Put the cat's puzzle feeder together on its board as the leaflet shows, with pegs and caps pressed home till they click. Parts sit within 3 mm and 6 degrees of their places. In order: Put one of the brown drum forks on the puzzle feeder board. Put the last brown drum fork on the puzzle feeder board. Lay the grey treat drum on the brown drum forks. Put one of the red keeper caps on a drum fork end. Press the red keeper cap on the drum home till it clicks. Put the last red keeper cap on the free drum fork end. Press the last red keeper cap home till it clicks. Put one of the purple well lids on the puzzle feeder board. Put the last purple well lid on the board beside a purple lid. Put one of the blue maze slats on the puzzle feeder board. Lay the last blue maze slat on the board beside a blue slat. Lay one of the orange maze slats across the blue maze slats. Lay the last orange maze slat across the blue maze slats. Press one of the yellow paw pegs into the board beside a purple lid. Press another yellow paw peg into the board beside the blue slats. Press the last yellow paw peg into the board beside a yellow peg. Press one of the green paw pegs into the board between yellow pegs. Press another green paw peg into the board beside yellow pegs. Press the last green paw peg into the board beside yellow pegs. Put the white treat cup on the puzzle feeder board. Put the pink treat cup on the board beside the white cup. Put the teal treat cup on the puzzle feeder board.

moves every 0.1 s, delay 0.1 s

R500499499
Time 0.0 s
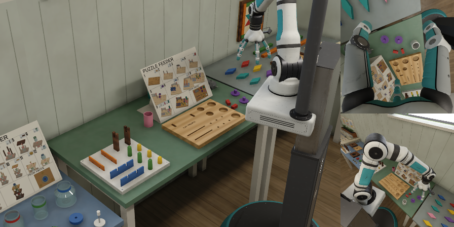C531 R609758817500600500453500412158t500410647i585472647m553573647r447573647l415472647e620638734

Ri502499499l498499499
Ri510497495l490497495
Ri519494490l481494490
Ri518494489l482494489
Ri517495487l483495487
hold
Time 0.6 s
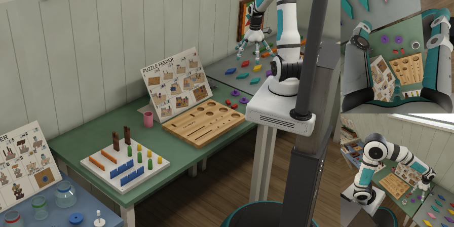C531 R609758817500600500453500412158t500410647i606466635m553573647r447573647l394466635e620638734

Ri509497492l491497492
hold
Ri504498496l496498496
R498500498t500504500m498497500r502497500
R495500495t500507500m496494500r504494500
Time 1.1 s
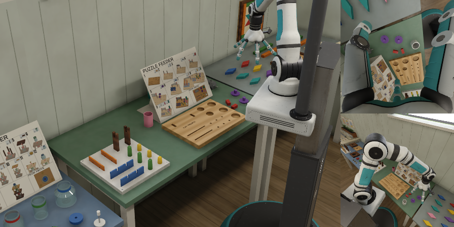C531 R608758817500600500453500412158t500411647i612463630m552572647r448572647l388463630e620638734

R488499489500501500500t500510500m494492500r506492500
R480499483t500510500m494492500r506492500
R472499478500502500500t500508500m494492500r506492500
R467499474t500506500m494492500r506492500
R465499471500502500500t500505500m494491500r506491500
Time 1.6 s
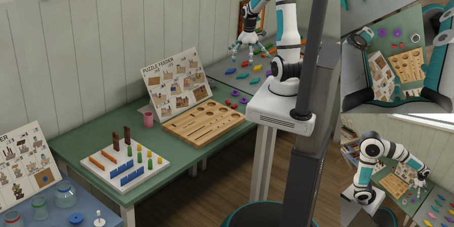C531 R596758808500600500451500413131t500426647i612463629m543559647r457559647l388463629e617636728

R465499471500503501500t500506500m494491500r506491500
R464499472500502501500t500507500m494491500r506491500
R464499472500502500500t500508500m493491500r507491500
R465500471499502500500t500508500m493491500r507491500
R465500472499502501500t500508500m493491500r507491500
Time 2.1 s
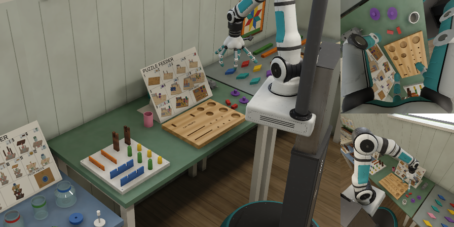C531 R576758792501600500447501415101t500437647i612463629m533545647r467545647l388463629e613634720

R465500472500502501500t500508500m493491500r507491500
R465499472500502501500t500508500m493491500r507491500
R464499472499502501500t500508500m493491500r507491500
R464500472499502501500t500509500m493490500r507490500
R465501472500502501500t500510500m493490500r507490500
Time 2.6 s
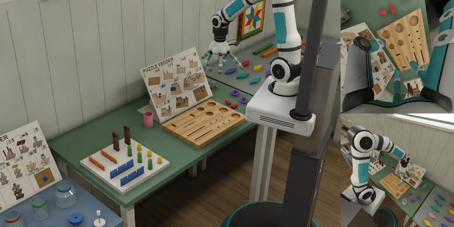C531 R555758776501600500443500418069t500450647i612463629m523532647r477532647l388463629e609634716

R465500472500502501500t500511499m493490499r507490499
R465500472499502501500t500511499m493491499r507491499
R465501473499502500500t500511500m494491500r506491500
R465502473500502500500t500511500m497496500r503496500
R465502472500502501500t500511500m497496500r503496500
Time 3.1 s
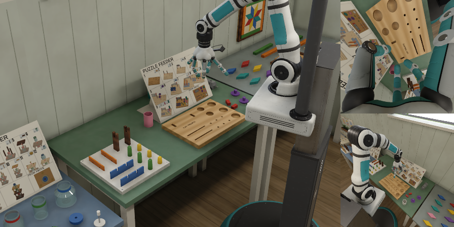C531 R535759761501600501440501420037t500467647i612463629m514519647r486519647l388463629e602635714

R465502472499502501500t500511500
R465502472499502501500t500502499m498497499r502497499
R465502472500502501500t500509495i496502503m494491495r506491495l504502503
R466503473500503501500t500502500i501500500m500499500r500499500l499500500
R466503473m502502501r498502501
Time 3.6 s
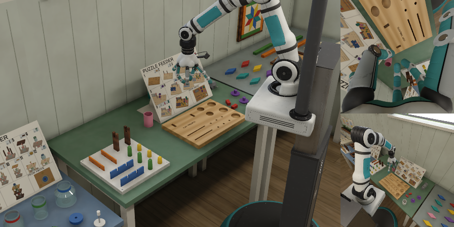C531 R515761745501600501436501423018t500480644i610464631m509512644r491512644l390464631e591639713

R466504473499502501500t500500502m503504502r497504502
R465505473499502501500t500503499i500500501m498498499r502498499l500500501
R465505473499502500500t500510494i495502504m494492495r506492495l505502504
R466506472500502500500t500500501i499500500m499500500r501500500l501500500
R466507473500502501500i502499498m503504502r497504502l498499498
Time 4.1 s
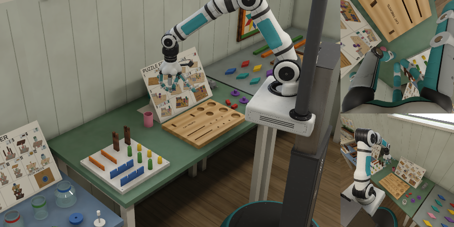C531 R494764730501600500433501425013t500484643i608465634m508511644r492511644l392465634e577646710

R467508473500502501500i502499498l498499498
R467509473499502501500i504499496l496499496
R467512474499502501500
R467514475500502501500
R469518475500502501500
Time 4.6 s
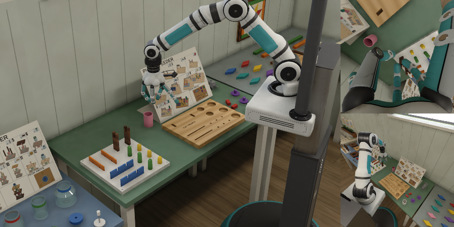C531 R475771715501600500430501428024t500480647i612464630m512516646r488516646l388464630e563657705

R471522477500502501500
R477525482
R485527488499501501500
R493528494
R499527498
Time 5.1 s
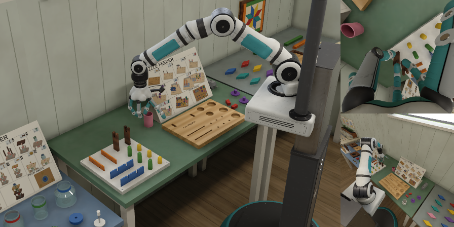C531 R463786706501600500429500430025t500480647i612464629m512516646r488516646l388464629e551671702

R501521500
R502513500
R501506500
hold
hold
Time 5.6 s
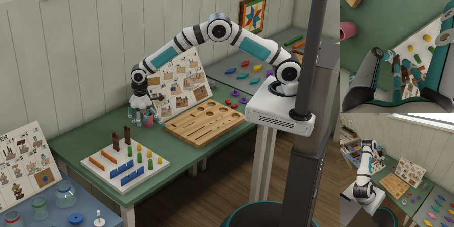C531 R463793705500600500429500430025t500480647i612464629m512516646r488516646l388464629e549674702

R502499501
hold
hold
R503498501
hold
R502498501
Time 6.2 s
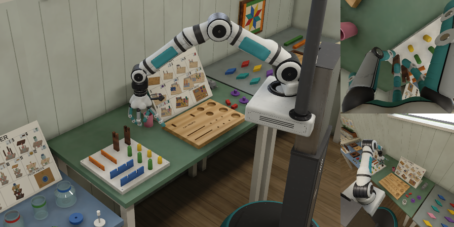C531 R464793706500600500429500430025t500480647i612464629m512516646r488516646l388464629e549674702

hold
hold
B503502500
B511507500
B522514500
B530520499
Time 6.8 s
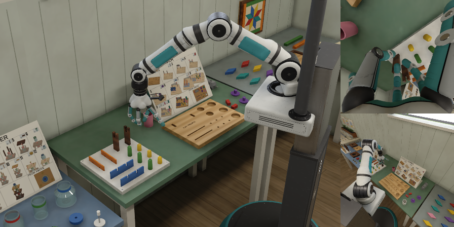C531 R461792706500600500429499430025t500480647i612464629m512516646r488516646l388464629e543674702

B531521499
B524516500
B512508500
hold
hold
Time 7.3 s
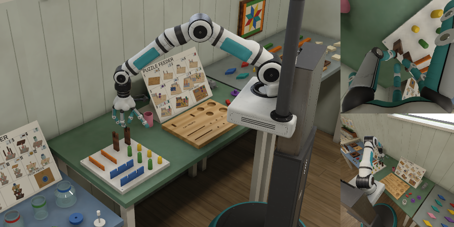C531 R445793704500600500429500430025t500480647i612464629m512516646r488516646l388464629e532673700

hold
hold
hold
hold
hold
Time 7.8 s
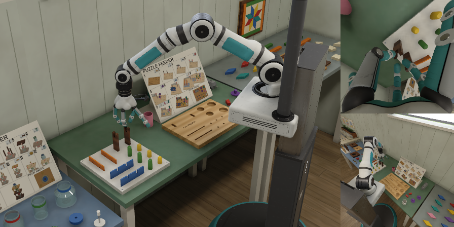C531 R446793704500600500429500430025t500480647i612464629m512516646r488516646l388464629e531674700

hold
hold
hold
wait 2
R501501500
R501509499500499500500
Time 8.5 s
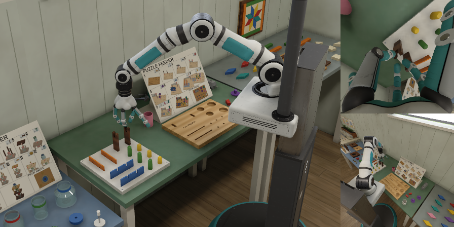C531 R446793704500600500429500430025t500480647i612464629m512516646r488516646l388464629e531674700

R501517499500498500500
R502520500500498500500
R502519500
R501517500
R501514500t500502500m499499500r501499500
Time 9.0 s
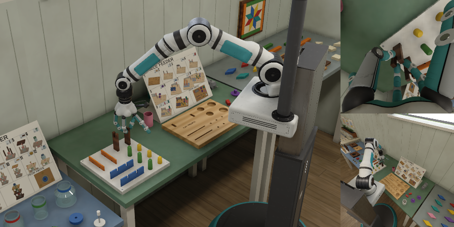C531 R446803704500600500430500428025t500480647i612464629m512516646r488516646l388464629e528680700

R502511501t500505500m497496500r503496500
R501507501t500505500
R501503500t500505500m497496500r503496500
Rt500505500m497496500r503496500
Rt500505500m497496500r503496500
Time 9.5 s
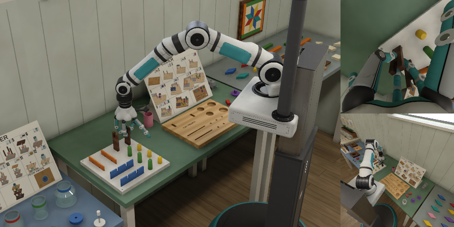C531 R446807704500600500430500428013t500486647i612464629m508512647r492512647l388464629e527682700

Rt500502499m499499499r501499499
Rt500505496i499500501m498496497r502496497l501500501
Rt500509494i496501504m496493495r504493495l504501504
Rt500512493i494502505m495491494r505492494l506502505
Rt500511494i494502505m495492495r505492495l506502505
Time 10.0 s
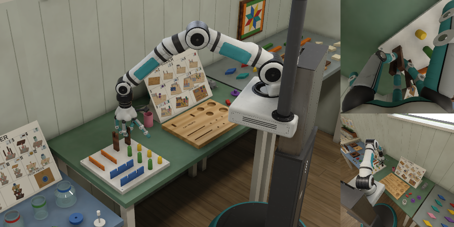C531 R446807704500600500430500428010t500488646i608465633m507511646r493511646l392465633e527682700

Ri494502505l506502505
Ri494502505r504493496l506502505
R501498500i494502504l506502504
Ri494502504l506502504
Ri494502504m496492495l506502504
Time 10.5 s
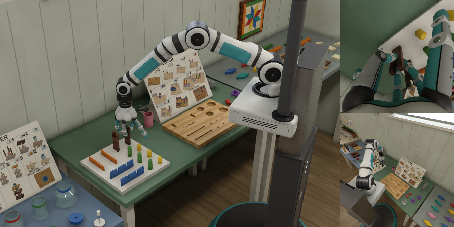C531 R446807704500600500430500428010t500488646i600467639m507511646r493511646l400467639e527682700

Ri493502504l507502504
R501496501
R501490501
R503484501i496501502r504492496l504501502
R505480502
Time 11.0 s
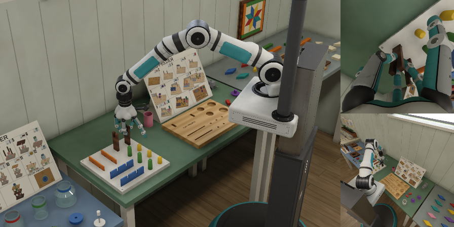C531 R446804704500600500430500428010t500488646i593470644m507511646r493511646l407470644e528680700

R512481508
R524485516i498501501m497492496l502501501
R534490523
R541494527500501500500
R544497529
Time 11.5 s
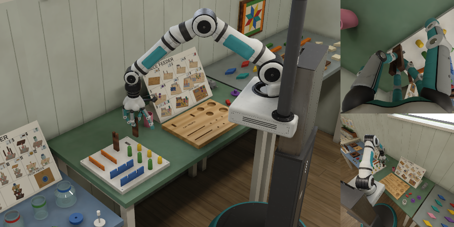C531 R462797715500600500430499429010t500488646i590471645m508511646r493511646l410471645e536667705

R545499530
R545500530
R545499529501501500500
R545499529r503492495
R545499529
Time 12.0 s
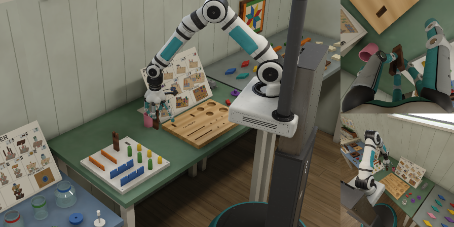C531 R484797730499600500429499430010t500488646i590471645m508511646r493511646l410471645e548656713

R541499527
R536499524500501500500
R527499518
R518499512
R510499506
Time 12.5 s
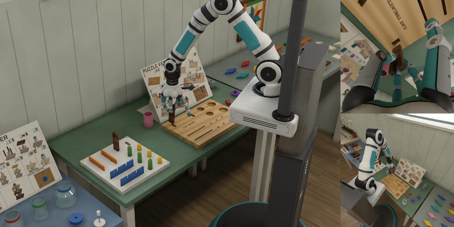C531 R502797741499600500428499430010t500488646i590471645m508511646r493511646l410471645e556651718

R505499502
hold
hold
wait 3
Rr502491496
hold
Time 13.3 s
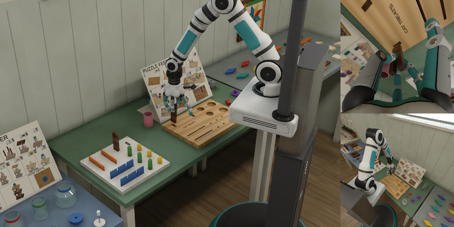C531 R502797741499600500428500430010t500488646i590471645m507511646r493511646l410471645e556650719

hold
R501503500500500499500
R501508500501500498500
R501510500501500498500
R502509500m498491496
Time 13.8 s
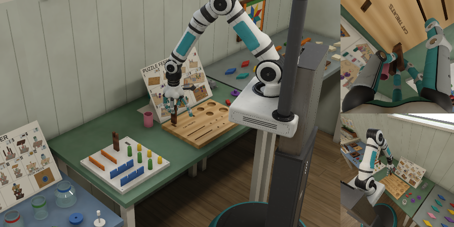C531 R502800741502600501429502430010t500487646i590471645m507511646r492510646l410471645e553653719

R502506500
R502504500
R501504501
R501505501
R501506501
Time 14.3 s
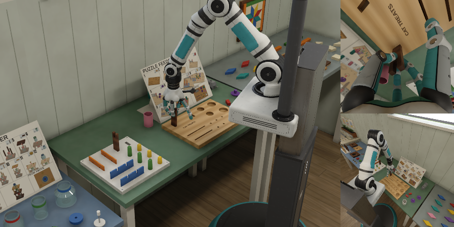C531 R502804741502600501429502430010t500487647i590471645m508510646r492510646l410471645e551655720

R501507500
R502505500
hold
hold
hold
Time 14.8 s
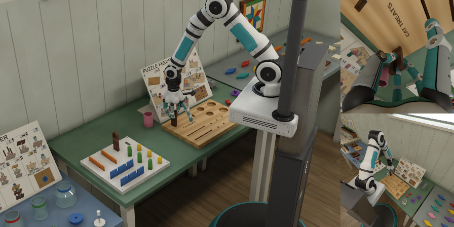C531 R502806741502600501429502430010t500487647i590471645m508510646r492510646l410471645e550656720

Rt500509495m498493496r502493496
Rt500503498m499497499r501497499
Rt500499500m500501500r500501500
hold
Rm501501500r499501500
Rt500500499m501501500r499501500
Rt500498500m502502500r498502500
Rt500495500m503503500r497503500
Rt500496500i502500499l498500499
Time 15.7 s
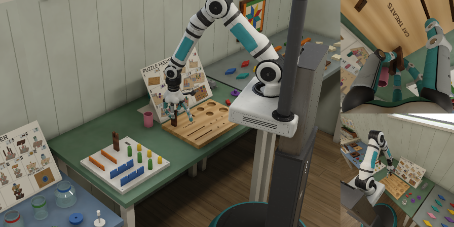C531 R502806741502600501429502430017t500483647i590471645m509513646r491513646l410471645e550656720

Ri512496493l488496493
Ri515495491l485495491
Ri515495490l485495490
Ri512496491l488496491
Ri508497493l492497493
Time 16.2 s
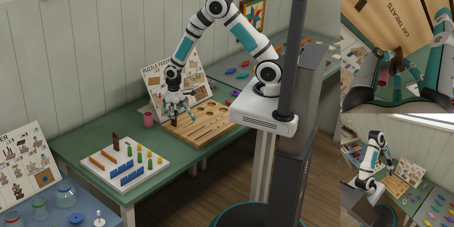C531 R502806741502600501429502430022t500481647i607465634m511515646r489515646l393465634e550656720

Ri505498495l495498495
hold
R501494500i504499496l496499496
R501487500i504499496l496499496
R501478500
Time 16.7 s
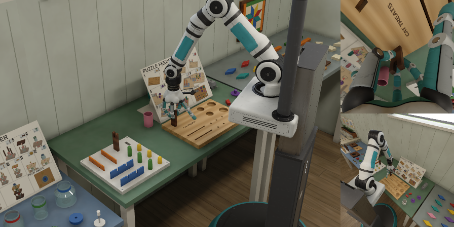C531 R502802741502600501429502430022t500481647i609464633m511515646r489515646l391464633e552654720

R501471500t500499500m501502500r499502500
R499471499
R496476497
R487481490
R477485483
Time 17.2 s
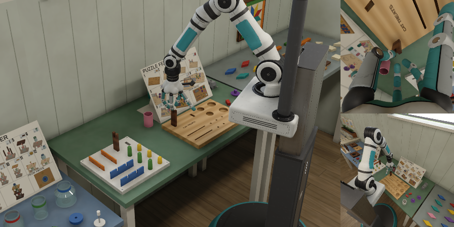C531 R499790739501600501428502430025t500480647i609465633m512517646r488517646l391465633e558648715

R468490476
R463494472499500500500
R461497471
R461499471
R461500471
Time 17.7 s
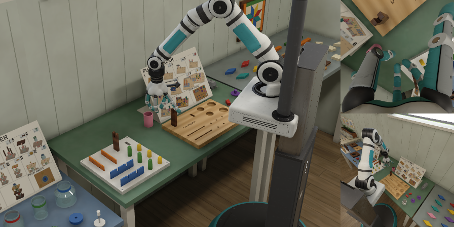C531 R478787724502600501428502430025t500480647i609465633m512517647r488517646l391465633e549654709

R461500471
R461500471499500502500
R461501471
R461501472
R461502471
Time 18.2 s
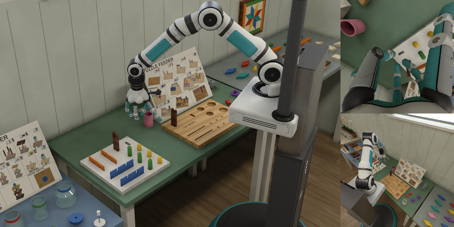C531 R456788708501600500428501430025t500480647i609465633m512517647r488517646l391465633e537665702

R462503471
R463505472
R468506476
R474508481
R484508488
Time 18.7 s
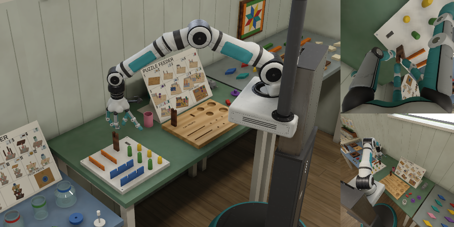C531 R435792693501600500428501430025t500480647i609465633m512517647r488517646l391465633e527682695

R493507494
R498503498
hold
hold
hold
R500508501500499501500
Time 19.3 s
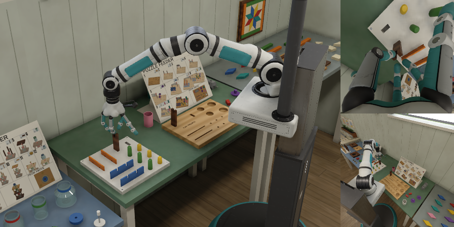C531 R434794691501600500428500430025t500480647i609465633m512517647r488517646l391465633e525686694

R500517501500497501500
R501519500
R501517500
R502515500
R502512501t500502500m499499500r501499500
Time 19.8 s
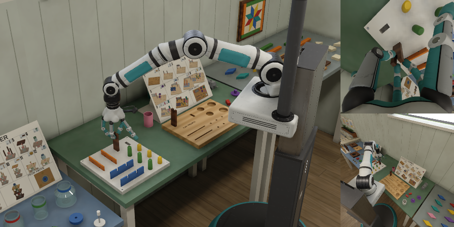C531 R433803691500600500430500428025t500480647i609465633m512517647r488517646l391465633e523692694

R501509501t500505500m497496500r503496500
R501507500t500505500
R501503500t500505500m497496500r503496500
Rt500505500m497496500r503496500
Rt500505500m497496500r503496500
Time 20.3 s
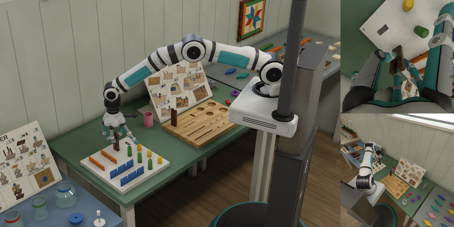C531 R433807692500600500430500428014t500486647i609465633m509513647r491513647l391465633e522694694

Rt500500499m500499500r502497500
Rt500505497i503499497m498496497r502496497l497499497
Rt500509494i501500499m496493495r504494495l499500499
R502498500t500513493i497501502m494492494r505492494l503501502
R502492500i495502504m495492495l505502504
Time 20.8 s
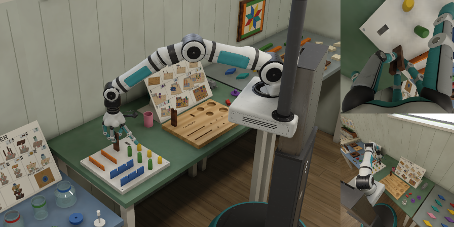C531 R433807692500600500430500428010t500487646i607465634m508511646r493511646l393465634e522694694

R502485501t500511494i496501503l504501503
R504478502i498501501r504492495l502501501
R510474503
R523475506i501500499m496492495l499500499
R535479511
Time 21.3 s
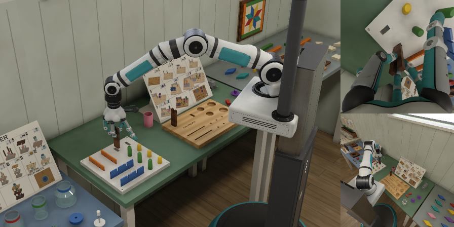C531 R436798692499600500430500428010t500488646i597469642m507511646r493511646l403469642e527682695

R544486514
R550492516
R551496518
R551498519
R551499520
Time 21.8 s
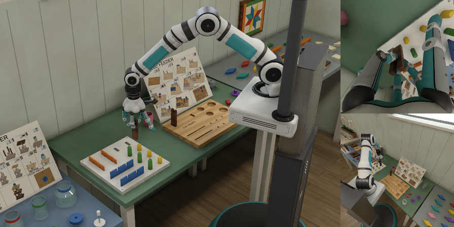C531 R461793701499600500430499428009t500488646i596469643m507511646r493511646l404469643e540661699

R550499522
R549499524
R548499525500501499500
R547499526i504498497m497492496r503492496l496498497
R546499528
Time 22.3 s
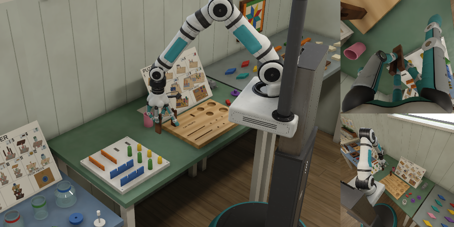C531 R491793715499600500430499429010t500488646i596469643m507511646r493511646l404469643e553650705

R544499530
R543500533
R541500536501501500500
R538500538
R534500541
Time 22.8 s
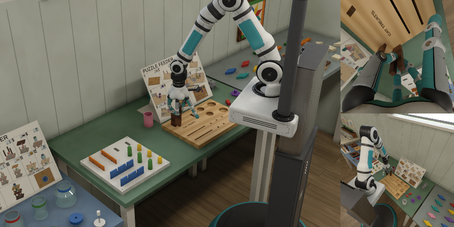C531 R511793732499600500429499430010t500488646i596469643m507511646r493511646l404469643e564644714

R531501543
R526502546
R521503548
R515504544500501500500
R510505537
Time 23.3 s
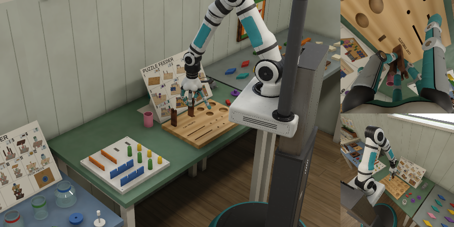C531 R526795756499600500429499430010t500488646i596469643m507511646r493511646l404469643e569645726

R505506525
R502506513m498491496r502491495
R501503505
R501501501
R501500500501500500500
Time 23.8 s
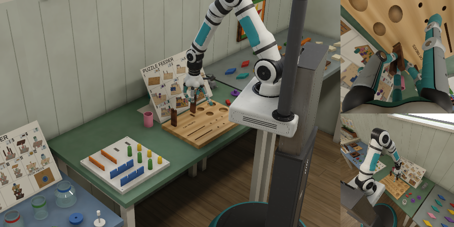C531 R528798766499600500428499430010t500488646i596469643m508511646r493510646l404469643e568648731

hold
hold
hold
hold
R500499499
hold
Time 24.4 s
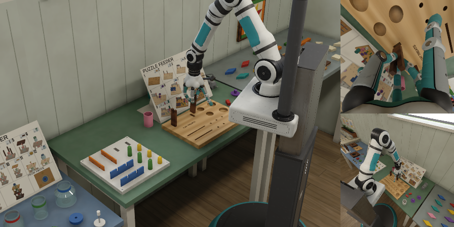C531 R527798766499600500428500430010t500488646i596469643m508511646r493510646l404469643e568648731

hold
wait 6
R500504500500500498500
R500508501500500497500
R500508501500500498500
R501507500
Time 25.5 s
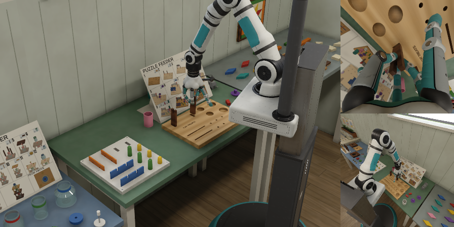C531 R527801766502600500428502430010t500488646i596469643m508511646r493510646l404469643e565650732

R501505500
R501504500
R501504500
R501505500
R501507500
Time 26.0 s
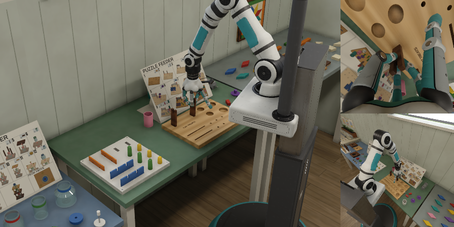C531 R527803766502600500428502430010t500488646i596469643m508511646r493510646l404469643e563652734

R501507500m498491495r501492496
R501504500
hold
hold
Rt500509495i503499498m499494497r501494497l497499498
Rt500503498i501500499m500498499r500498499l499500499
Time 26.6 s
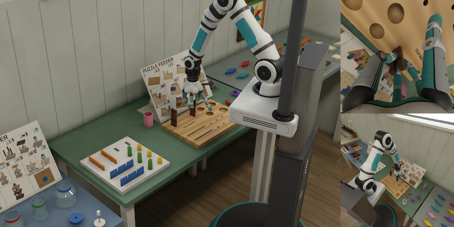C531 R527806766502600500428502430010t500487647i595469643m508511646r492511646l405469643e562653735

Rt500499500i501500500m501500500r499500500l499500500
hold
R501500500m501501500r499501500
Rt500500499
Rt500497500i502499499m502503500r498503500l498499499
Rt500495500m503504500r497504500
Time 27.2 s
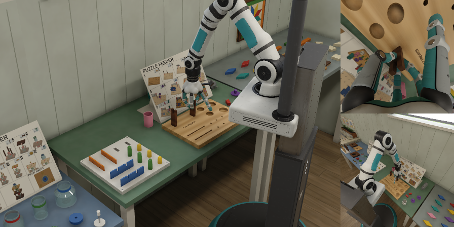C531 R527806766502600500428502430014t500485647i596469642m509512646r491512646l404469642e562653735

Rt500496500i502499499m502503500r498503500l498499499
Ri507498495m501501500r499501500l493498495
Ri506498496l489497491
Ri510497492l491497493
Ri508497493l496499496
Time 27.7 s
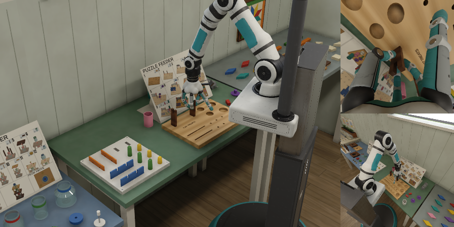C531 R527806766502600500428502430022t500481647i603466638m511515646r489515646l396466637e562653735

Ri508498493l496499497
Rl494498495
R501498500i503499497l494498495
R501493500
R501485500t500498500m502502500r498502500
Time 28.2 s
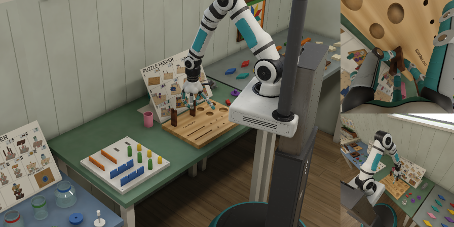C531 R527806766502600500428502430022t500481647i612464630m511515646r489515646l389464631e563653734

R501473500t500495500m504505500r496505500
R501462500t500492500m505507500r495507500
R501454500t500490500m506509500r494509500
R502449503t500489500m507509500r493509500
R504450510t500489500m507510501r493510501
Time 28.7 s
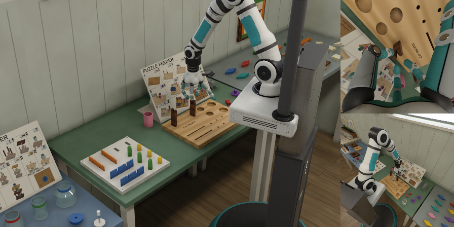C531 R527787766502600501428502430041t500471647i612463629m517523646r483523646l387463629e575642724

R506454519t500490500m506509501r494509501
R508461530m504506500
R511468538
R513475544r499501500
R514482548500500500500
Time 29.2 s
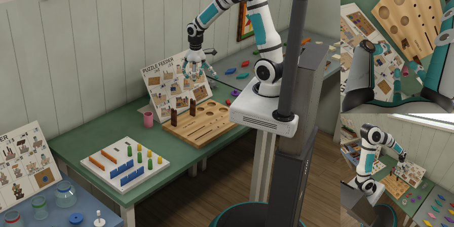C531 R531765781502600500428502430065t500459647i612463629m524533646r477533647l387463629e584638723

R515488550
R515491550
R515494550
R515497550500499501500
R514499550
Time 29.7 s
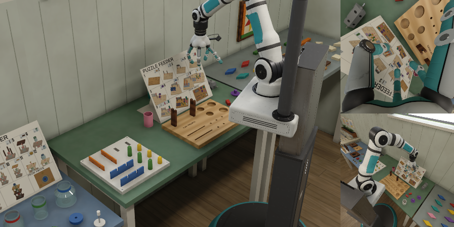C531 R539759809502600500429501430066t500459647i612463629m524533646r476533647l387463629e583644737

R514499550
R515499549
R515500549
R514499550
R514499548
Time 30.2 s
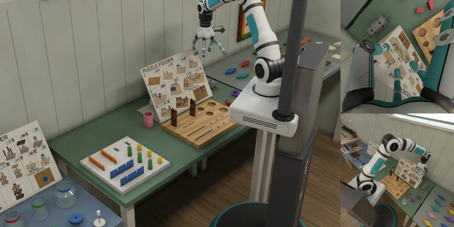C531 R547759837501600499429500430066t500459647i612463629m524533646r476533647l387463629e583657754

R513501542501500501500
R510504534
R508512526
R506524519
R504537513
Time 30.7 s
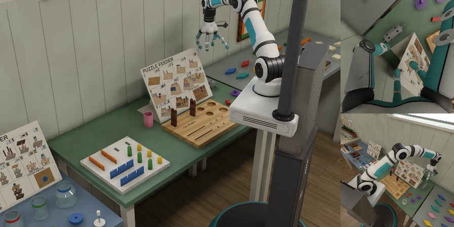C531 R552766858500600499429499430066t500459647i612463629m524533646r476533647l387463629e584671767

R502546508
R501551503
R501551499
R501550498
R501548498
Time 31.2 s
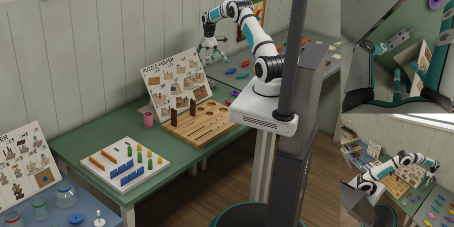C531 R553791861500600499429499430066t500459647i612463629m524533646r476533647l387463629e582686774

R500542498
R500533498
R500524499
R501516499
R501508499
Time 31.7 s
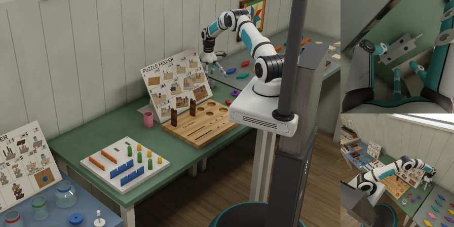C531 R553811861500600499429500430066t500459647i612463629m524533646r476533647l387463629e581696778

hold
R500498498
hold
R500500498
R499509498
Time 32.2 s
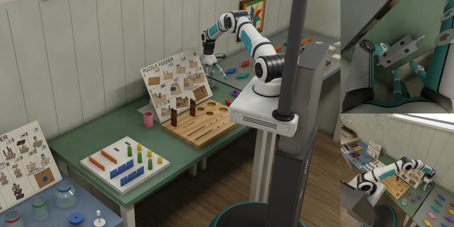C531 R553812861500600500429500430066t500459647i612463629m524533646r476533647l387463629e580696778

R499518497
R499521497
R500518499t500502500m499499500r501498500
R500514499t500505500m498496500r503495500
R501509499t500505500
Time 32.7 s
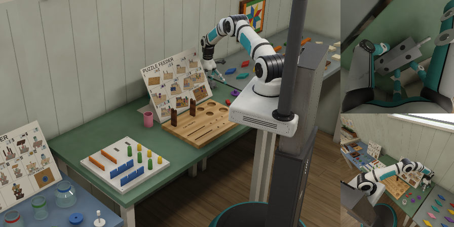C531 R553822860500600499429500430062t500461647i612463629m523532646r477531647l387463629e580704779

R500504499t500505500m497496500r503495500
Rt500505500m497496500r504496500
Rt500505500r504496500
R501499498t500505500m497496500r504495500
Rt500501500m497496500r500499499
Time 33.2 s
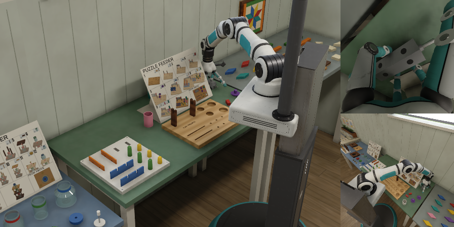C531 R553824860500600500429500430048t500468647i612463629m519527647r482526647l387463629e580705780

Rt500499500m497496500
Rt500503499m499499500r502496499
Rt500508497i496501504m499498498r504494498l502501502
Rt500510497i494502505m499497498r505493498l506502506
Rt500508497i494502505m498496498
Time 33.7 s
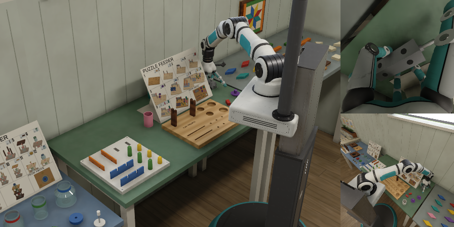C531 R553824860500600500429500430045t500470646i611464631m518525646r483524647l388464630e580705780

R500498499i494502505r503493498l507502506
R500497498t500506498i494502505m498495498l507502505
Ri494502504
R500498499i494502504l503501502
Ri494502504r502493497l505502503
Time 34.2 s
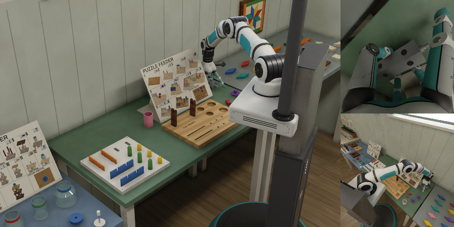C531 R553824860500600500429500430044t500470646i600467639m518525646r484524647l399467639e580704779

Ri494502504l505502503
R500494499i494502504l505502503
R500486499m499496499l505501503
R500476499
R501468498
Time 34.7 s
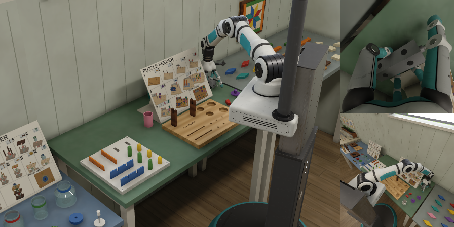C531 R552818860500600500429500430043t500470646i593469644m518525646r484524647l407469644e580700779

R501459498
R501451498
R500447499
R500447499500500500500
R500447498
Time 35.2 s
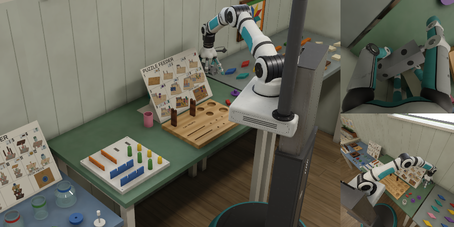C531 R552795860500600500429500430043t500470646i593470644m518525646r484524646l408470644e582684773

R500446497
R500447493500502500500
R500449489500503500500
R499457485500505500500
R498469479500506500500
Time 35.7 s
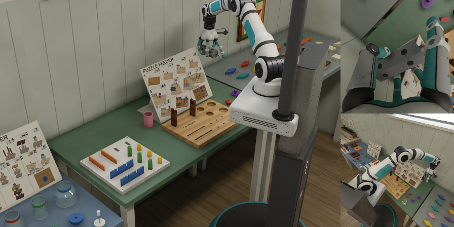C531 R552767857500600501427500432043t500470646i593470644m518525646r484523646l408470644e584668765

R497482472500509501500
R495491464500512501500
R494497457500514501500i501500499r501493498
R492498451501516501500
R491499449501518501500
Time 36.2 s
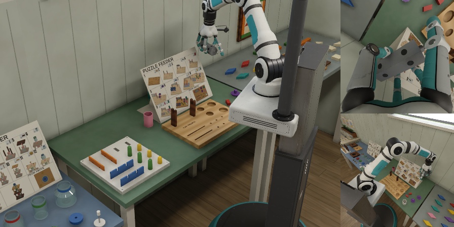C531 R549761838498600502414500450043t500470646i593470644m518525646r483523647l408470644e585652750

R490499449500518502500i498501501m500496499r502493497
R489499450500518502500
R489499452500518502500
R488500453500518502500
R487501455499518502500
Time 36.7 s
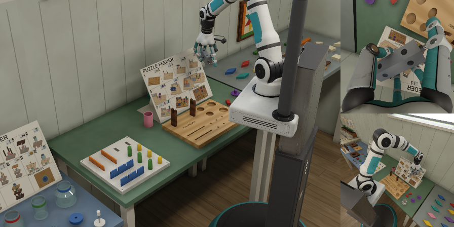C531 R543761811496600505402497483043t500470646i591470644m518524646r483523646l408470644e587641732

R486502456499518502500
R485503457500518502500
R485503458500518502500
R485504459499518503500
R484505461499518503500
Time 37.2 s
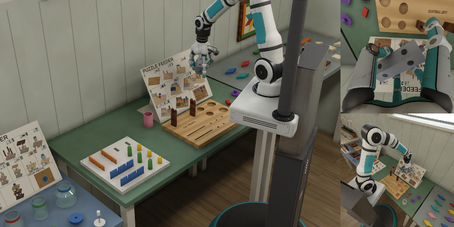C531 R534763787495600507402493518043t500470646i591470645m518524646r483523646l408470644e587636720

R482507463499518503500
R481509464499518503500
R481511465499518503500
R481515466499518503500
R480520467499518503500
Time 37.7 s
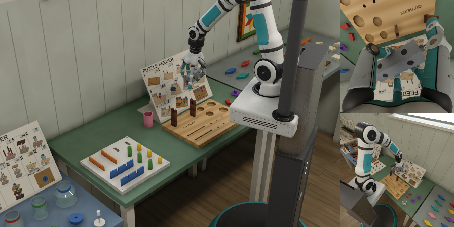C531 R522770765492599509416489553043t500470646i591470645m518524646r483523646l408470644e584636715

R481527471499516503500
R483534476500513503500
R488538484500510502500
R495537492499505501500
R500529498
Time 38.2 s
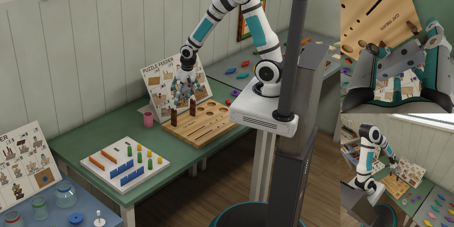C531 R514789754491599510430487570043t500470646i591470645m518524646r483523646l408470644e569643719

R502518500500500501500
R502509500
hold
hold
hold
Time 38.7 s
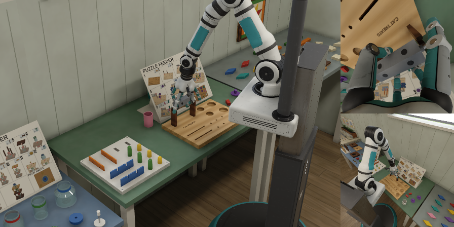C531 R514794754490599510430486570043t500470646i591470645m518524646r483523646l408470644e565645721

R501499501
hold
R501500502
hold
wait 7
R502503501501499502500
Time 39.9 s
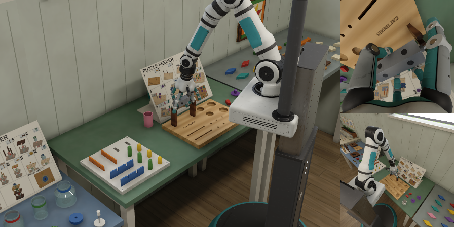C531 R514795754490599510430486570043t500470646i591470645m518524646r483523646l408470644e565645721

R502506502502499503500
R502507501501499503500
R501507500
R501508501
R501509501
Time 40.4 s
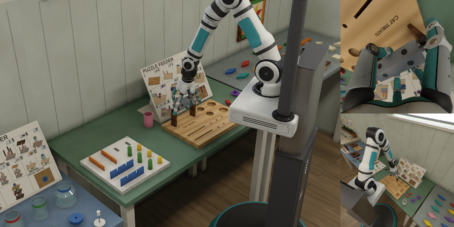C531 R514799755487598512430482569043t500470646i591470645m518524646r483523646l408470644e563647723

R502510500
R502510500
R501508500
R501506500
hold
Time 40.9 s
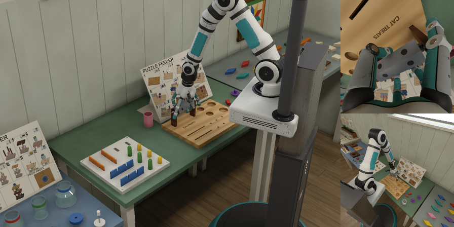C531 R514805755487598512430483569043t500470646i591470645m518524646r483523646l408470644e559651725

R501500500
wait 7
Rt500503499m500499500r501497499
Rt500501500m500499500r500499500
Rt500499500m500501500r500501500
Rm501501500r499501500
Rt500499500m501501500
Rt500499500m501501500r499501500
Rt500495500i501500499m503504500r497504500l499500499
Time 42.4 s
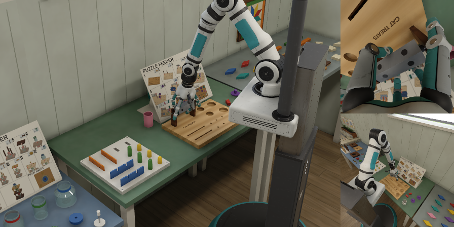C531 R514805755487598512430482569046t500469647i591470645m519525646r483524646l408470644e559651725

Rt500491500i511496493m505507500r494507500l489497493
Rt500491500i513496492m505508500r493509500l485495490
Rt500494500i515495490l485495489
Ri511496491l491497492
Ri508497493l494498494
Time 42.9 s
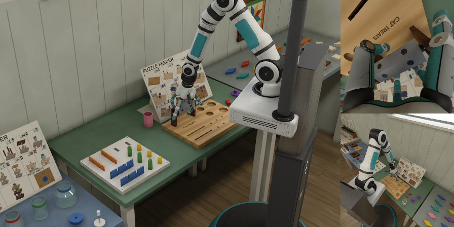C531 R514805755487598512430482569066t500459647i606466635m524533646r476533646l393465634e559651725

Ri505498495l496499496
hold
hold
R502494499i501500499
R502486499l499500500
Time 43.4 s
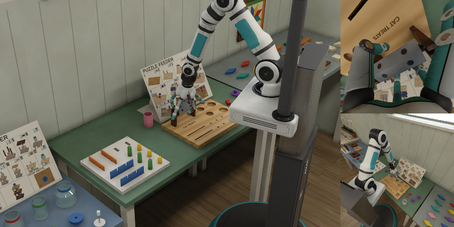C531 R514804755487598512430482569068t500458647i612463629m525534646r475534646l388464629e560650725

R501477500
R502472501t500502500m499499501r501500501
R503474502500499499500t500506500m497496501r503497501
R505480504500498499500t500509500m495494500r505494500
R514487510500495499500t500510500m494492500r506491500
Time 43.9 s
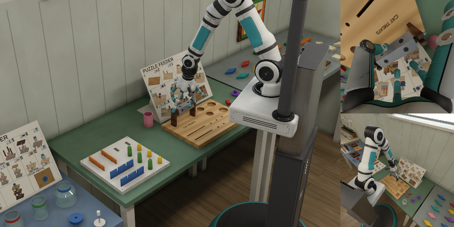C531 R515792755487598512429483568062t500462647i613463629m523532647r477533647l387464629e569643720

R524492518500491498500t500510500m494491500r506491500
R533496525500487497500t500505500m493491500r507490500
R538498529500485496500t500505500m496495500r503495500
R541500531500484496500t500502499m498498499
R541501532500483496500t500505498i499500501m498497498r502497498l501500501
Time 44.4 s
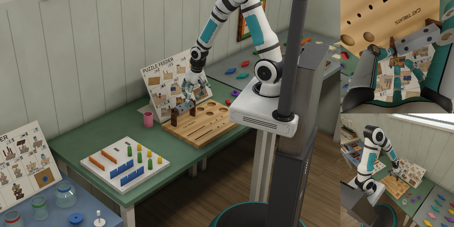C531 R530789767490599509415487551036t500474647i613463629m515521647r485521647l387464629e578641726

R541502531500483496500t500501500i501500500m499498500r502498500l500499500
R541503531499483496500t500501500i500500501m499499500r502498499l500499500
R541504531499483496500t500503499i496501504m498497499r503497499l502501502
R540507531500484496500t500500501i499500500m500499500r500500501l499500499
R540510530500484497500t500501500i500500499m499499500r500499500l500500499
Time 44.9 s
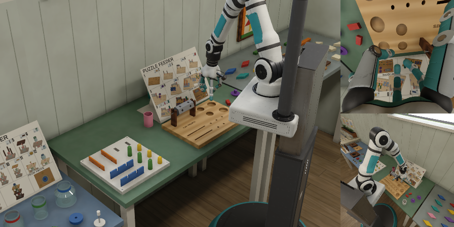C531 R553791784494600504403493521028t500478645i611464631m513518646r487518646l388463630e585643736

R539513530499484497500t500499501i502499498m501501501r499501501l499500499
R538517529499484496500l499500499
R536522527500485497500
R531529523500487498500
R525534519500489498500
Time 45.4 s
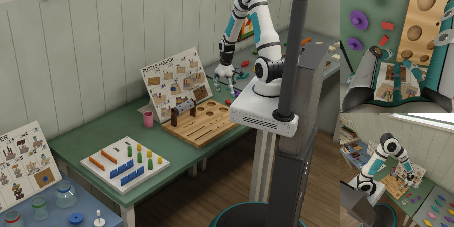C531 R573801800497600501400498492030t500477647i613463629m514519647r486518647l387463629e591652752

R516534513500493498500
R509531506500497499500
R503522502
R501513500
R500505499
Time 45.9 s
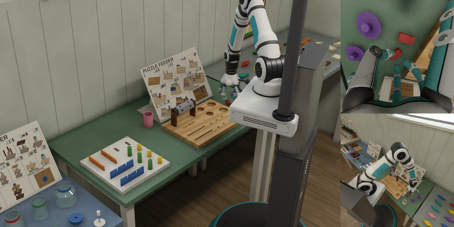C531 R580818805499600500401499483030t500477647i613463629m514519647r486518647l387463629e591663763

R501501498
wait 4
R500499499
hold
R500499499
hold
R500499499
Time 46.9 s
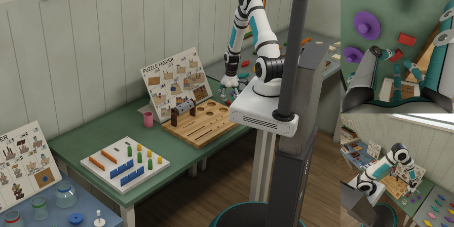C531 R579818805499600500401499483030t500477647i613463629m514519647r486518647l387463629e591663763

hold
R500500500500498499500
R499503503500497499500
R499506503500497500500
R500508501
R500508500t500504500m498497500r502497500
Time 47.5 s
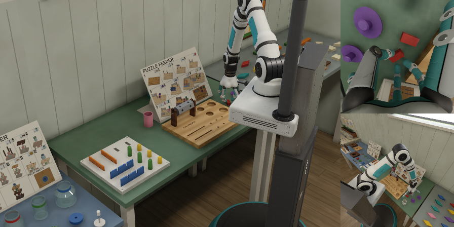C531 R579821806500600500402500480030t500477647i613463629m514519647r486518647l387463629e590666765

R500506499t500505500m497496500r503496500
R500503499t500505500m497496500r504495500
Rt500505500m497496500r504495500
R501500499t500505500m497496500r504495500
Rt500501499m499499499r501498499
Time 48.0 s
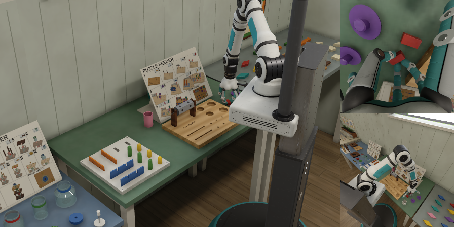C531 R579823806500600500402500480019t500483648i613463629m511515648r490514648l387463629e589667766

Rt500505497i498501502m497496497r503495496l502500502
Rt500509494i495502505m495493495r505492494l505502505
Rt500512494i494502505m495492495r506491494l506502505
R500496499i494502505l506502505
R500491499i494502505l506502505
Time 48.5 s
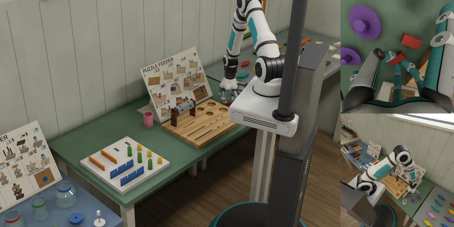C531 R579823806500600500402500480017t500483646i607465635m509514646r491514647l393465635e589667766

R500481499i494502505r504491495l506502505
R500470499i494502505l506502505
R496461495500498500500
R490457490500496500500
R482459485500494500500
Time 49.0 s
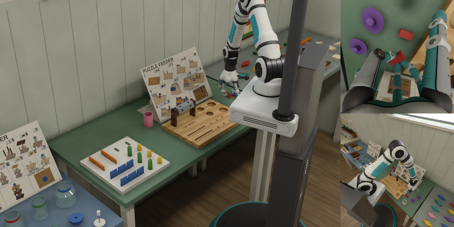C531 R577806804500600500403500477017t500483647i600467640m509514646r491513647l400468640e591655755

R475465479500492500500
R469472474500491500500
R465478472499489500500
R464484470499488500500
R463489470500488500500t500511494m497492496r503490495
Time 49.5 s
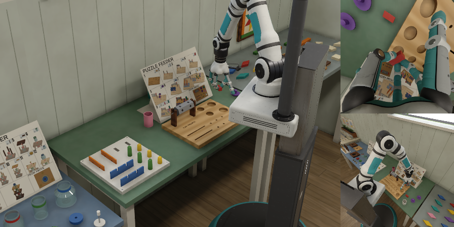C531 R559792791501600500409501459017t500483647i600467640m509514646r491513647l401468641e585645739

R463492469500488500500
R462495469499488501500
R462497469499488501500
R463498469499488500500
R466499472499488501500
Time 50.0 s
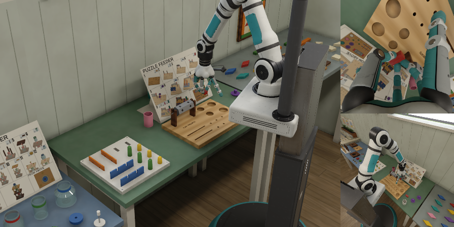C531 R538789773501600500421501439017t500483647i600467640m509514646r491513647l401468641e577643730

R471500476500490501500
R479500483500493501500
R487499489499496501500
R494499494499498501500
R498499498
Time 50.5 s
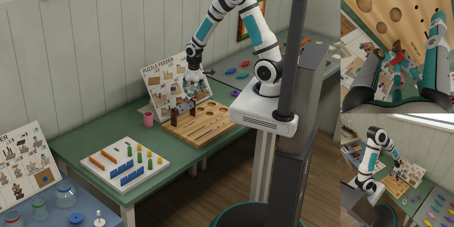C531 R527789765500600500429500430017t500483647i600467640m509514646r491513647l401468641e572644726

hold
R501499500500500500500m498491496
hold
hold
hold
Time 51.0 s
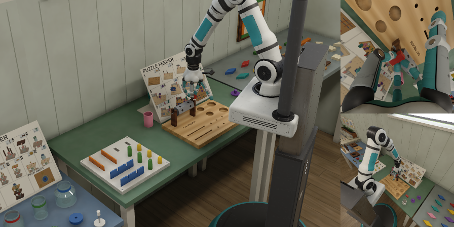C531 R526789765500600500429500430017t500483647i600467640m510513646r491513647l401468641e572644726

R502500501
hold
R502499501
hold
hold
hold
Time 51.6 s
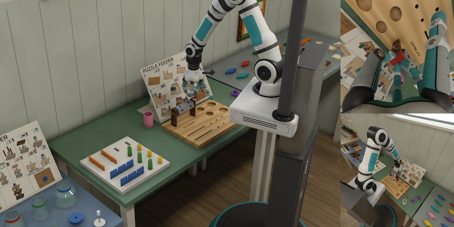C531 R527789765500600500429500430017t500483647i600467640m510513646r491513647l401468641e572644727

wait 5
R501503500502500497500
R500505500504500495500
R500505500503499496500
R501505500
R501504500t500512493m498492496r502490495
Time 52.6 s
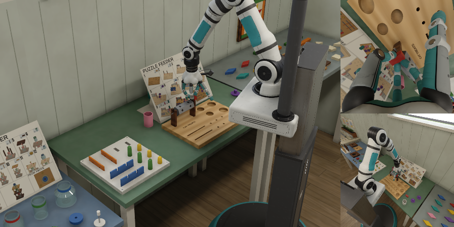C531 R527792765506600504430507429017t500483647i600467640m510513646r491513647l401468641e569646727

R501504500
R501503500
R501502500
hold
hold
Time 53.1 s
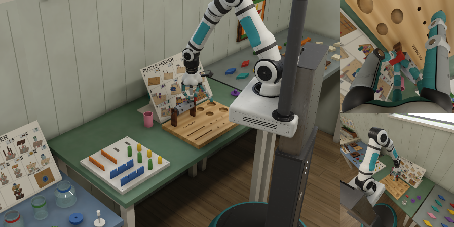C531 R527793765506600504430507429017t500483646i600467640m510513646r491512646l401468641e568646728

Rt500509495m499494498r502493497
Rt500503498m500498499r501498499
Rt500499500m500501500r500501500
Rr499501500
Rm501501500r499501500
Rt500500499m501501500r499501500
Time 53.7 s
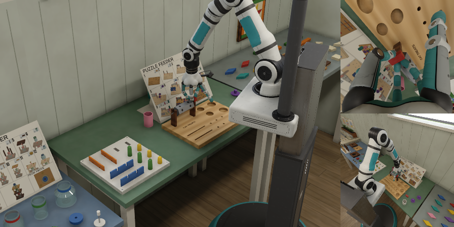C531 R527794765506600504430507429020t500481647i600467640m510514646r490513646l401468641e568646728

Rt500498499m502502500r498503500
Rt500497500m502502500r497504501
Rt500498500
hold
hold
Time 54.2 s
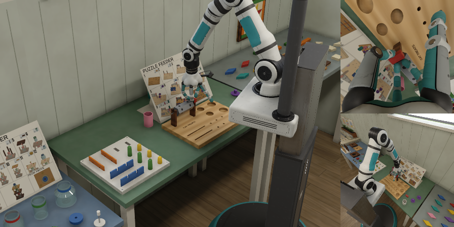C531 R527794765506600504430507429025t500478646i600467640m512516646r488516646l401468641e568646728

hold
R501493500
R501487500500504500500t500501500i513496489r500500501l487496489
R501490500501522501500t500505500m498497500r503496500
R501497500502541502500
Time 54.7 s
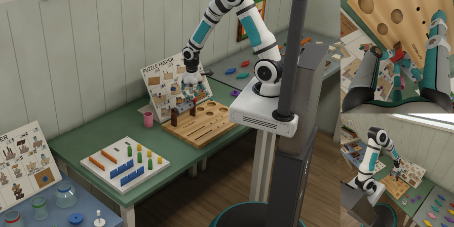C531 R527790765506600504425507434026t500479646i605466636m512516646r487517647l396466637e570645726

R501500501503549502500t500505500m498497500r504495499
R501499501503551502500t500505500m497497500r504496499l495498495
R501499500503551502500t500505500m497497500r503496500
R501499500503551502500t500505500m497496500r503496500
R501499500503551502500t500505500m498496500r503496500
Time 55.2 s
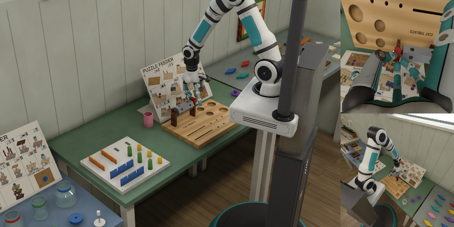C531 R527790765506600504403505523011t500487647i612463629m508512646r493510647l391465633e570645726

R502500500502547503500t500505500m497496500r503496500
R504501500499529504500t500505500m497496500r504495501
R505502501496510505500t500505500m496496500r504495502
R504504501497501504500m495494502
R503507500t500503498m495496499r505495498
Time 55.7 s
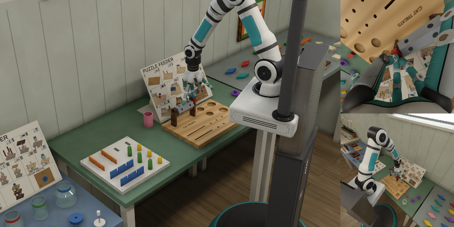C531 R528791766500600500430500571000t500494647i613463629m507507650r494506651l391465633e571645728

R502509499t500507496i497501503m494494494r507492495l498499498
R502512498t500506497i495502505m496498495r506495497l499500499
Ri494502505r506496497l501500500
Rt500506497i496501503m495498497r505498498
R503511497t500505497l499500500
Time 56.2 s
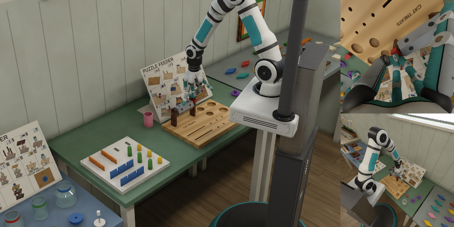C531 R527792766499600501429499571000t500493648i607465634m507505648r495503650l394465636e571645728

Ri496501503
Rm495497497
R503511497498500499500t500505497r504499498l501500500
Rt500504497i498501501l503501502
Rm496498497l504501503
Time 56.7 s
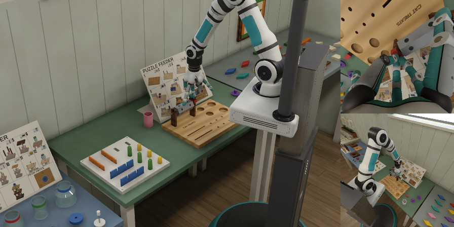C531 R527792766499600501430498571000t500492648i603466637m507505648r496502649l395466635e571645728

R503510497t500504497r504500499
R503505497
R504500497t500503498
R508496500t500497499i503499498m499502499r500505500l498500498
R513493505t500486500i507498495m505509500r494512500l493498494
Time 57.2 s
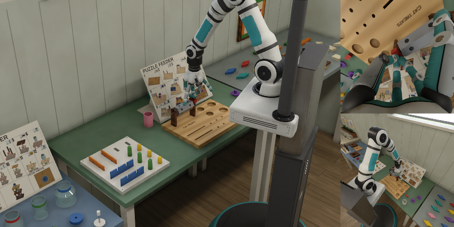C531 R528791766500600500430500571000t500493646i602467638m507505647r495505650l398467638e572644728

R524494512t500485499i510497492m510516502r490518498l490497492
R535497518t500484500m508513500r490516499
R542499522499501501500t500491501i505498496m504507500r493510498
R546500524499502501500t500496501
R548502524499502501500r499501499
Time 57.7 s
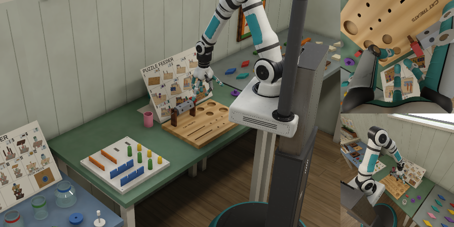C531 R545790774499600499430500572036t500473646i613463629m516519647r485521647l388464630e582642732

R547504524499502502500t500501500
R546507524499502502500r500499500
R546511523498503502500t500501500m499501500
R545516522498503502500t500501500
R542522522498503502500
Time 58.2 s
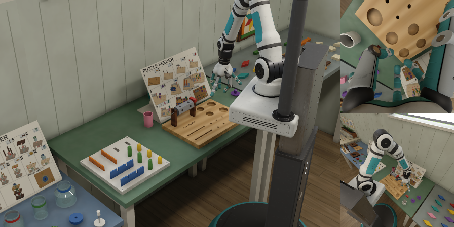C531 R570794788494600495434500575035t500474647i613463629m515520647r485521647l388464630e593645743

R536530519498504501500r501499500
R530536515499503501500
R520537509499502501500
R511533504
R504524501
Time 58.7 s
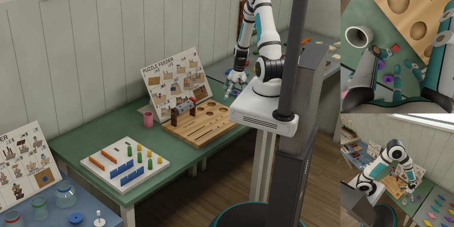C531 R587814796491599492438501578034t500475646i613463629m514520647r486521647l388464630e598658760

R501514500
R500506499
hold
hold
hold
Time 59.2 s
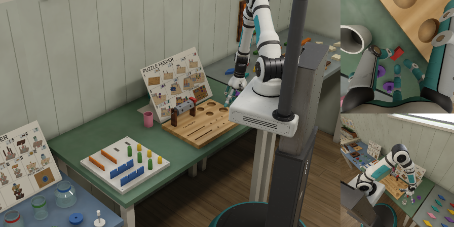C531 R587818796491599492438500578034t500475646i613463629m514520647r486520647l388464630e598661763

hold
R500499499
R499499498
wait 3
R500506498
R500513496500500501500t500501500m499498500r501498500
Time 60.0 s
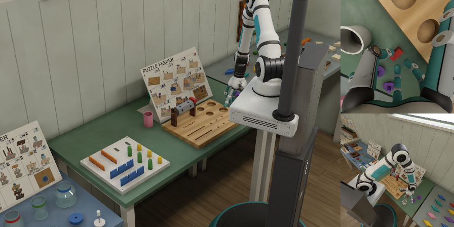C531 R586818796491599492438500578034t500475646i613463629m514520647r486520647l388464630e598662763

R500512497t500505500m497495500r503495500
R500508499
R500504500t500505500m496495499r504495499
Rt500505500m496495499r504495499
Rt500505500m497496500r503495500
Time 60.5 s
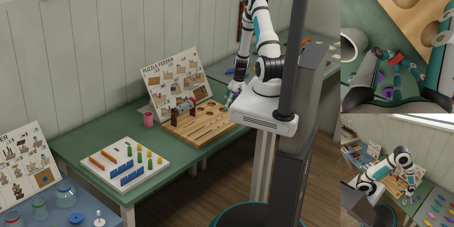C531 R586823795490599492437500578022t500480647i613463629m511515647r489515647l388464630e597665766

Rt500500499m497496500r500499500
Rt500503498m499498498r502497498
Rt500508496i497501502m497496496r504494496l503501502
R500499499t500512494i494502505m495494495r506492495l506502505
R500493499i494502505l506502505
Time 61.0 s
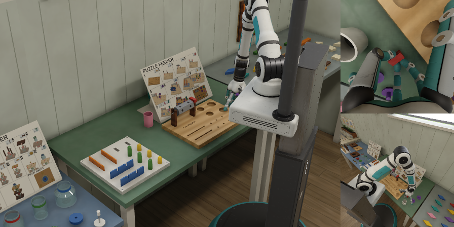C531 R586823795490599492438500578017t500482646i611464631m509513646r491513646l390464631e597665766

R500485499i494502505m496492496l506502505
R500473499i494502505r504492495l506502505
R499462497500501500500i494502505m497492496l506502504
R492455493500504499500i494502504l506502504
R485455489500508499500i494502504l507502504
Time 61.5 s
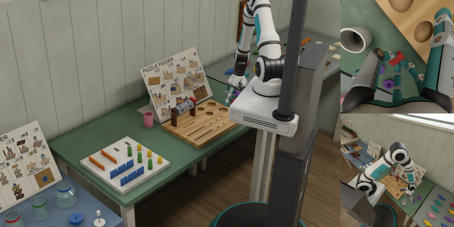C531 R585810795490599493439500579016t500483646i602467638m508513646r492513646l399467639e598653755

R476460484500512499500i495502503l507502504
R468467479500516499500i495502503r503492496l507502504
R465476476500518499500i495502503l507502504
R465482476500518499500
R464487477500518500500
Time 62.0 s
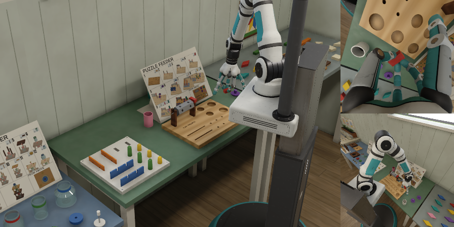C531 R570791784491600496463500593016t500483646i594470643m509513646r491513646l409470644e592641736

R464490476500518500500
R465493477500518500500
R465495477500519500500
R464496477500519501500
R464497476500518501500
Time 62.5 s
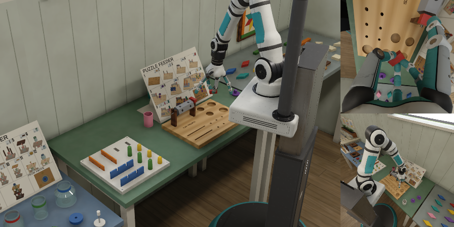C531 R547787770492600501501500600016t500483646i593470644m509513646r491513646l411471645e585639726

R465498477500518501500
R465499477501519501500i499500500m498491496
R465499477501519501500
R465499477500518501500i498500500
R465499477500518501500i497501501r502491496
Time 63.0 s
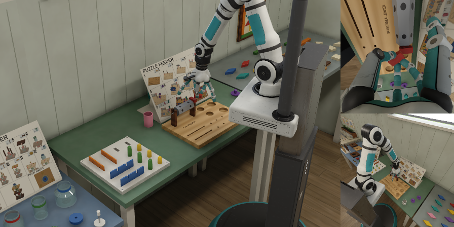C531 R529786759492600505532498595016t500483646i592470644m509512646r491513646l411471645e577639720

R465500477500519502500
R465500476500519502500
R466501477500518502500
R470501480500516502500
R476502484500513502500
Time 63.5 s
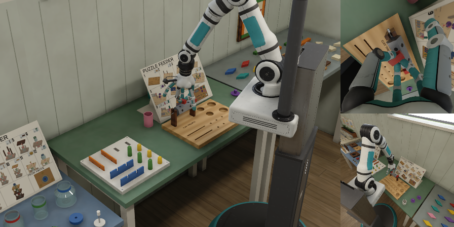C531 R509787746493599508563498578016t500482646i589471645m509512646r491513646l411471645e567643715

R484503489500509501500
R492504494500505501500
R497502498500502501500
R500500500
hold
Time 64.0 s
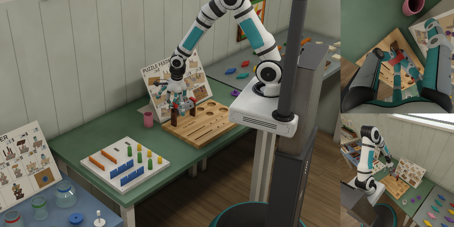C531 R502789742492599510572499570016t500482646i589471645m509512646r491513646l411471645e563644714

hold
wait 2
R502499502
hold
R502499501
hold
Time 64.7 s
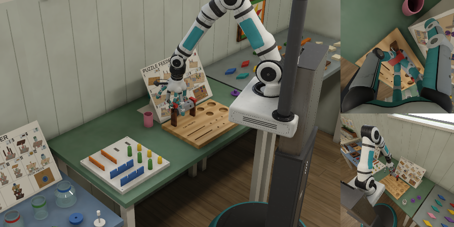C531 R503789742492599510572499570016t500482646i589471645m509512646r491513646l411471645e563644714

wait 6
R502503500499501501500
R503506501498501502500
R502507501
R502506501
R501505500500501501500
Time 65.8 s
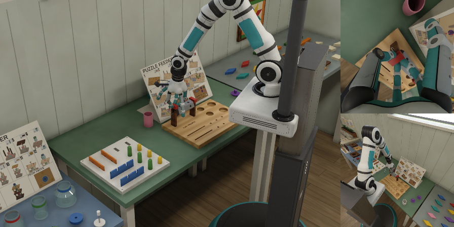C531 R503792742491599508572501569016t500482646i589471645m509512646r491513646l411471645e562646715

R501503500
R501502500
R502502500
hold
hold
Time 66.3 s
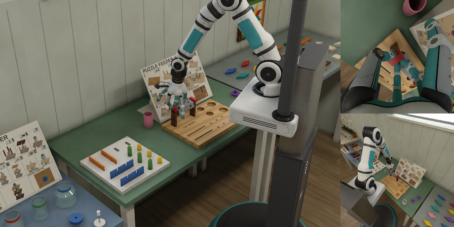C531 R503794742490599508573502569016t500482646i589471645m509512646r491513646l411471645e561646716

hold
Rt500506497m499496498r501496498
Rt500499500m500499500r500499500
Rm500501500r500501500
Rm501501500r499501500
Rt500500499m501501500r499501500
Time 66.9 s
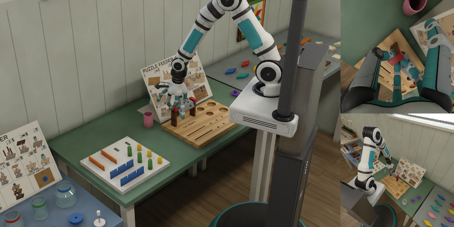C531 R503794742490599508573502569019t500480647i589471645m509513646r491514646l411471645e561646716

Rm501501500r499501500
Rt500497500m502503500r498503500
Rt500497500r497503500
Rt500499500i503499499m502502500l497499499
Ri512496493m502502500l487496492
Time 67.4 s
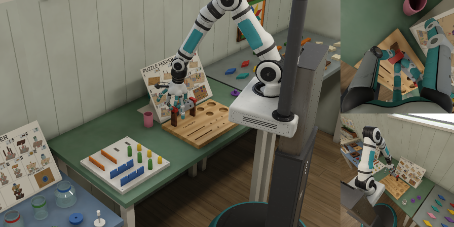C531 R503794742490599508573502569025t500477646i589471645m511516646r488516646l411471645e561646716

Ri513496492r499501500l487496492
Ri513496492l488496492
Ri509497494l491497493
Ri506498496
hold
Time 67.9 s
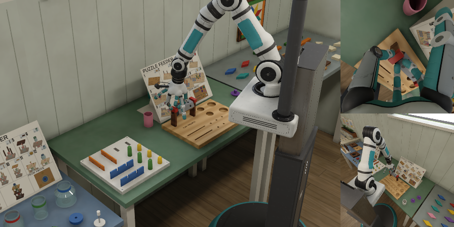C531 R503794742490599508573502569027t500478646i607465635m513517646r487517646l394465634e561646716

R501496501
R501489501
R501488500501488499500t500503500i505498496m499498500r502498500l495498496
R502493500503467497500t500504500m498497500r502497500
R501498500504454496500t500504500r502497500
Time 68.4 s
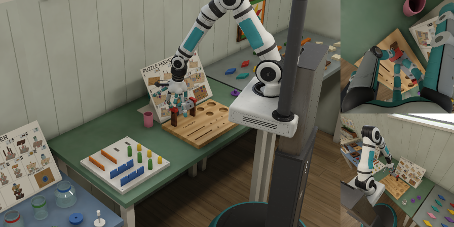C531 R503790742490599508554499584024t500480646i611464631m512516646r488516646l388463630e563645715

R501499501505450496500t500504500m497497500r502497500l499500499
R501500501505449496500t500504500m497497500r503497500
R501499500505450496500t500504500m498497500r503497500
R501499500504450496500t500504500m498497500r503496500
R502499500504449496500t500504500m498496500r502496500
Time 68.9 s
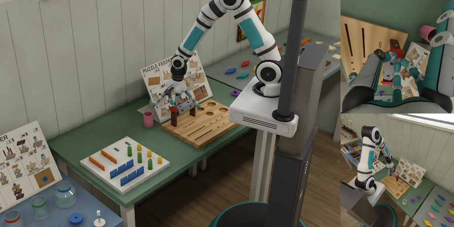C531 R503790742491599508471489595013t500486646i611463631m509512646r492512646l387463629e563645715

R501500500501461495500t500504500m497497500r503496500
R499501498495482492500t500504500m497496500r503496500
R498503497493496491500t500505500m497496500r503496500
R500506498t500505500m496496500r505494502
R502507500t500504500m495495502
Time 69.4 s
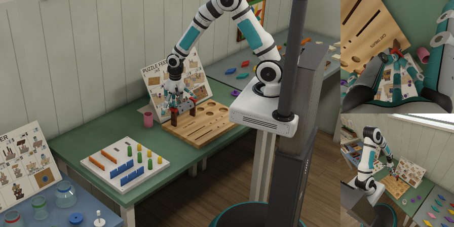C531 R502792741500600500431500573002t500493647i611463631m507508647r493507648l387463629e559648717

R503508500t500503498i501500499m495496498r504497497l501500501
R503511499t500506497i499501501m494496496r505496497l505502504
Ri497501502m495497496l506502505
Ri497501502l506502505
Rm494498498r504498499l504501503
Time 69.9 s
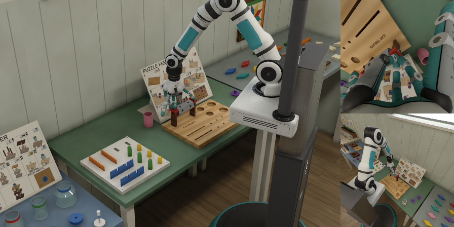C531 R502792741499600501431499573000t500492648i607465634m507504648r496502649l392465633e559648717

Ri501500499r504499499l504501503
Rt500506496m495498497l504501503
hold
R504507499t500505496r503500498l502501502
R504501499
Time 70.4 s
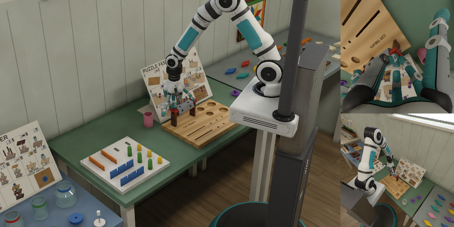C531 R502792741499600501431499573000t500491648i603467638m508504648r496502649l397466637e559648717

R506497501t500503497i502499498m497499498r502502499l500501500
R510493505t500495499i506498495m501504499r498507500l496499497
R519492512500499500500t500486501m505510499r493514501l491497493
R530493520500498500500t500485500i506498495m508514501r492515498l490496492
R538496526500497500500m506510500
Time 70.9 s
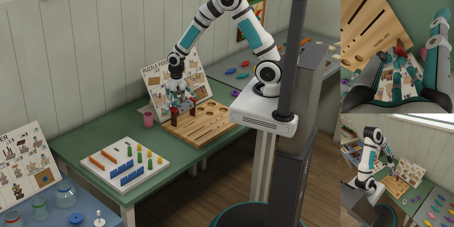C531 R510789746500600500430500572019t500480647i606466636m511512647r490514648l390464632e565645718

R543497530500497500500t500496500i504499497m503506499
R545499531500498500500m500502499r498502500l499500499
R545499532500498500500t500501501i504499497
R545499532501497500500t500501500i505498495
R546499531501497499500r500499500
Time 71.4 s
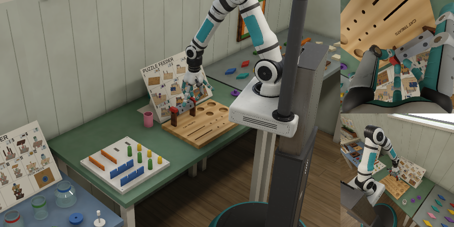C531 R532789762499600500427500568030t500477647i610465632m514518646r486519647l389464631e576641725

R546500531500497499500l498499498
R545500532500497500500m499500500
R545500532501498500500
R545501531501498499500r501499500
R545503531501497499500
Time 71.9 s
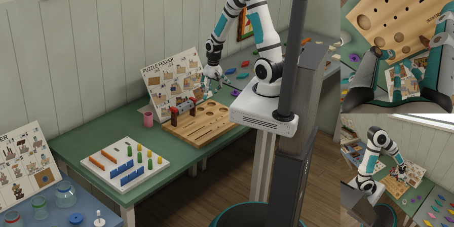C531 R557789779499600500423499564029t500477646i610464632m513518646r486518647l387463629e587641733

R544504532501497499500
R544506532501497499500
R544508531500497499500
R544510531501498499500
R543514530501498499500
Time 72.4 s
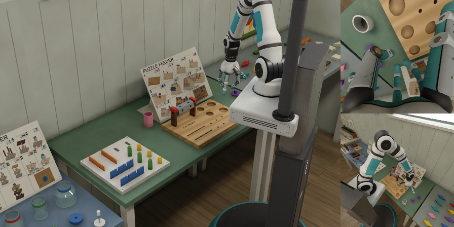C531 R583793798499600500420500560028t500477646i610464632m513518646r487518647l387463629e596645744

R541520528501497499500
R538526527
R531531522500498499500
R521533515
R511529508
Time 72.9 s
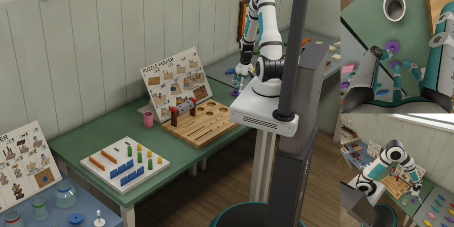C531 R601806810500600499417500556028t500477646i610464632m513518646r487518647l387463629e604657760

R504520503501500500500
R501511500
hold
hold
hold
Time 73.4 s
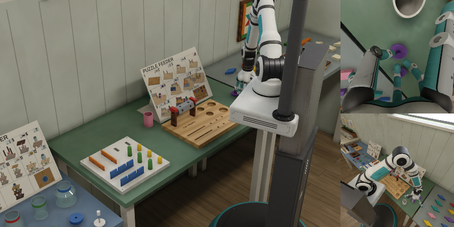C531 R603814812500600500417500556028t500477646i610464632m513518646r487518647l387463629e605662764

hold
hold
R499499498
R498499498
hold
hold
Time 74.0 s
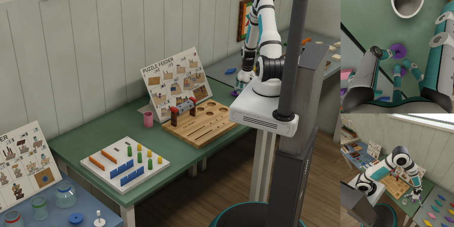C531 R602814811500600500417500556028t500477646i610464632m513518646r487518647l387463629e604662764

hold
R499508500
R497516500t500501500m499499500r502498500
R498516500t500505500m497496500r503495500
R500511499r503495499
R501506499t500505500m497496500r504495499
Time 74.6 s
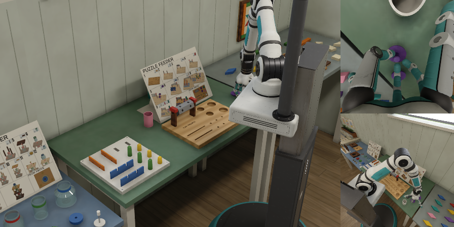C531 R602821812500600500417500556021t500481647i610464632m511515647r490514647l387463629e604666767

R500501499t500505500m497496500r504495500
Rt500505500m497496500r503496500
Rt500500499m497496500r500500499
Rt500503498i502499498m499498498r502497498
Rt500508496i501500499m496495496r505493496l502501502
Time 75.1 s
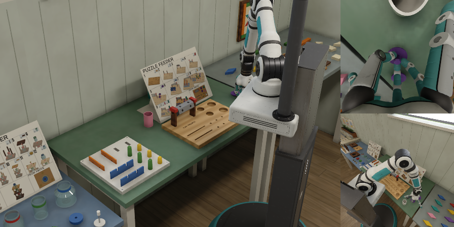C531 R601821812500600500417500556014t500483647i610464631m508512648r492512647l387463629e604667768

R500498499t500511494i497501503m496494495r506492495l506502505
R500494499t500510495i494502505l507503506
R499489499i493502505l506502505
R492485495501499499500i494502505m495494496l506502505
R483483490500498499500i494502504l506502505
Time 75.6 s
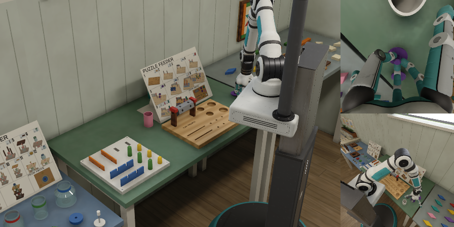C531 R601818812500600500417500556012t500485646i603466637m508511646r493510647l394466635e603663765

R471485485500497500500i494502504l506502504
R462488481500496500500i496501503l505502504
R457491479500495500500i496501502
R455493478500495501500i498501501l503501502
R455496477500496501500t500510495m495493496r505492495l500500499
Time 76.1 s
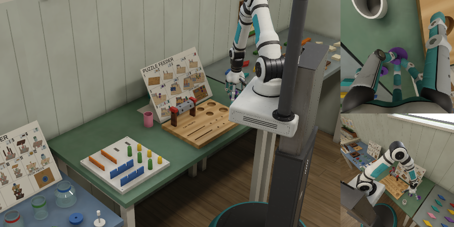C531 R582812802501600501413500550012t500485646i596469642m508511646r493511647l401468641e591657758

R455497478500496500500t500511494i498501501m494492495r506491495
R455498477499495500500t500510495i497501502m495493496r505492496
R455498477499495501500t500511494i497501502m494492495r506491494
R455499478500495501500t500513493r506490493
R457499479500496501500i499500500m493491494r507489493
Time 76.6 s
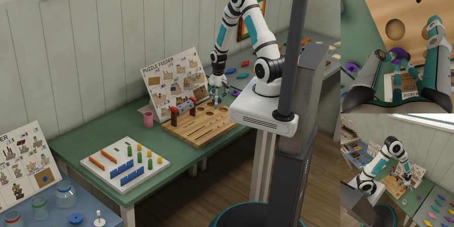C531 R554811789501600501409501541011t500485646i593470644m508511646r493510647l405470643e576656750

R463499481500496501500
R470499484500497501500
R479499489499498501500t500511494i498501501m495492495r506491494
R488499494t500510495i497501501m495493496r505492495
R495500498t500509495m496494496
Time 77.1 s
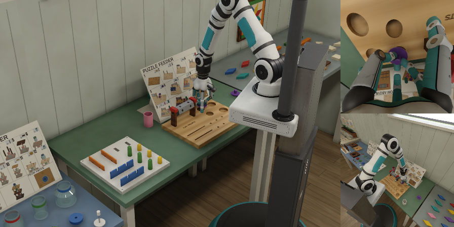C531 R539811782500600500407500537011t500485646i592470644m508511646r493510647l405470643e568657746

hold
R501499500
hold
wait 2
R502499500
hold
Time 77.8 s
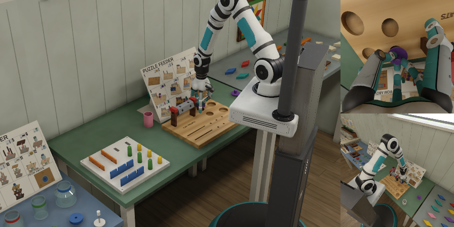C531 R538811782500600500407500537012t500485647i589471645m508511646r493510647l405470643e568657746

hold
hold
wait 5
R502503500503499500500
R503507500504499500500
R502508500503500500500
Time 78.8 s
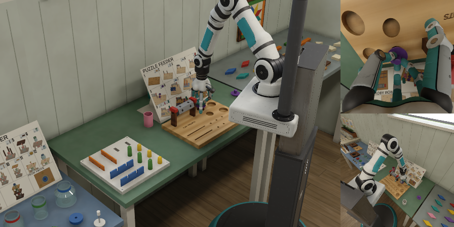C531 R539813782500600503407499536012t500485647i589471645m508511646r493510647l405470643e567658746

R500506500
R500505500
R501504500
R501504500
R501504500
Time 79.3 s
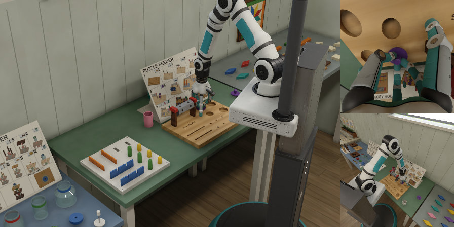C531 R539816782500600504407499536012t500485647i589471645m508511646r493510647l405470643e565660747

R501504500
R501503500
hold
R501500499t500510494m495494496
Rt500512493m494493495r505491494
Rt500513493m494492495r506490494
Rt500510495m495493496r505492495l496498497
Rt500503499m498498499r502497499l499499499
Rt500499500m501500500r500501500l499500500
Rm501501500
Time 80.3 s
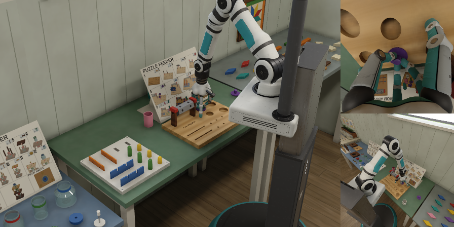C531 R539817782500600504407499536013t500484647i589471645m509512647r492511647l407470644e565661748

Rt500499500r499501500l498500499
Rm501501500
Rt500497500i504499498m502503500r497503500l497499498
Rt500495499r497504499l497499498
hold
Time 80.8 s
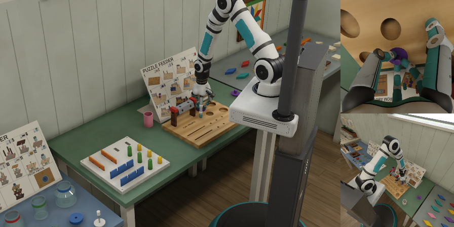C531 R539817782500600504407499536022t500480646i592470643m511515646r489515646l404469643e565661748

Rt500498500i509497495m501502500r498503500l493498495
Ri512496493l488496491
Ri513496491m501501500l491497493
Rt500501500i512496491l489496490
Ri509497493
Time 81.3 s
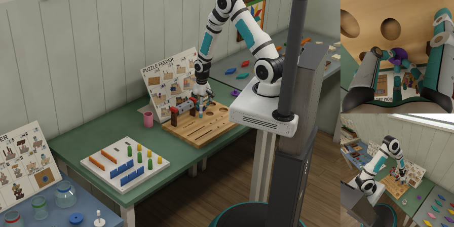C531 R539817782500600504407499536025t500479646i607465634m512516646r488517647l396466637e565661748

Rl492497493
Ri502499498l494498495
R501494500l494498494
R501487500t500498500m501501500r499501500l497499497
R502484500
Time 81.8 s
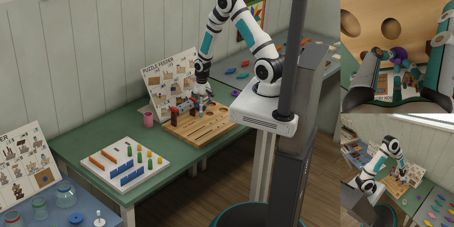C531 R539815782500600504407499536025t500479646i612464630m512517646r488517647l390464631e566659747

R504484503
R511488510l497499497
R520493519
R529497527499500500500
R535498533l497499497
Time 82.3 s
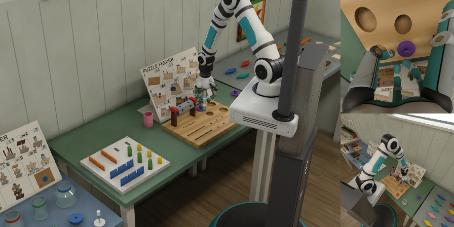C531 R549809792500600503407499536028t500478646i612463630m513517647r487518647l389464631e573656749

R538499535
R538500535499500500500
R538500535
R538500535
R538500535500501499500
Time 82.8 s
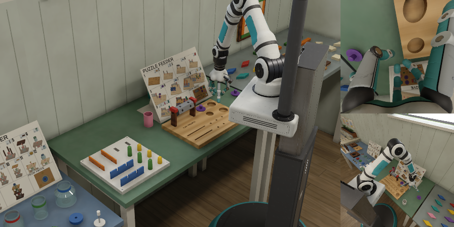C531 R570810812500600502407499537028t500478646i612463630m513517647r487518647l389464630e586660759

R537500535
R537502535500500500500
R536503534500500500500
R532504529
R526505523500500499500
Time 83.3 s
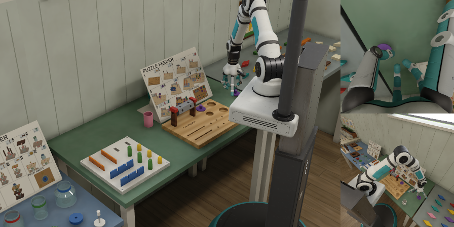C531 R589812830500600500407500537028t500478646i612463630m513517647r487518647l388464630e597667768

R517506515
R509506507
R504503502
hold
hold
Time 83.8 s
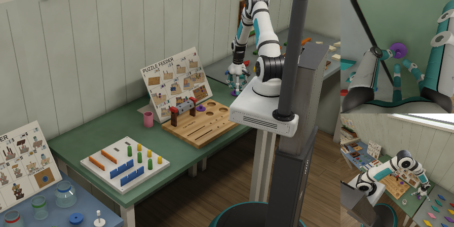C531 R593814834500600501407500537028t500478646i612463630m513517647r487518647l388464630e599671771

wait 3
R499498498
hold
R500499498
hold
hold
R500508498
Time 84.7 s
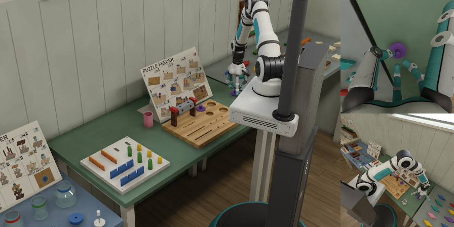C531 R592814833500600501407500537028t500478646i612463630m513517647r487518647l388464630e599671770

R500516497499501501500t500501500m499499500r501499500l499499499
R500516498t500504500m497496500r503496500
R500511499t500504500
R500505498t500504500m497496500r503496500l499500499
R500500499t500504500m497496500r503495500
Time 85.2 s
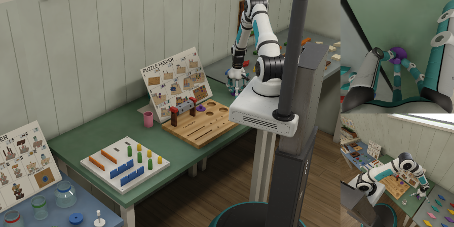C531 R592821833500600500407500538018t500483646i612463630m510513647r490513647l388463630e599676773

Rt500504500m497496500r503496500
Rt500504500m497496499r504495499
Rt500502499m498498498r502497498
Rt500507496i499501501m496494496r505494496l501500500
Rt500512493i496502504m493491494r507491493l503501503
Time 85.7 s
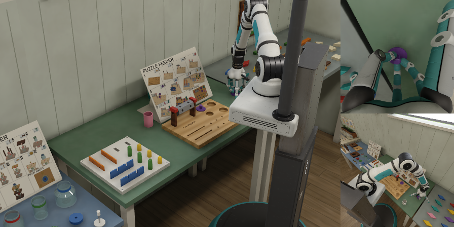C531 R592821833500600500407500538013t500484647i612464630m508511647r492511647l390464632e599676773

R500493498t500513492i493502506m493491493r507490493l506502505
R499487497i493502506l506502504
R494484490i493502505l505502504
R488484480m494491494l506502504
R481485469i497501502l506502504
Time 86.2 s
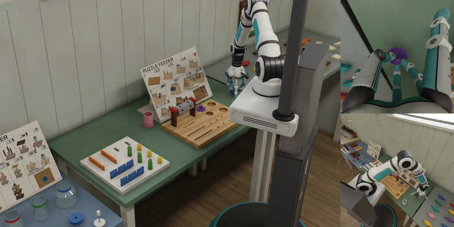C531 R589815829500600500407500538012t500485646i599468640m508511646r492510647l398467639e598670769

R475487460
R472490456500499500500l505502503
R471494455
R471496455i502499498l504501502
R471496455
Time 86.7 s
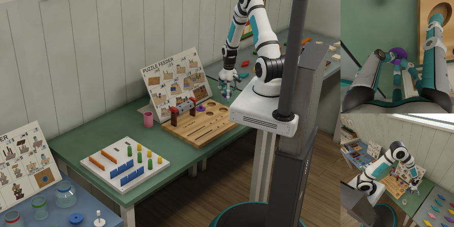C531 R574811805500600500407500537011t500485646i597469642m508511646r492510647l406469643e588659758

R471497455l503501501
R471498455
R471499455l503501501
R472499456
R476499461
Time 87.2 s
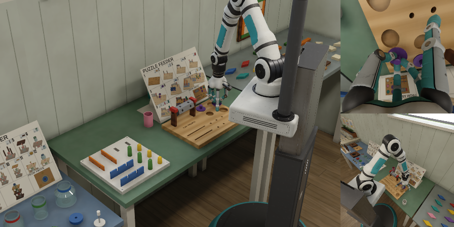C531 R557810781500600500407500537011t500485646i595469643m508511646r492510647l410471644e577653747

R480499468
R486499477
R492499487
R497499495
hold
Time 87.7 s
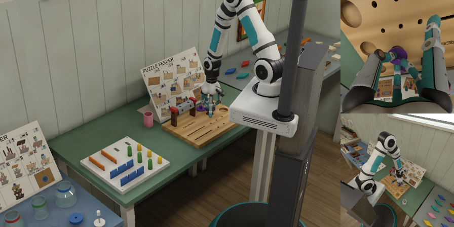C531 R550810770500600500407500537011t500485646i595469643m508511646r492510647l410471645e572652742

hold
hold
hold
R501500500
hold
hold
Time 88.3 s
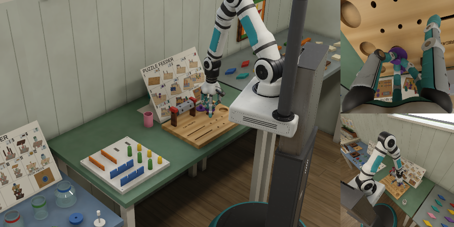C531 R550810770500600500407500537011t500485646i595469643m508511646r492510647l410471645e572652742

hold
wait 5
R502503500501499499500
R502507500502499499500m494492495
R501508500502500500500
R500507500
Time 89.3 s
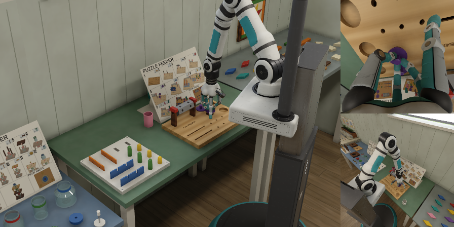C531 R550813770501600502407500536012t500486646i595469643m508511646r492511647l410471645e570654743

R500505500
R501504499
R501504499
R501504500
R501504500
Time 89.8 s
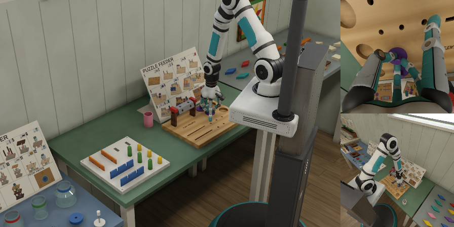C531 R550816770501600502407500536012t500486646i595469643m508511646r492511647l410471645e569656745

R501503500
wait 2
Rt500509495i504499497m496493496r505493495
Rt500503499i501500499m499498499r502497499
Rt500499500i501500500m500501500r499500500
hold
Rt500499499m500501499r500501499
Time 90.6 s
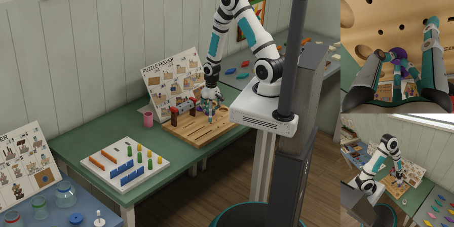C531 R550817770500600502407500536015t500484646i594470644m509512647r491512647l410471645e569657746

Rm501501500r500501500
Rt500497500i504499498m503503500r498504500l496499498
Rt500496500i503499498m503503500r497504500
Ri505498497r497504500l493498496
Rt500499500i506498496m501502500l489496493
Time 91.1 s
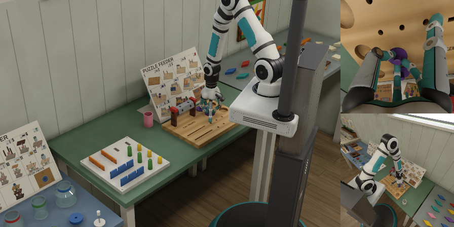C531 R550817770501600502407500536024t500480646i598468641m512515646r488516647l405469642e568657746

Rt500500501i511496491r499501500l488496492
Ri507498494l490497493
Rl492498495
Ri510497491l494498496
Rl495498496
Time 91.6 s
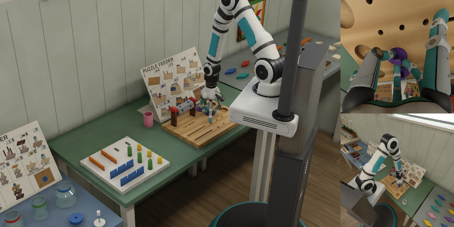C531 R550817770501600502407500536025t500480647i604466637m512516646r488517647l390465632e568657746

R501498499l497499497
R501494499i507498494
R501487499t500502500i504499496m500499501r501498500
R500475499t500502499i503499497m500499500r501499499
R498464498t500506497i501500499m497496498r503496498l499500499
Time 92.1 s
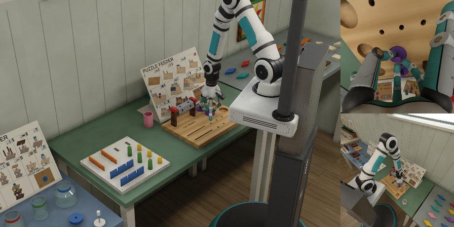C531 R550811770500600502407500536023t500481647i610464632m512516647r489516647l390464632e571652742

R493458493500502500500t500501500i503499497m498498500r501499500l497499497
R486457488500504500500t500503499i502499498m498497499r502498499l498499498
R478463482499505500500t500506497i499500500m496495497r504495497l501500500
R472471476499507500500t500499500i503499497m499500500r500500501l497499497
R466480472499508500500t500496503m501502502
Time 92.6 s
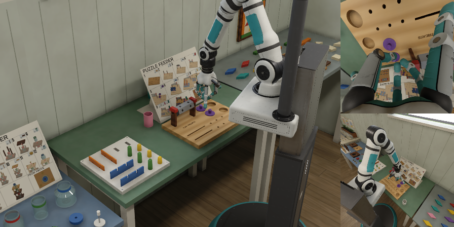C531 R541790762501600502410500544011t500487644i608465634m508511644r492512645l392465634e578640724

R463487470499508500500t500495503i506498494l497499498
R462494469499507501500i504499496l496499496
R461498468499507501500l497499497
R462500468499507501500i504499496l498499498
R461500468499507501500i504499496
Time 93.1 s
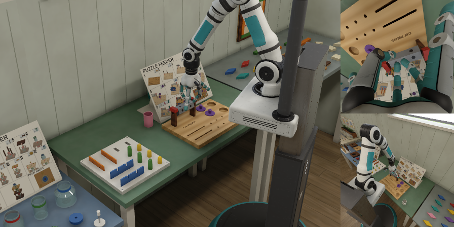C531 R519787744501600502417500556018t500482647i610465632m510514647r490514647l387463629e571641716

R461501468499506501500
R462501468499505501500
R462502468499505501500i504498496
R462502468499505501500
R462503469499504501500
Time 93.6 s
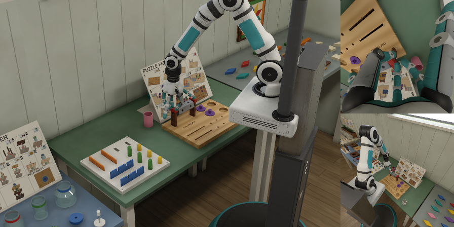C531 R497788726501600501424500565018t500482647i612464630m510514647r490514647l387463629e559646709

R463503469499503500500i501500499
R462504469500503501500
R462505468500503501500
R463506468499502501500i502499498
R463507469499502501500
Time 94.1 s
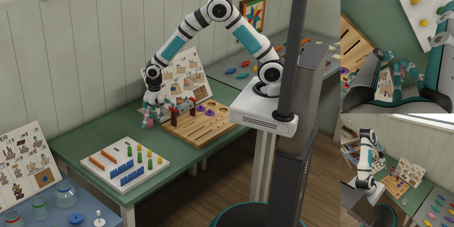C531 R475791708501600501428500569018t500482647i611464631m510514647r490514647l387463629e546655702

R464510470i502499498
R466514472
R472517477
R480519483
R490516491500501501500
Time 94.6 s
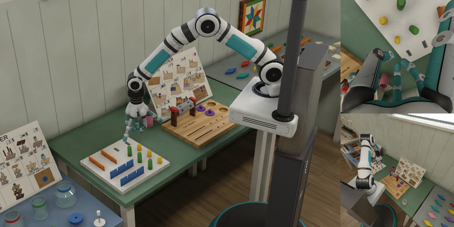C531 R458800694501600500429500570018t500482647i613463629m510514647r490514647l387463629e534669696

R497510496
R500504499
hold
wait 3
R502499501
hold
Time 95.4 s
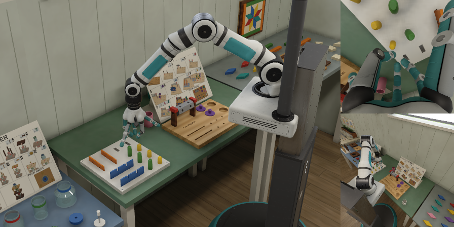C531 R457803693500600501429500571018t500482647i613463629m510514647r490514647l387463629e533671695

R502498501
R501498501
hold
hold
B499503500
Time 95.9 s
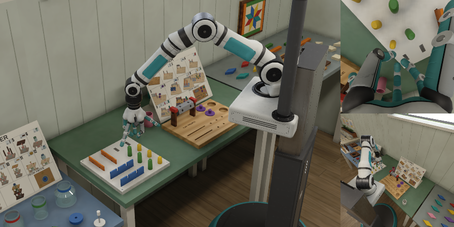C531 R457803694500600501429500571018t500482647i613463629m510514647r490514647l387463629e533671695

B498510500
B496520500
B493531500
B491539500
B490544500
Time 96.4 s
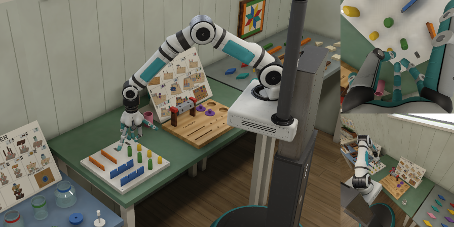C531 R453803681500600500429500571018t500482647i613463629m510514647r490514647l387463629e529671682

B490547500
B490548500
B490545500
B491540500
B493533500
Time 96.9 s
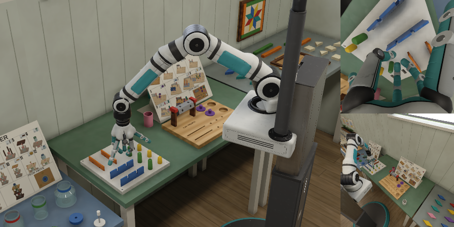C531 R446803656500600501429499571018t500482647i613463629m510514647r490514647l387463629e522671658

B495524500
B497513500
hold
hold
hold
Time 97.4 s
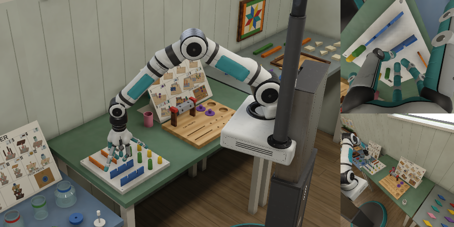C531 R444802650500600500429500571018t500482647i613463629m510514647r490514647l387463629e520671651

hold
hold
hold
hold
hold
hold
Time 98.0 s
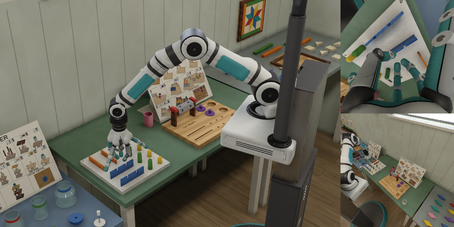C531 R444803650500600501429500571018t500482647i613463629m510514647r490514647l387463629e520671651

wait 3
R501508499
R500517498
R500519499499500500500
R500517500
R502515501
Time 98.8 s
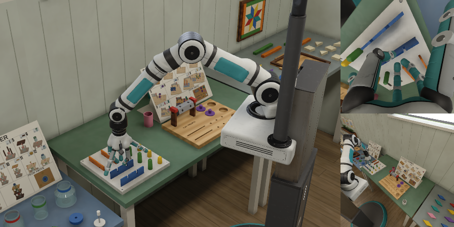C531 R444811649500600500429500571018t500482647i613463629m510514647r490514647l387463629e517677651

R502513500t500502500m499498500r501498500
R501509500t500505500m497495500r503496500
R501506500t500505500r503496500
R501503501t500505500m496495500r503495500
Rt500505500m496495500r503495500
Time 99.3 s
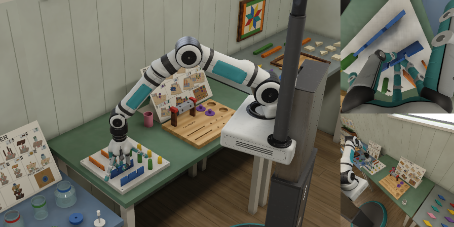C531 R444816649500600500429500571009t500488647i613463629m507510647r492510647l387463629e515680651

Rt500505500m495494501r504495500
Rt500500499m496495501r505494501
Rt500504497i499500501m496495495r504496496l501500501
Rt500508495i497501503m495493493r505494494l504501504
R501498500t500511494i493502506m493493492r506493492l506502505
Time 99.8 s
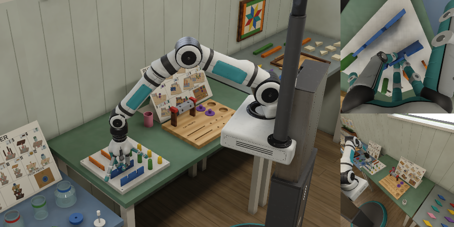C531 R444816649500600500429500571004t500489647i612463630m506507649r493507648l388463630e515680651

R501493500i492503507l507502506
R502485500m494492493l506502505
R503473502t500508496i494502505r507493494l506502505
R506464504i494502505l506502505
R513462511
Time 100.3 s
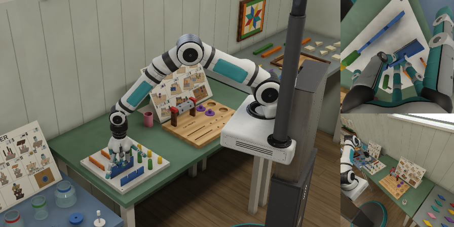C531 R444808649500600500429500571004t500490646i603466637m506508647r494508647l397466638e519673651

R520465518
R528472525
R534479530
R538487534
R539493535501501500500
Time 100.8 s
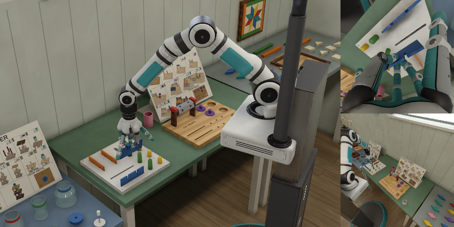C531 R458793662499600500429500571004t500490646i600468640m506508647r494508647l400467640e532657658

R539497536
R539499536
R539500535
R540500535
R540500535t500508495m493492495
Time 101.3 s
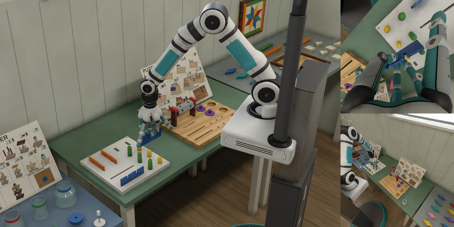C531 R479792682499600500430499571004t500490646i600468640m506508647r494508647l400467640e543649667

R540501536
R539502536
R539502535
R539503535
R539504536
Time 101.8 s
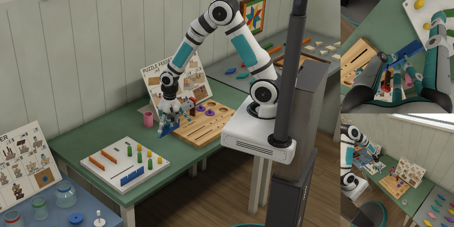C531 R503794703499600500430500571004t500490646i600468640m506508648r494508647l400467640e552645676

R539506536
R539507535
R538510534
R536513532502500499500
R530517527
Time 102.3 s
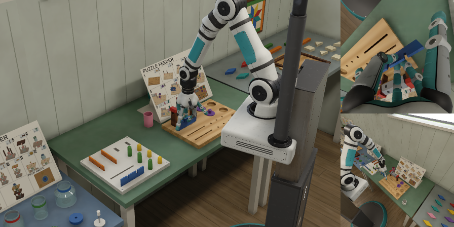C531 R522798721499600500430499571004t500490646i600468640m506508648r494508647l400467640e559647688

R523519521501500500500
R514516512
R506511505
R502506501
hold
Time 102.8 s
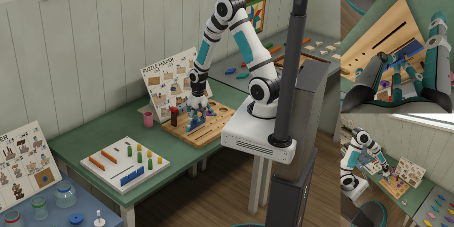C531 R530806729499600501430499571004t500490646i600468640m506508648r494508647l400467640e558651696

hold
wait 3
R501499499
hold
hold
hold
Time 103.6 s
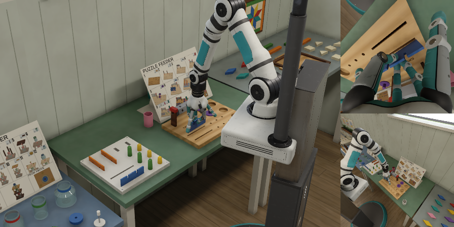C531 R530807728499600501430499571004t500490646i600468640m506508648r494508647l400467640e558651696

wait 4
R501504502498501500500m493493495r508492494
R501508503496501499500
R501509503
R501508501499500500500
R501506500
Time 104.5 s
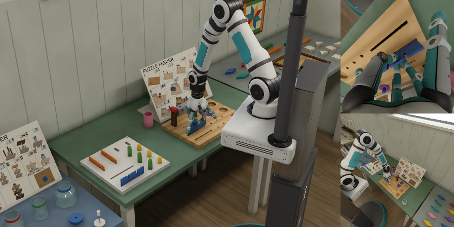C531 R530811729500600497430502572004t500491646i600468640m506508648r494508647l400467640e556655699

R501505499
R499503498
R497501497
R498501498
R500502499
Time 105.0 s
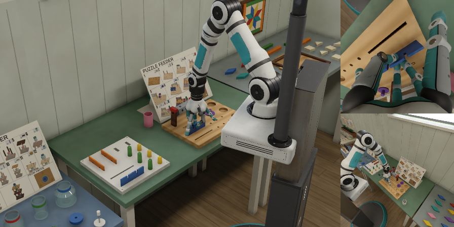C531 R529813729500600498430502572004t500491646i600468640m506508648r494508647l400467640e555656700

R502503500
R502504500
R502504500
R502504500
R501502500
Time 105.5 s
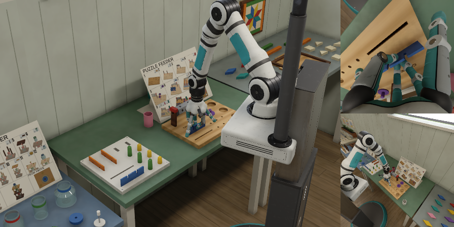C531 R530815729500600497430502572004t500491646i600468640m506508648r494508647l400467640e554658702

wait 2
Rt500505497m495495496r506494495
Rt500502499m498498498r502498498
Rt500499500m500501500r500501500
hold
Rt500499500m500501500r500501500
Rt500499500m501501500r499501500
Rt500497500m502502500r498502500
Rt500494500i504499497m504505499r497504499l496499497
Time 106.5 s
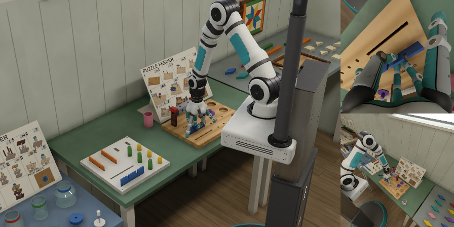C531 R530815729500600498430502572010t500488646i600468640m508510648r492510648l400467640e554658702

Rt500495500i507498495m503504499r498503499l493498495
Rt500498500i507498494l490497492
Ri507498494m500501500l491497493
Ri507497494l496499496
Ri506498495l496499496
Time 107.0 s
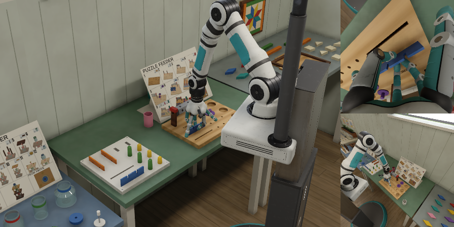C531 R530815729500600498430502572018t500484646i608465634m510514647r490513647l391464633e554658702

hold
Ri501500499m500499499l496499496
R501498500
R501494500
R501488499t500499500i502499498m501501500r500501500l494498494
R500481498i503499497
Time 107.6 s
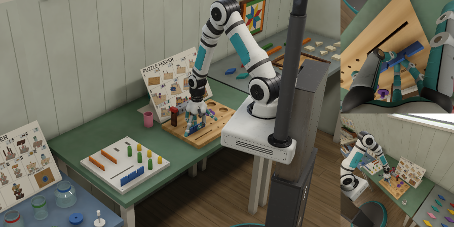C531 R530814729500600498430502572017t500484646i611464631m510513646r490513647l392465633e555656700

R498478496
R491479489l496499496
R484483479
R477487469l496499496
R472491463
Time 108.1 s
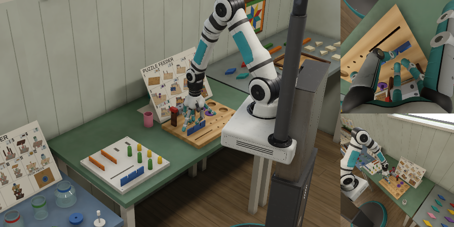C531 R523803720500600498430502572019t500483646i612464630m510514647r490514647l390464631e556649690

R469495460
R469497460
R469498461500499501500
R470499461
R469500460
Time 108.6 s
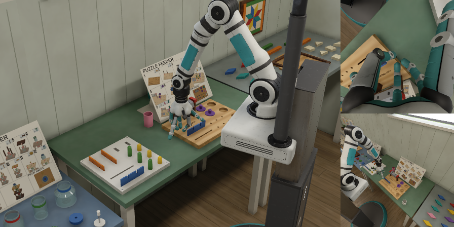C531 R507801700501600499430501571019t500483646i612464630m511514647r490514647l389464631e547649677

R469500460
R470500460
R469500461
R469500461500500501500
R470501461
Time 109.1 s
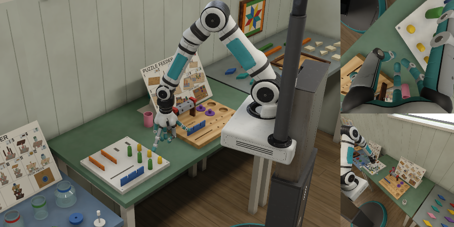C531 R487802676500600499430501571019t500483646i612464630m511514647r490514647l389464631e539652665

R470501461500499500500
R470501461
R469502461
R469503461
R470503461
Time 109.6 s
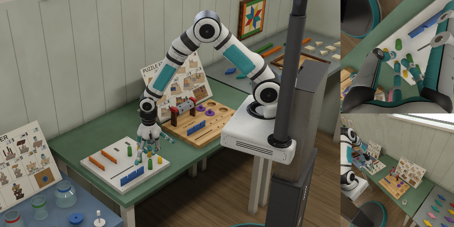C531 R471803656501600500429501571019t500483646i612464630m511514647r490514647l389464631e530659653

R471504462
R475506468500499501500
R480508475
R488508484
R495506492
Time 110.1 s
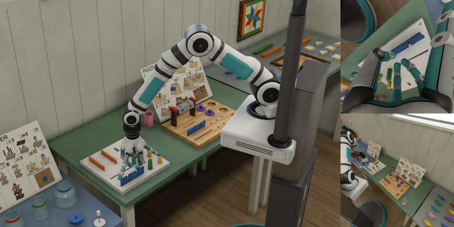C531 R457807638501600500429500570019t500483646i612464630m511514647r490514647l389464631e523668645

R499503497
hold
hold
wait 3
R501498501
hold
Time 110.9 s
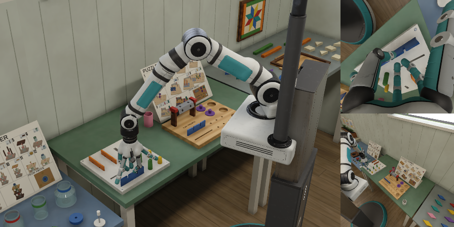C531 R456809637500600500429500570019t500483646i612464630m511514647r490514647l389464631e523669645

hold
hold
R502508500500501500500
R502517500t500501501i501500499m499499500r501498500l498499498
R501517501t500504501m497496500r503496500
R501512501500500501500t500505500r503496500
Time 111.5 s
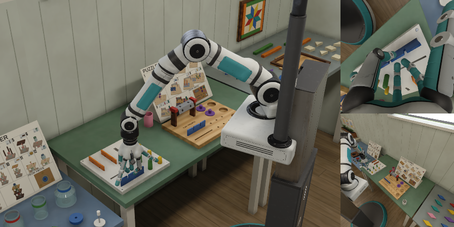C531 R456814637501600500429500571018t500483647i611464631m510514647r490513647l389464631e520672644

R502506500t500506500i502499498m497496500r503495500
Rt500506500m497496500r503495500
Rt500505500m497496500r504495500
Rt500501499m496495499r502498499
R501499501t500504498m498497498r503496497l499500499
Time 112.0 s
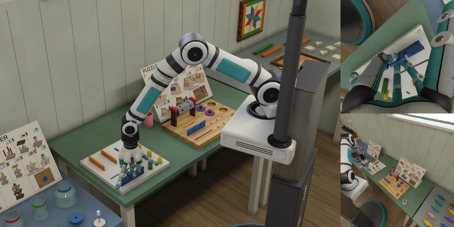C531 R456816637500600500429500571006t500490648i612464630m507509648r493509649l388464630e520673644

Rt500508495i499500501m496495496r505494495l501500501
R501498501t500511494i495502504m495494494r507492494l504501504
R501493500i492503507l507502506
R501485500i494502505m494494495l507502506
R503473502i494502505l506502505
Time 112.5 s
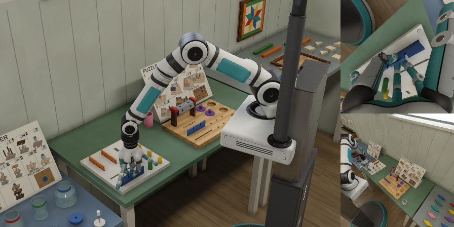C531 R456814637500600500429500571004t500491647i607466635m507508647r494508647l394465635e521671644

R506464505i494502505l505502504
R512462511i494502504
R519465518i497501502
R527472526
R533479533
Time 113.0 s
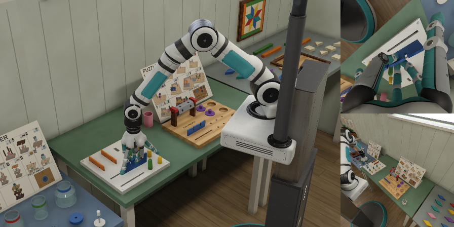C531 R462796643499600500429500571004t500491647i597469642m506508646r494508647l399468640e533656649

R537487536
R537493536
R538497537
R538499537
R538500537
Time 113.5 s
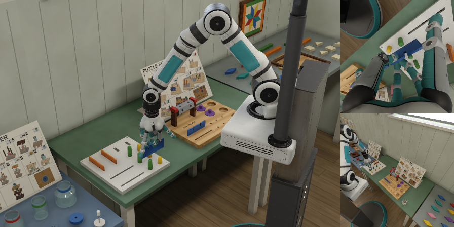C531 R482792663499600499429500571004t500491647i597469642m506508646r494508647l400468640e545647659

R538500537501501500500m495494496l501500500
R538501537
R538502537501500499500
R537502537l504501502
R537502537r505491494l506502503
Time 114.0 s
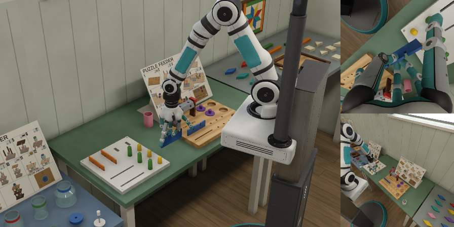C531 R503793683500600500430500571004t500491647i597469642m507508647r494508647l401468640e554642668

R538503537501500500500
R538504538t500510494m496494496l505502503
R538506537l505502502
R537508537
R536511536
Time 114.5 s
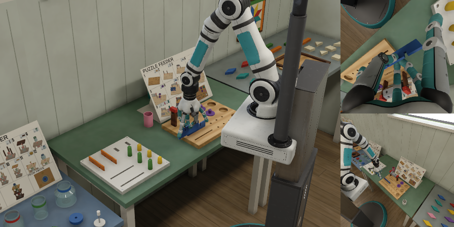C531 R523796704499600500430499571004t500491647i597469642m507508646r494508647l410471645e561642679

R535513535
R530517529
R522519522
R512516513
R506512505
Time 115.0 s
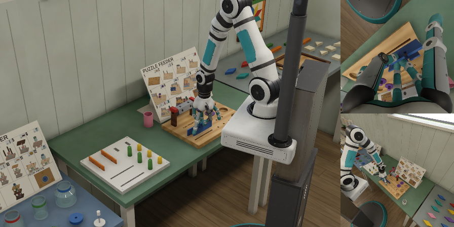C531 R539805720499600500430499571004t500491647i597469642m507508646r494508647l411471645e562647692

R502506501
R501501500501501500500
hold
hold
Rm496495497
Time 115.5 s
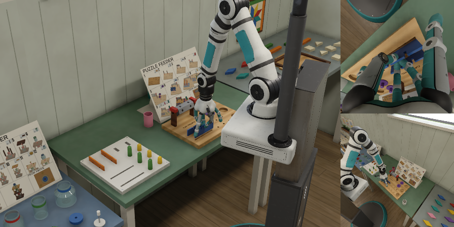C531 R539807720500600501430499572004t500491647i597469642m507508646r494508647l411471645e561648693

hold
hold
R500500499
hold
hold
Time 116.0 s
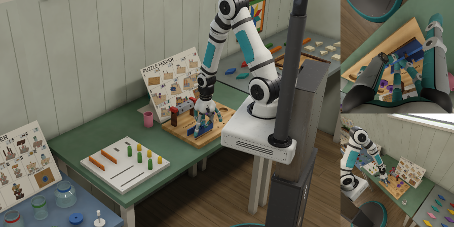C531 R539807720500600501430499572004t500491647i597469642m507509647r494508647l411471645e561648693

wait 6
R501498500
Re503500496
Re506502493
Re508504490
Re510505488
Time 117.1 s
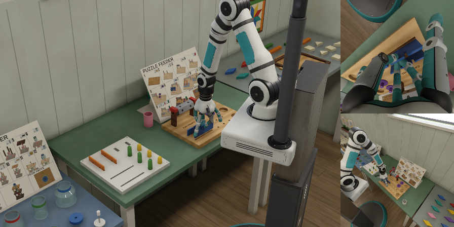C531 R539807720499600501430499572004t500491647i597469642m507509647r494508647l411471645e563649691

Re511506487
Re511507486
Re511507487
Re509507489
R501500499e507506491
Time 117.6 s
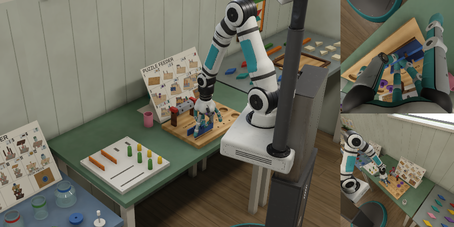C531 R539807720499600501430499572004t500491647i597469642m507509647r494508647l411471645e569653684

R501500500e505505494
R501500500
Rt501510494m497495497r506491494
hold
hold
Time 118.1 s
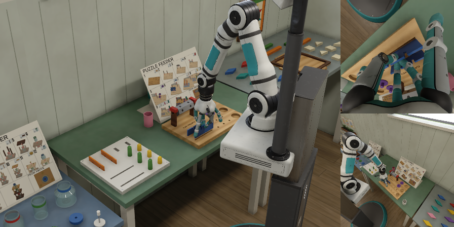C531 R539807720500600501430499572004t500491647i597469642m507508647r494508647l411471645e570654682

hold
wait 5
R502503500502498505500
R503506500504496511500t501511494
R505507501504497509500
R504506502503499504500
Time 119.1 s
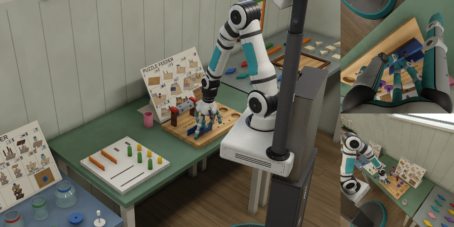C531 R540809720489599505428488569004t500491647i597469642m507509647r494508647l411471645e572654683

R501506501
R501507499t501510494
R500508498t501510494m497496498
R498507497t501509495
R497506497t501508495
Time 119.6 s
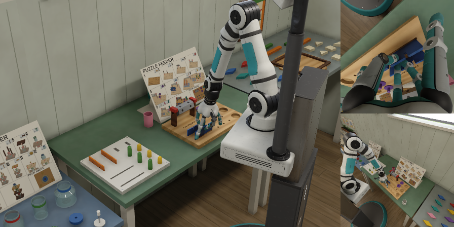C531 R540811720488599507428486568004t500493646i598468642m507510647r495509647l411471645e571655685

R498507497t501508496m496494497
R500508499t501508496m495493496
R502506501t501508495
R502506501t501509495m493492494r504490494
R501506500t501508495
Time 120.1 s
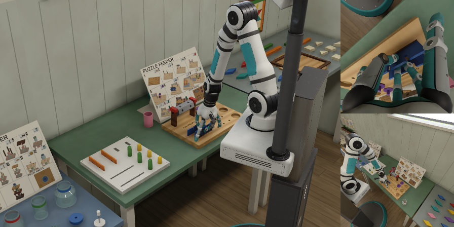C531 R539813720488599507428486568004t500492646i598468642m507509647r495509647l411471645e569656687

R501506500t501508495r504490494
Rt502508495m494493495
Rt502508495
Rt502508495
Rt502508495
R500501500t502508496r503489495
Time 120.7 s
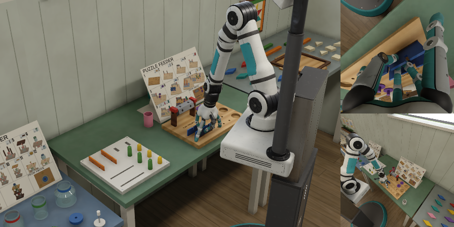C531 R539814720488599507428486568003t500492645i598468642m507509647r495508647l411471645e569657687

R500496500t502508496
R501492500t502509495
R501489500t502510495r504490494
R501490500t502510495
Rt502510495
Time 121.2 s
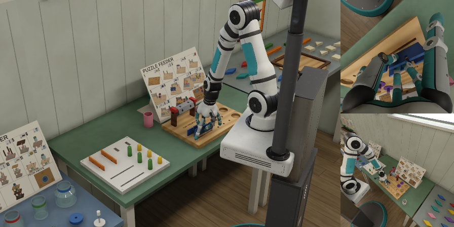C531 R539810720488599506428487568004t500491647i598468642m506509647r494508647l411471645e571655684

Rt502509495
Rt501509494
Rt501509494
Rt501509495r504489494
Rt501509495
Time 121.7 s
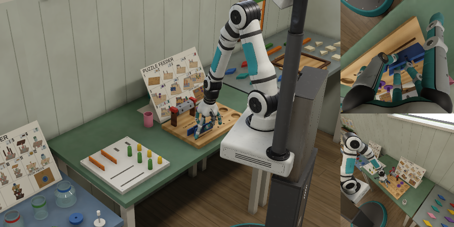C531 R539810720488599506428487568004t500491646i598468642m506509647r494508647l411471645e571655684

Rt501509495
Rt501510495
Rt501510495
R500500500499498498500t501510495
R500501500496497495500t501510494
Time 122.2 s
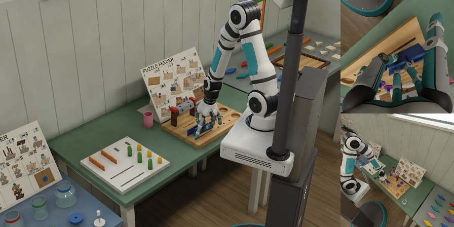C531 R539810720490599505427490567004t500491647i598468641m506509647r494508647l411471645e571655684

R500502501495496493500
R500503501495496492500
R500503501497497494500
R500504500
R500505500
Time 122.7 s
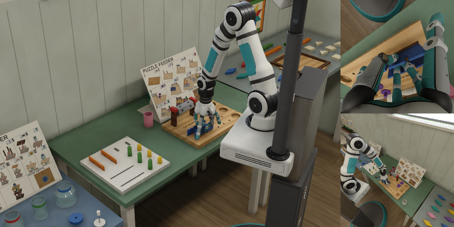C531 R539812720500600499423501564004t500491647i598468641m506509647r494508647l411471645e567657687

R501505500500500500500
R500504499
R498502498
R498502497
R499503498
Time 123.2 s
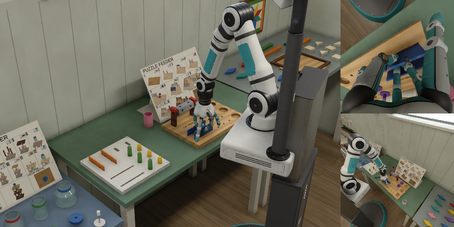C531 R538814720500600499423501564004t500491646i598468641m506509647r493507647l411471645e566658688

R500504499
R501504499t501509495m497493496r504489493
hold
hold
hold
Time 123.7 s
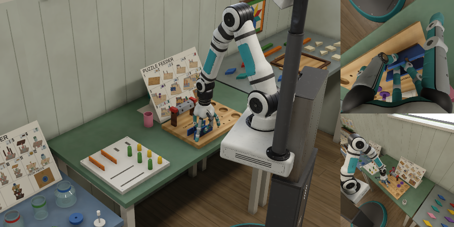C531 R538814720500600499423501564003t500491647i598468641m506508646r493506646l411471645e565659688

R501498499
R501494499
R500491500
R500489500
R501492500
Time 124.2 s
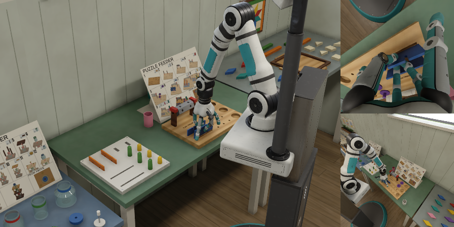C531 R538811720500600499423501564004t500490647i598468641m506509646r493506646l411471645e567657686

hold
hold
hold
Rt500511493m498494497
hold
Rr504491495
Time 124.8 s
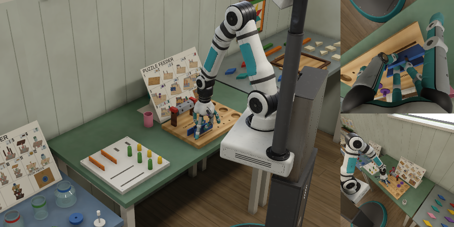C531 R538810720500600499423501564004t500490647i598468641m506509646r493507646l411471645e568656685

hold
hold
R502502502497499498500
R503505504495498496500
R502505503
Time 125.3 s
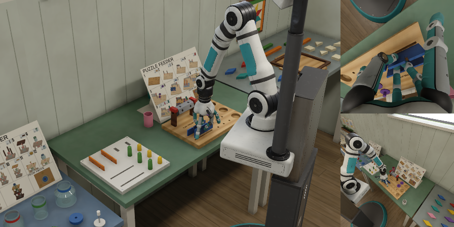C531 R539811720503600495422506562004t500490647i598468641m506509646r493507647l411471645e566658688

R501504501499499499500
R501505500
R501505499
R500503498
R498501497
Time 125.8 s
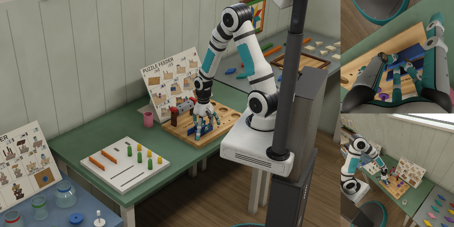C531 R539814720504600494421507562004t500490647i598468641m506509646r493507647l411471645e564660690

R499501497
R500502499m499494498
hold
hold
hold
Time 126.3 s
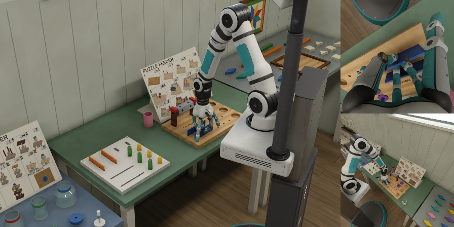C531 R538815720504600494422507562004t500490647i598468641m506509647r493507647l411471645e564660690

R501502500
R502504500
R502504500
R501503500
R501502500
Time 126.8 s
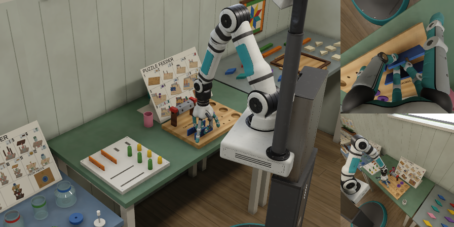C531 R538817720504600494421507562004t500490647i598468641m506509647r493507647l411471645e563661692

hold
hold
Rt499508496i501499499m499496498r503493496
Rt500503499i501500500m500499500r501497499
Rt500499500m500501500r500501500
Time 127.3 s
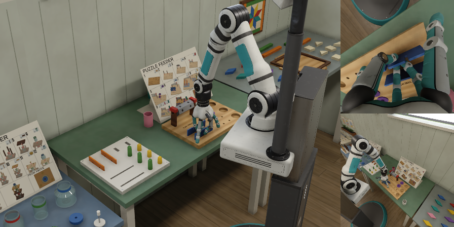C531 R539817720504600494422507562005t500489647i597468642m506509647r493507647l411471645e563662692

Rr500501500
Rt500500499m501501499r499501499
Rt500499499i499500501
Rt500497500i501500500m502502500r498503500l497499499
Rt500494499i506498496m503504500r498505500l490497495
Rt500496500i510497492m502503500l487496493
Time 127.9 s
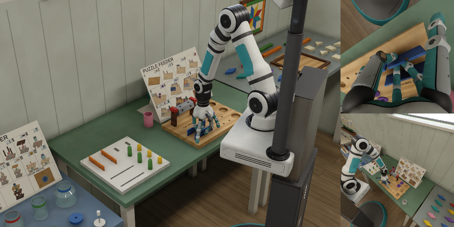C531 R539817720504600494422507562013t500485647i599468641m508512647r491511647l407470643e563662692

Ri508497494l487496492
Ri505498496l488496491
Ri508497493l490496492
Rl492497494
hold
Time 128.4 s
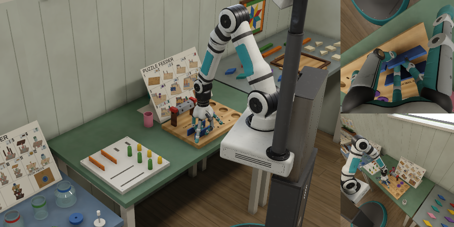C531 R539817720504600494421507562017t500483647i609465633m509513647r490513647l390464632e563662692

Ri502499497
R501498500l499500499
R501493500i502499498
R501486500i502499498m501500500
R500478499i504499496
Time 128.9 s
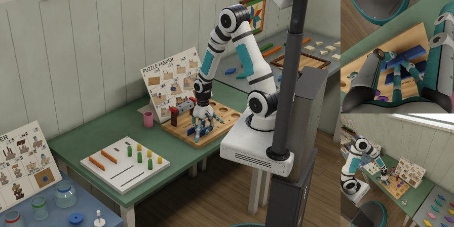C531 R538815720504600494421507562017t500483647i610464631m509513647r490513647l389464631e564660690

R498472498500499500500i502500498
R489472494500495501500i501500499
R477477490500491501500
R465483486500487501500
R456488482500484501500
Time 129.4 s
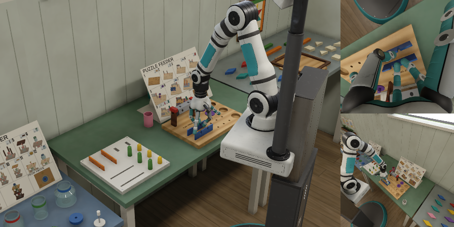C531 R531802717504600495416506554018t500483647i613463629m510513647r490513647l389464631e567654679

R452492480499482502500
R452496479499482502500
R452498479500482502500
R451499479500482502500
R451500480500482502500
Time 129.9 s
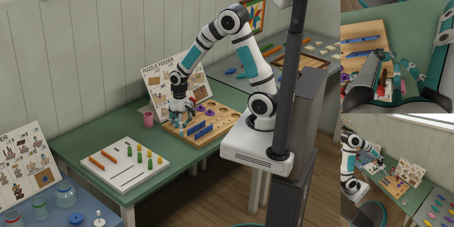C531 R501799704503600496402504519018t500483647i613463629m510513647r490513647l389464631e556658675

R452500480500482502500
R453500480500482502500
R452501480500481502500
R452501480500481502500
R452502480500482502500
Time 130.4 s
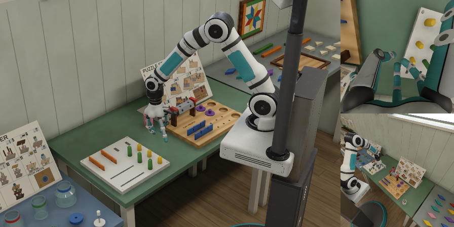C531 R473800693502600498402502483018t500483647i613463629m510513647r490513647l389464631e541666671

R452502480500482502500
R452503480500482502500
R452504480500482502500
R453506480500482501500
R453508480500482501500
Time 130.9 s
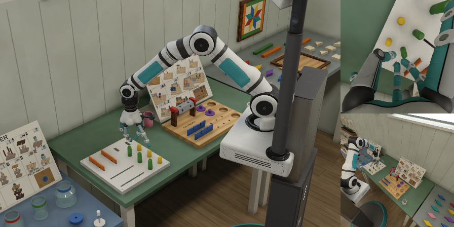C531 R449802683501600499412501453018t500483647i613463629m510513647r490513647l389464631e526680666

R455511481500483502500
R462514484501485502500
R470515488501489502500
R483514492500494501500
R494511497500497501500
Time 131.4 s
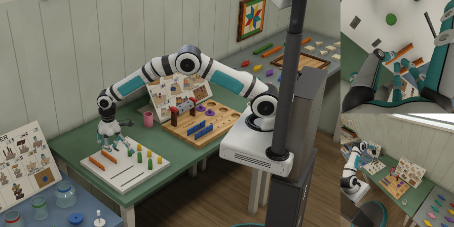C531 R427810674501600500428500431018t500483647i613463629m510513647r490513647l389464631e515697663

R499505500
hold
hold
hold
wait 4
R502507501
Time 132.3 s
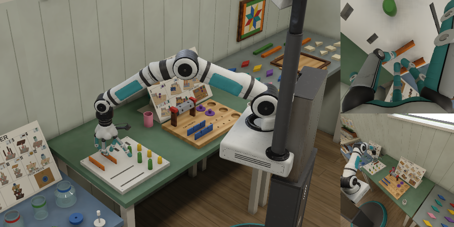C531 R426812674500600500429500430018t500483647i613463629m510513647r490513647l389464631e514698663

R503515501t500502500m499499500r502499500
R503515501t500505500m497496500r503496500
R502510501t500505500r503496500
R501504501t500505500m496496500r503495500
Rt500505500m496496500r503495500
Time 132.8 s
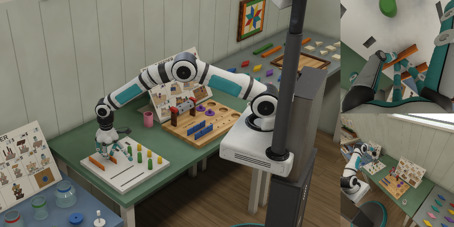C531 R426819674500600500429500430008t500488647i613463629m508510647r493510647l389464631e513702663

R501499500t500505500m496495500r504495500
Rt500502499m497497500r502498499
Rt500505496i498500501m497496496r504495496l499500499
Rt500508494i494502505m495494494r506493494l502500502
Rt500510494i494502505m494493494r507492494l506502505
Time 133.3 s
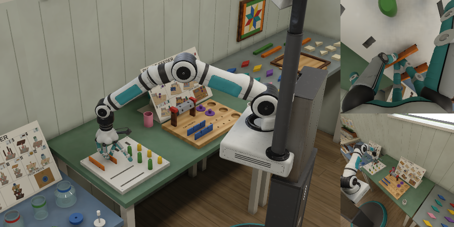C531 R426819674500600500429500430004t500490647i610464631m507508647r494508648l390464632e513702663

Ri494502505l507502506
R502495500i494502505r506493495l506502505
R502489501i494502504l506502505
R503480502i494502504
R506469503i494502504
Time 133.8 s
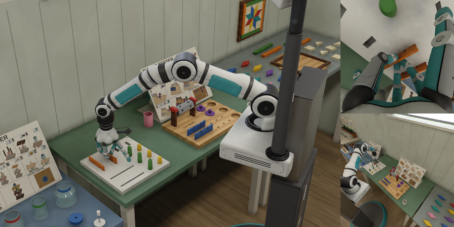C531 R427816674500600500429500430004t500490647i602467638m507508647r494508647l398467639e514699663

R514463507i493502504
R526464512i493502504
R536469517i494502503m494494495
R542475520i495502503r506492494
R546481522499500500500
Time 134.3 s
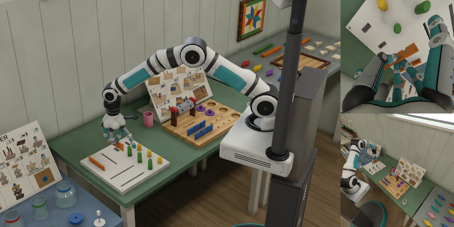C531 R442797681499600500429499430004t500490646i592470643m506508647r494508647l400467640e527679666

R547485523
R548487524
R549490523
R549492523
R549493524
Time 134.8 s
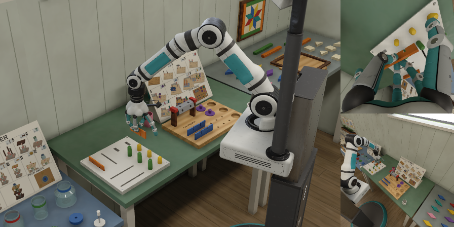C531 R465792693499600499429498430004t500490646i590471645m506508647r494508647l400467640e544664670

R549494524
R549495524
R549496523
R549497523500500500500
R549498524
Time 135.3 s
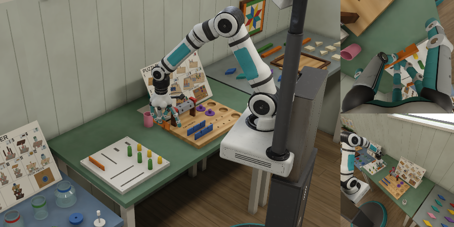C531 R492789706499600499429498430004t500490646i590471645m506508647r494508647l400467640e560655672

R549499524
R549499523
R549499523
R549501524
R549503524i499500501m495494496
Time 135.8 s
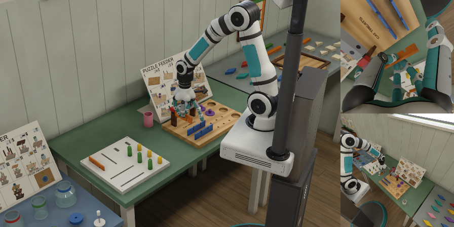C531 R519789719498600499429498430004t500490646i590471645m506508647r494508647l400467640e572651674

R545507522
R538513518500500500500
R526518512
R514523506
R505522503
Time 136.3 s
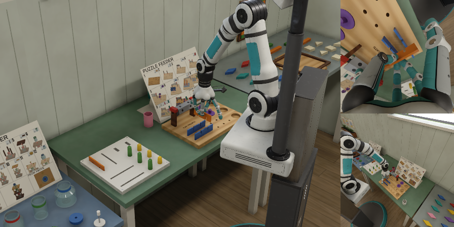C531 R539796728498600498429497430004t500490646i589471645m506508647r494508647l400467640e575653681

R502517501
R501510500
hold
hold
hold
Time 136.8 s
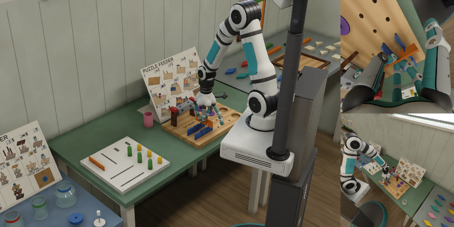C531 R539803728498600498429498430004t500490646i589471646m506508647r494508647l400467640e572655684

hold
hold
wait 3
R500506499503500498500
R499512499505499497500
R499513499503499498500
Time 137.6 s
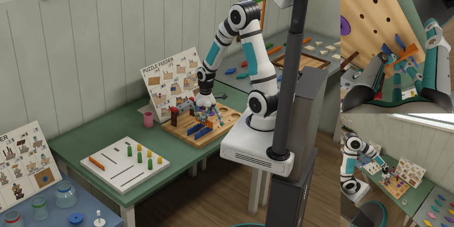C531 R539806728501600502429502429004t500490646i589471646m506508647r494508647l400467640e570656685

R500511499
R501508500
R502505500
R501504500
R501505500
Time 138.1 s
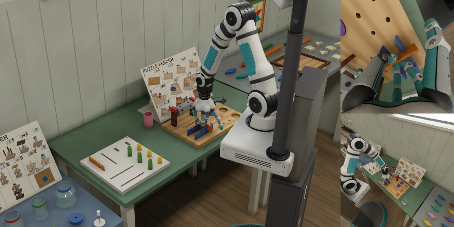C531 R539811728501600503430503429004t500490646i589471646m506508647r494508647l400467640e567658688

R501506499
R501507499
R501507500
R500505500
hold
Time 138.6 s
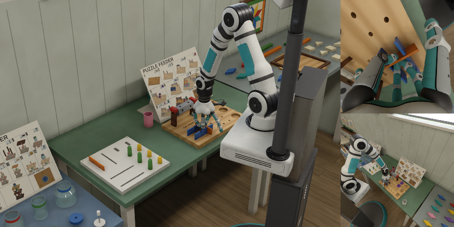C531 R539814728501600503429503429004t500490646i589471646m506508647r494508647l400467640e566660691

R501501500m495495497r507493494
hold
hold
Rt500507496m497496497r505494496
Rt500502499m499499499r502498499
Rt500499500m500501500r500501500
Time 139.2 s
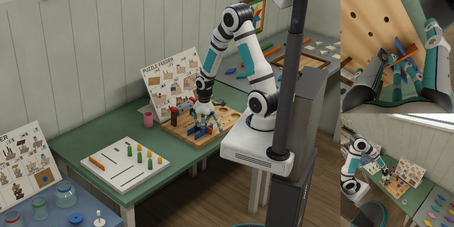C531 R539814728501600503429503429004t500490647i589471646m506508647r494508647l400467640e566660691

hold
Rt500499500m501501500r500501500
Rm501501500r499501500
Rt500497500m503503500r498503500
Rt500496499m503504500r497504499
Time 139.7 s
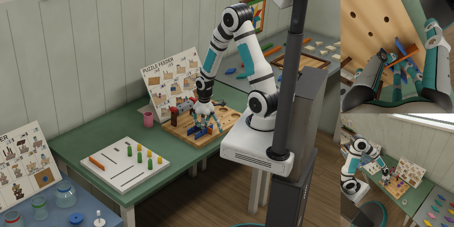C531 R539814729501600503430503429008t500487647i589471646m507509646r493509646l400467640e565660691

Rm504505500
Rt500499500r496505501
Rm505505502r495505502
Rm506505503
Rr494504503
Rm507505503r494504503
Rm507505504r494504504
hold
Rm507504504r493504503
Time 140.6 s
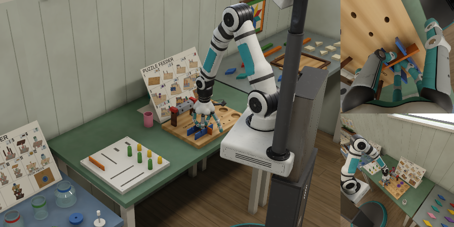C531 R539814729501600503430503429014t500485647i589471646m508513647r492513647l400467640e566660691

Rm507504503r493503503
R501501499
R501498498m508503503
R502494497
R505490495r494502502
R507486492t500499500i504499498m506502501r496502501l498499498
R504487490t500498500i513496492m505502500r502500498l493498495
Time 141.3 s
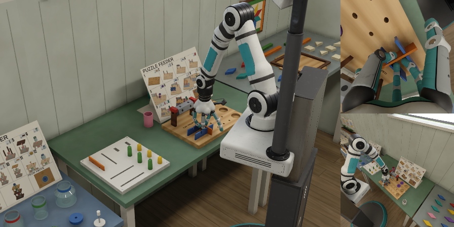C531 R540810727501600503429503429020t500485647i589471645m511515649r486515649l400467640e569657687

R498490487i513496492r504499498l492497494
R489492479i513496491m499500499r504499498l491497493
R481492470i512496491m495498498r502499499l494498495
R474494463i510497492m495498498l496499496
R469495461l497499497
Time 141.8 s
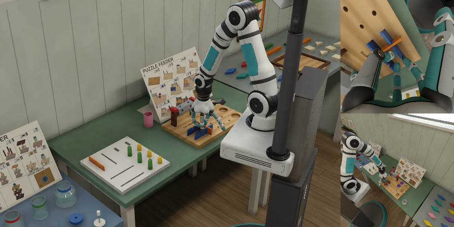C531 R532805713502600504430504429020t500483647i609464632m512515647r489514647l389464631e568654678

R466496462i503499497
R463497464498500501500l496499496
R460498467
R458498470
R456498472
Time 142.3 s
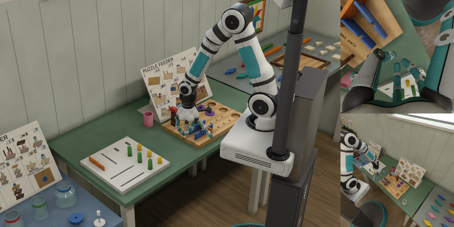C531 R514804696502600503430503429019t500483647i612464629m511514647r489514647l389464631e559655669

R455499474
R454499476
R454499478
R453499479
R453499481499500501500
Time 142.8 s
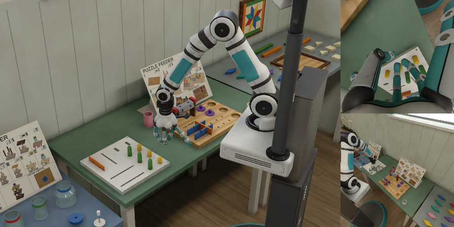C531 R488804682502600502430503429019t500483647i612464629m511514647r489514647l389464631e546661664

R453499482
R452499483499500501500
R451499485
R451499486
R451500486499500502500
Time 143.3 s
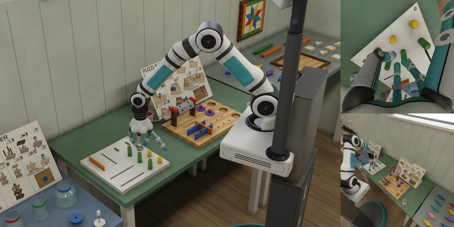C531 R457804671501600501429502429019t500483647i612464629m511514647r489514647l389464631e532673661

R451500487
R451501488
R451503489
R451505490
R453507491
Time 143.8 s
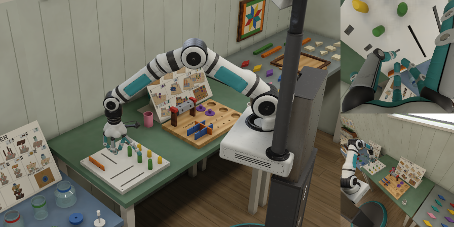C531 R429806664501600501429501429019t500483647i612464629m511514647r489514647l389464631e517692658

R459510493
R467512494
R480511496
R492509499
R499504501
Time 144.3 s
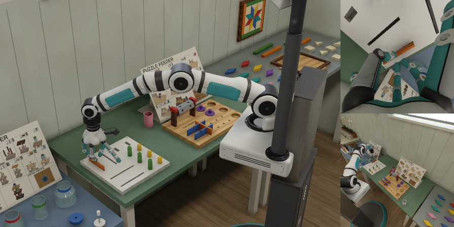C531 R414812661501600501429501429019t500483647i612464629m511514647r489514647l389464631e509712657

hold
hold
R502507501499501500500
R503514501t500502500m499499500r502498500l498499498
R503514501t500505500m497496500r504496500
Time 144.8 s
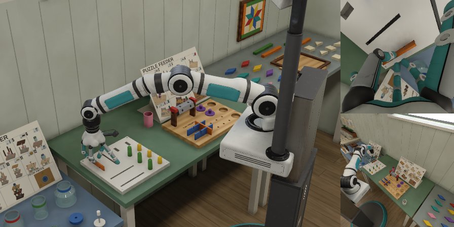C531 R414815662500600500429500430019t500483647i612464629m511514647r490514647l389464631e508715657

R502509500t500505500m497496500r504496500
Rt500505500m497496500r504495500
R501500500t500505500m496496500r503495500
Rt500505500m496496500r504494500
Rt500500499m496495499r501498498
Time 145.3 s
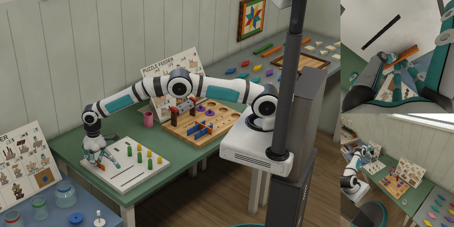C531 R414819662500600500429500430006t500490647i612464629m507510648r494509648l389464631e508716657

Rt500503498m497497498r503495497
Rt500507496i497501503m496495496r505494495l501500500
R502498501t500511494i494502505m495494494r507492494l504501503
R502493501i494502505m494493494l506502505
R502485501i494502505r506491494l505502504
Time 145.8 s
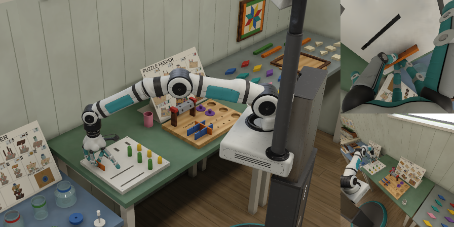C531 R414819662500600500429500430004t500490647i609465633m507508647r494508648l394465635e508715657

R504476502i494502505l503501502
R509469503i494502504l502501501
R519466508i494502504
R529468514i494502504
R537472519i493502504l497499498
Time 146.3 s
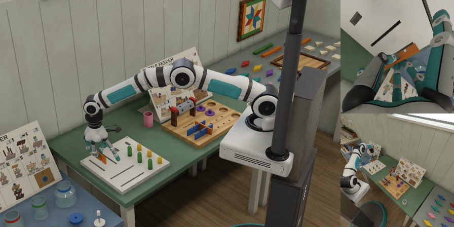C531 R421803665500600500429500430004t500491647i599468640m507508647r494508647l404469643e515697659

R542478521500500500500i493502504
R545483522i493502504
R546486523
R546489523
R547491523
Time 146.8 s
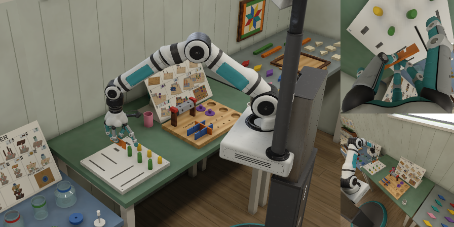C531 R443794676499600500429499430004t500491647i591470645m507508647r494508647l403469642e530675664

R547492523500500500500
R547493523
R547495523
R547496523
R547496523
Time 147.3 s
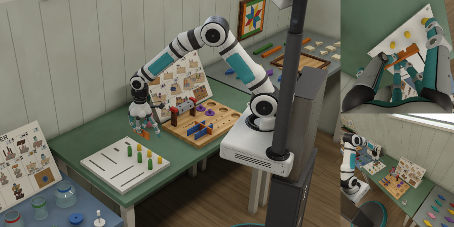C531 R469791689499600500429499430004t500491647i590471645m507508647r494508647l403469642e546662668

R547497523
R547498523
R547498523
R547498524i499500500m494494496r507492494
R547499524500501500500
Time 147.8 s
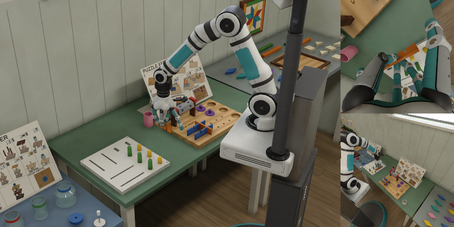C531 R494790702499600500429499430004t500491647i590471645m507508647r494508647l403468642e561654670

R547499523
R547500523
R546501522
R545502521
R538507518
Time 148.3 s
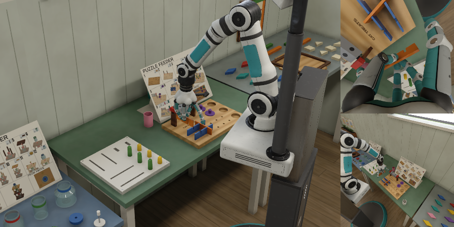C531 R520791714498600499428498430004t500491647i589471645m507508647r494508647l403468642e573651672

R528514514
R516521509
R508524503
R503520501
R501513500
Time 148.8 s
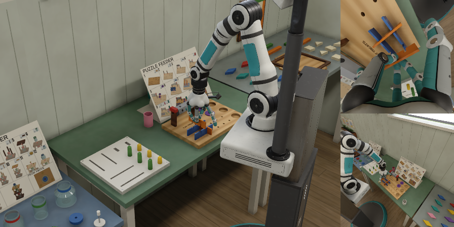C531 R531802719499600499428498430004t500491647i589471645m507508647r494508647l403468642e570654680

R501505500
hold
R501499500
hold
hold
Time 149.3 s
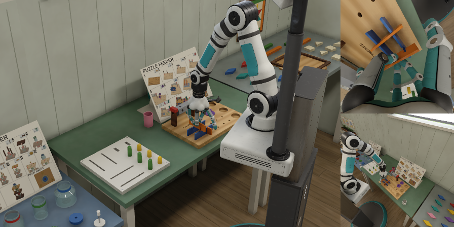C531 R531803720499600500428499430004t500491647i589471645m507508647r494508647l403468642e569654681

hold
hold
R500500499
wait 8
R500505501502499498500
R499511501504498496500
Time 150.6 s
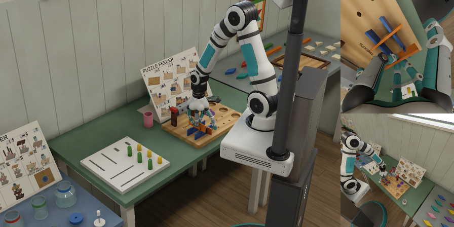C531 R530804720500600501429500430004t500491647i589471645m507508647r494508647l403468642e567655681

R499512501503499497500
R501510500
R501507500
R501505499
R501504499
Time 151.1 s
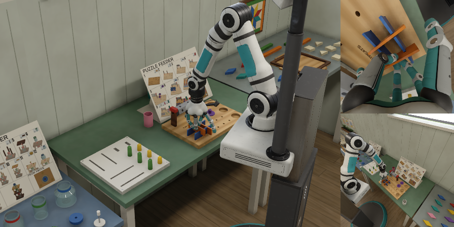C531 R530810720503600503429504429004t500491647i589471645m507508647r494508647l403468642e563658684

R501504500
R501506500
R501508500
R501507500
R501504500
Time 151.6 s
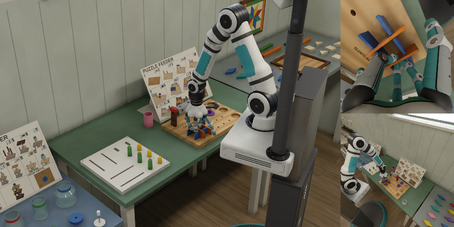C531 R530814720503600503429504429004t500491647i589471645m507508647r494508647l403468642e561660686

R501502500
hold
R501500500
hold
Rt501507496m495496497r506494496
Rt500502499m498499499r502498499l499500500
Rt500499500m500501500r499500500
hold
Rt500499500m501501500r500501500
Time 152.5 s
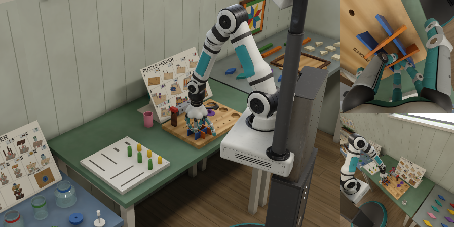C531 R530814720503600503429504429006t500489647i589471645m507509647r493509648l402469642e560660686

Rr499501500l501500501
Rt500497500i502500499m502503500r498503500l500500501
Rt500496499m503505499r496505499l499500500
Rm504505500
Rt500499500m505505501r495506501
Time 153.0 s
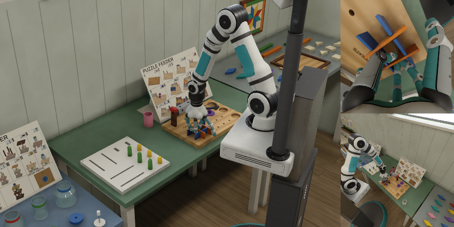C531 R530814720503600503429504429009t500486646i590471644m507510645r494510646l402469641e560660687

Rm506505502r494506502
Rm506505503
Rm507505503r493505503
Rm507505504r493505504
Rm507505504r492505504
Rm508505504r492505504
hold
Rr492504504
Rm508504503r492504504
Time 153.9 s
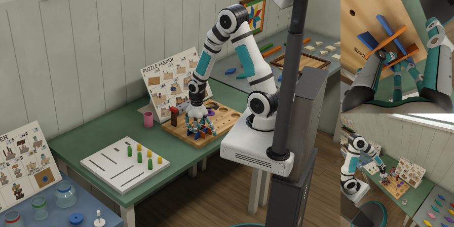C531 R530813720502600503429504429015t500485647i591471644m509514647r492514648l401468641e561660686

Rr492504504
Rm508504503r492503503
R501500499r491503503
R502497498m509503503
R504492496r492502502
R507487494
R507485494t500496500i510496494m507504501r494504500l493497495
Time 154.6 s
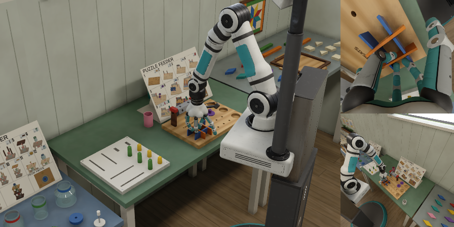C531 R531810719502600503429504429022t500485647i591471644m512515649r484515650l401468641e563657683

R504485496t500493500i513495492m509506500r500504498l491497493
R499481495t500492500i513496492m506507499r502504497
R494473493i511497492m498502498r503502498l493498494
R488472486i509497493m495500499l494498494
R482477478i507498494m496498499l495498495
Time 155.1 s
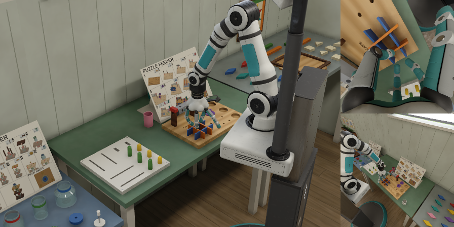C531 R528797713503600504429504429033t500476647i609464632m516520647r486520647l390465631e571652674

R475485471499499500500
R470492466
R468498464m499500500
R468501463499499501500
R468502463499498501500
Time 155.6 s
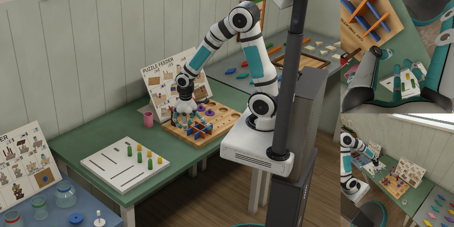C531 R510794694503600503431504428032t500476647i612464629m514520647r486520647l388464629e567651666

R468503463498498501500
R468505463498498501500
R469508463498498502500
R470512464498497502500
R471516467498497501500
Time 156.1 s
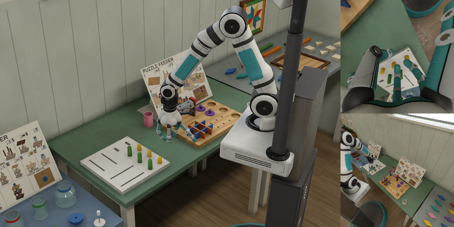C531 R494798675501600502434502425032t500476647i612464629m514520647r486520647l388464629e555655661

R476520473498498501500
R483522481499498502500
R491519489
R497514496
R500507499
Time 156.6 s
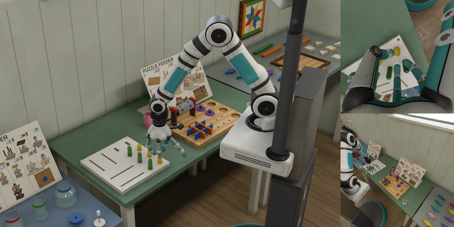C531 R486809665500600501436501423032t500476647i612464629m514520647r486520647l388464629e543662659

R501502500
hold
hold
R502507502
R503514503499500500500
R502515502
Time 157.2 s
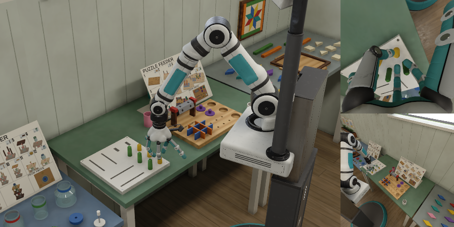C531 R486812666500600500436500423032t500476647i612464629m514520647r486520647l388464629e541664659

R501512501t500502500m499498500r502498500
R501509500t500505500m497495500r504495500
R502507500t500505500m497495500
Rt500506500m496495500r504495500
R501500501t500505499m496495499r504495499
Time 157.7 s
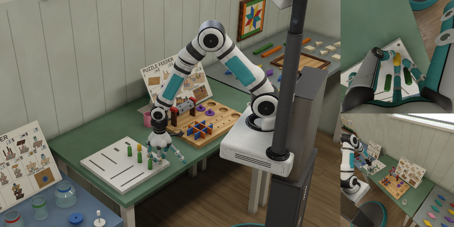C531 R486818666500600500436500423021t500482647i612464629m511515647r489515647l388464629e537667660

Rt500506499m496495499r504494499
Rt500501499m499499499r501498499
Rt500510495i498500502m494493495r505491495l502501502
R502500500t500519489i496501504m490486490r510485489l504501504
R502499500t500524484i494502505m487482486r514481485l506502505
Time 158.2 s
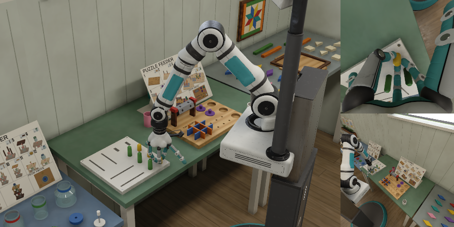C531 R486818666500600500436500423016t500484647i612464630m509513647r491513647l389464630e537667660

R501493500i494502505l506502505
R501486501i494502505l506502505
R504479504500501500500i494502505l506502505
R508475508500503500500i494502504l506502504
R516475519500507500500i494502504l506502504
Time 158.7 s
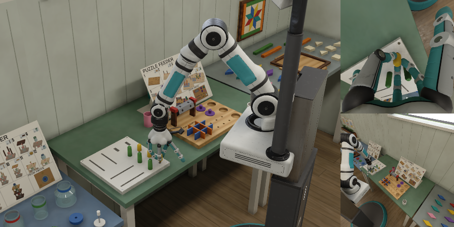C531 R487810668500600500434500425014t500485646i601467639m509512646r491513647l398467638e544662660

R524479530500511500500i494502504l507502504
R530484537500513499500i493502504l507502504
R533488540500513499500i495502503l506502504
R534491541500513500500l505502503
R534494541500513500500i497501501
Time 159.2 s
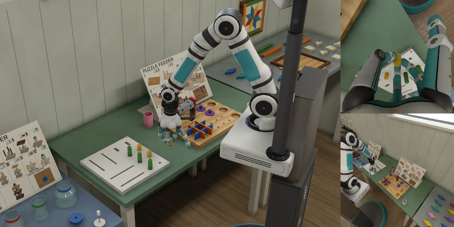C531 R501802685500600499420499440014t500485646i594470643m509512646r491513647l407470644e557655667

R535496541501512499500
R535497542501511499500
R535498542500510499500i498501501l501500500
R534499542500509500500
R534500542501508500500
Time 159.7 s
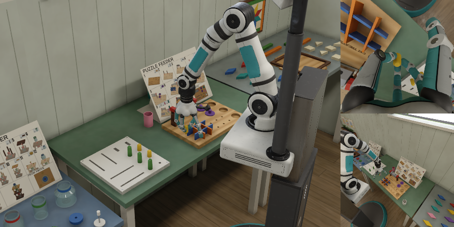C531 R520800708500600498409499459014t500485646i590471645m509512646r491513647l410471645e566653676

R535500542501507499500
R534499542501506499500
R534499542501506499500
R534501542501505499500
R535502541501504499500
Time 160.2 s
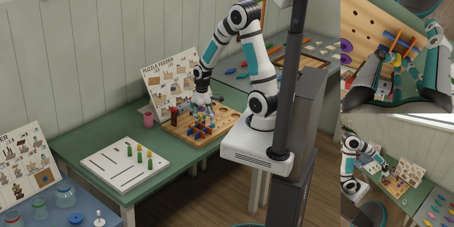C531 R539800731500600499404500471014t500485646i589471645m509512646r491513647l410471645e573655685

R534504542501503500500
R533507540
R528512534500501499500
R521516527
R513515516
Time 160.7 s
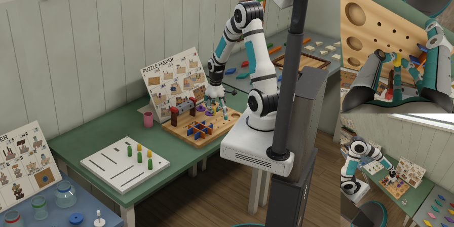C531 R556805752500600498403500475014t500486646i589471645m509512646r491513647l410471645e577661699

R506511506
R501506501
R500501500501500500500
hold
hold
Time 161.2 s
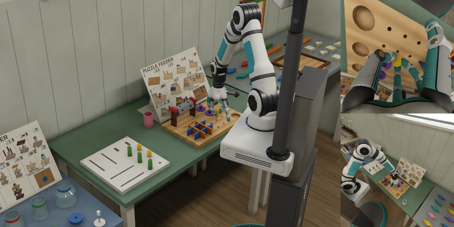C531 R558809755501600499403500475014t500486646i589471645m509512646r491513647l410471645e577662702

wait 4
Rr513480485l501500500
R501500499
R500503498501500500500
R500506498
R500507498501500500500
R501506499
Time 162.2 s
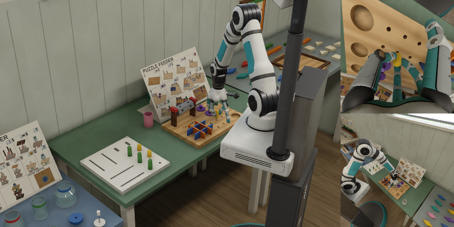C531 R558812754501600500403501475014t500485646i589471645m509512646r491513647l411471645e576663703

R501505499
R501504499
R500503500
R500503500
R501502499
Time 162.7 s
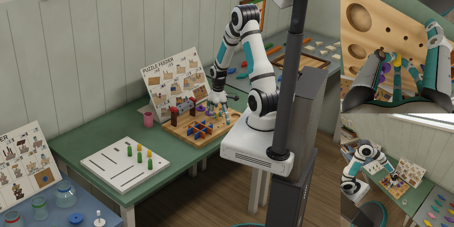C531 R558814754501600500403501475014t500485646i589471645m509512646r491513647l411471645e576665704

hold
hold
R501504500
R501507500
R501509499
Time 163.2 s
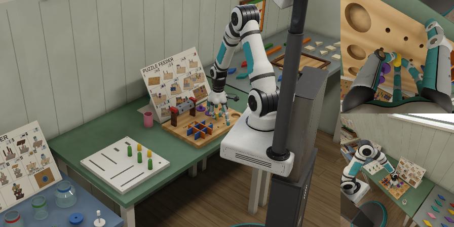C531 R558815754501600500403501475014t500486646i589471645m509512646r491513647l411471645e576665705

R501509499
R501508499
hold
R501502499
R501500499
R501499499
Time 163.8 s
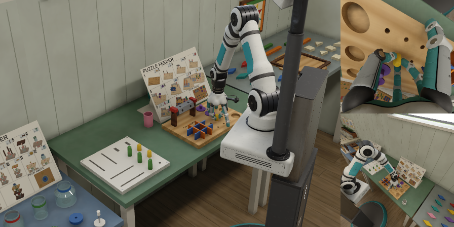C531 R558817754501600500403501475014t500485646i589471645m509512646r492513647l411471645e575666706

R501498499
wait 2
Rt500512493m494491494r507490493
Rt500499500m500499500r500499500
Rm500501500r500501500
hold
Rt500500499m500500499r500500499
Rt500499499i502499499m501500499r499501499l498500499
Rt500495499i503499499m503504499r497504499l497499499
Rt500495500i512496493m504505500r496505499l487496493
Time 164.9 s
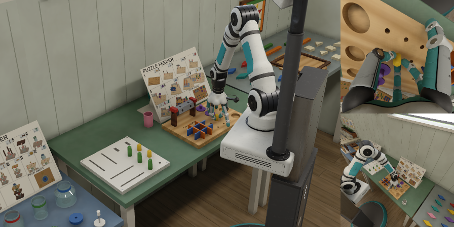C531 R558816754501600500403501475024t500480645i592470644m511516646r489516646l408470644e575666705

Ri514495491m503504501r497503500l484495491
Rt500499501i515495489l485495490
Ri511496491l490497492
Ri508497494
hold
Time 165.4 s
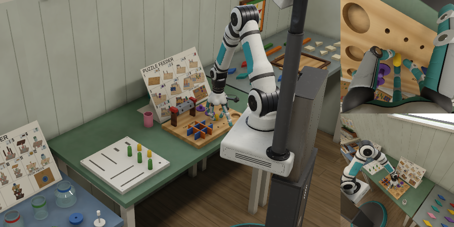C531 R558816754501600500403501475030t500478647i610464632m514519647r486519646l393465635e575666705

Ri503499498
hold
R500496500
R500490500i501500499
R500483499t500498500m501501500r500501500
R500479498
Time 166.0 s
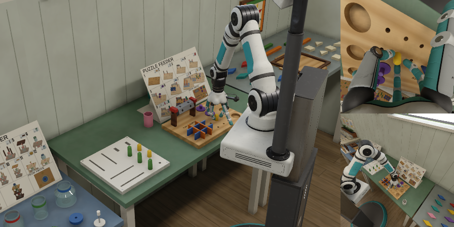C531 R558813754501600500403501475030t500478647i612464630m514519647r486519646l393466635e576664703

R494480492i502499498
R484483484500501501500
R474488476500503500500
R466492469500506500500
R462495465500508500500
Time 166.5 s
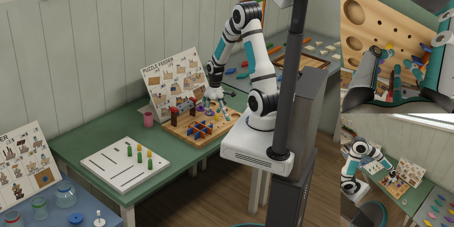C531 R549805746501600501402501478032t500476647i613463629m514520647r486520646l393466635e574658693

R461497463500510501500
R461499464499512501500
R461500464499514501500
R460500464499516501500
R461500463499516501500
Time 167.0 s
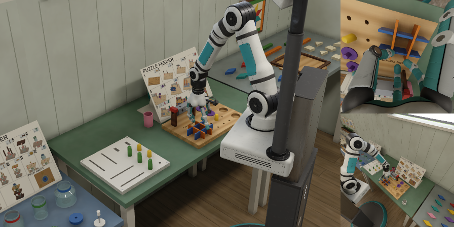C531 R527804726501600501400501501032t500476647i613463629m514520647r486520646l393466635e564657683

R461500464500517501500
R461500464500517501500
R461501464499517501500
R460501464499516501500
R460501464499515501500
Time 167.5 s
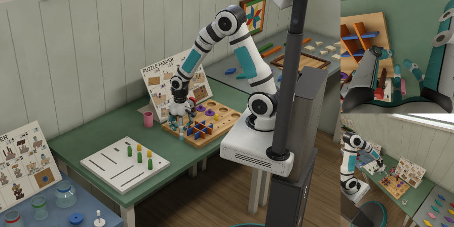C531 R505804706501600501405500533032t500476647i613463629m514520647r486520646l393466635e554659675

R461502464499514501500
R461503465499512501500
R461503465499510501500
R464504467499507501500
R469506472500504501500
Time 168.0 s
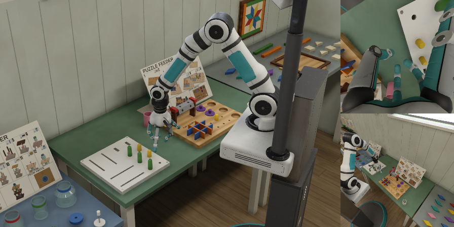C531 R482806686501600500415500553032t500476647i613463629m514520647r486520646l393466635e542664667

R478507480500503501500
R487507488
R494504494
R499501498
hold
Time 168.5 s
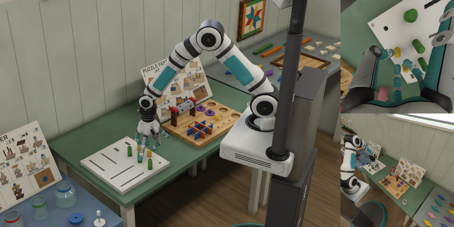C531 R473810678500600501417500556032t500476647i613463629m514520647r486520646l393466635e537668665

hold
hold
hold
R501510501
R501519501499499500500t500502500m499498500r500499500l494498494
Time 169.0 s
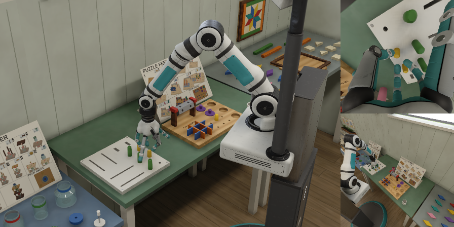C531 R473811678500600500417500556032t500476647i613463629m514520647r486520646l393466635e536669665

R501519501t500505500m497496500r502496500
R502513501500500500500t500505500m497496500
R502506500t500505500m496495500r503496500
R501501500t500505500m496495500r503496500
Rt500505500m496495500r503496500
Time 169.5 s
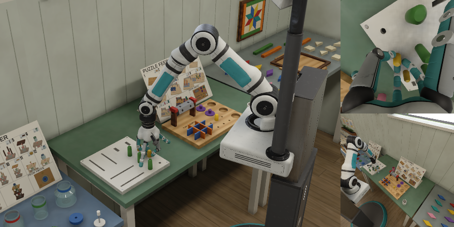C531 R473818678500600500417500556018t500483647i613463629m510514647r489515647l392465633e532673666

Rt500505500m496495499r503496500
Rt500505497i499501501m497495497r503496498
Rt500514491i497501503m492489492r507490493l498499498
R501499500t500522484i494502505m487483486r512484487l501500501
R501493500t500523484i494502505m487482485r513483486l504501503
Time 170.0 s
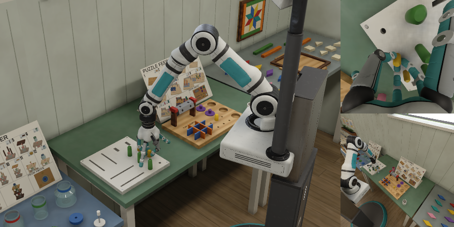C531 R473818678500600500417500556014t500486646i609465633m509512647r490513646l393465635e532673666

R502486501i494502505l505502504
R504479502i494502505l505502504
R508474505i494502505l506502504
R517473512i494502504l504501503
R526475519
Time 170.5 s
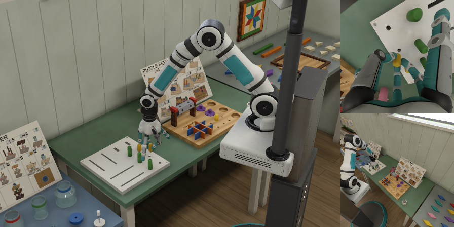C531 R477807681500600500417500556014t500486646i601467639m509512646r490513646l400468640e540666666

R535480524i497501502m487483486l502501501
R540485527i495501503l500500499
R542490528l500500499
R542493529i497501502l503501502
R542495529i498501501l507502504
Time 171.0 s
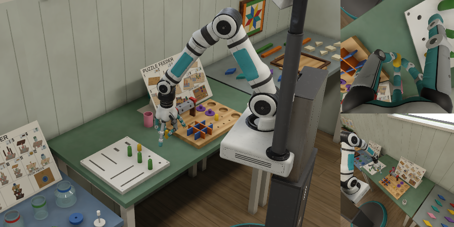C531 R498800695499600500417500556014t500486646i595469643m509512646r490513646l402468641e556657670

R542496529
R542497529
R543498529
R543499529i499501501l502501501
R543500530
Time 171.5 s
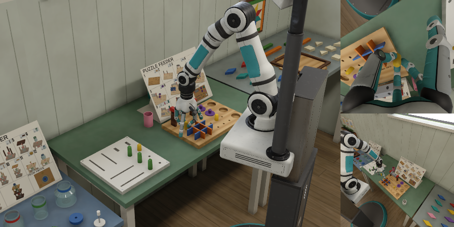C531 R521798711499600499417500556014t500486646i593470644m509512646r490513646l409470644e567653675

R542500530
R542500529i500500499l502500500
R542501529501499499500
R542503529
R541506529i497501501
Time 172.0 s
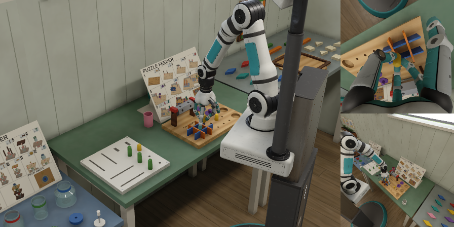C531 R546800729500600500416500555014t500486646i593470643m509512646r490513646l412471645e576652681

R539510527
R531516521
R522520515
R512517509
R504512503
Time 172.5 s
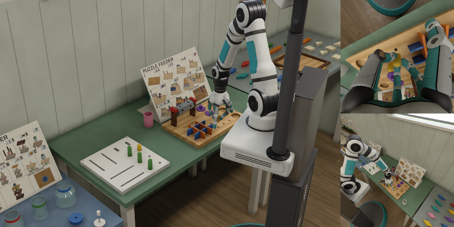C531 R559808738500600500416500555014t500486646i589471645m509512646r490513646l411471645e578656692

R501506500
hold
hold
hold
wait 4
R501503498
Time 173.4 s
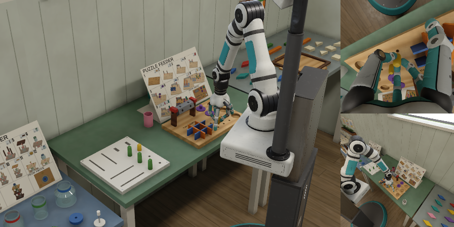C531 R559809738500600500416500555014t500486646i589471645m509512646r490513646l411471645e578657693

R500506497501500501500
R500507498
R501507500
R501506500
R500504500
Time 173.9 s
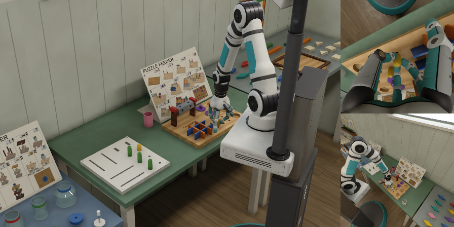C531 R559813737500600501417499555014t500486646i589471645m509512646r490513646l411471645e577659696

R500503500t500521486m488483487r514483486
R501503500
R501502499
hold
hold
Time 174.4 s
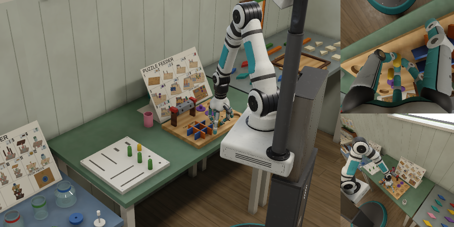C531 R559814737500600501417499555014t500486646i589471645m509512646r491513646l411471645e576660697

R501504499
R501508499
R501509500
R501509499
R501509499
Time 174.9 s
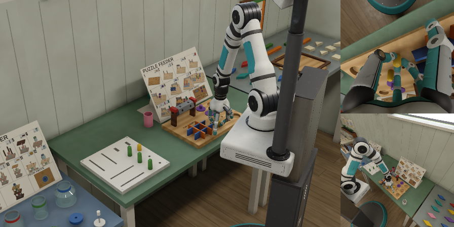C531 R559817737499600501417499555014t500486646i589471645m509512646r491513646l411471645e575661699

R500505499
R501502499t500522485m487483487r511483488
R501500499
R501499499
hold
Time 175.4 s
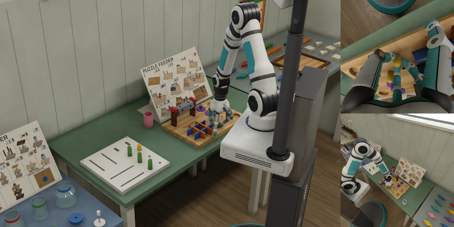C531 R559817737500600501416499555014t500486646i589471645m509512646r491513646l411471645e575661698

R501499499
hold
Rr513483487
hold
Rt500517489m490486490r510487490
Rt500506497m496495497r503495497
Rt500499500m500501500r499500500
hold
Rt500499500m500500499r500500499
Rm500500499r500500499
Rt500497500i503499499m502503500r499502500l497499499
R500499500t500494500i510497495m504505500r497504500l490497495
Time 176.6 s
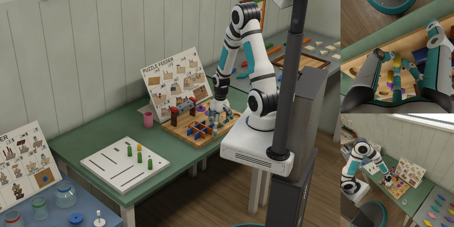C531 R559817737500600501416499555020t500483646i590471644m511515646r489515646l411471645e575661698

Rt500495500i513495492m503504500r497504500l487496493
Ri513496492r498502500l487496492
Ri512496491l488496491
Ri510497492l490497492
Rl492498494
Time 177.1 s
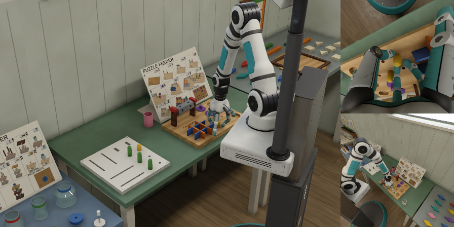C531 R559816737500600501416499555029t500478646i610465632m514518647r486518646l391464632e575661698

Rr501500500
Ri502499498l498499498
R501499499
R501494499l499500499
R501487500t500498500m501501500r499501500l498500498
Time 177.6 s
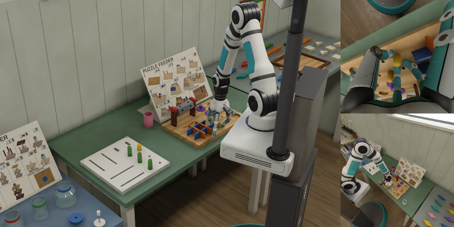C531 R559816737500600501416499555029t500478646i613463629m514518647r487518646l390464632e576660698

R500481500
R498478498l497499497
R489480494
R479485489
R467490484
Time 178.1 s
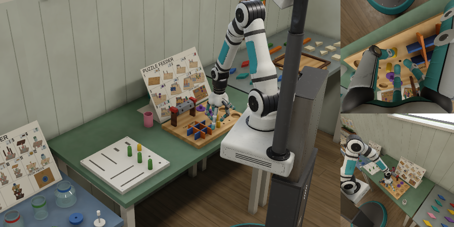C531 R554806735500600501417499555032t500476646i613463629m514519647r486519646l389464631e577655688

R458493480l497499497
R454495478
R454498477499500500500
R454499477
R453500478
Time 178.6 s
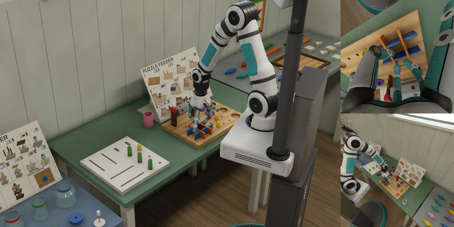C531 R526804722501600501417500555032t500476646i613463629m514519647r486519646l388464630e567656682

R453500477
R453500477
R454500477
R454500478
R454501478
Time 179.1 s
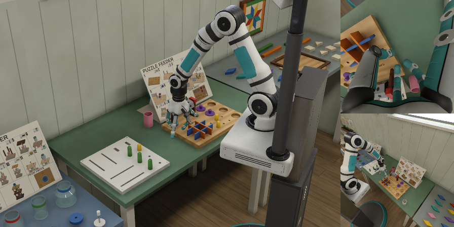C531 R502804710501600501417500555032t500476646i613463629m514519647r486519646l388464630e554660678

R454501478
R454501478
R454502478
R455503478
R456504479499501501500
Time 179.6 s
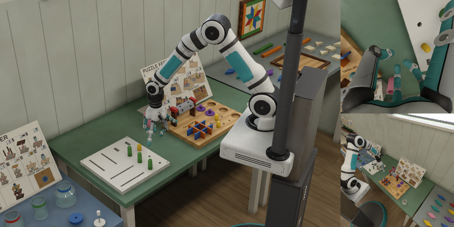C531 R476805698501600501417500555032t500476646i613463629m514519647r486519646l388464630e540667673

R461505481
R469506485
R481506490
R490505495
R497503498
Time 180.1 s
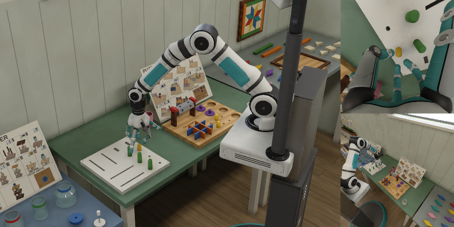C531 R461809690500600500417500556032t500476646i613463629m514519647r486519646l388464630e531675671

R500500500
hold
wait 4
R502499501
hold
hold
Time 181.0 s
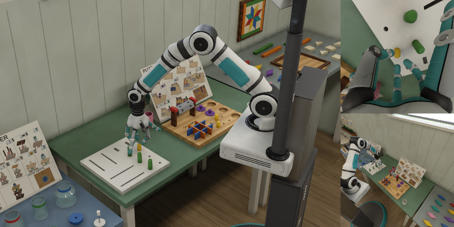C531 R461809690500600500417500556032t500476646i613463629m514519647r486519646l388464630e531675671

hold
R501506500
R501513501
R501515501
R501513501t500501500m499499500r500499500l499499499
R502510500t500504500m497496500r502496500
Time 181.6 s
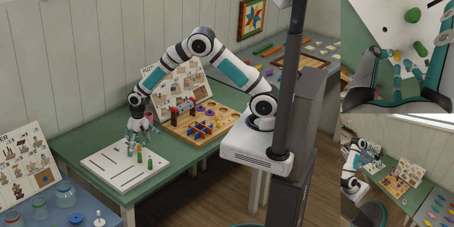C531 R461815691500600500417500556032t500476646i613463629m514519647r486519646l388464630e528679672

R502507500
Rt500504500m497496500r503497500l499500499
Rt500504500m497496500r503496500
Rt500504500m497496500
Rt500504500m497496500r503496500
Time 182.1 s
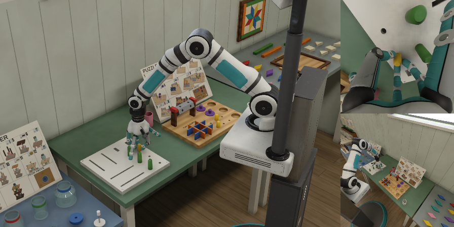C531 R461818691500600500417500556019t500483646i613463629m510514647r490514647l388464630e527680672

Rm496495500r503496500
Rt500505497i499500501m497496497r503496497l499500499
R501499500t500514491i495502504m492489491r507490492l501500501
R501494500t500522485i494502505m488484486r512484487l504501504
R502487501t500522485i494502505m487483486r513484487l507502505
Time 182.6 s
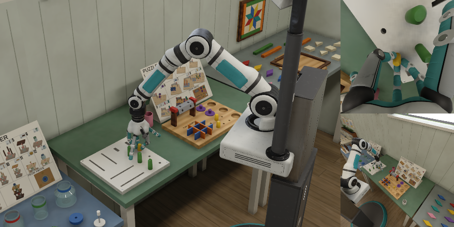C531 R461816691500600500417500556014t500485645i608465633m508512646r491512646l392465633e528679672

R504479502i494502505m488483487l507502506
R508473504i494502505l506502505
R518473510500499500500i494502504l506502504
R529476516i494502504l504502503
R538482521500499500500i493502504l503501502
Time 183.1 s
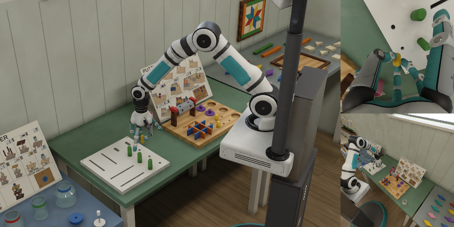C531 R468804695500600500417500555014t500485645i600468639m508512646r491512646l401468640e537670672

R543487524i493502504l504501502
R545492525500498500500i493502504l503501502
R545495525500497500500i494502503l503501501
R545497525501497499500i495502502l503501501
R546498525501497499500
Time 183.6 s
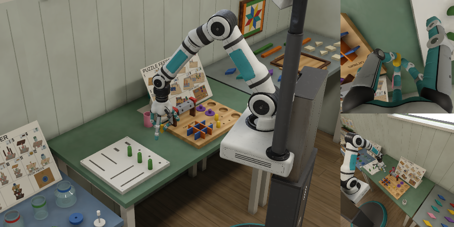C531 R492800708499600500414499552014t500485645i590471644m508512646r491512646l406469643e552661676

R546499524500497500500r512483487l504501502
R546499524500497500500l505502502
R545499525500497499500
R545500525500497499500
R545500525501496499500
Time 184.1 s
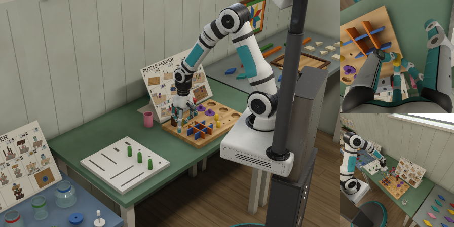C531 R520800723499600500411500546014t500485645i589471645m508512646r491512646l412471645e564656681

R546499525501496500500
R545499525501497500500
R545500525500497499500
R545500525500497499500
R546499524501497499500
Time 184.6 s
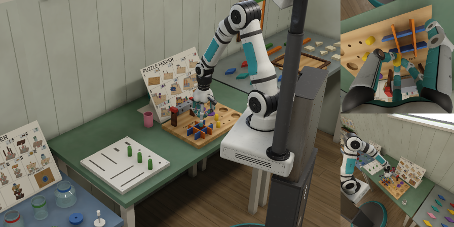C531 R545800737499600500408499540014t500485645i589471645m508512646r491512646l412471645e574655686

R545500524501497499500
R545502525
R544505525501499500500
R542507524501498500500
R536512520500499499500
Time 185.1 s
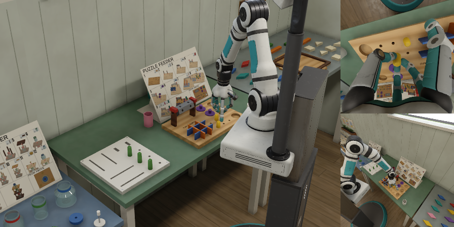C531 R567803749498600500407498536014t500485645i589471645m508512646r491512646l412471645e583656693

R527515515
R515514508
R506510504
R502505501
hold
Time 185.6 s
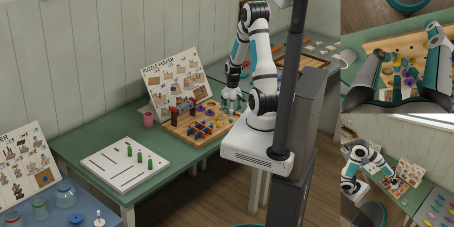C531 R575809754499600500407499536014t500485645i589471645m508512646r491512646l412471645e586660700

R500500499
hold
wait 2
R500499499
R499499498
hold
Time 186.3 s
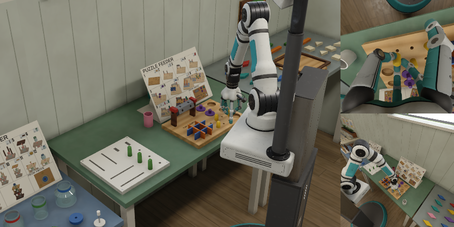C531 R574809753500600500407500536014t500485645i589471645m508512646r491512646l412471645e585660700

hold
hold
Rt500520487r513484487
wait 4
R501503499500500499500
R501506499500500498500
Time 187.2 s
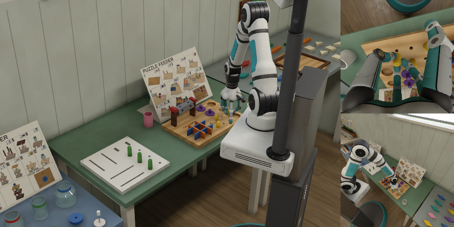C531 R574810753500600500407500536014t500485645i589471645m509512646r491512646l412471645e585660701

R500507500
R500507500
R501506499
R501504499
R501503499
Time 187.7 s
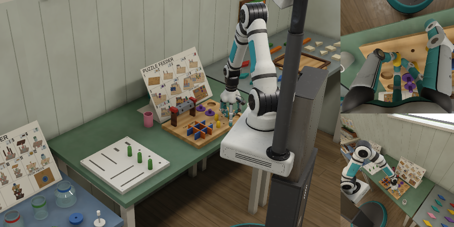C531 R575814753501600500407501536014t500485645i589471645m509512646r491512646l412471645e584663704

R500503499
hold
hold
hold
R501504500
R501507500
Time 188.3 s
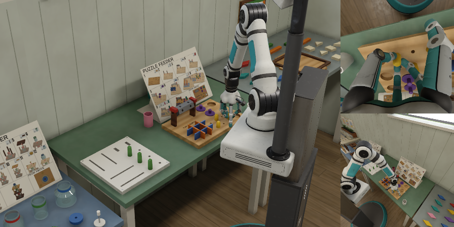C531 R574815753501600500407501536014t500485645i589471645m509512646r491512646l412471645e584663705

R500509500
R500509499
R501508499
hold
R500502500
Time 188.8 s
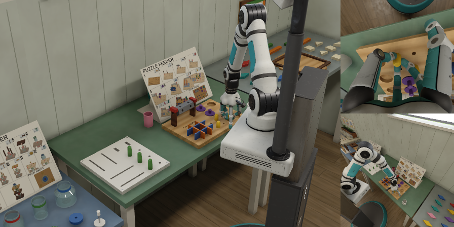C531 R574817753501600500407501536014t500485645i589471645m509511646r491512645l412471645e584664706

R500500500
R500499500
R500498500
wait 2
Rt500511494m493491494r506491494
Rt500501500m500499500r500499500
Rt500499500m500501500r500501500
hold
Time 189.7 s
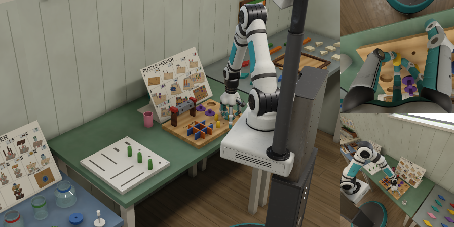C531 R574816753501600500407501536018t500482646i589471645m510513646r490514646l412471645e584664706

Rt500500499m500501499r500501499
Rt500500499i502499499m501501499r499501499l498499499
Rt500497499i503499499m503504499r497503500l497499499
Rt500496499m502503500r498503500
Rt500497500
Rt500499501i511497494m501502501r499502501l489496494
Ri515495491m501502501l487496492
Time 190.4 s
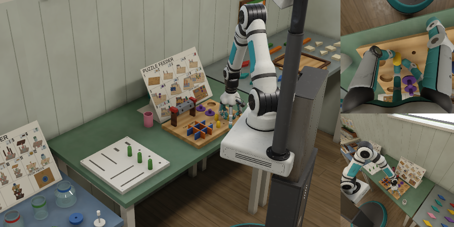C531 R574816754501600500407501536025t500478645i592470644m512516646r488516645l408470644e584664706

Rt500500501i514495490r499501501l487496491
Ri510496492l488496491
Rt500499500i507498494r499501500l491497493
Ri505498496m500501500
R501496499i503499497l498499498
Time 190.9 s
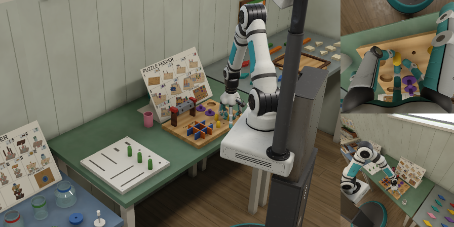C531 R574816753501600500407501536028t500478646i611464631m513518647r487518646l388464630e584664706

R501490499
R500483499t500499500i501500499m501501500r499501500
R499478498i503499497
R493478491t500499500m501501500
R484481482
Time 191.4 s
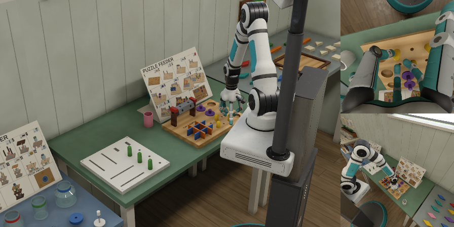C531 R574808753501600500407501536031t500477646i611464631m514519647r486519646l388463630e584659698

R474486473
R467490466
R463493463
R462496462
R462498461
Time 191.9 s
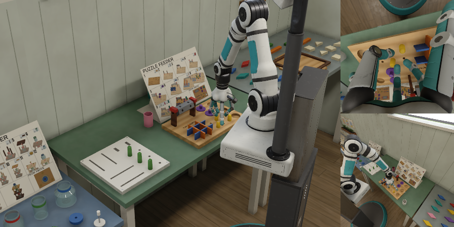C531 R555802734502600501407502537032t500476646i612464630m514519647r486519646l388463630e578653685

R462499461
R462500462
R462500462
R462500462
R462500462499501502500
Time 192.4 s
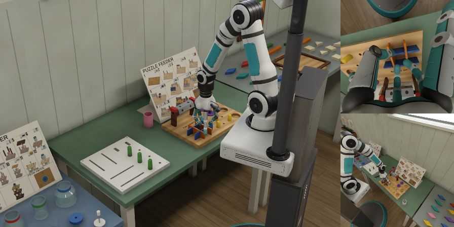C531 R534802713502600501407502537032t500476646i612464630m514519647r486519646l388463630e570652676

R462500462
R462500462
R462500462
R462500462
R461501462
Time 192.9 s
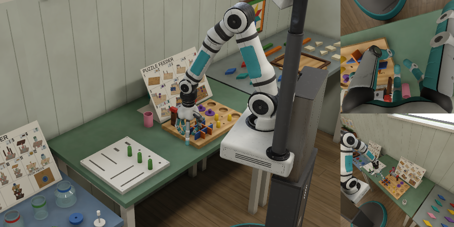C531 R514802694501600501407501537032t500476646i612464630m514519647r486519646l388463630e561654668

R462501462
R462501462
R462500462
R462501462
R462502463
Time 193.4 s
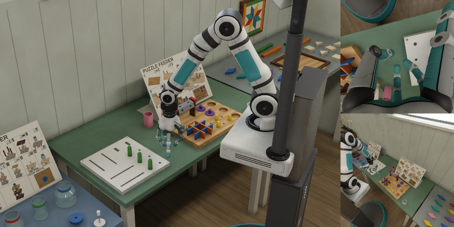C531 R493803672501600501407501537032t500476646i612464630m514519647r486519646l388463630e550658660

R465502466
R470502470
R477502477
R486502486
R494502493
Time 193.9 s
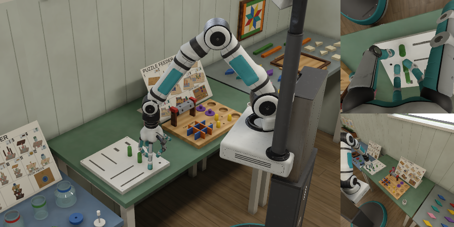C531 R476805655501600500407501537032t500476646i612464630m514519647r486519646l388463630e541664654

R498501497500500501500
hold
hold
hold
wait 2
R502498502
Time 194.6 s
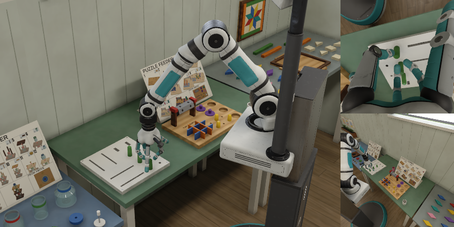C531 R475805655500600500407500537032t500476646i612464630m514519647r486519646l388463630e540664653

hold
R502499501
hold
hold
R501507500
R501515501
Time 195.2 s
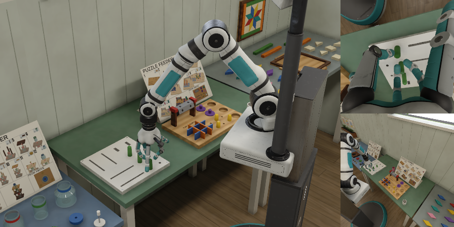C531 R475806655500600500407500537032t500476646i612464630m514519647r486519646l388463630e540665654

R501516501
R501513501499500501500t500501500i501500499m499499500r501499500
R502510500t500505500m497496500r503497500
R502507500
R502504500t500505500m497496500r503496500
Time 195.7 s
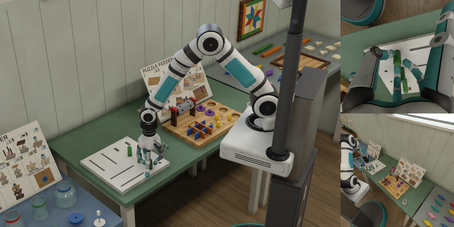C531 R475814655500600500407500538025t500480646i611464631m512517647r488517646l388463630e535669654

Rt500505500m497496500r502496500
Rt500505500m497496500r502496500
Rt500505500m497495500r503496500
Rt500504498m497496498r502497498
Rt500513492i499500500m492490492r507490493l502501502
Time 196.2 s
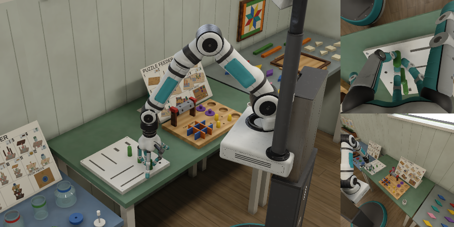C531 R475814655500600500407500537017t500484647i610464631m510513648r490514647l388463630e535669654

R501498500t500521485i497501503m488484486r512484487l505502504
R501493500t500523484i495502504m487483486r513483487l507502506
R501487501t500522485i495502504m488483487l507502506
R503481503t500521485i495502504r512483487l504501503
R507476507i494502504l503501502
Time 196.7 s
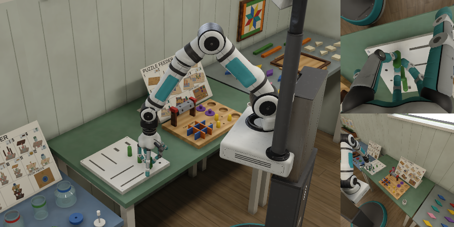C531 R476808656500600500407500537014t500486646i603467638m509512646r491513646l398467638e538666654

R515475517500499500500
R523478527500498500500l503501502
R528483534500498500500t500521486i496501503l504501502
R531487538501498500500i495501503l504501502
R533490539501497500500i497501502l504501502
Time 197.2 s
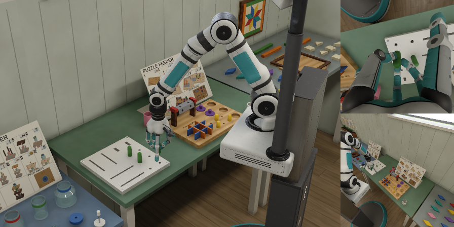C531 R488799670499600500406499534014t500486645i596469642m509512646r491513646l403468641e552657660

R533492539i501500499l505502503
R533493540500498499500i500500499l505502503
R534495540500498499500
R534496540501498500500i497501501
R533496540i495501502
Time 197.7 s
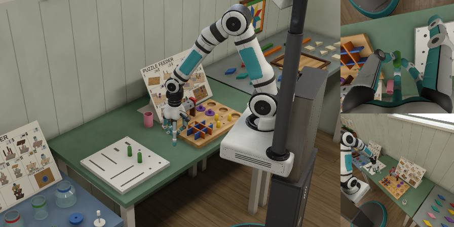C531 R506796692499600499405499530014t500486645i594470643m509512646r491513646l408470644e563653667

R534497540501499499500
R534498540500498499500
R533498540
R533499540
R533499540501499500500
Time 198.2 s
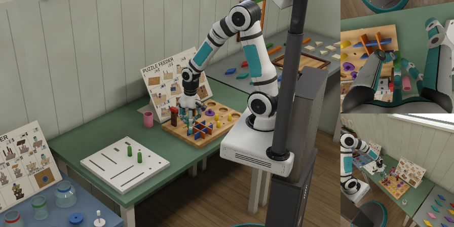C531 R524795714499600499404499528014t500486645i590470644m509512646r491513646l409470645e571652674

R533500541
R533501541
R533503540
R533506539
R531510537501499499500
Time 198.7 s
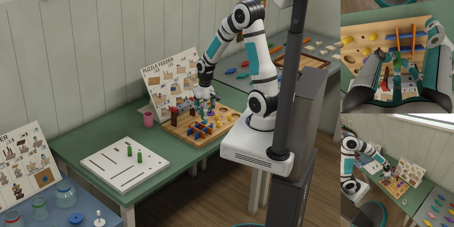C531 R542796736499600499404499527014t500486645i590470644m509512646r491513646l409470645e576653684

R524516530
R517520522
R510518512
R504512504
R501505500
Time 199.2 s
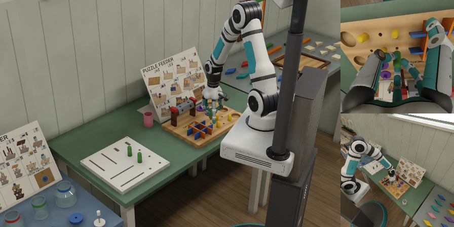C531 R550806747499600499404500526014t500486645i590470644m509512646r491513646l409470645e575659695

hold
Ri499501501m487484487r511482487
hold
hold
hold
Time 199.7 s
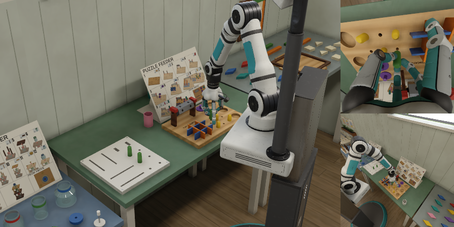C531 R550806747500600500404500526014t500486645i589471645m509512646r490513646l409470645e575659695

R500500499
R500500498
hold
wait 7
R501503500
R501507499501501500500
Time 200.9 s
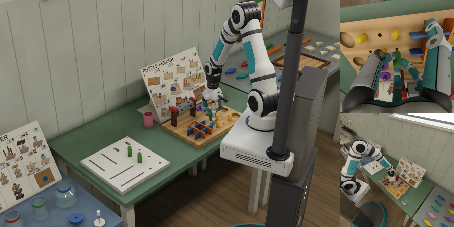C531 R550806746499600500404500526014t500486645i589471645m509512646r490513646l409470645e575659695

R501508499
R500506499
R500505500
R501504500
R501503500
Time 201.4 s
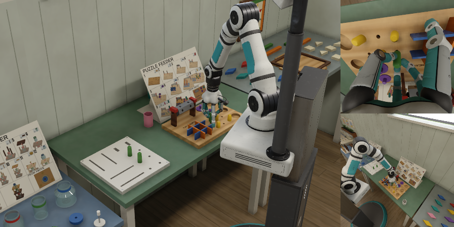C531 R550810746500600501404500527014t500486645i589471645m509512646r490513646l409470645e573661697

R501503499
hold
hold
hold
R501504500
R501508499t500520486r512482486
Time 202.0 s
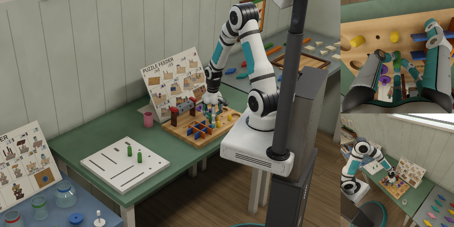C531 R550811746500600501404499527014t500486645i589471645m508512646r490513646l409470645e573661698

R501509499
R501509499
R501509499m488485489r512483487
R500505500
R501502499t500522486m488484488r512484488
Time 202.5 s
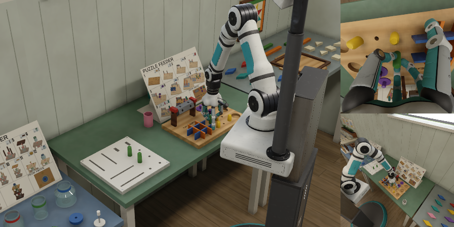C531 R550813746499600501404499527013t500486645i589471645m508512645r491512645l409470645e572663700

R501500499
R501499500
R501499500
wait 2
Rt500511493m494491494r506491494
Rt500499500m500499500r500499500
Rm500501500r500501500
Rm500501500r500501500
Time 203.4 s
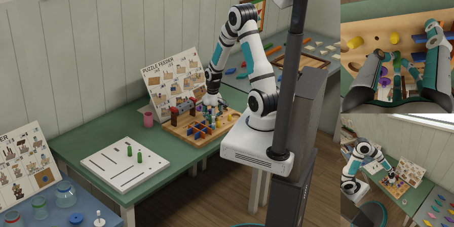C531 R550813746500600501404499527018t500484646i589471645m510514646r490514646l409470645e572662699

Rt500500499r500501499
Rt500499499m500501499r499501499
Rt500496499m502503499r497503499
R500499499t500496500m502503499r498503500
Rt500498500i502499499m502503500r499501500l499500499
Rt500499501i512496493m502502501r500501501l489496493
Rt500499501i513496492r499501501l487496492
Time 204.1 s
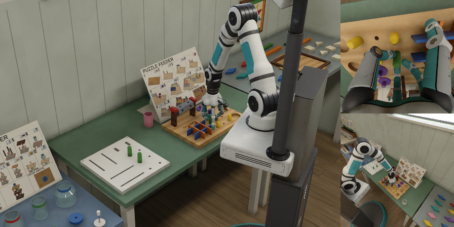C531 R550813746500600501404499527026t500480645i592470644m512517646r488517645l406469643e572662699

Rt500498501i513496492m501501501l486495490
Ri511496492l489496491
Ri509497493l491497493
Ri508497494
R501496500
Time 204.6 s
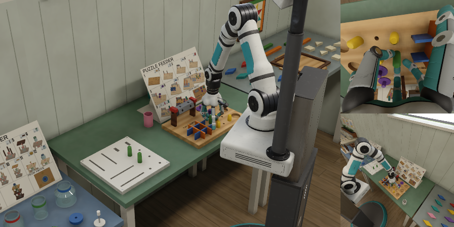C531 R550813746500600501404499527028t500478646i610464632m513518646r487518646l388463630e572662699

R501491500l499500499
R501484499t500498500m501502500r499502500
R501479499i501500499
R497482495
R489490489
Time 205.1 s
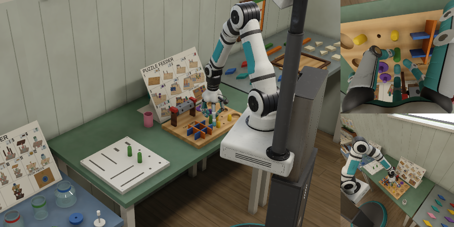C531 R550806746499600501404499527031t500476646i612463629m514519646r486519646l387463629e575658693

R479496481500498500500
R470498473500497500500
R465498468500497501500
R463498466500495501500
R463499465499494500500
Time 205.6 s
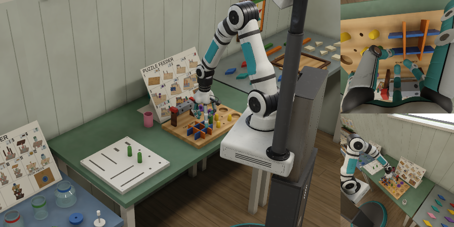C531 R533804731499600501402499522032t500476646i613463629m514519647r486520646l387463629e568656686

R463499465499493500500
R463499466500492501500
R463499466499491501500
R463499466499491500500
R462500466499490500500
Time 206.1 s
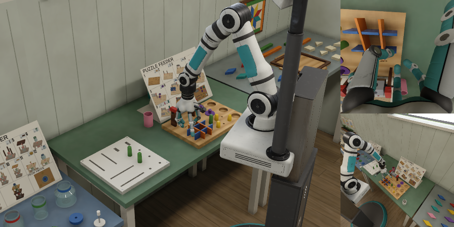C531 R513804714500600501400500508032t500476646i613463629m514519647r486520646l387463629e559657678

R462500465499490501500
R463499466499490501500
R463498466499491501500
R463499466499491500500
R463500466500492500500
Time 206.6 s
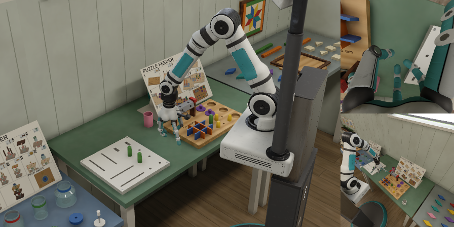C531 R492803694500600500401500490032t500476646i613463629m514519647r486520646l387463629e549661670

R463499466500493501500
R464499467499494501500
R464499467499494501500
R466499469499496501500
R471500474499498500500
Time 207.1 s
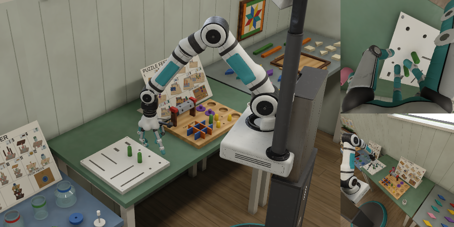C531 R471804675500600500403500477032t500476646i613463629m514519647r486520646l387463629e538667662

R479501481
R488503488
R495502494
hold
hold
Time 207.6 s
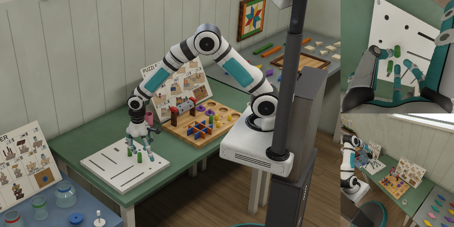C531 R462805667501600500403501476032t500476646i613463629m514519647r486520646l387463629e534670660

hold
hold
hold
R502499502
hold
hold
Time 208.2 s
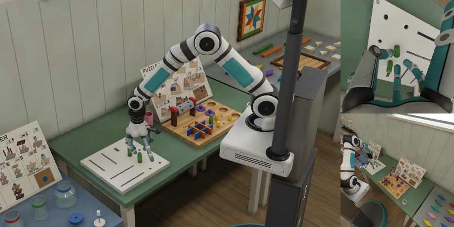C531 R462805668500600500403500476032t500476646i613463629m514519647r486520646l387463629e534670660

hold
R502508500500499501500
R503517501
R502518501
R501515501t500501500m499499500
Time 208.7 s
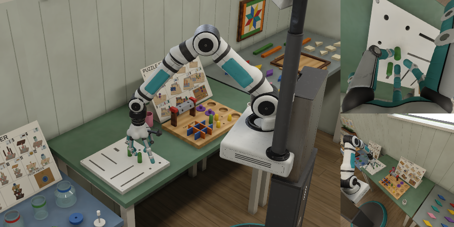C531 R463811668500600500403500476032t500476646i613463629m514519647r486520646l387463629e531673660

R501512500t500504500m497496500r502497500
R502509500t500504500
Rt500504500m497496500
Rt500504500m497496500r502497500
Rt500504500m497496500r502497500
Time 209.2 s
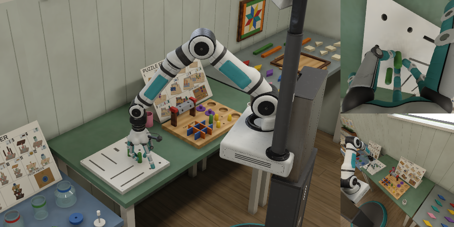C531 R463815668500600500403500476022t500481646i613463629m511515647r488517646l387463629e529675660

Rt500504500m497495499r502497500
Rt500505500m498497499r502496500
Rt500499500m500500499r502496500
Rt500504498m497496498r502498499
R501494500t500513492i496501504m492489493r506492494l504501504
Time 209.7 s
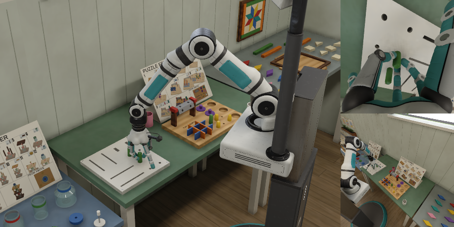C531 R463815668500600500403500476017t500483647i613463629m509513647r490513647l387463629e529675660

R501486501t500519489i494502505m490486491r509489491l506502505
R504475503i494502505l506502505
R508467506i494502505l506502505
R515465513t500516490i494502505r508489492l506502505
R524468521i494502505l506502505
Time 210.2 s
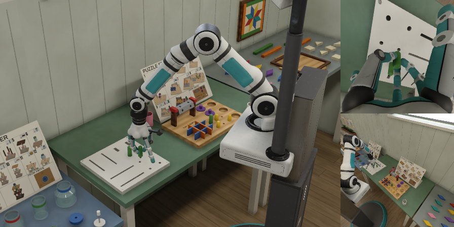C531 R466802671499600500403499476014t500485646i605466636m508512646r491513646l395466636e538667661

R531473528500499500500t500517489i494502504m491486490r509488491l506502504
R535479532i494502504l505502503
R537485534501498499500t500519488i495502503m490484489r510486490
R538488535501498499500t500521486i495502503m489482487r511485489l505502503
R539490535500498499500t500522485i496501502m488482487r512484488l505502503
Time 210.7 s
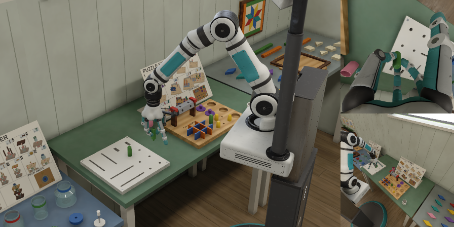C531 R483792686499600500404499473014t500485646i597469642m508512646r491513646l403468641e554657666

R539493535500497500500i496501502l505501503
R539495535500496500500i497501502
R539496535501496499500i497501502
R539497536501496499500
R539498536500495500500i499500500
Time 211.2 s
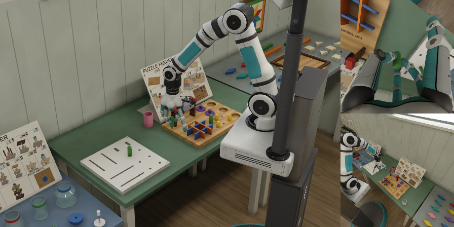C531 R504789706499600500406499467014t500486646i592470645m508512646r491513646l408470644e566652671

R540498536500495500500
R540500535501494499500
R539501535501494499500i499501500
R539501535501494499500
R539501536501493500500
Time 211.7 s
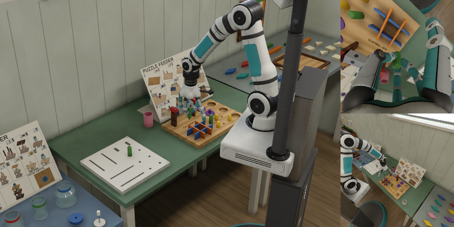C531 R525789725499600499410499457014t500486646i590471645m508512646r491513646l408470644e574651676

R539503536501492500500
R539504535501492499500
R538506535500491499500
R538508535500491499500
R538511535501491500500
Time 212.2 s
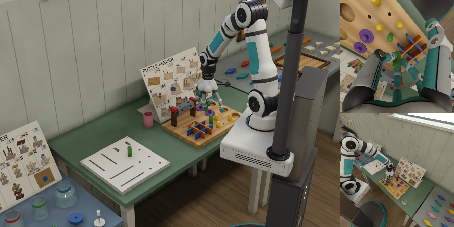C531 R547791745499600499418499443014t500486646i590471645m508512646r491513646l408470644e579654686

R536515534501490500500
R534519531501491499500
R527523524501493499500
R518524517501495500500
R509520509501497500500
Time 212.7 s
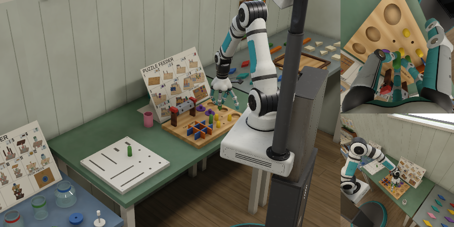C531 R564802761499600499428499431014t500486646i590471645m508512646r491513646l408470644e582661701

R504513503
R501506500t500519488i499500501m490483488r511485489
Rt500515491m492486491r508489492
hold
hold
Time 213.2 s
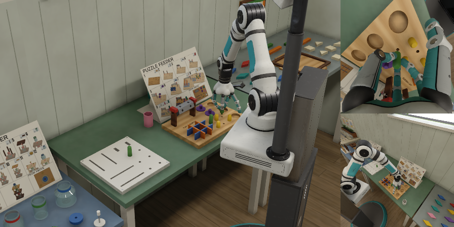C531 R566807763499600500429499430014t500485646i589471645m508512646r491513646l408470644e582663703

hold
R500499499
R499499498
hold
hold
hold
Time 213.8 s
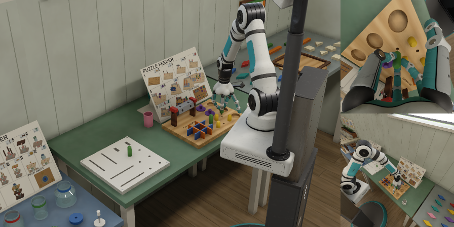C531 R565807762499600500429499430014t500485646i589471646m508512646r491513646l408470644e581663703

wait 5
R502503498501499499500
R503506498502499499500
R502506498502500499500
R501505499
R500505499
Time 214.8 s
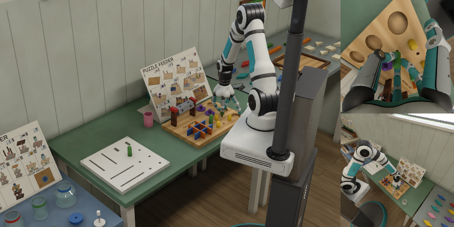C531 R566810762501600502429502429014t500485646i589471646m508512646r491513646l408470644e581664704

R500504500
R500503500
R501503499
hold
Rt500518489i500500499m491484489r509487490
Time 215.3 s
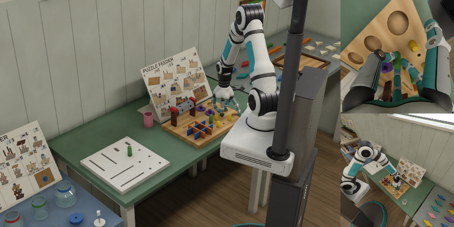C531 R566812762501600502429502429014t500485646i588472645m508512646r491513645l408470644e580665706

Rt500520487m490483488r511485489
Rt500522486m488481487r512484488
R500501499
R500504499m488481486
R500508499
R501509499
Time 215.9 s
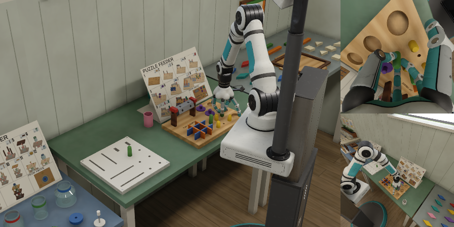C531 R566813762501600502429502429014t500485646i589471645m508511646r491513645l408470644e580665706

R501509499
R501509499
R500505499
R500503499t500523485m487483487
R500501499
R500500499
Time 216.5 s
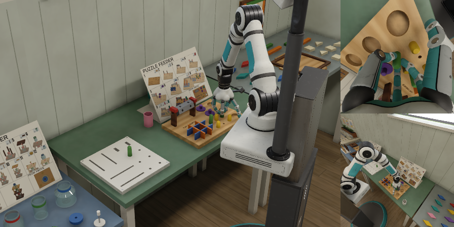C531 R566814762501600502429502429014t500485646i589471645m508512646r491513645l408470644e580666707

R500499499
hold
Rt500520487m489484488r510486490
Rt500516490i500500501m491487491r508489493
hold
Rt500512493m493490494r506491495
Rt500504498i499500500m498496498r502497498
Rt500500499i500500499m500500499r500500499
Rt500500499m500501500
Rt500500499m500501500r500501500
Rt500499500m500501500r499501500
Rt500497500i503499499m502503500r498503500l497499499
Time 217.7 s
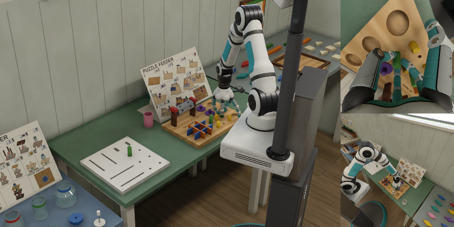C531 R566814762501600502429502429019t500482646i589471645m510513647r490515646l408470644e580666707

Rt500495500i509497495m504506499r497504500l491497495
Ri515495491m504505500r497504501l490497494
Ri516495490m502503500r498502501l487496490
Ri510496493l490497492
Ri507497494l491497493
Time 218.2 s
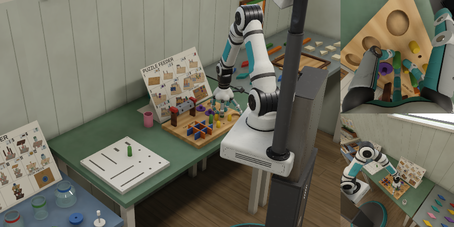C531 R566814762501600502429502429029t500478646i606466635m513518646r487518646l395466636e580666707

Ri506498495l493498494
Rl496499496
Rl497499497
R501498499i501500499
R501493499
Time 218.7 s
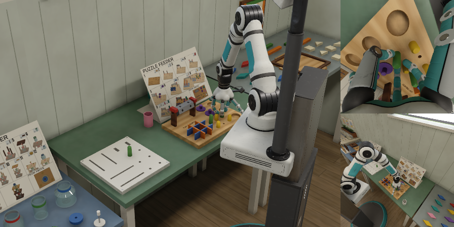C531 R566814762501600502429502429029t500478646i612464630m513518646r486518646l388464630e580666707

R500486499t500499500i501500499m501501500r499501500
R500476499
R498469498
R492470493
R483474487499501500500
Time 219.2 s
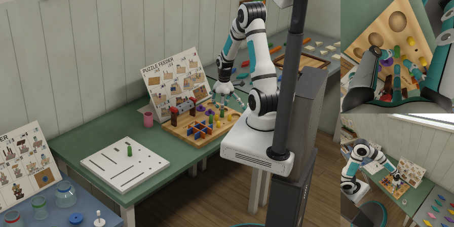C531 R563800760501600502429502430031t500477646i613464629m514519646r486519646l388463629e582659698

R472479479499502500500
R463484473499502500500
R459490470499502500500
R458494469500502501500
R458497469500502501500
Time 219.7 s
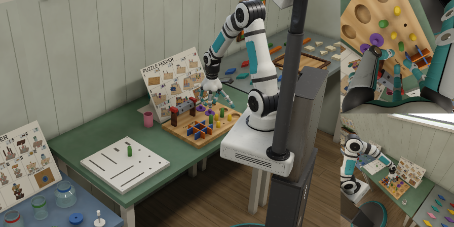C531 R542793745501600502426502432032t500477646i613464629m514519646r486519646l388463629e576654686

R459498469499502501500
R458500469499502501500
R458500469499502501500
R458500469
R458500469499501501500
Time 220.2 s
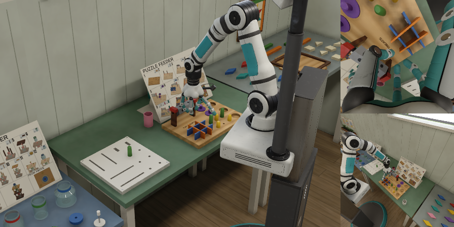C531 R518793727501600501424502435032t500477646i613464629m514519646r486519646l388463629e568655680

R458501470499502501500
R458501470
R459501469
R458501470499501501500
R458502470
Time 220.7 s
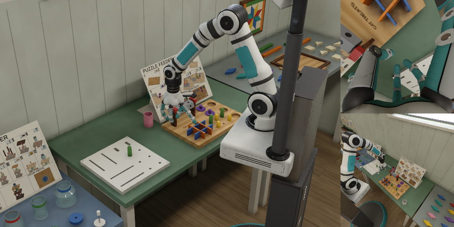C531 R497794712501600500423501437032t500477646i613464629m514519646r486519646l388463629e556658676

R458502470500501501500
R459502470
R459503469
R459504470499501501500
R459505470
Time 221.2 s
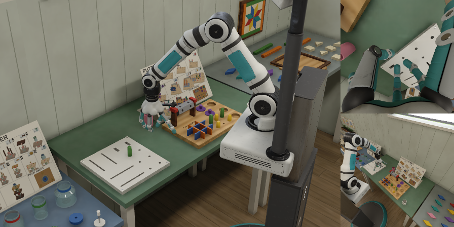C531 R470797693501600500421501438032t500477646i613464629m514519646r486519646l388463629e543664670

R459507471
R461509471
R467511475
R474513481
R485512489
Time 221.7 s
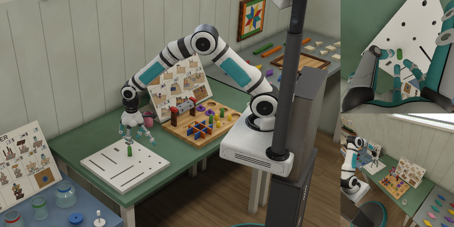C531 R452802680501600500422501438032t500477646i613464629m514519646r486519646l388463629e530675665

R494509495
R499505498
hold
hold
hold
hold
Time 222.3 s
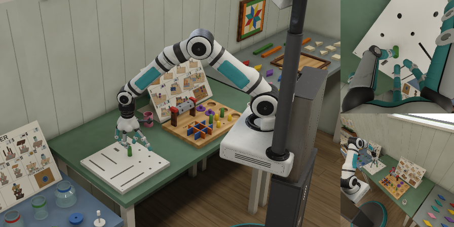C531 R450805679500600500422500438032t500477646i613464629m514519646r486519646l388463629e528677665

hold
R502498502
hold
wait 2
R501501502
R501505504500501500500
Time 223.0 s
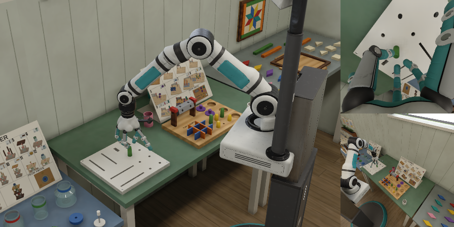C531 R451805680500600500422500438032t500477646i613464629m514519646r486519646l388463629e528677665

R501512504
R501518502t500501500m499499500r501499500
R501517500t500504500m498496500r503497500
R501513500
R501506500t500504500m497496500r503496500
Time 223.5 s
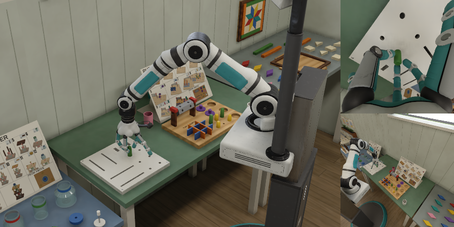C531 R450814680500600500421500439026t500480646i613464629m512517646r488517646l388463629e524682666

Rt500504500m497496500r503496500
Rt500504500m497496500r503496500
Rt500504500m497496500r503496500
Rt500500501m499500500r502497500
Rt500508495i498500502m495494495r505493495l502501502
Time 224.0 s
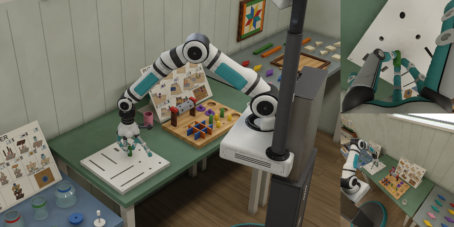C531 R450814680500600500421500439017t500483647i613464629m510513647r490514648l388463629e524682666

R502499501t500517489i496501503m490487490r509487490l506502505
R502493501t500523484i494502505m487483486r512483486
R502485501i494502505m488484488l506502505
R504476502500501500500t500521486i494502505l506502505
R508468505500502500500i494502505m489484488l506502505
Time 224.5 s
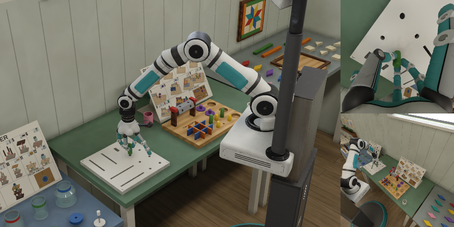C531 R451808681500600500421500439014t500485645i605466635m508512645r491512646l395466636e527679666

R519467511500505500500i494502504l506502504
R530470516500509500500i494502504l506502504
R538476521500512500500i493502504l506502504
R543482524500513500500i493502504l506502504
R546488525500513500500i493502504
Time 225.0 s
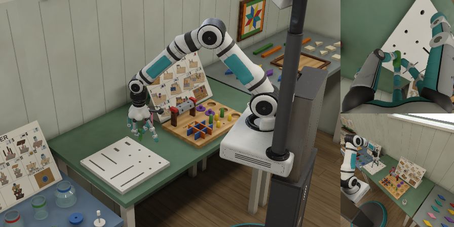C531 R467794690499600500411499454014t500485645i596469641m509512645r491512646l404469642e542665668

R547492525500514499500
R547494526500514499500i495502503
R547496526500514500500
R547497526500514500500
R547498526500514499500
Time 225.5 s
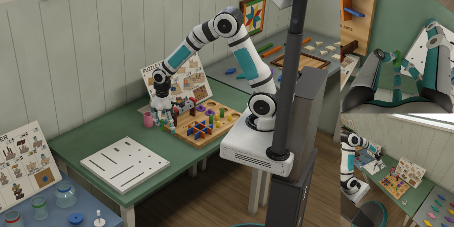C531 R493791704499600500402499480014t500485645i589471645m509512645r491512646l407470644e558656672

R547499526500514499500
R547500526500514499500
R547500526501514500500
R547500526501514500500
R547500526500514499500
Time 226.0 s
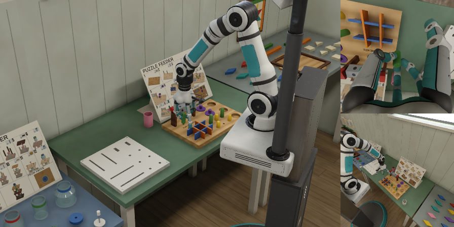C531 R519792719499600500400499507014t500485645i589471645m509512645r491512646l407470644e570652675

R547501526500514499500
R547503526501514499500
R546503526501514500500
R546504525500514500500
R546507526500514499500
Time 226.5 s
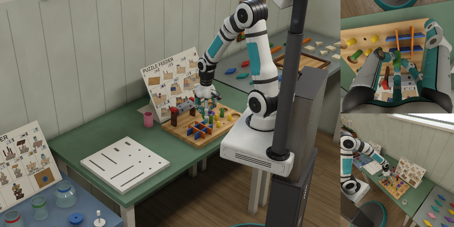C531 R547794734499600500407499536014t500485645i589471645m509512645r491512646l407470644e579651679

R546510526501514499500
R543513525501513499500
R536517520500511499500
R527520515500508499500
R515517509501505499500
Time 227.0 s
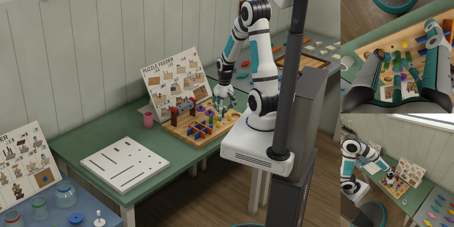C531 R566802744499600499416500554014t500485645i589471645m509512645r491512646l407470644e583655690

R506512504501502500500
R502506500
hold
hold
hold
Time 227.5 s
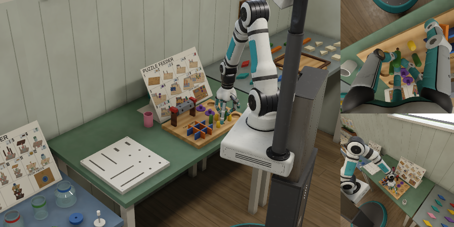C531 R567805745499600500417499555014t500485645i589471645m509512645r491512646l407470644e583656693

Rm490484489l499500499
R500500500
R499500499l500500499
Rl502501501
Rl503501502
Rl504501502
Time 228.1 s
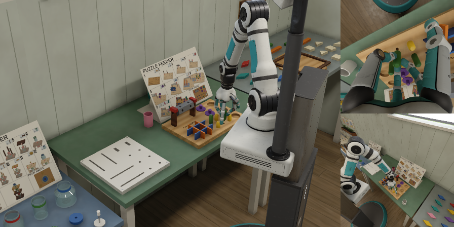C531 R567805745499600500417499555014t500485645i589471645m509512646r491512646l408470644e583656693

hold
Rl501500500
hold
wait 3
R500503500500500498500
R499507500500501497500
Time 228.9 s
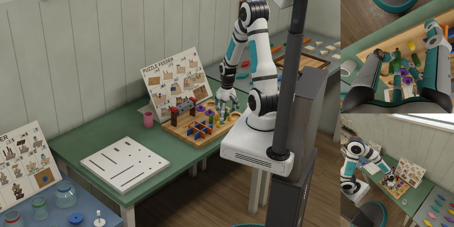C531 R567806745500600500417500555014t500485645i589471645m509512646r491512646l410471645e582657694

R499508500
R500506500
R501505499
R501504499
R501504499
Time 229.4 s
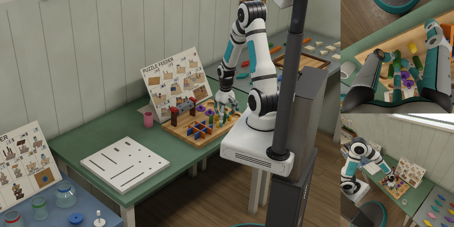C531 R567810745502600500417501556014t500485645i589471645m509512646r491512646l410471645e581659697

R501503500
hold
hold
R500505499
R500509499
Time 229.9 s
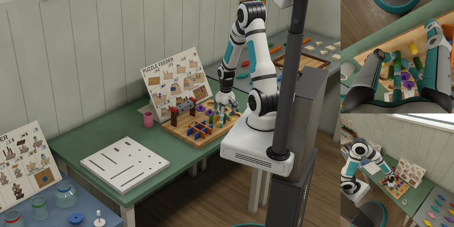C531 R567811745502600500417501556014t500485645i589471645m509511645r492512646l410471645e580660698

R501510499
R501509499
R501508499
hold
R501503499
R501501499
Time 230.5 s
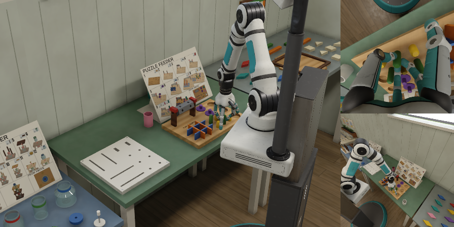C531 R567813745502600500417501556013t500485645i589471645m509511645r492512645l410471645e580661700

R501500499
R501499499
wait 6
Rt500511493m494492495r506491494
Rt500499500m500499500r500499500
Rm501500500r500501500
Rm500501500
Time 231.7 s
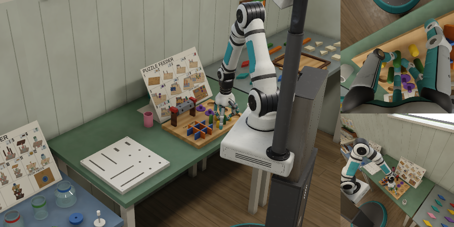C531 R567813745502600500417501556018t500483646i589471645m510513646r491514646l410471645e580660699

Rt500500499m500501499r500500499
R501500499t500499499m501501499r499500499
Rt500496500m502503500r498502500
Rt500497500m502503500r498503500
Rt500499500m502502500r498502500
Rt500499500i509497495l491497495
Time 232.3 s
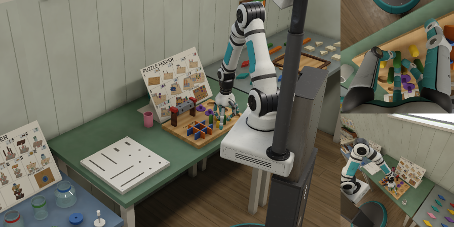C531 R567813745502600500417501556024t500480645i589471645m512516646r489517646l410471645e580660699

Rt500498501i515495491m501501501l487496492
Ri518494488m501502501r499501501l487496492
Ri514495490l488496491
Rt500499501i509497492l490497493
Ri505498495l492498494
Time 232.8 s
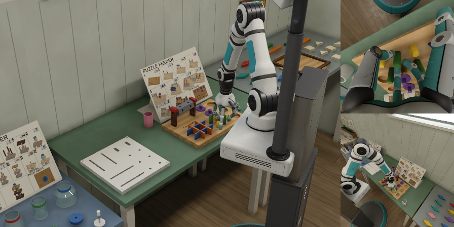C531 R567813745502600500417501556028t500478646i608465633m513518647r487518647l394466635e580660699

R501496500i503499497l495498496
R501490499l498499498
R500484499t500497500m502503500r498503500
R500479499t500493500i501500500m504506500r495506500
R504480503t500490500m505508500r494508500
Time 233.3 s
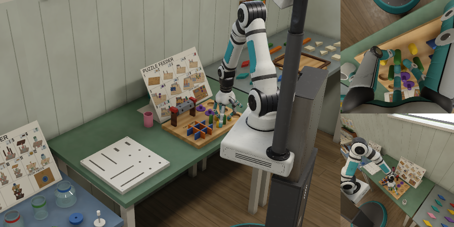C531 R567808745502600500417501556032t500476647i612463629m514519647r486519647l388463630e582657694

R510485508t500489500m506509500r493509500
R518491516t500490500m506508500r494508500
R527495526t500494500
R534499531
R538500533
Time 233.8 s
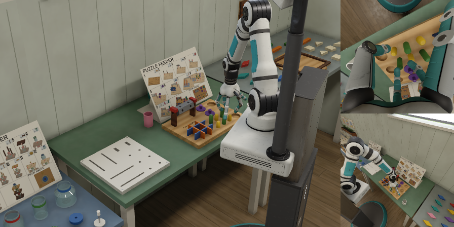C531 R578802756501600500417501556060t500462647i613463629m522531646r478531647l388463630e588657696

R539501534500500500500
R538502534
R538504534500500500500
R537506534
R534508530501500500500
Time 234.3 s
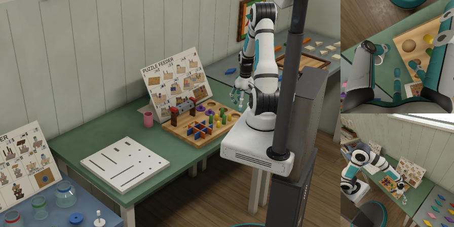C531 R598804773500600499417501556061t500462647i613463629m523531647r478531647l388463630e597665708

R528511525
R519512517
R509511508
R503507502
hold
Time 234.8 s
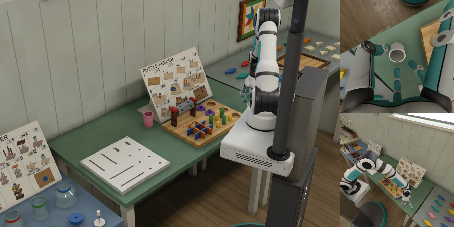C531 R609810784500600499417500556061t500462647i613463629m523531647r478531647l388463630e601672716

hold
R500499499
hold
hold
hold
R499499499
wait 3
R498508500
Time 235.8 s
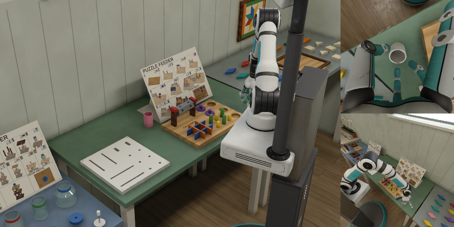C531 R609811784501600500417500556061t500462647i613463629m523531647r478531647l388463630e601672716

R497517500500500501500t500502500m499499500r501499500
R498518500t500506500m497496500r503496500
R499513499
R500506499t500506500m497496500r503496500
R500501499t500505500m497496500r503496500
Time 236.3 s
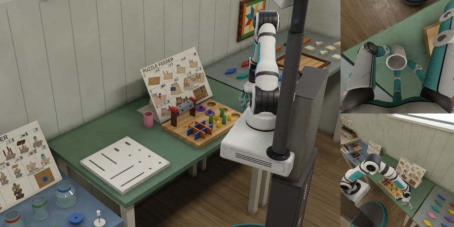C531 R608818784500600500417500556050t500468647i613463629m520527647r480527647l388463630e601677720

Rt500506500m497496500r503496500
Rt500503500m497496500r503496500
Rm500499500r501499500
Rt500506497i499500501m498497498r503496498
Rt500510495i496501503m495494496r505493496l503501503
Rt500512494i494502506m494492495r506490495l506502506
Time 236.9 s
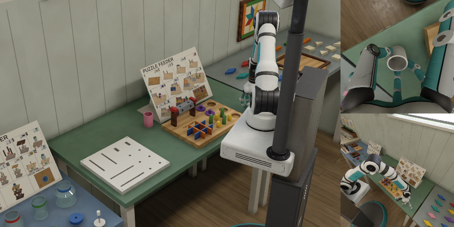C531 R608818784500600500417500556044t500472647i612464630m518524646r482525647l389464631e602677720

R500498499t500511495i494502505m494492496l508503507
R500494499i494502505r506491496l507502505
R499489498i494502505l506502505
R496483495500501500500i494502505l505502504
R490480491500503500500i494502504l506502504
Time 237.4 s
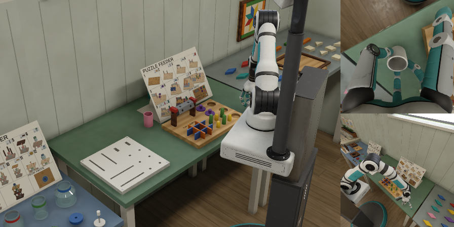C531 R607814783500600500417500556043t500472646i603467638m517524646r482525647l398467639e601674717

R481481484500505500500i497501502l502501502
R473485476500506500500
R468490472500508500500i497501502r507492496l501500501
R467494472500508500500
R471497475500507500500l501500500
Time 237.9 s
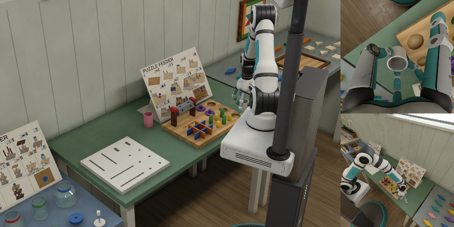C531 R592807771500600500425500566043t500472646i597468642m518524646r482525647l402468641e594665708

R477499480500506500500l498500499
R484499486499504501500l499500499
R491499491499502501500l501500501
R497500495
hold
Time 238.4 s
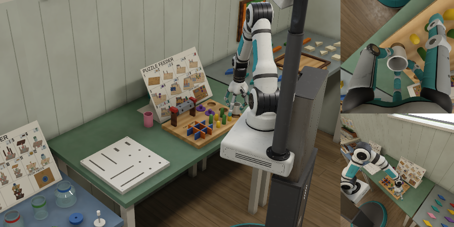C531 R585807764500600500430500571043t500472646i596469642m518524646r482525647l402468641e590662704

R500499500l498500499
hold
hold
hold
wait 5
R501503498501500499500
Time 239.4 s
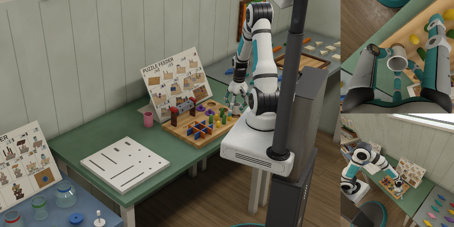C531 R584807765500600499430500571043t500472646i596469642m518524646r482525647l401468641e590663704

R501507497502500499500
R500508498
R500507500
R500506500m493493497r507491496
R501504499
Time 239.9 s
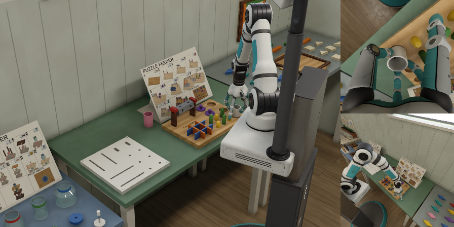C531 R585812764501600501430500571043t500472646i596469642m518524646r482525647l401468641e590664707

R501504499
R500505499
R500507499
R500507499
R500506499t500508497m493491496r507490495
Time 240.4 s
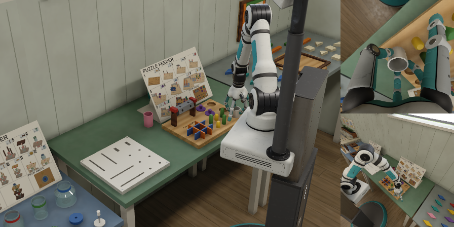C531 R584814765501600501430500571043t500474645i596469642m518526647r482526647l401468641e589666709

R501505498
hold
hold
Rt500508497m495494497r506494497
Rt500503499m498498499r502498499
Rt500499500m500501500r500501500
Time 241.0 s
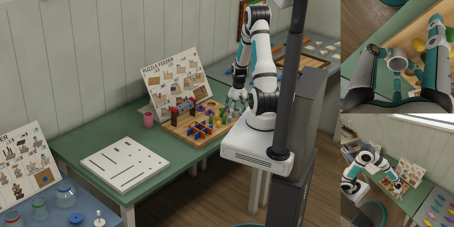C531 R585815764500600501430499571043t500472646i596469642m517525646r482525646l401468641e589666709

hold
Rt500499500m501500500r500501500
Rm501501500r500501500
Rt500497500m502502500r498502500
Rt500494500i505498496m503504500r497504500l496498497
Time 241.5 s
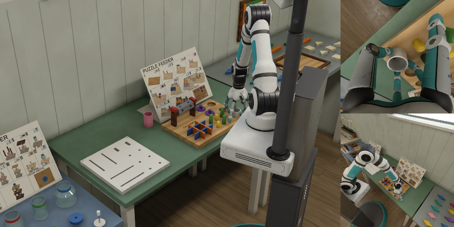C531 R585815764501600501430500571047t500470647i596469642m519526647r481527647l401468641e589666710

Ri509497493m502503500l491497493
Ri510497493m502502500r499501500l493497495
Ri511497491
Rt500499500i508497493l495498496
Rl493498494
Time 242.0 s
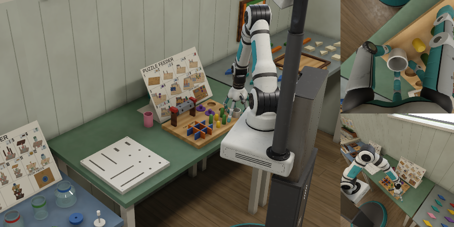C531 R585815764501600501430500571057t500464647i608465633m521530647r478529647l394465635e589666710

hold
R500499499
R500498499
R500493499
R500485499t500498500m501501500r499502500
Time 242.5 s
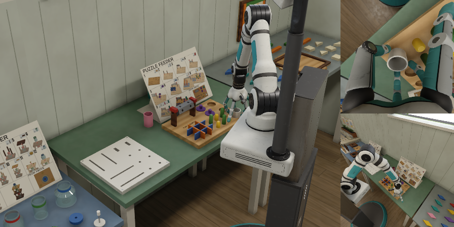C531 R585815764501600501430500571057t500464647i608464633m522530647r479529647l388464630e589666709

R499474499
R496464499
R486460497501501499500
R475461496
R465467495501500499500
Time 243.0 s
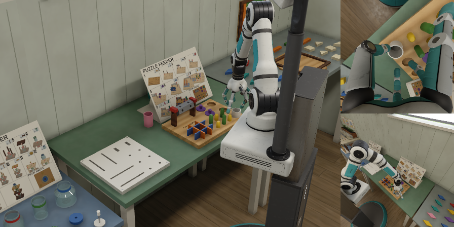C531 R580798764502600502430499572061t500462647i609464633m522531647r478531647l387464629e588657695

R457473495501500499500
R452479494501500499500
R450483494501500499500
R449486494501500499500
R449489494
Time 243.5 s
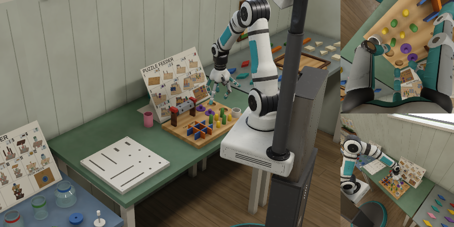C531 R552785761505600505430500572061t500462647i609464633m522531647r478531647l387464629e580654688

R449492494500500500500
R449493494501500500500
R448494494501500499500
R448495494
R448497494501500500500
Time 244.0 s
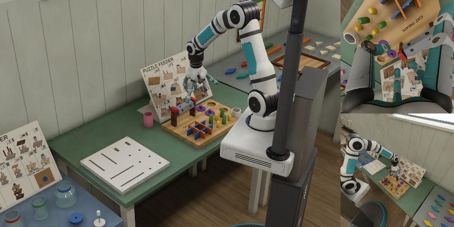C531 R523781758507600506430500572061t500462647i609464633m522531647r478531647l387464629e568658689

R449497494
R449498494
R449499494
R448500494500500500500
R449501495
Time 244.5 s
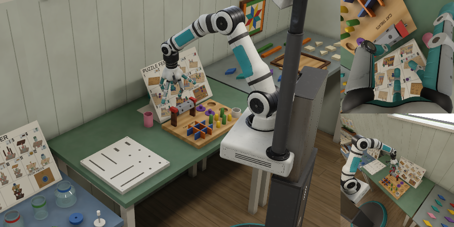C531 R496781755508599507431500572061t500462647i609464633m522531647r478531647l387464629e553666691

R452508495
R456516495501500501500
R464527496
R474536497
R485538498
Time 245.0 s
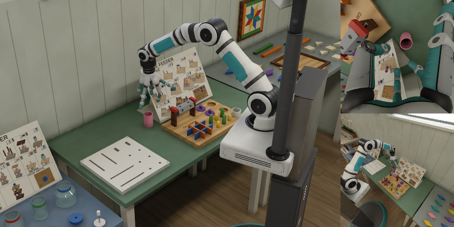C531 R472790752508599508431500572061t500462647i609464633m522531647r478531647l387464629e538681695

R493534499
R498525500
R500515500
R501506500
hold
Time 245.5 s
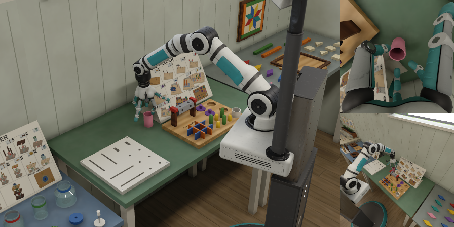C531 R468805752508599508431500572061t500462647i609464633m522531647r478531647l387464629e534687697

hold
hold
hold
R502499501
hold
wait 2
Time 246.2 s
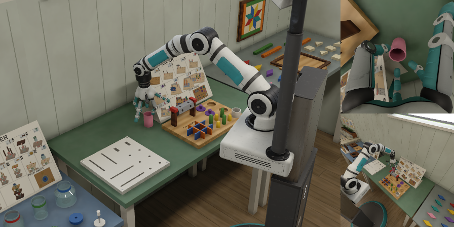C531 R469805752507599508431499572061t500462647i609464633m522531647r478531647l387464629e534687697

R502507500
R503514500499499500500
R503516500
R502513500500500500500t500502500i504499496m499498500r501498500
R501510500t500505500m497496500r503496500
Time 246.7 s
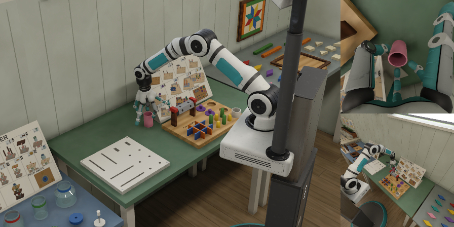C531 R469812752508599507430500572059t500463647i609464633m522530647r478530647l387464629e532691698

R500507500t500505500m497496500r503496500
R501504500t500505500m497496500r503496500
Rt500505500m497496500r503496500
Rt500505500m497496500r503496500
Rt500505500m497496500r503496500
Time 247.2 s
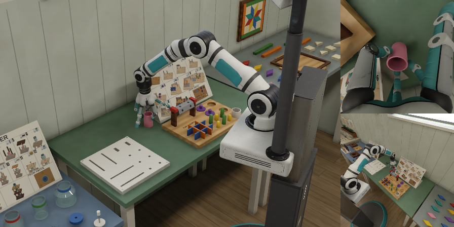C531 R469814752508599507430500572044t500470647i609464633m518525647r483524647l387464629e532692699

Rt500500499m500500499r503496500
Rt500503498m498497498r501498499
Rt500508496i502499498m496494497r503496497l502500501
Rt500513495i499501501m494491496r505493496l505501504
R501498500t500513495i496502503m493491496r505492496l506502505
R501492500i495502504l506502505
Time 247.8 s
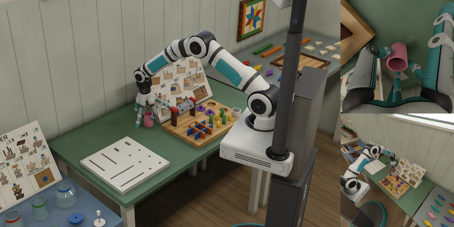C531 R469814752508599507430500572042t500471646i607465635m518525646r484523646l391464632e532692699

R501484500t500511496i496501503m494490496l506502505
R501472500i498500501r505492496l506502505
R502460500l506502504
R508453501500501500500i501500499l506502504
R516452504500502500500t500512495m494491496l505502503
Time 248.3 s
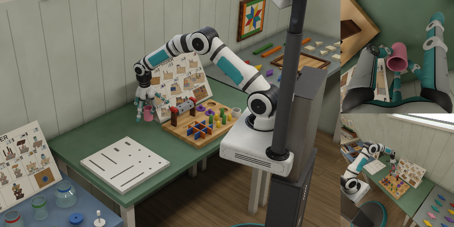C531 R470797753507599508431500572042t500471647i596468642m517524646r484523646l401468640e537683696

R527457508499503500500i503499498r505493497l506502503
R536463510499504500500
R543471512500504499500l505502503
R547478513500504499500l505502502
R550485514500505500500
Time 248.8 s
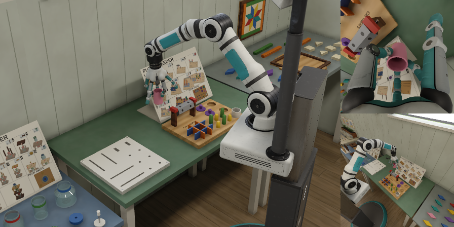C531 R488779758508599507435500576042t500471647i597468642m517524646r484523646l408470644e552668693

R551489514500505500500
R552492514500504499500
R552494514500503499500
R552497514500503500500
R552499514500503500500
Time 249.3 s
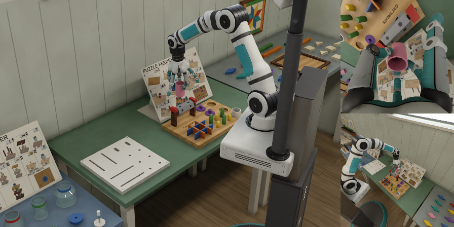C531 R516775765508599506441500581042t500471647i597468642m517524646r484523646l411471645e566660692

R552501513500503499500
R551503514500503499500
R551506514
R551510513500501499500
R550515513
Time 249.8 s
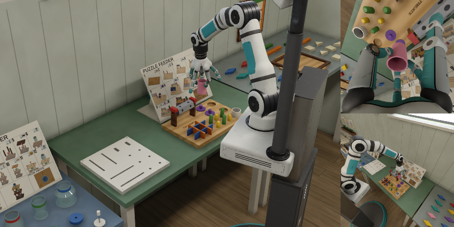C531 R547778774509599505445500583042t500471647i597468642m517524646r484523646l411471645e576658694

R547520512501501500500
R542527510
R536533508500501499500
R525536506
R514533503
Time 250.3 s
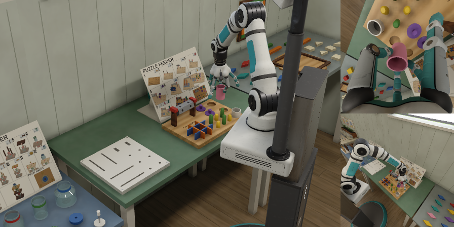C531 R568795780509599505446501584042t500471647i597468642m517524646r484523646l411471645e582663704

R506524501
R502515499
R501506499
hold
hold
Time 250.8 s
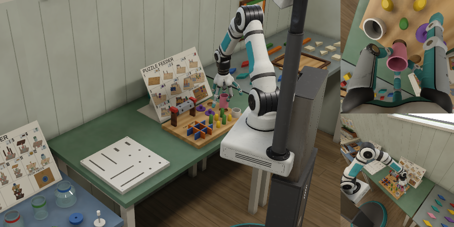C531 R570802780509599505446501584042t500471647i597468642m517524646r484523646l411471645e581667708

hold
R500499499
R499499498
hold
hold
Rm495490497r504492497
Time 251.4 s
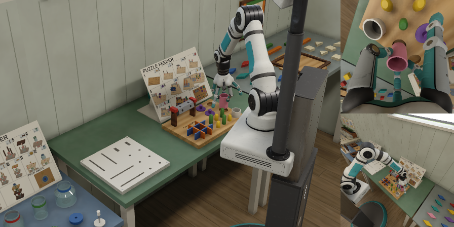C531 R569802780509599505446500584042t500471647i597468642m517524647r484523646l411471645e581667708

hold
hold
hold
hold
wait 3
R501503499500500503500
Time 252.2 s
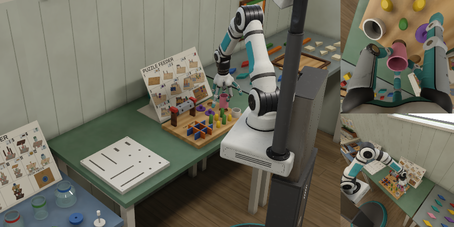C531 R569803780509599505446500584042t500471647i597468642m518524647r484523646l411471645e581667708

R502507499499500504500
R502509499499500503500
R500508499
R500506499
R500504499
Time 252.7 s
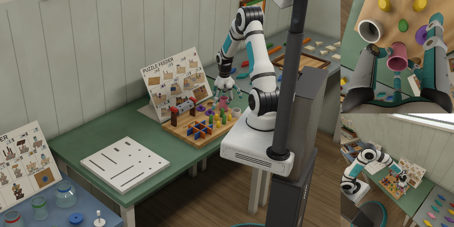C531 R570807780505600504446499584042t500471647i597468642m518524647r484523646l411471645e582669711

R500503499
R501504499
R501506499
R500507499
R500505499
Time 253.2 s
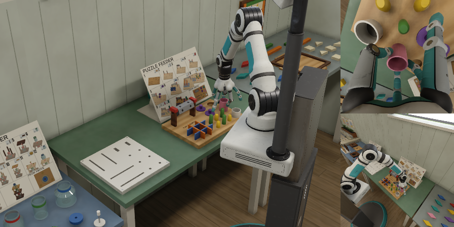C531 R570810780505600504446499584042t500471647i597468642m518524647r483523646l411471645e581670713

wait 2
Rt500509496m496492496r503494497
Rt500503499i501500500m499497499r501498499
Rt500499500m500501500r500501500
hold
Rt500499500m501501500r499501500
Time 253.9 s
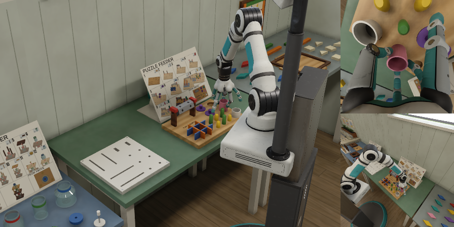C531 R570811780505600504446499584045t500469647i598468641m518526647r483524646l411471645e581671713

Ri499500501
Rt500497500i501500500m502503500r498502500l497499499
Rt500494500i506498496m504505500r496505500l490497495
Ri510497492m503504499l487496492
Ri508497494l487496492
Rm500500499l489496492
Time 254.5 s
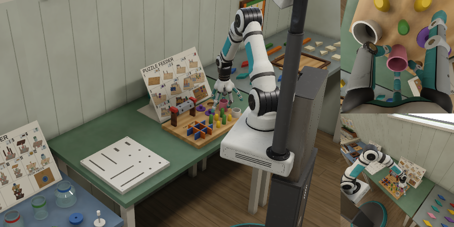C531 R570811780505600504446499584057t500463647i603467638m521530647r479529646l401468639e581671713

Ri509497492l492497494
Rl493498494
Ri504499497l495498496
Ri504499496l496499497
Ri503499497
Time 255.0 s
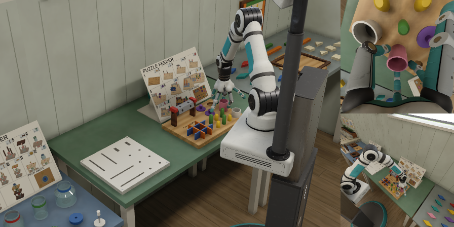C531 R570811780505600504446499584057t500463647i610464631m521530646r478530646l389464630e581671713

hold
R501498499i501500499
R501492499
R500485499
R499474500
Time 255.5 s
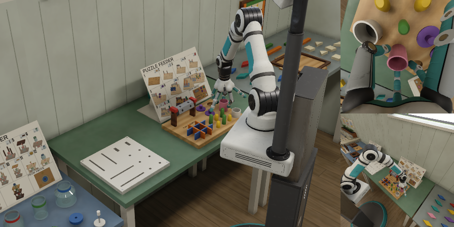C531 R570809780505600504446499584057t500463647i613464629m521530646r478530646l387464629e582669711

R496466501
R489467504
R480475508
R473485511
R470492513
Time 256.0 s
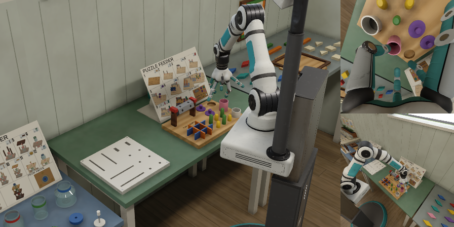C531 R563794783505600505446499584057t500463647i613464629m521530646r478530646l387464629e579665706

R476496510
R485499506
R494499502
hold
hold
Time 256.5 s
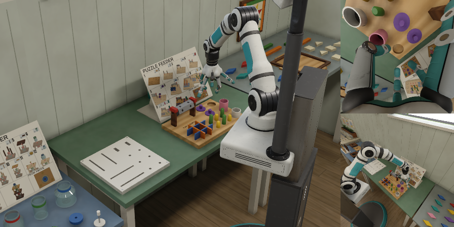C531 R554793787505600504446499584057t500463647i613464629m521530646r478530646l387464629e576668708

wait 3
Rt500493502i496501503m505506502r496506502l504501503
Rt500475505i488504510m515520505r485520505l512504510
Rt500458502i479507514m524532503r476533503l520506514
Rt500458497i477507513m523532498r476533498l522507513
Ri484505509m518525495r482524495l516505509
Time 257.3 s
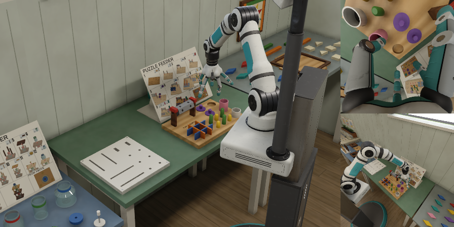C531 R554793787505600504446499584121t500429651i598469640m540554651r460555652l402468641e576668708

Rt500487496
Ri497501502r496506498
hold
Rl501500500
Rt500505500i498501500m499499500r501499500l502501500
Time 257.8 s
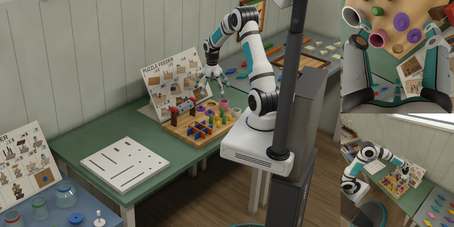C531 R554793787505600504446499584158t500409646i586472647m553573647r447573647l414472647e576668708

R501496499t500509501i495502500m497496500r503496500l505502500
R501494499t500511500i492502500m495493500r505493500l508503500
R501491499t500510500i491503500m494492500r506492500l509503500
R500488499t500508500i490503500m494492500r506492500l510503500
R500484499t500505500i490503500m494492500r506492500l510503500
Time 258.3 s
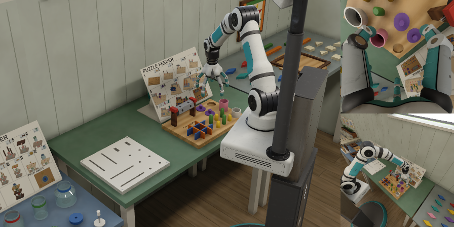C531 R554790787505600504446499584141t500423647i576475647m547564647r454564647l425476647e577666707

R501480499t500504500i490503500m494491500r506492500l509503500
R501476499t500504500i490503500m493491500r506492500l509503500
R500473499t500506500i490503500m493491500r506492500l509503500
R497472499500501500500t500507500i490504500m493491500r506491500l509503500
R495472500500502501500t500508500i489504500m493491500r506491500l510503500
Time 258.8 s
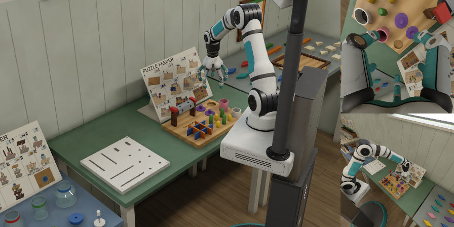C531 R553778787505600505446499584114t500432647i560480647m537551647r463552647l439480647e578662701

R492473500500504501500t500508500i489504500m493491500r506491500l510503500
R489474501501506501500t500508500i489503500m493491500r507491500l510503500
R486478501501508502500t500508500i489503500m493491500r507491500l511503500
R484480501501509502500t500508500i489503500m493490500r507491500l511504500
R483483501501509502500t500509500i489504500m493490500r507491500l511504500
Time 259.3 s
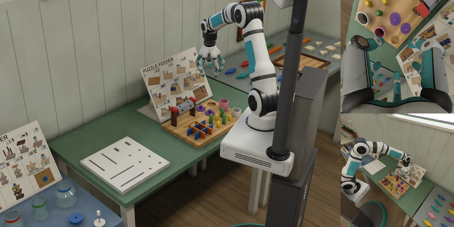C531 R547765788503600505456496590083t500444647i544486647m526537647r472538647l454485647e578660697

R482485502501509503500t500510499i489504499m493490499r507490499l511504499
R482488502501509503500t500511499i489504499m494491499r507490499l511503499
R481490502501509502500t500511500i489504500m494491500r507490500l511503500
R481491501501510502500t500511500i489503500m494492500r507491500l511504500
R482492501501510503500t500511500i496501500m497496500r503496500l505502500
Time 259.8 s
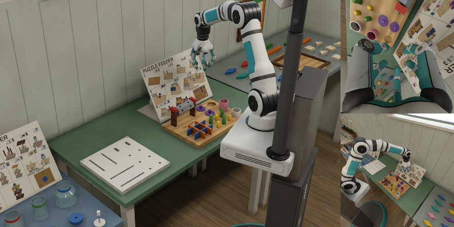C531 R536758789500600507473493596049t500461647i528491647m517523647r483524647l470490647e575660697

R482493501501509503500t500511500i496501500m498497500r503496500l505502500
R482494502501509503500t500511500m499498500l504501500
R481496502501509503500t500501499i494502498m497495498r504495498l507502498
R481496502500509503500t500501500i499501500m499499500r501499500l502501500
R482496502500510503500t500503500
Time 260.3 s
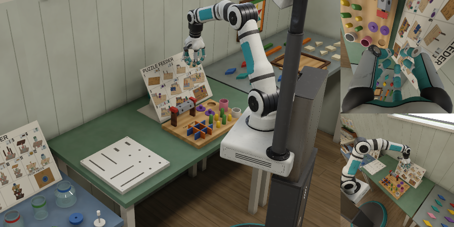C531 R525755791496600509491491599031t500473646i521493646m513518646r487518646l479493646e571662699

R482497502501510503500t500504499i497501498m498498498r502497498l504501498
R481497501501509503500t500500501i501500500m501501500r499501500l500499500
R482497501501509503500t500499500i500499500m500500501r499500500l500500499
R482498502500509503500t500501501i502499501m501502502r498502501l498499501
R481499502500510503500
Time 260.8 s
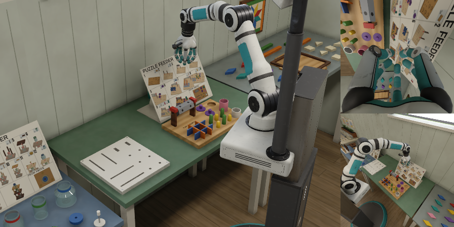C531 R513754792493599510512491599030t500476647i521493646m513518647r487518646l479493646e567665701

R481499502500510503500
R482499501500509503500
R482499501500509503500
R482498502501509503500
R483499502500509503500
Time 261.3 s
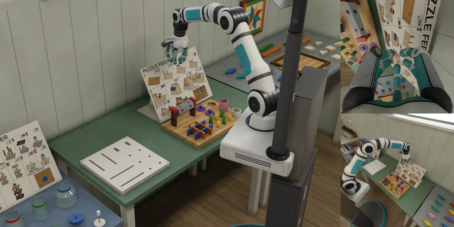C531 R503754794490599512530492595030t500477647i522493646m513519647r486518646l478493647e563668703

R484499501500508503500
R487499501500507503500
R489499500500506502500
R491499500500505502500
R493499500500504502500
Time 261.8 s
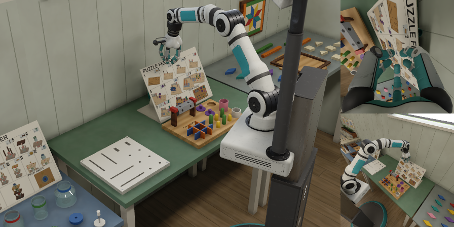C531 R495754795487598513542493590030t500477647i522493646m513519647r486518646l478493647e560671704

R496499500
R498499500
hold
R500499499500501500500
hold
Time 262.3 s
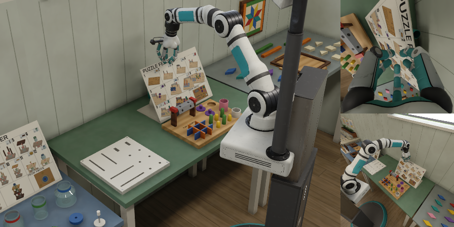C531 R493754795487598513545494589030t500477647i522493646m513519647r486518646l478493647e559672705

hold
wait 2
R502498499
hold
R502499500
hold
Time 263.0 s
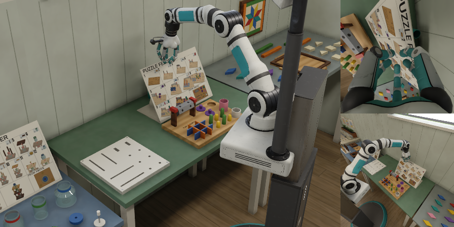C531 R494754795487598513545494589030t500477647i522493646m513519647r486518646l478493647e559672704

R501499499
hold
B503499500
B511495500
B521489500
B531484500
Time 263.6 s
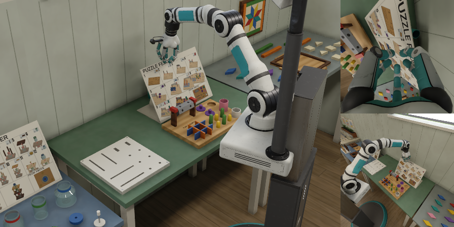C531 R492753797487598514545494589030t500477647i522493646m513519647r486518646l478493647e556672709

B538482500
B541481500
B540481500
B535483500
B527486499
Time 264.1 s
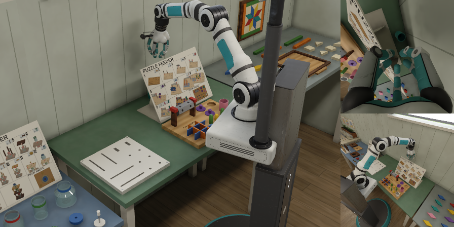C531 R478754817487598513545494589030t500477647i522493646m513519647r486518646l478493647e542672728

B517491499
B507497500
hold
hold
hold
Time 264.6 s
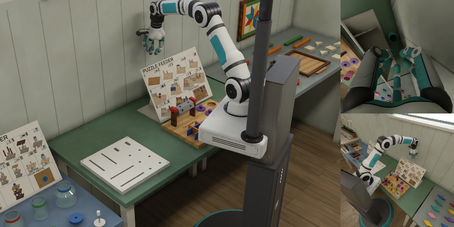C531 R474753822487598513545494589030t500477647i522493646m513519647r486518646l478493647e540671731

hold
hold
hold
hold
R501499499
hold
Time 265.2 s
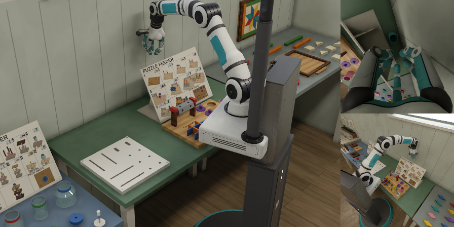C531 R474754822487598513545494589030t500477647i522493646m513519647r486518646l478493647e539672732

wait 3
R498507503
R495516506
R495525506
R496530504
R498534502
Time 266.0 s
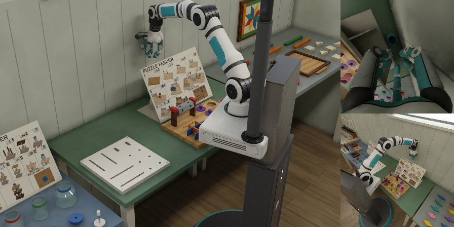C531 R472762825487598513545494589030t500477647i522493646m513519647r486518646l478493647e536677736

R499536500t500499500i501500500m501501500r499501500l499500500
R501537499t500495500i505499500m503504500r497504500l495499500
R501536499t500492500i508497500m505506500r495507500l492498500
R501535499t500490500i510497500m506508500r494509500l490497500
R502533499t500491499i509497500m506508499r495508500l491497500
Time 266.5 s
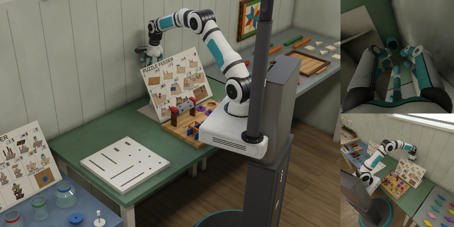C531 R471783825487598513546494589041t500471647i527491646m516523647r483523646l473491647e534684740

R502528499
R501524498t500497500m502503500
R501518499
R501513499
R501506499
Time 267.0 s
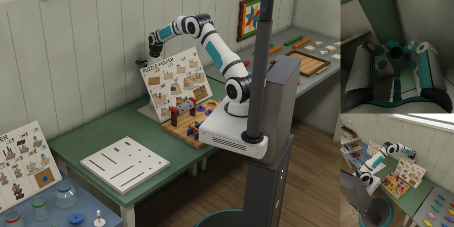C531 R472797825487598513545494589057t500463647i534489646m521530647r479529646l466489647e532689742

hold
hold
hold
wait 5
R500508500
R499517501501500501500
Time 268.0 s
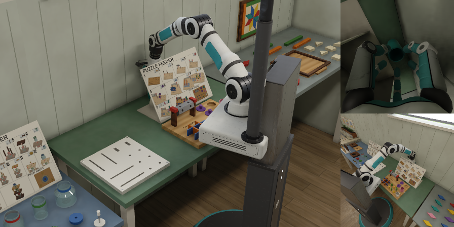C531 R472800825487598513545494589057t500463647i534489646m521530647r479529646l466489647e531690743

R499519501
R500516500
R500512499
R500508499
hold
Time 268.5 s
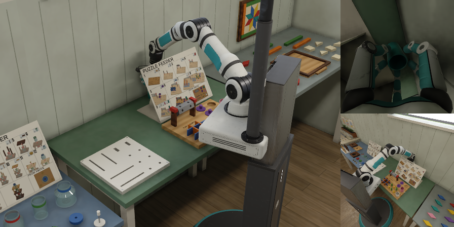C531 R471808826486598514546494589057t500463647i534489646m521530647r479529646l466489647e530694745

R501501500
R501499500t500502500i499500500m499498500r501499500l502500500
Rt500505500i496501500m497496500r502496500l505501500
Rt500505500m497496500
Rt500505500i496501500m497496500r502496500l505502500
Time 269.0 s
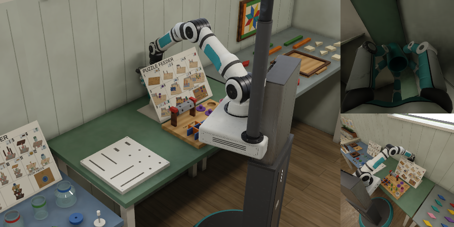C531 R471809826486598514546494589051t500467647i532489646m520527647r480527646l468489647e530695745

Rt500505500i496501500m497496500r503496500l505502500
Rt500505500i496501500m497496500l505502500
Rt500501500i499501500m500500499r501499500l500500499
Rt500505497i494502497m495493496r504495497l508503496
Rt500510495i487504494m491487493r508489494l515505493
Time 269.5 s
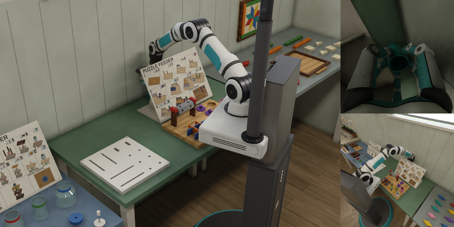C531 R471809826486598514546494589043t500471646i529491646m518525646r482524646l472491646e530695745

Rt500513494i483506492m488483491r511485491l519507491
hold
hold
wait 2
R501492499
R501485499
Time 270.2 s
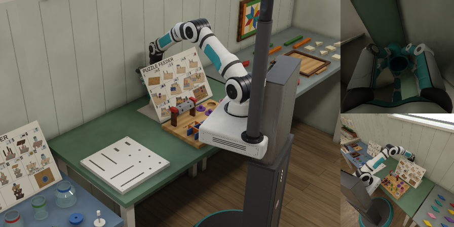C531 R471808826486598514546494589042t500472646i528491646m517524646r483524646l473491646e530694745

R501474498
R501466498
R501461499
R501460499
R501459499
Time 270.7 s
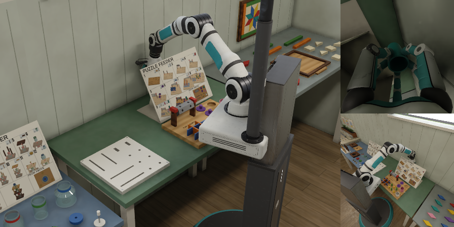C531 R471792825486598514546494589042t500472646i528491646m517524646r483524646l473491646e533685741

R501460499
R501460499
R501460500
R501459500r509485493
R502459499
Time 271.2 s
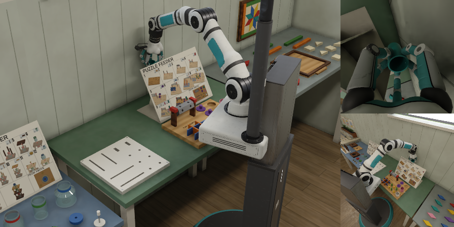C531 R472770825486598514546494589042t500472646i528491646m517524646r483524646l473491646e536678736

R505455497
R510452496
R517453494500502500500
R523457491499503500500
R530465488499504500500
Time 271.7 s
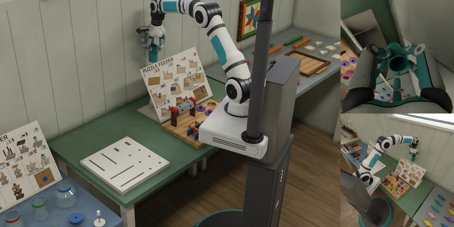C531 R477746823486598515547494588042t500472646i528491646m517524646r483523646l473491646e543668729

R535474487500506500500
R538485486500506499500
R541494485499506499500
R542503485499507500500
R543509486499508500500
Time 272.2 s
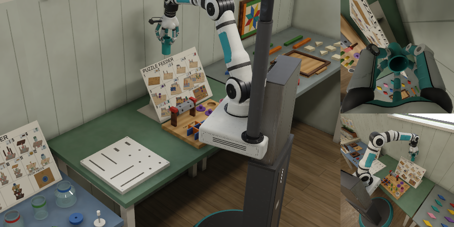C531 R500737815488598515558495582042t500472646i528491646m517524646r483523646l473491646e555657717

R541518486500508499500
R539527486500508499500
R539531486499509500500
R538532486499510500500
R537534486500510500500
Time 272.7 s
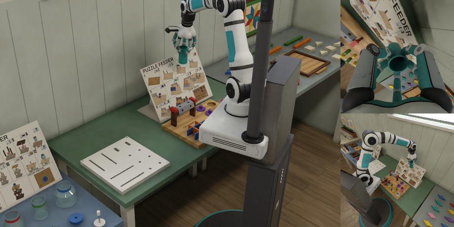C531 R521752808490598516571495571042t500472646i528491645m517524646r483523646l473491646e563652710

R535536486500509500500
R534537486500509499500
R533537486499509499500
R533537486499508500500
R533538486500508500500
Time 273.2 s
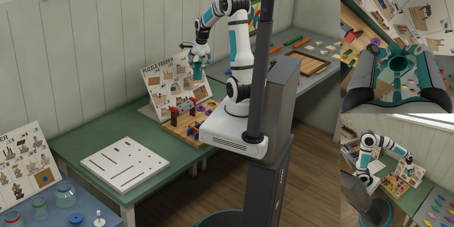C531 R538771801493598517581496559042t500472646i528491645m517524646r483523646l473491646e567652711

R530540487500508500500
R526541488500507500500
R520538491500506499500
R515532493500504499500
R509523496500502500500
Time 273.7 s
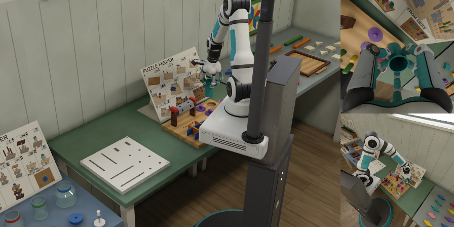C531 R552793795496598517588496548042t500472646i528491645m517524646r483523646l473491646e568655720

R505514497500502500500
R502506498
Ri485507493m490485492r509485492l517508492
hold
hold
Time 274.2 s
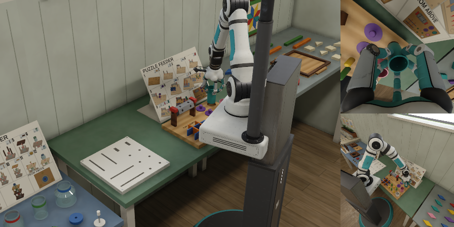C531 R554799795496598517589496546042t500472646i528491646m517524646r483523646l472491646e568657722

hold
R500499500
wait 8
R500503500
R501506500500499499500
R501507500
R501506499
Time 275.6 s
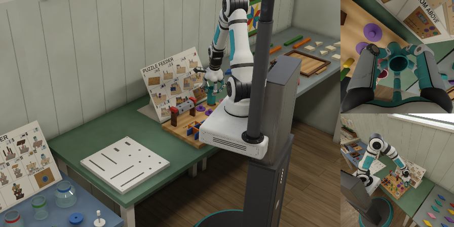C531 R554801795497599517588495547042t500472646i528491646m517524646r483523646l472491646e567658724

R500505499
R500504499
R500504499
R501505499
R501507500
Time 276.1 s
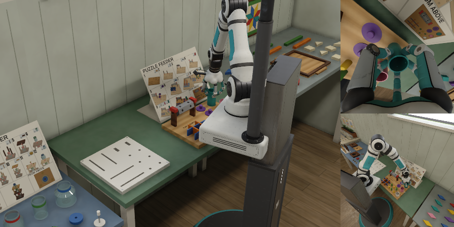C531 R554804795497599517588495547042t500472646i528491645m517524646r483523646l472491646e567659726

R500509500
R499509500
R499508500500500500500i485504494m490484492r511485492l518506492
hold
R499508501
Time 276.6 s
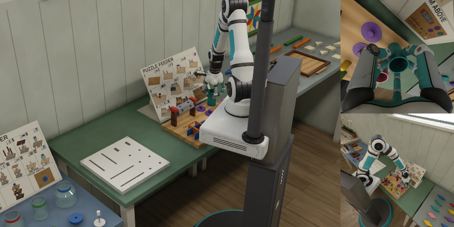C531 R555804794497598518588495547042t500473645i527492645m516525646r482524646l472491646e567659726

R499507501
R499502501
R499496501
R499490501
R500487500
R500490499
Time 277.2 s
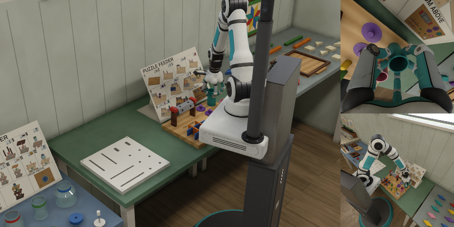C531 R554801795497598517588495547042t500472646i527491645m517524646r483524646l472491646e567658724

Ri484506493m489485492r510486493
hold
hold
R501499500
hold
hold
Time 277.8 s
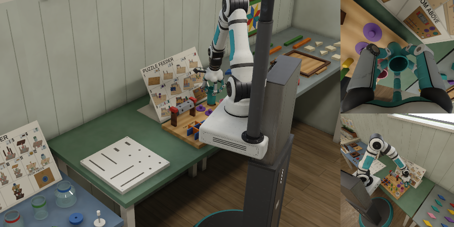C531 R554800795497598517588495547042t500472646i527491645m517524646r483524646l472491646e567657723

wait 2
R500502499
R500504499499501499500
R500504499
R500503499
R501503499
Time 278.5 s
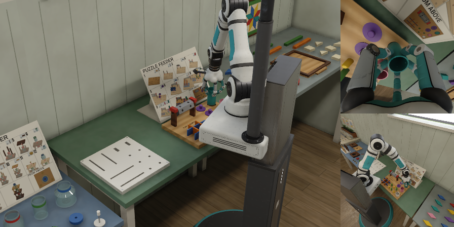C531 R554802795498599516589494546042t500472646i527491645m517524646r483524646l472491646e567658725

R501504499
R500504499
R500504500
hold
Ri484506492l518505492
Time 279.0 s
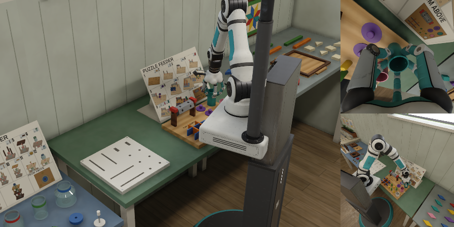C531 R554804795498599516589494546042t500472646i527491645m517524646r483524646l472491646e567659726

hold
hold
R500506499
R500509499
R500509498
Ri484504493m489483492r511485492l517506492
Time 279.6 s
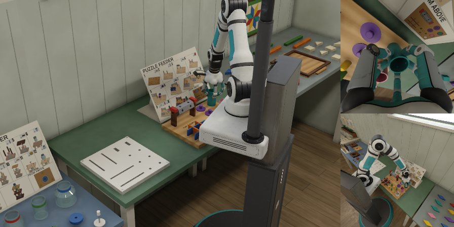C531 R555804795498599517589494546042t500474645i528492645m517526646r483525646l473491646e567660727

hold
hold
R499501498
R499495498
R499490498
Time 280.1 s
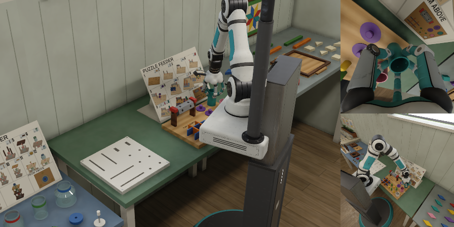C531 R554804795498599516589495546042t500473645i527491645m517525647r483525646l473491646e567659726

R500486499
R501490499
hold
hold
Rt500512495i485506493m489485492r510485493l518506492
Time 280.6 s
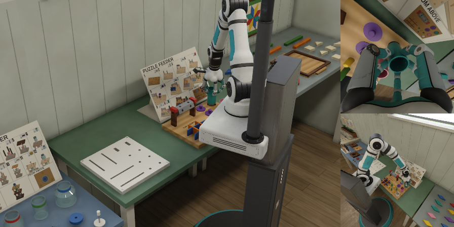C531 R554800795498599516589494546042t500473646i527491645m517525647r483524646l473491646e567657723

hold
hold
hold
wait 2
R500501499501499499500
R500503499
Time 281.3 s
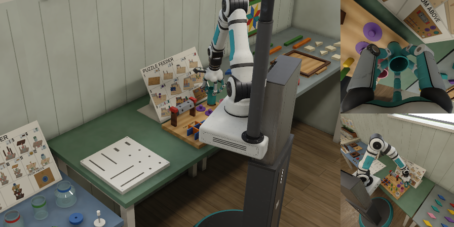C531 R554800795498599517589494546042t500473646i528492645m517525647r483524647l473491646e567658723

R500504499501500499500r510485492l519505491
R501504499
R500503499
R500503500
R500504500
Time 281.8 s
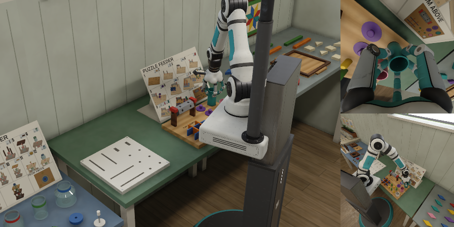C531 R554802795499598518588492546042t500473646i528492645m517525647r483524647l473491646e566659725

R501504499
R501502499
hold
hold
R500505499
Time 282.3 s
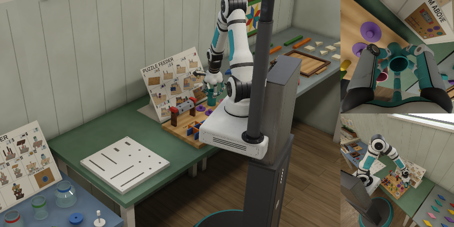C531 R554804795499598518588492546042t500473646i528492645m517525647r482524647l473491646e566659726

R500509499
R500509500t500512494m491485493r511486492l519506491
Rt500511496i485504494m490483492r511485492l518506492
hold
hold
R499501501
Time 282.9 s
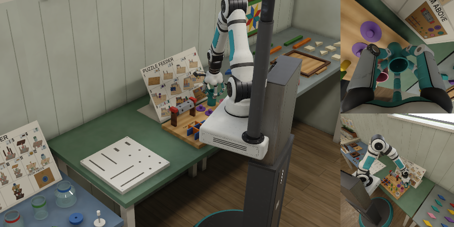C531 R555804794499598518588492546042t500474645i527492644m516525646r482525647l472491646e566659726

R499495501
R500490501
R500487500
R501490499
hold
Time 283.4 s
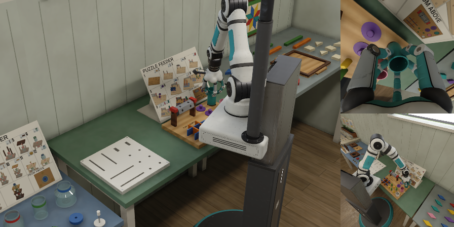C531 R554800795499598518588492546042t500473646i527491645m517524646r483524646l473490646e567657723

hold
Rt500512494i484506492m489485492r510486492
hold
hold
hold
hold
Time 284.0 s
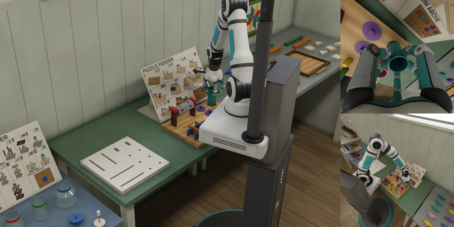C531 R555800795499598518588492546042t500473646i527491645m517525646r482524646l473490646e567657723

hold
R499501499499500500500
R498503499498500500500
R499504500
R500504500
R501504499
R501504499
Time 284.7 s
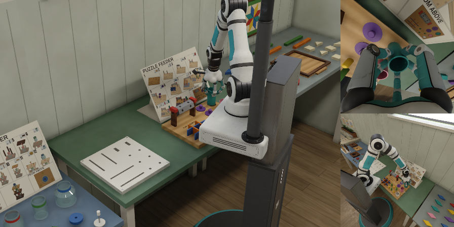C531 R554802795499599516588493546042t500473646i527491645m517525646r482524646l473490646e566659725

R500504500
R500504500
hold
hold
R500505499
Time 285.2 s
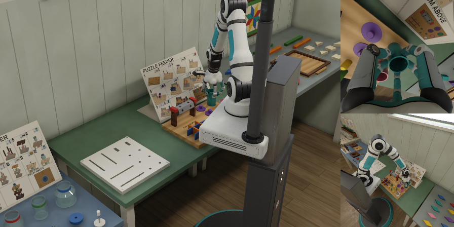C531 R554804795499599516588493546042t500473646i527492645m516525646r482524646l473491646e566659726

R500509499
R500509499
Ri486504494m490483491l518506491
hold
hold
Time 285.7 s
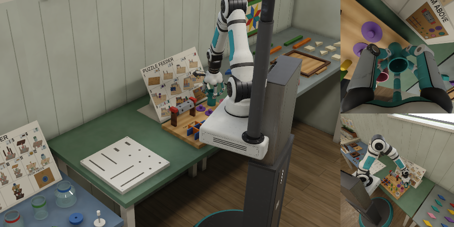C531 R554804794499599517588493546042t500474645i526492644m515525646r482525646l472491646e566660727

R499501501
R499495501
R499490501
R500487500
R501490499
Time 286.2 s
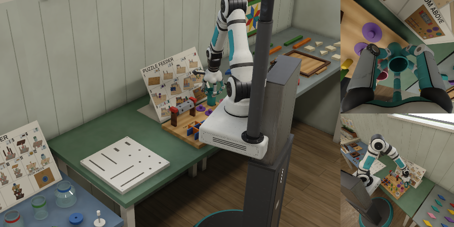C531 R554801795499599516588493547042t500473646i527492645m516525646r482524646l472491646e566658724

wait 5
Ri485505493m490484492l518506492
hold
hold
R500501500499500500500
R500503501498500500500
R501504500
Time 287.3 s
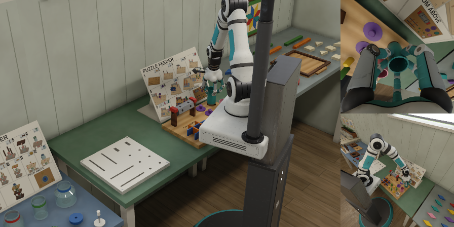C531 R554801795499599514588494547042t500473646i527492645m516525646r482524646l472491646e566658725

R501504500
R500504499
R500504499
R501504499
R501504499
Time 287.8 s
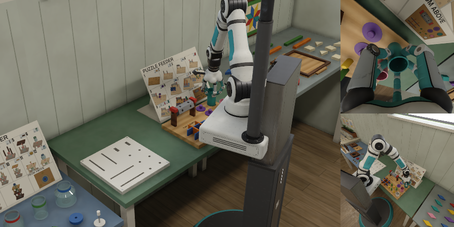C531 R554803795499599514588494547042t500473646i527492645m516525646r482524646l472491646e566660727

hold
hold
R500505500i484506493m489484492r510486493
R500509499
R500509500
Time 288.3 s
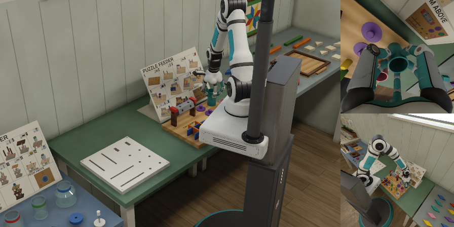C531 R554804795499599514588494547042t500473645i526492644m516525646r482524646l472491646e566660727

Ri486504494m491483492r512485492l518506491
hold
hold
R499502501
R499495501
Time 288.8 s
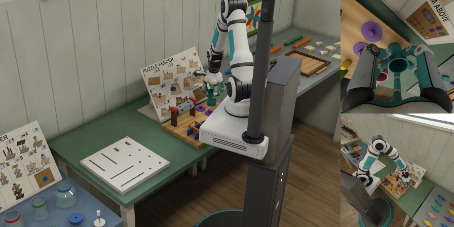C531 R554804795499599514588494547042t500473645i527492645m516525646r482524646l472491646e566660727

R499490500
R500487499
R500491499
hold
hold
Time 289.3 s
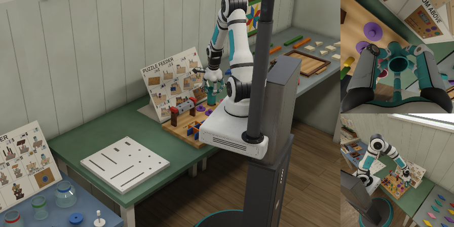C531 R554800795499599514588494547042t500473645i527491645m516525646r482524646l473491646e566658724

R501499499
Ri485506493m489484492r510485492l518506492
hold
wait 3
R500501499
R500503498
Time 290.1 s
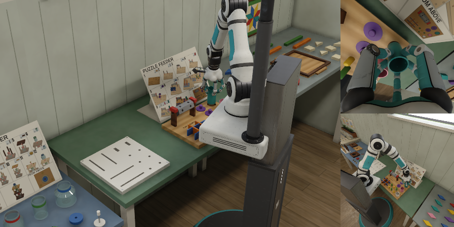C531 R554800795499599514588494547042t500473645i527492645m516525646r482524646l473491646e566658724

R500504498
R500504499
R501504500
R501503500
R500504499
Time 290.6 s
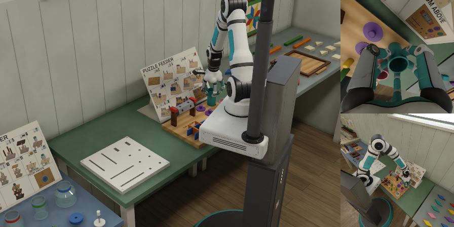C531 R554803795499599514588494547042t500473645i527492645m516525646r482524646l473491646e566659726

R500504499
hold
R500501499
hold
hold
R500505499i484506492m489484492r510486493l518505492
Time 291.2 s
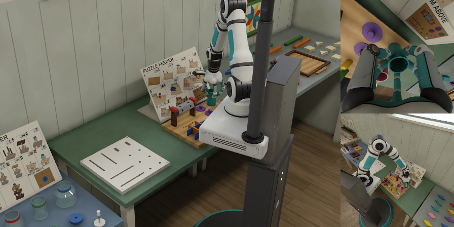C531 R554804795499599514588494547042t500473645i527492645m516525646r482524646l473491646e566660727

R500509499
R500509498
Rt500510496i485503494m490482491r511484492l517506492
hold
hold
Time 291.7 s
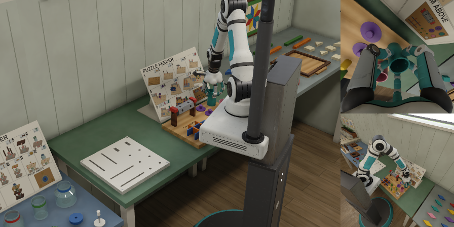C531 R554805795499599515588494546042t500475645i527493645m517527647r483525646l473492645e566660728

R499501497
R499495497
R500490498
R500487499i485506493m489485492r510485493
R500490499
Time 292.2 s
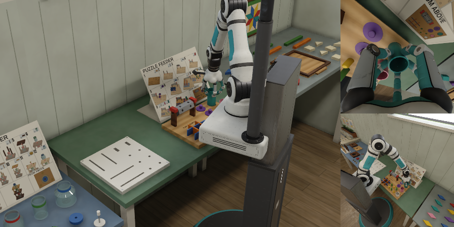C531 R554800795499599514588494547042t500473646i527491645m517525646r483524646l473491646e566658725

hold
R501499500
hold
hold
hold
R501502500
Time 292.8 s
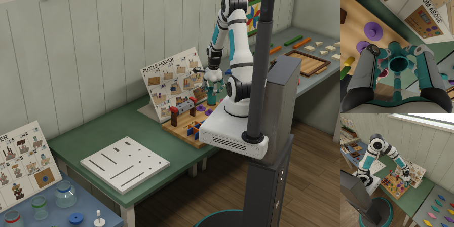C531 R554800795499599514588494547042t500473646i527491645m517525646r483524646l473491646e567658724

R502504500501501500500
R502505500t500512494l518505491
R501504500501500500500
R501503499
R501502499
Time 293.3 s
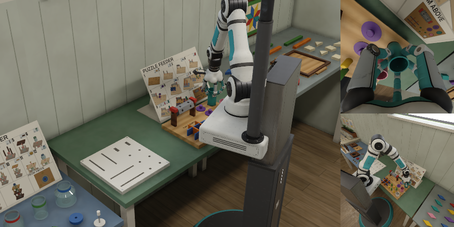C531 R555803795500599515589493546042t500473645i527492645m517525646r483524646l473491646e566659726

R500502500
R500502500
R500502499
R501502499
hold
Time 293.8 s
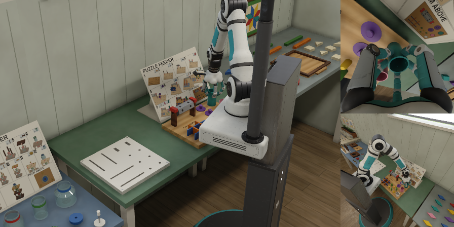C531 R555804795499599515589493546042t500473645i527492645m517525646r483524646l473490646e566659727

Rm490486493r509486493
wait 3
R500501499
R500501498
hold
hold
R500502498
hold
hold
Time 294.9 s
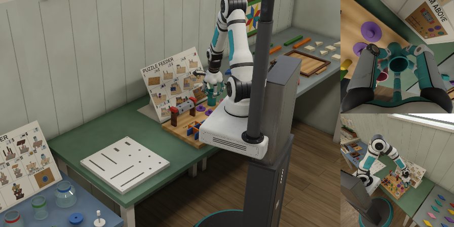C531 R554804795500599516589493546042t500473645i527492645m517525646r482524646l473490646e566659726

hold
R501501499
R500500498
R500500498
hold
hold
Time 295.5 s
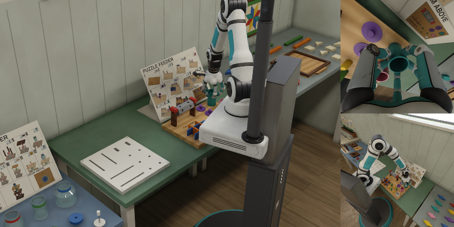C531 R554804794500599515589493546042t500473645i527492645m517525646r482524646l473490646e566659726

hold
hold
R500500499t500513494m491486494l519506491
hold
R500500499
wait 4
R501501500
R501503500
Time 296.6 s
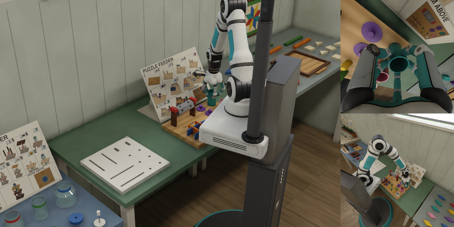C531 R555805794500599515589493546042t500473645i527492645m517525647r483524646l473491646e566660727

R500504500
R500504499
hold
R501501499
hold
hold
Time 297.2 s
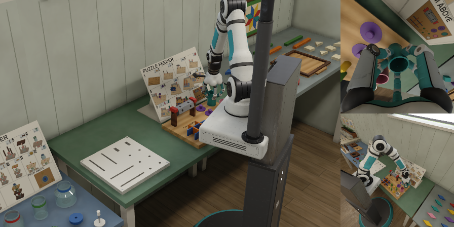C531 R554806794500599516589493546044t500472646i528491646m517526647r482525647l472490646e566660728

Rt500510496i488504495m493489496r507489495l514504494
Rt500503499i496502499m498496499r502496499l505502498
Rt500499500i501500500m500501500r500501500l499500500
hold
Rm500501500r500501500
Rt500499500i501500500m501500500r499500500l499500500
Rt500497500i502499500m502502500r498502500l497499500
Rt500493500i506498500m504504499r496504500l494498500
Rm503503499r497503500
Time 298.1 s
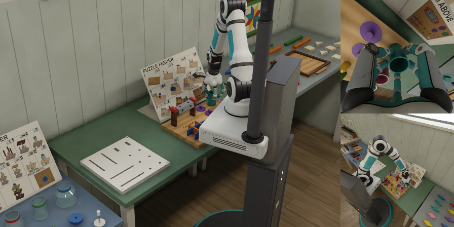C531 R555807794499599515589493546051t500468646i532490646m519529647r480528647l469489646e566661728

Rt500496501i503498501m502501500
Ri501499501
Rl499500500
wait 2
R500493499
R500484499t500498500i501500500m501501500r499501500l499500500
R500471499t500495500i504499500m503504500r497504500l496499500
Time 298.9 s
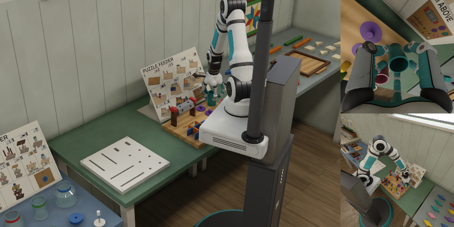C531 R554805794499599515589493546057t500464647i535489647m521530647r478529647l465488646e566659726

R501460498t500492500i508497500m505506500r496507500l492498500
R501452495499500500500t500490500i510497500m506508500r494508500l490497500
R502450492497500500500t500489500i511496500m507509500r494509500l489497500
R503455485496500500500t500491500i509497500m505508500r495507500l491497500
R504464478494500500500
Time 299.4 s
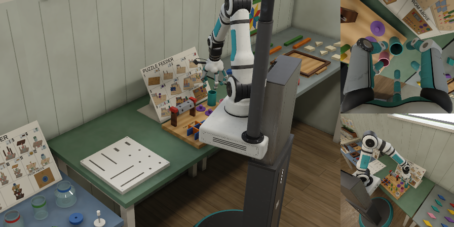C531 R555779791499599513589495546085t500449647i548484647m530541647r471540647l452485646e570650707

R505477473492500499500
R506488471492500499500
R504496477493500500500r499501500
R503499485495501500500
R502500493
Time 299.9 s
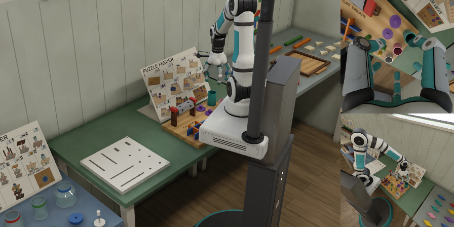C531 R557772778500600501589500546089t500447647i550484647m531543647r469542647l450484646e572648698

R501500498499500500500
hold
hold
hold
hold
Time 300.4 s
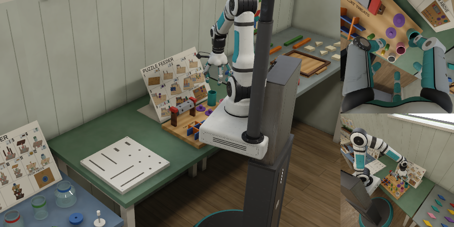C531 R557773777500600500589500546090t500447647i550484647m531543647r469543647l450484646e572648698

hold
hold
hold
hold
hold
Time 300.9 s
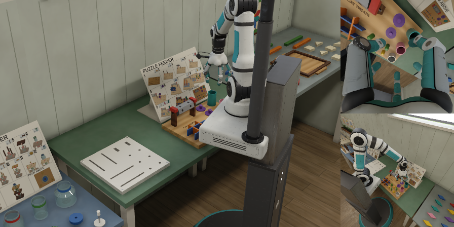C531 R557773777500600500589500546090t500447647i550484647m531543647r469543647l450484646e572648698

done
